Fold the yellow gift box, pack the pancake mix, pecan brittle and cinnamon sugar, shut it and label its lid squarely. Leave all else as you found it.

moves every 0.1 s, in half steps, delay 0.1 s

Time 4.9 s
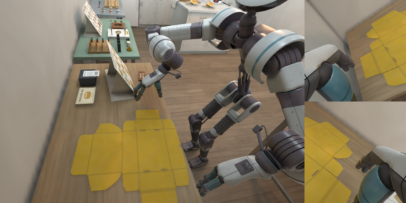C543 R509651422500600501403500475119t521486652i530630654m506630655e514607541 L572642300500600500597500525119t521513652i530370654m506370654e691649323

hold
B500498505
B500495517
B501490534
B502485549
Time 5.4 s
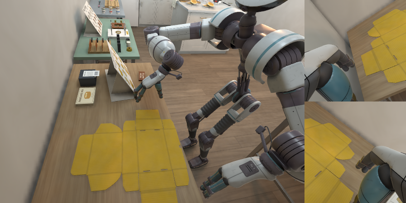C543 R510652419500600500404500473119t521486652i530630654m506630655e512607539 L575642299500600500596500527119t521513652i530370654m506370654e694649324

B502481559
B503479565
B503478567
B503479565
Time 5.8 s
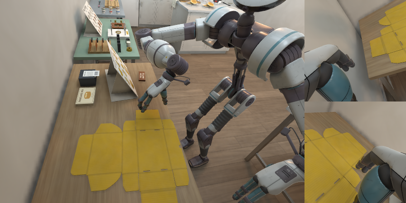C543 R518651400500600500411500455119t521486652i530630654m506630655e498607521 L605642295500600500589500545119t521513652i530370654m506370654e714649340

B502482557
B501487545
B501491529
B501496513
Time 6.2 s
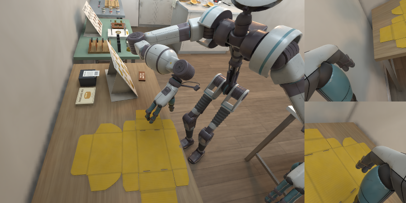C543 R527651386500600501419500441119t521486652i530630654m506630655e487607501 L630642296500600500581500559119t521514652i530370654m506370654e731649360

hold
hold
hold
hold
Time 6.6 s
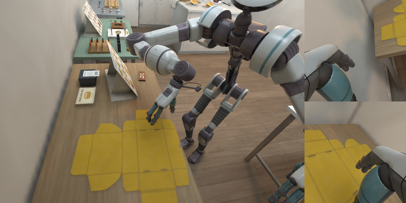C543 R527652385500600501420500441119t521486652i530630654m506630655e486607498 L631642296500600500580500560119t521514652i530370654m506370654e733649362

hold
hold
hold
E499499
E491484
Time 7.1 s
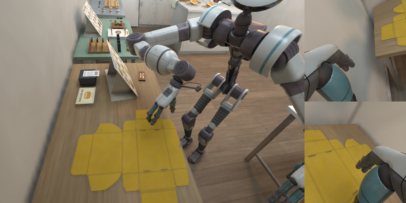C543 R527651385500600500420500441119t521486652i530630654m506630655e486607498 L631642296500600500580500560119t521514652i530370654m506370654e733649362

E476458
E461433
E455425
E463439
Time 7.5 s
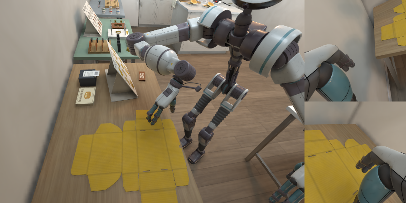C543 R527651385500600500420500441119t521486652i530630654m506630655e486607498 L631642296500600500580500560119t521514652i530370654m506370654e733649362

hold
hold
hold
hold
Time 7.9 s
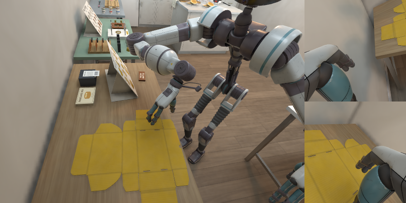C543 R527651385500600500420500441119t521486652i530630654m506630655e486607498 L631642296500600500580500560119t521514652i530370654m506370654e733649362

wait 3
Lm500501500
Li497500500m500518500
Li495500500m500549485
Li493500499m502567457
Li494500499m503553443
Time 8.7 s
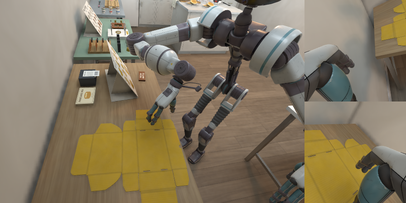C543 R527651385500600500420500441119t521486652i530630654m506630655e486607498 L631642296500600500580500560117t521514652i528371654m506381655e733649362

Lm503525456
hold
Lm500502493
hold
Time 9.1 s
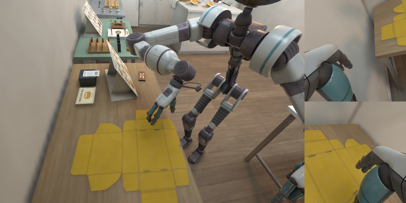C543 R527651385500600500420500441119t521486652i530630654m506630655e486607498 L631642296500600500580500560085t521514652i521371653m509445595e733649362

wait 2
Ri499500500m500498500
Ri497500500m500476498
Ri494500500m500446482
Ri493500499m502433454
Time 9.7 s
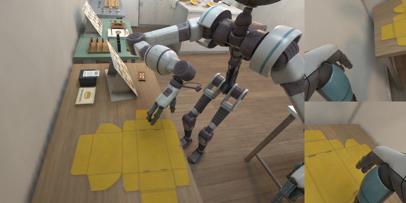C543 R527651385500600500420500441119t521486652i529630654m506629654e486607498 L631642296500600500580500560085t521514652i521371653m508446593e733649362

Rm503451448
Rm502479463
hold
Rm500498492
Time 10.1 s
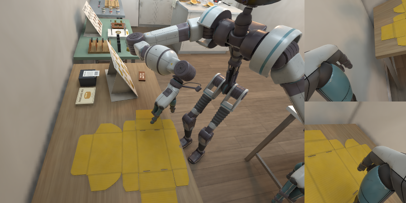C543 R527651385500600500420500441084t521486652i522626654m508555602e486607498 L631642296500600500580500560085t521514652i521371653m508446593e733649362

Rm500500494
hold
hold
hold
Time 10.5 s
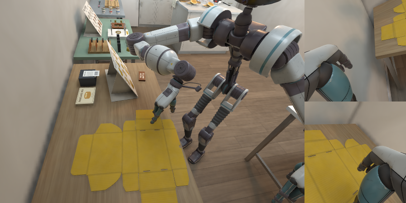C543 R527651385500600500420500441083t521486652i522625654m508554594e486607498 L631642296500600500580500560085t521514652i521371653m508446593e733649362

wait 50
E491512
E470538
E446569
E430590
E429591
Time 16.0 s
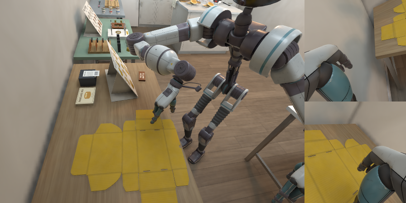C543 R527651385500600500420500441084t521486652i522625654m508555593e486607498 L631642296500600500580500560085t521514652i521371653m508446593e733649362

E446570
hold
hold
hold
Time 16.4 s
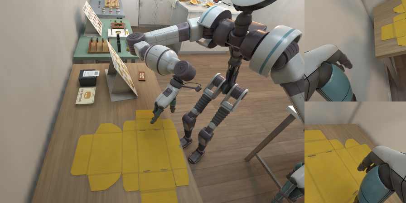C543 R527651385500600500420500441084t521486652i522625654m508555593e486607498 L631642296500600500580500560085t521514652i521371653m508446593e733649362

hold
hold
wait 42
R457504491503506497500t500501500i499498500 L456512510502504501500t500499500i500508502
R413508482506510496500t500504501i499495500 L412524521504510501500t500495501i500512502
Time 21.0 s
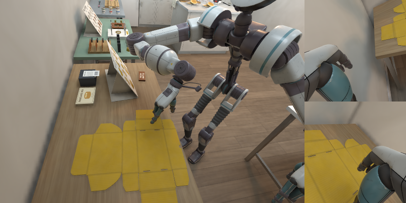C543 R527651385500600500420500441084t521486652i522625654m508555593e486607498 L631642296500600500580500560085t521514652i521371653m508446593e733649362

R394512477506512494500t500508501i500493500e494488517 L391528525504512501500t500492501i500514501
R396514477505512493500t500510501i500494499e494486511 L391528525504510501500t500490501i500512500
R397510478504512495500t500511500i500494498e496488505 L395528526503510503500t500490500i500510500
R399508479504512495500t500510500i500494499e499492497 L397526527502510505500t500490500i500506500e441506464
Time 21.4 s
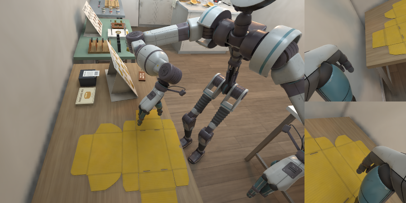C543 R507654381505600505415507448070t522494653i522615656m508555593e485605500 L610648301500600503584498554069t522506653i521387654m508446593e725646352

R400508477503512497500t500510500i500492500e499492491 L397526527502512505500t500490500i500505500e431514467
R399512479504512495500t500511500i500491496e499494485 L395528526505512504500t500494500e425520471
R397512478504512495500t500510497i501489490e500494481 L392528527505510504500t500494500e417524477
R396510477505512498500t501511491i501494492e501492475 L393526525502510505500t500499500i500502500e413528482
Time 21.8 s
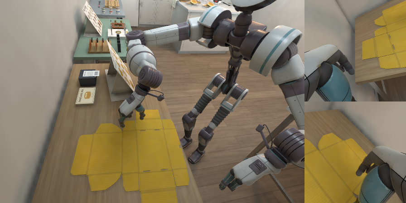C543 R485656377510599509411513456053t522507653i522605654m508555593e485603498 L588654307500600505588498547053t522494653i521394654m508446593e711648344

R397510478505512498500t502510485i501496492e503494467 L394528528502512505500t500495500i501506500m500500499e410532489
R400510477504512495500t500503494i501497493e505494462 L394528528504512506500t500497500i500500501m500499500
R398508476503512497500t500501496i501497494e507490458 L392526527504510506500i500498500
R398514476503512497500t500502496i500500501e507492450 L392528527503510503500m500500501
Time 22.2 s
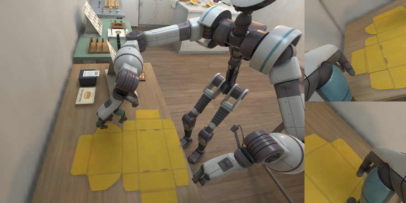C543 R466658373514598512408518464036t523520642i523597644m508555593e486601491 L568659312499600508592498540048t522491653i522398654m508446592e691653340

R399522479505510498500t501502495i500500499e511496445 L392528527503512503500i500499500
R401530479503508499500t500501497e517500442 L393526525503512503500
R411546483502506501500t500500499e521508448 L395526526502510505500
R419562488e521516448 L394526528502510505500
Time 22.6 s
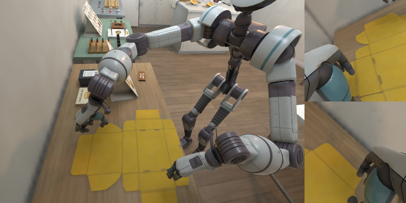C543 R444661368520597515407523472033t524521638i523595640m508555593e488600478 L545665317498599511595498532048t522489653i522394655m508446593e670658340

R425574490e523522447 L394528528503510503500
R431568492e526518446 L392524527503510503500
R459544496 L394526528503510503500
R486516497 L394526528502510505500
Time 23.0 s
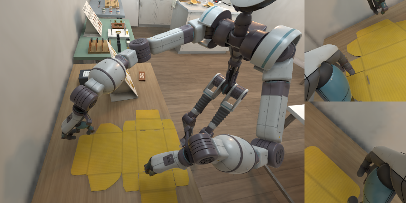C543 R425676366521597515406525475033t523521637i524595639m508555593e494604465 L520672324498599514597498524048t522489653i522395655m508446593e649660343

L396526529502512505500
L394526530502512505500
L392526527503510503500
L401530526503510503500
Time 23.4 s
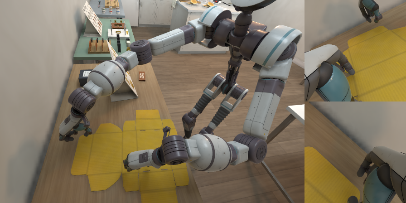C543 R423678365520597515406523474033t523521637i524595639m508555593e495604464 L497677330498598517599500515048t522489653i522395655m508446593e629658348

L439538516
L478546507
L499540502
L502530501
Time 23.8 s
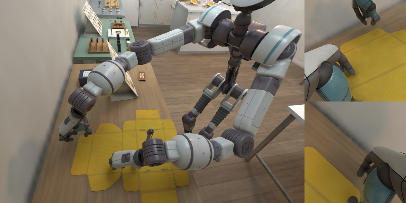C543 R422679365519597515406523474033t523521637i524595639m508555593e495604464 L483686333498598519599500511048t522489653i522395655m508446593e617656352

L502532501
Lt499501501
hold
hold
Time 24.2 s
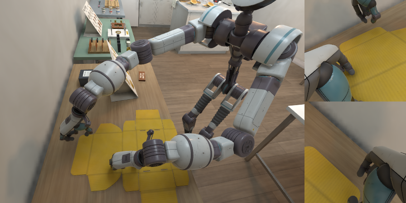C543 R423678366519597514406522474033t523521637i524595639m508555593e495604464 L483686333498598519599500511048t522489653i522395655m508446593e617656352

Lt498501500
hold
R496502494
R494504494
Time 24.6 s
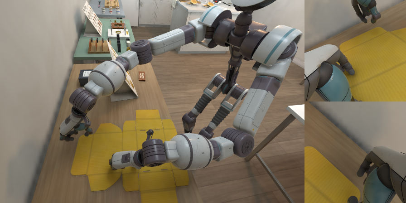C543 R423678366519597514406522474033t523521637i524595639m508555593e495604464 L483686333498598519599500511048t522489653i522395655m508446593e616656352

Li500500499
hold
R497502497
Lt497502500
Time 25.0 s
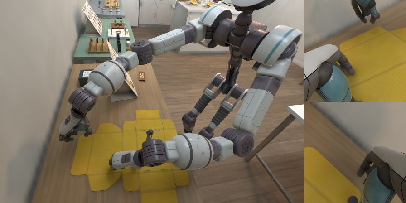C543 R423678365519597514406522474033t523521637i524595639m508555593e495604463 L483686333499598519599499511048t522489653i522395654m508446593e616656352

R497510497 Lt497502501
R497532497 Li499500501
R497548497
R497548497 Li500500501
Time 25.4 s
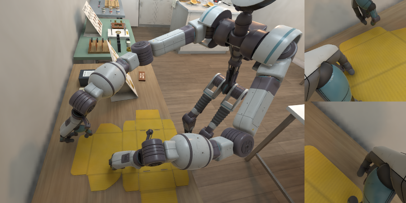C543 R423682365519597515406523474033t523521637i524595639m508555593e496606462 L483686333499598519599499511048t521489654i521395654m508446593e616656352

R497536497
R499530497 Lt498504500
R499524497 Lt499499500i500503500m500500499
R499516497 Lt500494500i501508500m500500496
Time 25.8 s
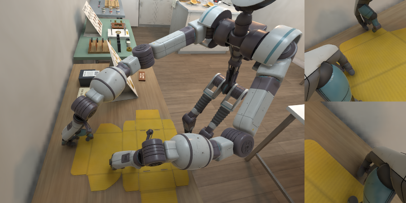C543 R423688365519597514406522474033t523521637i524594638m508555593e498609460 L483686333499598519599499511048t522489654i521395655m508446593e616656352

Lt500490499i501512499
R499514497i500501502 Lm500500496
Ri499502502 L500532500t500492500i500504500m500500496
R503514497 Lt500497500i500497500m500500496
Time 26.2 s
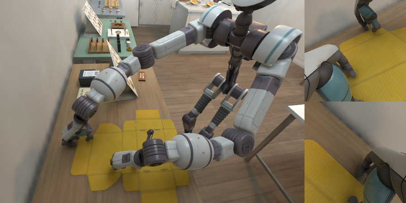C543 R423689365518597514406521474033t523521637i524594638m508555593e498609460 L484686333499598518599499511042t522487653i522404654m508446589e617656352

R511514498i499502502 Lt500498500i500495500m500500496
R517516500 Lt500499500i500494500m500500497
R519516500 Lt499500500i499493500m500500499
R516514502i499501502 Lm500500502
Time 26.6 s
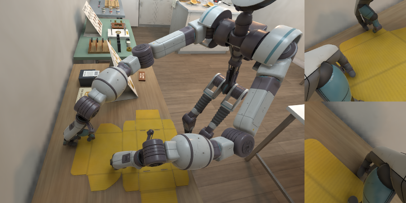C543 R424688365518597514406521474033t523521637i524595638m508555593e497610462 L484686333499598519599499511042t522487653i522403654m508446584e617656352

R508510501 Lt499500500m500500504
R504508499i500499502 Li500495501m500500504
R503506499i500498501 Lm500500503
R502502501i500496501 Lm500500502
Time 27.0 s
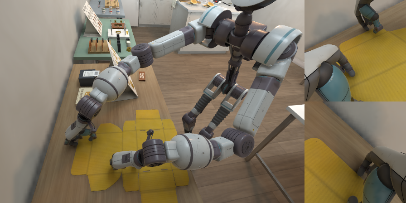C543 R427688365518597514406521474035t524521637i523599640m508555593e496610465 L483686333498598519599500511044t522488653i522401654m508446588e617656352

R500500500 Lt499500500m500500502
R499496497i501494499e496488501
R501492496i501494498e495486502
R501488496i501493498 Lm500500501
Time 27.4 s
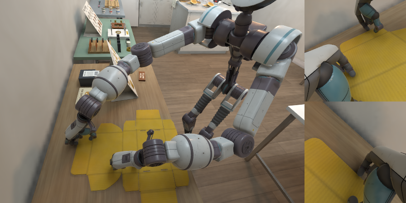C543 R427687366519597514406522474035t524521637i523598641m508555593e496609465 L483686333498598518599500511045t522489653i522401655m508446590e617656352

R503488497i501492498
R505488498 Lm500500501
R507486498i502491497
R508486496
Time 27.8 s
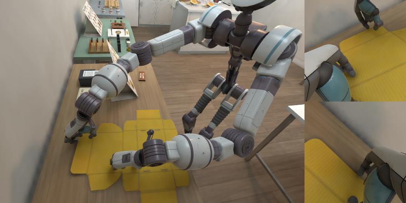C543 R428683366519597514406522474033t523521637i524594640m508555593e495608466 L483686333498598518599500511046t522489652i522399655m508446591e617656352

R504488499i500501500
R507488498i499504501
R513484500i499505501
R522478499
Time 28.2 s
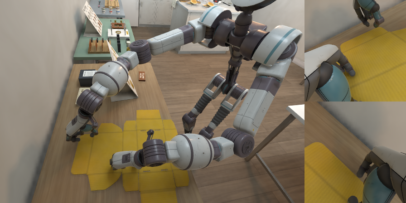C543 R430680366519597514406522474032t523521637i524592639m508555593e493607468 L483686333498598519599500511046t522489652i522399655m508446591e617656352

R525478501
R527482501
R529488502
R535496502500504500500
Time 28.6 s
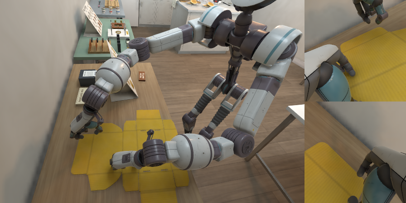C543 R436674367518597514406522474033t523521637i524595639m508555593e491605473 L483686333498598519599500511046t522489652i522399655m508446591e617656352

R550516503497512503500e495510526
R563536503494520506500e498520529
R568544501493526508500
R565548498492530510500
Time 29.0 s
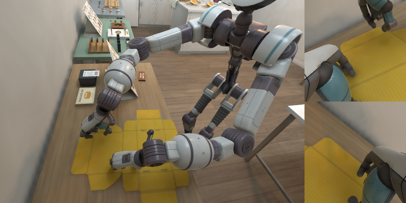C543 R449677367515598508403517484033t523521637i524595639m508555593e490608479 L483686333498598518599500511046t522489652i522399655m508446591e617656352

R553556496492532510500
R539560493493528508500
R519540494496514505500
hold
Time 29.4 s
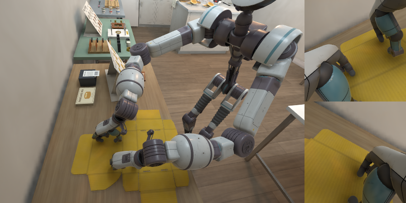C543 R459688367509600499400509504033t523521637i524595639m508555593e493617480 L483686333498598519599500511046t522489652i522399655m508446591e617656352

hold
hold
hold
R497508497
hold
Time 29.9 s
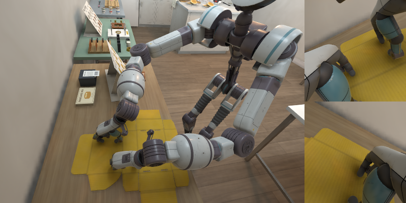C543 R459688367508600499400508504033t523521637i524595639m508555593e493618480 L483686333498598518599500511046t522489652i522399655m508446591e617656352

R496508499
hold
hold
R466478494e492480493
R433454491e488464487
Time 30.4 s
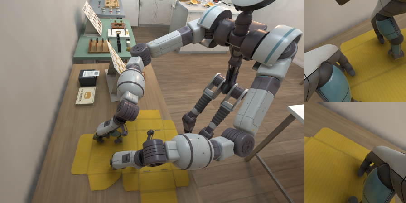C543 R459688367509600499400509504033t523521637i524595639m508555593e493618480 L483686333498598518599500511046t522489652i522399655m508446591e617656352

R419444490501498498500e489458483
R418456492503492497500
R422470493505484493500
R429490496508474490500
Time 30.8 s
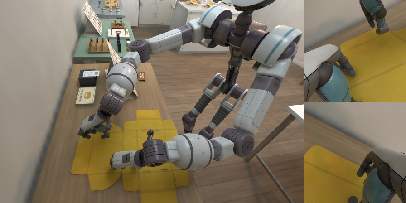C543 R442676365510599502401510500033t523521637i524595639m508555593e491610477 L483686333498598518599500511046t522489652i522399655m508446591e617656352

R433500497508470488500
R434506495508470488500
R432524495507476492500
R435538492506482496500
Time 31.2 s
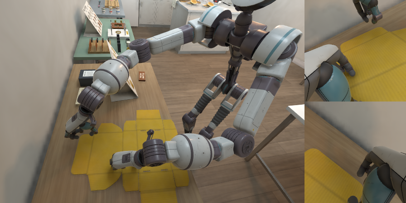C543 R430675365518598510404519482033t523521637i524595639m508555593e493606470 L483686333498598518599500511046t522489652i522399655m508446591e617656352

R458532493503490497500
R482514496500496500500
hold
hold
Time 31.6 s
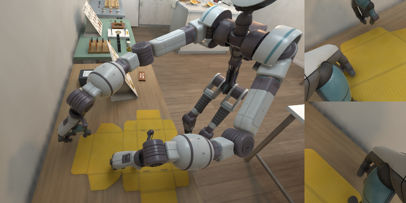C543 R421679365520597514406523474033t523521637i524595639m508555593e497605460 L483686333498598519599500511046t522489652i522399655m508446591e617656352

hold
hold
R498508495
hold
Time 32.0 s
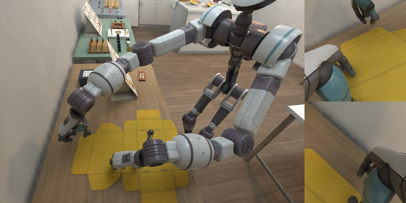C543 R421680365519597514406522474033t523521637i524595639m508555593e496605461 L483686333498598518599500511046t522489652i522399655m508446591e617656352

hold
hold
R503524499
R506544500
R506548502
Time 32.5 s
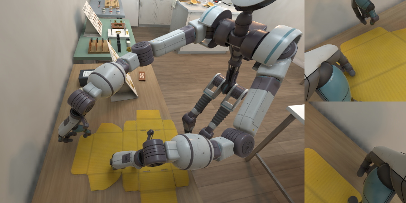C543 R422681365519597514406522474033t523521637i524595639m508555593e497606461 L483686333498598518599500511046t522489652i522399655m508446591e617656352

R502536501e501508503
R503530499
R503524499
hold
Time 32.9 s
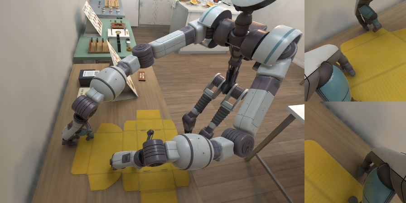C543 R423688366519597514406522474033t523521637i524595638m508555593e497609461 L483686333498598518599500511046t522489652i522399655m508446591e617656352

hold
Ri500500502
hold
hold
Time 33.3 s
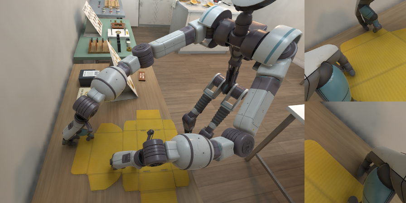C543 R423689366518597513406521474033t523521637i524595638m508555593e497609462 L483686333498598518599500511046t522489652i522399655m508446591e617656352

R509516499
R519516500i500501502
R523516502
R520516503
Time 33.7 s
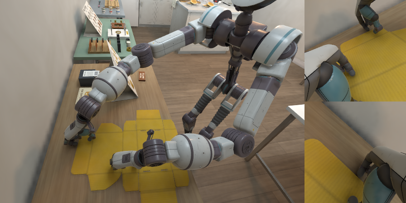C543 R425689366518597513406521474033t524521637i524595638m508555593e496610464 L483686333498598518599500511046t522489652i522399655m508446591e617656352

R515512501i500500502
R508510501i500497502
R504508501i501494501
R502506501i501492500
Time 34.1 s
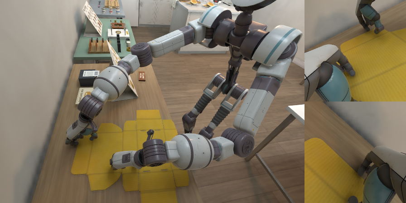C543 R428688366518598513406521474036t524521637i523601641m508555593e495610467 L483686333498598518599500511046t522489652i522399655m508446591e617656352

R502502501i501491499
R503498499i501490499
R503492497i502490498
R504490495i502489498
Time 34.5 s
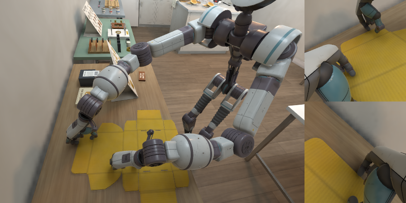C543 R428687367519597514406522475036t524521637i523599641m508555593e495610467 L483686333498598518599500511046t522490652i522400655m508446591e617656352

R506488496i502489497
R508488494i502488497
R508488494i502488496
R506488496i500498499
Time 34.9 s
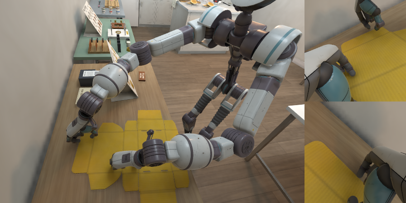C543 R429683366519597514406522474031t523521637i524589638m508555593e494609468 L483686333498598518599500511047t521490652i522399655m508446591e617656352

R504488499i499506501 Lt500499501
R506488500
R512486502i499505501
R519484500e489488517
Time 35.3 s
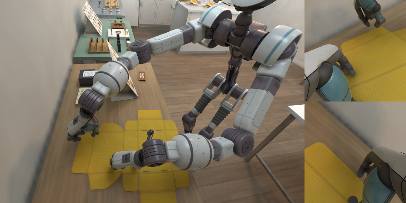C543 R431679367519597514406522474032t523521637i524593639m508555593e493608470 L483686333498598519599500511047t522490653i523399655m508446591e617656352

R523484500
R525484501
R527486501
R532492501
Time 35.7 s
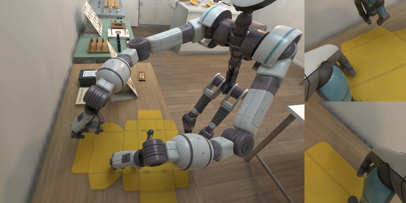C543 R437675367519597514406522474033t523521637i524595639m508555593e491606475 L483686333498598519599500511047t522490653i522399655m508446591e617656352

R544510501497510501500
R561528503495520507500
R568540501492526510500
R565544498492530510500e506530513
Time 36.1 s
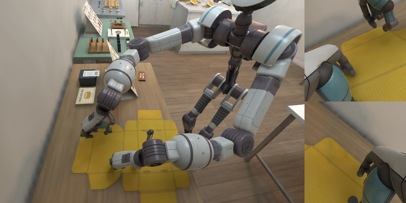C543 R449677368516598509403517483033t523521637i524595639m508555593e490609480 L483686333498598519599500511047t522490653i522399655m508446591e617656352

R554556496492532510500e513532500
R543562492492528510500e518538492
R524544494496518505500
R505520498
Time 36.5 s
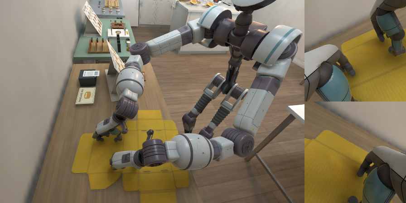C543 R460687367509600499400509503033t523521637i524595639m508555593e492616481 L483686333498598519599500511047t522490653i522399655m508446591e617656352

hold
hold
hold
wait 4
R468478499
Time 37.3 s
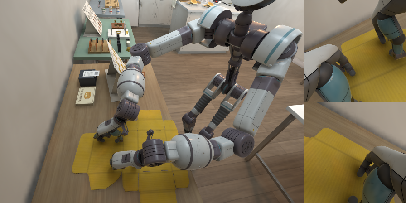C543 R460688367509600499401509505033t523521637i524595639m508555593e493618481 L483686333498598519599500511047t522490653i522399655m508446591e617656352

R439454499
R423444500501498498500
R426454499503492497500
R426472499506484494500e491466490
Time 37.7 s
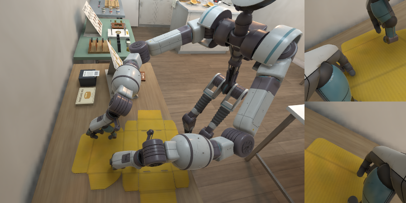C543 R450679368509600500401509504033t523521637i524595639m508555593e491613480 L483686333498598519599500511047t522490653i522399655m508446591e617656352

R429490498508476490500e495470483
R431500496508474488500e500478477
R432502495508474488500e507480469
R433524497507478492500
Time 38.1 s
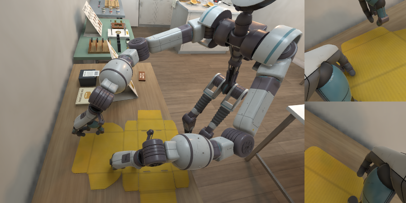C543 R435674368516598507402517489033t523521637i524595639m508555593e491606476 L483686333498598518599500511047t522490653i522399655m508446591e617656352

R434534493504484495500
R459532496501492496500
R484516496
hold
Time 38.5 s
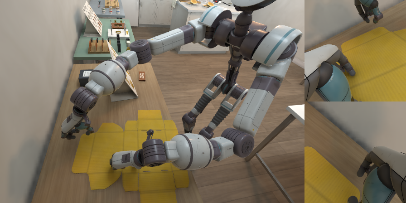C543 R424679368521597514405523478033t523521637i524595639m508555593e494605466 L483686333498598518599500511047t522490653i522398655m508446591e617656352

hold
R499526497
R501546496
R501550496
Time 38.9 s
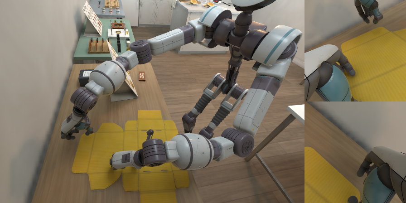C543 R423679368520597513405522478033t523521637i524595639m508555593e494606466 L483686333498598518599500511047t522490653i522398655m508446591e617656352

R501538496
R501530498
R499524497
R499518497
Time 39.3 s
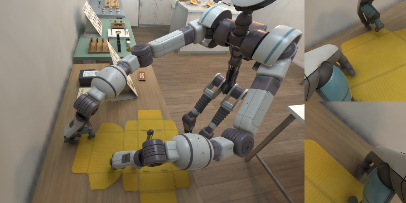C543 R424688368520597513405522478033t523521637i524595639m508555593e496610465 L483686333498598519599500511047t522490653i522398655m508446591e617656352

hold
R501516498503498499500
hold
Ri499502502
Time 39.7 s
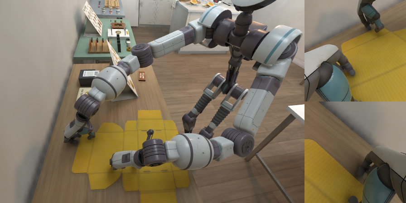C543 R424689368519597513405521478033t523521637i524594638m508555593e496611465 L483686333498598518599500511047t522489653i522398655m508446591e617656352

Ri499503502
R510516497
R518516498i499503502
R520516499
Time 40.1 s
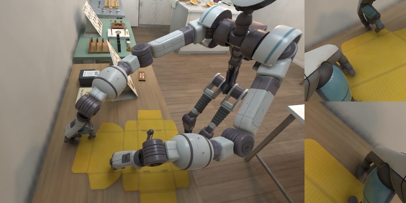C543 R425688368518597513405521478034t524521637i524596638m508555593e496611466 L483686333498598518599500511047t522489653i522398655m508446591e617656352

R515516501501500496500i500501502
R511512500
R504508499i500500502e498494499
R503506499
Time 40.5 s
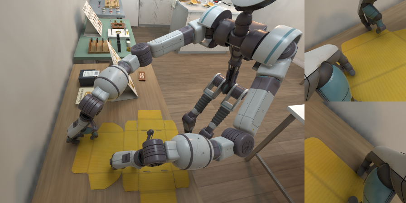C543 R428688368518598513405521478035t524521637i523598640m508555593e495611469 L483686333498598518599500511047t522489653i522398655m508446591e617656352

R501504498i500497501
R501500498i500496500
R501496498i500495499
R501492498i501494499
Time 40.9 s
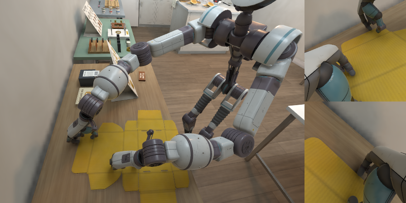C543 R428687368519597513405522478035t524521637i523599641m508555593e494610469 L483686333498598519599500511047t522490653i522398655m508446591e617656352

R501490498i501493498
R503488497i501493498
R505488498i501492497
R508488496
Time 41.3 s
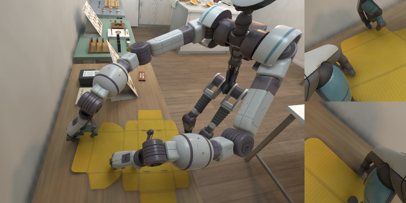C543 R428685368519597513405522478035t524521637i523598641m508555593e494609470 L483686333498598518599500511047t522490653i522399655m508446591e617656352

R508488496i501492497
R505486498i500499500
R505488498i499503501
R511486498i499504501
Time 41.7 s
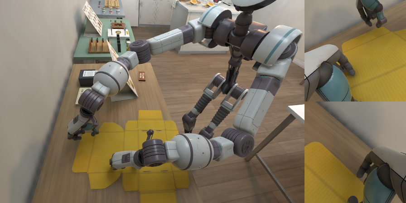C543 R430680368519597513405522478031t523521637i524591638m508555593e493608471 L483686333498598519599500511048t522490653i522397655m508446591e617656352

R515486499
R517484500
R519486500
R522486499e492488512
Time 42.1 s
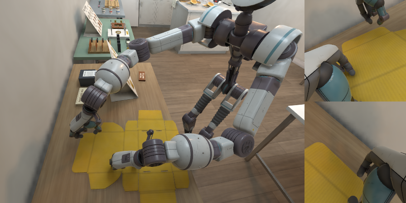C543 R434676369519597513405522478033t523521637i524595639m508555593e491607474 L483686333498598519599500511048t522490653i522397655m508446591e617656352

R522490499
R522492499
R528498499501502498500
R542514500497508501500
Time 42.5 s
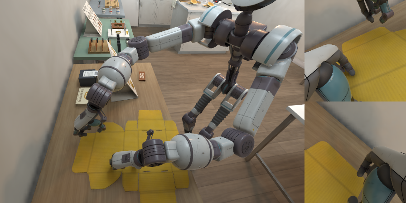C543 R440673369519597513405522478033t523521637i524595639m508555593e490605478 L483686333498598519599500511048t522490653i522397655m508446591e617656352

R559534502495518507500
R568544499494526511500
R566544494492530510500e508532507
R558556493492532510500e512536496
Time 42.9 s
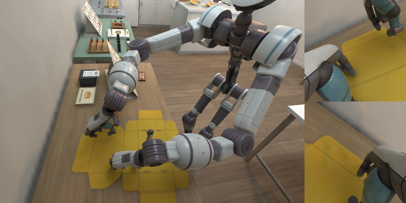C543 R453679369514599506401515492033t523521637i524595639m508555593e490611482 L483686333498598519599500511048t522490653i522397655m508446591e617656352

R543562492492530510500e517540489
R524546494495518507500
hold
R499506497
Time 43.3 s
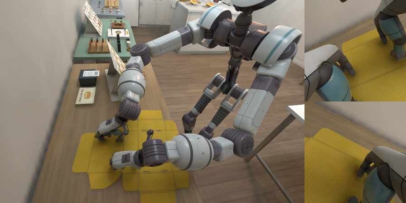C543 R461688368508600498401508508033t523521637i524595639m508555593e493618481 L483686333498598519599500511048t522490653i522397655m508446591e617656352

hold
hold
hold
R463480495
R432454495
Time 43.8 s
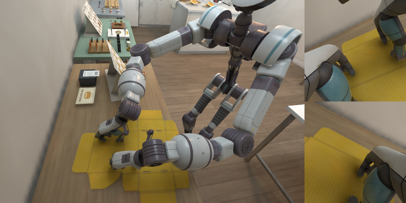C543 R461688368508600499401508508033t523521637i524595639m508555593e493618481 L483686333498598519599500511048t522490653i522397655m508446591e617656352

R417444494501498498500
R419454494503492497500e490460486
R423472496505482493500e491464484
R429488496508474490500
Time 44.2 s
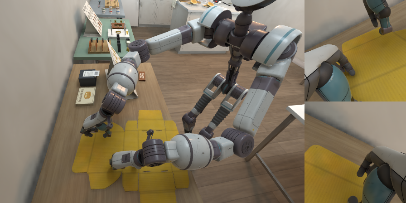C543 R443676367510599501401510504033t523521637i524595639m508555593e491611479 L483686333498598518599500511048t522490653i522397655m508446591e617656352

R432502499508470488500
R433504497508470488500
R431522496508476490500
R443536492505482493500
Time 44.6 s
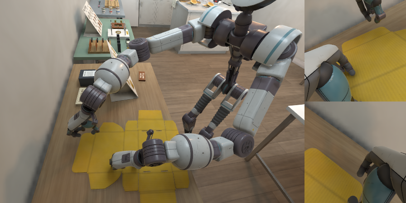C543 R430675368519598511403520484033t523521637i524595639m508555593e491606473 L483686333498598518599500511048t522490653i522397655m508446591e617656352

R500528483501490498500
R563508472499496502500e495506513
R595496466
R592494467500498500500
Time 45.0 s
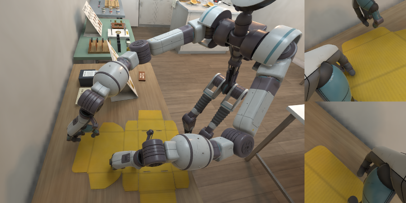C543 R434678364520597513405522478033t523521637i524595639m508555593e493607468 L483686333498598518599500511048t522491653i522397655m508446591e617656352

R551498471499490497500
R499500480495480496500
R448500490493472495500
R416504497491468495500
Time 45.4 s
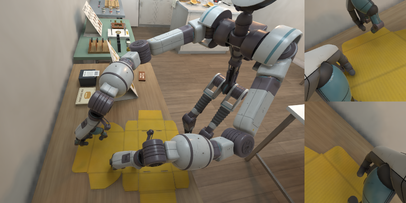C543 R442676359519597513408522467033t523521637i524595639m508555593e493607470 L483686333498598519599500511048t522490653i522397655m508446591e616656352

R404522500493470495500
R415538499494478498500
R450532497496488499500
R480516497
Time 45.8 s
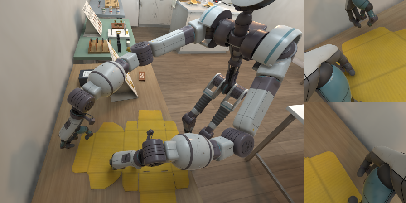C543 R424680359520597513417523449033t523521637i524595639m508555593e496607463 L483686333498598518599500511048t522490653i522397655m508446591e617656352

hold
hold
R501532498
R505554498
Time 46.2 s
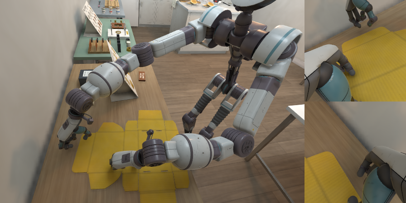C543 R423680359519597512418523448033t523521637i524595639m508555593e497607461 L483686333498598518599500511048t522490653i522397655m508446591e617656352

R507556498e506518502
R503536497e501508503
R498520499e504506501
Re504506499
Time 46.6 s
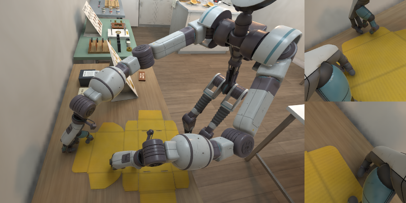C543 R424689359519598512417522448033t523521637i524594638m508555593e498610461 L483686333498598518599500511048t522490653i522397655m508446591e617656352

R500516500i500501502
hold
Ri499502502
R508518501i499502502
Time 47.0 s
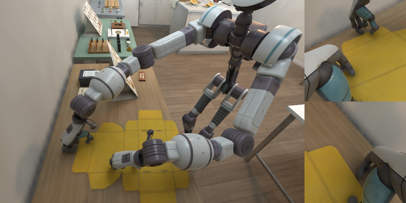C543 R424689359518598511417521448033t524521637i524594638m508555593e498611461 L483686333498598518599500511048t522490653i522397655m508446591e617656352

R515520501
R519520500i499502502
R521520501i499502503
hold
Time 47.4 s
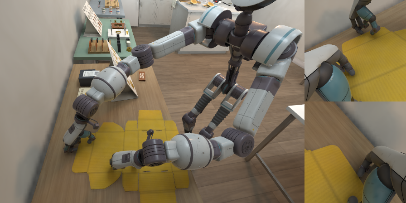C543 R427689360517598511417521448034t524521637i523596638m508555593e497611464 L483686333498598518599500511048t521490653i522397655m508446591e616656352

hold
Ri500497502
hold
Ri500496501
R507520498
R507516498i501495501
Ri501494501
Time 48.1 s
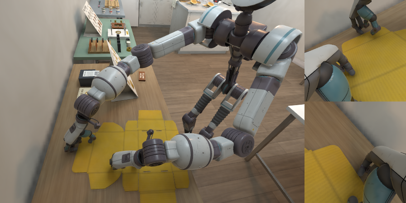C543 R427688360517598510417520449035t524521637i523598639m508555593e496612466 L483686333498598518599500511048t521490653i522397655m508446591e616656352

R505516498
Ri501492500
hold
Ri501491499
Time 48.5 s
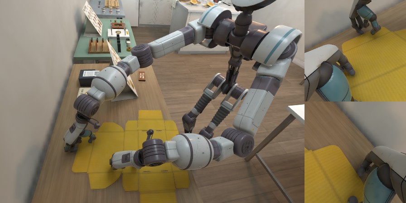C543 R428688360518598511417521449035t524521637i523598640m508555593e496611466 L483686333498598518599500511048t521490653i522397655m508446591e617656352

R507516498
R507514498i502490499
R507512498501498496500
R507510498i502489498
R505508498
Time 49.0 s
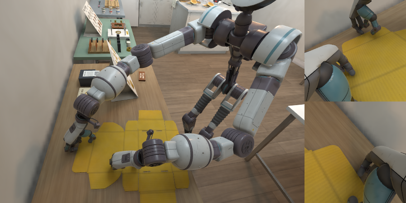C543 R428688360518598511417521449035t523521637i523598640m508555593e496611466 L483686333498598518599500511048t521491653i522398655m508446591e617656352

R506506496i502488498
R506502494
R506500494i502488497
hold
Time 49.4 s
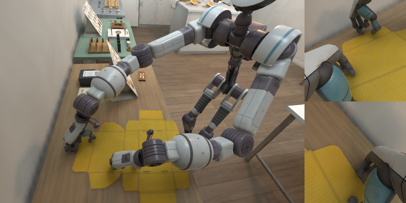C543 R427688360518598511417522449034t523521637i523597640m508555593e496611466 L483686333498598518599500511049t521491653i522398655m508446591e617656352

R508504494
hold
Ri502488496
R508506494
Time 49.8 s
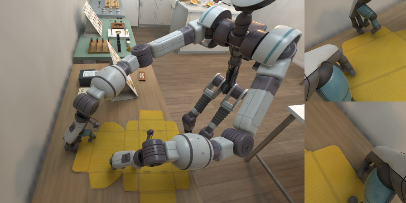C543 R428687360518598511417522449034t523521637i523596640m508555593e496611466 L483686333498598518599500511049t521492653i523399655m508446591e617656352

R515502499
R522498504
R520494503
R517490495 Lt501491500i499499500
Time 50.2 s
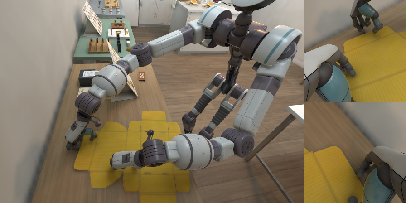C543 R430686362518598512417522449033t523521637i524594639m508555593e495611469 L483686333498598518599500511050t520494653i523400655m508446591e617656352

R515488493 Lt502488500i499502500m500500496
R518488492i502491498 Lt502486500
R520488492e493490508 Lm500500496
R520488492 Lt502487501m500500496
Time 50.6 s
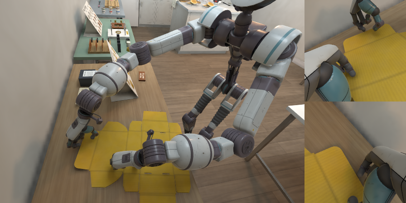C543 R431682362518598511416522450033t523521637i523595639m508555593e493611472 L483686333498598518599500511050t519494653i522401655m508446588e617656352

R520490490 Lt502489501i499500500m500500496
R519494490 Lt502491501i499498500m500500496
R516498491
Ri502489497 Lt502490500i499499500
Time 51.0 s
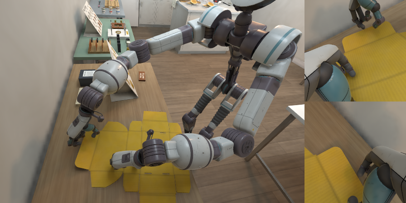C543 R433679362518598511416521450034t523521637i523596639m508555593e492609474 L483686333498598518599500511050t519494653i522401655m508446583e617656352

Lt502489500i499500500m500499500
Lm500499499
hold
R512510491i502490498 Lt502491500i499498500
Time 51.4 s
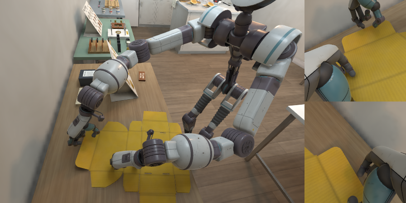C543 R433678362518598511416521450033t524521637i524595638m508555593e492608474 L483686333498598518599500511050t519493653i522401655m508445582e617656352

R522504493i502490499 Lt502492500m500501501
R534498493 Li499497500m500501503
R538492495i500497500 Lt502493501i499496500m500501504
R526482499i498507501 Lt502495501i499496500m500500504
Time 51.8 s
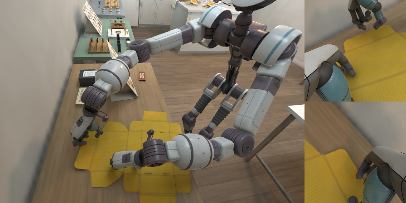C543 R439678362518598511417522448028t523521637i526585637m508555593e491609476 L484686333498598518599500511049t520492652i522400655m508446583e617656352

R526486499i498509502 Lm500500504
R530494498 Lm500500503
R539508499500510500500 Lm500500503
R544522501501520504500i500501500e499510515
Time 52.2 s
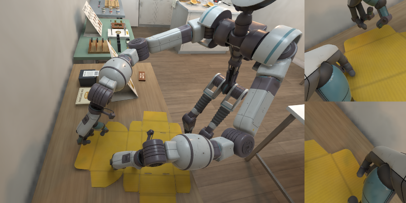C543 R445674362518598511417521449033t523521637i524594639m508555593e490608479 L484686333498598518599500511049t520493653i522400654m508446588e617656352

R545528499500526506500e502512507 Lm500500502
R543524492498528506500
R543526488498530506500
R540528489500530506500
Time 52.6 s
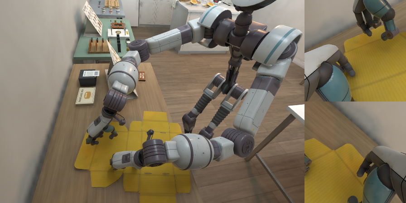C543 R454678362516599507408517464033t524521637i524595639m508555593e490611482 L483686333498598518599500511049t520493653i522400654m508446590e617656352

R536532489500530506500
R530538487500530506500
R526542486500530506500e518522468 Lm500500499
R519542488500528506500e517518470
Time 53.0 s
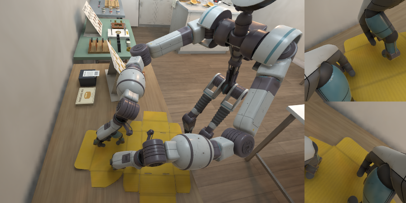C543 R463685359511599501401511489033t524521637i524595639m508555593e494617477 L483686333498598518599500511049t520493653i522400654m508446590e617656352

R511530493501518504500
hold
hold
R497506497
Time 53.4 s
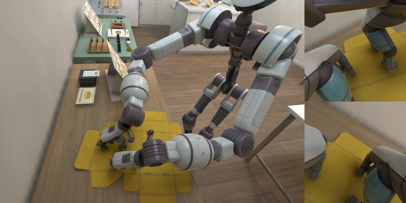C543 R466689358508600500400508500033t524521637i524595639m508555593e496620473 L483686333498598518599500511049t520493653i522400654m508446589e617656352

R492502497
R466478507
R437454516501500498500
R416452514500500494500
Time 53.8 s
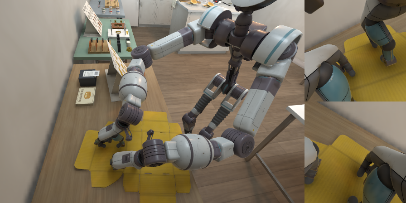C543 R463687359508600500400508500033t524521637i524595639m508555593e495618474 L484686333498598518599500511049t520493653i522400654m508446589e617656352

R407468511500500489500
R399482504500500487500e495468483
R397496497501500485500e504468465
R402516495500500487500
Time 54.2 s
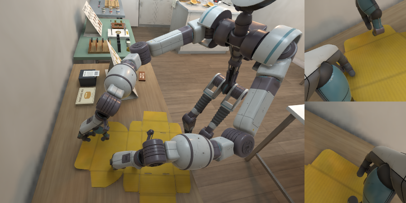C543 R442678362517599500401517500033t524521637i524595639m508555593e493612473 L483686333498598518599500511049t520493653i522400654m508446589e617656352

R418536496499500491500
R452530498
R480512497
R494506498499500502500 Lt501494500
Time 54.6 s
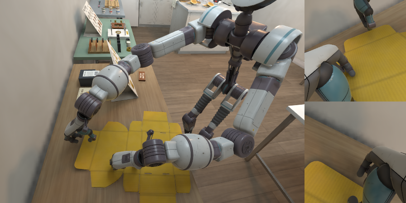C543 R429681362523597500403523500033t523521637i524595639m508555593e496609463 L483686333498598518599500511049t520493653i522400654m508446589e617656352

Lt501493500i499497500m500500499
R497506497 Lm500500498
Lt502494500i500497500
Lm501500500
R499514497 Lt502495500i500496500m500500501
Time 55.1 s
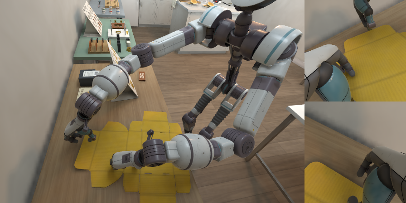C543 R428681362522597500403522500033t523521637i524595639m508555593e496609463 L484686333498598518599500511049t520493653i522400654m508446588e617656352

R501530498 Lt501495501m500500502
R501540498
R501538498 Lm500500502
R505526498
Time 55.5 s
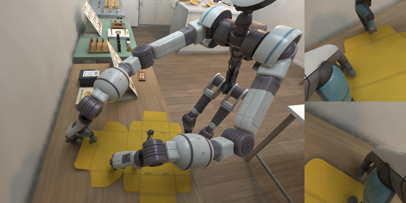C543 R429687362522597500403522500033t523521637i524595639m508555593e497611463 L483686333498598518599500511049t520493653i522400654m509446589e617656352

R516514497
R520498497
R515484499
R513474498
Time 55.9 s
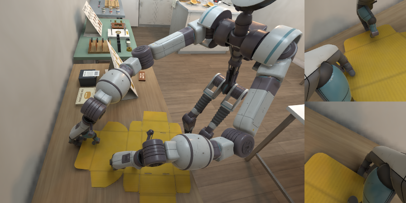C543 R432687362522598500402522500034t523521637i524596639m508555593e497613465 L483686333498598518599499511049t520493653i522400654m509446591e617656352

R516474497e489486513
R518476496e489486513 Lt501494500i499497500
R523478495i500495499 Lm500500499
R527482497i500494499 Lt501493500m500500498
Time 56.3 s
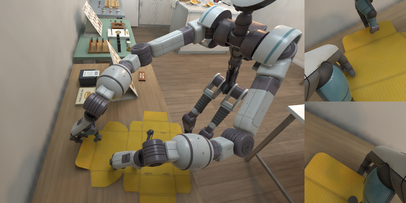C543 R435681362522598500402522500035t523521637i523599640m508555593e495611468 L483686333498598518599500511050t520493653i522400654m509446591e617656352

R529484496i501492499
R531488496i501491499 Lt502494501
R536492496i501491499
R540496495i501493499 Li499496501m500500501
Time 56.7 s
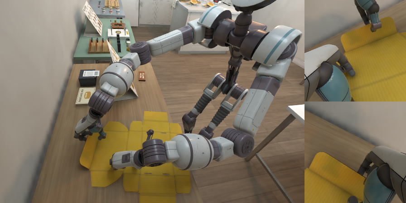C543 R442676362522598500402522500034t524521637i523596639m508555593e493610472 L483686333498598518599500511050t520493653i522400654m509446589e617656352

R550504497502500501500
R556516497501500504500
R556526497500498506500e501514515 Lt502491500i500499500m500500499
R554536496502498507500e503516510 Lt502491500i500501500m500500497
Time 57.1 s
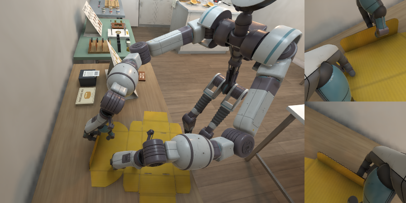C543 R453676362518598499402518500032t523521637i524592638m508555593e493612475 L484686333498598518599500511049t520493653i522400655m509446590e617656352

R553542496501500509500i500498500e507522505 Lm500500496
R550552497501500509500i500499500e509528503 Li499499500m500500496
R539556497501500509500e511528500 Lt501493500i499498500
R527550497502500505500 Lm500500499
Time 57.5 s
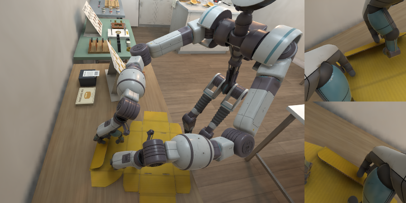C543 R463684362510599499401510500032t523521637i524593638m508555593e494616477 L483686333498598518599500511049t520493653i522400655m509446585e617656352

R511532498i500499501 Lt501494501i499497500m500500502
R501516496i499500502 Lm500500503
Lt502495501i500497500m500500503
Ri499501502 Lm500500503
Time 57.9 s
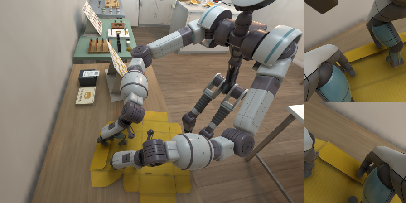C543 R465687362508600500400508500032t523521637i524593638m508555593e495619477 L484686333498598518599500511049t520493653i522400655m509446587e617656352

R492496499 L504516501501502503500t502493500i500499500m500500501
R473458505i499502502 L516488502501504503500t502492500m500500499
R453422506e481456512 L537474503501510504500t501494500m500500497
R449406505e481446506 L561472507499518504500t500502500i499497500m500500505
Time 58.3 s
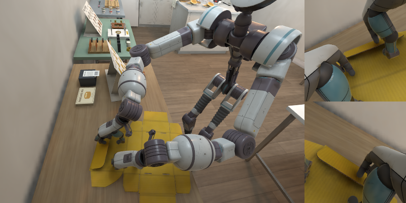C543 R463684362508600500400508500032t523521637i524593640m508555593e494618478 L485685333499598518600499509045t521487653i522398655m509446588e618657351

R478428515499508497500i500501499e486464510 L579488509497522501500
R523470536498522495500i500500499e492498523 L585498507497524501500i500497500
R552502551496534492500e497520531 L564514504498518499500
R559512555497538490500e501528532 L529536502501510498500
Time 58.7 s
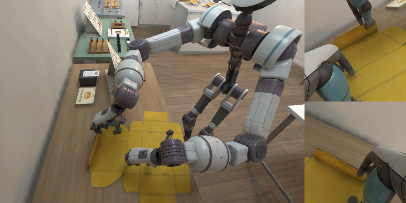C543 R461669368511599497401511510033t524521637i523595639m508555593e490610481 L502681334499599515600502493048t521489653i521395655m509446593e632659347

R559508555497536490500e504528531 L506544502
R560512558498536489500e506532532 L500542500
R559508555498536489500e506530530 L502536501
R560512553500536489500e499514532
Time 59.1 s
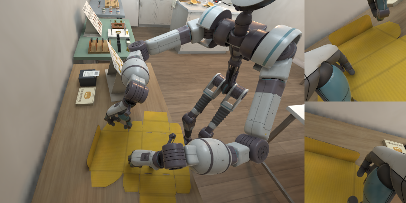C543 R474669380515598489409518536033t524521637i523595639m508555593e491617489 L504686335501599515599500490049t521490653i522395655m509446593e635660347

R558514553500538489500e490492533 Lt500499501
R555512554500538489500e485478535
R554510556498536489500e485472537
R554510556498536489500e486474540
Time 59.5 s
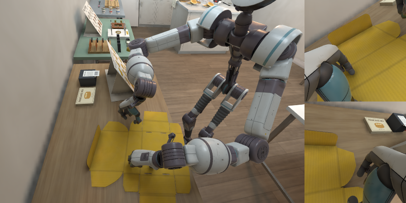C543 R487671392517597481424525559033t524521637i523595639m508555593e489616497 L504686335502599515599499490049t521490653i522395655m509446593e634659347

R548526556500532489500e492486540 Li499500500
R536552553501524490500e502512543
R522554540501516492500e507524534
R508532518
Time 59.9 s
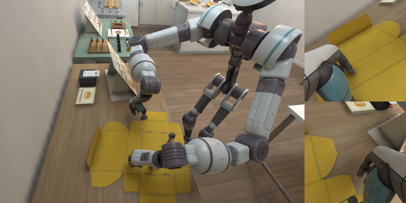C543 R497678404518595476439530574033t523521637i523595639m508555593e488614507 L504686335502599515599499490049t521489653i521394655m509446593e634659347

Lt501499500i500501500
hold
hold
L503534499
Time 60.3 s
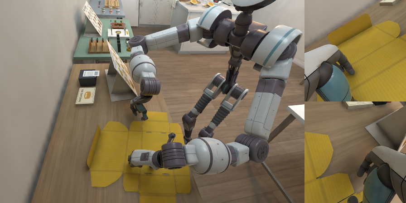C543 R498679405519595475441531574033t523521637i523595639m508555593e488616509 L504686335502599515599499490049t521490653i521395654m509446593e634659347

hold
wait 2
R498522493 Lt501498501
R497540490
R496542492
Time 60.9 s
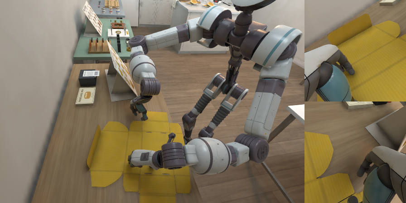C543 R498681405519595475441531574033t523521637i523595639m508555593e489617509 L504686335502599515599500489049t521490653i521395654m509446593e634659347

R496532492
R498526493 Li499501501
R498520493 Lt500498501
R498514487
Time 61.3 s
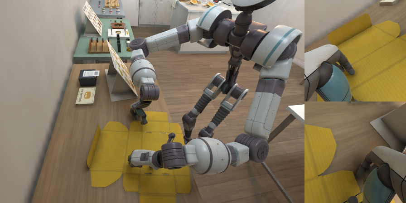C543 R497688404519595476441531575033t523521637i524594639m508555593e490620508 L504686335502599515599499489049t521490653i521395655m509446593e634659347

R499514480
R497512478i500501501
R497510480i500502501 Lt501499500i500501499
hold
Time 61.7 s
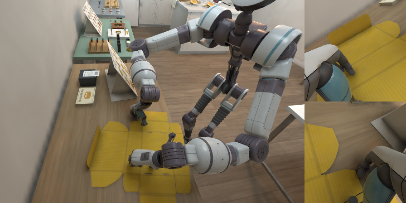C543 R497688402518595476441530575033t523521637i524594638m508555593e490621505 L504686335502599515599499489048t521489654i521395655m509446593e634659347

Ri500500502
Ri500499502 Lt502499500i501502500
hold
Ri500498502 Lt502499500
hold
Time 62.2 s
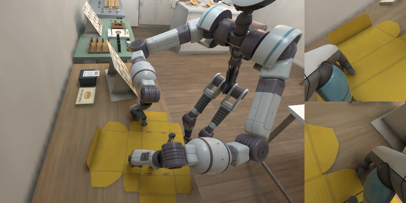C543 R498688401518596476442530576034t524521637i523597639m508555593e490621504 L504686335502599515599499490048t521489653i521394654m509446593e634659347

hold
R496506494500500500500i500497502 L495506496500500500500
hold
R498506495 Lt500501500i500503500
R501504498499498497500 L503508499502500501500t499501500i500500501
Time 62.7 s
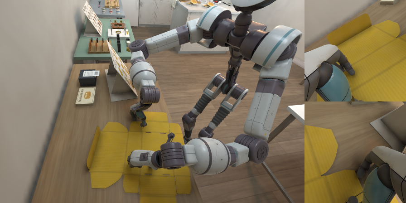C543 R497688401517596477442528576033t524521637i524594640m508555593e490621504 L503686334503599514599499490046t522488653i522396654m509446593e633659347

hold
R501508496i500501500 L502512501t499502500
R504512495497496497500 L504528501502500501500i500499500
R505516493495496496500 L505540504504500501500
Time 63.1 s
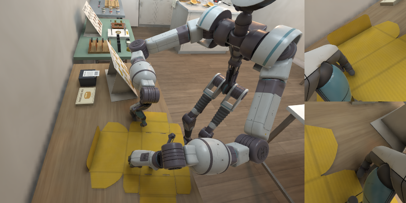C543 R497688401518596477442529576033t523521637i524594640m508555593e490621504 L504686334502599515599500490047t521489653i521396655m509446593e634659347

L505542504
hold
Lt502502501i501500500
Ri499501501
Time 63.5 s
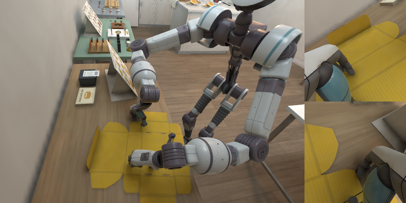C543 R497688401518595476441530575033t523521637i524594639m508555593e490621505 L504686335502599515599500490047t520488653i521395655m509446593e634659347

R503514492 Lt503503501
R503512491 Li501500500
R501508490i500501501
hold
R501506492 Lt503504501i501500500
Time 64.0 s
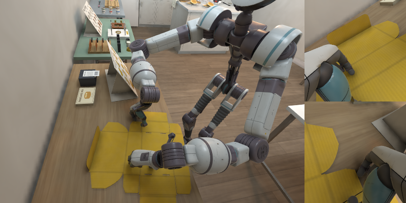C543 R497688401518595476441530575034t523521637i524596639m508555593e490621504 L504686335502599515599499490047t520488653i521395654m509446593e634659347

R501504492
R500500494i500499501 Lt503504501
R500498494i500498501 Lt504505501i501500500
R500496494
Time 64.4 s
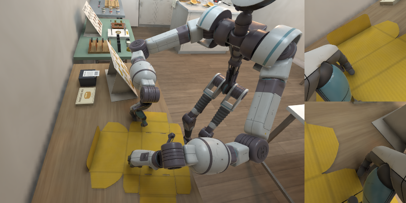C543 R498687400519595476441531575034t523521637i523597639m508555593e490621504 L504686335503599515599499490047t521488653i522395654m509446593e633659347

R498492493i500497500 Lt504505500
R496488492i500496500
R497486490i501495499
R497486490 Lt504505500
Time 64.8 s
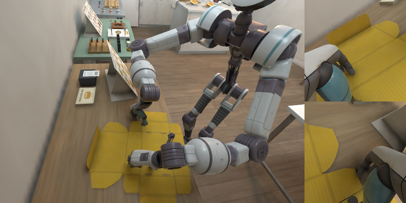C543 R498685400519595475441531574035t524521637i523598640m508555593e490621504 L504686334503599515599499490047t521488653i522395654m509446593e633659347

R498486489i501494498 Li500500501
R498488487 Lt504506501
R497488486i501494498
R497488484i501493498
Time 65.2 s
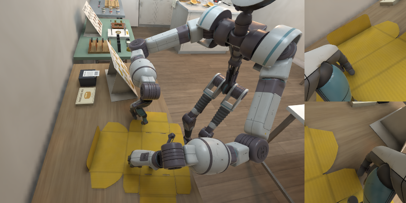C543 R498682399519595475441531575035t524521637i523597640m508555593e490619503 L504686334502599515599500490047t521489653i522396655m509446593e634659347

R497486480e496488488 Li500499500
R497488478i501493499e497486486
R497488478i501492499 Lt505506500
R497492478 Li501498500
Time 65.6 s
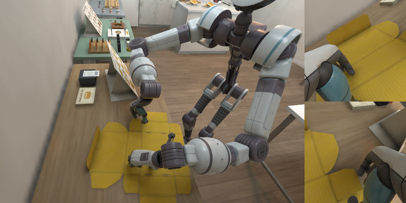C543 R498678398519595475442531575034t523521637i523597639m508555593e489617501 L504686335502599514599499489047t521489654i521396655m509446593e633659347

Lt505507500
Ri501493500
Ri501494501 Lt505507500
hold
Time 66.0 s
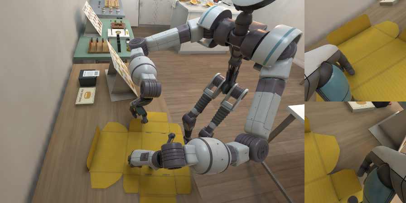C543 R498675396519595476442531575033t523521637i524594638m508555593e489616499 L504686335502599514599499489047t521488653i521395655m509446593e633659347

R499508485
R501502475e493480485 Lt506507500
R500496466i500495501e490464475
R499494461e495476473 Lt506508500
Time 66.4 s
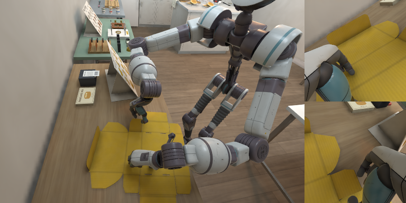C543 R497675396518595476442530575033t523521637i524594638m508555593e488614498 L504686335502599514599499489047t521489653i521395655m509446593e634659347

R500498460e501492473
R501504462i500498502 Lt506508501
R505512457499494496500
R511528451503486499500i499501502 Li500498500
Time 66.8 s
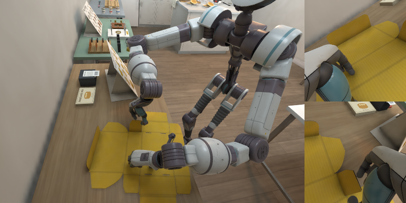C543 R497670389518595476441530575031t523521637i524590638m508555593e488609492 L504686334502599514599500489047t521489653i522395655m509446593e634659347

R520544445507478505500i499504503
R520552445508472507500i498509505
R510540448509468510500i499507502e513494447 Lt506509500
R504530455509468512500e511486451
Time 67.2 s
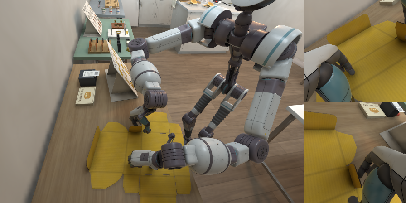C543 R500676379518597483430524567032t523521637i524593640m508555593e490611480 L504686334502599515599499489047t522488653i522395655m509446593e633659347

R504536459508468513500i500503500e514492456
R504546465508468513500e514498462 Li500497500
R503544474507472511500
R500528487504484506500i500499499 Lt505509500
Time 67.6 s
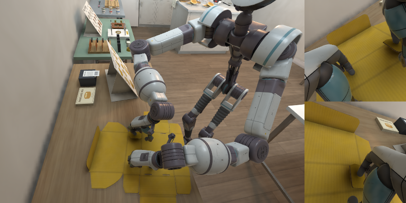C543 R501683371511599494414513549034t524521637i523597641m508555593e493608470 L504686334502599515599499489048t522489653i522396655m509446593e633659347

R498510495 Li499497500
Ri500498499
Li499496500
hold
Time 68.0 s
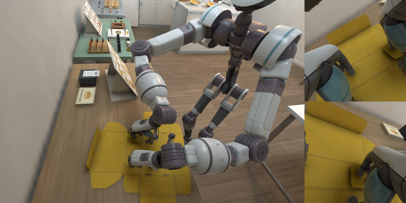C543 R501686370509600497410509543034t524521637i523596640m508555593e494609468 L504686334502599515599499489048t522489653i522396655m509446593e633659347

hold
R497506497
Ri500499499
R499506496
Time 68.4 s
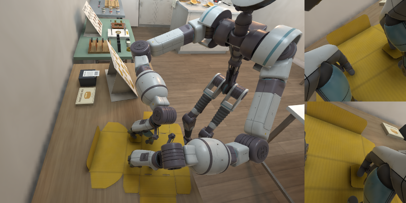C543 R501686370509600496410510543033t523521637i523595639m508555593e494609468 L504686334502599515599499489048t521489653i521396655m509446593e633659347

R499506496
Lt505509500i499495500
R496504499
R497480514i500500501
R497444533e476460532 Li500495500
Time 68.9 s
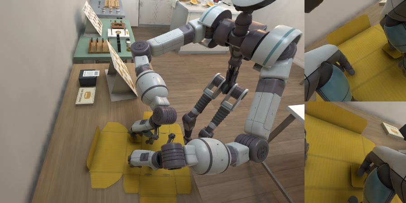C543 R502686370509600496410510543033t523521637i524594638m508555593e494609468 L504686334502599515599500489048t521489653i521395655m509446593e633659347

R497420544e466414535 Lt505510501
R498418546e467394533 Li500495500
R518442528501490504500e482424515
R544480501503476510500e498466489
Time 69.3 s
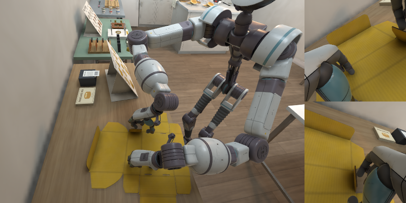C543 R502671379508600495410509543033t523521637i524595639m508555593e488594476 L504686335503599515599499489050t521489654i521392655m509446593e633659347

R564500482503470514500e508486467 Li500499500
R567502479503468516500e512488460
R566502481500468517500e512486462 Lt506510499
R566502481500468517500 Li500501500
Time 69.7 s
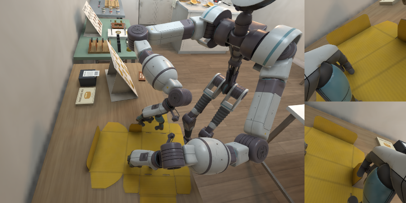C543 R514668378499600497403499523033t523521637i524595639m508555593e489588471 L503686334503599515599499489050t521489654i521392655m509446593e633659347

R568504482501468515500
R568504482501468515500 Li500502500
R570504483501466515500e522486451
R570502483501466515500e525482447 Li500503500
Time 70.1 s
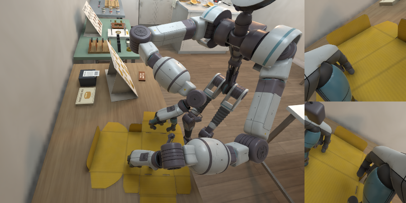C543 R528667375486599495401486499033t523521637i524595639m508555593e492586461 L503686335502599515599499489050t521490653i521392655m509446593e633659347

R571502481500468517500e528486446 Lt506508500
R573504481500468517500e533490444
R574516484500468517500e536496441 Li500504500
R576530485500470517500e542508436
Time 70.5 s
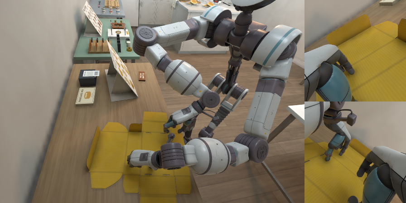C543 R544667371475596491407474474033t523521637i524595639m508555593e499583449 L503686335502599515599499489051t521491653i521393654m509446593e633659347

R564556489499478515500e542548449 Lt505507500i500505500
R546580491496490511500e539572463
R525570496e528556476 Lt505506501i500506501
R507532498499500502500e512522490
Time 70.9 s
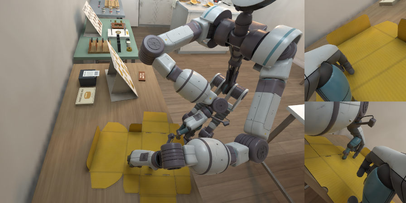C543 R558678369466593485416463460033t523521637i524595639m508555593e508592437 L503686335502599515599499489050t521490653i521393654m509446593e633659347

hold
Li501506500
Lt506505500
Li501507500
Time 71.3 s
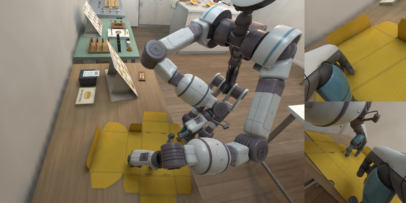C543 R559681369465592484417462460033t523521637i524595639m508555593e509594436 L503686335502599515599499489050t521490653i521393655m509446593e633659347

hold
R497502497
Lt505504500
Li500507500
hold
Lt505503501
R497508497
R495526496
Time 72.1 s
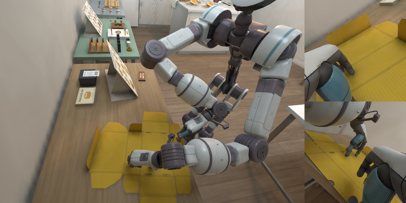C543 R559681369465592485417462460033t523521637i524595639m508555593e509594436 L503686335502599515599500489050t521490653i521394655m509446593e633659347

R492544497
R491548497e506522500 Lt505503500
R489540496e504514501 Li501507500
R482524496e495504507
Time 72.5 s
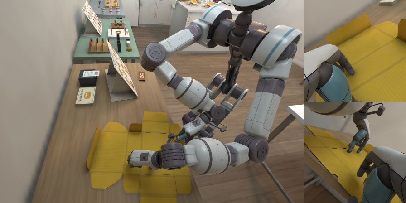C543 R558687369465592485416462460033t523521637i524595639m508555593e510598436 L503686334502599515599499489049t522490653i521395655m509446593e633659347

R480506497 Lt505502501
R482478498
R484458498
R478452496e481460512 Lt504502501
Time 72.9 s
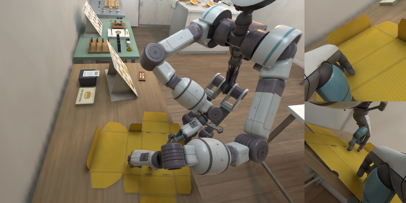C543 R555690369465592485417462460034t524521637i524595639m508555593e509598438 L503686334502599515599500489048t522490653i522395654m509446593e633659347

R471456498e479456516
R465458496500500500500t499503499e475456521
R461460497t498503499e476460525 Li500505501
R456464497e475462529
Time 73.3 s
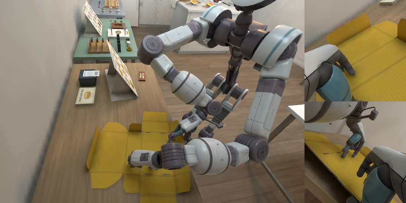C543 R550679369465592484417461460035t525520638i524595639m508555593e505589441 L504686334502599515599499489047t522489653i522397654m509446593e633659347

R450470497501500498500e473464533
R441480498499502496500e470470542 Li500503500
R434490500500506489500t498503499e466480554
R434506502497512480500e465498562 Lt504503500i500502499
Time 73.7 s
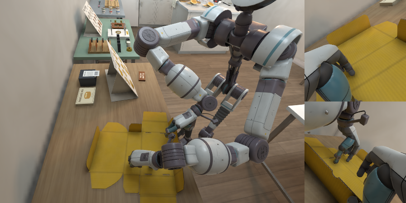C543 R542673369465592484416462461033t524521638i524595639m508555593e499582448 L504686334502599515599500489047t522489653i521397655m509446593e633659347

R441522504494518475500
R443526505495518473500
R446528504496518471500 Li500502500
R450532503494518470500t498501500
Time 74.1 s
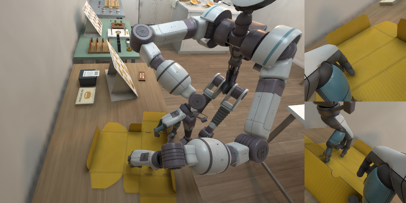C543 R529675370480597484407476472032t524522637i524595639m508555593e492584461 L504686335502599515599499489047t521489653i521396654m509446593e633659347

R456532503494516475500e484522550 Lt504503501
R473520503497510486500 Li500501501
Lt504504501i501501501
R491512497
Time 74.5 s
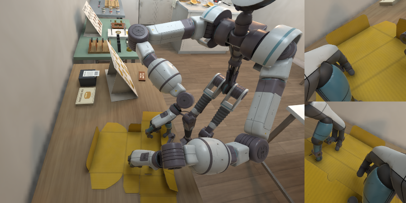C543 R523679371495598482402492483034t524520637i524595639m508555593e488588472 L504686335502599515599499489046t522488653i521396654m509446593e633659347

hold
R501504498t498503500 Li501501500
R533484497 Lt504506500
R563462497t498503500e514486460 Lt503506500
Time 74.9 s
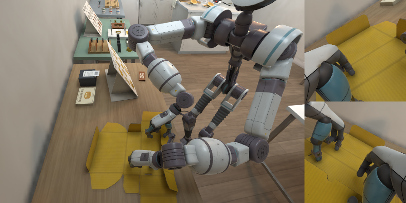C543 R523679372496598482402493484034t524520637i524595639m508555593e488589472 L504686334502599515599499490046t522487653i521396655m509446593e634659347

R573446497e514476456 Li501499500
R566444507504500501500e510476467 Lt503505500
R549468541510498501500t501500500e505484487
R535490568515498501500t502499500e499488504 Li500499500
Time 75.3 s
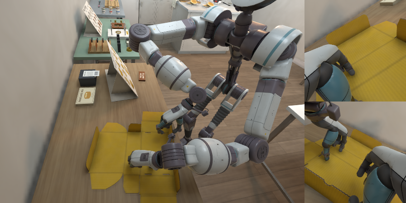C543 R538668373495598482402492484031t522523637i524595639m508555593e491585464 L504686334502599515599499490046t522488653i522396654m509446593e633659347

R530502583516498502500t502498500e497498509
R530506583518498502500t501498500e498502506 Lt502506501i500498501
R529518578518500502500e499508502
R523534566515500501500e505488487
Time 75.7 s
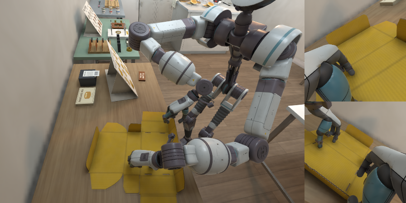C543 R545667388493599490402491482032t524522637i524595639m508555593e490584466 L504686334502599515599499490047t522489653i521396654m509446593e634659347

R505562538510500501500e507492481 Li500497500
R490580511506500500500e507520488
R485578499e506536496 Lt502507500i501497500
R488562498e504534499
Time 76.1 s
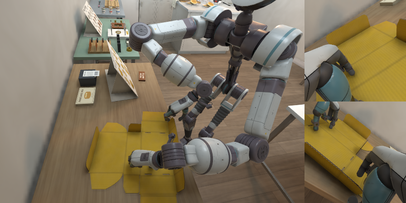C543 R548678400492600498402491481033t524521637i524595639m508555593e491585464 L504686334502599515599500490046t522488653i521396655m509446593e634659347

R492532497e502514501 Lt502508500i501496500
hold
hold
Li500495500
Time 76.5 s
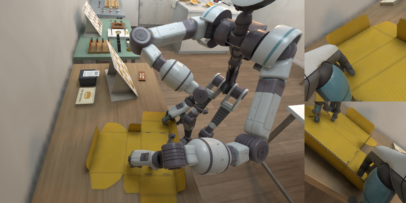C543 R547686400492600499402492481033t524521637i524595639m508555593e492589464 L504686334502599515599500490047t522488653i522396655m509446593e634659347

R488504498 Lt501508500
R461508503
R437510505500496500500
R432506501500488500500e474466554 Li500495499
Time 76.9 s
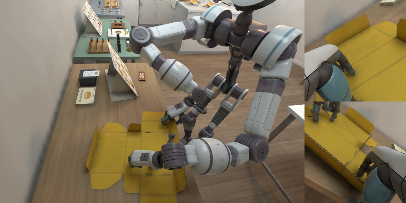C543 R545686400492600499402492480033t524521637i524595639m508555593e490588466 L504686334502599515599500490046t522488653i522396655m509446593e634659347

R438502495501478498500e477454551 Lt501509500i500494499
R447498483500470500500e481454546
R452496474500466500500e485458541
R456496467500464500500e489460536 Li500497500
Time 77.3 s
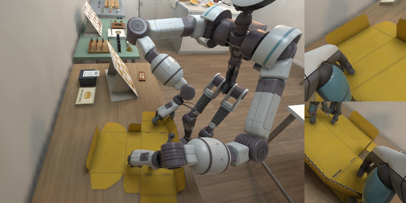C543 R530687400492600498406492466033t524521637i524595639m508555593e486580477 L504686335503599515599499490048t521489653i521393654m509446593e633659347

R461496461498464499500e492472533
R466498452499464497500e491490537
R474502448499464497500e492508533 Li500499501
R480500442497464497500t500501500
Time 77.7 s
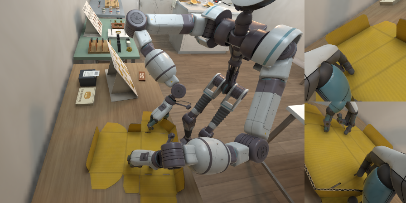C543 R523685393492600497417492445033t524521637i524595639m508555593e484574484 L504686335503599515599499490049t521489653i521393654m509446593e633659347

R490502439498464493500t499501500
R499504438497464490500 Lt502508500i500499500
R506504441498466489500e501486492
R514506443497468486500e504486484
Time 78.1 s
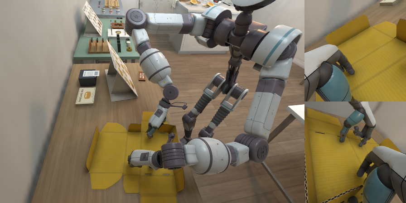C543 R521685380497600495437494423033t523521638i524595639m508555593e484573485 L504686335502599515599500490048t521489653i521393655m509446593e634659347

R521506446495468483500t501501500 Lt503508500i501500500
R529506449495466483500
R535508455495466485500
R544506461494466487500e508494471
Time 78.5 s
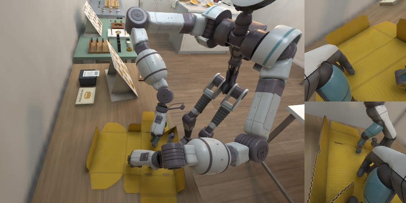C543 R526686369508599494458498409033t523521638i524595639m508555593e485570481 L504686335502599515599499489049t521489653i522394655m509446593e633659347

R544506467495470490500e508494471
R525504479496484494500e506498483 Lt502507500i500501500
Re501502496
R499502497t502500499
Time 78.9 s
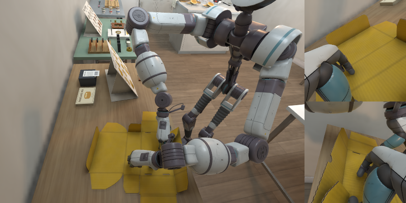C543 R534687363516599493476497403033t523522638i524595639m508555593e486569475 L504686335502599515599499490049t522489653i522394654m509446593e633659347

R500504500501500498500 Lt502506501
hold
Li500502501
R498506495
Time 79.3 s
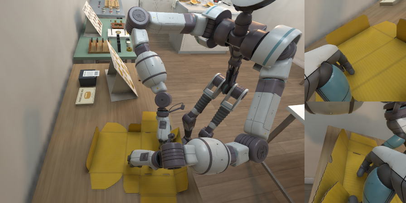C543 R534686363516598492477496403032t524522637i524595639m508555593e486569476 L504686335502599515599499489049t521489653i521394654m509446593e633659347

hold
R489502502503510503500t500500501
R474496512504524508500
R468492518505532510500 Li500502500
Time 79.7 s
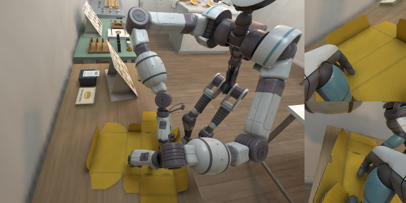C543 R534686363515599493474497404033t524522637i524595639m508555593e486569476 L504686335502599515599500489048t521489653i521394655m509446593e633659347

R465490519505532510500
R468486523504532512500t500499500 Li500503500
R472478530504532512500e498488512 Lt503506500
R474468537504532512500e498478512
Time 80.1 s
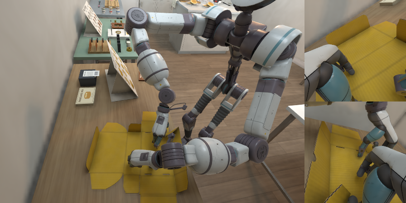C543 R526683369506600493452497412033t524522638i524595639m508555593e485571481 L503686335502599515599499489049t521489653i521394655m509446593e633659347

R474460542503532514500e497472514
R484446545502532511500e499466515 Li500503499
R493428542504530508500e501452515
R495442556499514508500e496460541
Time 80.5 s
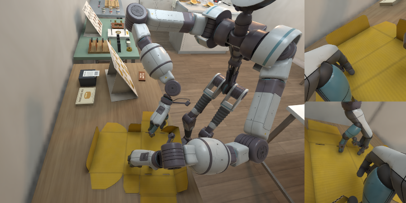C543 R522674379496600493433493426033t524521637i524595639m508555593e484565485 L503686335502599515599500489049t521490653i521394655m509446593e633659347

R490476575494494511500e485484584 Lt503505500
R487498591490482509500e485504612
R483502594490480509500e488508628 Li500503501
R484498592488480509500e498510635
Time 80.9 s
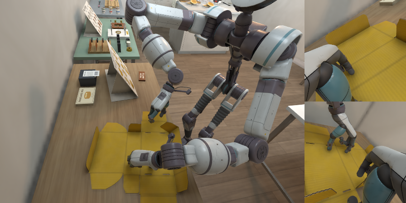C543 R520666394490599489433485427033t524521637i524595639m508555593e482561501 L504686335503599515599499489048t522489653i521394654m509446593e633659347

R488504591488480509500e505520644
R488514587490480509500e513526641 Lt503504501
R487532583491482507500e520536633
R490558564494488504500e517546595
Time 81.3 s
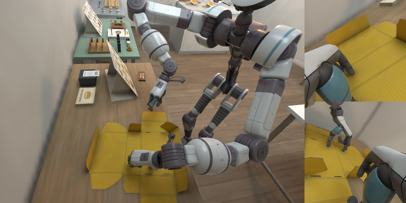C543 R518666414484596478446473420033t524521637i524595639m508555593e483565531 L504686335502599515599500489048t522489653i521395655m509446593e634659347

R493578542497496501500e510558548 Li501503500
R495564519e503542514 Lt503505500
R498532506
hold
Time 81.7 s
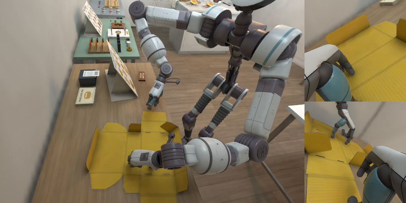C543 R516678425483595475451470418033t524521637i524595639m508555593e485575544 L504686335502599515599499489048t522489653i521395654m509446593e633659347

hold
R498522493e501526503 Lt502504501
R499540491e504552508
R498542493e504550506 Li500503501
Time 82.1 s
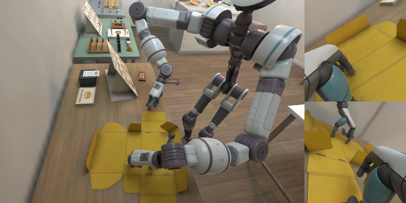C543 R517680425483595475451470418033t524521637i524595639m508555593e485577544 L504686335502599515599500489048t522489653i522395654m509446593e633659347

R498534493e503538503
R498526493e505532504
R498522493e504526506
R498514489e504524501
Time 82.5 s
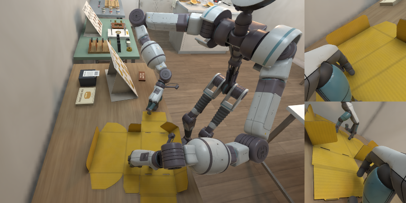C543 R517688424483595475451470418033t524521637i524595639m508555593e486587545 L504686335502599515599500489048t522489653i521395655m509446593e634659347

R498510482e501522496
R497508480e499520496
R496506482e501516496 Li501503500
R495508483t503501501e501514498
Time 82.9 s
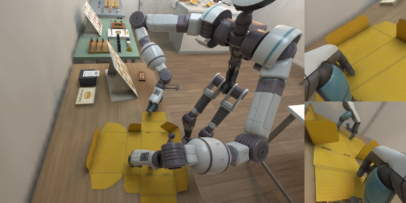C543 R517688422484596476451471418034t521520637i524595639m508555593e486590545 L504686335502599515599500489048t521489653i521395655m509446593e633659347

R495508485
hold
Rt505503500 Lt503505500i502503500
Rt506504500
R495506490
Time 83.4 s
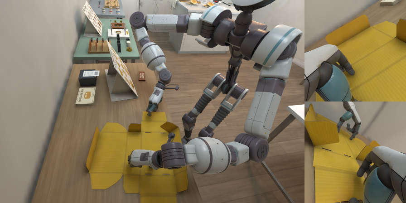C543 R517688422484596476452471417035t521519638i524595639m508555593e487590545 L504686335502599515599499490048t521489653i521395655m509446593e633659347

R494504492t507505499e506520513
R496504492e507524515 Li501502500
R496502492e507520511
R498498489t506505498
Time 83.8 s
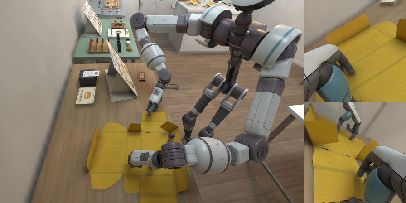C543 R517688422484596476452471417034t523520638i524595639m508555593e488592548 L504686335502599515599499490048t521489653i522395655m509446593e634659347

R498494489
R498492489 Lt503504500
R498492489t505506498 Li500502500
R496490488t505506497
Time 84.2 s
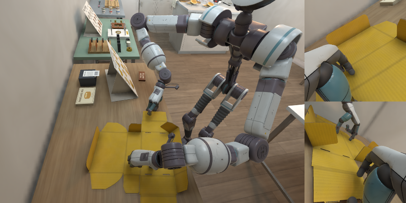C543 R517686422484596475452471417035t524520638i524595639m508555593e488593549 L504686335502599515599499490048t521489653i522395654m509446593e634659347

R496488488
R497486486t504507497
R495486483 Lt504503501
R495486483 Li500501500
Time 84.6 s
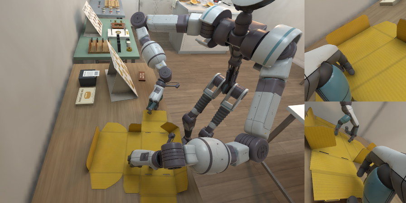C543 R517683422484596475452471417033t524521637i524595639m508555593e488591550 L504686335502599515599500489048t521490653i521395654m509446593e634659347

R495486483
R496488482 Li500502501
R494488481t503506499
R495484477e492490482 Lt504503501
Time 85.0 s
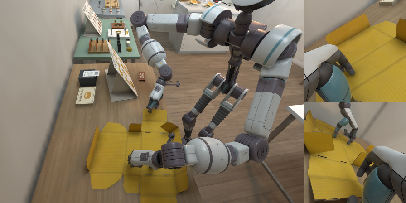C543 R517680421484596475452471417033t524522636i524595639m508555593e488590550 L504686335502599515599499489048t521489653i521395655m509446593e634659347

R495480473e491490478
R494480468e491490473
R494482468t502505500e491490473
R496486469e491492473
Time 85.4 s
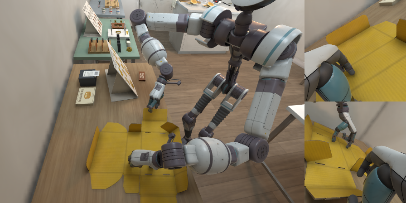C543 R517674417484596475452470418032t525523636i524595639m508555593e487587547 L504686335502599515599500489047t521489653i521395655m509446593e634659347

R494486468t501503501
R495488466
R496488469t500499502
R496488492t498496501 Li500501500
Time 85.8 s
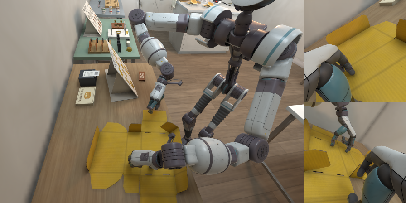C543 R517671412484595475451470418029t526526636i524595639m508555593e485585541 L504686335502599515599500489048t521489653i521395655m509446593e634659347

R495492519 Li500501499
R491516550t498497500e516502561
R487538565e524510576 Lt503504500
R490534545e518510551
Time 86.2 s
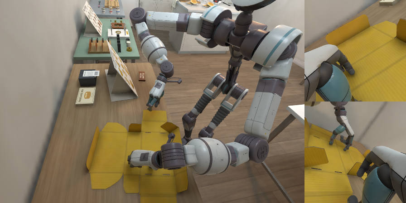C543 R516671418483595475451470418032t524522637i524595639m508555593e486584546 L504686335503599515599499489048t521489653i522395654m509446593e633659347

R495514515
R497504497
Li500501501
Lt503503501
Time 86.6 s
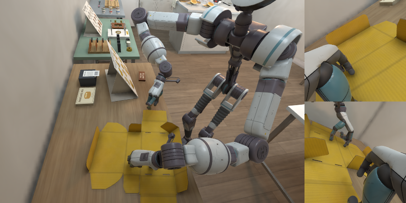C543 R516674422484595475451470418033t523521637i524595639m508555593e489586553 L504686335503599515599499489048t521489653i522395654m509446593e633659347

hold
hold
R495502496
hold
hold
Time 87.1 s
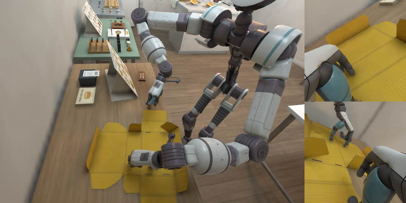C543 R516674422484595475451470418033t523521637i524595639m508555593e489586553 L504686335502599515599499489048t521489653i522395655m509446593e633659347

hold
R497524497
R498544499 Li499501500
R497552501
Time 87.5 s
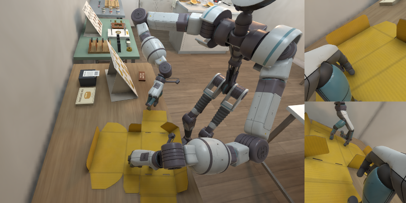C543 R515677422484595475451470418033t523521637i524595639m508555593e489587553 L504686335502599515599499489048t521489653i522395655m509446593e633659347

R496548499e500524494
R498542489e495518479
R501530475e492516469
R499512461e488510462
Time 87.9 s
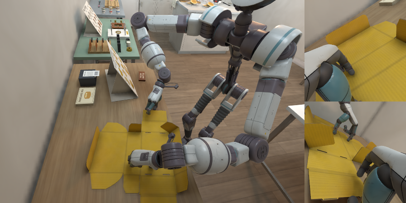C543 R515685422484595475451470418033t523521637i524595639m508555593e488592550 L504686335502599515599499489048t521489653i521395655m509446593e633659347

R498492453e486500455
R495472449t504504499e485488459
R492454450t506506499e487476466 Lt508503501i501500501
R495450449t507507498e485472465 Lt511502501
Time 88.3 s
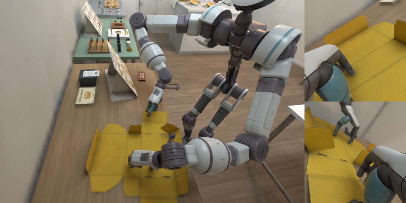C543 R516682416484596475452471418038t518517639i524595639m508555593e486591544 L504686334502599514599500489049t514490653i520395654m509446593e634659347

R495452447t509508498e487478459 Lt512501501i502500500
R494462445t508505499e488484457 Li502500500
R495458449t505502499e489478460 Lt512501501
R498458453e489476460
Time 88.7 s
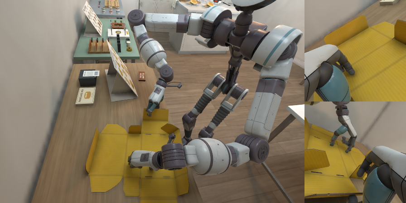C543 R516671405484596475451470418031t526523637i524595639m508555593e484585536 L504686334502599514599500489049t516491653i522395655m509446593e634659347

R499460451t501501500e489474454 Lt511500501
R501466445500500500500e491478448 Lt512499501
R499470442t499500501e494482447
R498476440e492480444
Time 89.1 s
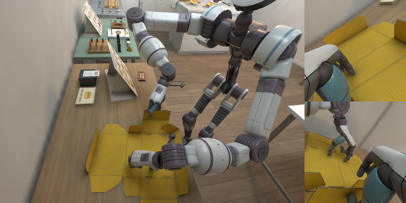C543 R516663397484595475451470418031t526523636i524595639m508555593e482580526 L504686334502599514599500489049t516490653i521395655m509446593e634659347

R497482437t499500501 Lt513498502
R496488435t499500501
R497494444t499500500
R496504494t499500500e499496497 Lt514498501
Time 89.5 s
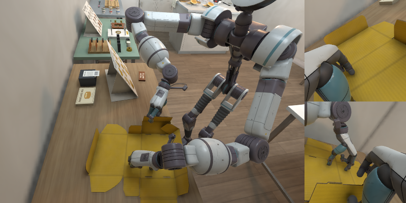C543 R516657382484595475451470418032t525522638i524595639m508555593e481577513 L504686334502599514599499489049t516490653i522395655m509446593e634659347

R495510549t499500500e501502551
R494516576e503512580
R495524579e507516581 Lt514497501
R495532573t500499500e510518580
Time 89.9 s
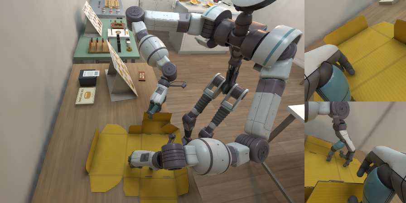C543 R516659393483595474451470418032t523522637i524595639m508555592e481577520 L504686334502599514599499488049t517490653i521395655m509446593e634659347

R494534570e512518579
R496524571m501500501e515512582 Lt514497501
R494510570e519502583
R485482552e517480570 Li500501500
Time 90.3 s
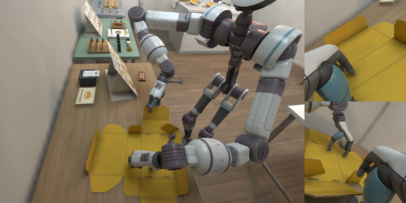C543 R516664409484595474451470418033t524521637i524595639m509555593e484581538 L504686334502599514599499488049t518490653i522395655m509446593e634659347

R479458529 Lt515496500
R473442503m499500500
R471440487
R479462488e501466503 Lt514495500i500501500
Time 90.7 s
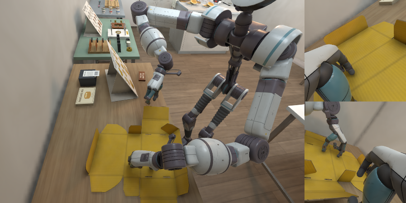C543 R512654414484595474451469418033t524521637i524594639m509554593e487575550 L504686334502599514599499488049t520490653i522394655m509446593e634659347

Re500484500
hold
hold
L494534523506490502500t513495501i500502500
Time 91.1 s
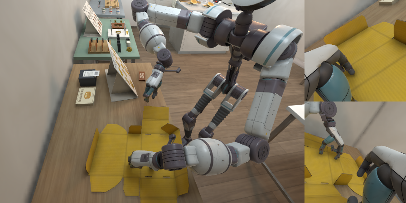C543 R510650414484595475451470418033t524521637i524594639m508554593e487571550 L504686334502599514599500488049t521490653i521394654m509446593e634659347

L486530538506482502500i500502500
L482528544504480501500
R496502499 L481528546503480503500t508494501
L481528548503482503500t504494501i501498501
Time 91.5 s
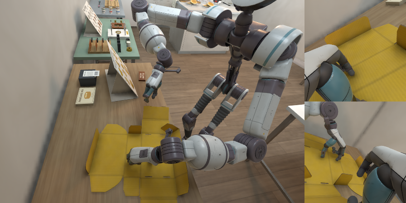C543 R510650413484595475451470418033t524521637i524594639m508554593e487572550 L501686339500599515600500499048t528491653i521397654m509446593e634661350

L479528548501482503500t504493501i501498501
L479528548501480503500t503492500
L479528548501480503500t502491500i501497500
L480528544501482503500t502491500
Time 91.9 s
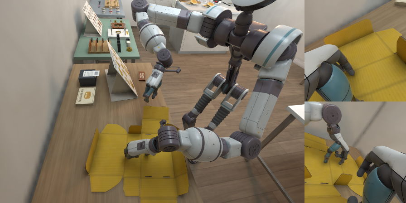C543 R510650413484595475451470418033t524521637i524594639m508554593e487571550 L498686347499599515599500511050t526491654i521396655m509446593e632665355

L484528539501486503500t503492500
L489528526t505491500i501498500
L495528515503496503500t507492500
Li501500500
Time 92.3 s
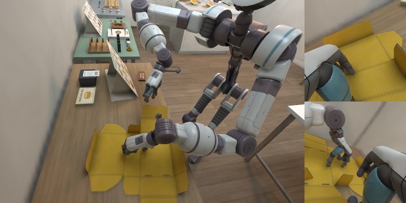C543 R510650413484595475451470418033t524521637i524594639m508554593e487571550 L495686353498599515598499520049t521489653i521394654m509446593e629667359

Lt507493500
Ri500501500
Rt500497504i500505505m500500505 Li501501501
Rt501488512i501516513m499504525 Li501502501
Rt501477515i503527514m498530550
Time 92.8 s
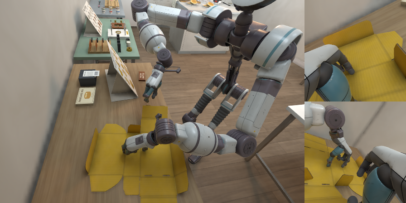C543 R510650413484595475451470418033t524521638i524595639m508554593e487571550 L495686353498599515598499520049t520489653i521393654m509446593e629667359

Rt498471510i505524509m498558552 Lt508494500
Rt501478503i505513503m499569534 Lt507494501i501502500
Rt498489499i504506499
Rt498496499i502504499m500523501 Lt506495501
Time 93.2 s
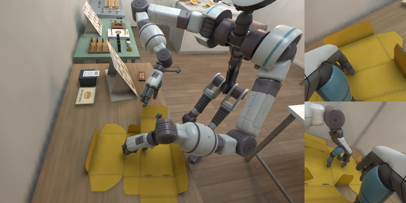C543 R510650413484595475451470418096t523494653i527625655m506595650e487571550 L495686353497599515598500521048t522488653i521394655m509446593e629667359

hold
hold
Li501502500
Rt500501501i500498501m500499500 L498526506i500503500
Rt500505501i500495501m500495500 L498508506t505496500
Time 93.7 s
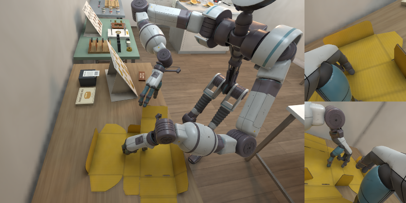C543 R510650413484595475451470418119t522486652i530630654m506630655e487571550 L495686353498599515598499521048t522488653i522394655m509446593e629667359

Rt500508501i500492501m500492500 L499484504
Rt500510501i500491500m500490500 L501448492499500504500
Rt500511501i500490500m500489500 L505422474497504503500t497503500i500499500
Ri500490500m500489500 L513436447496510501500t495504500
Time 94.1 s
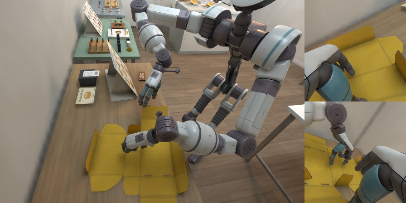C543 R509651413484595475451470418105t522495653i530619655m506620655e487572550 L495678352496599515598501520043t527485653i522397655m509446593e629666358

R506502496500502500500t500504499i500490500m500489500 L518464419492516499500t495504500
R528504470499514497500t500502498i500490500m500489500 L519480405492518499500
R554506443498528495500t500505499i500489500m500489500e465520373 L518484402492516499500
R567506431496534492500t500509500i500489500m500489500e467524337 L520486403492516497500
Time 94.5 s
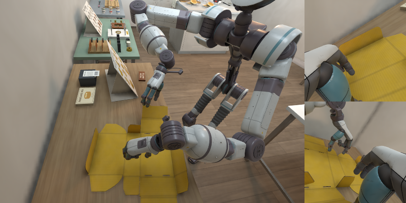C543 R514651409484595475445470422083t522503653i530606655m506606655e486573545 L499670335498600509600501509047t522489653i521395655m509446593e629658348

R571504428496536492500t500510500i500489500m500489500e477530328 L520486403490518498500
R570504430496536494500t500511500i500489500m500489500e492538323 L519482405490518498500
R569504431498536495500t500510500i500489500m500489500e507544322 L518482415492516499500
R569508431498536495500t500510500i500495500m500495500e522552327 L513490447494510500500
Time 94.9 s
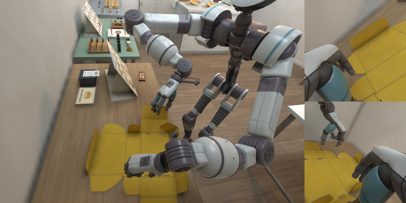C543 R527651396483596476427471438061t522513653i530594655m506594655e481579510 L502667316500600503600500497047t521489653i521395655m509446593e630650339

R567514431498536495500t500510500i500496500m500496500e535558336 L504500482
R566522430496536494500t500511500e546562349
R565528432496536494500t500505499i500494499m500496499e556560356
R565532432498536495500t499500500i500499500m500499500e561532358
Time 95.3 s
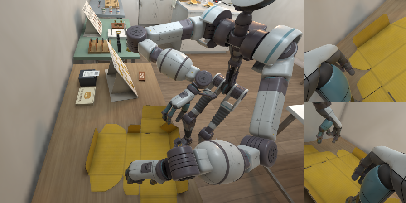C543 R543655379482596478410475464039t522527653i530587655m506587655e487591476 L504665309500600500600500492047t521489653i521395655m509446593e630646337

R563532431498536495500t500501500e568526369
R557536429496536494500t500506500i500498500m500499500e570510381
R546546438496532492500t501516497i500491498m500496499e564496398
R509560458499520496500t500501500i500501500m500501500e536502447
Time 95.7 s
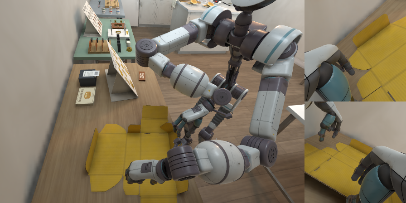C543 R554661366481596480403478487036t522529653i530585655m506586655e502597448 L504666309500600500600500492047t521489653i521395655m509446593e630646337

R473572482501508498500e508520496
R456564497498502499500e493522519
R463550502e491518520
R480528501
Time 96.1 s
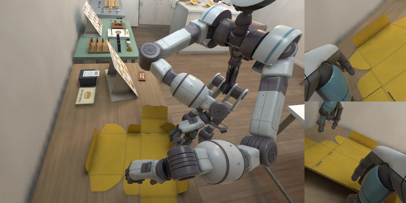C543 R551676361481596481402480497035t522530653i530586655m506586654e506600442 L504665309500600500600500492047t521489653i521395655m509446593e631646337

hold
hold
hold
hold
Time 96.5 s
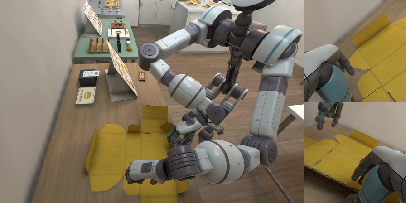C543 R549678361481596481402480496036t521530653i530586655m506586654e505601444 L504665309500600500600500492047t521489653i521395655m509446593e631647337

hold
hold
R502500501
R504498501
hold
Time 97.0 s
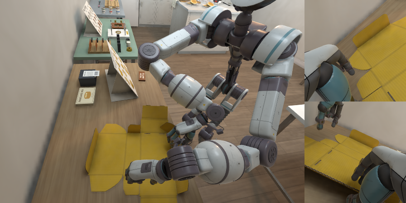C543 R549678361481596481402480496036t521530653i530586655m506586654e505601444 L504666309500600500600500492047t521489653i521395655m509446593e630647337

hold
Rt500501500i500499500m500499500
Rt500504500i500496500m500496500
Rt500505500i500495500m500495500
Rt500505500i500495500m500495500
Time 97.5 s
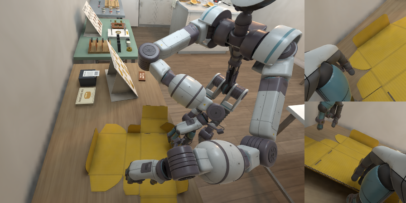C543 R550678361481596481402480496031t522532653i530584655m506584654e505601444 L504666309500600500600500492047t521489653i521395655m509446593e630647337

Rt500504500i500495500m500495500
Rt500504500i500495500m500495500
Rt500504500i500495500m500495500
Rt500504500i500495500m500495500
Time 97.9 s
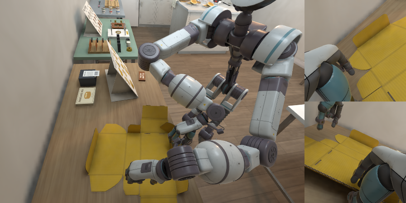C543 R550678361481596481402480496020t522537653i530577655m506578655e505601444 L504666309500600500600500492047t521489653i521395655m509446593e630647337

Rt500504500i500495500m500495500
Rt500504500i500495500m500495500
Rt499504500i500494500m500495500
Rt499504500i500494500m500495500
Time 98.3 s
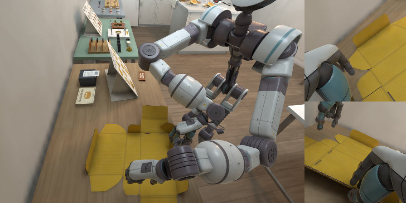C543 R550678361481596481402480496009t522542653i530571655m506572655e505601444 L504666309500600500600500492047t521489653i521395655m509446593e630647337

Rt500505500i500494500m500495500
Rt500501499i500498499m500499499
Rt501509497i500494497m500497498
Rt502517494i500490495m500495497
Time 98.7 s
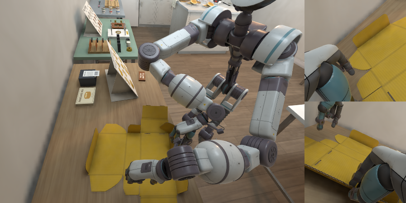C543 R550678361481596481402480496004t521544653i530567655m506569655e505601444 L504666309500600500600500492047t521489653i521395655m509446593e630647337

Rt502521493i499487495m500493497
Rt502519494
Ri499487495
Rt502517494
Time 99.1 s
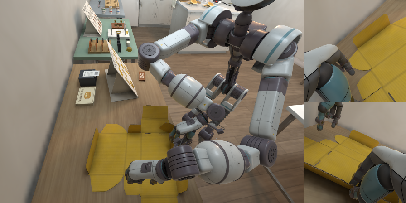C543 R550678361481596481402480496000t521548652i529567654m506569654e505601444 L504666309500600500600500492047t521489653i521395655m509446593e630647337

Rm501493496
hold
R493502514501496498500
R482502532501492498500
R474502544500490500500e467482544
R473504546500488500500e466478547
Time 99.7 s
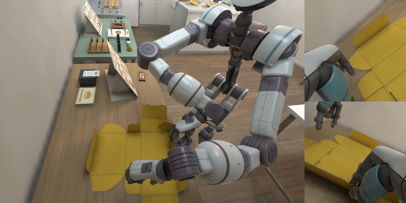C543 R548678364481596480402480494000t522548652i530566654m506568654e503600447 L504666309500600500600500492047t521489653i521395655m509446593e631647337

R472504543501488498500e467480552
R472504543501488498500e466480554
R471504545503488499500e468480554
R471504545503488499500e470480555
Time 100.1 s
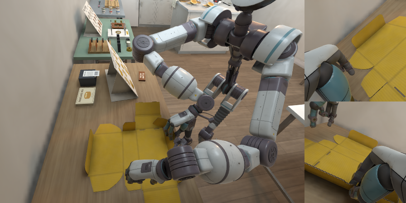C543 R542678373483596478403479485000t522548652i530566654m506568654e495595458 L504666309500600500600500492047t521489653i521395655m509446593e631647337

R471504545500488500500e471480558
R471504545500488500500e475480559
R471504545503488499500e476480561
R469504544501490498500e476478561
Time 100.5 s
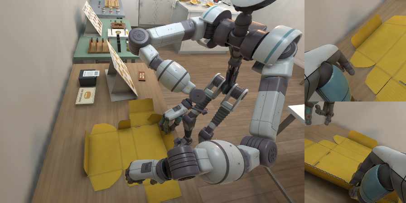C543 R537678382485596477405479476000t522548652i530566654m506568654e489591470 L504666309500600500600500492047t521489653i521395655m509446593e631647337

R469504544501490498500
R470504542501488498500t502515494i499488495m500494498
R478504530503492499500t501507498i500495498m500497499
R490504516t500499500i501500500m500501500
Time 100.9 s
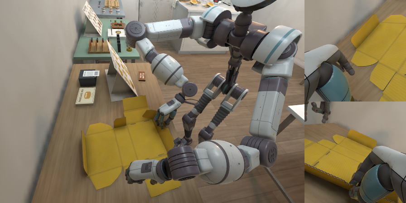C543 R531678391487596476408480468000t522548652i530566654m506568654e485587483 L504665309500600500600500492047t521489653i521395655m509446593e630647337

Ri500501500 L501502498
R500504500500500500500i500501500
Rt500500499i500501500m500501500
Rt500499500i500502500m500502500
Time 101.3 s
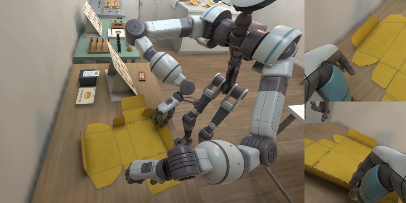C543 R530678393488596476408480467003t521545653i530567654m506569654e484586486 L504666309500600500600500492047t521489653i521395655m509446593e631647337

Rt500495500i500508500m500507500
Rt500489500i500514499m500510500
Rt500490500i500512500m500509500
Rt500494501m500505501
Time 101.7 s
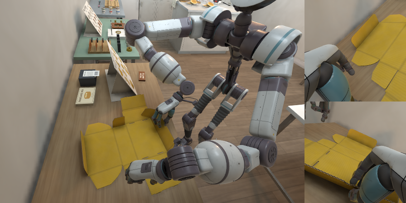C543 R530678393488596476408480467014t521540653i530575654m506576654e484586486 L504666309500600500600500492047t521489653i521395655m509446593e630647337

Ri500502501
hold
hold
R517472506i500499500e500480494 L500502506503484497500i500501500
R533444514t500497500i500503500m500504500e500468489 L500502513505470493500t500497495i500504494
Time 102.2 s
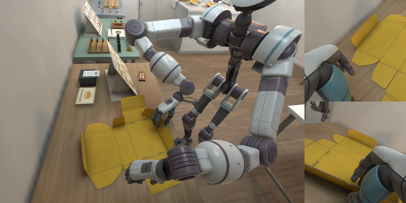C543 R530678393488596476408480467027t521534654i530582655m506581655e484586486 L504666309500600500600500492047t521489653i521395655m509446593e631647337

R541432517t500494500i500507500m500507500e500468487 L500500517505466493500t501494491i501507488
R535436515503498499500t500490500i500510500m500510500e501470492 L500502517505466493500i501504492
R497444503505494498500t500489500i500511500m500511500e494454521 L499500515505464493500i501503492
R453458494510488497500t500489500i500511500m500511500e489442555 L499504515505464493500t501497492i501503494
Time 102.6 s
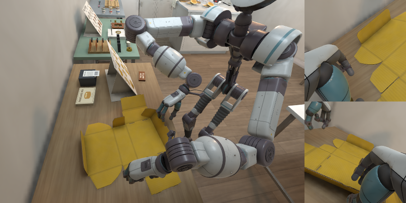C543 R536667396488596476408480466035t521530654i530586655m506586655e484580484 L504666312504600504599495513039t522483647i522402646m509446593e630649339

R422478491513484494500t500490500i500510500m500510500e487442578 L496504516505466493500t500496498i500502500m500500499
R409496488515480493500e491454579 L496504518503466491500t501490496i501508500m500500497
R405502487515478493500e495462573 L496502516503466491500t500499498i500500499m500499500
R403502486513480494500e496462564 L495500513505466493500t501496498i501504497m500500499
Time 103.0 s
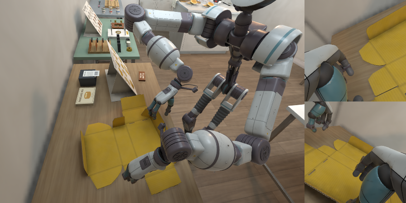C543 R523660394494599484412487454063t521516654i530600655m506600655e482568498 L504667316508599511590488542031t523478641i523406643m509446592e627651342

R405504487513480494500e499468551 L495502513505466493500t500493498i501507497m500500496
R409512487513480494500e502478537 L495504513503466491500t500502498i500498499m500500501
R426534488510484495500e500500517 L494500511503466491500
R448562492506488496500e498524499 L493500512505466493500i499493500
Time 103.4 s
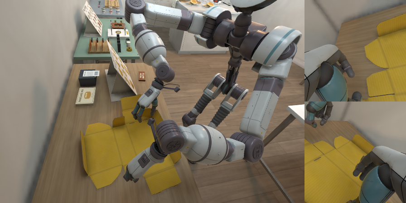C543 R504662392500600495420497440065t521515654i530601655m506601655e481562508 L503667319509598517575482563022t523472638i524412639m509446589e622652345

R475592499503494497500e495552490 L497512514505466491500
R488588498e498554482 L492498510503466492500
R500580500 L492500510503466491500
R504566501 L494504511505466491500
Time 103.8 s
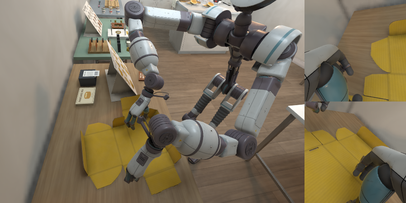C543 R496678391502600498423501436065t521515654i530601655m506601655e481569506 L502667322509597523555476580032t523478637i524405639m509445593e616653349

R502548501 L493508508505466493500
R500534500e501520492 L494520506503468492500
R501532503m500502501 L497552497503476492500
Rt501500500 L500578487502484494500
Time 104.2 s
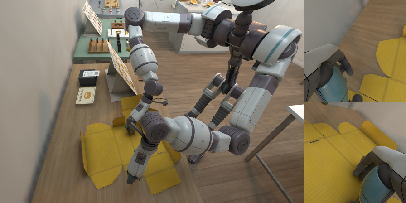C543 R496686391502600498423500436066t521514653i530601655m506600654e481575504 L501669324507595529531470590032t523478637i524405639m509445593e609653354

Rm500502501 L500558487
L496518492
Rm500504502
Rt502501500
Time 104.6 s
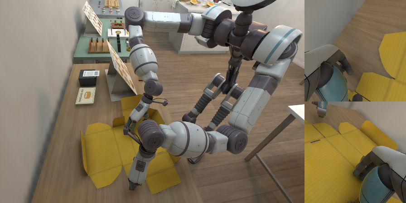C543 R496686391502600498423500436066t520514653i530601655m506599653e481575504 L501680322507595530524469592032t523478637i524405639m509445593e610655356

Rt502501500
Rm500505502
L495504496
Rt502502501 L494504494
Rt503502501
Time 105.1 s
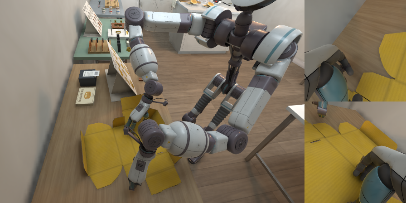C543 R496686391501600497423499436066t520514653i530601655m506600654e481575504 L501680322507595530524469592032t523478637i524405639m509445593e610655356

Rm501506503
hold
hold
Rm500507503 L495528502
L495550507
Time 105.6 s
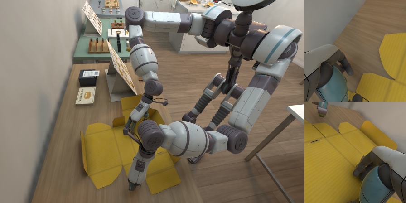C543 R496686391501600498423500436066t521515653i530601655m506600654e481575504 L501680322507595530524469592032t523478637i524405639m509445593e610655356

R501532503 L497552508
Rm500508503 L496536505
L493520508
Rt503501500 L491514514
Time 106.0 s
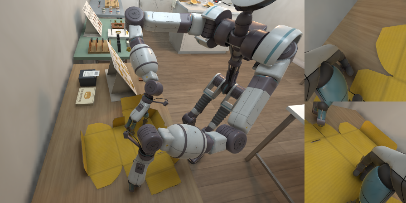C543 R496686391501600498423499436066t521515653i530601655m506600654e481575504 L501688324507595530524469592032t523478637i524406638m509445593e611658358

L490512516
Rm500508502 L491508514i500499501
hold
Rt504501501 Li500500501
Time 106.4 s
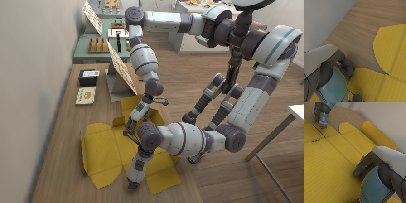C543 R496686391501600498423499436065t521515653i530601655m506600654e481575504 L500688326507595529524470592032t523478637i524405638m509445593e611659360

Rm501509502
Li500501501
hold
Rt504500500 L492510504i500501501
Rt504499500 L492510505i500501501
L492508505i500502501
L494506504
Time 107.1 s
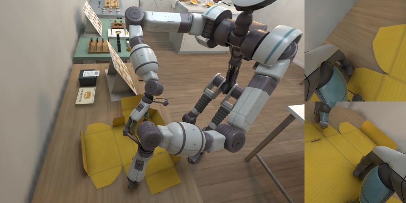C543 R496686391501600498423499436065t521515653i530601655m506601654e481575504 L500688326507595529523470593033t523478637i523404639m509445593e610659360

Rm500509503 L494504504i500503501
Rt504499501 L492502504
L492500504
Rm500510503 L494498504i501505500
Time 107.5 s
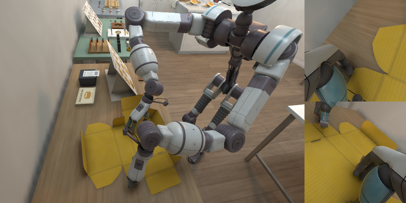C543 R496686391501600498423499436065t521515653i530601655m506600654e481575504 L500687327507595529523470592034t523478637i523402640m509445593e610658360

L494492504i501506499
L494490504
Rm500511503 L492488504i501508498e498494493
L492488506e498492493
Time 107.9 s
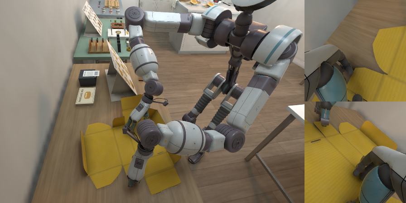C543 R496686391501600498423499436065t521515653i530601655m506600654e481575504 L500685327507595530523470592034t523478637i523402641m509445593e610658360

L493488508i501508497
L492488510i501508497
Rt505498500m500512502 L492490510
L492490512i501508498
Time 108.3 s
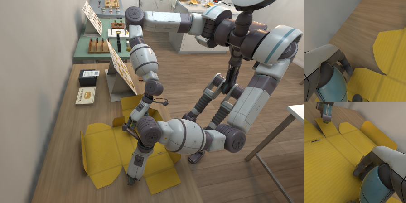C543 R496686391501600498423499436065t521515653i530601655m506600654e481575504 L499681328507595529524470592033t523478637i523404639m509445593e609656358

L491490514i501508499e495494496
Rm500512503 L490488516e497490490
L489490517i501507500e498488489
L489492517e498488489
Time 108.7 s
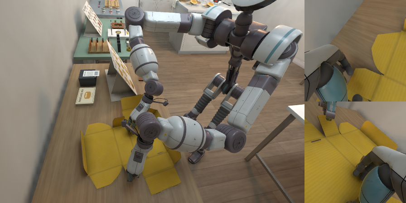C543 R496686391501600498423499436066t521515653i530601655m506601654e481575504 L498677329507595529524470592032t523478637i524406638m509445593e608655357

Rm500513503 L493500512i501505500
Rt505498501 L495508507
Li500503501
hold
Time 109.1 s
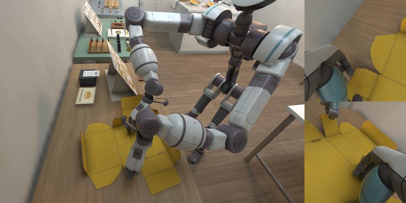C543 R496686391501600498423499436065t521515653i530601655m506601654e481575504 L498675331507595529524470592031t523478637i524408638m509445593e608653355

Rt505497501 L496510505i500502501
L493504514
L487496523
Rm500513503 L485494529i500503501
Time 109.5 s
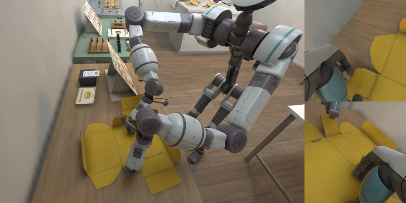C543 R496686391501600498423499436065t521516654i530601655m506601654e481575504 L497674332507595529524470592032t523478637i524406639m509445593e607653356

L485496531
Rt505496500 L485498531i500502501e492492497
L487504531503502499500e499486485
Rm500514503 L490512533499510502500i500499500e508496490
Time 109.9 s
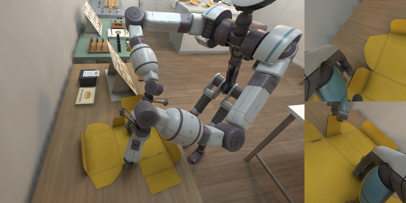C543 R496686391501600498423499436065t521516653i530601655m506601654e481575504 L495671339507595529524470592031t523478637i524408640m509445593e605652357

Rt505496500 L496524541497518503500e516514502
L496530541492524504500i500499500
L492526535490528505500i500499500
Rt505496501 L490524533491530507500
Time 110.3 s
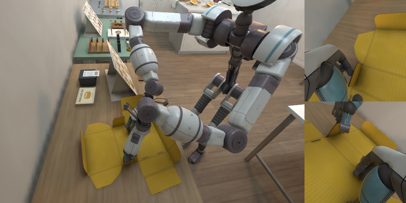C543 R496686391500600498423499436066t521515653i530601655m506601655e481575504 L494675347508597523538476589032t523478637i524407640m509445593e608654356

Rm500515502 L491526531491530507500
Rt505496501 L492530527492530506500i500499499
L494534523492530506500
L495542519491530507500
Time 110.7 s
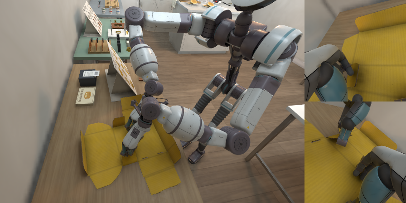C543 R496686391501600498423499436066t522515653i530601655m506602654e481575504 L493680354508599513558485580032t523478637i524405639m509445593e613656355

L496540516491528507500
Rt505495500 L495526507494518504500
hold
L496506499
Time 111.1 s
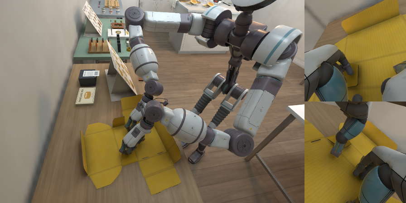C543 R496686391501600498423499436066t521515653i530601655m506602654e481575504 L493686357506600506571492570033t523478637i524405639m509445593e618659354

L497506497
Rm499514503
Rt503496501
Rt503497501 L497506497i500501501
L497508497
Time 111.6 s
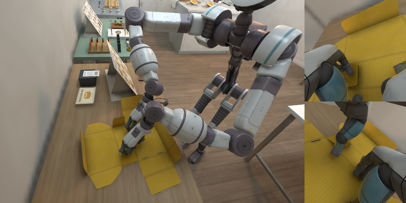C543 R496686391501600498423499436068t523514653i530601655m506602654e481575504 L493686357506600506571492570032t523478637i524405639m509445593e619659354

hold
Rt502497500m500513502
Rt501498500i500499500m500507502
Rt500503500i500497500m500500501
Rt499508500i500495500m500497500 L497486484
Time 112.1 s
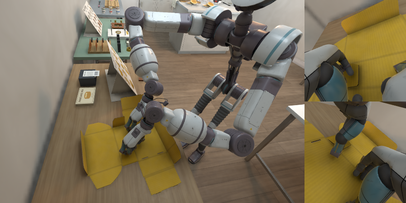C543 R496686391501600498423499436068t522514653i530601655m505602654e481575504 L493686356506600506571492570032t523478637i524406639m509445593e619659355

Rt500509500i500495500 L499452461i500499500e495472473
Rt500508500i500498500 L504424446e495462462
Rt500507500i500500499 L511418446e496462463
Rt500506500i500501500m501499501 L531438460500506500500
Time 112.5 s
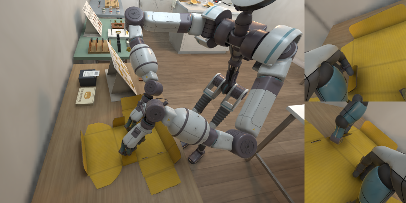C543 R496686391501600498423500436066t522513653i530598655m505601654e481575504 L493676350505600506571492570032t523478637i524405639m509445593e618654350

Rt500505500 L562470480499518504500
Rt500504500i500502501 L588500491498528506500
Ri500502500 L595506496497530508500
Rt499503500 L595504496497530508500
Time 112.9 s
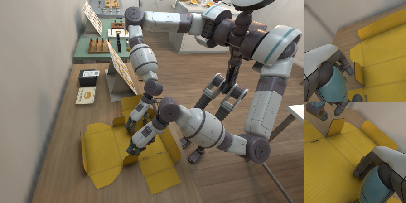C543 R496686391502600498423500436066t522513653i530598655m505601654e481575504 L506667345503600504579495561032t523478637i524405639m509445593e631653342

Rm500499501 L594506498497530508500e627492467
L594506498498530506500
Ri500501500 L594506498498530506500
L596508498499532508500
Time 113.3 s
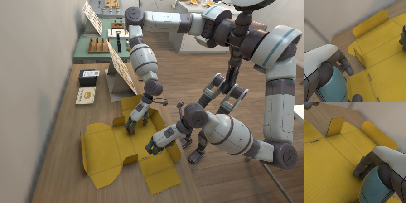C543 R496686391502600498423500436067t522513653i530599654m505601654e481575504 L527667344497600500591502541032t523478637i524405639m509445593e659652335

L596512498499532508500
L572534496501524504500
L529572496501512503500
Rt500504500 L500592494
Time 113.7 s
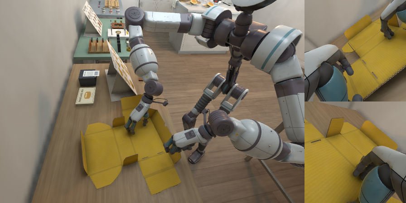C543 R496686391501600498423500436067t522513653i530600654m505602654e481575504 L546670344491600498597509521032t523478637i524405639m509445593e686645332

L489584496
Ri500499500 L489556494
Rm501499501 L495526496
hold
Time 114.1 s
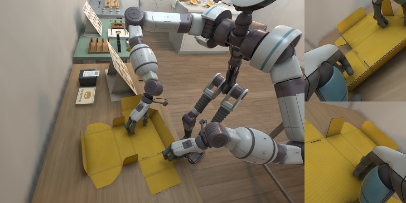C543 R496686391502600498423500436067t522513653i530600654m505601654e481575504 L546686344491600499598509519032t523478637i524405639m509445593e689650336

L498504499
hold
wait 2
L497502501
hold
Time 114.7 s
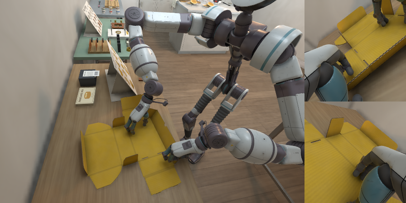C543 R496686391501600498423500436067t522513653i530599654m505601654e481575504 L546686344491600499598509519032t523478637i524405639m509445593e689650336

hold
hold
L469506485
L444510473
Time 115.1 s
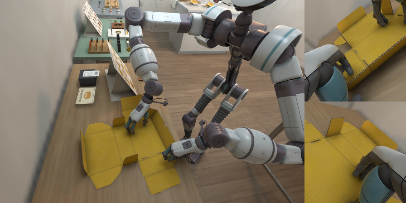C543 R496686391501600498423500436067t522513653i530600654m505601654e481575504 L545686344491600499598509519032t523478637i524405639m509445593e689650336

L435508474501510498500
Rt500503500i500501500 L439502480500522500500
Ri500501500 L444498490500530500500
L446498502500534500500
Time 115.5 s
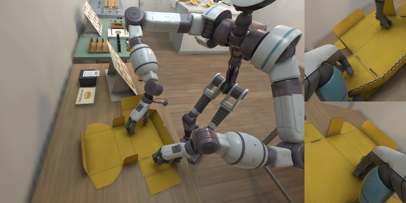C543 R496686391501600498423500436067t522513653i530599654m505601653e481575504 L532687339492600500599508508033t523479637i524405639m509445593e677651335

L447496511499534502500
L449498518500534500500
L453498525502536501500
L457498531502536501500
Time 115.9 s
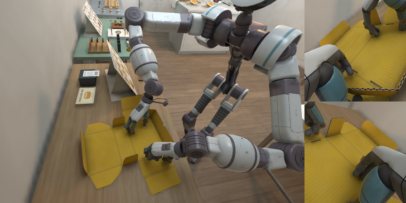C543 R496686391501600498423500436067t522513653i530599654m505601653e481575504 L523686342492600501599508485033t523479637i524405639m509445593e664648332

L462500540503534499500e446490497
L469502546503534497500t501500501
L476504549505534493500
L484506551506532489500
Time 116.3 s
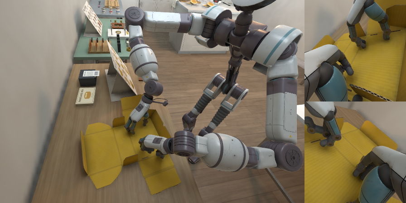C543 R496686391501600498423500436067t522513653i530599654m505601653e481575504 L515685352494600505590508457033t523479638i524405639m509445593e653647332

L490506552507532488500
L499506551508532488500
L506506549508532488500t500499499
L513508552508532488500
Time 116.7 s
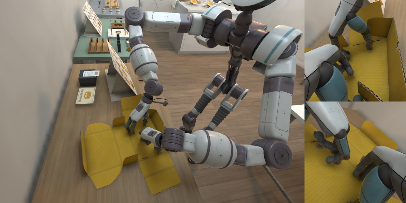C543 R496686391501600498423500436067t522513653i530599654m505601653e481575504 L515686364504599510577503436034t524479638i524405639m509445593e642646333

L521508548510532491500
L525506543509530493500
L517506523506520496500
L504504506
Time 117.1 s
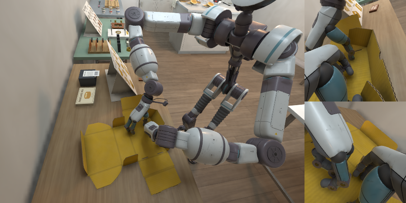C543 R496686391501600498423500436067t522513653i530599654m505601653e481575504 L520687375512598514560504420033t523479637i524405639m509445593e636647335

hold
Lt501500500
L497502497501498498500
L489498490497486501500
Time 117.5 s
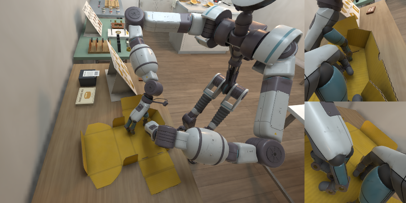C543 R496686391501600498423500436067t522513653i530599654m505601653e481575504 L520687375512598514559504420033t523478637i524405639m509445593e636647335

L479494482494474506500
L479490471491468507500
L481488464490466509500
L483482458492466510500
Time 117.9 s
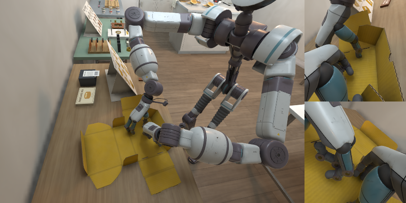C543 R496686391501600498423500436067t522513653i530599654m505601653e481575504 L517685370506599511573503432033t524478637i524405639m509445593e639647334

L490476452494468511500t501501500
L493466449493468512500
L497456448494468511500t500501500e540484478
L505438451495470509500
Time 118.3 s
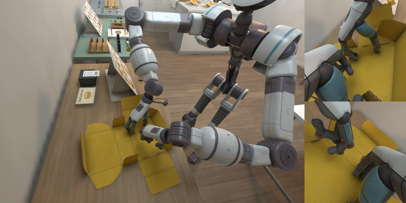C543 R496686391501600498423500436067t522513653i530599654m505601653e481575504 L515678360496600506587506452033t524479637i524405639m509445593e646646332

L514430450497474508500t499500500
L517452434501490509500
L520486416507508511500t500499500
L521502406508516513500
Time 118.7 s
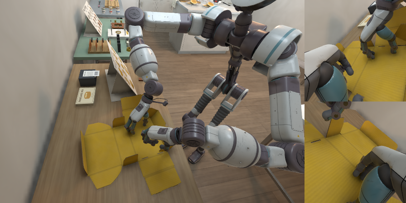C543 R496686391501600497423499436067t522513653i530600654m505602653e481575504 L518665347489599505592512463033t523479637i524405639m509445593e654641327

L522504404508518513500
L522504404508516513500
L523506406508516513500
L522520410507514511500
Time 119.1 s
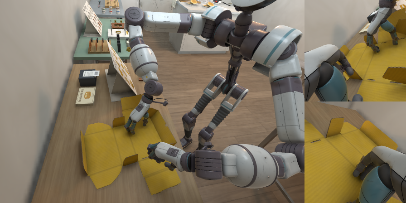C543 R496686391501600498423500436067t522513653i530599654m505601653e481575504 L523665327479597513585524452033t524478637i524405639m509445593e662639325

L518538419506512508500
L513566441502508505500
L508580460
L502558482
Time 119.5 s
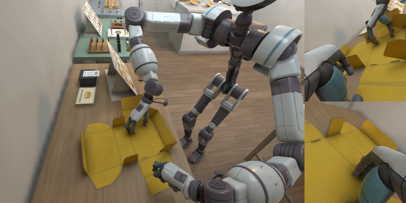C543 R496686391501600498423500436067t522513653i530599654m505601653e481575504 L527675312474595518579531447033t524478637i524405639m509445593e662641327

hold
hold
hold
L499524497e502500501
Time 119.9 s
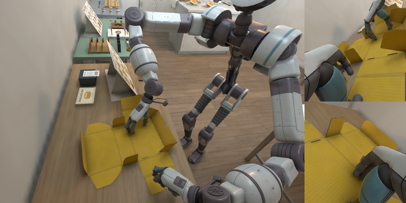C543 R496686391501600498423500436067t522513653i530599654m505601653e481575504 L528679311475595517579531447033t524478637i524405639m509445593e661643328

L499542497
L498544499
L498536499
L499528497
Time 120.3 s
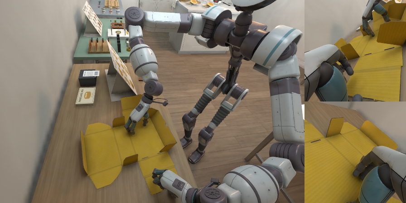C543 R496686391501600498423500436067t522513653i530599654m505601653e481575504 L528686311475595517579531447033t524478637i524405639m509445593e661644329

L498522499
L495516507
L491514514
L490512516502500501500t501502502
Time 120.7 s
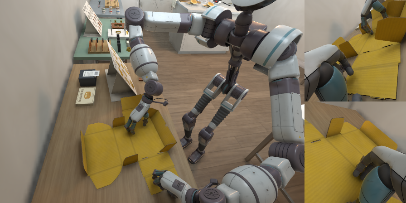C543 R496686391501600498423499436067t522513653i530600654m505602653e481575504 L528688312475595516579530447031t523477636i524405639m509445593e661645330

L491510514
L491510512
hold
Lt504499501
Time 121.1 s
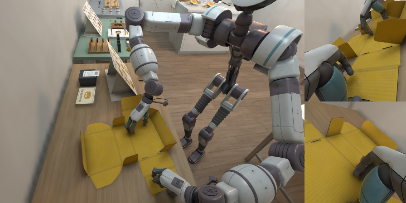C543 R496686391501600498423499436067t522513653i530600654m505601653e481575504 L528688313475596516579530447035t520480638i524405639m509445593e662646330

Lt505499500
Lt506498500
L494512506
L494508506t506498500
L494506506t507498500
L494504506t507498499
L494502506t507497499
L494500506
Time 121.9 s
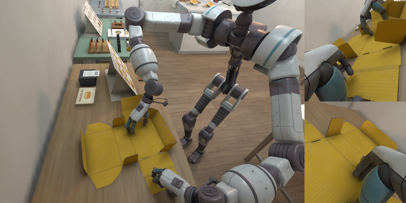C543 R496686391501600498423500436067t522513653i530599654m505601653e481575504 L528687313475595517579530446034t522480639i524405639m509445593e661645330

L493498508t507497498
L495494509t506496498
L495492509
L492490510t506496498
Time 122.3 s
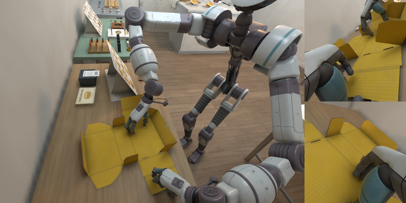C543 R496686391501600498423500436067t521512653i530599654m505601653e481575504 L528686313475595517579530446034t523480638i524405639m509445593e662645330

L492490510
L491488512t506495497
L491488512
L491488514
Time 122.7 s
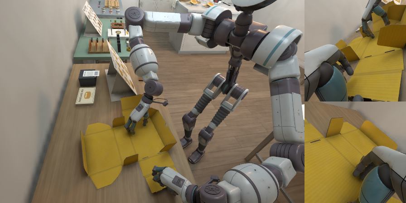C543 R496686391501600498423500436067t521512653i530599654m505601653e481575504 L528683313475595517579530446034t524480638i524405639m509445593e662644329

L490490516
L489490517
L488488521t504497499
L487486523
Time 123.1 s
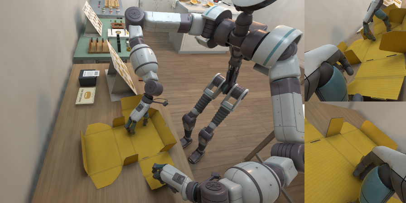C543 R496686391501600498423500436067t521513653i530599654m505601653e481575504 L527679315475595517579530446032t525478636i524405639m509445593e662643328

L487486525t504497500e501496496
L486488527t503498501e501496496
L486490527
L485490529t503499502
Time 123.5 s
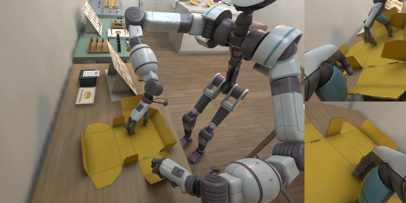C543 R496686391501600498423500436067t521513653i530599654m505601653e481575504 L526674318475595517579530446031t525477635i524405639m509445593e662641327

L484492528t503499502
L485494524
L494492506t502500502
L502494482t501500502
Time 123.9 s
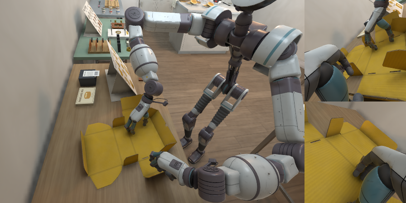C543 R496686391501600498423500436067t522513653i530599654m505601653e481575504 L524670323475595517579530447031t526477637i524405639m509445593e661641327

L510516448t498501501
L513542428t497502500
L507536450
L500514481t498501499
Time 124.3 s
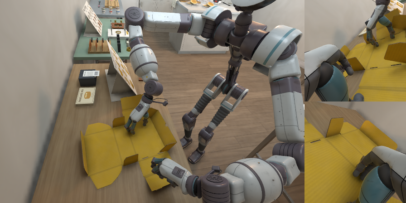C543 R496686391501600498423499436067t522513653i530599654m506601653e481575504 L526673315474595517579531447032t525478638i524405639m509445593e661641327

hold
hold
L497524497
L498544495
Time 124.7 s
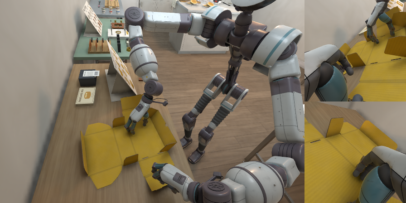C543 R496686391501600497423499436067t522513653i530599654m505601653e481575504 L526674313474595517579531447033t523479637i524405639m509445593e661641327

L498554495
L498550495
L495542507
L491530518e500506506
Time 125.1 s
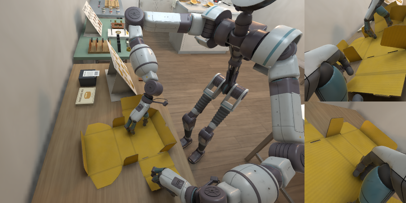C543 R496686391501600498423500436067t522513653i530599654m505601653e481575504 L527683312474595517579531447033t523479637i524405639m509445593e660645329

L485512531e499502502
L481494536
L484478533
L487460523
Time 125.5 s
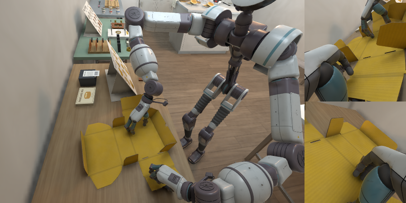C543 R496686391501600498423500436067t522513653i530599654m505601653e481575504 L524686318475595517579531447033t523479637i524405639m509445593e660646330

L488452521
L487454525
L485458529
L484460533
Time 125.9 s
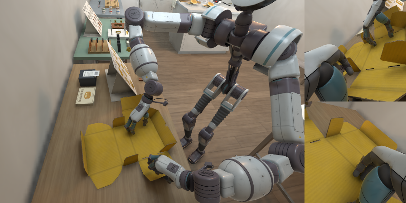C543 R496686391501600498423500436067t522513653i530599654m505601653e481575504 L522676324474595517579531447033t523479637i524405639m509445593e660644329

L483462534
L483464536t501500500
L482466538
L481470540
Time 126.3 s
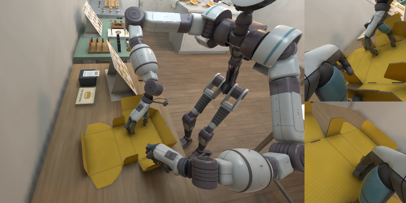C543 R496686391501600498423500436067t522513653i530599654m505601653e481575504 L519668330475595517579531447033t523479637i524405639m509445593e658642328

L480476544e486494497
L478482549e485496499
L475488551t504498499m500501499
L475494553m500502499
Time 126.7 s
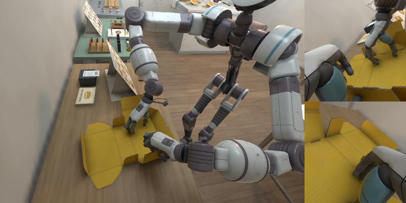C543 R496686391501600498423500436067t522513653i530599654m505601653e481575504 L516659341475595516579530446035t521480638i524405639m509445594e655640327

L475500553t505497499
L480506544
L499512496
L518516443t504498499
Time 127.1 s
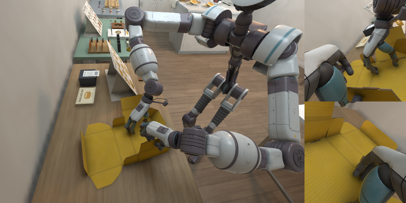C543 R496686391501600498423500436067t522513653i530599654m505601653e481575504 L511657352475595516579530446033t522479638i524405639m508445593e651642328

L530522415
L531530413
L529536413
L526530416t499501501
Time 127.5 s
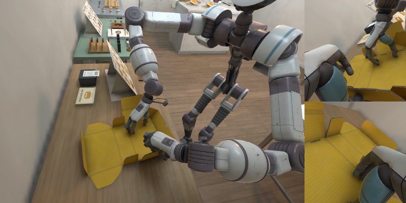C543 R496686391501600498423500436067t522513653i530599654m505601653e481575504 L516660340474595517579531447031t526478637i524405639m509446593e657641327

L526504422t498501501m500499500e515482486
L522476433e511472481
L508446465e500468481
L496432499t499500500e493472483
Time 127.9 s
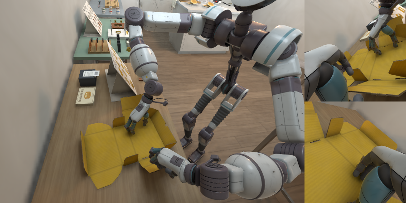C543 R496686391501600498423500436067t522513653i530599654m505601653e481575504 L523661321474595517579531447033t524479638i524405639m509446593e660638325

L493452508
hold
hold
Rt500504500 L497504497
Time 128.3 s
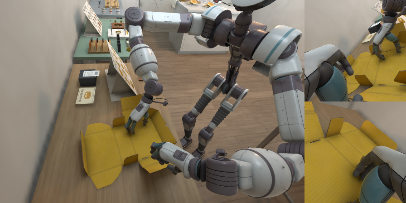C543 R496686391501600497423499436067t522513653i530599654m506601653e481575504 L523651322474595517579531447033t524478638i524405639m509446593e660634322

hold
Lt500503504i499496505
Lt501512511i498485512
Lt501524514i498474513
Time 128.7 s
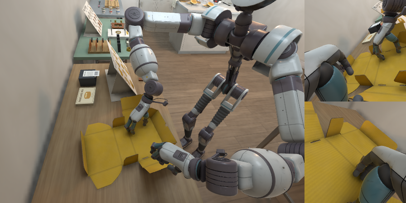C543 R496686391501600497423499436067t522513653i530599654m505601653e481575504 L523651321474595517579531447036t524480640i523402643m509446593e660634322

Lt499529510i499476508
Lt498522503
Lt499510500i501493500
Lt498505499i500496499
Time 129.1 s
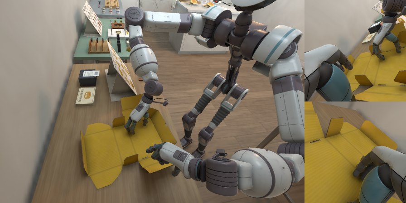C543 R496686391501600498423499436067t522513653i530599654m505601653e481575504 L523651321474595517579531447080t523511652i521374654m509446593e660634322

hold
hold
hold
R508500496 L467500514498514493500t500497501i500503501
R515472486502498501500e501478485 L440496530497526486500t500494502i500506501
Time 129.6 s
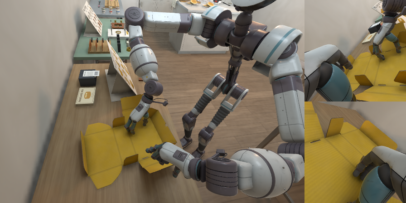C543 R496686391501600498423499436067t522513653i530599654m505601653e481575504 L523651321474595517579531447084t521514652i521373654m509446593e660634322

R527466461502496501500t500500501i500501500m500500501e504474459 L426496539496532482500t500491502i500509501
R541478445502494501500m500501500e508486435 L430498541494532481500t500489501i500510500
R553492436503494503500e511498421 L434498542493532483500t500489500i500510500
R552500438503494503500e513504422 L434502542493532483500t500491499i500510499
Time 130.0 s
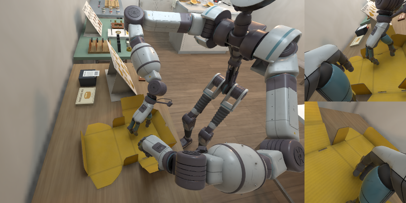C543 R502681384501600499425500434065t522515654i530600654m506601655e482571496 L510650329490598519568521430070t522505654i521384655m509446593e635629324

R531524460e510518448 L429512538493532483500t500491500i500510500
R509546488500498500500e506534477 L426526535493528485500t500491500i500511500
R499548502e502534494 L434554519495518490500t500490500i500511500
R499536504e501524496 L449574501498508495500t500490500i500511500
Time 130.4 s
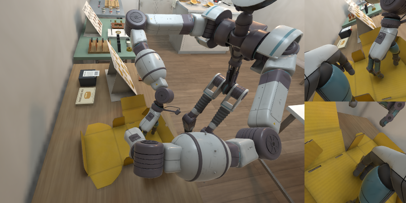C543 R509683374499600501427500432066t522515654i530601654m506601655e484575484 L498652336504599516554512416054t522494653i521395655m509446593e608620331

R502532505 L474556491t500490500i501511500
Rt499501499 L491524490t500490500i501505500
R501532504 Lt500490500i501505500
Ri500501501 Lt500491500i500503500
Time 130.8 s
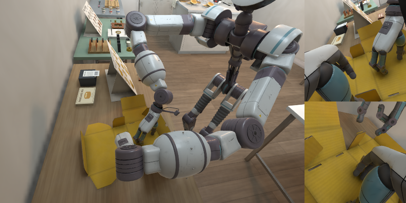C543 R509686374500600500427500432067t521514653i530601654m506602654e484576484 L489662337509598515549509413033t522481654i522409655m509446593e597619337

Rm500500501 Lt500496499i500509499m500500499
Rt500502501 Lt500501500i500501500m500500501
Lt500499500i499500500
Lt500494499i500504499m499500500
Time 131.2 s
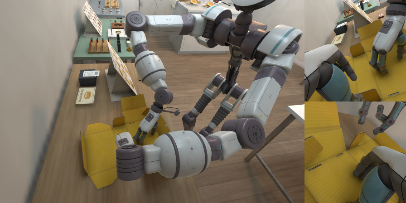C543 R509686374499600499427499432067t521514652i530601655m505602654e484576484 L489662337508599514549508413023t522474653i523415654m509446592e598619337

Lt501484497i502515497m500500496
Rm501499501 Lt500499500i500499500m500500499
Lm500500501
Rt501502501
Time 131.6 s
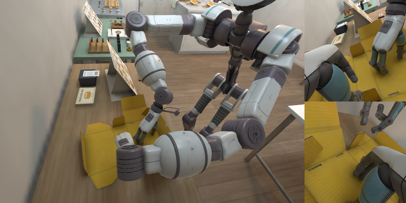C543 R509686374500600499427499432067t521514653i530601655m505602654e484576484 L489662337508599514549509413009t522464652i524422653m508446591e598619337

Ri500502500 Lm500500501
hold
hold
hold
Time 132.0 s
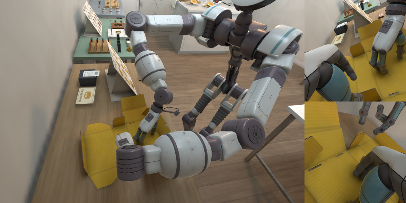C543 R509686374500600500427500432066t521514654i530601655m506601655e484576484 L489662337508599514549509413021t521471653i523413654m508446593e598619337

Rt501502500
hold
Rt501503500i500503500
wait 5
Rt500503500
L496506494
hold
L497504497
L496518499
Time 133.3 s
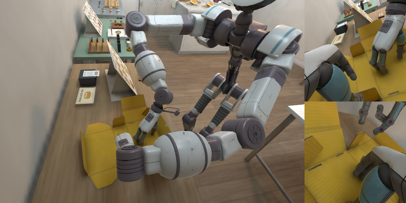C543 R509686374499600500427500432067t521514653i530601655m506602654e484576484 L489663337508599514549509413021t521471653i523413654m508446593e598619337

L495546496
L495562496
L495556496
L495538496
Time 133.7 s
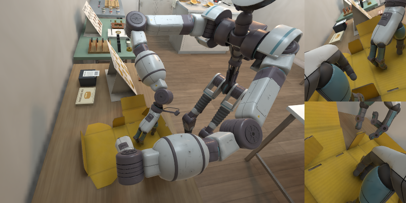C543 R509686374499600500427500432067t521515653i530601655m506602654e484576484 L489670337508599515549509413021t521471653i523413654m508446593e597621339

Rt501503500 L497518497
hold
Ri501502500
Lt500496500i500502500
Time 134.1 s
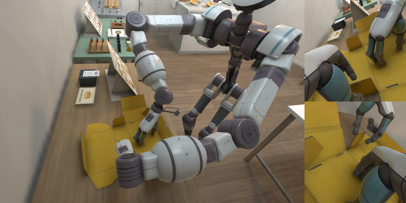C543 R509686374499600500427499432067t521514653i530601655m506602654e484576484 L489674337508599514549509413021t521471653i523413654m508446593e596623340

Rm501498500 Lt500494500i500503500
Rt500504500i500502500 Li500504500
Lt500496500i500504500
Lt500496500i500504500
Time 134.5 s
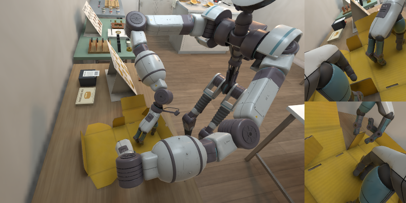C543 R509686375500600500427500432067t521514653i530602654m506601654e484576484 L489674337508599514549508413014t522466653i523416654m508446593e596623340

Ri500501500m500498501 Li501504500
Lt500496500i501504500
Lt500496500i501504500
Lt500496500i500504500
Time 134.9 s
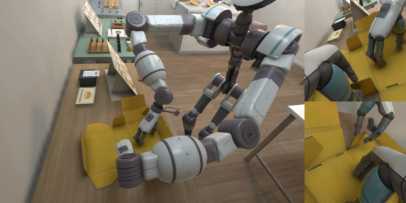C543 R509686374500600500427500432067t521514653i530602654m506601654e484576484 L489674337508599514549508413007t522462653i524421655m508446593e597623340

Lt500496500i500504500
Ri500501501 Lt500496500i500504500
Rt501505500 Lt499496500i500504500
Lt499496500i500504500
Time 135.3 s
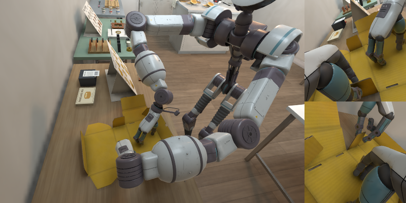C543 R509686374499600500427499432067t521514653i530601655m506601654e484576484 L489674337508599514549508413000t522457653i524426655m508446593e597623340

Ri500501500 Lt499496500i500504500
Lt500496500i500504500
Lt500496500i500504500
Lt500495500i500504500
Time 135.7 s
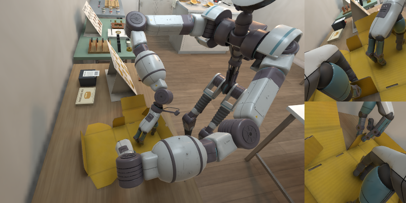C543 R509686374499600500427499432067t521514653i530602655m506601654e484576484 L489674337508599514549508413000t521452653i524431655m508446593e597623340

Rt501505501 Lt500497499i500503499
Rm500499501 Lt501491496i502509496m500500497
Lt502484494i503516494m500501496
Ri500500501 Lt502482493i503517493
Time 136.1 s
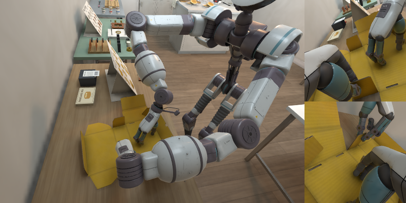C543 R509686374500600500427500432066t521515654i530602655m506601654e484576484 L489674336508599514549508413000t521451653i525432654m508446591e597623340

Rt501505500i500500501 Lm500500496
Ri500501500 Li503517493m500500496
Ri500500499 Lm500500496
Lm500500496
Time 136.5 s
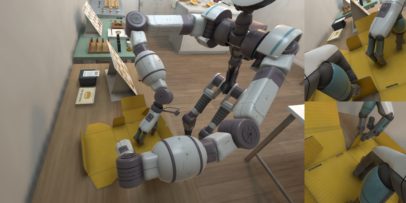C543 R509686374499600500427499432066t521515654i530601655m506601655e484576484 L489674337508599514549508413000t521450653i525433654m508446587e597623340

L504500499497500508500
L521492507493500521500m500500496
L536486513489500530500
Rm500500501 L543488516488500532500m500499497e612546461
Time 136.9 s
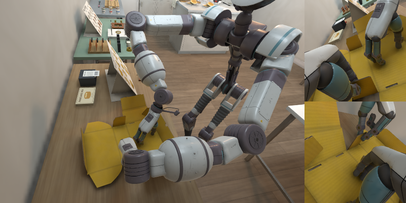C543 R509686374500600500427500432067t521514653i530601654m506601654e484576484 L491673338498600510548509413000t521450653i525433654m509446582e604626337

Ri500500501 L543494517489500532500e609542469
Rt501506500 L544500518490502533500
L544506518490502533500
L544512518491502531500
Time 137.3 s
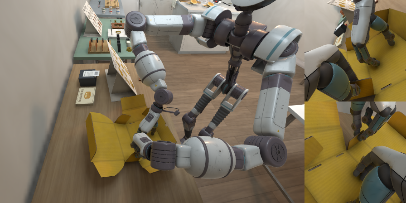C543 R509686374500600500427500432066t521514653i530601655m506601654e484576484 L499670341474596499546512412000t520450652i525433654m509445579e627636330

L544520518489502530500t505483494m500499499
L543526517489502532500
L539532516490502533500
L537536515491500531500
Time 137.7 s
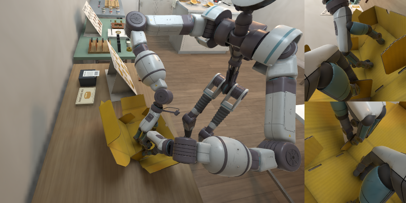C543 R509686374500600500427499432066t521515653i530601655m506601655e484576484 L506672344454588491543514411000t519449652i525433655m508444579e648644330

Rt502506499 L531542513490500528500
L524548509490502522500
Ri500500499 L513542505495502515500
L502530501t506484494
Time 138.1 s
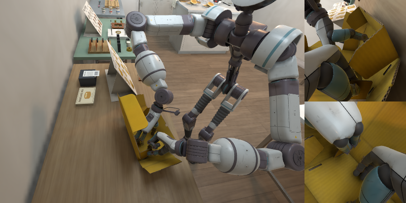C543 R509686375499600499427499432067t521515653i530602655m506602655e484576484 L514678347435574484539515409000t520449652i525432655m508444579e665651335

Ri501499499
Rt502505501i500499500
L493516495
R501510504
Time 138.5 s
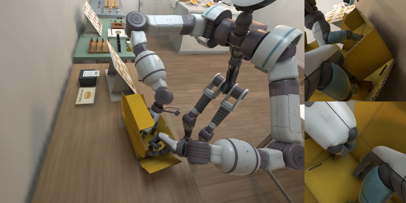C543 R509686375499600500427499432066t521515653i530601654m506602654e484576484 L514679348433573485538516409000t520449652i525432655m508444579e668653336

R506472506e497476508
R511430506t500497500i500503500m501500500e497450514 Lt506485495e495496496
R511404504t499489500i500507500m500506499e500436517
R510406514499502497500t499486500i500510500m500510499e497442533
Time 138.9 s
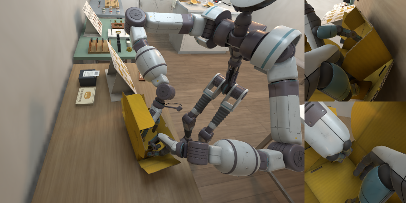C543 R511676376499600500427499432064t523518653i530602654m506602655e483571486 L514679347433573485538516409000t520449652i525432655m508444579e668653335

R506418525494504494500t499486500i500511500m499512500e494456553
R497444544488506487500t500487500i500511500m500512500e489480583
R487470555481510482500t500488500i500511500m500511500e489510609 Lt508485495
R483498566478512479500t500488500i500507501m500511500e490532624
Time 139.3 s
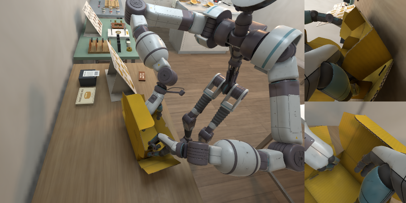C543 R512660382505600492424499435096t521500653i530616654m506617655e482562497 L514679347433573485538516409000t520449652i525432655m508444579e668652335

R478504567476512479500t500489499i500510500m500511500e497540633
R480508567476512479500t500492498i500508499m500509500e504546635
R481500565474512478500t500496499e515538629
R482506568476512479500m500502500e522540629
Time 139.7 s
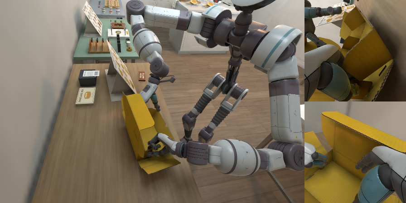C543 R509659396518595474419499442119t522487652i530628654m506629655e482569525 L513679347433573485538516409000t520449652i525432655m508444579e668652335

R481504565476514479500e529538625
R481506565474514478500e537536622
R481504565474512478500e545532618
R486504552480508484500e538522590
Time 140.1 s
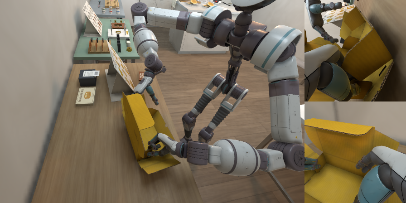C543 R505659410529584454413502450119t521486652i530629654m506630655e488577552 L513679347433573485538516409000t520449652i525432655m508444579e668652335

R491502524490504492500e519510541
hold
hold
hold
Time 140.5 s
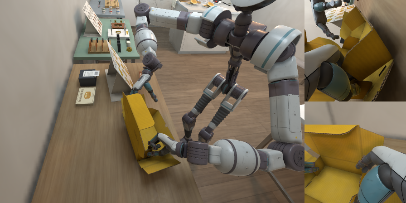C543 R504659415532579448412504452119t521486652i530629654m506630655e493580564 L513679347433573485538516409000t520449652i525432655m508444579e668652335

Lt508485495
hold
hold
hold
R497504497
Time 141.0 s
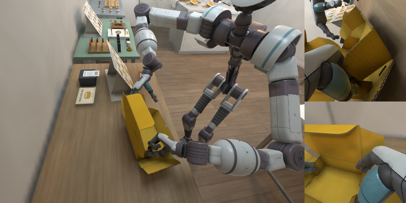C543 R504659414532579448412504452119t521486652i530629654m506630655e493580563 L513679347433573485538516409000t521449652i525432655m508444579e668652335

hold
hold
hold
R498518499505500493500 Lt509485495
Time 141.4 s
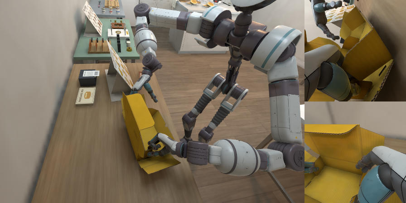C543 R504660414532579448412504452119t521486652i530629654m506630655e493580563 L513679347433573485538516409000t521449652i525432655m508444579e668652335

R498536499507498488500
R498548499503498491500
R500550500501500498500
R504548499495498513500
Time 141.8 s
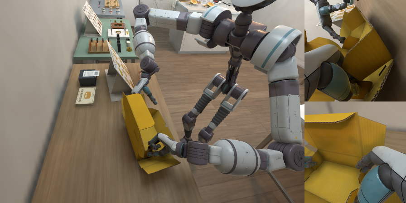C543 R504667414537579450413510452119t521486652i530629654m506630655e492582561 L513679347433573485538516409000t521449652i525432655m508444579e668652335

R509542499488494528500e509552510
R509540499482496532500e515562512
R510540497480500531500i498500500e517570511
R508538494482504527500e516570504
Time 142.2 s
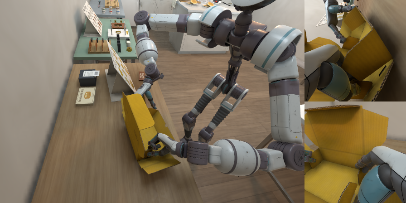C543 R505675414522580444414488450119t521486652i532631653m504630654e493592562 L514679347433573485538516409000t521449652i525432655m508444579e668652335

R508532490484510522500i496498500m502501500
R510524484488522510500m503501500
R510516478494530500500t500501500i496496501m503499500 Lt510485494
R504510478501526490500t500502500i497494502m502499500
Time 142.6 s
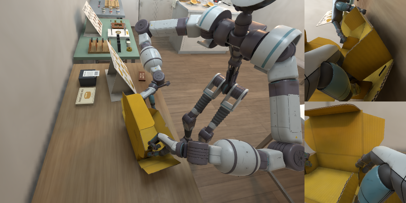C543 R506679413504575434413470460119t521486652i533632652m504629654e496606561 L514679347433573485538516409000t521449652i525432655m508444579e668652335

R495506483505516485500t500508502i497488503m502495500
R492504487507508481500t501511503i497486503m501494501
R491504488507506479500t502511503i496488502m501494501e488482481
R491504488511506476500t503512503i496490502m501494501
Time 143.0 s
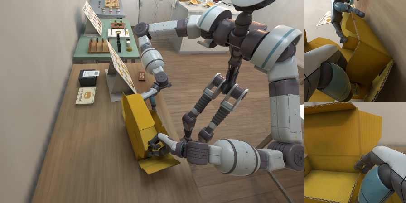C543 R505678410501576435406478473110t519494654i534622655m504626654e495609556 L513679347433573484538516409000t521449652i525432655m508444579e667652335

R491504490511506476500t502509502
R490506492t502509502i496493500m502493501
R492510493m502494501
R491512495503500492500t502508501i496496500
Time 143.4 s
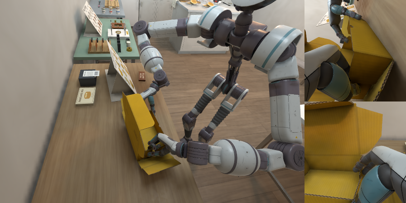C543 R504677409505578438404487475099t519499655i534615657m504624654e493606553 L514679347433573485538516409000t522449652i525432655m508444579e667652335

R493512495i496497500
R495512496503500492500m502494501
R495512496t502509501i496497500
hold
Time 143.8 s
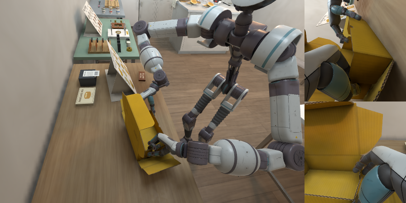C543 R504677409505579438404487475097t519500655i534612656m503623654e493606553 L513679347433573485538516409000t522449652i525432655m508444579e667652335

hold
Lt505492498i501509497
Lt500499500i500501500
Lt500501500i500499500
hold
Lt501501499i500500499
Lt501501500i500499500
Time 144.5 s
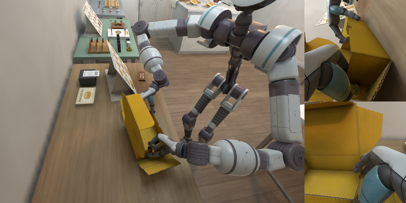C543 R504677408506579439404487475097t519500655i534612656m503622654e492606553 L514680347434573485538516409000t521451653i525430655m508444579e668652335

Lt501505500i500495500m500500501
Lt501511501i499490500m500499504
Lt500514501i498489500m500501508
Lt500513501i498489500m500501506
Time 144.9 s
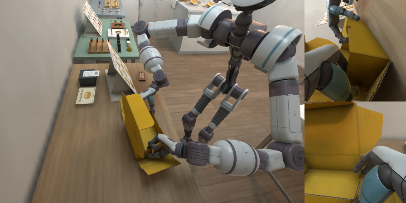C543 R504677408506579439404488475097t519500655i534612656m503623654e492606553 L514680347434573485538516409000t522454652i525428655m508444579e667652335

Li498493500m500504507
Lt500504500m500502505
Lm500500506
Lm500499503
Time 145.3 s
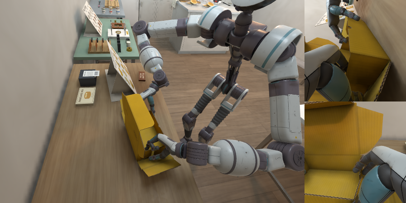C543 R504677408506579439404488475097t519500655i534612656m503623654e492606553 L514680347434573485538516409016t522468653i523415655m509447589e667652335

Lm500499502
Lm500499501
Lt500504500i500497500
Lt500507500i499494500
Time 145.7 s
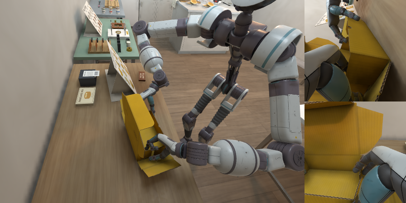C543 R504677408506579439404488475097t519500655i534612656m503623654e492606553 L514680347434573485538516409018t522469653i522414655m509446592e667652335

Li499495500
Lt500505500
Lt500504500
hold
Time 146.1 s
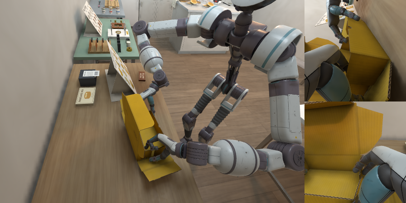C543 R504677408506579439404488475097t519500655i534612656m503623654e492606553 L514680347434573485538516409027t521475653i522409655m509445593e667652335

hold
hold
L502482501
L508446503
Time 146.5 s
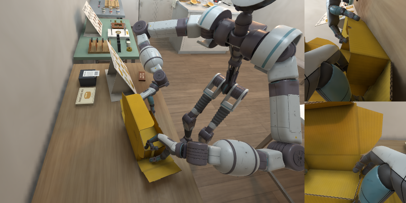C543 R504677408506579439404488475097t519500655i534612656m503623654e492606553 L514680347434573485538516409029t521477653i522409655m509445593e667652335

L512420502t500499500
L516414504
L515432499503494497500t500498500
L514464490511482493500
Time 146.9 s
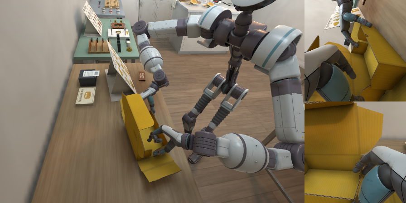C543 R504677408506579439404488475097t519501655i534612656m503623654e492606553 L517663348434573484539516409028t521476653i522409655m509445593e669647331

L512488485517474489500
L512494483517470487500
L512494483517470489500
L514492486517472489500
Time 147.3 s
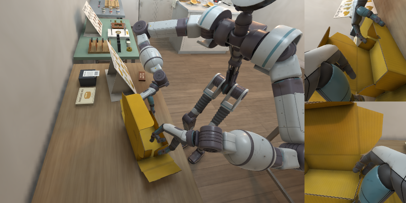C543 R504677408506579439404488475097t519501655i534612656m503623654e493606553 L521660345444580481558522421027t521475653i522409655m509445593e672644329

L514492484517472489500
L512492483517470489500
L510492484517470489500
L510492484515472486500
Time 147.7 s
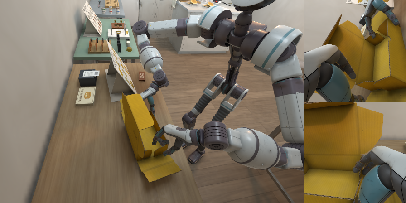C543 R504677408506579439404488475097t519501655i534612656m503623654e492606553 L524658342455587481575525439027t521475653i522409655m509445593e675644329

L512492485515472486500
L510490484515470488500
L510490484517470489500
L510490484517472489500
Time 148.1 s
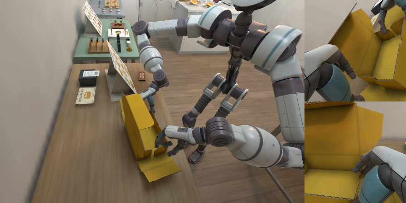C543 R504677408506579439404488475097t519501655i534612656m503623654e492606553 L528656339467593483589524461027t521475653i522409655m509445593e675644329

L511492483515472488500
L511490476515470486500
L513490458515472486500
Ri496496500 L517494436515474488500
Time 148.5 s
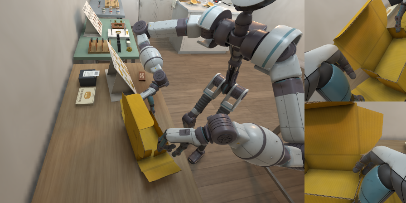C543 R504677408506579439404488475097t519501655i534612656m503623654e492606553 L531654335477597489596520481027t521475653i522409655m509445593e674644329

L519500418514474490500
L522500408514476490500
Rt502509501m503493501 L516518419512480491500
L507548439506484494500
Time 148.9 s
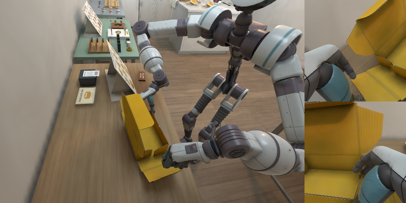C543 R504677408506579439404488475096t519501655i534612656m503623654e492606553 L536653319486599497599514502027t521475653i522409655m509445593e675640327

L496578464504490495500
L488594485
L488580498
L493540502
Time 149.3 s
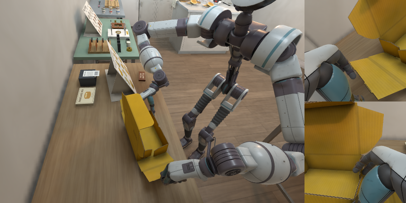C543 R504677408506579439404488475096t520501655i534612656m503623654e492606553 L536669310490600500599509510027t521475653i522409655m509445593e675643329

hold
L497502501
hold
hold
L503528497
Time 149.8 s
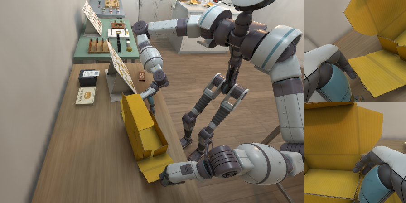C543 R504677408505579439404488476096t520501655i534612656m503623654e492606552 L535672310490599499599510510027t521475653i522409655m509445593e675645330

L505550498
L500540511i500499500
L492516533
L485490548
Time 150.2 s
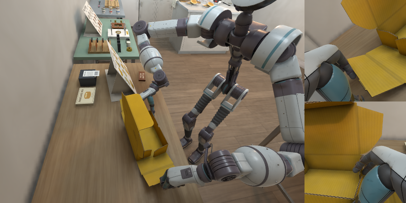C543 R503678408505579439404488476096t519501655i534612656m503623654e492606553 L536678310489599499599511511028t521475653i522408655m509445593e677647332

L482472551
L480466550i500501500
L481464548
L481464548
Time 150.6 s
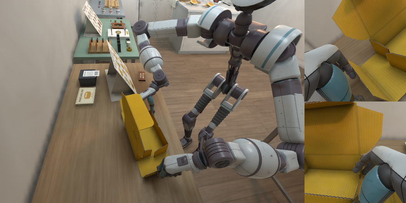C543 R503677408506579439404488475096t519501655i534612656m503623654e492606553 L533672320489599499599511511028t521475653i522408655m509445593e674648333

L481464546500502500500i500501500
L482466544497512503500
L483472541492522504500
L483478534488530504500
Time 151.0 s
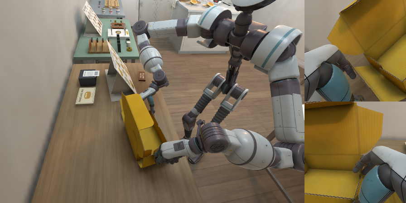C543 R503678408506579439404488476096t520501655i534612656m503623654e492606553 L529664331488599498599512507028t521475653i522408655m509445593e669648332

L483480530487534508500t500501500i500499500
L487488529487532512500
L490496528488530517500t500502500i500498500
L491502526486530521500t500503500i500497500
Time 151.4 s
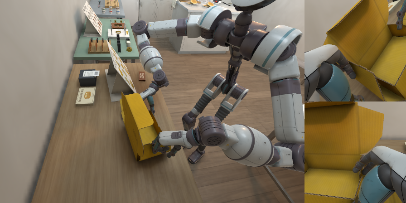C543 R503677408506579439404488476096t520501655i534612656m503623654e492606553 L526660338482598491597517483028t521476653i522408655m509445593e667647331

L489506524486528522500t500502500i500498500
L489510524486524522500t500503500i500496500
L492514523486522527500t500501500
L494522517487518529500t500502500i499495500
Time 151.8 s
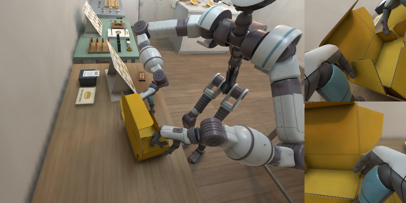C543 R503677408506579439404488476096t520501655i534612656m503623654e492606553 L523660343464592486588528461032t521478653i522406655m509445593e672648332

L495528513486512533500t500501500i499497500
L494534511490506535500
L494536511495502537500t500498500i500501500
L493536508500496536500t500497500i500502500
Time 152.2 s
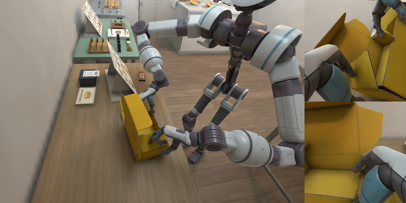C543 R503677408506579439404488476096t520501655i534612656m503623654e492606553 L521665346442579482575543449034t521479653i521404655m509445593e681652337

L494534504502494530500t501489499i502511499m500500497
L494526504500500513500t502480497i503520497m500501496
L494520504498506495500t502478496i504524496m500500496
L496518505497510486500t502477494i504528493m500500496
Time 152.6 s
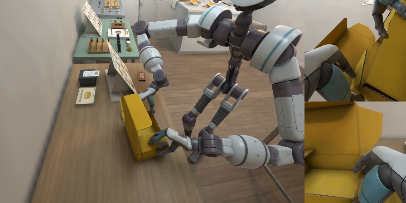C543 R503678408506579439404488476096t520502655i534612656m503623654e492606552 L520669348427566481565558451027t522473653i521406654m509445591e688656342

L496518505495514483500t503478493i504525493m500500496
L492516504493518483500t504477493i504522493m500500496
L490514503492522480500i503520494m500500496
L489514500491526478500t505480494i503519494m500500496
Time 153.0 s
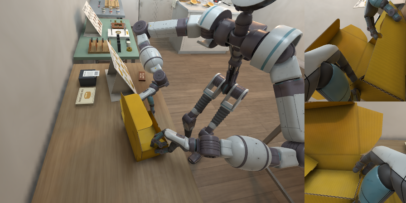C543 R503677408505579439404488476096t520502655i534612656m503623654e492606552 L520671349431571484565550443003t520458650i524423652m509446586e684650335

L487512500489530477500t506481494m500500496
L486514497490532480500t506482495i503515495
L484516496492534480500m500499498
L485518495494534481500t503484495i503516495m500498498
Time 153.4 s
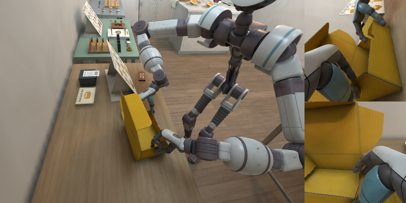C543 R504678408506579439404488476094t519503655i534612656m503623654e492606552 L519672348440579491557534425000t521454650i525427652m509446580e675643329

L485520495495532479500t503483494i503518494
L487522495495522477500t503482493i503520492
L489524494495510477500
L491524497
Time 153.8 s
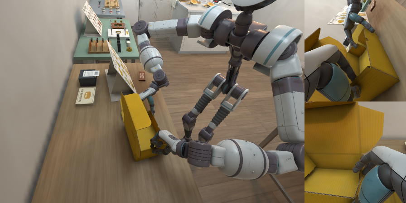C543 R504678409506579439404488476094t520503655i534612656m503623654e492606552 L518672348449586499543525413000t523453650i525427652m509444578e664640326

L491524495499500491500
L493524495
hold
hold
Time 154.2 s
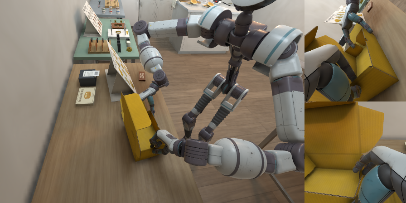C543 R504678409506579439404488476094t520503655i534612656m503623654e492606552 L518672348454589499543521412000t523453650i525427652m509444578e661638325

L494528492511508504500t502485495i503517494
L495532490522516510500t501488496i502514495
L495538492517512506500t501490497i502513496
L493544495t501492498i502512497
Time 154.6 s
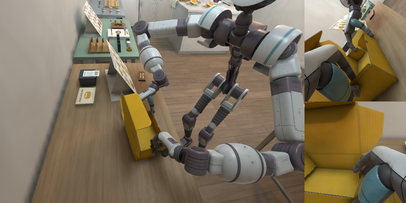C543 R504678409506579439404488476094t520503655i534612656m503623654e492606552 L518672347449585511535532412000t522451649i524425652m509444578e661641327

Lt501494499
Lt502495499i502513496
L494528498
Lt503495499i502513496
L494530498e496500501
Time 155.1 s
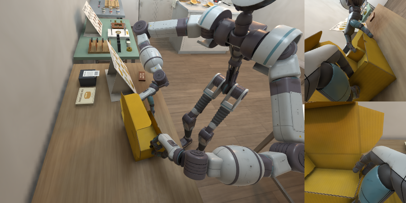C543 R504678409506579439404488476094t520503655i534612656m503623654e492606552 L518674347449585512534533412000t520452649i524422653m509444578e660643328

L494536498
L495540496
L495544496
L497540497
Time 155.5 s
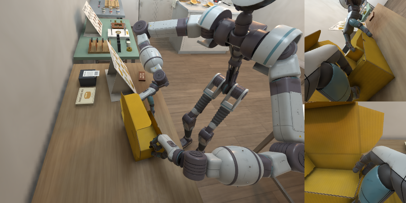C543 R504678409506579439404488476094t520503655i534612656m503623654e492606552 L517677348449585512534533412000t520453650i523421654m509444578e660643328

L496534499496498494500
L496532499490496492500
L496532499488494492500
L497532501489494490500
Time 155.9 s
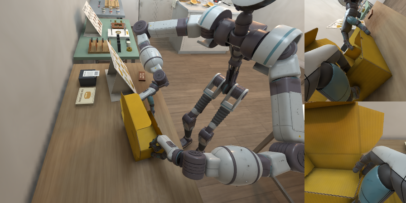C543 R504678409506579439404488476094t520503655i534612656m503623654e492606552 L517678347450586509536530412000t520453650i523421654m509443578e660643328

L497534501491496490500t503495499
L497534501491496490500i502513497
L497534501489494490500t503494499i502513497
L497534501489494490500t503493498
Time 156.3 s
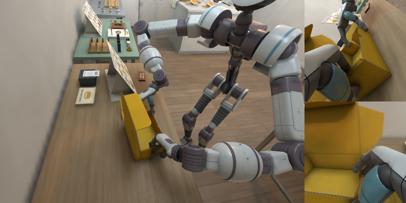C543 R504678409506579439404488476094t520503655i534612656m503623654e492606552 L517678348453589501540522411000t520453650i524424653m509443576e660640327

hold
L498534499t503492498i502512497
hold
hold
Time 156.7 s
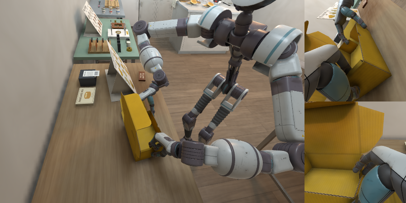C543 R504678409506579439404488476094t520503655i534612656m503623654e492606552 L517678348456590496543517411000t520453650i524426653m509443575e659639326

hold
L498536499496498494500t503491498i502512496
L497540501492496493500
L497542501493496491500
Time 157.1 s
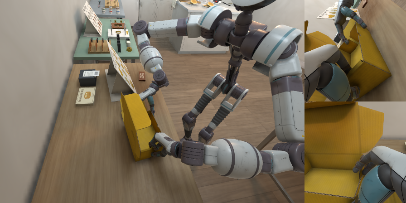C543 R504678409506579439404488476094t520503655i534612656m503623654e492606552 L517679348456590494544516412000t520452650i524427653m509443575e659639326

L497544501493498491500
hold
hold
L497544501498498495500t503492498i501509497
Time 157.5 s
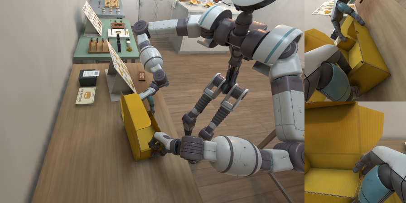C543 R504678409506579439404488476094t520503655i534612656m503623654e492606552 L517679348459590489546511412000t519452651i524429653m509444574e659638325

L497544501495496492500t503494499i501507498
L497544501495496492500t503496499i501505499
L497544501495498492500t503497499i500504499
Lt503497499i500502499
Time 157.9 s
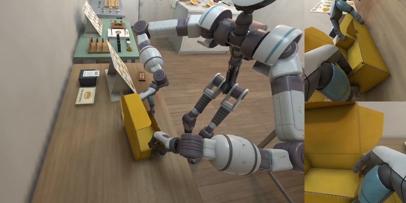C543 R504678409506579439404488476094t520503655i534612656m503623654e492606552 L517679348460591486548508413000t519454651i525429653m509444574e658637325

Lt503497500i500501500m500500505
L499542497t503497500
hold
Lm500500503
Lt500499500i500501500m500500502
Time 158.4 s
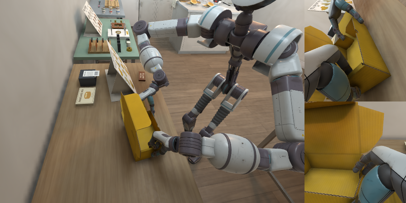C543 R504678409506579439404488476094t520503655i534612656m503623654e492606552 L517679348462591485548506413000t520455652i524429653m509444573e657637325

Lt499500500i500499500m500500501
Lt500500499
Lt500500499i500498500
Li500498500m500500502
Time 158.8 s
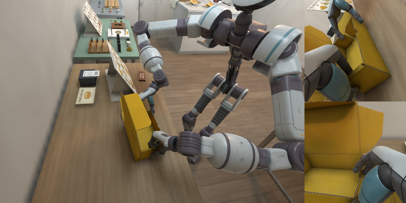C543 R504678409506579439404488476094t520503655i534612656m503623654e492606552 L516680349462591484548505412001t519458653i524429653m509444572e657637325

Lt500503500i499496500m500500505
L503538492501500498500t501503500i500498500
Li500499500m501500506
Lt501501500m501500507
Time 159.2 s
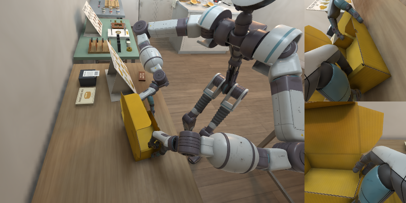C543 R504678409506579439404488476094t520503655i534612656m503623654e492606552 L516680349462591484548504412005t520461652i524425653m508445572e656637325

L502536494503500499500
L503526492508502503500t500499500e510506501
L503514491515506505500m500500507
L502500490516508508500m500500507
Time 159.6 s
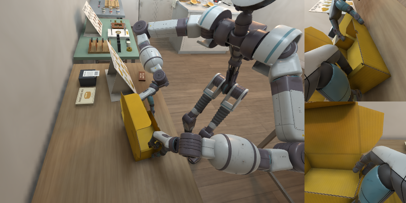C543 R504678409506579439404488476094t520503655i534612656m503623654e492606552 L517679348460591488547509412005t520461652i524425653m509444574e657637324

L500492489516508508500
L498494493
L499496496504502501500m499500500
L501500498
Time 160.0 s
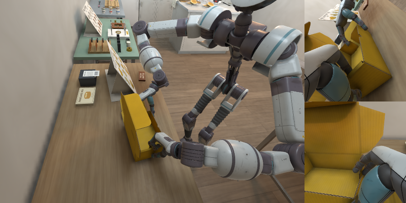C543 R503678408506579439404488476093t521503655i534612656m503622654e492606552 L517677348456590498542518411006t520460652i524424654m509444580e659638325

Lm500500498
L498506499499498497500t501501501i499496501m500501513
L494506500491494495500t501502501
L489506502484492490500t502498500i500501500m500500510
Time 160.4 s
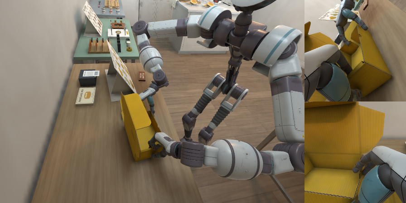C543 R503678408506579439404488476093t521503655i534612656m503622654e492606552 L517678347457590497543517411007t520461653i524421654m509446586e659638325

L490512503488494491500t501491498i501510498m500499500
L493520502t502485495i502516495m500500496
L498524499t501487496i502514496m500500496
L501526498t502486496m500500497
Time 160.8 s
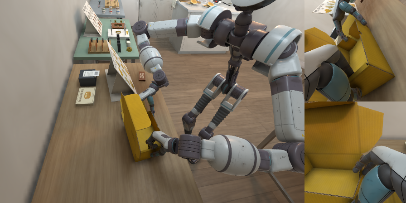C543 R503678408506579439404488476093t521503655i534612656m503622654e492606552 L515678347460591489547509412000t522457652i525429652m509445586e656636324

L500524500t502487496i501506498m500500497
Lt502488497i501507498m500500497
Lm500500497
Lm500500497
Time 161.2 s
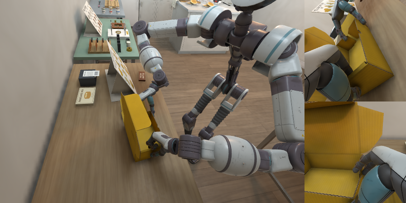C543 R503678408506579439404488476093t521503655i534612656m503622654e492606552 L515678347461591488547509412000t521455651i525431652m509444582e656636324

L499518502t502490497i501506498
L497504501t503491498i501505498
L497490501502502501500t503493498i501504498
L500488500505504510500
L503494497510508520500t502492498i501505499m500500499
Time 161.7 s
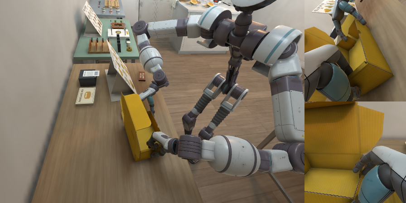C543 R503678408506579439404488476093t521503655i534612656m503622654e492606552 L515678347461591489546509412000t521455651i525430652m509444579e656636324

L506504494510510525500t502493499
L505508491511508523500t502494499
L502512494507504515500i501508498e519514511
L499518497502502505500i501510497e507506505
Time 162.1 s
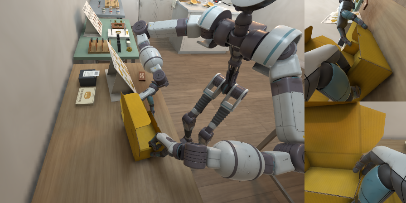C543 R503678408506579439404489476093t521503655i534612656m503622654e492606553 L516677347446584498538522410000t521453651i525428654m509444578e663641327

L498520499t501496499i500507498
L498522499t501500500i500503499
L498528499t501498500i500504499
L498534499t502496499i501505498
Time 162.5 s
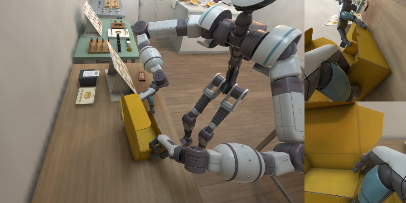C543 R503678408506579439404488476093t522503655i534612656m503622654e492606552 L516678346444583499537524410000t521454652i524429654m509443578e663642327

Rm503493500 L498538499497498497500t502494498
L498542499493496495500t502492498i501506498
L497548501489494494500i501507498
L496552501490494492500
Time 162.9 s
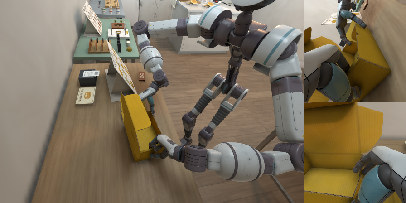C543 R504678408506579439404489476093t522504655i534612656m503623654e492606552 L516679346444583497539522410000t521454652i525429653m509443576e663641327

hold
Rt500505500i496496500
hold
hold
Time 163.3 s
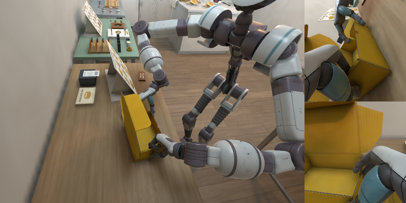C543 R504678409506579439404489476091t522505655i534612656m503622654e492606552 L516679346447584492542518411000t521454652i525429653m509443575e663640326

Rt500506500i496496500m503492501 L498544499
L498536499
Ri496495500 L498528499
Rm503492501 L500520500
Rt500507500m503492501
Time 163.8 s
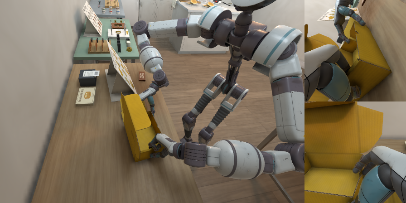C543 R504678408506579439404488476091t522505655i534611656m503622654e492606552 L516679346447585492542518411000t521454652i525429654m509443575e663640326

L497520501
Ri496496500m503492500
Ri496495500
Rt500508501m503491501 Lt501494498i501506498
Rt500509500m503491501 Lt500498500i500502500m500500501
Lt500501500i500499500
hold
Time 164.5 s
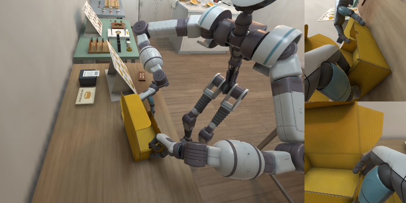C543 R504678408506579439404488476090t522504655i533609656m503621654e492606552 L516679346447584492541518411000t521454652i524428654m509443576e663640326

Ri496495500 Lt500501500i500499500m500500501
Rm503490501 Lt500501500i500499500m500500501
Lt500504500i499497500m500501502
L500518500t501509500i499493500m500501503
Rt500508500 Lt501509501i499493501m500504511
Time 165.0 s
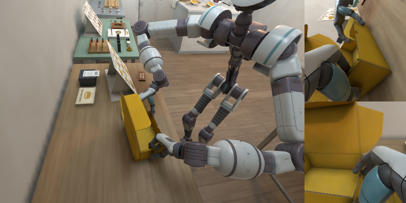C543 R504678408506579439404488476090t522504654i533609656m503621654e492606552 L516679346447584492542518411001t520456652i524426654m509443575e663640326

Ri496497499m503491500 Lt501506501m500501514
Rt500507500 Lm499500520
Rt500506500 L495514502m499498518
Rt500504500i496498500 L494510504m499497516
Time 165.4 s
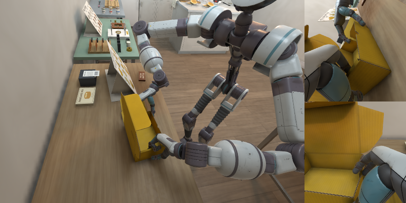C543 R504678408506579439404488476090t521505654i533608655m503621654e492606552 L516678346447584492542518411011t521465653i523419655m509447582e664640326

Rt500501500i496500500m503492501 L494506504m500496514
Rt500501500i496501500m503493501 L494502504m500495512
Rt500499500 L494504504
Ri496502500m503494501 Lm499497508
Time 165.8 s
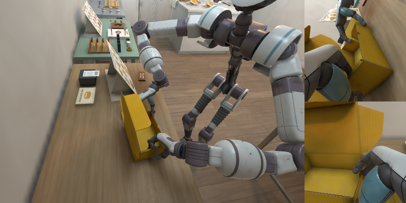C543 R504678408506579439404488476090t521504654i533608655m503620654e492606552 L516676346447584492542518411012t521465653i523419655m509446598e664639326

Lm499497507
Lm499497506
Rt500499500 Lm500499503
L496510505499500497500t500502500i499499499m500499501
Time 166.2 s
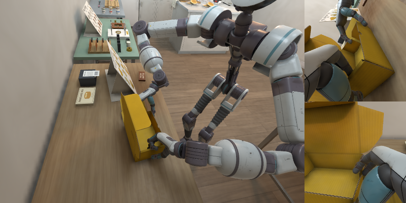C543 R504678408506579439404489476092t521502654i533609655m503620654e492606552 L516676346447584492542518411013t521465653i523418655m508445601e663639326

L492504510503502492500t500503500i499497499m500499500
Rt500503500i496500499m503493500 L491498514507502488500t500501500i499498500
Rt500505501i496499500m503492501 L489492513507502486500t500504500i499495500m500499500
L490490509507502486500i499496500m500501497
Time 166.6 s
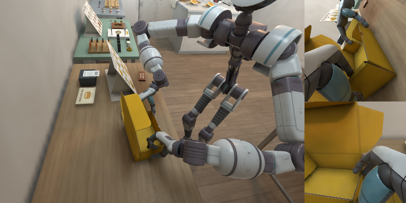C543 R504678408506579439404489476093t521501654i533609655m503620654e492606552 L515676348450587495541518411016t521467653i523416654m508445600e661639325

Rt500504500i497501500m503493501 L494492506m500502496
Rt500502500 L497500503501500496500t500498500i500501500m500501494
Rt500504500i497500500m503493500 L501504498499500497500t500496500m500500495
Rt500503500 L499506496497498497500t501489498i501510498m500501496e500490494
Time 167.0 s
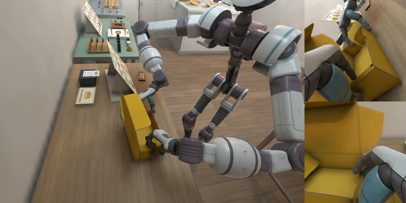C543 R503678408506579439404489476091t521502654i533608655m503620654e492606552 L514674349456590498542519411020t521470653i522413655m508446596e656638325

Rt500502500i496501500 L499506496496498499500t501493499i501507499m500501496
Rt500501500i496502500m503494501 L501504498496498499500i501505499m500501496
Rt500501500 L501506498495498496500t500496499i500502500m500500496
Rt501500500 L501506498495498496500t500494499i500504500m500500497
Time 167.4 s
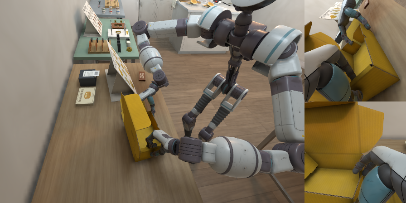C543 R503678408506579439404488476091t521502654i533608655m503619654e492606552 L515675348457590495543516411011t522464653i523418654m508446591e657636324

Ri496502499 L501506498497498497500t500494499i500505499m500499497
L501506496496498499500t501493499i501506499m500499497
L501508496494498498500t501492498i501508498
Rt500499500 L499508497495498496500t501492498i501508498
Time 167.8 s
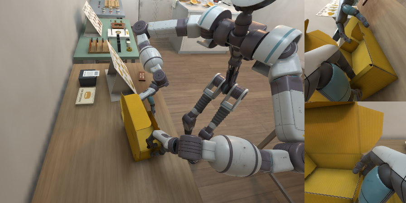C543 R503678408506579439404488476092t521502653i533608655m503620654e492606552 L515675348459591492545512412007t521461652i523420654m508446587e656635323

Lt502492498i501508498
L500504500t502492498i501507498
Rt500501500m503494500 Lt502491498i501507498
Lt503491498i501507498m500500499
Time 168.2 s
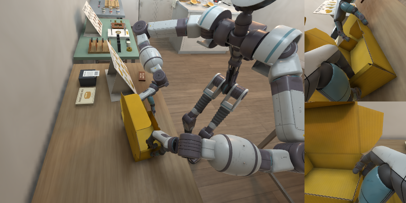C543 R503678408506579439404488476093t521500653i533608655m503620654e492606552 L515676347461591489546509412000t521456651i524426653m508445585e656635323

L497502501t503490497i501508498
Lt503489497i501508498m500500499
Rm503494501 Lt503488497i501509498m500500499
Lt503487496i501510497
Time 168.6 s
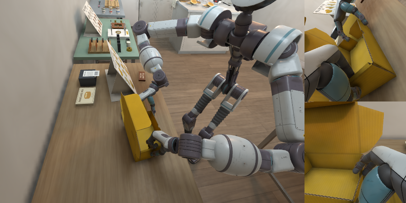C543 R504678408506579439404489476094t521500653i533608655m503620654e492606552 L515676347461591489546509412000t521455651i524428653m508445585e656635323

Lt503485495i502511496m500500499
Lt504483495i502512496m500500499
Li502513496
Lt504482494i502514495m500500499
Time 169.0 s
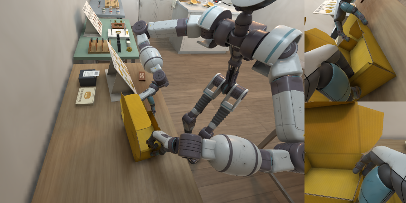C543 R504678408506579439404489476094t521500653i533609655m503620654e492606552 L515676347461591489546509412000t521454651i525429653m509445583e656635323

Rt500505501i496500500m503493501 L497504503498498499500m500499498
R496508499t500509501i496497500m503491501 L497506503494496498500t504482493m500499497
Rt501515501i496493500m503489501 L499508504493496495500t504484494i502512495
R494508498t501519500i496491500m503488500 L499508504493498495500t504485495i502511496m500500498
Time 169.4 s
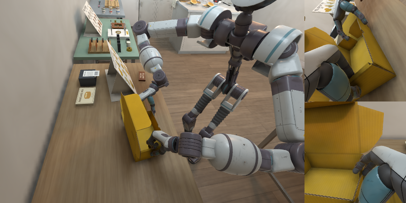C543 R503678408506579439404489476092t521501654i533608655m503620654e492606552 L515676347462591486548507412000t521453651i525429653m509445581e656634323

L499514504497498497500t505486496
Rm503489500 L499520502t504487496i501510497
Ri498494499m503490500 L499528502
Rt502508500i498497499 L499534502t505488496
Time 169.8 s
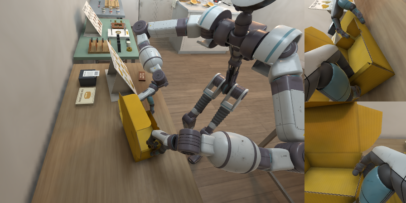C543 R503678408507579439404489475078t520509654i532602655m503614654e492606553 L515676347463591483549503413000t521453651i524429653m509445579e655634323

R497504497i500498500m501491500 L498532499i501509496
Rt501502500i500502500m500493500 L500530500t502489496i502510496
Rt501501500 L499534502497500497500
Rt501500500i500503500m499495500 L499534502494498494500
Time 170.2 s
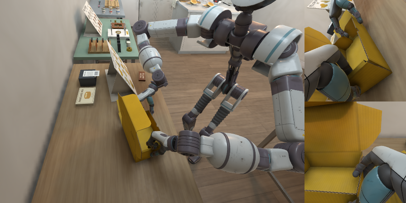C543 R503678408508579439404490475071t521513654i530598655m506610654e492605553 L515679347463591483549504413000t521453651i525429652m509444578e656635323

Rt501500500 L499534502492496493500m500500501
Rt501500500m500495500 L499536502492496493500
Rt501499500 L500534500493496495500
Ri500501500
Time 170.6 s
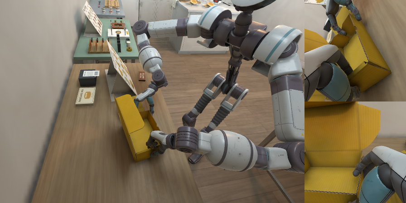C543 R503678408508579439404490475073t521512653i530601655m505610654e492606553 L515679347467592477552497414000t520454651i525430652m508444576e654634323

hold
hold
R498490499497498508500
R495476502492496516500t500499500i500502500m500496500
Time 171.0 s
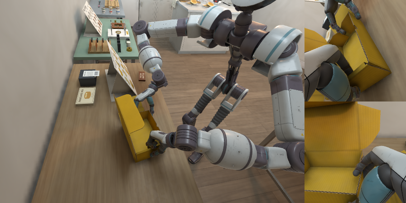C543 R503678408508579439404490475075t521511653i530601655m506610654e492606553 L515680347468591475553496415000t519454651i525430652m508444576e654634323

R491474501491496520500t500496500i500507500m500501500e505498515
R487478500491496518500t500493500i500512500m500507500
R482486496493496514500t500490500i500514500m500511500
R481492493494498511500t500488500i499513500m500512500
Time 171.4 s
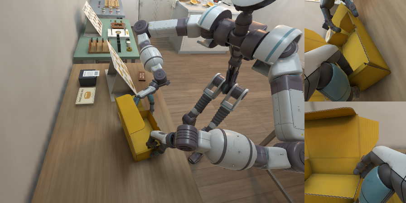C543 R502673409499576435407476473085t521504653i530608655m506609655e494606555 L515680347467591475553496415000t519454651i525430652m508444576e654634323

R485498495t501487499i499512500m500511500
R493502495499500502500t501487497m500511500
R497502497t501491497i500506499m500509500
Rt500497499i500505499
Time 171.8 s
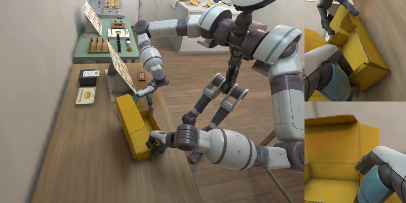C543 R499672408496574433409470473117t521487652i529625655m506624655e494606556 L515680347468591475553495415000t519454651i525430652m508444576e654634323

Rt500502501
hold
hold
hold
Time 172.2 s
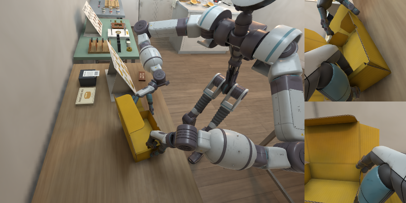C543 R499672408496574433409470473119t522485651i530630653m506630655e494606556 L515680347468591475553495415000t519454651i525430652m508444576e654634323

hold
hold
R495504496
hold
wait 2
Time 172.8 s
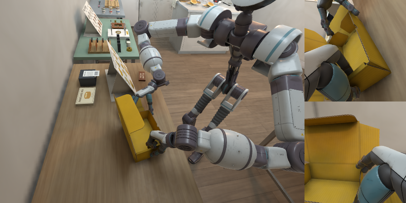C543 R499672408496574433409470473119t522486652i530630653m506630655e494606556 L515680347468591475553495415000t519454651i525430652m508443576e654634323

R498510495505500493500t500501501i500499501 Lt504489497i501507498
R499518491507500488500t500501500i500497501m500499500 Lt504490497
R501520492507500486500t500502501i500496502m501500500 Li501506499
R501518496507500486500t500508502i500492502m500496500 Lt503491498
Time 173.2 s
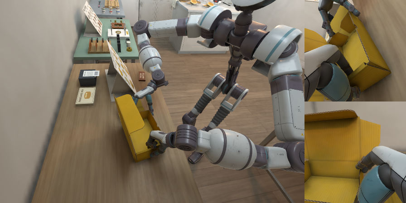C543 R499673408499575434407475472119t522487652i530628654m506630655e494606555 L515680347468591475553495415000t519454651i525430652m508443576e654634323

R499518497507500486500t500513503i499490502m500494500e494488494
R495522496507500486500t500515504i498489502m500493501e493488491 Lt503492498i500505498
R494524494508500484500m501494501e493490491 L499530497
R492524493505500485500t500509502i498495500e494492492
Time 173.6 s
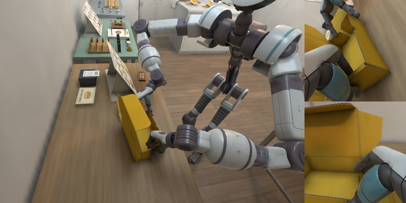C543 R500676408507578438405486471105t522496654i532618656m504626654e492604554 L515680347468591475552495415000t519454652i525430653m508443576e653634323

R489522494504500489500e496496492
Rt499506501
Rt499506501i496498500m502496501
hold
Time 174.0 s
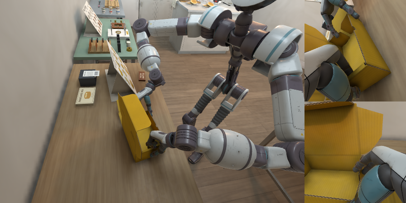C543 R500677407509578439405489472100t523499655i534615656m504625654e492603553 L515680347468591475552495415000t519454652i525429653m508443576e653634323

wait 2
L499532497t503492498
L499536497i500504499
L499538497501502498500t503493498
L499540497
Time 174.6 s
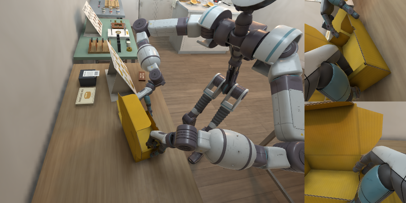C543 R500677407509578439405489472100t523499655i534614656m504624655e492603553 L515680348468591475553495415000t519455652i525430653m508443575e653634323

hold
L499540496
hold
hold
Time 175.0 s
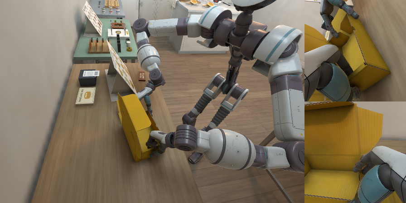C543 R500677408509578439405489472100t523499655i534614656m504624655e492603553 L515680348468591475552495415000t519455652i525430653m508444575e653634323

L499540497499498497500t503490497i501504498
L499540497497494497500i501505498
L499538497495494496500t503489497i501506498
L499538497495496496500
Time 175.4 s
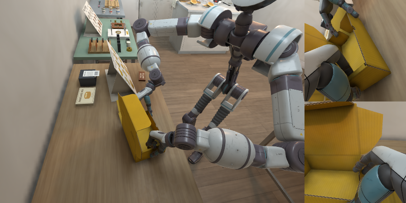C543 R500677408509578439405489472100t523499655i534614656m504625655e492603553 L515680348469591474553494416000t519455652i525430652m508444574e652634323

L499538497496496494500
L498536495496494494500
L498536495
hold
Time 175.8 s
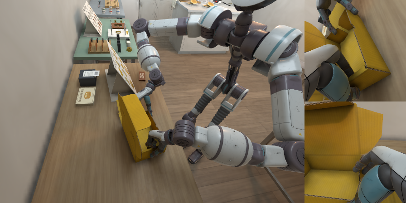C543 R500677408509578439405489472100t523499655i534614656m504625655e492603553 L515681348472591469556489418000t518455652i525430652m508444574e651634323

hold
L499528496t504487497i501507498
L499522496t504487496i501508498
L498516495
L497508497t503490497i501506498m500500503
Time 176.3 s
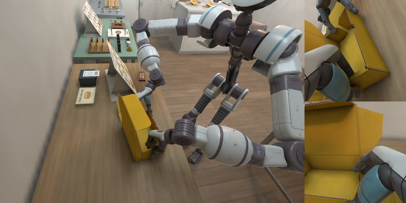C543 R500677407509579439405489472100t523499655i534614656m504624655e492603553 L515680348473591468557488419000t518455652i525430653m508444575e651634323

L497502497t501497499i500502499m500500501
L497496497502500501500t500501500i500500499m500500499
Rm502495500 L499490496509504505500i500499500
L502488494517510511500t500501500e523494495
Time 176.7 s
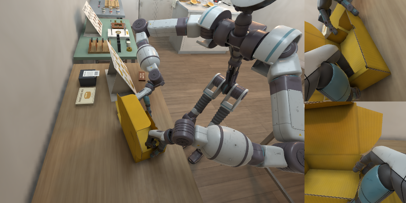C543 R499677407509579439405489472098t522501656i534614656m504625655e492603553 L515679348473591469557489418000t519457652i525429653m508443576e651634323

Ri496498500 L503492492521512512500i500499500
L501494492519510511500t500504500i499497500m500501502
L499498496512506507500i499496500
Rt500505500
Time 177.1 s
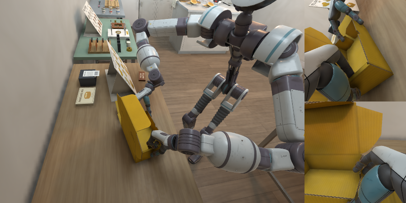C543 R499677407510579439405490472098t522501656i534614656m504625654e492603553 L515677347463592483551505414003t518459652i524426653m509444576e656634323

L497504501502500501500t501504501i499496501m500501508
Ri496498500 L498504499t502503501m500500509
Rt500505500i496497500m502494501 Lt502503501i499497502m500501510
Lt502502500i500498501m500500503
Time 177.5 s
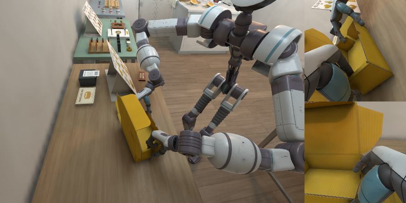C543 R499677407509579439405489472097t522502655i534614656m504625654e492603553 L515677347463592485551506414009t520463653i523422654m509445584e656634323

Ri496497500 Lm500500503
Rt500506501i496497500m502493501 Lm500500503
L499504502m500500503
Ri496497500 L501502503m500500503
R501514498t500506500 Lm500500503
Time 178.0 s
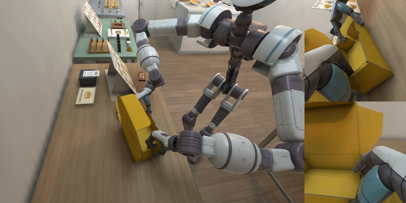C543 R499677407509579439405489472096t522502655i534613656m504624654e492603553 L515677347463591485551506414011t521464653i524420655m509446589e656634323

hold
Lm500500502
Ri496497500
R500508500t500505501i497498500 Lt500497500i500503500
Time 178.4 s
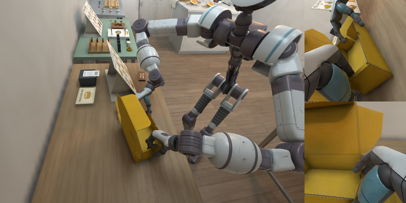C543 R499677407509579439405489472096t522502655i534613656m503624654e492603553 L516677347463591485551506414011t521464653i524420655m509446592e657634323

R500500500t500499500i497503500m502496501 Lt500496500i500505500
R500480500t499492499i498509499m502499500
R500454500t500488498m503502500 Lt500496500i500505500
R499438508i497511498m503501500e500464517 Lt500501500i501505500
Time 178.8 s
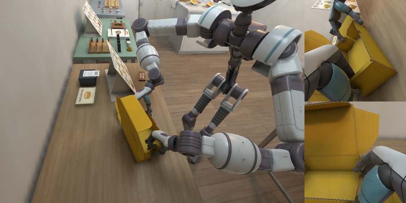C543 R499674407511579440405491472102t521498654i532618656m504624654e492602554 L515677347463592485551506414005t521461653i524424655m509446593e657634323

R499440521t500492498i498509498m501504500e502458529 Li501505500
R495442530t500497499i498505499m500502500 Li501505500
R494444534t500496499i500504499m500505500 Li500505500
R497456526 Li500505500
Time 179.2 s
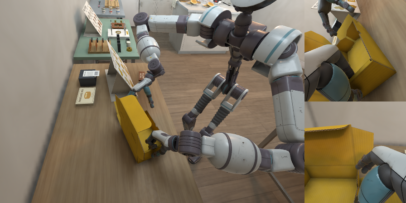C543 R498661412512579439404492471118t521489652i530628654m506627654e493594560 L516677347463592485551506414003t521462653i525430655m509446593e657634323

R500482513 Lt500498500i500502499
Lt501492498i501507497m500500498
R499502497 Lt501486497i502512495m500501496
Lt502484495i503515494
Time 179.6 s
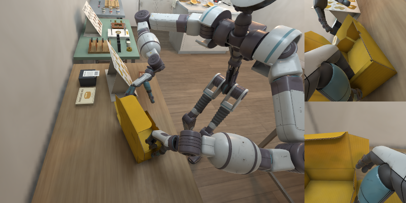C543 R498657414512579440405492471119t521486652i530629653m506630654e494591565 L516677347463592485551506414000t521460653i525434654m509446592e657634323

Lt501485496m500500496
Lm500500496
R501498503 L501500503m500500496
R503498503 Li502515494m500500496
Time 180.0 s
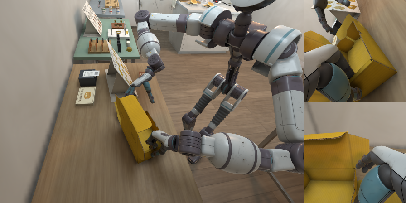C543 R498656414512579440405492471119t521486652i530629653m506630654e494591565 L516677347463592485551506414000t522458653i526434654m509446587e657634323

Lm500500496
L500500500
Lm500500497
hold
Ri499500500m500497500 Lm500499498
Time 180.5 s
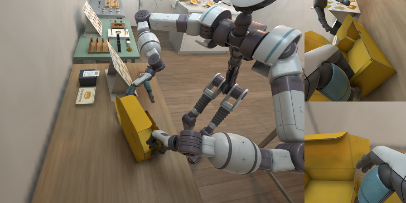C543 R498656415512579440405492471119t521486652i530629653m506630654e495590565 L516677348463592485551506414000t522458653i525434654m509446581e657634323

Ri497500500m500477497
Ri494500500m500443479 Lm500498498
Ri493500500m502432451
Rm503452446
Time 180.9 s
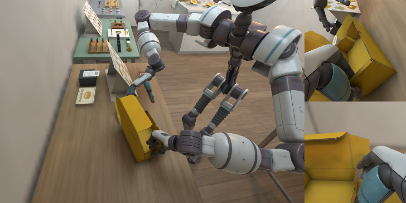C543 R498656415512579440405492471102t521486652i526630653m506587643e495591565 L516677348463592485551506414000t522458653i525434654m509445579e657634323

Rm502481462
Rm501496484
Rm500499494
Rm500500498
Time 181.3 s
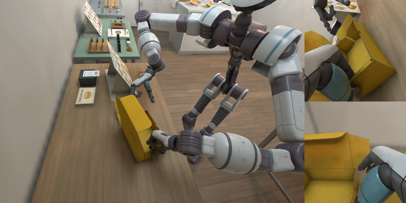C543 R498656415512579440405492471085t521486652i522628654m508554594e495591565 L516677348463592485551506414000t522458653i525434654m509444579e657634323

R497498503509496505500
R494496506521490512500
R492494510529488515500e487464478
R492494510531486515500t500501500i499499500
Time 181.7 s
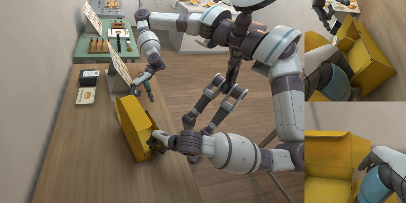C543 R497656416510585448406490466085t521486652i522628654m508554593e494589564 L516677348463592485551506414000t522458653i525434654m509444579e657634323

R492492510530486517500t500504501i499496501
R492494510531486515500t500507501i499493501
R491492514531486515500t500509501i500493500
R487494519531486515500t500510500i500492499
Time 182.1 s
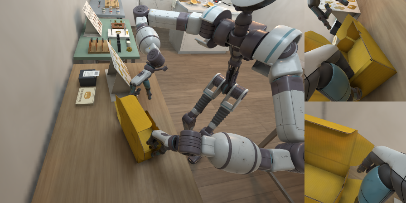C543 R495655419504594466411488455077t521490653i521620655m508554593e491582559 L516677348463592485551506414000t522458653i525434654m509444579e657634323

R474496537527488514500t500511500e502472507
R461496562523492513500t500511500i500494499e516474538
R451496582517494511500t500511500i500493500e533484569
R450500586514494507500t500511500i500490500e540492578
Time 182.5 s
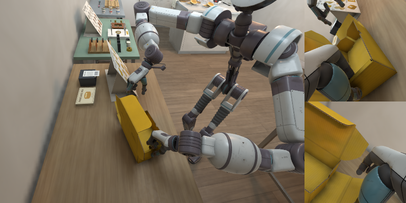C543 R488654430495599488417489445057t522505653i521610655m508554593e492577562 L516677347463592485551506414000t522458653i525434654m509444579e657634323

R453522570511494504500t500511500i500489500e533500561
R462554548508496503500t500511500i500489500e520512533
R472582520t500510500i500489500e502522505
R484594498501500503500t500508500i500495500e487528476
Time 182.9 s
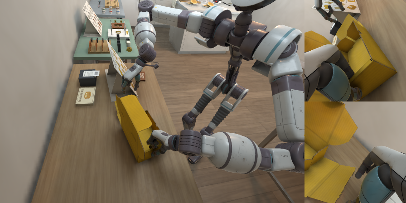C543 R479662444493600494420491441037t522518653i521597655m508554593e499577574 L516677348463592485551506414000t522458653i525434654m509444579e657634323

R494570494t500502500i500496500
R499528497t500502500
R502504501500500500500t500501500i500496500m500500499
Rt500499500i500499500m500500499
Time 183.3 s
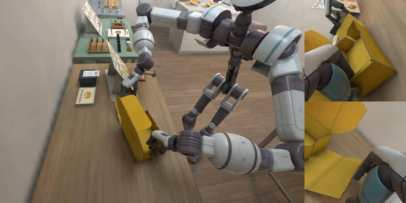C543 R477673444492600495420490441030t521523653i522592655m508554593e497581571 L515677347463592485551506414000t521458653i525434654m509444579e657634323

Rt500501500m500499500
R499500497m500500501
hold
Lt502486496i502514495
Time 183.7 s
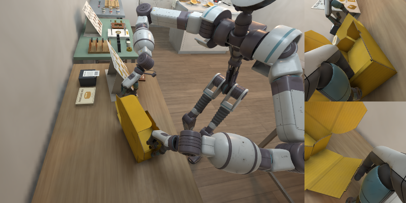C543 R477673444492600495420490441028t521524653i522591655m508554593e497581571 L516677348463592485551506414000t521458653i525434654m509444579e657634323

hold
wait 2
R503526497
R507546492
R514524478
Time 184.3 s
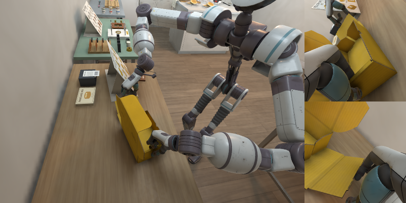C543 R477675443492600495420490441028t521524653i522592655m508554593e496582570 L516677348463592485551506414000t521458653i525434655m509444579e657634323

R521486459
R526468450e476490453
R526466452e476486453
R524464451i500499500e478488454
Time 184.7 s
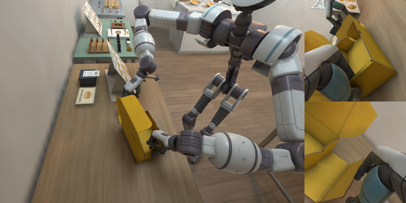C543 R482674435491599495420490442028t521524653i522592655m508554593e493583563 L516677347463592485551506414000t521459653i525435654m509444579e657634323

R523462453e480488455
R521460454502496501500e482486455
R520464456501490503500e486486463
R517472466502480507500e491486478
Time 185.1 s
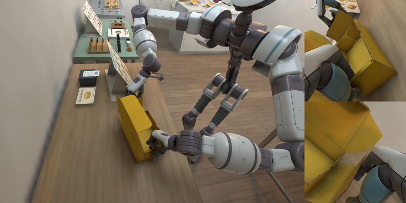C543 R487666425491599495421490440028t521524653i522591655m508554593e488580553 L516677348463592485551506414000t521459653i525435654m509444579e657634323

R511476474503470510500
R510482478504464512500
R509482476503464514500t500499500i500501500
R511490476501466515500 L500500500
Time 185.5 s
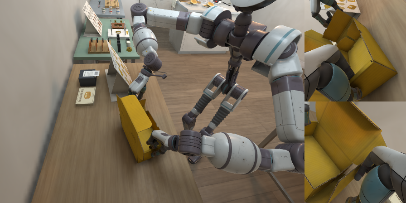C543 R489661419484599495437486423028t521524653i522591655m508554593e487578550 L516677348463592485551506414000t521459653i525435654m509444579e657634323

R513496475497468520500i500502500e499498496
R513502475496470524500t500498500i500503500
R513504475493472525500
R514510478492476527500t500497500i499505500 Lt502484495i502513495
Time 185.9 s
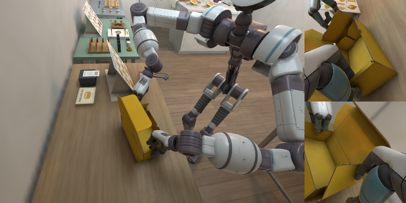C543 R491660413470595489460477411030t521523653i522593655m508554593e487577549 L516677347463592485551506414000t521459653i525435654m509444579e657634323

R511514481490480528500t500499500i499503500
R508520484489484530500t500497500i499505500
R507526488486488533500t500499500i500502500e503550497
R504532489482494532500e504558495
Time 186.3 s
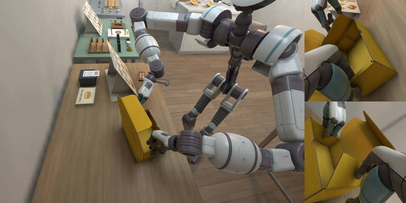C543 R492663409452585477480464409034t521521653i521596655m508554593e487584548 L516677347463592485551506414000t521459653i525435654m509444579e657634323

R503534491477498528500t500503500i500499500e508566495
R503532492474504525500t500501500e509570493
R502530494475506521500t500508499i501492499m500500498
R500526494488500509500t501516498i502483498m500499496
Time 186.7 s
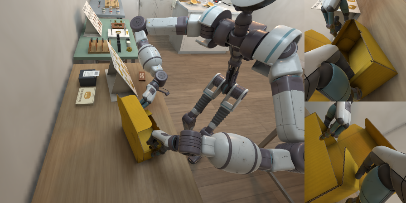C543 R493668406437569464489446416033t521522653i521597655m508554593e488597546 L516677347463592485551506414000t521459653i525435654m509444579e657634323

R500518494504494499500t502519497i503479497
R500514494512490496500t502524494i504472494m500500496
R501514496513488494500m500500496
R501510496515486493500t503516496i503482496m500500496
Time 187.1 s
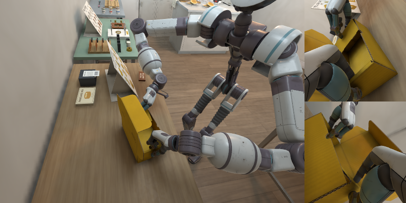C543 R493671405437568462493447416010t521538651i523582653m509553589e488600545 L516677347463592485551506414000t521459653i525435654m509444579e657634323

R498508493517484493500t504516496i502485496m500500496
R496510492522480493500t505517495i502486496m500500496e490452492
R494512494524476494500t506517496m500500496e489442490
R490510492524474494500t506511498i501492498m500500497
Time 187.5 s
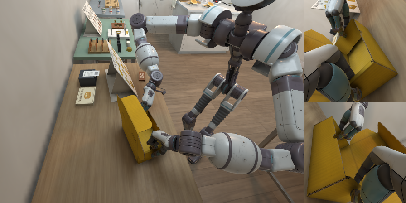C543 R493672404444575464502458409000t519544649i525572652m509554583e487593546 L516677347463592484551506414000t521459653i525435654m509444579e657634323

R489512494524472494500t506510498i500495499m500501497 Lt503483495i502511496
R489514494524472494500t506507499i500496500
R488514493522472493500t506510498i500495499m500502498
R485516495520474492500t506512497i501492498
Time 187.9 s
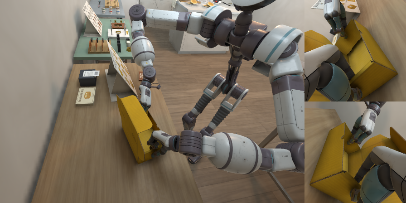C543 R493673404454582467523475406000t520544650i524573653m509555579e485579543 L516677347463591484551506414000t521460653i525436654m509444579e657634323

R486514497520478490500t506516495i502488496
R488514498520488490500t503520493i503481493
R488516498519498490500i504480492
R490516498513502492500t503523492i504477491
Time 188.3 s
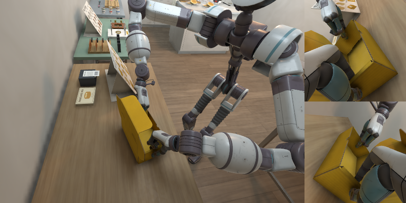C543 R492673403463588472535485408000t522545650i524573653m509556579e483564534 L516677347463592484551506414000t521460653i525435654m509444579e657634323

hold
hold
hold
hold
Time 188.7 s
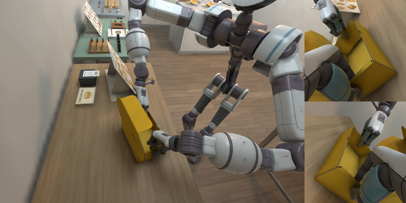C543 R492673403465590475535488407000t522546651i524573653m509556579e483558529 L516677347463591484551506414000t521460653i525435654m509444579e657634323

hold
R491522501501502498500t502518493i503481493
R491530501499502497500t502515495i503484495
R491538501t502513496i502486496
R491548501t502511497i502488496
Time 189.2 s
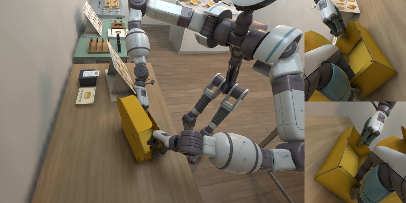C543 R492674404465590474534486407000t521546650i524573653m509556579e483559531 L516676347463591484551506414000t521460653i525435654m509444579e657634323

R492552499t503509498i502488497
R492546499i502489497
R496532501506504502500t504509497
R496534501512508502500t504509498i501492498
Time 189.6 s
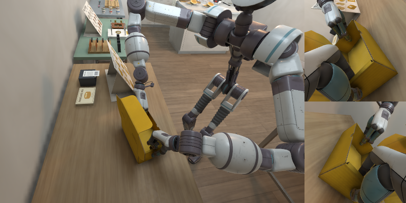C543 R491679403465590474534486407000t519544651i525572653m509557577e483564530 L516676347463592485551506414000t522460653i525435654m509444579e657634323

R496534499515508501500i501493498
R496534499514506503500
R496534499514506503500i501496499
R496534501514508503500e499494451
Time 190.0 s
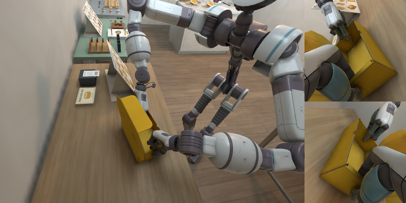C543 R491680403462591482531494405000t519544651i525569652m509557575e482557521 L516676347463591484551506414000t521460653i525435654m509444579e657634323

R496534501514508503500e499502455
R496534499515508501500t504511497i501494498e499500455
R496534499516508502500e501502456 Le500500500
R496534501516508504500
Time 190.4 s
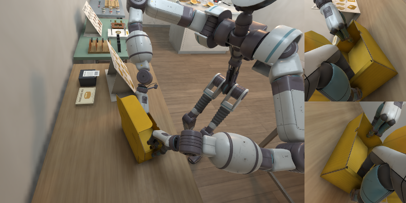C543 R491681403459591494526505404000t519543652i525568652m509556574e483552511 L516676347463591484551506414000t522460653i525435654m509444579e657634322

hold
hold
hold
hold
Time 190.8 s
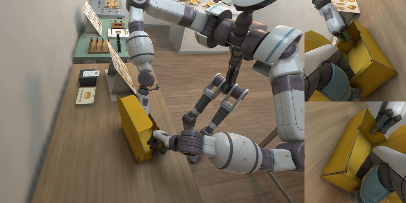C543 R491682402457590501523512403000t519542652i526567652m508556574e484549505 L516676347463591484551506414000t521459653i525435654m509444579e657634323

R496516505t505517495i501492497e495516513
R496504505t504514496i501493498m500500503e496512516
R496496505t501504499i500497499m500500501e498508518
R497490503498500499500t500499500i500500499m500500499e495514530 Le497504501
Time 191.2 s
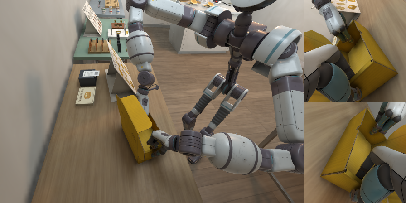C543 R491681403457590501523512404000t519543652i525567652m509557575e484549506 L516677347463592485551506414000t521459653i525435654m509444579e657634322

R495486502485494495500t500499500m500499499e492546576
R497488508474488491500t500499500i500501500e492578618
R496488511467486490500i500502500e499594627
R499488515467488490500t500498500i500504501m500499502e507584617
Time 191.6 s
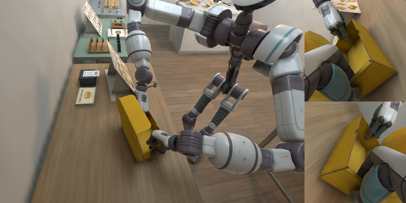C543 R491678403461591488529500404002t519540653i525568651m509556574e482557520 L516676347463592485551506414000t522459653i525435655m509444579e657633323

R507452515479492494500i500503501m500500502
R519420518492500497500m500500503
R521408525500512494500t501499500i499502501m500499505
R516414533506522489500t502498500i499506501m500499507e518456549
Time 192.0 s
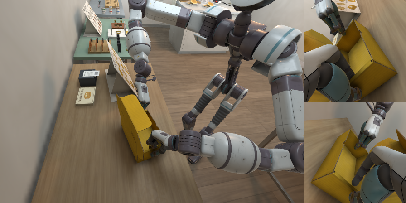C543 R493666406465591476531487406005t519538653i525572653m509555577e484562538 L515677348463592485551506414000t521458653i525434655m509444579e657634323

R504426536509528486500t502494501i498510502m500499507e517484553
R498440535510532484500t502491501i498513502m500498506e515500548
R497448533510532484500t501489500i498513501m500500508e513504541
R496450530510532484500t501489500i498512500e511492529
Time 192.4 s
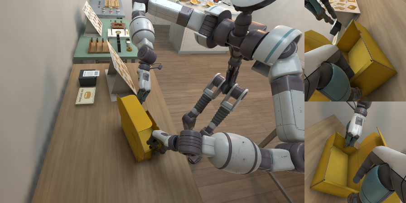C543 R495651414471595488509490401017t521531653i523584655m509553585e488557549 L516677348463592485551506414000t521458653i525434655m509444579e657634323

R496454530510532484500e512480521 Le500498500
R494452530509532486500t500496500m500500503e512476515
R489454530509532486500i500502500m500500503e512474515
R487452531509532486500i500501500
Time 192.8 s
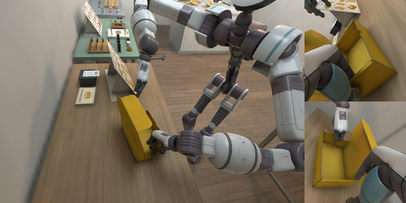C543 R494640421480598500485497401031t521522653i522593655m509554592e491554556 L516677347463592485551506414000t521458653i525434655m509444579e657634323

R482454532509532486500
R476452532510534484500 Lt504484495
R470454532512534485500
R464454530511532487500
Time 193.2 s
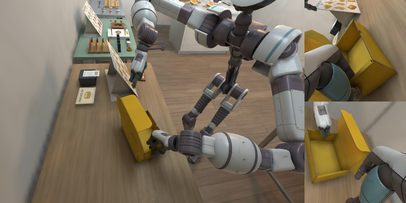C543 R490630429493599509461506408032t521522653i522594655m509554593e494550560 L516677348463592485551506414000t522459653i525434655m509444579e657634323

R459454530509532486500e507492509
R456454533509532486500e506502513
R453456536509532486500e506500508
R448458539511532487500e506490506
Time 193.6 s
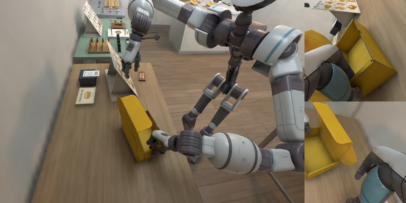C543 R483621436505599515444515419032t521522653i522594655m509554593e496548563 L516677347463592485550506414000t522458653i525434655m509444579e657634323

R441462545512532485500e507488509
R436470554509532486500e510494514
R428478563508528488500e512500521
R424488570508526488500
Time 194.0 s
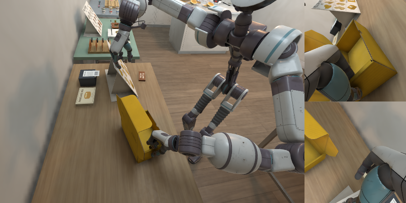C543 R470612447521596519427529438032t521522653i522594655m509554593e498547567 L516677347463592485550506414000t522458653i525434655m509444579e657634323

R422496574508524490500
R424500575507522492500
R425500573507522492500e509504516
R431500569507520492500e505508510
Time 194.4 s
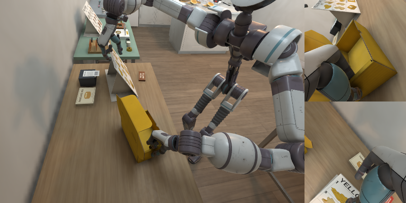C543 R454611464533593518420538453032t521522653i522594655m509554593e500551573 L516677348463592485551506414000t522458653i525434655m509444579e657634323

R457498542506512496500e501510504
R485500514e499506502
hold
R501502498
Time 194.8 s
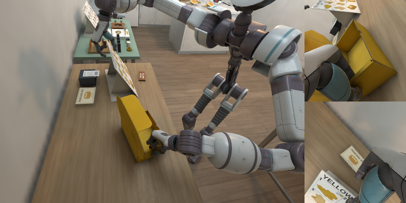C543 R446611471538591518418542461032t521522653i522594655m509554593e501552574 L516677348463592485551506414000t522458653i525434655m509444579e657634323

L502502501498498499500
L499504502495490496500
L497508503493484495500t503484495i502511496
R500500500 L499516504495488496500
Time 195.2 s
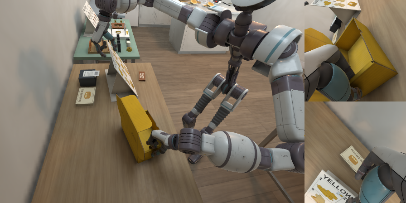C543 R447611471537591519418541461032t521522653i522594655m509554593e501552574 L516677348465592481555504416000t522458653i525434655m509444579e657634323

L500524500
L500532500
L500538500499500497500t503487496i502513494
L497536501495498496500
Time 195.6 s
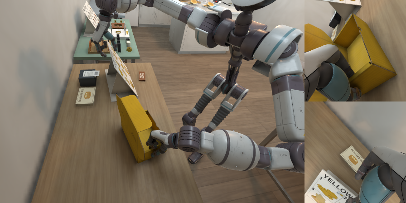C543 R447611471537591519418541461032t521522653i522594655m509554593e501552574 L516679348466592478558502418000t519458652i525434655m509444579e657634323

L497530501492496493500
L499530502491494490500
L499532502491494490500
L497534501491494490500
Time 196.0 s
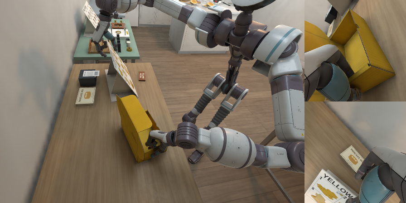C543 R447611472537591518418541461032t521522653i522594655m509554593e501552574 L515680348470591472560496420000t519459652i525435654m509444577e654634323

L499534502491496490500
L500534500494498494500
hold
hold
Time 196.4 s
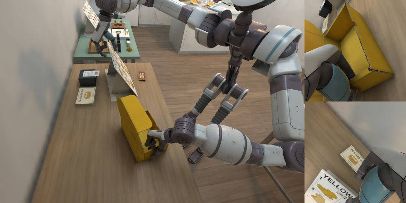C543 R447611472537591519418541461032t521522653i522594655m509554593e501552574 L515682348476590465563487423000t518461653i526437653m509444576e651634324

hold
L505494493511504504500
L506468489517508511500
L504468489517508512500
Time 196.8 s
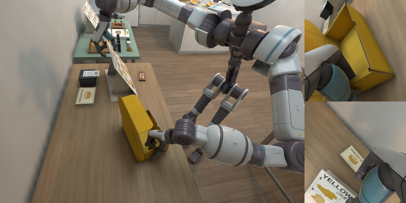C543 R447611471537591519418542461032t521522653i522594655m509554593e501552574 L516681348473591469561491422001t519462653i526438653m509443577e652634323

L505486493512506509500
L503512497
L501524498
L500530500
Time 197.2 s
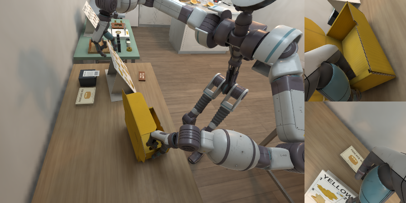C543 R447610471537591519418541461032t521522653i522594655m509554593e501552574 L516679347468592476559499419001t519462653i526438653m509443577e656634323

L500528500e501504503
L500522500499498497500
L500524500495498496500t503483496i501509497
L498526499494496494500
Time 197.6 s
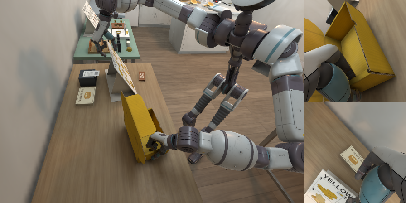C543 R447610471537591518418541461032t521522653i522594655m509554593e501552574 L516682347469592475559498420001t518462653i526438653m509443577e656634323

L498528499494496494500
L499530497494496494500
L498530495494496494500
L498528495
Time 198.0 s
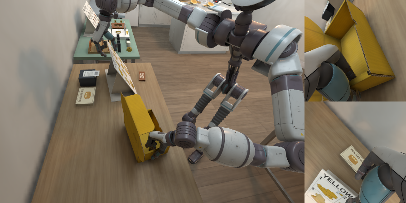C543 R447611472537591518418541461032t521522653i522594655m509554593e501552574 L516682347473591468562491422001t517462653i526438653m509443577e654634323

hold
hold
L502512494506508502500
L502496494511514504500
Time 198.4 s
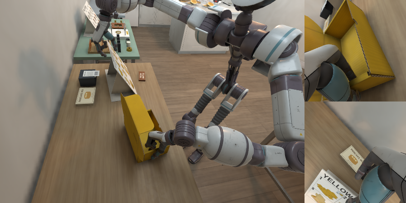C543 R447611472537591518418541461032t521522653i522594655m509554593e501552574 L516682348473591468561490422001t517462653i526438653m509443577e653634323

L502482494514516507500
L503472499512516508500
L504488501507510505500
L502514501504504501500
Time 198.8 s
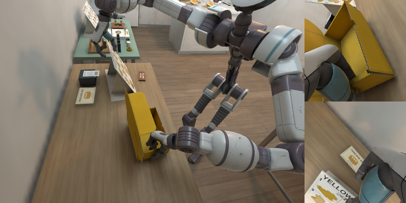C543 R447611471537591519418541461032t521522653i522594655m509554593e501552574 L516679347466591478552499415001t518462653i526438653m509443578e656633322

L498530499
L498530499
L498522499500498500500
L499524497499498497500
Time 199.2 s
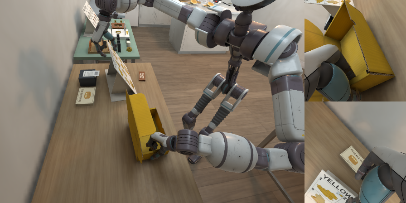C543 R447611471537591518418541461032t521522653i522594655m509554593e501552574 L516682347465591479552500414001t517462653i526438653m509443578e656635323

L497528497497498497500
L498530495497498497500
L498530495
hold
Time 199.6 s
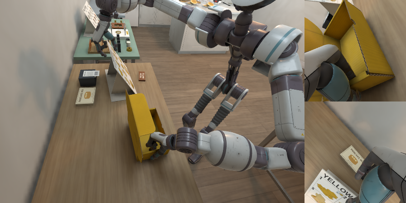C543 R447611472537591518418541461032t521522653i522594655m509554593e501552574 L516683348467591476553497415001t517462653i526438653m509443577e655635323

hold
hold
L499524496499498497500
L499520497496496494500
L498516499494496494500
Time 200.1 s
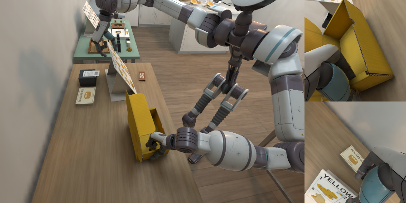C543 R447611472537591518418541461032t521522653i522594655m509554593e501552574 L516683348467591475553496415001t517462653i526438653m509443577e654635323

L500510500495496496500
L500506500495496496500
L500504500494498494500t505487497i501507497
Lt502496499i501502499m500500501
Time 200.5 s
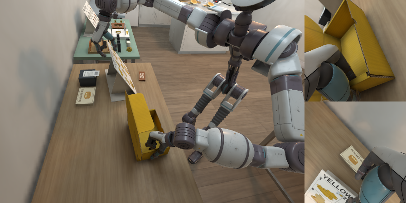C543 R447611471537591519418541461032t521522653i522594655m509554593e501552574 L516683348470591471555491417001t516462653i526438653m509443578e653634323

Lt500501500i500499500m500500501
L503502499501498498500m500500501
Lm500501500
Lt501500500i500499500
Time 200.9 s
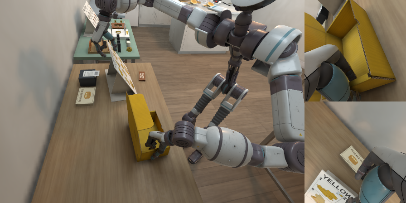C543 R447611471537591519418541461032t521522653i522594655m509554593e501552574 L516683348473591468556488418004t516464653i526437653m509442578e652634323

Lt501502500i499496500m500501501
Lt503505500i498487501m500502504
Lt505508499i498482501m500503510
Li498484501m500502508
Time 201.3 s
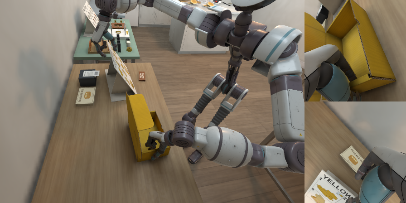C543 R447611471537591519418541461032t521522653i522594655m509554593e501552574 L516683348473591468556488418008t517467653i525432653m509444579e652634323

Lt503502500m500501509
Lt501498501m500500506
Lt500497501m500500503
Lt500497500m500499502
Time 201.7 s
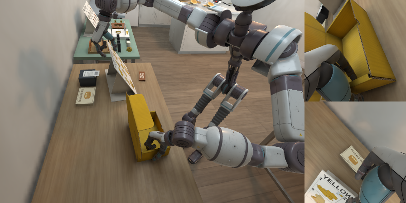C543 R447611471537591519418541461032t521522653i522594655m509554593e501552574 L516683348473591468556488418020t521472653i523416654m509446591e652634323

hold
hold
L500498500t500499500
L501482498503502503500
R500500500 L501464496509504505500
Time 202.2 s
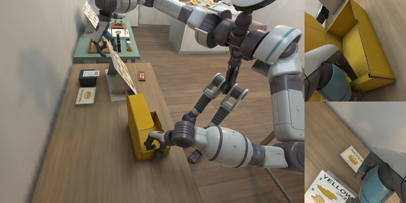C543 R447611471537591519418541461032t521522653i522594655m509554593e501552574 L516683348473591468556488418017t521469653i523416654m509445592e652634323

L505464493517510511500
L505476491523512513500e527496495
L505490491517508511500
hold
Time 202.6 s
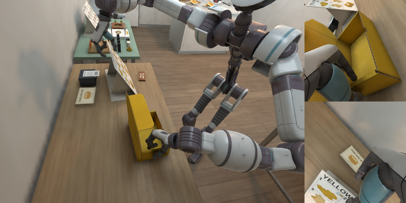C543 R447611471537591518418541461032t521522653i522594655m509554593e501552574 L516676347465592480551501414017t521468653i523416654m509445592e656632322

hold
hold
hold
Rt500496501i500505501m500500505
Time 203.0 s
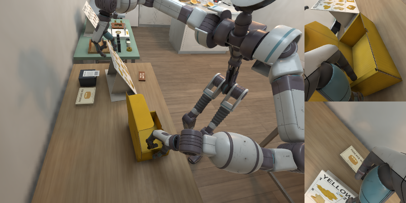C543 R446611471537591519418541461032t521522653i522594655m509554593e501552574 L516676347463591484550505413017t521468653i523416654m509445592e657632322

Rt500485502i501517502m499503523
Rt500474501i504524501m497528550
Rt500471498i506527498m497567553
Rt500479497i507517498m499564535
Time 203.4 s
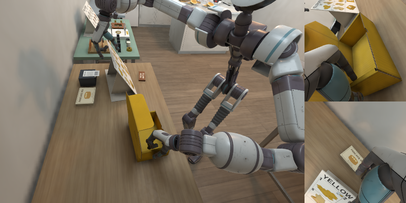C543 R447611471537591519418541461069t521502655i524615656m506567633e501552574 L516676347463591484550505413017t521468653i523416654m509445592e657632322

Ri505510497m500543510
Rm500520500
Rm500511500
hold
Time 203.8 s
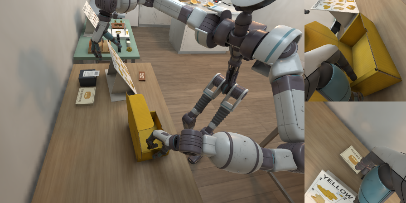C543 R447611471537591519418541461118t521487652i530625655m506626654e501552574 L516676347463591484550505413017t521468653i523416654m509445592e657632322

hold
R491502520498504499500t500505501i500503499m500499500 L506500496495514496500
R481502542497508497500t500509502i500500499m500496500 L512500491491524495500t500498500
R475502553497508497500t500511501i500496499m500492500 L508498495495518496500t500495500i500503501
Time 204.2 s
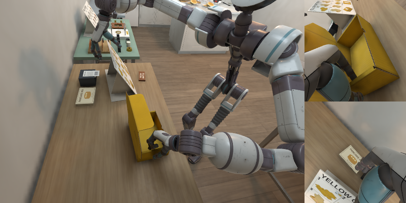C543 R445611474538591517417541462117t521489653i530624655m506630655e501553575 L517676346463592484544502410017t521468653i523416654m509445592e657632322

R475504551497508497500t500511500i500494499m500490500 Lt500495500
R479502548497508497500t500511500i500494499m500489500 Lt500495500i500504500
R479502548497508497500t500510500i500494499m500489500 Lt500496500i501506500
R479502548497508497500t500510500i500492500m500489500e515510522 Lt500496500i501506500
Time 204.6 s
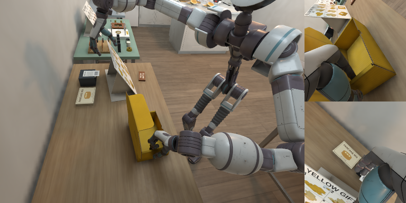C543 R440611485541590512416543466093t521503653i530616655m506617655e505557581 L518676346463592485539500408009t522462653i523420655m509445592e655631321

R476504549497508497500t500511500i500490500m500489500e517506523 Lt500496500i501505500
R476502549496508499500t500511500i500490500m500489500 Lt500496500i501506500
R478504549497508497500t500510500i500489500m500489500 Lt500496500i501506500
R479502548499508497500t500509500i500489500m500489500 Lt499496500i500506500
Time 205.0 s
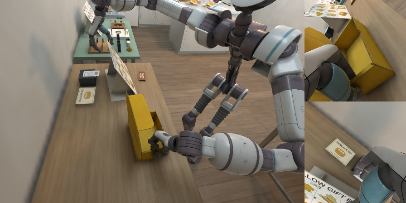C543 R436612494543590508415544469071t521515653i530606655m506605655e508560586 L518676346463592485539500408002t522458653i524426655m509445592e655631321

R479502546499508497500t500508500i500489500m500489500 L500502500t499500500i500506500
R486502527t500501500i500495500m500495500 L501512498t500496499i500504499
R495502509t500502500i500495500m500496500 L501522498t501490497i502510496m500500497
Rt500499500i500498500m500499500 L501528498t503483494i503515493m500501496
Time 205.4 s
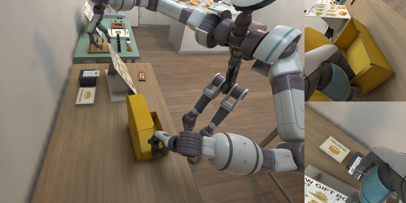C543 R432612503546589504415545473049t521523653i529593655m506593655e510562589 L518677346463592485539500408000t521457653i524431656m509445592e655631321

Rt500506499i500495499m500497499 L501530498t503483494i503515493m500500496
Rt500502500i500499500m500499500 L501538498498500499500i502514495m500500496
Rt500504500i500497500m500498500 L501546498t503485495m500500496
R497502497t500499500i500501500m500500501 L501546498497498497500m500500497
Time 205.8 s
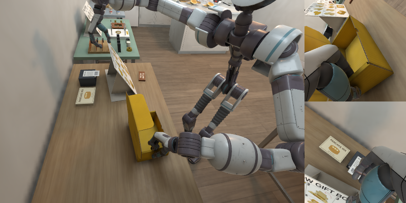C543 R433612503545589504415545473043t521526653i529589654m506590654e510562589 L518678346462591484539500408000t520456653i525432654m509445586e655632322

L501544498496496494500i502514495m500499497
L499544497493496495500m500500498
Rm500500499 L499542497491496495500
L501540498491496495500
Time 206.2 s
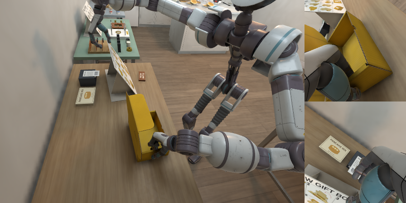C543 R433612503545589504415545473044t521526653i529590654m506590655e510562589 L518680346465591479542495409000t519457653i525434654m509442578e654633322

L499540496493498495500
L500540494
hold
L502538494
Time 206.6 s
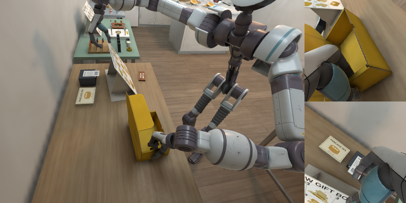C543 R433612503545589504415545473044t521526653i529590654m506590654e510562589 L517681346467591474543490410000t518458653i525434654m509443576e653632322

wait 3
R494502494
R493502491
R493502491
hold
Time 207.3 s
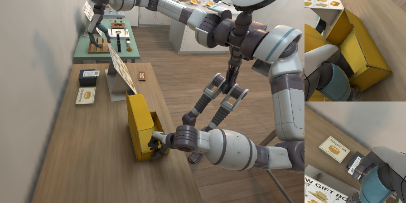C543 R432612503545589504415545473044t521526653i529590654m506590654e510562589 L517681346467591474543490410000t518458653i525434654m508443576e653632322

R496502494
hold
Lt505482495m500501503
R507524498 L501526496t505478493i503516493
R525552502 L502508501t505480494i503515494m500501502e503494497
R531564507 L501502503t502491498i501507498m500500501
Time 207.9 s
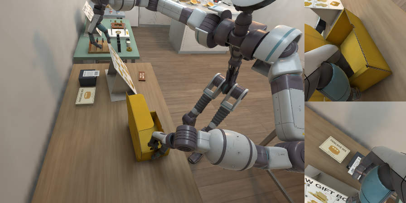C543 R433614503545589504415545473044t521526653i529590654m506590654e510563589 L517681347467591474543489410000t518458653i525434654m508443576e653632322

R529554508 Lt500500499i500499500m500499500
R524544509 Lt499500500
R519534507 Lt500500499i500499500
R511524504 Lt501500500i500499500
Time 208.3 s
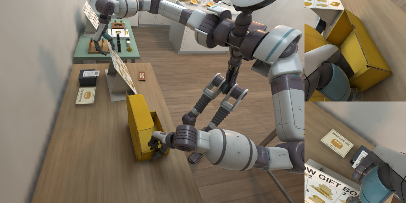C543 R439626504545589504415545473044t521526653i529590654m506590654e514568594 L518681347468591474543490410001t518460653i525433654m508443577e653631321

Lt501501500i499497500m500501502
R500502500 Lt502505500i499491500m500501503
Lt503509500i498485500m500504507
Rt500504500i500497500m500497500 Lt503511500i498486501m500502513
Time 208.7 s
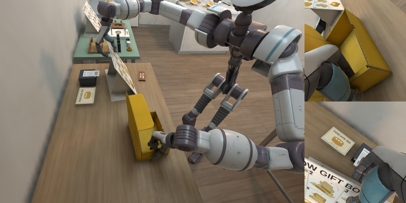C543 R441629505545589504415545473044t521526653i529590654m506590654e515569595 L518681347468591474543490410003t518461653i525431654m508443577e653631321

Rt500505500i500496500m500496500 Lt502506500m500501517
Rm500496500 Lt500501500m500499516
Rt500504500i500496500m500496500 L499504497t500498500i500499500m500499507
Rt500503500i500496500m500496500 Lm500500499
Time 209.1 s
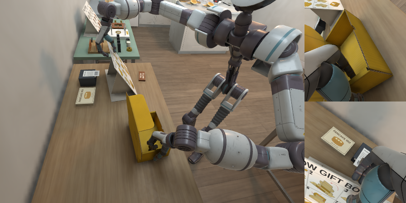C543 R441629505545589504415545473037t521530653i529587654m506587654e515569595 L518681347468591474543490410019t521471653i523415655m509446594e653631321

Rt500503500i500496500m500496500
Rt500503500i500496500m500496500
Rt500504500i500496500m500496500
Rt500504500i500496500m500496500
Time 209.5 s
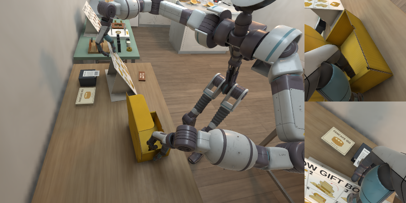C543 R441628505545589504415545473030t522533653i529583654m506582654e515569595 L518681347468591474543490410018t521469653i523415655m509446594e653631321

Rt500504500i500496500m500496500
Rt500504500i500496500m500496500
Rt500504500i500496500m500496500
Rt500504500i500496500m500496500
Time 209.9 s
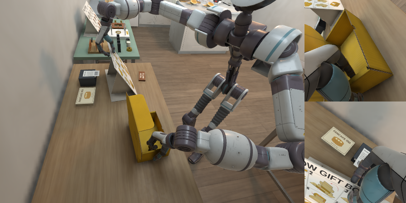C543 R440629505545589504415545473019t522538653i529577654m506577654e515569595 L518681347468591474543490410018t521469653i523415655m509446593e653631321

Rt500504500i500496500m500496500
Rt499504500i501496500m500496500
Rt499504500i501496500m500496500
Rt500499500i500495500m500496500
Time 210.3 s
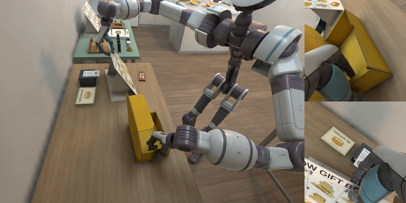C543 R441629505545589504415545473011t522542653i529573654m506572654e515569595 L518681347468591474543490410018t521469653i523415655m509446593e653631321

Ri500495500m500496500
Ri500495500m500496500
Rt500503500i500499500m500501500
Rt500509498i500497498m500499499
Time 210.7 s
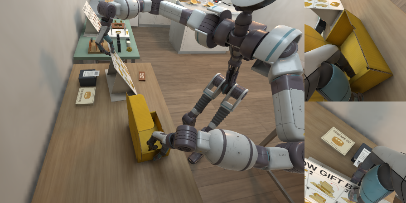C543 R441629505545589504415545473005t522541653i530567655m506567654e515569595 L518681347468591474543490410018t521469653i523415655m509446593e653631321

Rt501517495i499493496m500497498
Rt502522492i499488495m500494497
hold
Rt502518494
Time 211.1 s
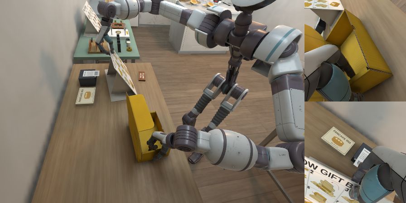C543 R441629505545589504415545473000t521547652i529565653m506566653e515569595 L518681347468591474543490410018t521469653i523415655m509446593e653631321

L500500500
L508470501504498499500
L521430501508496501500
L528412499516492502500
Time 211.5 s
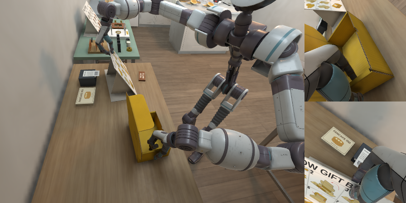C543 R441629505545589504415545473000t521547652i529565654m506566653e515569595 L518679347468591475544491410018t521469653i523415655m509446593e654630321

L532420501527488501500
L531440496528482499500
L525462494522476497500
L521478495517470495500
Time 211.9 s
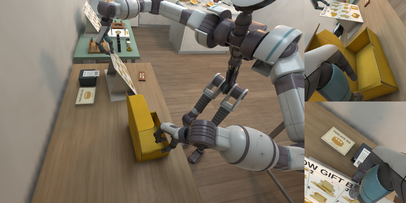C543 R441628505545589504415545473000t521547652i529565654m506566653e515569595 L526660347469594488554507416018t521469653i523415655m509446593e662626318

L519486494513466494500e532484493
L519492494509466493500
L517492493507466492500
L517492493509466493500
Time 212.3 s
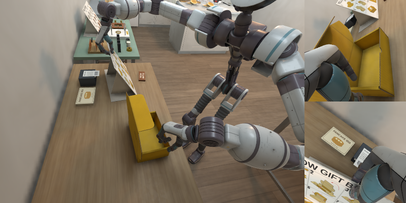C543 R441628505545589504415545473000t521547652i529565654m506566653e515569595 L530658346477597489573510433018t521469653i523415655m509446593e669623317

L517492493508466495500
L517494493508466494500
L517494493507466492500
L518492492507468492500
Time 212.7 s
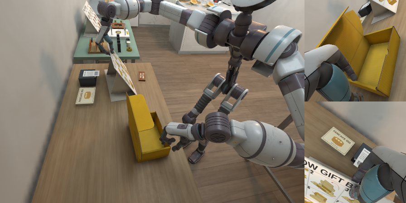C543 R441628505545589504415545473000t521547652i529565654m506566653e515569595 L534656345483598490587510452018t521469653i523415655m509446593e674621317

L518492492506468494500
L520492492507466492500
L517492493509466493500
L517492493509466493500
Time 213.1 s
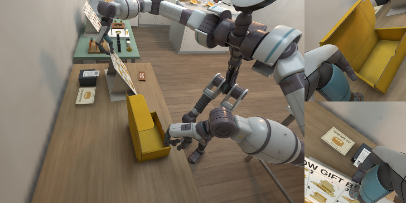C543 R441628505545589504415545473000t521547652i529565654m506566653e515569595 L539654343492600494598506480018t521469653i523415655m509446593e677620316

L518494492507466492500
L518494492507466492500
L518494492506468494500
L513494494504478495500
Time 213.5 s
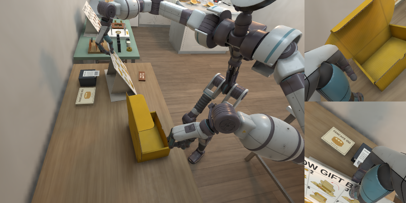C543 R441628505545589504415545473000t521547652i529565654m506566653e515569595 L542653341498600499600502503018t521469653i523415655m509446593e679620317

hold
L499500502501498498500
hold
hold
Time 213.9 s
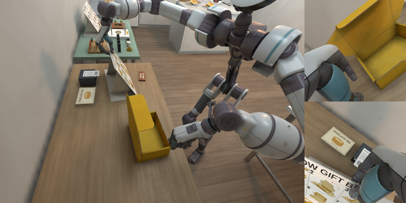C543 R441628505545589504415545473000t521547652i529565654m506566653e515569595 L544652341500600501599500513018t521469653i523415655m509446593e679620317

R501500479500506500500
R500498451500516500500
R502498430500520500500e474472465 L499500497
R503498427500522500500e470470464
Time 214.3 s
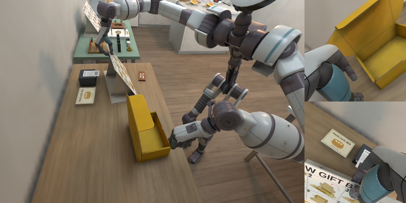C543 R441628498546589501413545480000t521547652i529564654m506567653e513568593 L544652341500600501599499513018t521469653i523415655m509446593e679620317

R503498427500524500500e471472462
R504500429499524502500
R503498450499516502500
hold
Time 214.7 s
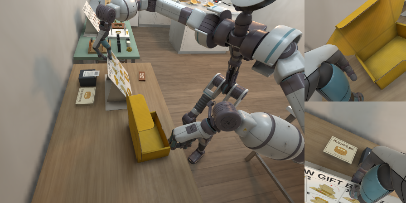C543 R441628482545589493411545494000t521547652i529564654m506567653e506562584 L544652341501600501599499513018t521469653i523415655m509446593e679620317

R498498499498502499500
hold
R500500500
R501500490500508500500
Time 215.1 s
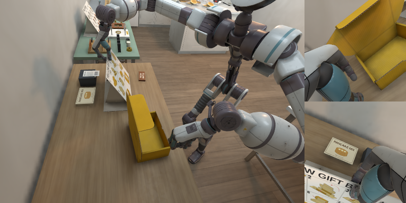C543 R441628481545589492411545495000t521547652i529564654m506567653e505561583 L544652341500600501599499513018t521469653i523415655m509446593e679620317

R504500476500520500500
R505498462500524500500
R507498450500526500500t503517494i500489495m501493497
R510500442500526500500e478474460
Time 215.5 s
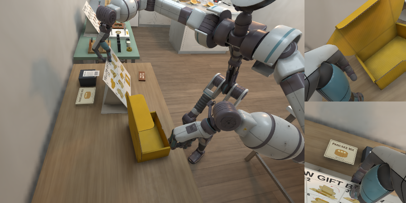C543 R442628475544589486411545508000t520547652i529564654m506567654e503560580 L544652341500600501599499513018t521469653i523415655m509446593e679620317

R513500435500524500500 Le503494497
R512498430500522500500
R510500429500522500500
R506502430500520500500 L502504501500500500500
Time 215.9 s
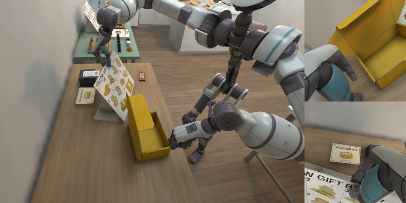C543 R444628462541589480413545522000t521547652i530564653m507567654e498554570 L544652341500600500599500513018t521469653i523415655m509446593e679619316

R502498430500518500500
R497500431500516500500 L500500500
R492500429499514502500
R487500429499510502500
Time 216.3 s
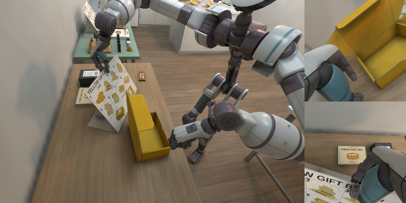C543 R444628445538589474418545535000t521547652i530564653m507568654e492551557 L544652341500600500599500513018t521469653i523415655m509446593e679619316

R483500430500508500500e480486431
R483500430498508499500e481486427
R482500432499508502500e483490428
R487500453499506502500e491494454
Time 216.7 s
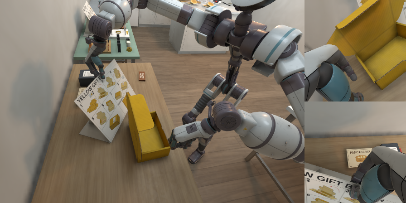C543 R441628431536589472420545539000t521547652i530564653m507568654e488548541 L544652341500600500599500513018t521469653i523415655m509446593e679619316

R494500481
R498500499t504517494m500492496
hold
hold
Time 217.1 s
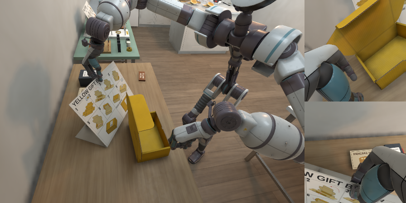C543 R439628425535589471420545541000t521547652i530564653m507567654e486547535 L544652341500600500599500513018t521469653i523415655m509446593e679619316

hold
R502498501
R503498503
R503498503
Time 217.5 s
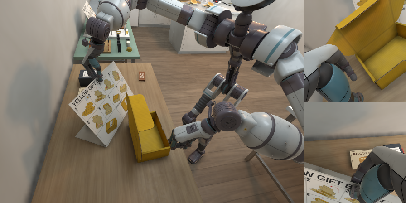C543 R439628425535589471420544540000t521547653i530564653m506567653e486547535 L544652341500600500599500513018t521469653i523415655m509446593e679619316

R501498503
hold
hold
R492500469500504500500
R482500438500506500500
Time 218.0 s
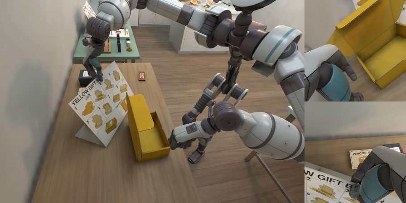C543 R439628426535589471420544541000t521547652i530564653m506567653e486547536 L544652341500600500599500513018t521469653i523415655m509446593e679619316

R479500422e489494418
R479500422
R480498425500496500500
R481498427500490500500
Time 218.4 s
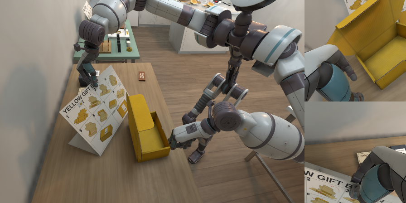C543 R435628411535589470421545542000t521547652i530564653m506567653e484547520 L544652341500600500599500513018t521469653i523415655m509446593e679619316

R482500426499484502500
R485500424499478502500e503506427
R485500429499476502500
R484498433499474502500
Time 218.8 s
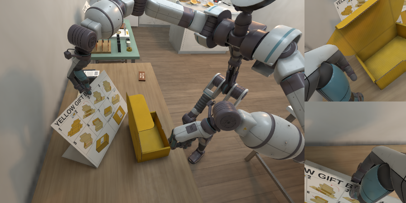C543 R432628397538589474418545535000t521547652i530564653m506567653e484549503 L544652341500600500599500513018t521469653i523415655m509446593e679619316

R486500440497474501500
R485500446497474501500
R486500450499474502500
R489500454499474502500
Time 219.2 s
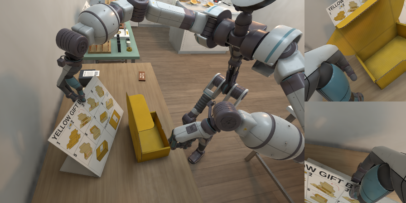C543 R428628382543589483412545515000t521547653i530564653m506566653e485554488 L544652341500600500599500513018t521469653i523415655m509446593e679619316

R490500458499476502500
R491504465500480500500
R495502479500488500500
hold
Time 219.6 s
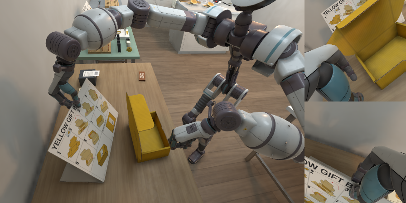C543 R426628374545589490411545501000t522547653i530565654m506565653e487558476 L544652341500600500599500513018t521469653i523415655m509446593e679619316

hold
hold
R500504500t502509498i500494498m500498499
Rt499500500i500499500m500500501
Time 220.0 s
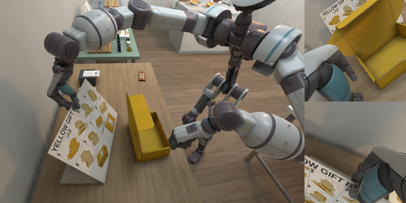C543 R426628372545589491411545498000t522546653i530565654m506565653e488558475 L544652341500600500599500513018t521469653i523415655m509446593e679619316

Rt500499500i500501500m500501500
hold
Rt500500499i500501499m500501499
Rt500500499i500502500m500502500
Rt500496499i500506500m500506500
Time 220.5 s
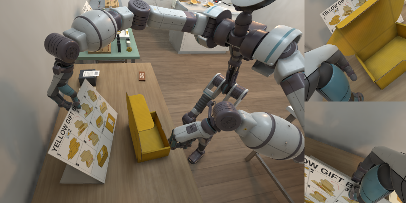C543 R426629372545589492411545498002t522544653i530566653m506566652e488559475 L544652341500600500599500513018t521469653i523415655m509446593e679619316

Rt500491500i500511501m500511501
Rt500487501i500514501m500513502
Rt500489501i500513501m500513502
Rt500495501
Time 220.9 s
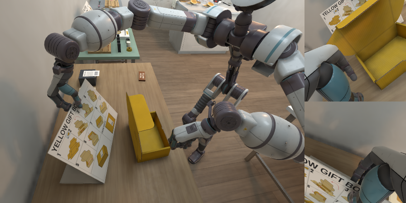C543 R426629372545589492411545498020t522536653i530576654m506577654e488559475 L544652341500600500599500513018t521469653i523415655m509446593e679619316

Ri500504500
hold
hold
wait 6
R493484502e503488497
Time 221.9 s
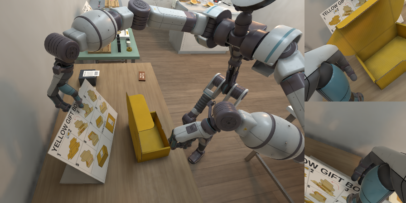C543 R426629372545589491411545498033t522531654i530585654m506585655e488559475 L544652341500600500599500513018t521469653i523415655m509446593e679619316

R480458501e508480484
R473440499
R471436498
R478454501
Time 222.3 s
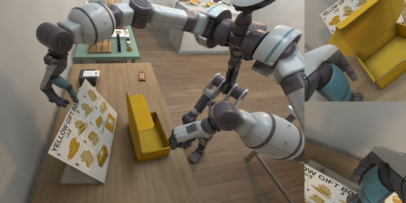C543 R422621372545589491411545498033t522531654i530585654m506585655e489556472 L544652341500600500599500513018t521469653i523415655m509446593e679619316

R489476500
hold
hold
hold
L501500496 B499500499
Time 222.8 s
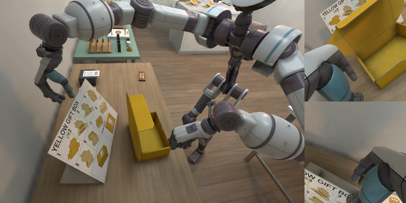C543 R419614372545589491411545498033t522531654i530585654m506585655e491554468 L544652341500600500599500513018t521469653i523415655m509446593e679619316

L503500491 B497500497
R500500500 L505500485500498500500 B495499494
L507498479500496500500 B493499492
L509498475500496500500 B491499490
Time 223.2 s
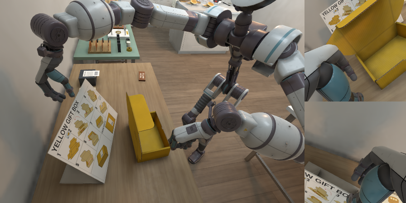C543 R419615375545589491411545499033t522531654i530585654m506585655e491554471 L544652340500600500599500513018t521469653i523415655m509446593e680618317

L510498470500494500500 B490499488
L510500463500494500500 B488498486
L511500459500494500500 B487498485
L513500458500494500500 B486498484
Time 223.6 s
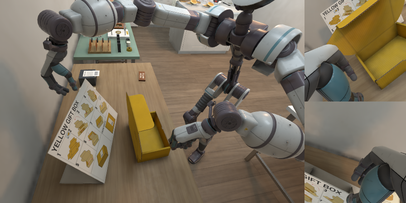C543 R419615386544589490411545502033t522531654i530585654m506585655e494554479 L544652340500600501599500513018t521469653i523415655m509446593e680616318

L516500455500492500500 B485498482
L516500452500492500500 B485498482
L515500452498492499500 B485498482
L514500452498492500500 B484498482
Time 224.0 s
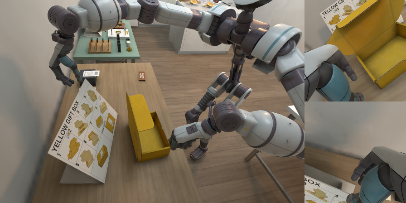C543 R419615401544589487411545506033t522531654i530585654m506585655e499554492 L545652341501600501599499513018t521469653i523415655m509446593e681614321

L513502454500492500500 B484498482
L514500454500494502500 B485499482
L513498458500494502500 B486499483
L512500460500494500500 B487498485
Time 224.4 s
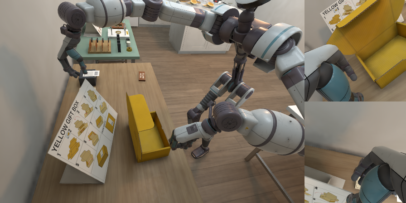C543 R420614420543589485411545511033t522531654i530585654m506585655e505554504 L545652340500600500599500513018t521469653i523415655m509446593e683611323

L511502461500494500500 B488498486
L507502469500494500500 B490499488
L506500475 B491499490
L506500477500498500500e509486497 B493499492
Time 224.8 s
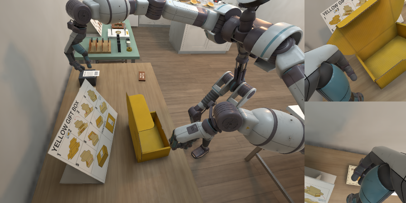C543 R422614433542589483412545515033t522531654i530585654m506585655e510554514 L545652341500600501599500513018t521469653i523415655m509446593e683609325

L505500482500498500500 B495499494
L501500490500498500500 B497500496
hold
L500502500
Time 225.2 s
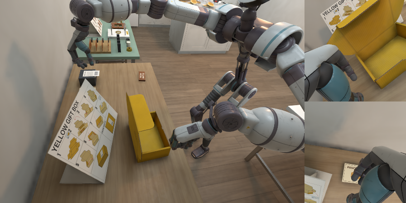C543 R423614439542589482412545517033t522531654i530585654m506585655e513554518 L545652341500600501599500513018t521469653i523415655m509446593e684607325

hold
hold
hold
R500502502t500501499i500499500
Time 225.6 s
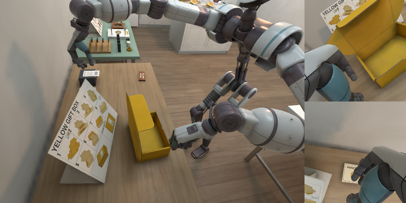C543 R422615439542589482412545517033t522531654i530585654m506585655e513554518 L545652340500600501599500513018t521469653i523415655m509446593e684607325

R495516505501496506500t500497499i500503500m500503499 L500500500
R489530511502492512500t500494500i500506500m500506500
R486536514502490514500t500490500i500510500m500509500
R486536514502490514500t500489500i500511500m500511500
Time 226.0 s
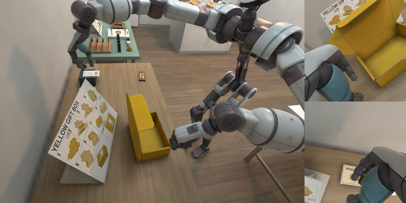C543 R421618440538591484410541515038t522529653i530587654m506587654e512555521 L545652340500600501599500513018t521469653i523415655m509446593e684607325

R488536515502490512500t500488500i500511500m500511500
R488536513502490512500t500489500i500511500m500511500
R488536515502492514500t500489500i500511500m500511500
R488538515502492514500t500489500i500511500m500511500e499500526
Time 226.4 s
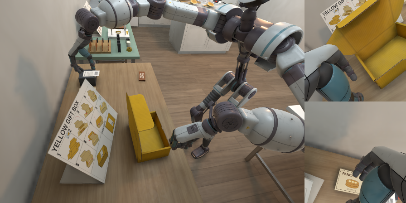C543 R418625443531594489406532509062t521517653i530599654m506599654e511558527 L545652341500600501599500513018t521469653i523415655m509446593e684607325

R488538515502490514500t500488500i500511500m500511500e499502524
R486536514502490514500t500488500i500511500m500511500
R488536515502490514500t500488500i500511500m500511500
R488538515502490514500t500489500i499511500m500511500
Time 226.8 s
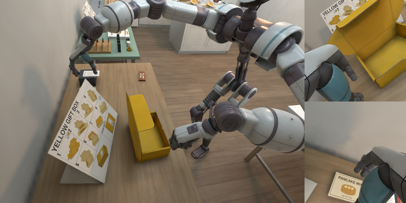C543 R415634447520598493402520502094t521501653i530615655m506615655e511559532 L545652340500600501599500513018t521469653i523415655m509446593e684607325

R488536515502492514500t500490499i499510499m500511500
R488538515502492514500t500493499i500506499m500508500
R486538512502490514500
R486540514502490514500e498510514
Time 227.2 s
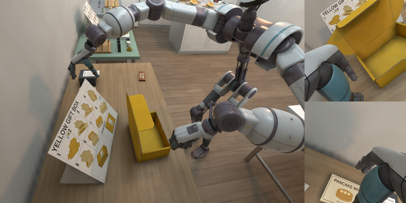C543 R411642450510599496401510495119t521488652i530629654m506629655e510562536 L545652340500600501599500513018t521469653i523415655m509446593e684607325

R488544515502492512500e500508512
R488544515503492510500
R488546513501494508500
R488546513501496508500
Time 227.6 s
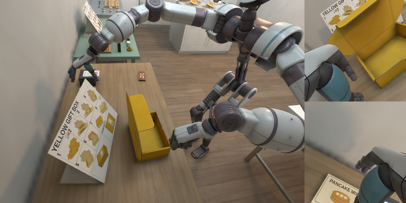C543 R408652454501600499401501488119t521486652i530629654m506630655e510565539 L545652340500600501599500513018t521469653i523415655m509446593e684607325

R491546511
R492548511500498502500
R491548509e499524492
R491548509500500502500
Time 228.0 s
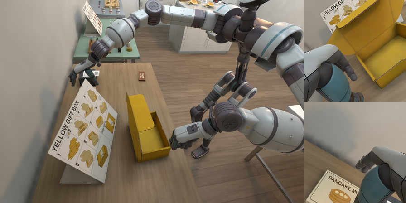C543 R406662456497600499401497486119t521486652i530629654m506630655e510571539 L545652340500600501599500513018t521469653i523415655m509446593e684607325

R491546507
R493544507
R495528505
hold
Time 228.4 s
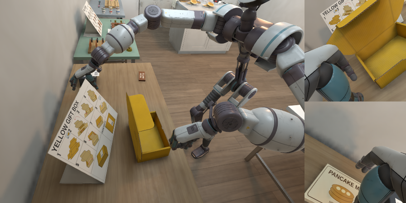C543 R404672458497600499401497486119t521486652i530629654m506630655e510577537 L545652340500600501599500513018t521469653i523415655m509446593e684607325

R500500500
hold
hold
hold
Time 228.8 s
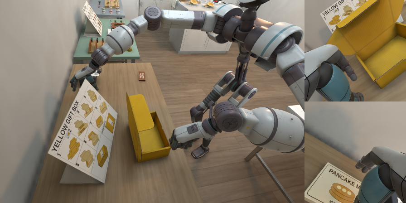C543 R404673458497600499401496486119t521486652i530629654m506630655e510578537 L545652340500600501599500513018t521469653i523415655m509446593e684607325

R499526490
R498552482t500501500e503532464
R500560484
R499544492
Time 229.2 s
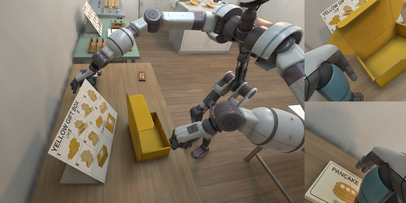C543 R404679456497600499401497486119t521486652i530629654m506630655e510582533 L545652341500600501599500513018t521469653i523415655m509446593e684607325

R500536500
R500526500
R500514500
hold
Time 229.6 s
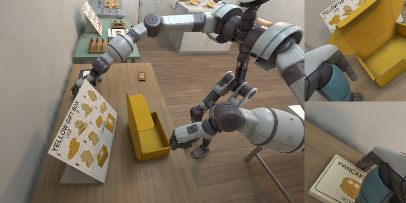C543 R403687455497600499401497486119t521487652i530629654m506630655e511587530 L545652341500600501599500513018t521469653i523415655m509446593e684607325

Rm500499500
hold
Rt501507502i500498501m500498500
R502504500500498500500t501511502i500495501m500495500
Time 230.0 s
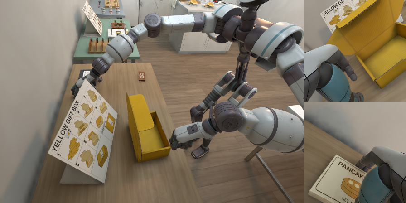C543 R403687455497600499401496486119t521487652i530629654m506630654e511587530 L545652340500600501599500513018t521469653i523415655m509446593e684607325

R500502500i500492501m500491500
R498502502m500489500
Rt500506500i500502500m500495500
Rt500502500i500501500m500500501
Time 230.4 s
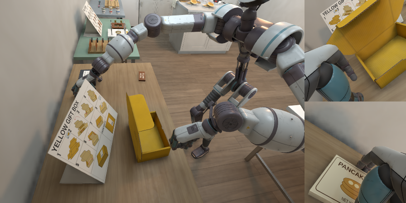C543 R403686455497600499401497485109t522493653i530622655m506621654e511587530 L545652340500600501599500513018t521469653i523415655m509446593e684607325

Rt500511502i500494501m500498500
Rt500519503i499486502m500494500
R500504500t500526503i499485502m500492500
hold
Rt501525502m500492500
Rt501524502
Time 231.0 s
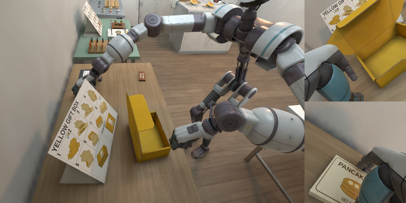C543 R404686455498600499401497485104t521496653i530620655m506620654e511587530 L545652340500600501599500513018t521469653i523415655m509446593e684607325

hold
R498498502
R498460502e496468516
R498416500e495440526
R504386499e496424532
R516388500
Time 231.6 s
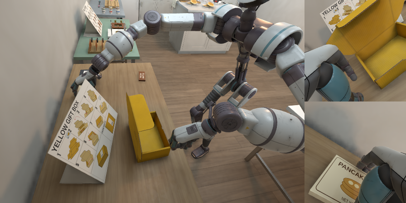C543 R403678455497600499401497485104t521496653i530620655m506620654e510581533 L545652340500600501599500513018t521469653i523415655m509446593e684607325

R544416500
R575448500500498498500
R595476498e506452559
R605492500500498498500e507458551
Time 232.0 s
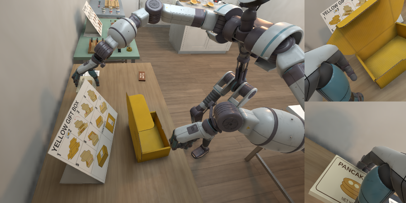C543 R413660455496600499401496484104t521496653i530620655m506620654e510567544 L545652340500600501599500513018t521469653i523415655m509446593e684607325

R609498498e508470547
R609500498500498498500e508476543
R607502498500496498500e507484537
R607502498e508486533
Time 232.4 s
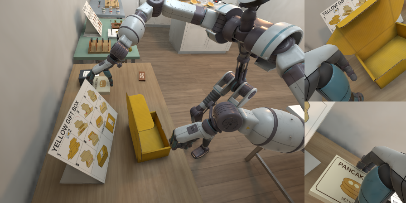C543 R435659455495600499402495483104t521496653i530620655m506620654e512560555 L545652340500600501599500513018t521469653i523415655m509446593e684607325

R609504500503498496500e507490527
R607500498e507488525
R606502494501498496500e504492515
R605500483500496498500e502492502
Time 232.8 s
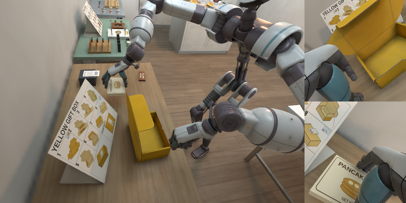C543 R456660455495600499402495482104t521496653i529620655m506620654e513557562 L545652340500600501599500513018t521469653i523415655m509446593e684607325

R599502467e496494481
R590500447e492494457
R582502430503498496500e488500434
R575502421502496498500e489498426
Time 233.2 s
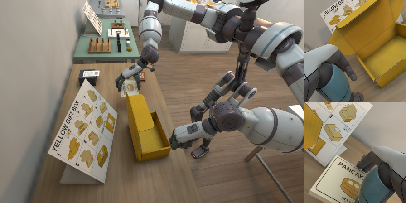C543 R480660448496600499402495480104t521496653i529620655m506620654e513556558 L545652341500600501599500513018t521469653i523415655m509446593e684607325

R573502421e491502416
R573500421500498498500e493504416
R573502423500498498500t499523502i501487502e497506415
R569494420500496500500e501502415
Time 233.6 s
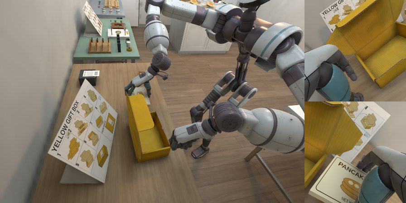C543 R496661431497600499402497478104t521496653i529620655m506620654e511557541 L545653341501600501599499513018t521469653i523415655m509446593e684608325

R571498421e503506412
R571506421e508508406
R558498413498498500500e512508409
R546500407e516512405
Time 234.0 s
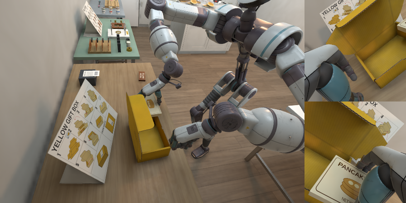C543 R510661416497600500403497477104t520496653i530620655m506621654e512558521 L545653341500600501599499513018t521469653i523415655m509446593e684607325

R531510403500498500500t501523502e518522408
R512504395500496500500e524516406
R506508396e528518409
R503508402e529520417
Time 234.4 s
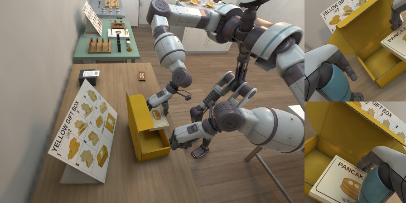C543 R518662392497600500403497475104t520496653i531620655m506621654e516562500 L545652340500600501599500513018t521469653i523415655m509446593e684607325

R500502439498498502500
R500500482
Rt502523502i499487502
hold
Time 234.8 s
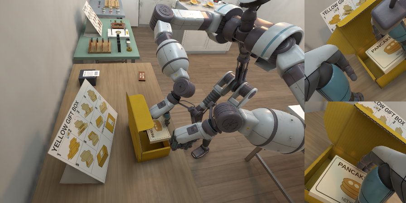C543 R519663377497600500404497474104t521496653i531620655m506621654e520565489 L545652340500600501599500513018t521469653i523415655m509446593e684607325

hold
hold
R500500498
R500500498
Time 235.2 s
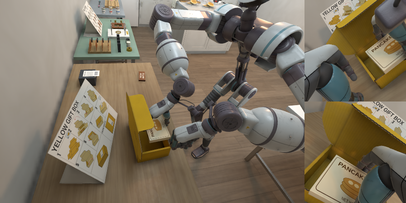C543 R519663378497600499404497474104t521496654i530621655m506621654e520565489 L545652340500600501599500513018t521469653i523415655m509446593e684607325

hold
hold
hold
hold
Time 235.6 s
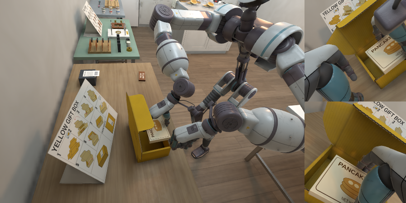C543 R519663378497600499404497474104t521496654i530621655m506621654e520565489 L545652340500600501599500513018t521469653i523415655m509446593e684607325

R475506493
R453518486502500500500
R461536489e504526486
R481550493502500502500e506528483
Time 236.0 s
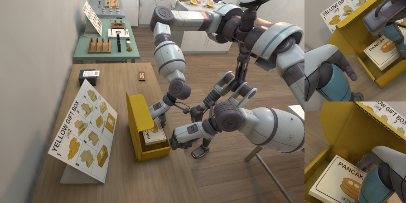C543 R513666376497600500404497474104t522496654i530621655m506621654e520567488 L545652341500600501599500513018t521469653i523415655m509446593e684607325

R492558497e506534485
R500560500e503540490
R502550500e503534492
R500542500e503528494
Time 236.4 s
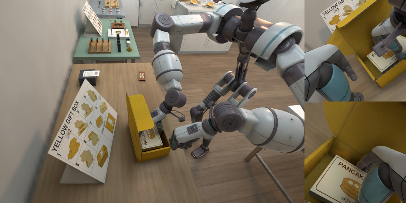C543 R511677375496600501404497474104t522496654i530621655m506621654e521574485 L545652340500600501599500513018t521469653i523415655m509446593e684607325

R498530500e502528498
R502526502e499532504
R502512502
hold
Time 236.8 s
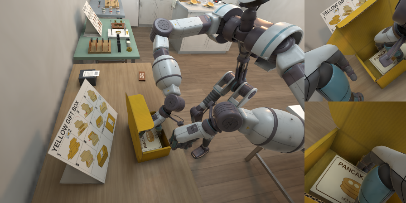C543 R511685376496600501404496474104t522497654i530621655m506621654e522581485 L545652340500600501599500513018t521469653i523415655m509446593e684607325

R500502500
hold
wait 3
R500472500
R500442500
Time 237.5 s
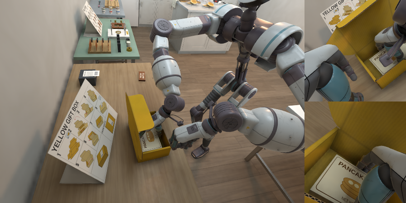C543 R511685376496600501404497474104t522497654i530621655m506621654e521582485 L545652340500600501599500513018t521469653i523415655m509446593e684607325

R498426498e495454509
R502430500e497452508
R512432504t500522502e497456508
R523440507e497462510
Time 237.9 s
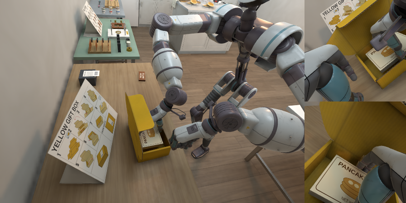C543 R511672376496600500404496474104t522497654i530621655m506621654e520574487 L545652340500600501599500513018t521469653i523415655m509446593e684607325

R541456511e499468504
R550470521e497478510
R535482553500504498500e488480533
R509490588e475482567
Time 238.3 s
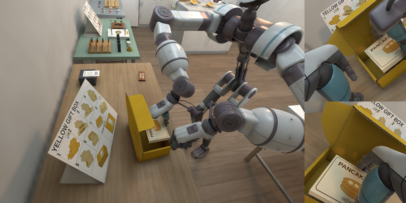C543 R519662378496600500404496474104t522496654i530621655m506621654e519567490 L545652340500600501599500513018t521469653i523415655m509446593e684607325

R494490604500504500500e473480583
R494494608502506498500e474482587
R492490606502506498500e481478584
R496494604502506498500e482484588
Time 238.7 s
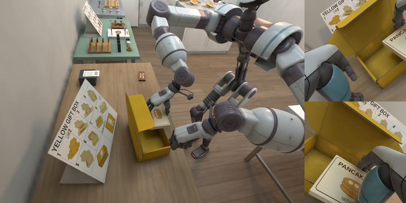C543 R520660399496600500403496477104t522496654i530621655m506621654e514562506 L545652341500600501599500513018t521469653i523415655m509446593e684607325

R496490604502506500500e486484589
R494494606502506498500e490488591
R492492606e496484592
R494494606502504498500e497488596
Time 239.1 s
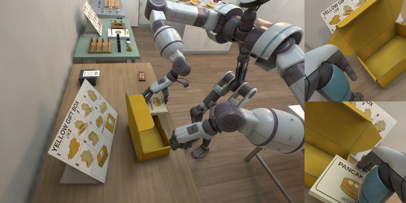C543 R519659421496600500402496481104t522496654i530621655m506621654e511559526 L545652340500600501599500513018t521469653i523415655m509446593e684607325

R494494604502506500500e502490593
R494494604502506500500e508492596
R489492601500506500500e513492601
R486502605502506498500e517500603
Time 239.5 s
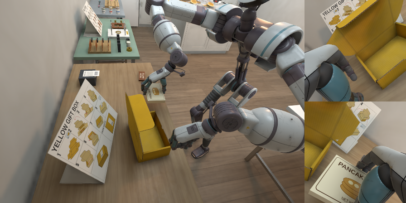C543 R518657444496600500401496485104t522496654i530621655m506621654e511557548 L545652340500600501599500513018t521469653i523415655m509446593e684606325

R480506604502504498500e522504608
R477506602500504500500e528504609
R475508600500504500500t499522502m500491501
R475506598500504500500e543536621
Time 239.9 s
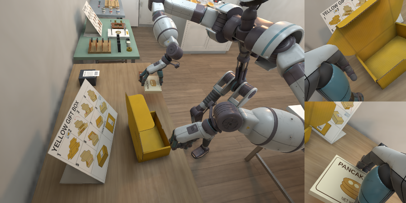C543 R514659467496600501401496488104t522496654i530621655m506621654e516558572 L545652340500600501599500513018t521469653i523415655m509446593e684606325

R475504600502504500500e551536622
R477510602502506498500e559544621
R475508600e569544618
R475510602500504500500e576534611
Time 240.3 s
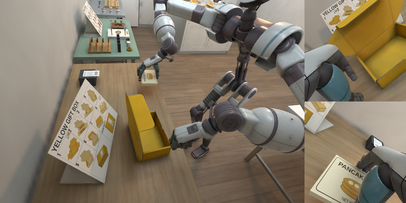C543 R508660489497600501400497491104t521496654i530621655m506621655e527565598 L545652340500600501599500513018t521469653i523415655m509446593e684607325

R475506602500504502500e580520599
R477508600500504502500e584518596
R477512598500504500500e588532586
R477518596500506500500e586528580
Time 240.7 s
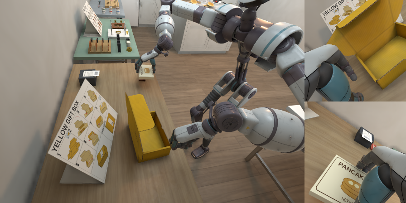C543 R503663511496600501400497494104t521496654i530621655m506621655e545571621 L545652340500600501599500513018t521469653i523415655m509446593e684607325

R483542586
R489558567
R495544536
R499514510
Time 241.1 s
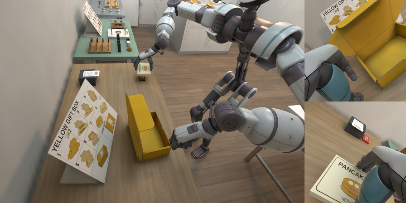C543 R500669528497600501400497496104t521496654i530621655m506621655e560577634 L545652341500600501599500513018t521469653i523415655m509446593e684607325

hold
Rt501522501
hold
hold
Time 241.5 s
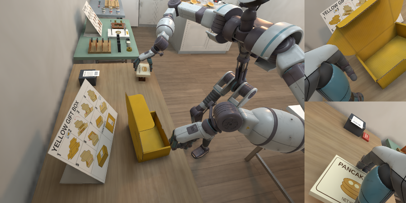C543 R499673531497600501400497496104t521496654i530621655m506621655e560577635 L545652340500600501599500513018t521469653i523415655m509446593e684607325

hold
R500498500
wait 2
R498470467
R496442435
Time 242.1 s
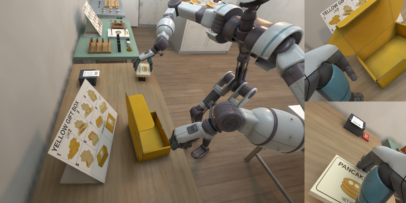C543 R499673531497600501400497496104t521496653i530620655m506620655e560577635 L545652340500600501599500513018t521469653i523415655m509446593e684607325

R497440411500498500500e431476445
R503456404500496500500e422474431
R509474400500496500500e418480419
R515490399500494500500t502522502e419486411
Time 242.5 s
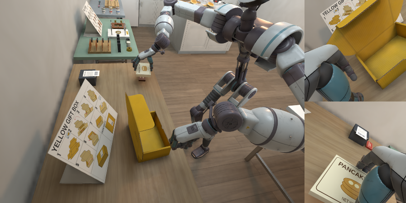C543 R499662514496600501400496495104t521496653i530620655m506620655e547573624 L545652340500600501599500513018t521469653i523415655m509446593e684607325

R517496399500492500500e425492410
R519498400500492500500e430492404
R519498398500494500500e434494405
R517496397498494500500e442498402
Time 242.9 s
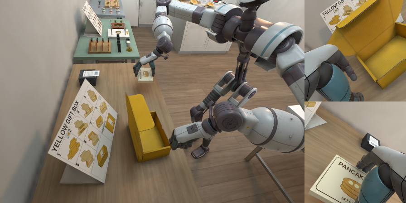C543 R502661495496600501400497491104t522496653i530620655m506620655e530571604 L545652341500600501599500513018t521469653i523415655m509446593e684607325

R517498399498492500500e449494399
R517496399498492500500
R519496400500494500500
R519496400500494500500e465502397
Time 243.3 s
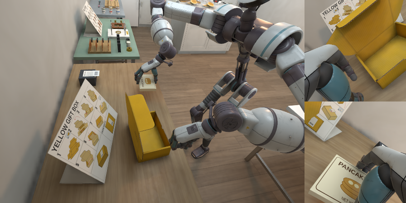C543 R506661472496600501401496486104t522496653i530620655m506620655e518570582 L545652340500600501599500513018t521469653i523415655m509446593e683607325

R517498397498492500500e471496397
R517498397498492500500e477500400
R519498400498494500500e483508401
R517496399498494500500e487504401
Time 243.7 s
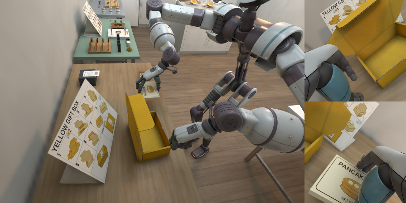C543 R510661447497600500402497481104t522496653i530620655m506620655e512571559 L545652340500600501599500513018t521469653i523415655m509446593e684607325

R517498399498492502500e490502404
R517496399498492502500e496506405
R517494399498494500500t499522502m500492500e500504407
R517498399500494500500e504508406
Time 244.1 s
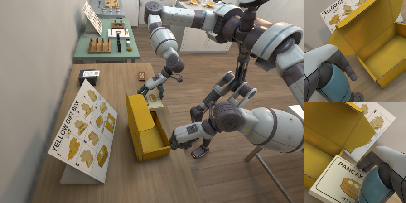C543 R514660425497600499403497476104t522496653i530620655m506620655e510572537 L545652340500600501599500513018t521469653i523415655m509446593e684607325

R515502399498494502500e508512406
R513502399498496502500e512510407
R511508401e516516407
R507506398e520516410
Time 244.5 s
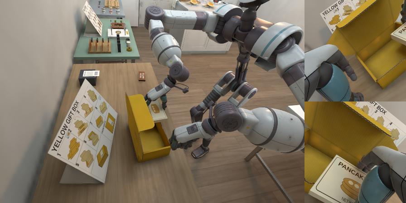C543 R516661405497600499404497472104t521496653i530620655m506620655e511574516 L545652340500600501599500513018t521469653i523415655m509446593e684607325

R505506398e526516407
R504510406e527516417
R502504442e516510452
R500502482e506504485
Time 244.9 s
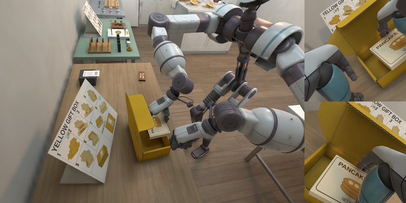C543 R518663381497600500404497472104t521496653i530620655m506620655e517577496 L545652340500600501599500513018t521469653i523415655m509446593e684607325

hold
hold
hold
hold
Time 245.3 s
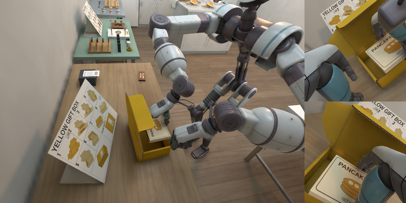C543 R518663378497600499404496472104t521496653i530620655m506620655e518578494 L545652341500600501599500513018t521469653i523415655m509446593e684607325

R477508491
R457520486
R463538491e503522494
R480552495e503528494
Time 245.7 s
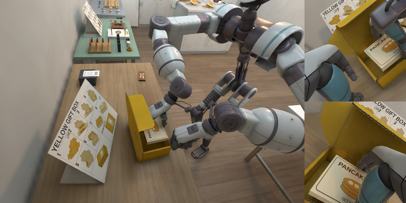C543 R515665377496600499404496472104t521496653i530620655m506620655e518579494 L545652340500600501599500513018t521469653i523415655m509446593e684607325

R494558499e505534493
R500556500e505534495
R502548500e505528495
R500544502e505526495
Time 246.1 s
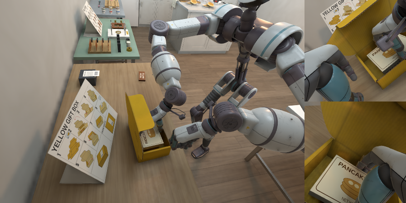C543 R511677376497600499404497472104t521496653i530620655m506620655e519586492 L545652340500600501599500513018t521469653i523415655m509446593e684607325

R500530500e504518497
R502524500t501517502i500490501m499494500e504514499
R500514500t500505501i500497501m500498500
Rt500499500i500501500m500501500
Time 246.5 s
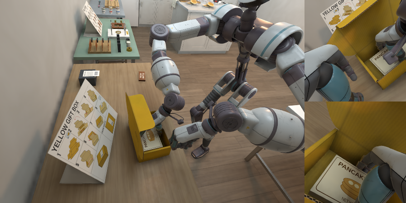C543 R511685376497600499404496472104t521496653i530620655m506620655e520591491 L545652340500600501599500513018t521469653i523415655m509446593e684607325

hold
Rt500499500m500501500
Rt500499500i500500501
Rt500497500i500502500m500503500
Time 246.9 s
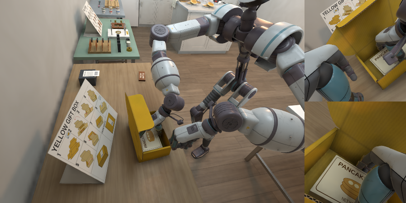C543 R511686376497600499404496472108t521494653i530623655m506622655e520591491 L545652340500600501599500513018t521469653i523415655m509446593e684607325

Rt500493499i500504499m500507500
Rt501492498i500504498m500508499
Rt501491497i500505498m500508498
Rt501490497i500506498m500509498
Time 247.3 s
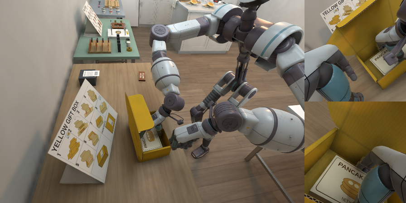C543 R511686376496600499404496472112t521493654i530626655m506624656e520591491 L545652340500600501599500513018t521469653i523415655m509446593e684607325

Rt501489497i500506498
Rt501488496m500510498
Rt501487496i500501500m500511498
Ri500497501
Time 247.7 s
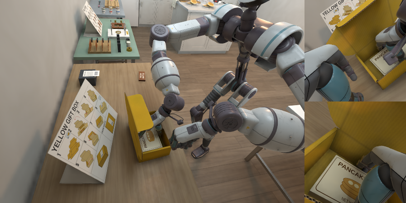C543 R511686376497600499404496472115t521493653i530632653m506625655e520591491 L545652340500600501599500513018t521469653i523415655m509446593e684607325

Rt502489496m500512497
Rm500512497
Rt504490497m500513497
Rt499490497
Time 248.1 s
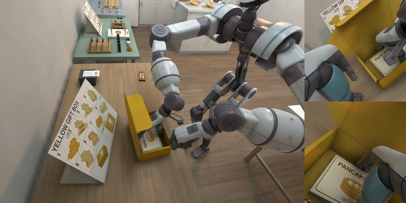C543 R511686376496600499404496472115t522493652i530629654m506626655e520591491 L545652340500600501599500513018t521469653i523415655m509446593e684607325

Rt499491497
Rt500493498m499513496
Rt504492498
Rt505493498
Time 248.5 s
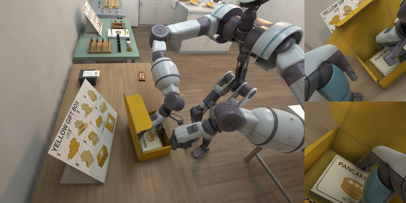C543 R511686376497600499404497472114t521494652i530629654m506628655e520591491 L545652340500600501599500513018t521469653i523415655m509446593e684607325

Rt504494498
Rt498495498
Rt503494499
Rt501495500
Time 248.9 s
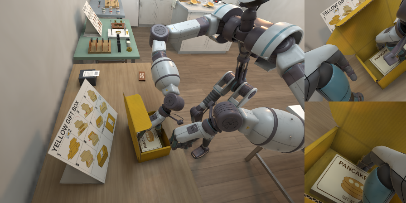C543 R511686376497600499404497472113t522496652i530629654m506630654e520591491 L545652340500600501599500513018t521469653i523415655m509446593e684607325

Rt504496500i500499500m499509498
hold
Rt503496499
Ri500499501m499507499
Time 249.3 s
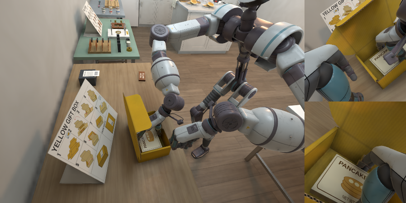C543 R511686376497600499404497472113t523497653i530629653m506631654e520591491 L545652341500600501599500513018t521469653i523415655m509446593e684607325

Rt500495499
Rt502495499m500506499
Rt504496499i500498500
Rm500506498
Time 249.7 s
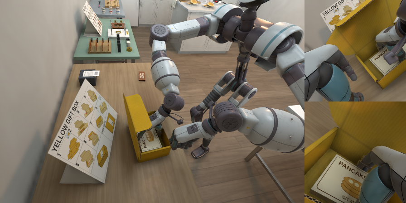C543 R511686376497600499404497472112t522497653i530629654m506631655e520591491 L545652341500600501599500513018t521469653i523415655m509446593e684607325

Rt504497499m499505498
Ri499498500
Rt503497500
Ri500496502
Ri500494502m500505499
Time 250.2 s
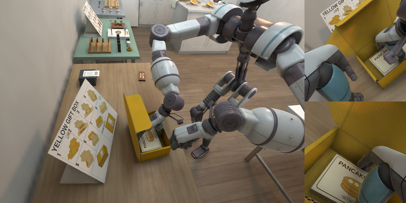C543 R511686376497600499404497471110t523498653i529627653m506630654e520591491 L545652341500600501599500513018t521469653i523415655m509446593e684607325

Rt503496499i500492502
Rt502496499i500491502
Ri500491502
Rt502497499
Ri500491502
Ri500491502
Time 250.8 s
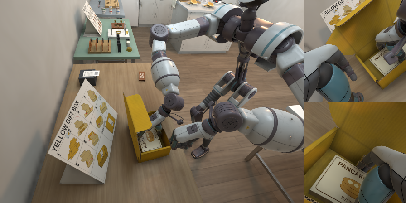C543 R511686376496600499404496472110t524496653i530623655m506628655e520591491 L545652340500600501599500513018t521469653i523415655m509446593e684607325

Ri499490502
Ri499490502
Ri499490502m499507498
Ri500489502
Rm499508498
R502502500500500498500
Rm499509498
hold
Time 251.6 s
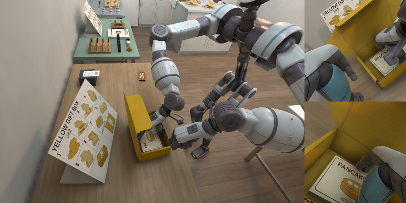C543 R511686376496600499404496472109t524495653i530621656m506627655e520591491 L545652340500600501599500513018t521469653i523415655m509446593e684607325

Rm499510498
Ri499490502
hold
Rm499510498
hold
Rm500511498
hold
hold
hold
hold
Rm500511497
hold
Ri500489502
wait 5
Rm499511496
hold
hold
Rm499512497
hold
Rm499513497
hold
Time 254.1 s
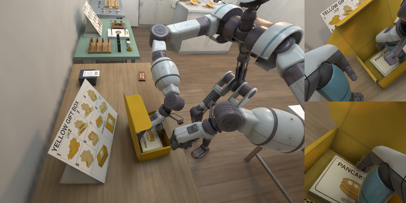C543 R511686376496600499404496472109t524495653i530621656m506627654e520591491 L545652340500600501599500513018t521469653i523415655m509446593e684607325

hold
Rm499513497
hold
hold
Rm499513497
hold
hold
hold
hold
hold
hold
Ri499489502
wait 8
Rm500512498
Ri500489502
hold
hold
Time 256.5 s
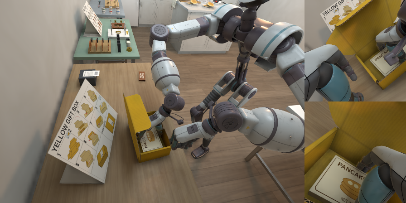C543 R511686376496600499404496472110t524495653i529621656m506629655e520591491 L545652340500600501599500513018t521469653i523415655m509446593e684607325

hold
Rm499511497
Rm499511496
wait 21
Ri499489502
hold
hold
hold
hold
hold
hold
hold
hold
hold
hold
hold
hold
hold
Ri500489502m500513497
hold
hold
hold
hold
hold
hold
Rm499512497
Rm499512496
hold
hold
Rm499512497
hold
hold
hold
R500498500t502501501i499488503m499508498
R500496500t502499500i499491502m499512497
Rt502498499i500492501m499513497
Rt502498499i500493501
Rt502498499i500495501m500514497
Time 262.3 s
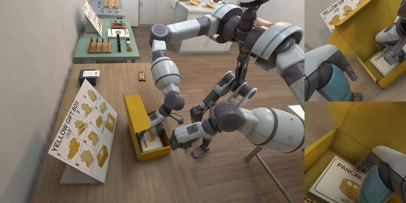C543 R511685376496600498404496472111t524493653i529622656m505628654e520591491 L545652340500600501599500513018t521469653i523415655m509446593e684607325

Ri500497500
Ri500498500m500515497
Ri499500500m500515496
Ri500501499
Ri500502499m500515496
Ri500502499
Ri500503499
Ri500504499
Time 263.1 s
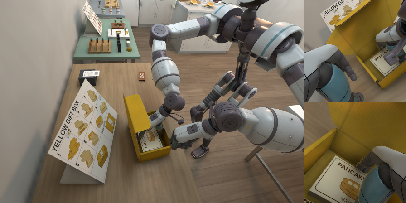C543 R511685376496600499404496472112t524495653i530624655m506630655e520591491 L545652341500600501599500513018t521469653i523415655m509446593e684607325

Ri500504499
Ri500504499m500513496
hold
Rm499511496
hold
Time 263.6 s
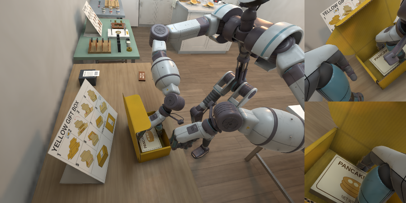C543 R511685376496600499404496472112t525498653i530629654m506632655e520591491 L545652340500600501599500513018t521469653i523415655m509446593e684607325

Rm499510496
hold
Rm499510497
hold
R500498500
R500486500
R500474500m499509498
R500466500i500501499
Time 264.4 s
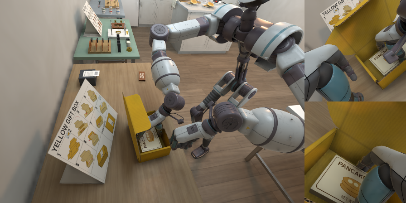C543 R511684376497600499404497472112t525498653i530629654m506631654e520590492 L545652340500600501599500513018t521469653i523415655m509446593e684607325

R500470500e496478501
R500480500
Ri500503499m499508498
hold
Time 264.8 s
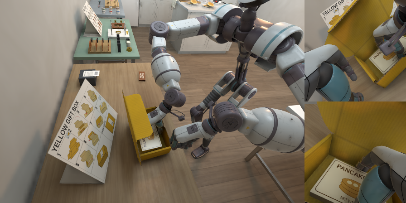C543 R511679376497600499404497472111t525498653i530627654m506631654e519587492 L545652340500600501599500513018t521469653i523415655m509446593e684607325

Ri500504498
Ri500503499
Ri500502499
Rm499507498
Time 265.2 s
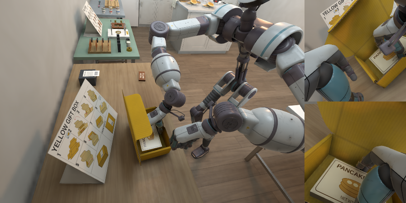C543 R511679376497600499404497472112t525498653i530629654m506631654e519587492 L545652340500600501599500513018t521469653i523415655m509446593e684607325

Rm499507499
Ri500500501
hold
hold
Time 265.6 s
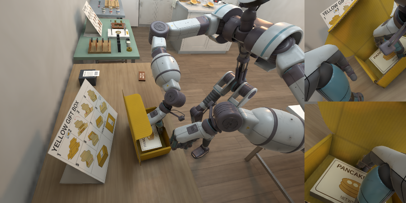C543 R511679376497600499404497472113t525498653i530631653m505631655e519587492 L545652340500600501599500513018t521469653i523415655m509446593e684607325

Rm500506498
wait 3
Rm500506498
Rt500493498
hold
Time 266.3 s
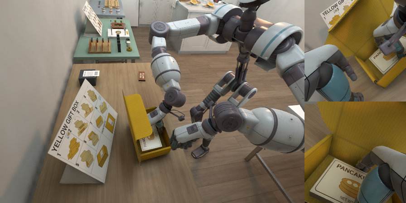C543 R511679376497600499404497472112t525497653i530629654m506630655e519587492 L545652340500600501599500513018t521469653i523415655m509446593e684607325

hold
hold
Rm500508498
hold
Rm499509498
Rm499509498
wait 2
Rt501493499m499510498
hold
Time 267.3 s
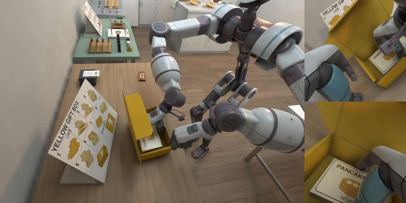C543 R511679376497600499404497472111t525498653i530629654m506629655e519587492 L545652340500600501599500513018t521469653i523415655m509446593e684607325

R500500500
R500508500
R502516500
R502520500
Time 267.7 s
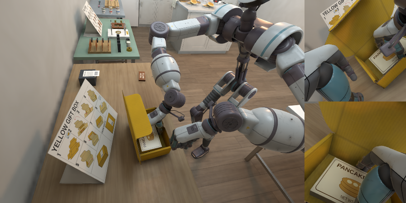C543 R511680376497600499404497472112t525497653i530629654m505631655e519587492 L545652340500600501599500513018t521469653i523415655m509446593e684607325

R500518500
R500516500
R500514500m500507498
hold
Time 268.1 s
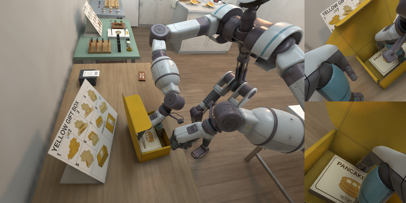C543 R511684376497600499404497472113t525497653i530629654m505632655e519590492 L545652340500600501599500513018t521469653i523415655m509446593e684607325

Ri500501500
Rt500500501i500496501m500500498
Ri500494501m501498498
Rm501497499
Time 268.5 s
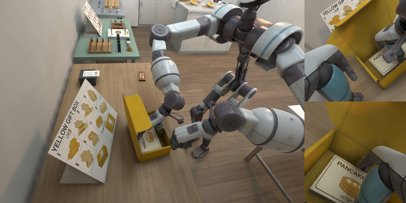C543 R511684376497600499404496472113t525497653i530629654m505631654e520591491 L545652341500600501599500513018t521469653i523415655m509446593e684607325

Rt499500500i500495501m501498500
Rt498498500m500498500
Rt497496500i500496501
Rt497496500i500496501m500499501
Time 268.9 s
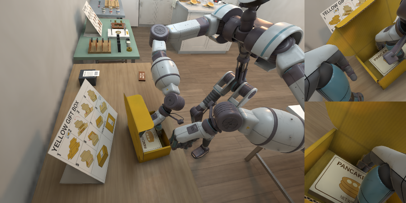C543 R511685376496600499404496472110t524495654i530626654m506626653e520591491 L545652341500600501599500513018t521469653i523415655m509446593e684607325

Rt498496499i500496501m500499501
Rm500499501
hold
Rt499496498
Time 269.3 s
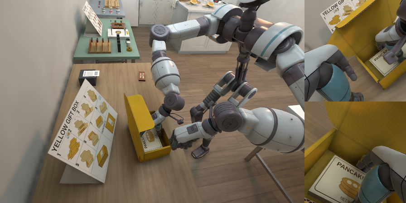C543 R511685376496600499404496472110t522493654i530624655m506625654e520591491 L545652340500600501599500513018t521469653i523415655m509446593e684607325

hold
hold
R502488500499500504500t499496499
R502476500499500506500e498480500
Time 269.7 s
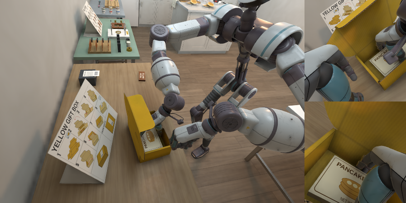C543 R511685376496600499404496472110t521493653i530623655m506623655e520591491 L545652340500600501599500513018t521469653i523415655m509446593e684607325

R500468500497500508500i500499500e498474498
R502470500497500508500i500502500
R500482500499500506500
R500494500
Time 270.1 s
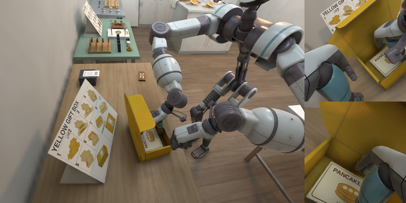C543 R511679376490599497404490472113t521490652i530623655m506624655e519587491 L545652340500600501599500513018t521469653i523415655m509446593e684607325

Rt500499500
hold
R502492500t501504501m500499500
R508456503t501508501i500496500m500495500
R517420510t501511501i500493500m500491500e490450515
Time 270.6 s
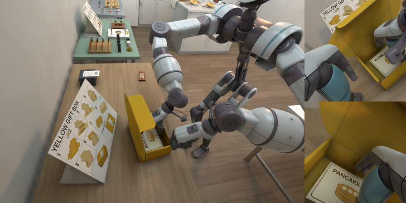C543 R511678376490599497405489472114t521490653i530624655m506624655e519586491 L545652340500600501599500513018t521469653i523415655m509446593e684607325

R534418533t500511500i500491499m500489500e484444530
R549442559t500510500i500491499m500489500e482460542
R536470583503504496500t500503500i500491500m500495500e478476564
R507484598503506496500t500503500i500496500m500496500e478480576
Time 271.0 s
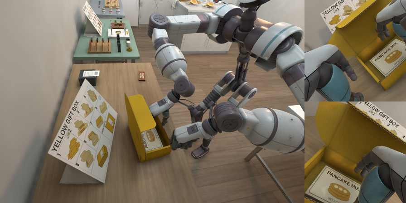C543 R518663383490599497405489472088t522504654i530613655m506612655e516577498 L545652340500600501599500513018t521469653i523415655m509446593e684607325

R492498608503506494500t500499500i500499500m500499500e478488588
R486498609503508494500e480488594
R486500609505508495500t500501500i500499500m500499500e484490593
R486498607504506497500t500499500i500499500e490490593
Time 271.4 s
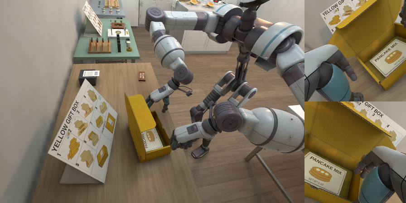C543 R518661405492600497403492477083t522505654i530609655m506609655e511574517 L545652341500600501599500513018t521469653i523415655m509446593e684607325

R486496607504506497500e493490598
R484498607503508496500t500501500i500499500e497490598
R484502609503508494500t499500500e503492599
R484500607503508496500e507492604
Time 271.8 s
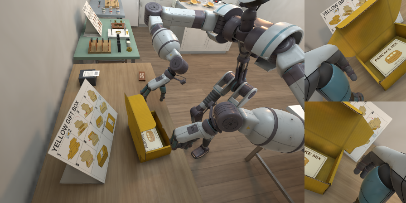C543 R516660429494600499402494482083t522505654i530608655m506608655e510572538 L545652340500600501599500513018t521469653i523415655m509446593e684607325

R484500607502506498500e513494605
R484504607502504498500e518498607
R482504607502504498500e524496608
R482508607502506498500e528496607
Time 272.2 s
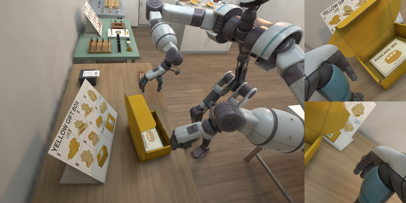C543 R512660452496600500401496486083t521505654i530608655m506608655e512570562 L545652340500600501599500513018t521469653i523415655m509446593e684607325

R482506607e536498608
R482504605502504500500e544504613
R480506604500506500500e551504607
R482508607e559500606
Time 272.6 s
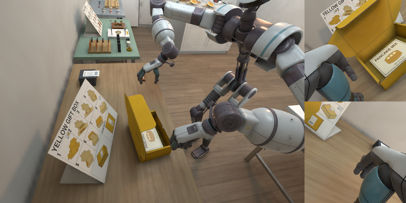C543 R508661475496600501401496489083t521505654i530608655m506608655e520570586 L545652340500600501599500513018t521469653i523415655m509446593e684607325

R482508607502504500500
R482502605500504500500
R482506607500506500500
R482506607e585510594
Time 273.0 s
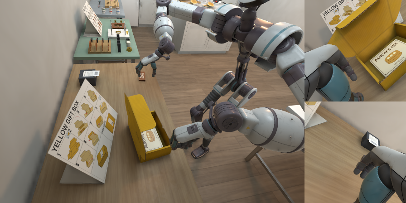C543 R504662499496600501400496492083t521505654i530608655m506608655e535572610 L545652340500600501599500513018t521469653i523415655m509446593e684607325

R482508605500504500500e588508586
R483514601500504500500
R487540587
R491560569500502500500
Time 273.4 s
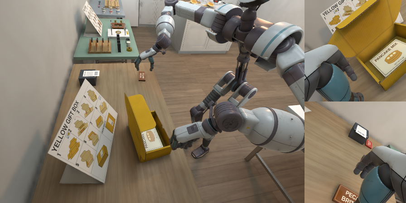C543 R501665522496600501400496496083t521505654i530608655m506608655e554575630 L545652340500600501599500513018t521469653i523415655m509446593e684607325

R495544538
R498516512
Rt501500500
hold
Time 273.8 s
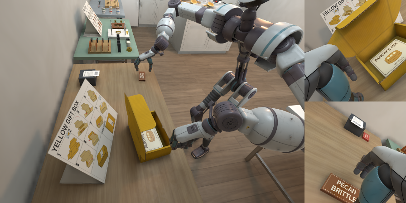C543 R499673531496600501400497496083t521505654i530608655m506608655e561577635 L545652341500600501599500513018t521469653i523415655m509446593e684607325

R500504500i500499500m500499500
R492528497t500503500i500498500m500498500
R487552494i500496500m500496500
R491556495t500503500m500496500
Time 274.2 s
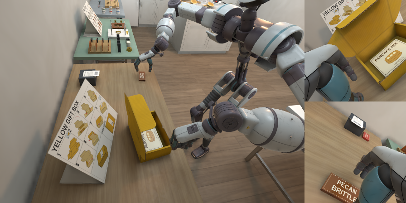C543 R499675531496600501400496496081t522506654i530607655m506607655e559578634 L545652341500600501599500513018t521469653i523415655m509446593e684607325

R496546497t500503500i500496500m500496500
R500534500t500503500
R502524500t500503500
R502514500t500503500
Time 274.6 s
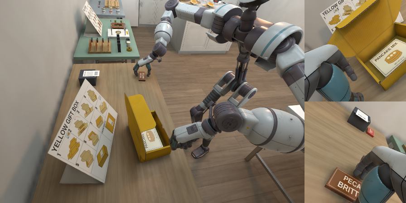C543 R498686530497600501400497496073t522509654i530603655m506603655e555580630 L545652340500600501599500513018t521469653i523415655m509446593e684607325

Rt500504500
Rt501500500i500499500m500499500
Rt501500500
Rt501503500i500497500m500498500
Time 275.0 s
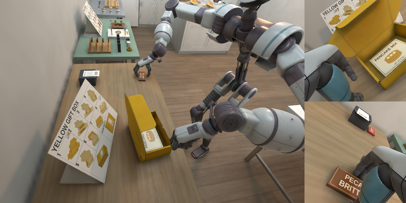C543 R498686530498600501400498496071t521511653i530602655m506602655e554580630 L545652340500600501599500513018t521469653i523415655m509446593e684607325

R500506502t501510500i500493500m500496500
R500504502t502518499i500488499m500493499
R498502502t502524498i500486498m500492498
Rt502523497i500487498m500491498
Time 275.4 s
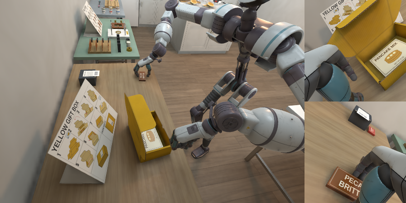C543 R498686530498600501400498496061t521515653i530595654m506598654e555580630 L545652340500600501599500513018t521469653i523415655m509446593e684607325

Rt501519497i500487498m500491499
Ri500486498
Rt501520497i500486498m500492499
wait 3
R500460502
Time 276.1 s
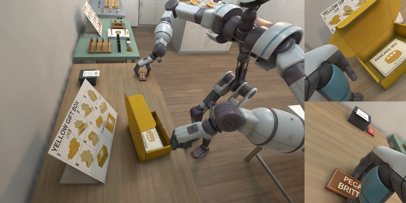C543 R498686530497600501400497496050t522521653i530591654m506592654e555580630 L545652340500600501599500513018t521469653i523415655m509446593e684607325

R500416500
R503396490
R507404475502498500500
R511432445
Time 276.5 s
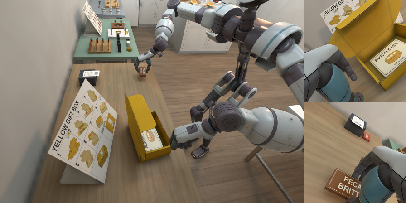C543 R498672530496600501400496496050t522521653i530591654m506592654e559578634 L545652341500600501599500513018t521469653i523415655m509446593e684607325

R515462415500496500500e433484445
R515486399500494500500e415484426
R518494395e410488416
R521496398502496498500e413492410
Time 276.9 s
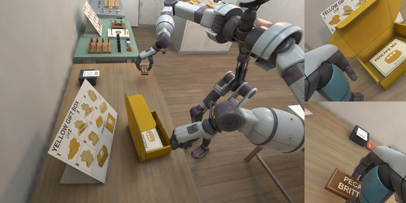C543 R501662514496600501400496494050t522521653i530591654m506592654e548575625 L545652341500600501599500513018t521469653i523415655m509446593e684607325

R521496398500494498500e420492403
R521496398500494500500e426494402
R521496398500496500500e433498398
R519496398500496500500e439500395
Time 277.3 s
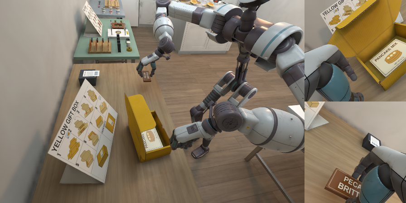C543 R505661494497600501401497490050t522521653i530591654m506592654e530573604 L545652341500600501599500513018t521469653i523415655m509446593e684607325

R519496398500494500500e445498394
R521498400500494500500e453504393
R519496398498496500500e459502394
R519496398498496500500e466500393
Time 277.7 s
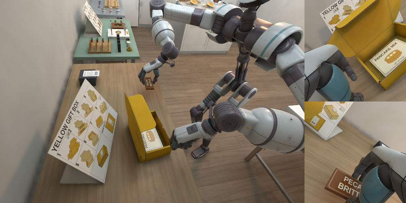C543 R510661469496600502401497487050t522521653i530591654m506592654e518573580 L545652340500600501599499513018t521469653i523415655m509446593e684607325

R521498400500494500500e472504393
R519496398500494500500e478504394
R517500397500494500500e484508393
R513498397498494502500e489506400
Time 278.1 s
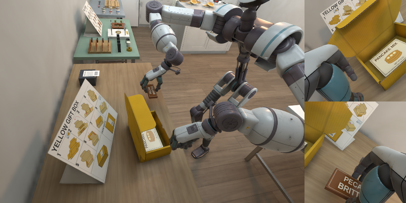C543 R514660446497600502401497483050t522521653i530591654m506592654e511574557 L545652340500600501599500513018t521469653i523415655m509446593e684607325

R511500399498492502500e495504400
R511502399498492500500e498506405
R513502397498492500500e502508405
R513502397500492500500e506510406
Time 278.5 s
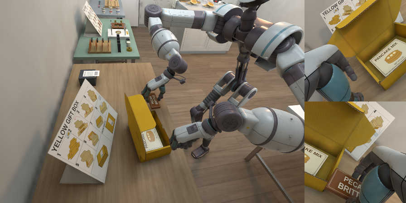C543 R517660424497600501402497478050t522521653i530591654m506592654e510575534 L545652340500600501599500513018t521469653i523415655m509446593e684607325

R511500397500492502500e510508409
R511502399498494502500e514510411
R511504399498494500500e517510414
R509506398498494500500e522512412
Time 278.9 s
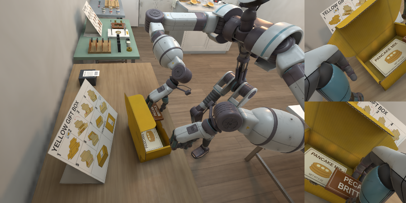C543 R519661401496600501404497473050t522521653i530591654m506592654e512577514 L545652340500600501599500513018t521469653i523415655m509446593e684607325

R507506398498494502500e526512413
R509510398498494502500e529516415
R508508404498494502500e533514420
R506506442
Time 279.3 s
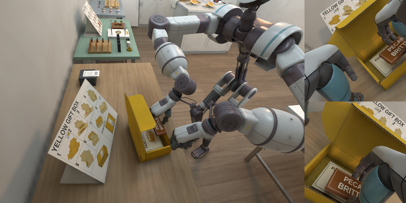C543 R521662378497600501405497469050t522521653i530591654m506592654e518580494 L545652340500600501599500513018t521469653i523415655m509446593e684607325

R500500482
hold
hold
hold
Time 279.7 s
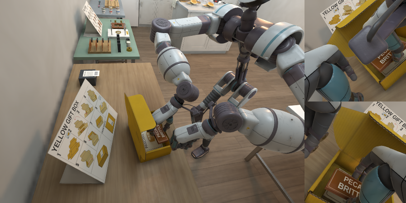C543 R522663371496600501406497467050t522521653i530591654m506592654e520581488 L545652340500600501599500513018t521469653i523415655m509446593e684607325

hold
R477510489
R456524482
R461542487e505524493
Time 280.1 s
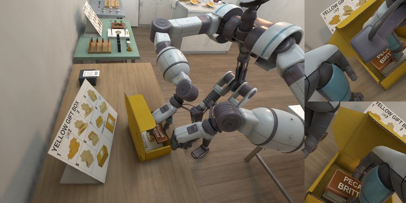C543 R520664370496600500406496467050t522521653i530591654m506592654e520582488 L545652340500600501599500513018t521469653i523415655m509446593e684607325

R480556495e505528493
R494554497e505528495
R500544498e505526495
R502534500e504520497
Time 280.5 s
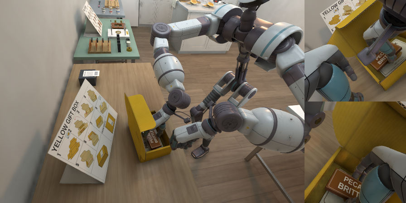C543 R515675368496600501406497467050t522521653i530591654m506592654e522587486 L545652340500600501599500513018t521469653i523415655m509446593e684607325

R500528502t501516498i499490498m500495499
R500514502t500505500i500497500m500498500
Rt500499500i500501500m500501500
hold
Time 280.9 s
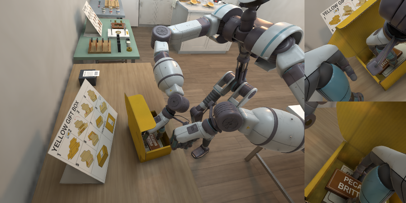C543 R515680368496600500406496467051t521521653i529591655m506592654e522591485 L545652340500600501599500513018t521469653i523415655m509446593e684607325

R500506500t500499500m500501500
Rt500499500i500501500
Rt500497500i500503500m500503500
Rt500493500i500509500m500506500
Rt500488500i500511500m500510500
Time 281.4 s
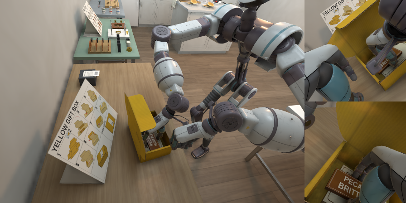C543 R515680368496600500406497467055t521519653i530595655m506596654e522591485 L545652341500600501599500513018t521469653i523415655m509446593e684607325

Rt500485500i500510500m500510500
Rt500486500m500506500
Rt500489499
Rt500499500
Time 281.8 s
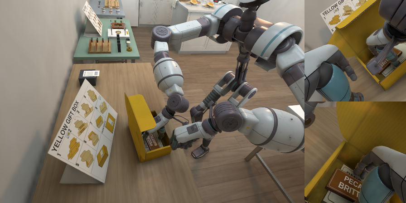C543 R515680368496600500406497467080t521505653i530606655m506606654e522591485 L545652340500600501599500513018t521469653i523415655m509446593e684607325

Rt500502500
Rt500510501i500496500m500498500
Rt501516501i500492500m500496500
R500500500t501520499i500489499m500495499
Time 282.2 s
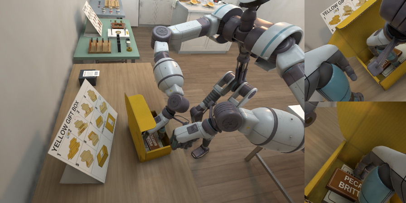C543 R515680368496600500406496467076t521508653i530604655m506605655e522591485 L545652340500600501599500513018t521469653i523415655m509446593e684607325

Rt500499500i500504500m500502500
hold
Rt499488500
Rt500492499
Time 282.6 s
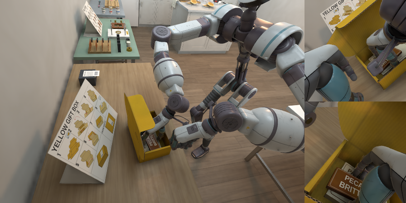C543 R515680368496600500406496467073t521512654i530605655m506605654e522591485 L545652340500600501599500513018t521469653i523415655m509446593e684607325

R504476501t500498500
R508432503t500501500e491460507
R522410517t500499500i500504500m500504500e486444518
R543420538t500494500i500507500m500508500e482450530
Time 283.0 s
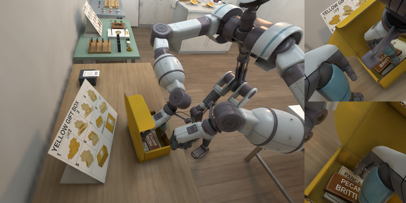C543 R516671369496600500406496468077t521508653i530606655m506606654e521587486 L545652340500600501599500513018t521469653i523415655m509446593e684607325

R534448563500502498500t500491500i500510500m500510500e477466551
R499474585498502498500t500487500i500511500m500511500e470478577
R465488596496502497500t500490500i500510500m500510500e467486597
R453500599496504497500e470494603
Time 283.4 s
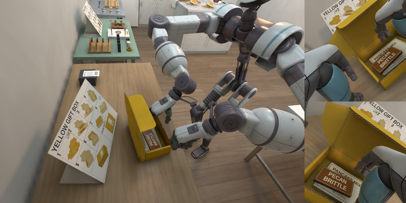C543 R520661383496600498405495468101t521497653i530619655m506618655e516579498 L545652340500600501599500513018t521469653i523415655m509446593e684607325

R447498596498504498500e476492604
R447498596498504498500e483494603
R447498594496504497500e486494607
R447498594496504499500e490494608
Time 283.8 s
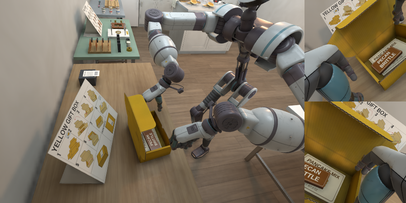C543 R509660404497600495404495471109t521493653i530623655m506623655e511577521 L545652340500600501599500513018t521469653i523415655m509446593e684607325

R445498594496504499500e496496606
R445498594496504497500e502494607
R447500594496504497500e508496608
R447500596496504499500e513498605
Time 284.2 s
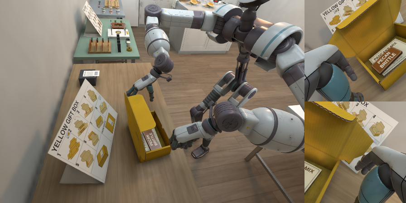C543 R497660425497600492403495474109t521493653i530623655m506623655e510576544 L545652340500600501599500513018t521469653i523415655m509446593e684607325

R447498594496502499500e517494601
R447498594496502499500e521494600
R446496592496504499500e526498596
R444500591496504497500e529500590
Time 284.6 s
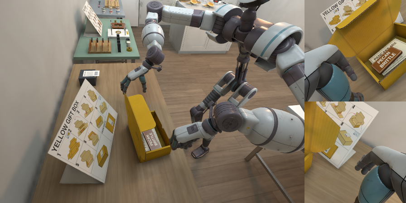C543 R487660443497599489403495476109t521493653i530623655m506623655e513575567 L545652340500600501599500513018t521469653i523415655m509446593e684607325

R437500584496504499500e528496578
R427504577498504500500e526496566
R418502570e522498549
R415504568500504500500e519498541
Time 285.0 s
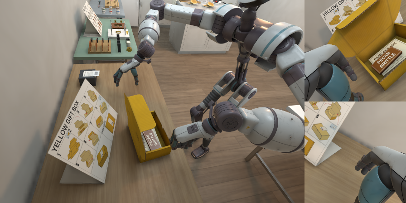C543 R473660462498599487402495479109t521493653i530623655m506623655e519575584 L545652341500600501599500513018t521469653i523415655m509446593e684607325

R415506566e516498532
R415504566500504500500e513500526
R417504566e511500522
R417504566500504502500e511500522
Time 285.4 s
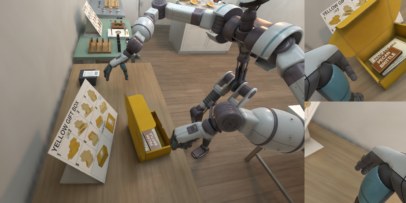C543 R454661476498599487402495481109t521493653i530623655m506623655e523574592 L545652340500600501599500513018t521469653i523415655m509446593e684607325

R415502566e508500515
R417508566500504500500e505502509
R417504566e502502502
R417504566500504502500e500502500
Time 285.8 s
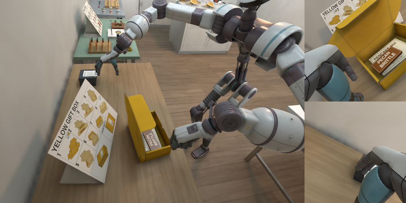C543 R434662492498599487401496483109t521493653i530623655m506623655e524574595 L545652340500600501599500513018t521469653i523415655m509446593e684607325

R417506566e497504496
R417506566500504502500e495506491
R415502566e492506485
R415504566502504502500
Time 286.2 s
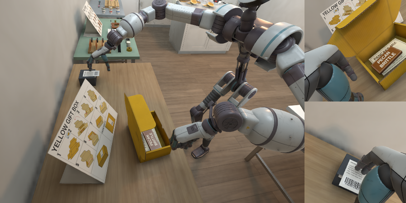C543 R418663505497599487401495485109t521493653i530623655m506623655e524575593 L545652341500600501599500513018t521469653i523415655m509446593e684607325

R415508566
R417510566500504502500
R431528564
R454558559e489536474
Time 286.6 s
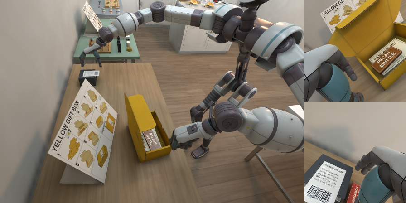C543 R397665521497599487401495488109t521493653i530623655m506623655e521579588 L545652340500600501599500513018t521469653i523415655m509446593e684607325

R476560543
R491532519
hold
hold
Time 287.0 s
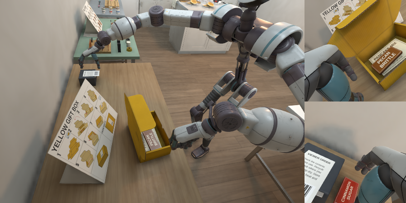C543 R393674529497599487401495488109t521493653i530623655m506623655e520585584 L545652341500600501599500513018t521469653i523415655m509446593e684607325

hold
hold
R498502500
R498502500
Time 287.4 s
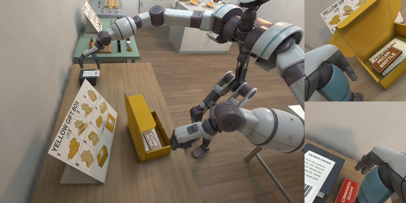C543 R393674529496599487401495488109t521493653i530623655m506623655e520585584 L545652340500600501599500513018t521469653i523415655m509446593e684607325

hold
hold
R494526497t500502500i500499500m500498500
R489550494m500499500
R491558495t500509502i500494501m500497500
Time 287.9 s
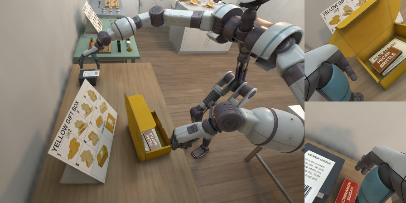C543 R392675529496599487401494488109t521494653i530623655m506623655e519586583 L545652340500600501599500513018t521469653i523415655m509446593e684607325

R496544497t500502500i500498500
R500532500t500503500i500496500m500495500
R502524500t500500499
R502514500t500501500i500499500m500499500
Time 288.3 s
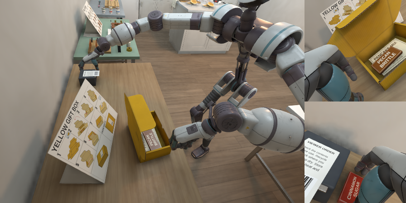C543 R391686528496599487401495488100t521499654i530619655m506619655e518593578 L545652340500600501599500513018t521469653i523415655m509446593e684607325

Rt501510501i500494501m500496500
Rt501517501i500489501m500494500
Rm500494500
Rt501499500i500506499m500499500
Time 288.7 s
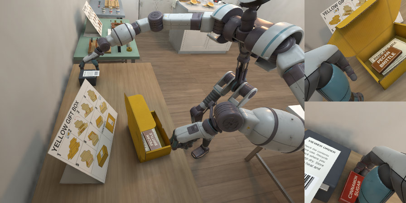C543 R391686528498599487401496488092t520501654i530612656m506614655e518593577 L545652340500600501599500513018t521469653i523415655m509446593e684607325

R496510501t501496499m500498500
R496506501m500495500
Rm500495500
R500504500m500495500
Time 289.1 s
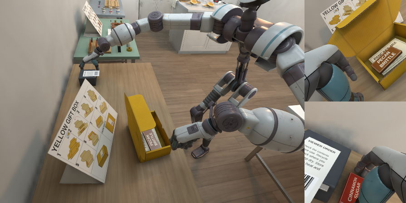C543 R391686528498599487401496488092t521502653i530617655m506610655e518593577 L545652340500600501599500513018t521469653i523415655m509446593e684607325

R500504500500500502500t500504500i500499500m500499500
Rt501513501i500493501m500497500
Rt501521500i500487501m500495499
Rt501524500i500487501m500493499
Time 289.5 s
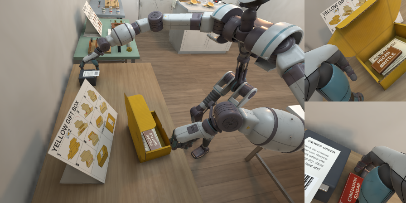C543 R391686528497599487401496488088t521502653i530616655m506606655e518593577 L545652340500600501599500513018t521469653i523415655m509446593e684607325

Ri500490500m500490499
Rt500521499i500492499m500488498
hold
Rm500488499
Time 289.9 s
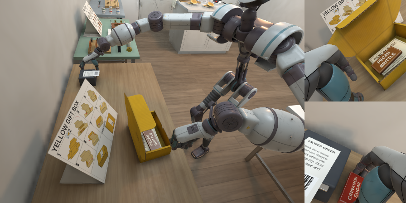C543 R391686528497599487401496488080t522507654i530608655m506607655e518593577 L545652340500600501599500513018t521469653i523415655m509446593e684607325

R498498500e500490502
R498460500e500468514
R500416500e506450531
R511392495e509440539
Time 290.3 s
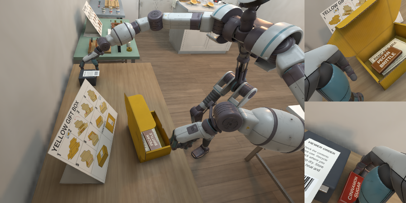C543 R391685528497599487401496488080t522507653i530608655m505607655e518590578 L545652340500600501599500513018t521469653i523415655m509446593e684607325

R524402483e511442538
R547432464500498500500
R568464446
R579488436500496498500
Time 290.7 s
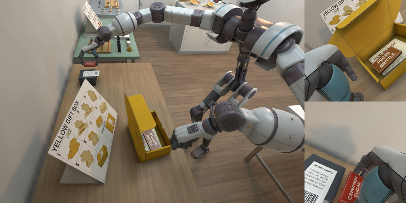C543 R396663524496599487401494488080t522508653i530608655m505607655e521578587 L545652341500600501599500513018t521469653i523415655m509446593e684607325

R581494432e511482524
R583498434500496498500t498521499i500492500m501488498e510486519
R583496434e508490515
R583498434e507494511
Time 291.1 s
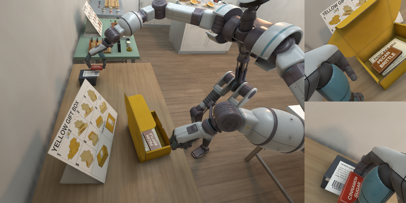C543 R414661509496599487401494486080t522508653i530608655m505607655e524574594 L545652340500600501599500513018t521469653i523415655m509446593e684607325

R583498432498496498500e503498506
R583500432e500496500
R581498434500496498500
R581494434
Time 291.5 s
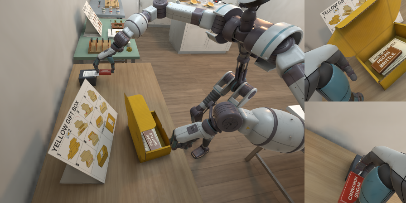C543 R432661495496599487401494484080t521508653i530608655m506607655e525573596 L545652341500600501599500513018t521469653i523415655m509446593e684607325

R583500434500496498500e493502489
R581496432e490496483
R581498434500496498500e489498478
R581496434e487500474
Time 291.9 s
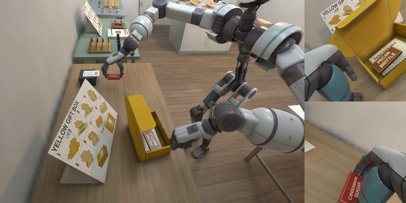C543 R450660481497599487402494482080t521508653i530608655m506607655e524573594 L545652341500600501599500513018t521469653i523415655m509446593e684607325

R583498434500498498500e484500468
R583498434500496498500e483502463
R581500434e481502459
R580498432500496500500e480502453
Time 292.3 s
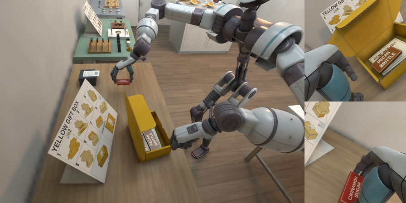C543 R466659468497599487402494480080t521508653i530608655m506607655e521574587 L545652340500600501599500513018t521469653i523415655m509446593e684607325

R580500430500496500500e479504447
R576502427500496498500e478506441
R574502425500494498500e477504430
R574502425500494500500e479506429
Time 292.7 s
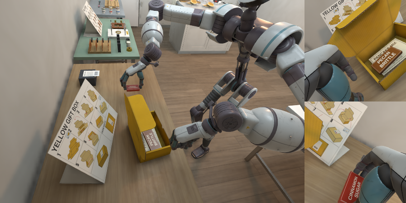C543 R485659451498599487403495477080t521508653i530608655m506607655e516575576 L545652341500600501599500513018t521469653i523415655m509446593e684607325

R572502425500494500500e481508427
R572504425500494498500e482508419
R570506424500494498500e485512415
R561504417e488514408
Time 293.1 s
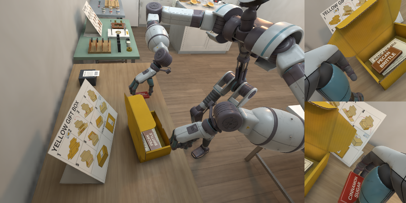C543 R501660434498599487404495473080t521508653i530608655m506607655e512576559 L545652340500600501599500513018t521469653i523415655m509446593e684607325

R548504407500496500500e491508400
R533508401500494500500e495510397
R519508398e499512399
R511508397500496500500e505514400
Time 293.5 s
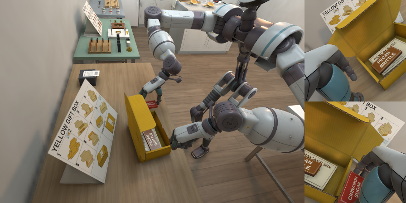C543 R512661414499599487405495470080t521508653i530608655m506607655e510578538 L545652340500600501599500513018t521469653i523415655m509446593e684607325

R508508404e508512408
R506504440e508508442
Re502504484
R498496502
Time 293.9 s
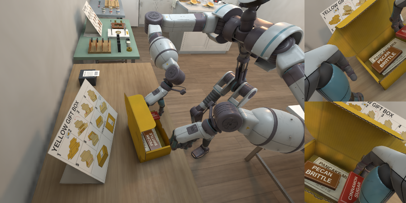C543 R514663396500599488405496468080t521508653i530608655m506607655e511581519 L545652340500600501599500513018t521469653i523415655m509446593e684607325

hold
hold
hold
R500500498
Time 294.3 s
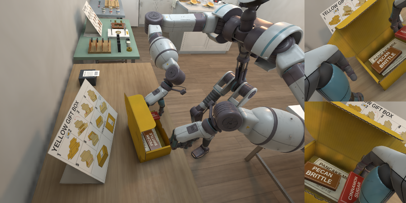C543 R514663396499599487405495468080t521508653i530608655m506607655e511581520 L545652341500600501599500513018t521469653i523415655m509446593e684607325

hold
R500498500
hold
Rt500520499i499492501
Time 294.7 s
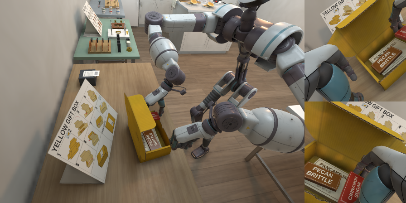C543 R514663395499599487405495468080t521508653i530608655m506607655e511581519 L545652340500600501599500513018t521469653i523415655m509446593e684607325

hold
R485504494
R462514485
R456532482e503516490
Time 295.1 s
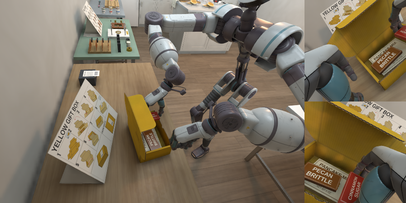C543 R513663395499599487405495468080t521508653i529608656m506607655e511581519 L545652340500600501599500513018t521469653i523415655m509446593e684607325

R470550486e504524488
R487558492e503532490
R496554499e505534495
R500542502e504524499
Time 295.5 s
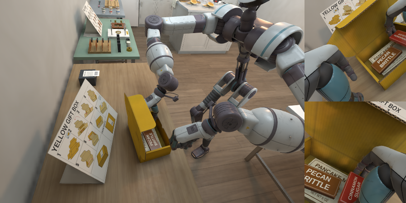C543 R506673392500599487405496468080t521508653i529608656m506607655e512586517 L545653340500600501599500513018t521469653i523415655m509446593e684607325

R500534502e503518496
R502524500t500510500i500496500m500494499
R502508498t500501500i500499500m500499500
Rt500499500i500501500m500501500
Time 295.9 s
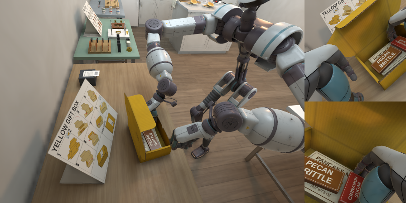C543 R506680392499599487405495468080t521507653i529608656m506607654e512591516 L545652341500600501599500513018t521469653i523415655m509446593e684607325

Ri500501500
Rt500499500i500501500m500501500
R500502500i500501500m500501500
Rt500495500i500506500m500505500
Rt501490500i500511500m500512500
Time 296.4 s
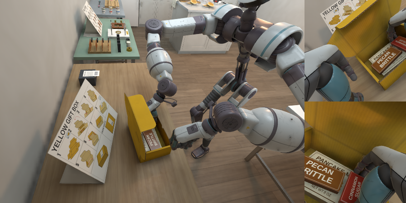C543 R506680392499599487405495468085t520505653i530610656m505610654e512591516 L545652340500600501599500513018t521469653i523415655m509446593e684607325

Rt501489500i500510500m501514500
Rt501494500i500506499m501512500
Rt500499500i500501499m500502500
Ri500502499
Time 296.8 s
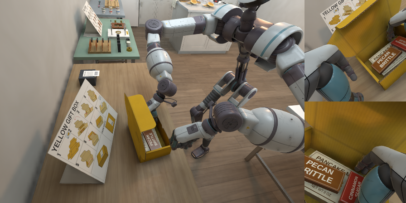C543 R506680392499599487405495468107t521495653i530621655m506624655e512591516 L545652340500600501599500513018t521469653i523415655m509446593e684607325

Rt500501500i500499500m500496500
Rt500508501i500495501m500498500
Rt501516502i500489502m500496501
Rt501519501i500488501m500495500
Rt500494499i500503499m500500499
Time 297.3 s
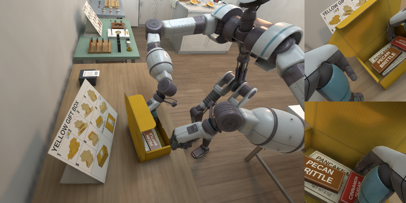C543 R506680392499599487405495468096t521502654i530616656m506620655e512591516 L545652340500600501599500513018t521469653i523415655m509446593e684607325

Rt500488498i500508498m500501499
Rt500485498i500509499
Rt500494499i500503499
Rt500499500
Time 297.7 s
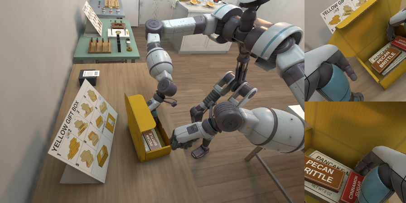C543 R506680392499599487405495468103t521496653i530619655m506619654e512591516 L545652340500600501599500513018t521469653i523415655m509446593e684607325

Ri500499500
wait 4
R502500500
hold
Rt500500499
hold
Li500499500
Rt500498500 Lt500505501i500493501m500500504
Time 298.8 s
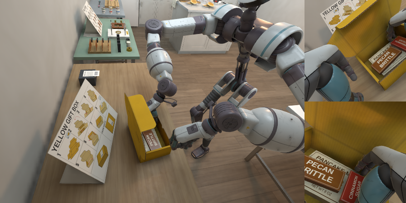C543 R506680392499599487405495468102t521497653i530619655m506619654e512591516 L545652340500600501599500513018t521469653i523415655m509446593e684607325

Lt500518503i500483502m499498523
Rt500497500 Lt500533501i503467501m497473550
Lt500536499i505467499m496433554
Lt501527496i507475496m498436535
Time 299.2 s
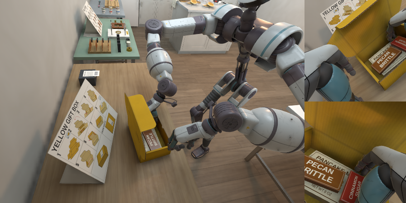C543 R506680392499599487405495468102t521497653i530619655m506619654e512591516 L545652340500600501599500513046t521486656i523396657m507443620e684607325

Lt500515497i505487497m500457510
Lm501479500
hold
hold
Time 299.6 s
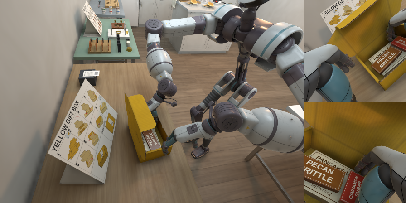C543 R506680392499599487405495468103t521496653i530619655m506619654e512591516 L545652340500600501599500513119t521514652i530370653m505377655e684607325

R500468502t500501500i500498500m500498500 L490498499493512507500t500499501i500502501m500503500
R502436502t500505500i500495500m500494500e495462509 L480496499486524514500t500495501i500505501m500508500
R510422503t500509500i500492500m500491500e495452509 L480494499484528516500t500492501i500508501m500511500
R521432509t500511500i500490500m500489500e495460509 L480496499484528516500t500489501i500509500m500511500
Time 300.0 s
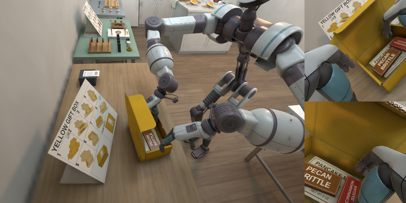C543 R506671392499599487405495468096t521499653i530616655m506615654e512587517 L542651340493600494600507501116t521512652i530374655m506376654e684607325

R540452515t500511500i500489500m500489500e497476508 L480498499486528518500t500488501i500510500m500511500
R554468519502498500500t500511500i500489500m500490500e497480508 L480500497486528518500i500510500m500511500
R540480515507486507500t500507500i500496500m500498500e497474504 L482498496484528518500i500510500m500511500
R517484510512476514500t500499500m500500501e498468502 L484500498484528516500t500499498i500511500m500511500
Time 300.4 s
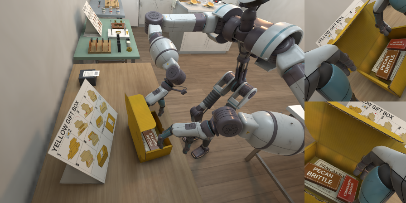C543 R516662395498599487406494466069t522513653i530602655m506602654e511581519 L537651339479597485596518478088t521497655i530387655m506390654e685607326

R505482509516472516500t500499500i500498500m500498500e500462500 L482498496484528516500t500496499i500511500m500505500
R505486509516470514500t499500500i500499500m500499500e500462500 L482500496486528516500t500492500i500505500m500504500
R507486509516470514500t500510500i500494500m500497500 L484502496486528516500t500490500i500504500
R507486511516470516500t500501500i500499500 L486504496486530516500t500499500m500501500
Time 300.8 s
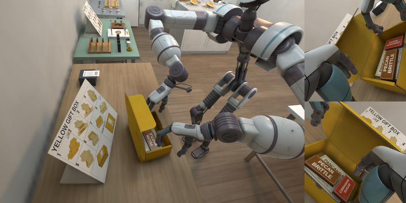C543 R517658398488599497417489446068t521513653i530601655m506602654e511573519 L533651339464591480586525456073t521492653i530398655m506398655e686607326

R505484509514470516500t500502500i500498500 L485500494484530518500t501494500i500507500m500504500
R505488511514472514500t500498500i500501500e501464504 L485504494484528518500t500499500i500501500m500501500
R500490512514472514500e504462501 L487506494486528516500t500496500
R497490510516470516500 L487504492486528516500t500497500
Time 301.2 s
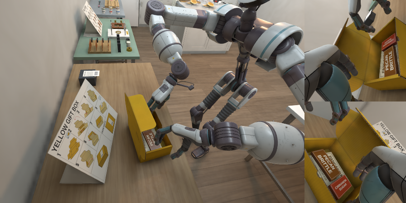C543 R517656400478597504430487430063t521516653i530599655m506600655e511566520 L529651338450584479573528437065t522487653i530402655m506401655e686609326

R491494509516470516500 L485504492484528516500
R485496508514472516500 L487508492484528516500
R481496510514472514500 L487506490484528516500
R479498509514472514500e503470508 L487508490484526516500
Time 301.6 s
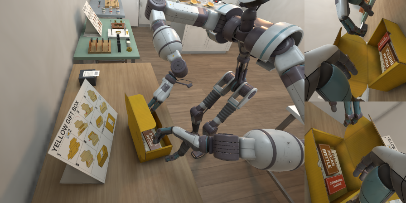C543 R514654403462592508452488413064t521516653i530600655m506600655e512559521 L525651336434573483551527419064t522485653i530400655m506400655e684615328

R479498509514470516500e505464505 L491504493491516511500
R480498512516470516500
R480498514514472516500
R482502514514472514500 L502502502500500500500
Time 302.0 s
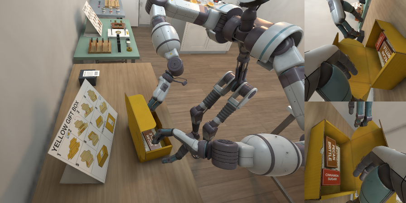C543 R510653405451587509471494404064t521516653i530600655m506600655e513552522 L523651335428568486541525412064t522485653i530400655m506400655e682620330

R480502516514472514500
R478500513514470516500
R480502516516470516500e505466507
R480500518516472516500
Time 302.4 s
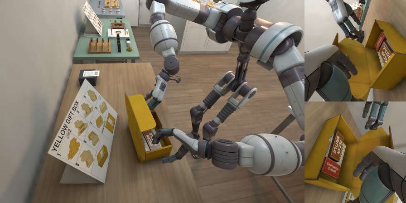C543 R504653408438578505496504400064t521516653i530600655m506600655e513548525 L524652335428568486541525412064t522485653i530400655m506400655e682621330

R480502518514472514500e502486518
R480502518514472514500e496504530
R477504521514472514500e494508533
R477504521514472514500e496510532
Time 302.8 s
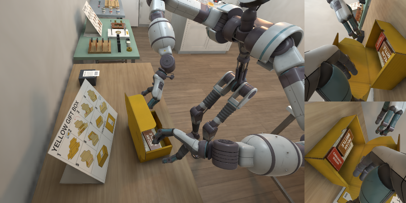C543 R500653411429571500514515402064t521516653i530600655m506600655e514544528 L524651335428568486541526412064t522485653i530400655m506400655e682621330

R486500512509482509500e497504520
hold
R500498498
hold
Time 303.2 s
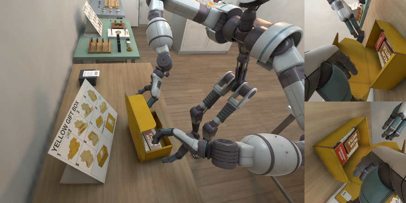C543 R497653414425566495526523406064t521516653i530600655m506600655e513545533 L524652335428568486541525412064t522485653i530400655m506400655e682621330

hold
hold
hold
L498500500
hold
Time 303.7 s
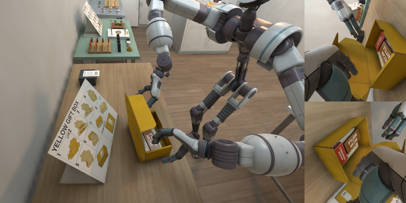C543 R497653414425566495526522406064t521516653i530600655m506600655e513545533 L524652335428568486541525412064t522485653i530400655m506400655e682621330

hold
hold
hold
Re494526511
R500500498e488550527
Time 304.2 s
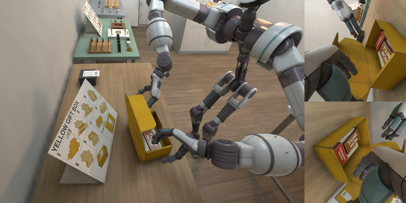C543 R497653414425566495526522406064t521516653i530600655m506600655e513545533 L523652335428568486541525412064t522485653i530400655m506400655e682621330

Re488560533 L500502500
Re490560531
Re492564531
Re494564529
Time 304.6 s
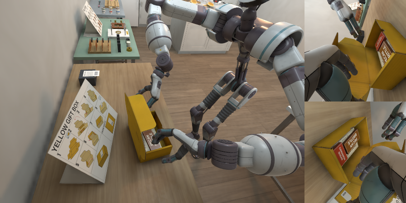C543 R497653414425566496526523406064t521516653i530600655m506600655e511556539 L523652335428568486541525412064t522485653i530400655m506400655e682621330

Re494564528
R500502500500500502500e497566524 Le499496496
Re499566524
R498494500e501560522 L498492498498500500500
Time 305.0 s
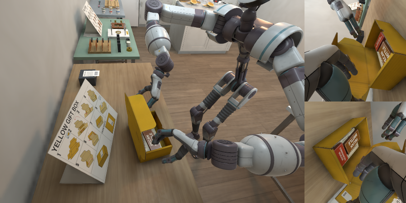C543 R497654414425567496526523406064t521516653i530600655m506600655e510571544 L524652335428568486541525412064t522485653i530400655m506400655e682621330

Re504568519
Re506566517 L500498500500500500500
Re508566515
R500504500e508568513
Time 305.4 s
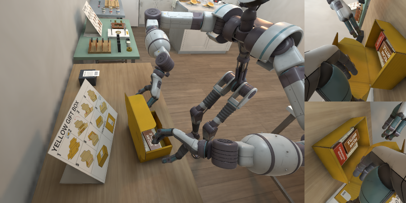C543 R497653414425566496526523406064t521516653i530600655m506600655e511584549 L523651335428568485541525412064t522485653i530400655m506400655e682619329

Re511564511
Re513566508
Re513564506
Re516566504
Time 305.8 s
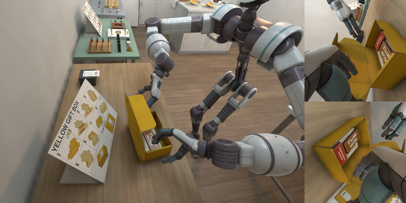C543 R497653414425566496526523406064t521516653i530600655m506600655e513598551 L524652335428568486541525412064t522485653i530400655m506400655e682619330

Re518566502
R498498500e520564501
R500500500e522566499
Re525564495
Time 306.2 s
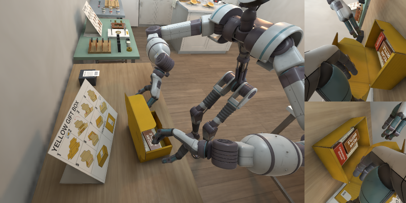C543 R497653414425566496526523406064t521516653i530600655m506600655e517612552 L524652335428568486541525412064t522485653i530400655m506400655e682620329

Re525564493
Re527564491
R498502500e528562489 L498502500
R480500495500496498500e521544491 L483500494500506500500
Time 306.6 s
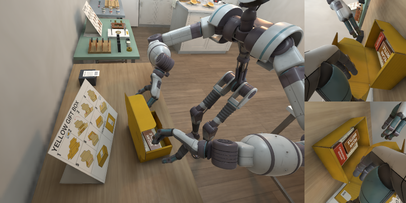C543 R497653414425566495526523406064t521516653i530600655m506600655e522626550 L524652335428568486541525412064t522485653i530400655m506400655e682620330

R461504491501488494500e507514495 L465504487502514500500
R449504487501484492500 L454504482502518500500
R447506487501484490500 L452506482502518498500
R453504488501482490500 L456504484502518498500
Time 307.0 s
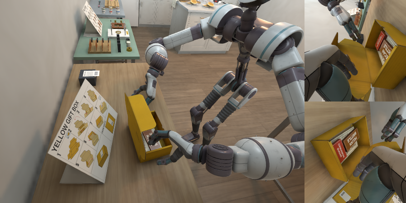C543 R490654412429569491534522409064t521516653i530600655m506600655e524630549 L518652333427568493533526409064t522485653i530400655m506400655e672624331

R459500491502478488500 L460502485500520498500
R469496494502474484500 L469500488500524500500
R478498497502472482500 L481500491502528498500
R482498498503470480500 L487504492502532498500
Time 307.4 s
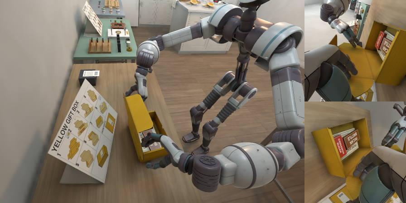C543 R482654409438576481550520416064t521516653i530600655m506600655e521625548 L509653330427568506518527405064t522485653i530400655m506400654e655627334

R482498498505468480500 L487502492502534498500m500499500
R482496498505468480500 L485502494503534496500e411472515
R482498498505470480500 L484500500503530496500e413468515
R485498490505470480500 L484500514500522498500e440480514
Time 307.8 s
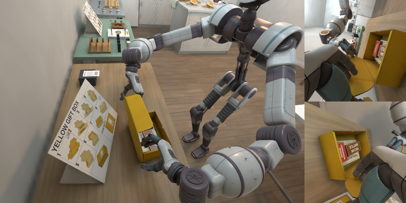C543 R479654408455584470571513431064t521516653i530600655m506600655e519621543 L507653330432568526493530405064t522485653i530400655m506400654e637625337

R493494479504470482500 L486502528e477496509
R503498476 L497504526498490498500
R511500481500504502500 L508500515498474500500
R517502494498520512500 L517500512496466499500m500501500
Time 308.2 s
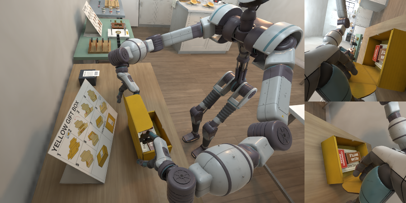C543 R477653405472589465584505446064t521516653i530600655m506600655e518618532 L504654334434569531487530405064t522485653i530400655m506399654e632623339

R518502502498528518500 L515496512496466501500
R518504504497532520500 L512496516498466502500
R518506500496532518500 L510498517498464502500e581506484
R521504497496530518500e502504529 L510498517497464504500m499501500e575498486
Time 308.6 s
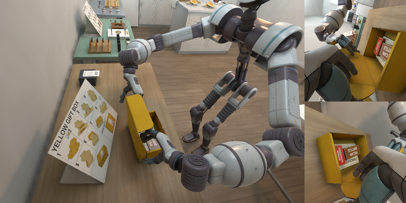C543 R480654404456585471571513431065t521515653i530600655m506600655e519620539 L506654336429570511511527404065t521486653i530400655m506400654e649628336

R521504495495530520500 L510500517497466504500t500499500i500501500e566494486
R521502495495532520500t500502500 L508500519498466502500t501493500i500504500m499502500
R521504495495532520500t500501500i500499500m499499500 L507500523498466502500t501486499i500509500m500504500
R519504490495532520500t501507500i500496500m500498500 L507498523496466501500t502478497i500512498m500505499
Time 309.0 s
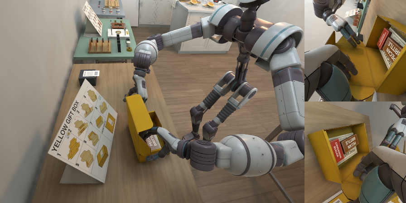C543 R483655404439577481551519416066t521514653i530600655m506600655e520622543 L508654339428569491535525410065t521487653i530401655m506401654e663626332

R520502486495532520500t501514499i500492499m500496499 L507500525496466501500t501479497i500510498m500505499
R520500484498528518500t502522498i500488499m500494499 L502498529498470502500t499501500i500496500m500500501
R518502486498526516500i500490499 L502500531498474502500t499509501
R516502486498524516500t499495501i500504501m500500501 L500500534498476502500t500509502i500495502m500501501
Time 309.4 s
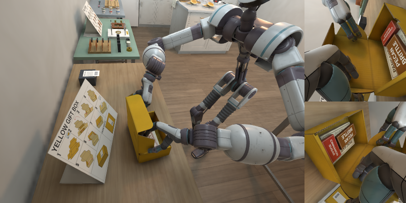C543 R487654403426567494528522407051t522522653i530592654m506596654e522628540 L509654343433568472556523421041t522471652i530412653m506406654e670620329

R518502482498526516500t499490501 L495500540498476502500i500500501m500502500
R521502477498526518500t499492501i500505501m500499501 L495500540498476502500
R526500469498526518500t499499500m500498500 L497498524498482502500t502497500
R529498463498526516500e517514430 L499498508t502496500
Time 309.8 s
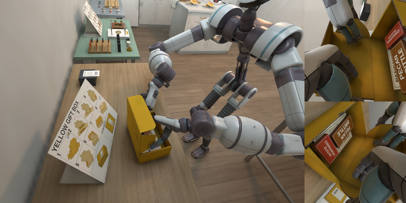C543 R490654400419559507507522403056t521518653i530595655m506595655e525633531 L508654350438567459569522431055t520482654i530407655m506407655e670627332

R524498473499518510500t499503500 Lt502495500
R512498487t500504500 Lt501494500
Rt500504500 Lt501494499
Rt501504500
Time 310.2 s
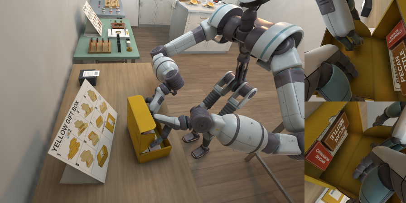C543 R494654395417553517494521402054t521519654i530593655m506593655e528636521 L509653351439567457572522434053t521480654i530407655m506407655e669629334

Rt501504500 Lt501495499
hold
hold
Rt501503499
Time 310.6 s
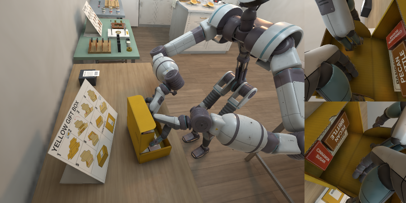C543 R494654395417553517494521402051t521522654i530593655m506593655e528636521 L508653351439567457572522434050t522477653i530407655m506407655e669629334

Lt500497500
Rt501503499
hold
Re494492499
Rt501501500e480468501
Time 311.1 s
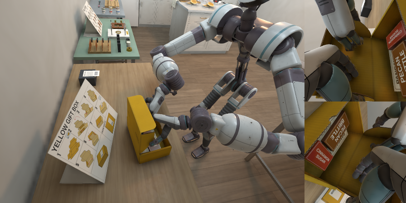C543 R494654395417553517494521402049t521524653i530593655m506593655e528636521 L508653351439567457572522434049t522477653i530407655m506407655e669629334

Re469444504 Lt499498499
Re466432502
R500500500t500500501e468430500 Lt499499499
Re470432498
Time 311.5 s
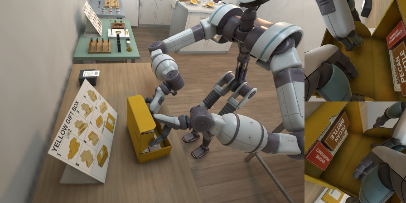C543 R494654395416552517493521402049t522524653i530593655m506593655e522625522 L508653351439566457572522434049t521476653i530407655m506407655e669629334

Re474430497 Lt500499500
R502500498t500501500e477428493
Re479426491
Re481428489
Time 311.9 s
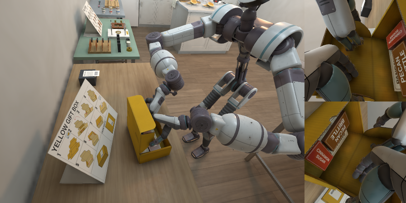C543 R494654395416552517493521402051t522523654i530593655m506593655e516610521 L508653351439566457571522434050t521477653i530407655m506407655e669629334

R500500500e483426488
Re488428486
Rt500501499e492428483 Lt501498501
Re494426481
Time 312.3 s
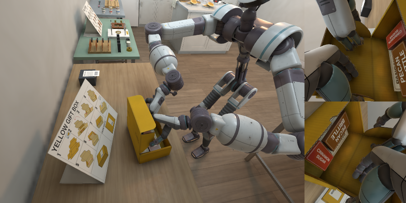C543 R494654395416552517493521402051t521523654i530593655m506593655e513594518 L508653351439567457572522434050t521477653i530407655m506407655e669629334

Re497426477
R502500500502500498500e499426476 Lt501498500
R502500498e504426472
Re505430474
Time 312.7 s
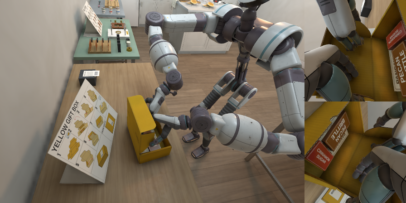C543 R494654395416552517493521402050t521523653i530593655m506593655e512578514 L508653351439567457572522434050t521477654i530407655m506407655e669629334

Re507436475 Lt502498499
hold
hold
hold
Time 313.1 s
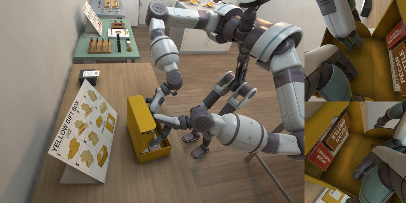C543 R494654395416552517494521403051t521522653i530593655m506593655e513566509 L509653351439567457572522434050t521477653i530407655m506407655e669630334

Rt500502501
R500500500
R505502505498500498500t500500501i500502500m500502500 L508498499502500500500t500499500i500498500m500499500
R531506528491506491500e495506526 L542496487508496497500t501500500m500498500
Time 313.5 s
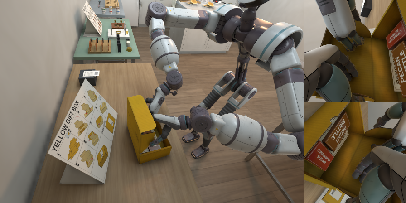C543 R494654395416552517493521403051t521522654i530593655m506593655e513566509 L508653351439567457572522434050t522477653i530407655m506407655e669629334

R556510554482512484500t500499500e489516551 L578492478517492494500t500501500
R551500555476516481500e488522561 L581488470525490493500
R531494544477518479500t500499499 L560486470530488490500
R508488529477518477500 L536486468532486488500t499501500
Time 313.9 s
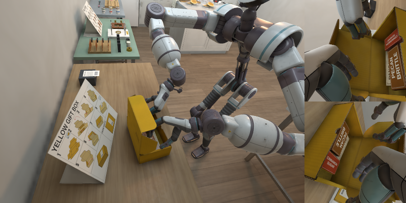C543 R503655403424563516488510401053t521522654i530595655m506595655e511569518 L521652347443573462575527440052t522478653i530405655m506405655e682622331

R497488522477518475500 L520486468534484488500
R493484521475518475500 L516488468534486488500
R497482522475518477500e499518556 L518486468534486488500
R499482524475516479500e501516557 L520484470534486488500
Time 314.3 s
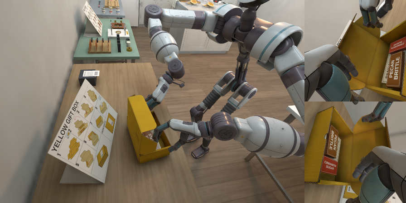C543 R505653409439578512475496403054t521521653i530595655m506595655e510574532 L528649341453585476583534456053t521479653i530405655m506405655e687615328

R499484524475516477500e500516559 L520486470534486488500
R497488526475516477500 L520490468532486488500
R493486525475518477500 L518490468532486490500
R495486526477518477500 L510488467532486490500
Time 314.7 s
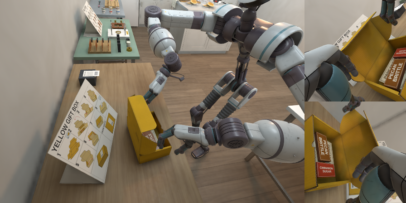C543 R506650414454589503461483409054t521521653i530595655m506595655e510578545 L533647336463593494590535474053t521479653i530405655m506405655e689611327

R499490526477516477500 L503490464534486488500
R497488526475516477500e512522560 L481486457534486488500
R494490528475518477500e512520560 L458486452532486490500
R487490524475518477500e515524556 L432486453525488491500
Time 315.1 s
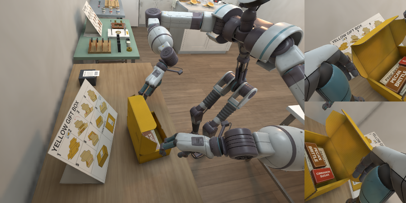C543 R506647419471595491446476419054t521521653i530595655m506595655e512584558 L534644328469594515595532493053t521479653i530405655m506405655e686612327

R477494521475516477500e515526554 L413490456519492492500
R457486517475516477500e516516550 L401484471511494495500
R444490513475516477500e515516542 L398492491
R429484505475516479500e510512530 L399492519
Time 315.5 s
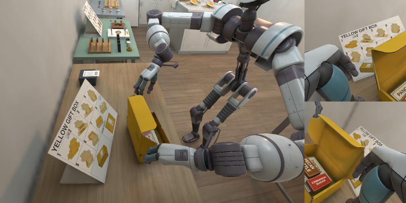C543 R501645423486596476432473432054t521521653i530595655m506595655e515588569 L517641320473592529596527504053t521479653i530405655m506405655e664618329

R420486496478514481500e505510511 L410500539
R410488476487510488500e494502481 L446500531
R407488454495504495500e486494454 L481498510
R420494431e481494429
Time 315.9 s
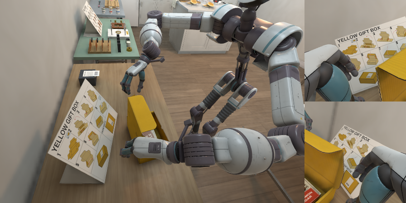C543 R484642421496593463422473444054t521521653i530595655m506595655e516589571 L498640326474592528596526504053t521479653i530405655m506405655e646620333

R438496421e482498421
R467500447e489500446
R490502483
hold
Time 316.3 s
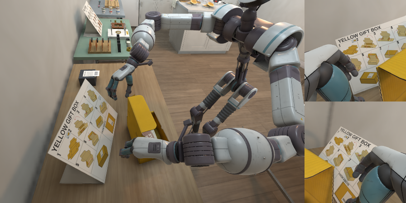C543 R471641407497593462421474444054t521521653i530595655m506595655e512588557 L499641325473592528596527505053t521479653i530405655m506405655e646620333

hold
hold
R500502498
R498502498 L501502496
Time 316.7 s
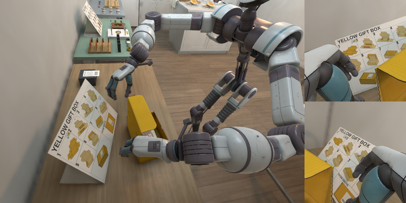C543 R470640408496592462421473444054t521521653i530595655m506595655e512588557 L499640326473592527596527504053t521479653i530405655m506405655e646620333

R498502498 L503502496
R500502498
hold
hold
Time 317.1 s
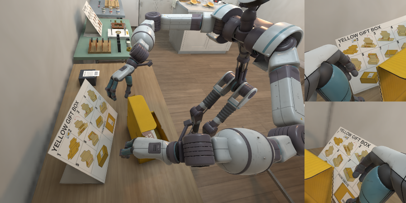C543 R470641407496592462421473444054t521521653i530595655m506595655e512588556 L499641325473592527596527504053t521479653i530405655m506405655e647620333

R510498485497500504500 L502498514499500504500
R520496472495498505500 L504496531499500506500
R530496472497498504500 L509498538499500506500
R533496478 L511496536
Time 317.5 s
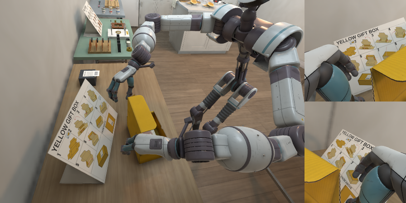C543 R473641403494592460423471444054t521521653i530595655m506595655e512590555 L499640329470592527595530504053t521479653i530405655m506405655e649621332

R537498481e498502484 L513500536
R537498479i500499500e498500482 L511500536i500501500
R532498474t501501501m500499500e499504480 L507500537t500499500m500501500
R532500474500500502500i500498500m500498500e499510478 L507500537i500503500m500502500
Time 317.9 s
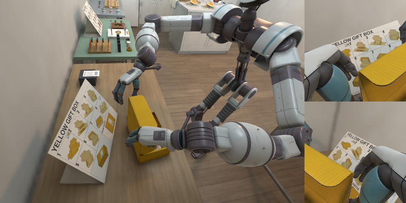C543 R481640399493591460423470444054t520521653i530595655m506595655e512591551 L502640337469591527595531504053t520479653i530405655m506405655e653622332

R540508489494498511500t502501500m500499500e504528501 L522508529499502510500m500501499
R549514508487496519500t502507499i500495499m500498499e511548526 L542514522499504522500t502494499i500505499m500502499
R552522517485496520500t503513498i500491499m500496499e516558534 L552520519499504526500t503487498i500508498m500504499
R548526516486496518500t503513498i500491498m500495499e518558533 L548524516499504524500t503487499i500508499
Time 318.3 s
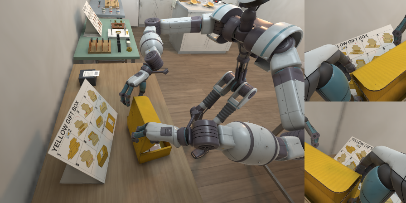C543 R487641397487589456426462444050t519523653i530593655m506594654e513597551 L506641342463589526593538502049t519477653i530408655m506406654e662624332

R540530515488496517500t503515497i500489498m500493499 L541530513499504520500t503485498i500510498m500506499
R536538515490496515500t502494502i500504501m500499501 L537538511502506518500t503487498i500509498m500506499
R532540514490496513500t502489503 L533540508502506518500t501511502i500494501m500500501
R528542514488496513500t502487503i500506501 L529542506500504516500t501516503i500491502
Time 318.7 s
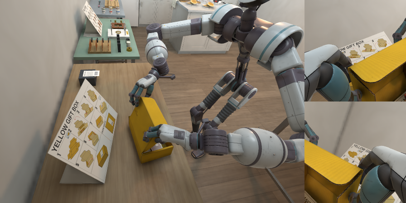C543 R497647401477582448435447446034t520533652i529587654m506588654e517609558 L516647345449582527584554498025t521461651i530417653m506414653e677628333

R524542515488496515500t502491501i500502500e529560526 L528544504500504516500t501518503i500490502
R520542515490496513500e527552526 L524542501502504516500t501511502
R513528510493498507500t502498500e518534516 L514528498501502510500
Ri500497500e509516507 Li500502500
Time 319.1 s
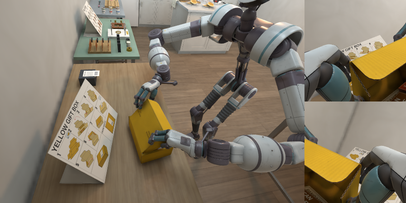C543 R502655403471575441441437449049t521522654i530592655m506589655e522621564 L522655346440575528578563496050t521480654i530407655m506411654e685637338

R500504500t502501500 Lt502499499
Rt501505500m500499500 Lt502497499i500503499
Rt500510498i500495499m500497499 Lt501496499
Rt501514498i500493499m500496499 Lt501489499i500505499m500502500
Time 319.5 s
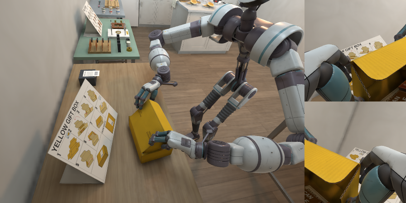C543 R502656404471575440442436449047t522523654i530592655m506589655e523622564 L522656346440575528577563496050t521480654i530408655m506411654e686638340

Rt501511498 L500500502t501483498i500510499m500504499
Rt501505499i500495499 L499498504t502477495i500514497m500506498
Rt501501500 Lt502484497i500511498
Rt501499501 Lt501494499i500507499m500503500
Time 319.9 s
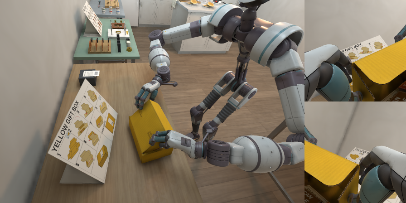C543 R502656404471575440442437449035t521532652i530589654m506586654e523623564 L522655346440575528577563496026t521463651i530416653m506415653e686638340

Rt501499501i500498500 Lt501502501i500503500m500501501
Rt501498500i500499500 Lt500503501i500502500
Rt501499500i500499500 Lt501503501
Lt501503501i500501500
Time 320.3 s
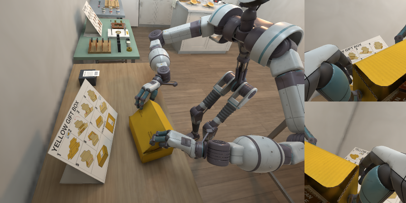C543 R502656404471575440442437449036t521530653i530588654m506586654e523623564 L522655346440575528577563496025t521463651i530417654m506417654e686638339

Lt501503501
Lt501503501
Lt501503501i500500501m500500501
Rt501499500
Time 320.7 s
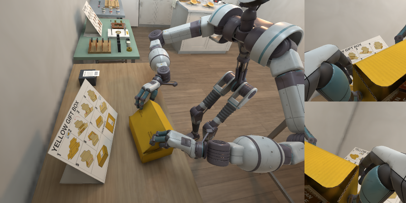C543 R502656404471575440442437449037t521530653i530588654m506586654e523623564 L522655346440575528577563496028t520465652i530417654m506417654e686638339

hold
Li500501500m500501500
R500500502i500500501m500500501
R498494512t501494501i500505501m500505501 L499502504500494500500m500501500
R497488524502500498500t501486501i500512500m500514501 L499500506500488500500e515464480
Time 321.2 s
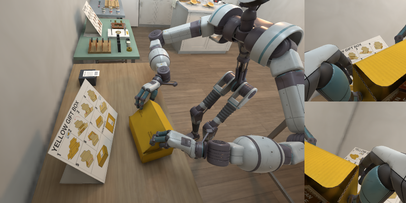C543 R502656404471575440442437449037t521530653i530588654m506586654e523622565 L522655346440575528577563496029t520466653i530417655m506417654e686638339

R494484529502502498500t501482501i500515500m500518500 L501500508500486500500e514444470
R492484529502502498500i500512500m500514500 L503502506500486500500e514448474
R494484528i500506500 L503502506500486500500
R501480522504502497500 L501500510500486500500
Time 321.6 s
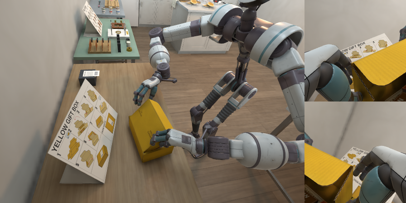C543 R501653409471576442441438449070t522513654i530603655m506603655e523619570 L522655347438575522577563503029t520467653i530416655m506418654e688629334

R513476512509506495500 L500500512500486500500
R522470503511508493500e480462483 L501502508500482500500
R524468501513508492500 L501502504500480500500e504600565
R528462502515510490500 L501502504500478500500e499594566
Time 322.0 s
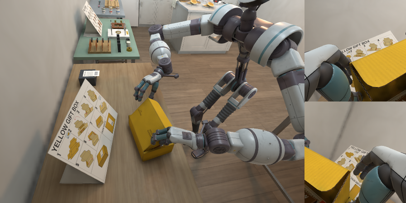C543 R503648413472579446437442448074t522511654i530605655m506605655e521613571 L522655349436575516576563512029t520467653i530416655m506418654e690638340

R540450501520512486500 L499502510500470500500e489604583
R551442499524516483500 L500502512500468500500e485602587
R555436493526518483500 L501500506498478500500e489562557
R555448479526516483500
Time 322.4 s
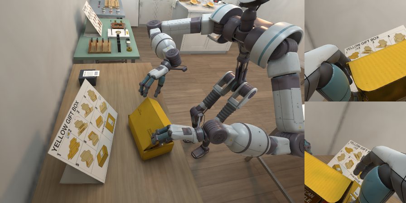C543 R510640413475587457428454448074t522511654i530605655m506605655e516603562 L522655350434575505573563525029t520467653i530416655m506418654e689657355

R549464448524516483500
R544486423524514485500e487474355
R538498410522514487500e498478348
R535502406520514486500e507482352
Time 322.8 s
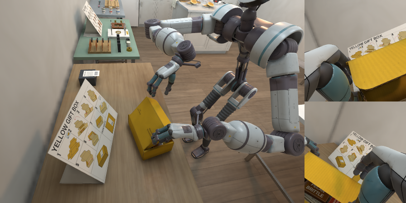C543 R522631407483595476417473451074t522511654i530605655m506605655e511595537 L522655350434575500572563529030t520467653i530416655m506418654e688660358

R536502406520512486500e517486357
R533502420517510490500e522490380
R518500454509506495500e515494433
hold
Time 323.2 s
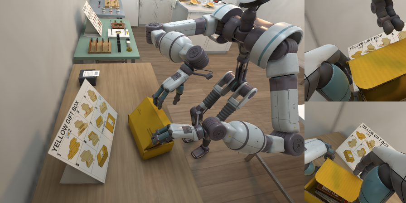C543 R531631386492599494411490456074t522511654i530605655m506605655e514592508 L522655350434575500572563529030t520467653i530415655m506418654e688660358

hold
hold
R500500500
hold
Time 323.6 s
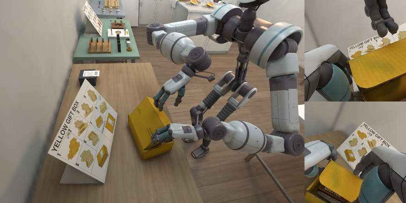C543 R532631385493600494410491457074t522511654i530605655m506605655e515592505 L522655350434575500572563529030t520467653i530415655m506418654e688660358

R486506496503498496500
R466516498505498491500
R454520496506498489500
R452520496506496487500
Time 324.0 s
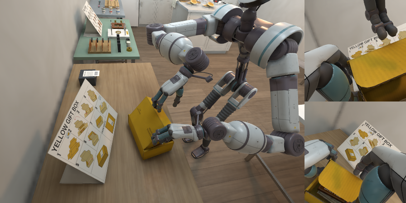C543 R529633384496600497410495456074t522511654i530605655m506605655e515593506 L522655350434575500572563529030t520467653i530415655m506418654e688660358

R456520494504496486500e498504512
R458522495504498488500m500499500
R466524496503498492500t500499500i500501500
R478526497500498498500t500505500i500497500m500498500
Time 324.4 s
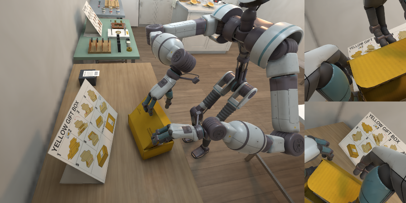C543 R519637383505600501411505454074t522511654i530605655m506605655e515594508 L522655350434575500572563529030t520467653i530415655m506418654e688660358

R490524499497498504500t500501500i500499500m500498500
R498524500497498508500t500503500i500496500m500496500
R502524502497498510500t500503500i500496500m500495500
R504526503492498513500t500498500m500495500 L500500500
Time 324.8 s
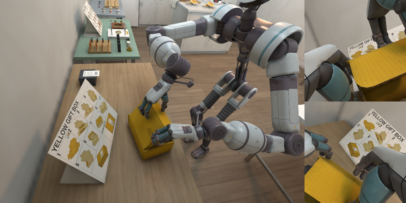C543 R516643383504600501412504453070t522513654i530603655m506602655e515597509 L522655350434575500572563529030t520467653i530415655m506418654e688660358

R509530505489498519500i500495500m500495500e500514518 L508498485
R515534508487498524500t499500500i500499500m500499500e500516518 L519494464
R517534508486498528500t500508499i500497499m500499499 L527492451t501502500i500498499m500496500
R521540509484498528500 L529494449t500503500i500496500m500495500
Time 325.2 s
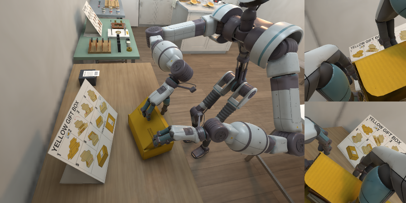C543 R517649384491599493413489452066t522511654i530599655m506597655e515600512 L524655347434575500572563529030t521468653i530417655m506418654e690657355

R519540507484498528500i500497500m500498500 L529492449t500506500i500493500m500493500
R519542509487498524500i500496500m500498500 L527492449
R521544509492498517500m500498500e507528505 L519494464
R521546507497500506500e506522501 L508498485
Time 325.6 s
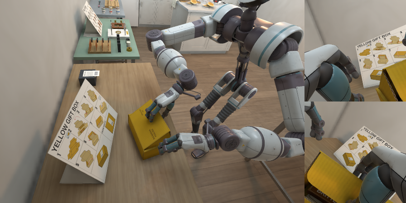C543 R520655385472595483418468453060t522517653i530598654m506597654e516607515 L530653337434575500572563529039t521472653i530412655m506412655e698648349

R514532504
R506516503i500499500 L498502500
hold
R500504500
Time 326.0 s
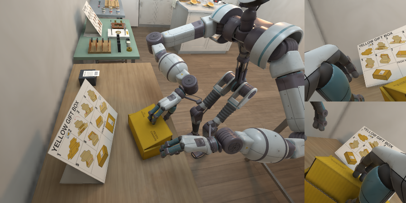C543 R523662386468593481420462454057t522519653i530596654m506597654e517611515 L531653334434575500572563529043t521474653i530410655m506410655e699646348

hold
R509494505
R525484511
R532488514503500494500t500504500i500496500m500495500
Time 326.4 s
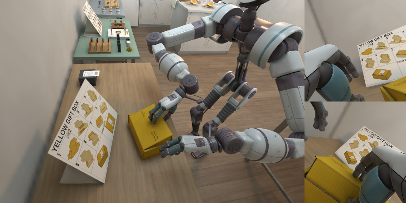C543 R525661387468593481420463453056t522519653i530596654m506596654e517611515 L531653334434575500572563529043t521474653i530410655m506410655e699646348

R530506514507498491500t500505500i500496500m500497500e500498500
R525526509508498489500t500504500i500496500m500495500e502504498
R517536506508498489500t499499500i500501500m500499500e504512499
R512542504e506520501
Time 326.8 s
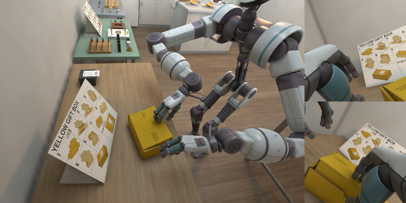C543 R531663389474595484418470451050t522524653i530592654m506595655e517611516 L531653334434575500572563529043t521474653i530410655m506410655e699646348

R504534503503500496500i500502500e506516501
hold
hold
R502516502 L500502498
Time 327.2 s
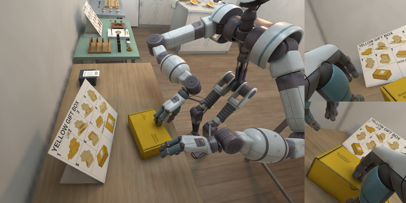C543 R532669390476596486418472450053t521521653i530594654m506595655e518614516 L531653334434575500572563529043t521474653i530410655m506410655e699646348

R501530504 L501502496
R501526504m500498499
hold
Rm500495500
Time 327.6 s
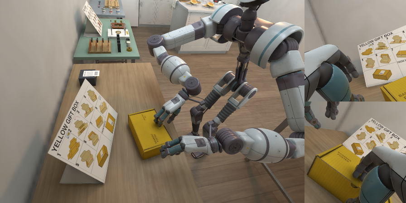C543 R533670390475596485418471451055t521521653i530596654m506597654e519616516 L532653333434575500572563529043t521474653i530410655m506410655e699646347

Ri500498500m500494501
Ri500498500 L498502500
Ri500497500m500494501
Rm500493501
hold
Rm499493501
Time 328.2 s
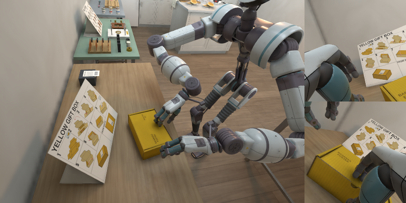C543 R533670390474595485419470451054t521521653i530594654m506596654e519616516 L532653334434575500572563529043t521474653i530410655m506410655e699646348

Rm499492501
hold
Ri501499501
R498516502i500501500
R498508502m500491500
R498498502e496492501
R497490504e496488501
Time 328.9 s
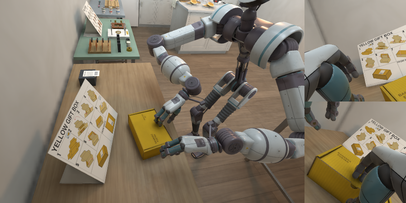C543 R533670390475596485418471450053t521521653i530594654m505595655e519616516 L531653334434575500572563529043t521474653i530410655m506410655e699646348

R500474502e496484501
R500456500m500502499e494476499 L500500500
R500460500m500506499e494480497
R500480500m500506500e496490499
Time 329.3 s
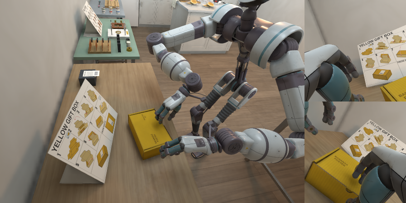C543 R533663391476596486418472451050t521521653i530594654m505589654e518612516 L531653333434575500572563529043t521474653i530410655m506410655e699646348

hold
hold
hold
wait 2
R502500502
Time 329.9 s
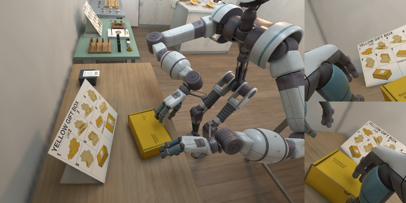C543 R533662391476596486418473451052t521521653i530594654m505594654e517611516 L531653333434575500572563529043t521474653i530410655m506410655e699646348

hold
hold
hold
R470470498t500501500
R441442502498502500500t500502500i500499500m500499500e485462522
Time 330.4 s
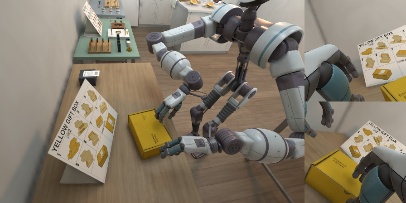C543 R533661391477596486418473451052t521521653i530594654m505594654e517611516 L531653333434575500572563529043t521474653i530410655m506410655e699646348

R424444528498504502500t500503500e481460550
R420468558498506502500t500508500i500495500m501497500e484474577
R420478572496506499500t500502500i500498500e488480591
R420482574496506499500t500503500i500498500m500498500e492482594
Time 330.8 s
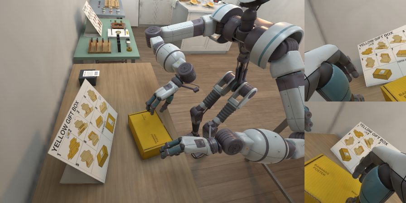C543 R520652395475596486417472453049t521523653i530593654m505593654e514603526 L531653333434575500572563529043t521474653i530410655m506410655e699646348

R420484574496506501500t501508499i500494499m500496499e496482592
R422484573498506502500t500501500i500497500m500497500e501484589
R422482573498506502500t500502500m500498500e505484587
R422484573496506501500t500506499i500496500m500497500e507482584
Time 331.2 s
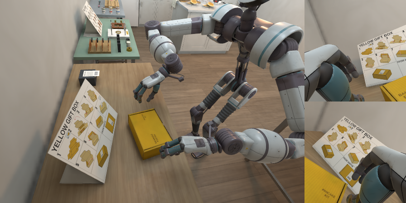C543 R501647413474595484415470458036t522531652i530587654m506588654e513600547 L531653333434575500572563529043t521474653i530410655m506410655e699646348

R422484574496506501500t500500501i500499500m500498500e509482582
R422484574498506502500t500503500i500497500e512482578
R422484574498506500500t499497501i500500501e516484577
R422484574496506499500t500501500i500499500e519484573 L500500500
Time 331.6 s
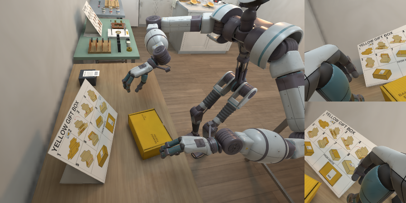C543 R485644427473595483413468462033t522532653i530585654m506586654e515596565 L531653333434575500572563529043t521474653i530410655m506410655e699646347

R425488579496506501500t500507499i500496499m500497500e521484571
R431494584498506502500t500499500i500499500m500501500e523488572
R436496586498506502500t500498500m500499500e527490572
R440500591496506501500e531492571
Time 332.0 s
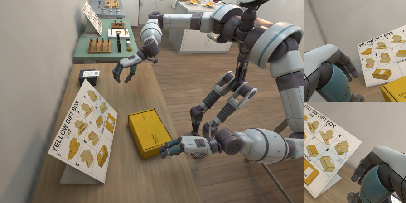C543 R469641444472594482412467466028t522535653i530583654m506585654e519592580 L531653333434575500572563529043t521474653i530410655m506410655e699646348

R441502593496506501500i500501500e533490571
R441506593498506502500e534492565
R442504591498506502500e534492561
R442502591496506501500e533490557
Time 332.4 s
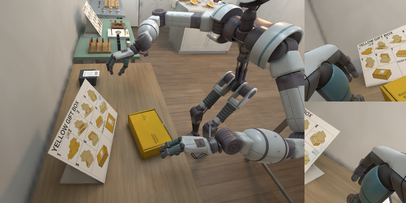C543 R454642467470594482411466472033t522532653i530584655m506585654e526590596 L531653334434575500572563529043t521474653i530410655m506410655e699646348

R441506593e533492553
R442504591498504500500e532490549
R441502593496506501500e531486544
R443506593496506501500
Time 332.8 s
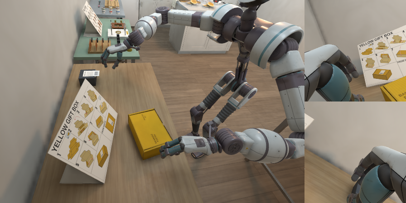C543 R443642484469593481410465475033t522531653i530584655m506585654e533588607 L531653333434575500572563529043t521474653i530410655m506410655e699646348

R444502591498506502500
R442504591498506502500
R441504593498506502500
R446502586498506502500e518490520
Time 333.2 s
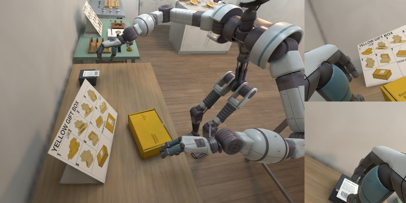C543 R428643507467592480409463480033t522531653i530584655m506585654e539587615 L531653333434575500572563529043t521474653i530410655m506410655e699646347

R467502554
hold
hold
hold
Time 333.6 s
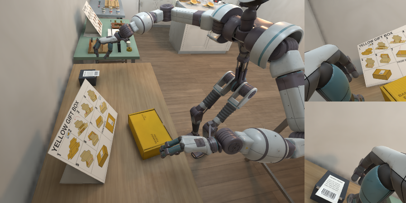C543 R421643519466592479409463483033t522531653i530584655m506585654e542585618 L531653334434575500572563529043t521474653i530410655m506410655e699646348

hold
hold
R501520490496500514500
R503540476494500528500
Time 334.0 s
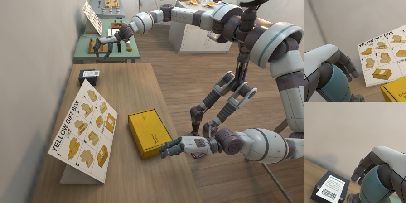C543 R421643519466592480409462483033t522531653i530584655m506585654e542585618 L531653333434575500572563529043t521474653i530410655m506410655e699646348

R506552471494500533500
R504548468493500535500
R506552469493500535500e502568484
R506554469493500535500e503572478
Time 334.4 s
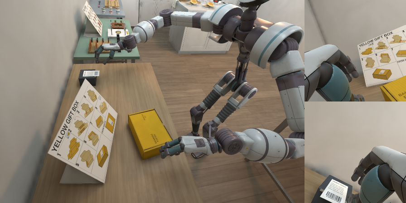C543 R421652513447581476419443485033t522531653i530584655m506585654e543597617 L531653333434575500572563529043t521474653i530410655m506410655e699646348

R504558468491500535500e502580470
R498562471492500533500e501580464
R485562478495500522500
R470548486
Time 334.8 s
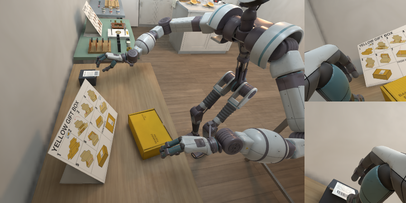C543 R421663507429565473436424488033t522531653i530584655m506585654e543612611 L531653333434575500572563529043t521474653i530410655m506410655e699646348

R465526491499500504500
R469512492i500499500
R480502495i501500500
R496498499t500503500i500498500m500499500
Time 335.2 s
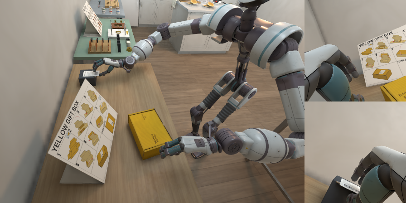C543 R414670504426561472439421488033t522531653i530584655m506585654e541619604 L531653333434575500572563529043t521474653i530410655m506410655e699646348

R504498503t500499500i500499500m500500501
R504498503t500503500i500496500m500497500
R504500501t500504500i500495500m500495500
R504500501i500495500m500494500
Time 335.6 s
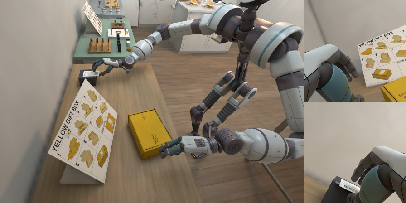C543 R413670504426561472440421489031t522532653i530582655m506584655e541619604 L531653333434575500572563529043t521474653i530410655m506410655e699646348

R504500501t500503500i500495500m500495500
R504498501t499504500i500495500m500495500
R504498501t499507500i500495500m500495500
R504498501t500503500i500495500m500495500
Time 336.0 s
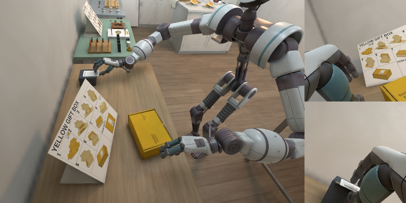C543 R414670504426561472440421489019t522537653i530576655m506577655e541619604 L531653333434575500572563529043t521474653i530410655m506410655e699646348

R504500501t500503500i500495500m500495500
R504500501t500503500i500495500m500495500
Ri500494500m500495500
R500498500t500504500i500494500m500495500
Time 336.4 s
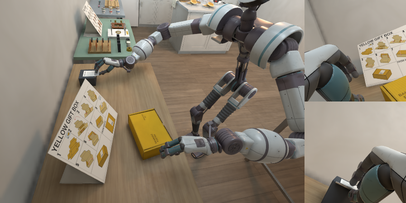C543 R415669505426561472440421489009t521541653i530571655m506572655e541619605 L531653333434575500572563529043t521474653i530410655m506410655e699646348

Rt500504501m500495500
Rt500499500i500498499m500499499
R500500500t501505498i500496498m500498498
R500482498t501511496i500493497m500497498
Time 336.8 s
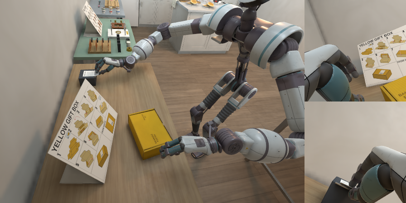C543 R415669505426561472440421489002t521544654i530565655m506567655e542619605 L531653333434575500572563529043t521474653i530410655m506410655e699646348

R503458496t501514495i499491497m500496498e496474512
R508442497
R512440500i499491497m500496499
R510442503
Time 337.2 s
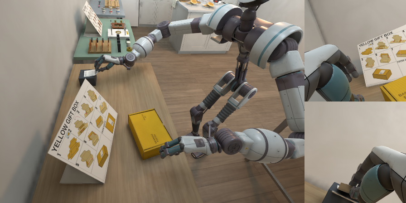C543 R415662504426561472440421489000t521548652i529563654m506566654e541615607 L531653333434575500572563529043t521474653i530410655m506410655e699646348

R508442503i500492497m500496498
R506442503e502468516
R508444499e500468514
R506462501
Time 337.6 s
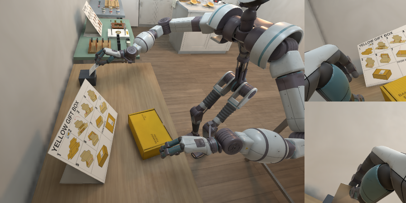C543 R417650505426561472440421489000t521547652i530562654m506565654e542609611 L531653333434575500572563529043t521474653i530410655m506410655e699646348

hold
R500498500
hold
hold
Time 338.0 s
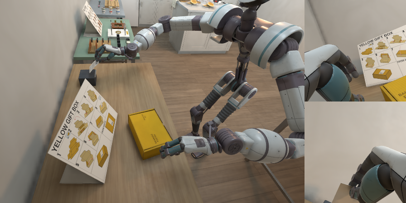C543 R418644505426561472439421489000t521547652i530562654m505565654e542606612 L531653333434575500572563529043t521474653i530410655m506410655e699646348

R500500500
R512500487 L496500503498504498500t500503500i500498500m500497500
R540500457500498502500 L487500510495514489500t500506500i500494500m500494500
R565500432500496502500e494512487 L480498514492522481500t500509500i499491500m500491500
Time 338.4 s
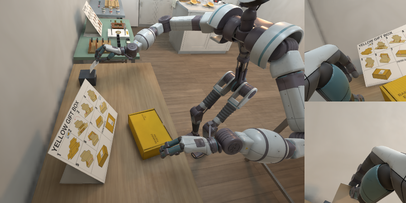C543 R419644505426561472439421489000t521547652i530562654m505565654e542606612 L531653334434575500572563529043t521474653i530410655m506410655e699645347

R575502423500496502500e492514485 L483498510491524477500t500511500i499490500m500490500
R573502423500496502500e491518479 L485500510489524476500t500510500i500490500m500490500e462422451
R573502423500496502500e489522474 L482498512491524477500e455456472
R573500423498496502500e488524472 L480496518491524477500e449468477
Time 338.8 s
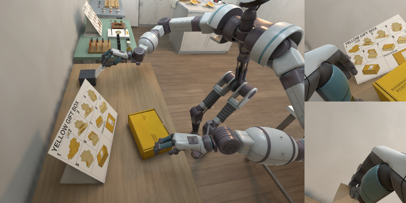C543 R432644490426560470441420487000t521547652i530562654m505565654e541610609 L528654336446584504583554513064t521484653i530400655m506400655e692625333

R574502425498496502500e486526468 L480498516491524477500i500499500
R575502423499496504500e487528464 L480500516491524477500
R573498423499496504500e485530460 L480496516491524477500
R573500423500496502500e486532456 L480498517489524476500
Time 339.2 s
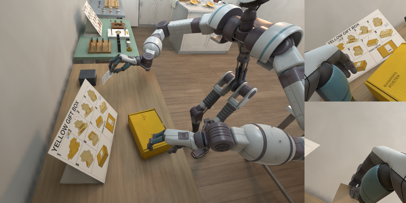C543 R451644471425558467443419486000t521547652i530562654m505565654e538615602 L524654340464593506593536492073t521489653i530395655m506395655e680620330

R573502423500496502500e484534452 L480500517489524476500
R573498423500496502500e485534448 L478498515491524477500
R573502423500494502500e487538444 L478502517491524477500
R569500420e488538438 L478498517489524476500
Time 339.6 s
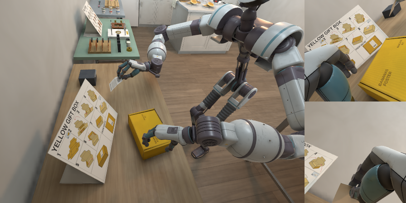C543 R465644456425556465445418485000t521547652i530562654m505565654e535623592 L521654343480598503594521475074t521489653i530395655m506395655e666620330

R565500418500496502500e487538430 L480500518489522476500
R561498415497494504500e487536426 L480500516491522477500
R560500411497494504500e488536422 L480504516491524477500
R558498411500494502500e491534416 L482500514490520481500
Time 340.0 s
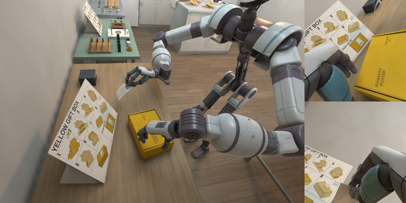C543 R481644436425554462447416484000t521547652i530562654m505565654e532631577 L517655347499600498589499455074t521489653i530395655m506395655e649619331

R556496411500494502500e493532414 L489500509
R558498411499494504500e497530413 L498498502498502498500
R560498411e500528409
R558496411497496504500e504526410
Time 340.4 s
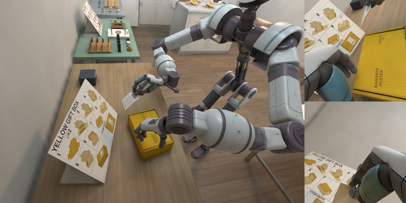C543 R494643416426553458450415482000t521547652i530562654m505565654e530638558 L514655349508599493584490447074t521489653i530395655m506395655e640617333

R556500411497494504500e506524410
R556500411500494502500e510522410
R558498411500494502500e512518409
R550498426e512512423
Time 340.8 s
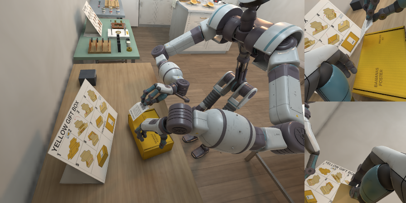C543 R506643396426551456453414481000t521547652i530562654m505565654e532644538 L514655349508599493584490447074t521489653i530395655m506395655e640617333

R528500459500498502500
hold
hold
hold
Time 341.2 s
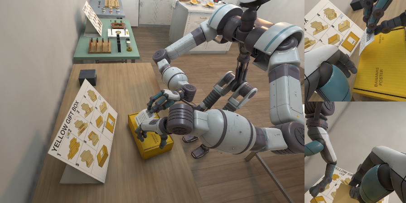C543 R513643385426549454454413481000t521547652i530562654m505565654e533645527 L515655348508599493584490447074t521489653i530395655m506395655e641617333

hold
hold
L502500498
hold
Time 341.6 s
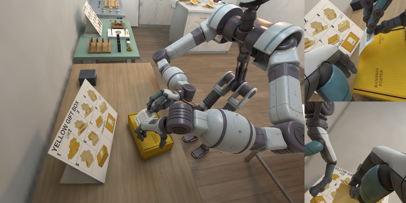C543 R513643386426549454454413481000t521547652i530562654m505565654e533645528 L514655349508599493584490447074t521489653i530395655m506395655e641617333

hold
R506524503
R513550506
R521560509e519524511
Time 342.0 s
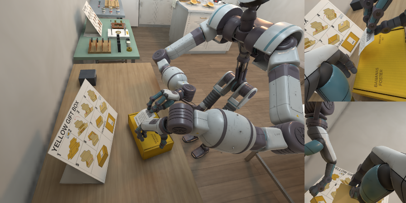C543 R513644386426549454454413481000t521547652i530562654m505565654e534646528 L515655349508599493584490447074t521489653i530395655m506395655e641617333

R525554511e515520508
R527552512e517522508
R527550510e519524509
R519538507e515516506
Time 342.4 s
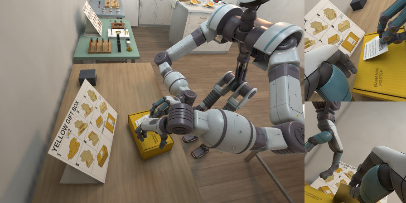C543 R519657388426550454454413480000t521547652i530562654m505565654e538652530 L515655349508599493584490447074t521489653i530395655m506395655e641617333

R513532506e512512504
R506518503
L500500500
hold
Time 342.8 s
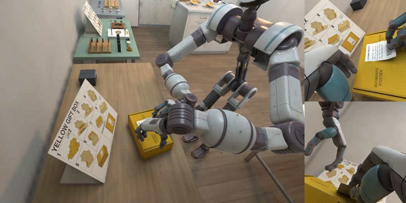C543 R522664390426549454454413481000t521547652i530562654m505565654e541655531 L515655348508599493584490447074t521489653i530395655m506395655e641617333

hold
R500500498500504500500
R501500496500508500500
R501500494500510500500
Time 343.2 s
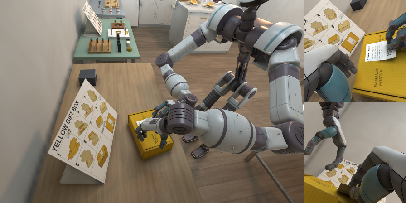C543 R522664390426549454454413481000t521547652i530562654m505565654e541655530 L515655349508599493584490447074t521489653i530395655m506395655e641617333

R499500494500510500500
hold
hold
hold
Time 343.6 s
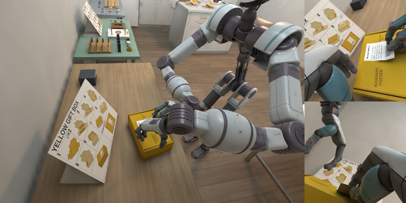C543 R522664389423549459453413484000t521547652i530562654m505565654e543657526 L515655348508599493584490447074t521489653i530395655m506395655e641617333

hold
R501500496 L499504540
R501500494 L496506578
L492508596
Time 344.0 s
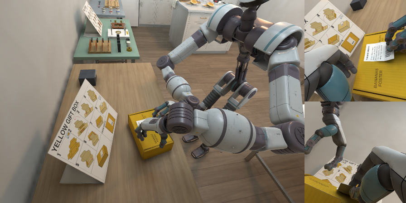C543 R522664388423549459453413484000t521547652i530562654m505565654e543657526 L515655352508599493584490447074t521489653i530395655m506395655e641617333

Rm501497499 L492508592
L494524576
L497536554
L498540528
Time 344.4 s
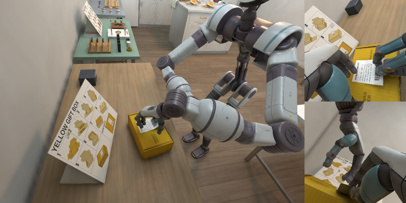C543 R521664388423549459453413484000t521547652i530562654m506565654e543657526 L513657369508599493584490447074t521489653i530395655m506395655e637622336

L501538510
L500532500
L500524500
L502524498
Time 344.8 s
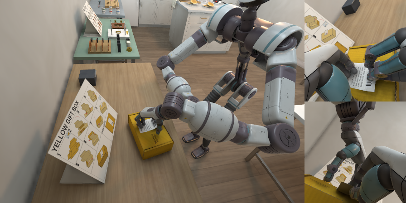C543 R522663388423549459453413484000t521547652i530563654m506564654e543657526 L513665375507600493584491447073t521489653i530396655m506396654e637625338

R500502498
Li500498500
Li500497500m500498500
L500520498m500497500
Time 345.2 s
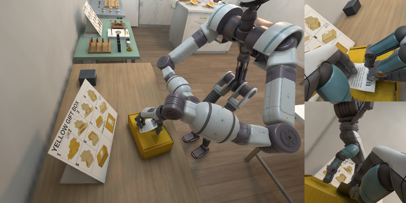C543 R522664388423549459453413484000t521547652i530563654m506564654e544657526 L513665375505600495585493447072t521489653i530397654m506396654e638626338

L500514498i500496501m500497501e490492499
Ri499491496m500499499 L500506498m500497501
L500498498m500497501
L500494498i500496500
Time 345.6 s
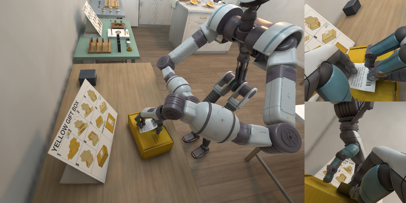C543 R522664388423549459453413484000t521547652i530563654m506564654e543657526 L513665375506600494585492447073t521489653i530396655m506395654e638625337

R498500502500496500500 L500494500
R497500506500494500500 Lm500501500
R497500508500494500500
R497500508500494500500 Li500502500
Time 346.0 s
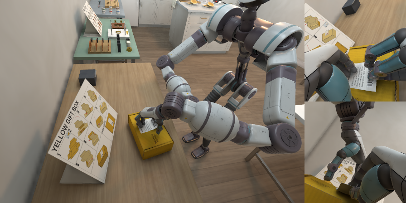C543 R522664388424549458453413483000t521548652i529563654m506565654e543657527 L513664374507600494584490447076t521489653i530392655m506393655e637624337

Lm500501500
R500500502500498500500 Li500502500
R500500500 L500508498
L500514500i500501500
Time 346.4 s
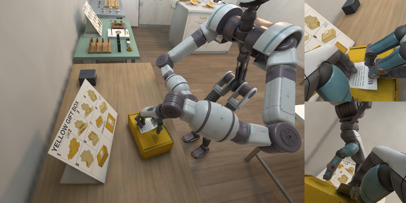C543 R521663389425549455454413482000t521548652i529563654m506566654e542656530 L513664374508599493584490447074t521489653i530394655m506394655e637624337

L500518500
L500520500
L500522498
Lm500499500
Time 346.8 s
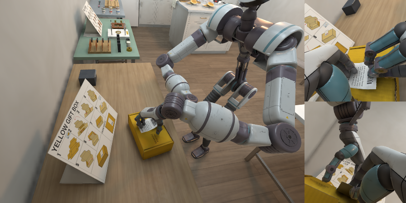C543 R521663389425549455454413482000t521547652i529563654m506565653e542656530 L513665375506600494585492447073t521489653i530396655m506396654e638625338

Li500498500
Lm500498500
hold
Li499497500
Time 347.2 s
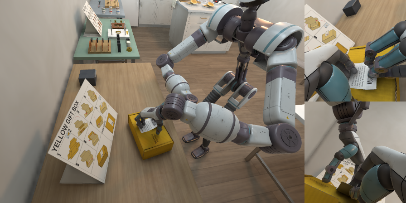C543 R521663389425549455454413482000t521547652i529563654m506565653e542656530 L513665375505600495585493447072t521489653i530396654m506396654e638625338

R496502497 Lm500497501
Re494494497
Li499496501m500497501
hold
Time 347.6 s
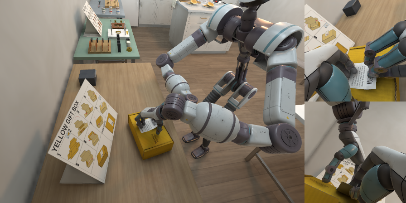C543 R521663389425549455454413482000t521547652i529563654m506565653e541655530 L513665375505600495584493447073t521489653i530396654m506396654e638625338

hold
R496502497t501506498i500495498m500499500 Li500496500m500497501
Rt500501500i500499500m500499500
Rt500499500i500501500m500501500
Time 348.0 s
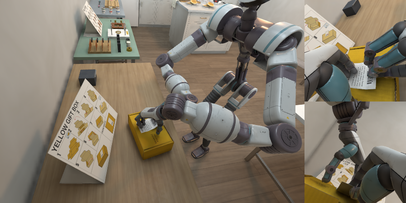C543 R521663389425549455454413482000t521547652i529563654m506565654e541655530 L513665375505600495584493447073t521489653i530396655m506395654e638625338

Li500495500
Rt500499500i500501500m500502500 Lm500497501
Rt500499500i500502500m500502500
Rt500494500i500505500m500506500
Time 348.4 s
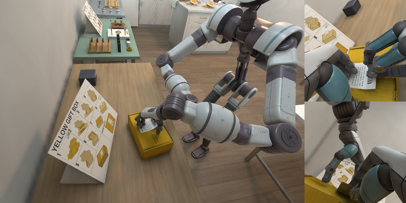C543 R521663389425549455454413482000t520546652i529565654m506566654e541655530 L513665375505600494584493447073t521489653i530396655m506395654e638625338

Rt501490500i500511500m500509500 Lm500497501
Rt501489501m500508501
Rt501491501i501507500m500505501 Li500495500
Rt502494501 Lm500496501
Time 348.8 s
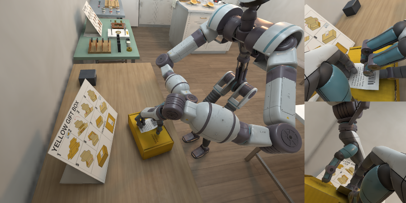C543 R521663389425549455454413482019t521536653i529575654m506575654e541655530 L513665375505600494584493447073t521489653i530396655m506395654e638625337

Rm500501500 Li499494500
hold
hold
Rt501498501
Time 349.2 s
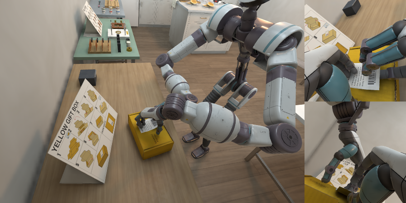C543 R521663389425549455454413482022t521534653i530576654m506576654e541655530 L513665375505600494584493447073t521489653i530395655m506395654e638625337

hold
R496502497503500492500t501499501
R491496495509500479500
R489490494512500471500t502500500
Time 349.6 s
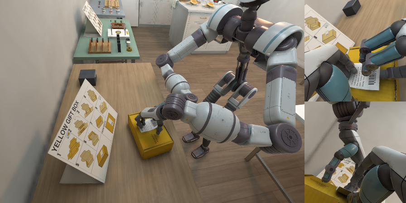C543 R521663389428553456450416480022t521534654i530576654m506576654e541655530 L513665375505600494584493447074t521489653i530395655m506394654e638625337

R489488494512500469500e487484492 Li500494500
R491490495514500468500t501502499e485482490
R493490495514500468500e486484486
R498490498514500468500t501503499e490486487
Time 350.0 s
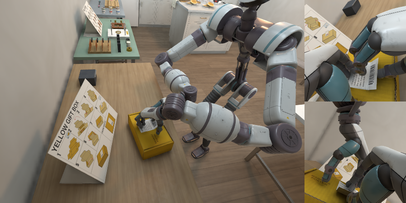C543 R519662389442573463432432472023t522533654i530576654m506576654e539652528 L513665374505600494584493447074t521489653i530395655m506394654e638625337

R506490501512500467500t501503500e492486487
R511488506512500469500
R517486510512498469500t500502500
R522482517509498477500 Lm499497502
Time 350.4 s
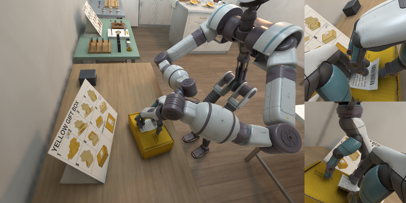C543 R520662390460587470419452467019t522537654i530576654m506576654e537650526 L512665375505600495584493447074t521489653i531394655m506395654e638625337

R525482527 Li498496500
R520492535t499501500e495500522
R518494535e495498524 Li499498500
R511496526t499502500 Li500499500
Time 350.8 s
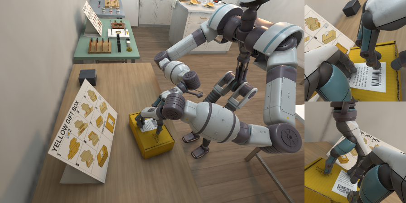C543 R526659395467590472416458465019t522537653i530576654m506576654e536649528 L513665375505600494584493447075t521489653i529392655m506394655e638625338

R505498511
Li500500501
hold
Li500501500
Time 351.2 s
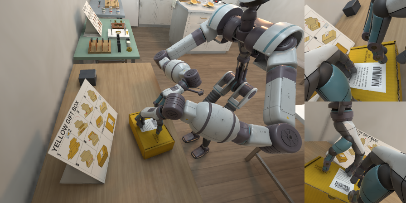C543 R528658399467590472416459465017t521539653i530576654m506576654e536649531 L513665375505600494584493447075t521489653i529392655m506395655e638625338

hold
hold
R496504497 Li500502500m499497501
hold
Li500502500
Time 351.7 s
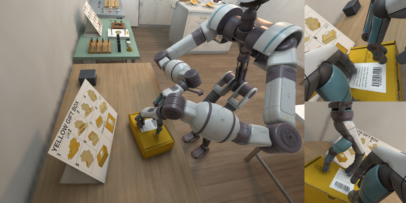C543 R528658399467590472416459465017t521539653i530576654m506576654e536649531 L512665375505600494584493447074t521489653i529393655m506395655e638625338

Li500503500
hold
R494504501503500496500t500498500i500502500m500502500 Lm499496500
R472504511506498485500t500495500i500506500m500506500 Li500504500
R449502522510496473500t500492500i500509500m500509500
R438502530512496467500t500490499i500511500m500511500 Li501505500
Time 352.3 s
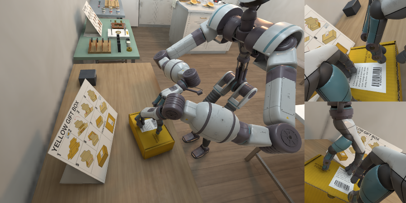C543 R526659400471592474414463464021t521537653i530578654m506579654e536649532 L513665375505600495584493447075t521489653i529392654m506395654e638625338

R438504528513496465500t500489499i500511500m500511500e476468527 Li501506500
R439508522513496465500t500488500i500511500m500511500 Lm500496501
R440512514510496467500t500488500i500511500m500511500
R452528498507496479500t500490500i500509500m500509500 Li500506501
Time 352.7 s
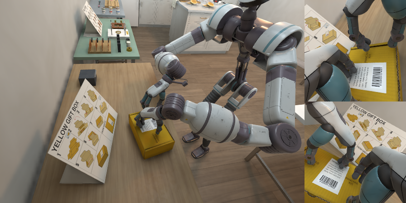C543 R514660406496598483409489459047t521525653i530592654m506592654e531643537 L512665375505600495585493447074t521489653i530393654m506395654e638625338

R468544484t500494500
R484548484
R495538493 Li500506500m500497501
R500528498 Li500507500
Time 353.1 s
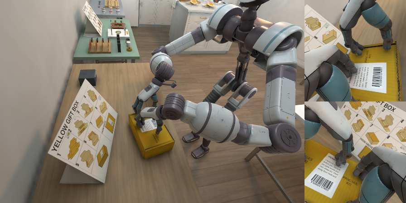C543 R507666405506599486409499457065t521515653i530601654m506599653e531643536 L512665375505600495585493447075t521489653i530393655m506394654e638625338

hold
Rm499504503 Lm500499501
Rm499504504
Rm499505504
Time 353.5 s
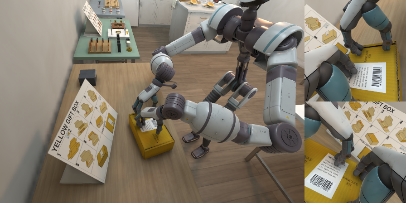C543 R507667405504599485410497458065t521515653i530601654m506599652e532643537 L513665375505600494585493447073t521489653i530397655m505393654e638625338

Rt501500500m499506504 Li499502500
Rm499506504 L504520497m501500501
Rm499507504 L520516503
Rm499508504 L537512511i500501500
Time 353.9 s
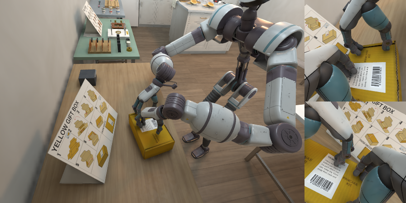C543 R507667405503599485410496458065t521515653i530601654m506598653e532643537 L513665375505600494585493447074t521489653i529397655m505392654e639625338

Rm499509505 L544512516m501502501
Rm499510505 L546510516i501498500
Rm500510505 L544510516m501503501
Rm500511504 L543510514i500497500m501502501
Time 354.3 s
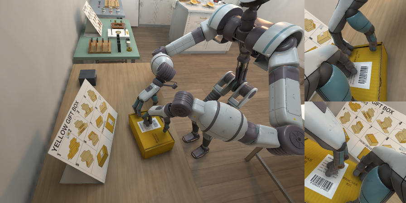C543 R507666405503599485409496458065t522515653i530601654m505598654e532643537 L523665379505600493585492448073t521489653i530397655m506394655e646625335

L538510501i500498500
Rm500512503 L530510484
Rm499513503 L508510473
L482510469
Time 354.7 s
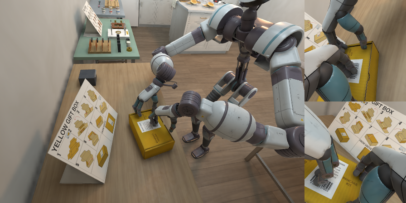C543 R507666405503599485409496458065t522515653i530601654m506599654e532643537 L531665378506600493584491447074t521489653i530395655m507394655e653624333

Rm499513503 L461510471m499501500
L451510473e459496507
L449510477
L451510477m499497500
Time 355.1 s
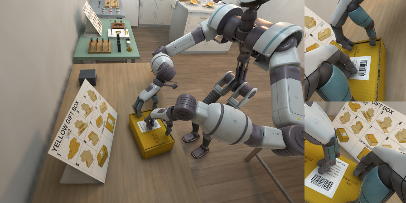C543 R507666405502599485409496458066t522515653i530601654m506600654e532643537 L523665373507600493584491447071t521489653i530396655m506398655e649624334

Rm500513503 L451510486m499496500
L452510496i499497500
L461512517m499496501
Rm500514503 L473512535
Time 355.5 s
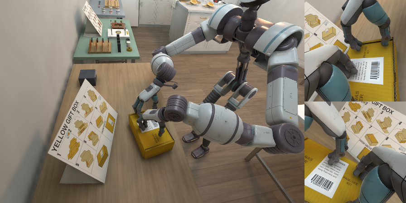C543 R507666405502599485409496458066t522515653i530601654m506600654e532644537 L514665372507600494584491447072t521489653i530397654m506396654e640624336

L489512541i500495500m500496501
L505512537m500496501
L522512529
L536512521i501498500m501496500
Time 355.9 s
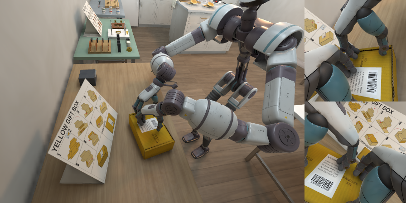C543 R507666405502599485409496458066t522515653i530601654m506600654e532644537 L514665380506600493585491447075t521489653i529393654m505395655e637626338

Rm500515503 L542512516i501500500
L544512516i500502500m501499500
L544510518m501501501
Rm499516503 L540508517i500503500m501502501
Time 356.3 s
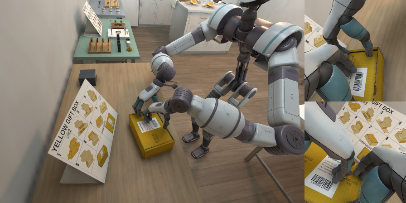C543 R507666405502599485409496458066t522515653i530601654m506600654e532644537 L522665384506600493585491448077t521489653i530392654m505391654e644626336

L523502507m501502501
L506494501m501502500e501488494
L496488497m500502500
L494486497
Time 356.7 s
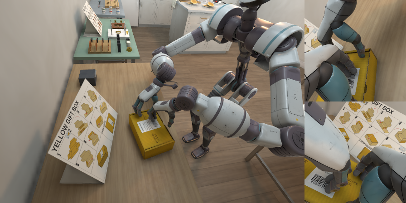C543 R507666405503599485409496458066t522515653i530601654m506601654e532644537 L528664386507600493584490447074t521489653i530395654m507393655e649625335

hold
L496500497
Rm500517503
Rm500517503 Lm500500499
Rm500517503
Rm500517504
L494506497
L492510497
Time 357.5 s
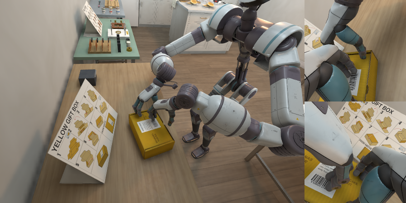C543 R507666405503599485409496458066t522515653i530601654m506601654e532644537 L528662386507599493584490447073t521489653i530395654m506395654e648624334

L492510497
hold
Rm500518503
hold
L496502497
R496522497e500498502 L506478487502496500500
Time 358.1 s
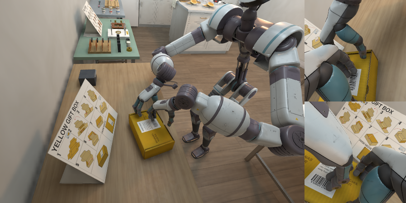C543 R507666405502599485409496458066t522515653i530601654m506601655e532644537 L528663386507599493584490447073t521489653i530395654m506395654e648624334

R496512497m499518503 L520450472504490503500
R496504497m499518503 L541450451505484505500
R496496497t500502500i500499500m499509501 L559470437509478505500
R486470502501502494500t500505500i500495500m500492498 L568480430511476508500
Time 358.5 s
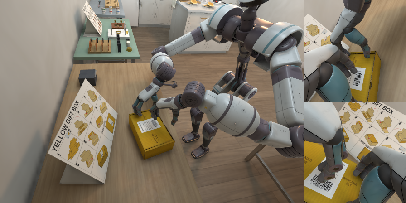C543 R507666405504599485409497458071t522515653i530601654m506610657e531642537 L533654381506600495588493453073t521489653i530395654m506395654e655620331

R471436508499506492500t500508500i500492500m500494497 L570482430511474508500
R447426519500512488500t500504500i500495500m500495498e474460495 L570482430511474508500
R426440527500518486500t500503500i500496500m500497499e476460499 L570484430511474509500
R414452529498520486500t500502500i500496500m500492500e480466499 L570486430509474509500
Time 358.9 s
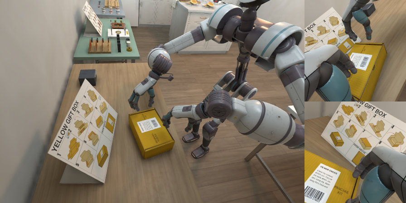C543 R500655407509598485407502462060t522521653i530594654m505607655e527637535 L547650366499600504596502471073t521489653i530395654m506395654e681610326

R414454529498520486500m500490500e482468498 L567486434509476507500
R413456531500520486500t500503500m500489500e481466493 L544492455507484505500
R411454531500520486500m500495500e481462491 L516496482
R409458530500520486500t500503500m500495500e481462489 Li500499500
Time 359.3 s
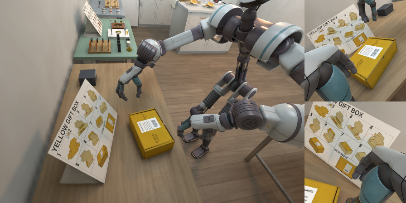C543 R482643413517597481404513477051t522523653i530591654m506597654e523630535 L560646353492599509599510487073t521489653i530395654m506395654e702594326

R410456529498520486500t499500500i500499500m501500500e482460486 L496504499500500498500
R414456529498522486500t500504500i500496500m500498500e482458484
R416452529500522488500t500501500i500500501m500498500
R416452529500520488500t500503500i500499500 L502500500
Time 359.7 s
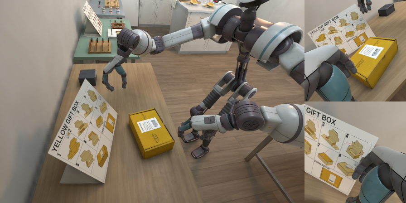C543 R465635419525594477403523490047t521524653i530590654m506593654e519621532 L560646353492599510599509488074t521489653i530395654m506395654e702593326

R414454529500520486500t500499500i500502500m500498500
R411456531500520486500
R411456531500520488500t500499500
R414454529498522488500
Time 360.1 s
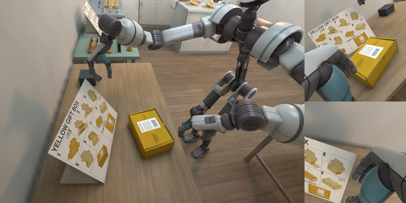C543 R444623426533590472407536506044t521526653i530590654m506590654e515609526 L561646353492599510599509488074t521489653i530395654m506395654e702593326

R418454528498522488500
R445470519501514494500
R479490507
hold
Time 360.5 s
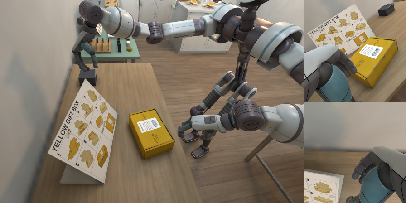C543 R429614431537586466412545517044t521526653i530590655m506590654e513594518 L560646353492599510599509488074t521489653i530395654m506395654e702593326

R500500500
hold
hold
L502500500
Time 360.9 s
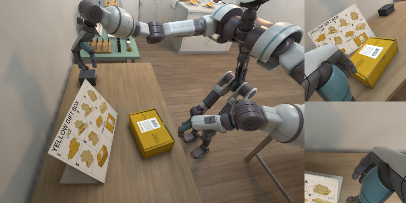C543 R428614432536587466412544518044t521526653i530590655m506590654e513595518 L560646353492599510599509488074t521489653i530395654m506395654e702593326

R502500500 L504498501
hold
hold
L500500500
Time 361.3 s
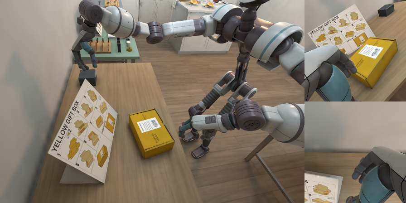C543 R428613432536587466412543518044t521526653i530590655m506590654e513595518 L561646353492599510599509488074t521489653i530395654m506395654e703593326

L500500500
hold
B507500508
B520499525
B534499543
B543500553
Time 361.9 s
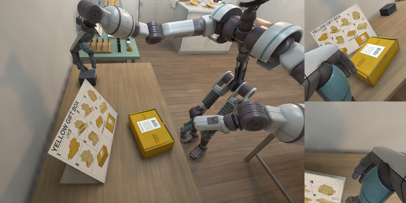C543 R428612424536587467411543515044t521526653i530590655m506590654e509595512 L563645350492599509599509491074t521489653i530395654m506395654e705593325

B544500553
B537500544
B522500528
B507500510
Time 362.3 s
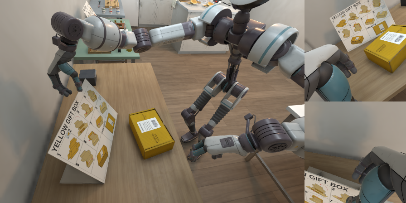C543 R423615378542587474410544502044t521526653i530590655m506590654e492595480 L569647326491599509599508506074t521489653i530395654m506395654e714593326

hold
hold
hold
hold
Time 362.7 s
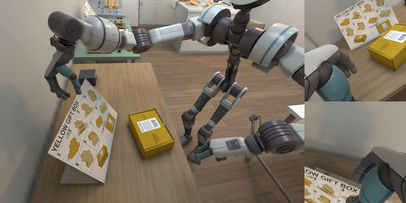C543 R425612376542587474410543500044t521526653i530590655m506590654e491595476 L571645325490599508599509508074t521489653i530395654m506395654e716593326

hold
hold
hold
hold
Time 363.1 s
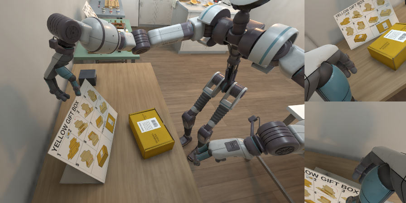C543 R425614374542587474410544500044t521526653i530590655m506590654e491595476 L571646324491599508599509508074t521489653i530395654m506395654e716593326

hold
R486514487
R474526476
R484536478
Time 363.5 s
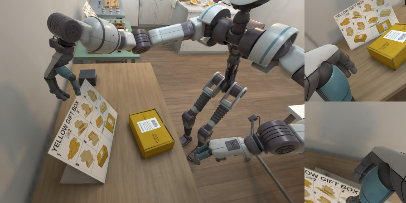C543 R424614374542587474410544500044t521526653i530590655m506590654e491594475 L571646324491599508599509508074t521489653i530395654m506395654e715593326

R503538486500500500500
R512536496
R515530501
R514528503
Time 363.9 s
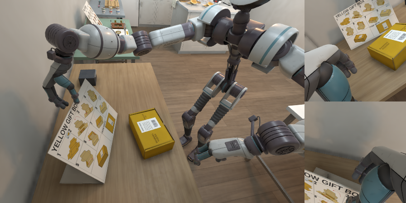C543 R423621371543587475410544500044t521526653i530590655m506590654e493596472 L571646324491599508599509508074t521489653i530395654m506395654e716593326

R513524500
R513520498
R511516499
R504508499
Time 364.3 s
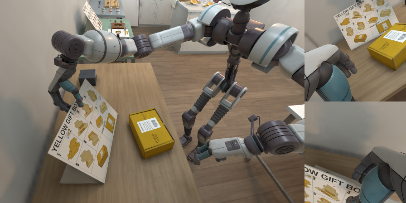C543 R426628371542587474410544500044t521526653i530590655m506590654e493602474 L571646324491599508599509508074t521489653i530395654m506395654e716593326

hold
R500500500
Rt500501500i500499500m500498500
Rt500505500i500495500m500495500
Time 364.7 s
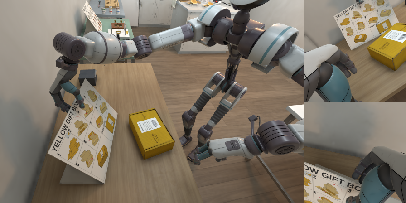C543 R427629371542587474410544500044t521526653i530590655m506590654e493603475 L571646324491599508599509508074t521489653i530395654m506395654e716593326

hold
Rt500504500i500495500m500495500
Rt500504500i500495500m500495500
Ri500495500m500495500
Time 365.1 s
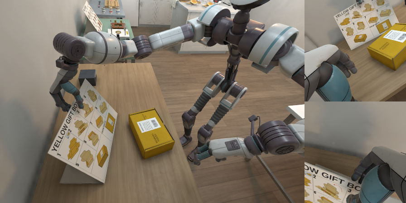C543 R427629371542587474410544500034t522530653i530585655m506584654e493603475 L571646324491599508599509508074t521489653i530395654m506395654e716593326

Rt500504500i500495500m500495500
Rt500504500i500495500m500495500
Rt500504500i500495500m500495500
Rt500504500i500495500m500495500
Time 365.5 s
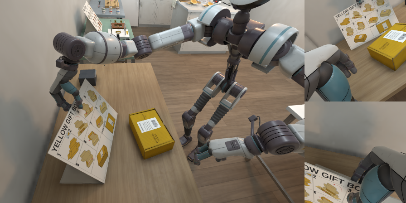C543 R427629371542587474410544500025t522534653i530579655m506579654e493603475 L571646324491599508599509508074t521489653i530395654m506395654e716593326

Rt500504500i500495500m500495500
Rt499504500i500495500m500495500
Rt499504500i500495500m500495500
Rt500505500i500495500m500495500
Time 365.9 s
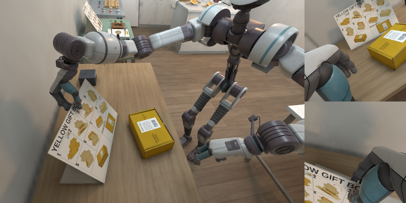C543 R427629371542587474410544500014t522539653i530573655m506573655e493603475 L571646324491599508599509508074t521489653i530395654m506395654e715593326

Rt500505500i500495500m500495500
Rt500505500i500494500m500495500
Rt500505500
Rt500505500m500500499
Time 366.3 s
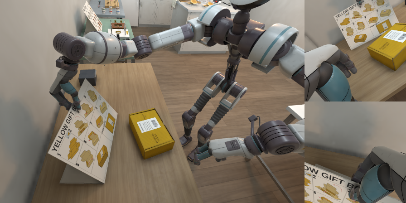C543 R427629371542587474410544500001t521545653i530567655m506566655e493603475 L571646324491599508599509508074t521489653i530395654m506395654e715593326

Rt500505499i500496499m500498499
Rt501512495i500491496m500495497
Rt502518492i499485493m501492496
Rt502520492m501492496
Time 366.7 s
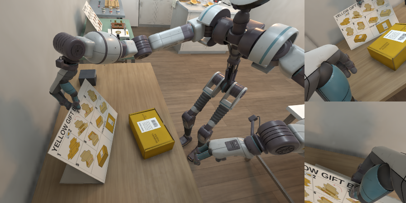C543 R427629371542587474410544500000t521547653i530566655m506566655e493603475 L571646324491599508599509508074t521489653i530395654m506395654e715593326

Ri499486494
Rm500493497
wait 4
R500496500
hold
hold
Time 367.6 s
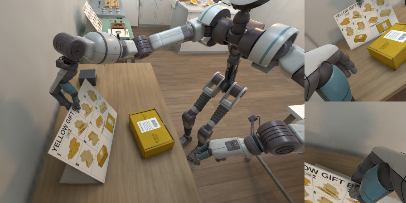C543 R427629371542587475410544500000t521547653i530565654m506565654e493603475 L571646324491599508599509508074t521489653i530395654m506395654e716593326

hold
R504496531498502499500
R508496562498504499500
R507498578500506500500
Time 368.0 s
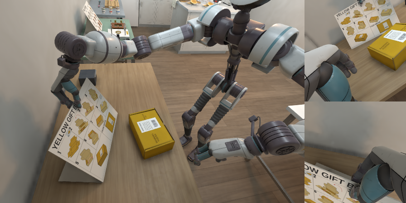C543 R427628375542587474410544501000t521547653i530565654m506565654e493604477 L571646324490599508599509508074t521489653i530395654m506395654e716593326

R507496578e487526576
R508498575501504498500e489522575
R508498575501504498500
R510498575501504498500
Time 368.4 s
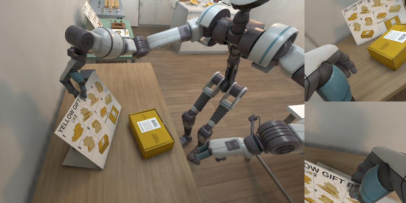C543 R429628391540587472410543505000t522547653i530565654m506565654e490611494 L571646324490599508599509508074t521489653i530395654m506395654e716593326

R508498575501504498500
R508498577501504498500
R508498577
R508498575501502498500
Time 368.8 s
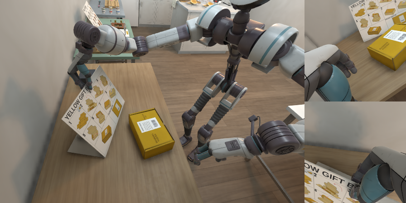C543 R431628407539587470410543508000t522547653i530565654m506564654e489617509 L571646324490599508599509508074t521489653i530395654m506395654e716593326

R509500573501504498500
R509500573501504498500e504508569
R509498573501504498500
R508498575501504498500
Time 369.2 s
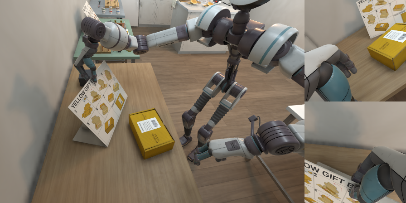C543 R433628423538587469410543511000t522547653i530565654m506564654e490620524 L571646324490599508599509508074t521489653i530395654m506395654e716593326

R508498568501504498500
R504500544
hold
hold
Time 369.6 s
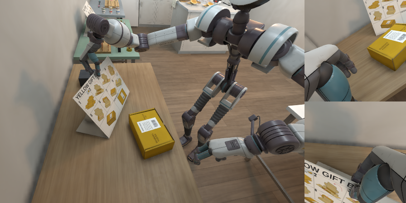C543 R434628435538587468411543513000t522547653i530565654m506564654e492621536 L571646325490599508599509508074t521489653i530395654m506395654e716593326

hold
hold
hold
R501498503
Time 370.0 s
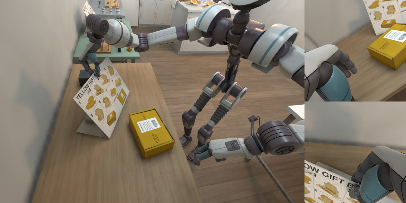C543 R434628434538587468411544513000t522547653i530565654m506565654e492621535 L571646324491599508599509508074t521489653i530395654m506395654e716593326

R501500503
hold
hold
hold
R502500530500498500500
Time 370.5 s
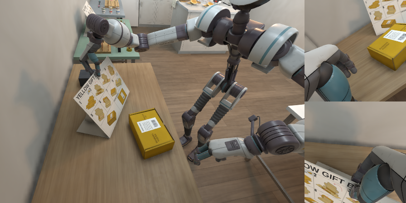C543 R434628435538587468411544513000t522547653i530565654m506565654e492621536 L571646324491599508599509508074t521489653i530395654m506395654e715593326

R503500560500496500500
R502498575500496500500
R502498575500494500500
R503496571498494499500
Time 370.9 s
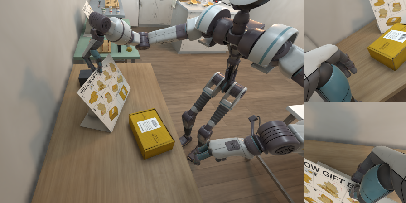C543 R435628447539587470411544511000t522547653i530565654m506564654e494621545 L571646324490599508599509508074t521489653i530395654m506395654e716593326

R502498568501494498500
R503500571501494498500e518484565
R503498571500492500500
R505498572500488500500t502520493m501495498
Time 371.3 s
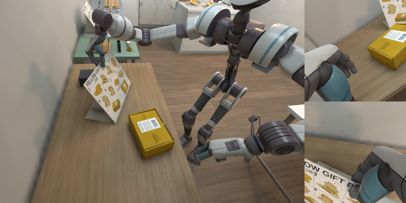C543 R435628462540587471410544507000t522547653i530565654m506564654e498619559 L571646324490599508599509508074t521489653i530395654m506395654e716593326

R508500570501484498500
R510500569501482498500
R511498567500480500500
R511498565500476500500
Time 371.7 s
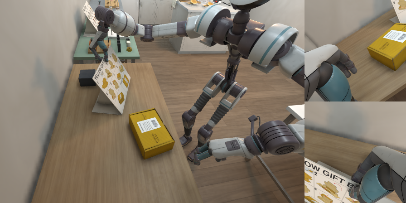C543 R437628476543587475410544498000t522547653i530565655m506564654e503616573 L571646324490599508599509508074t521489653i530395654m506395654e716593326

R512498563500474500500
R513498560501474498500
R514498558501476498500
R513500555500476500500
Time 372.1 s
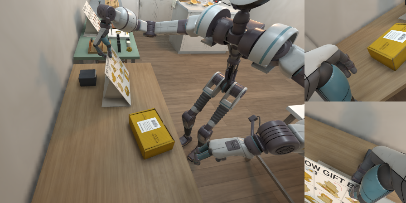C543 R440628490547587484412544481000t522547653i530565655m507564654e509611585 L571646324490599508599509508074t521489653i530395654m506395654e716593326

R513500553500476500500
R512500544499480497500
R507500534501484498500
R502502518
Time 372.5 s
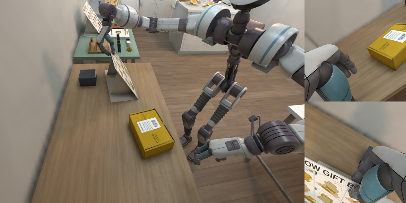C543 R443628502549587492417544466000t522547653i530565655m507564654e514605594 L571646324490599508599509508074t521489653i530395654m506395654e716593326

R501500504
hold
hold
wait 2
R500500500t501510497i499492497m500497499
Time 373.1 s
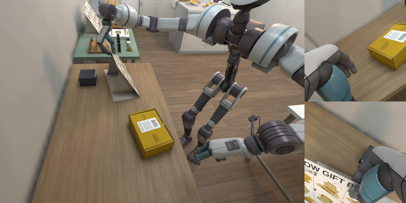C543 R443628504549587494418544464000t522546653i530566655m506565655e514604595 L571646324491599508599509508074t521489653i530395654m506395654e715593326

Rt499500500i500499500m500499500
Rt500499500i500501500m500501500
hold
Rt500500499i500501500m500501500
Rt500499500i500501500m500501500
Rt500495500i500505500m500506500
Rt500491500i500512499m500511500
Rt500489500i499515498m500515499
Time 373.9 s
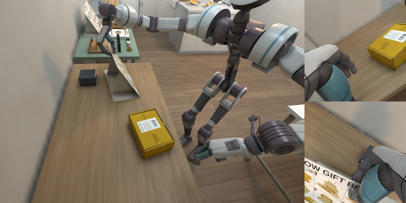C543 R443629504549587494418544464007t522542653i530570655m506569655e514604595 L571646324491599508599509508074t521489653i530395654m506395654e715593326

Rt500489500i499516499m500513500
Rt500490500i500511500m499511500
Ri500505501
Rt500497500
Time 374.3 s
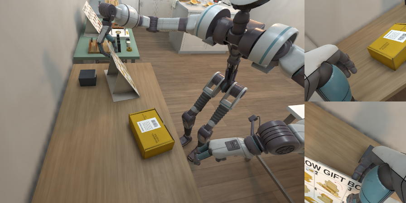C543 R444628504549587494418544464034t522531653i530587654m506584654e514604595 L571646324491599508599509508074t521489653i530395654m506395654e716593326

Rt500500501m500501500
Rt500501500
Rt500501500
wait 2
R492482497t500496500i500504500m500504500
R477448492t500492500i500507500m500508500
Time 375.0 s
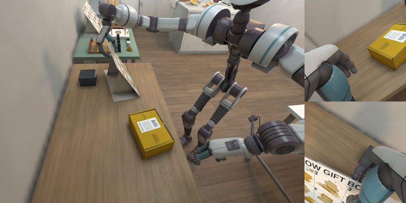C543 R443628504549587494418544464039t522529653i530588654m506587654e514604595 L571646324491599508599509508074t521489653i530395654m506395654e716593326

R481424494t500490500i500510500m500510500
R502418501t500489500i500510500m500510500
R533430509
R563448520t500496500
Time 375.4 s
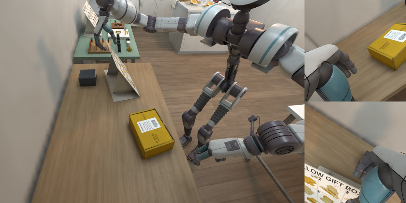C543 R442612503549587493418544464062t521517653i530599654m506599655e509603590 L571646324491599508599509508074t521489653i530395654m506395654e715593326

R567470521
R550486513e532460547
R534500505e527454539
R527504503e530440542
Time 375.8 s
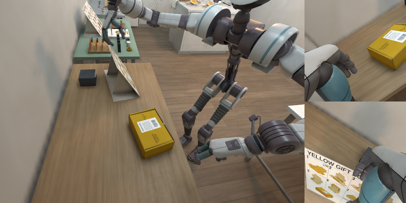C543 R453607506549587494417543464066t521515653i530601654m506601655e516595599 L571646325490599508599509508074t521489653i530395654m506395654e716593326

R528504503e535418546
R532502505498500499500e539382545
R535500503
R539502503
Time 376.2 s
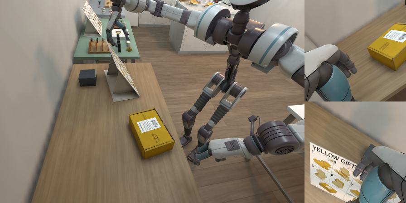C543 R461608507549587494418544464066t521515653i530601654m506601655e523577608 L571646324491599508599509508074t521489653i530395654m506395654e715593326

R541506504
R539506505
R533504507
R519502507
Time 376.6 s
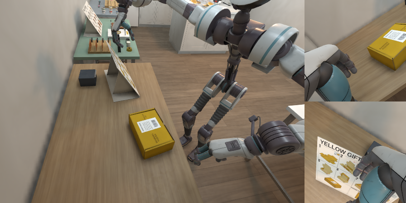C543 R470608508549587494418544464066t521515653i530601654m506601655e532552613 L571646324490599508599509508074t521489653i530395654m506395654e716593326

hold
hold
hold
hold
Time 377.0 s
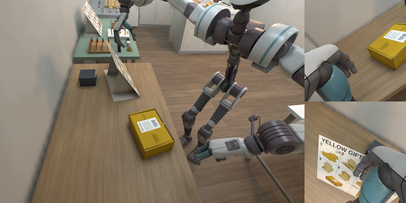C543 R471609509549587493418544464066t521515653i530601654m506601655e535548614 L571646324491599508599509508074t521489653i530395654m506395654e716593326

hold
hold
hold
hold
hold
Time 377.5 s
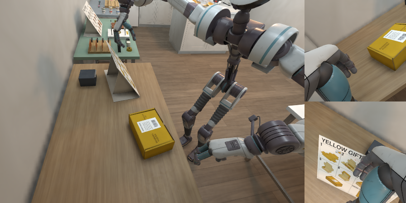C543 R471608509549587493418544464066t521515653i530601654m506601655e535548614 L571646324490599508599509508074t521489653i530395654m506395654e716593326

hold
hold
hold
hold
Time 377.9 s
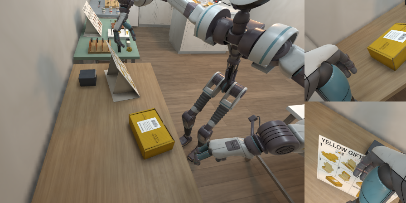C543 R471609509549587493418544464066t521515653i530601654m506601655e535548614 L571646324491599508599509508074t521489653i530395654m506395654e715593326

hold
hold
hold
hold
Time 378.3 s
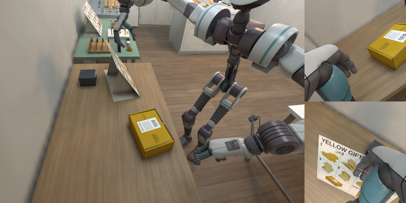C543 R471608509549587493418544464066t521515653i530601654m506601655e535548614 L571646324491599508599509508074t521489653i530395654m506395654e716593326

done
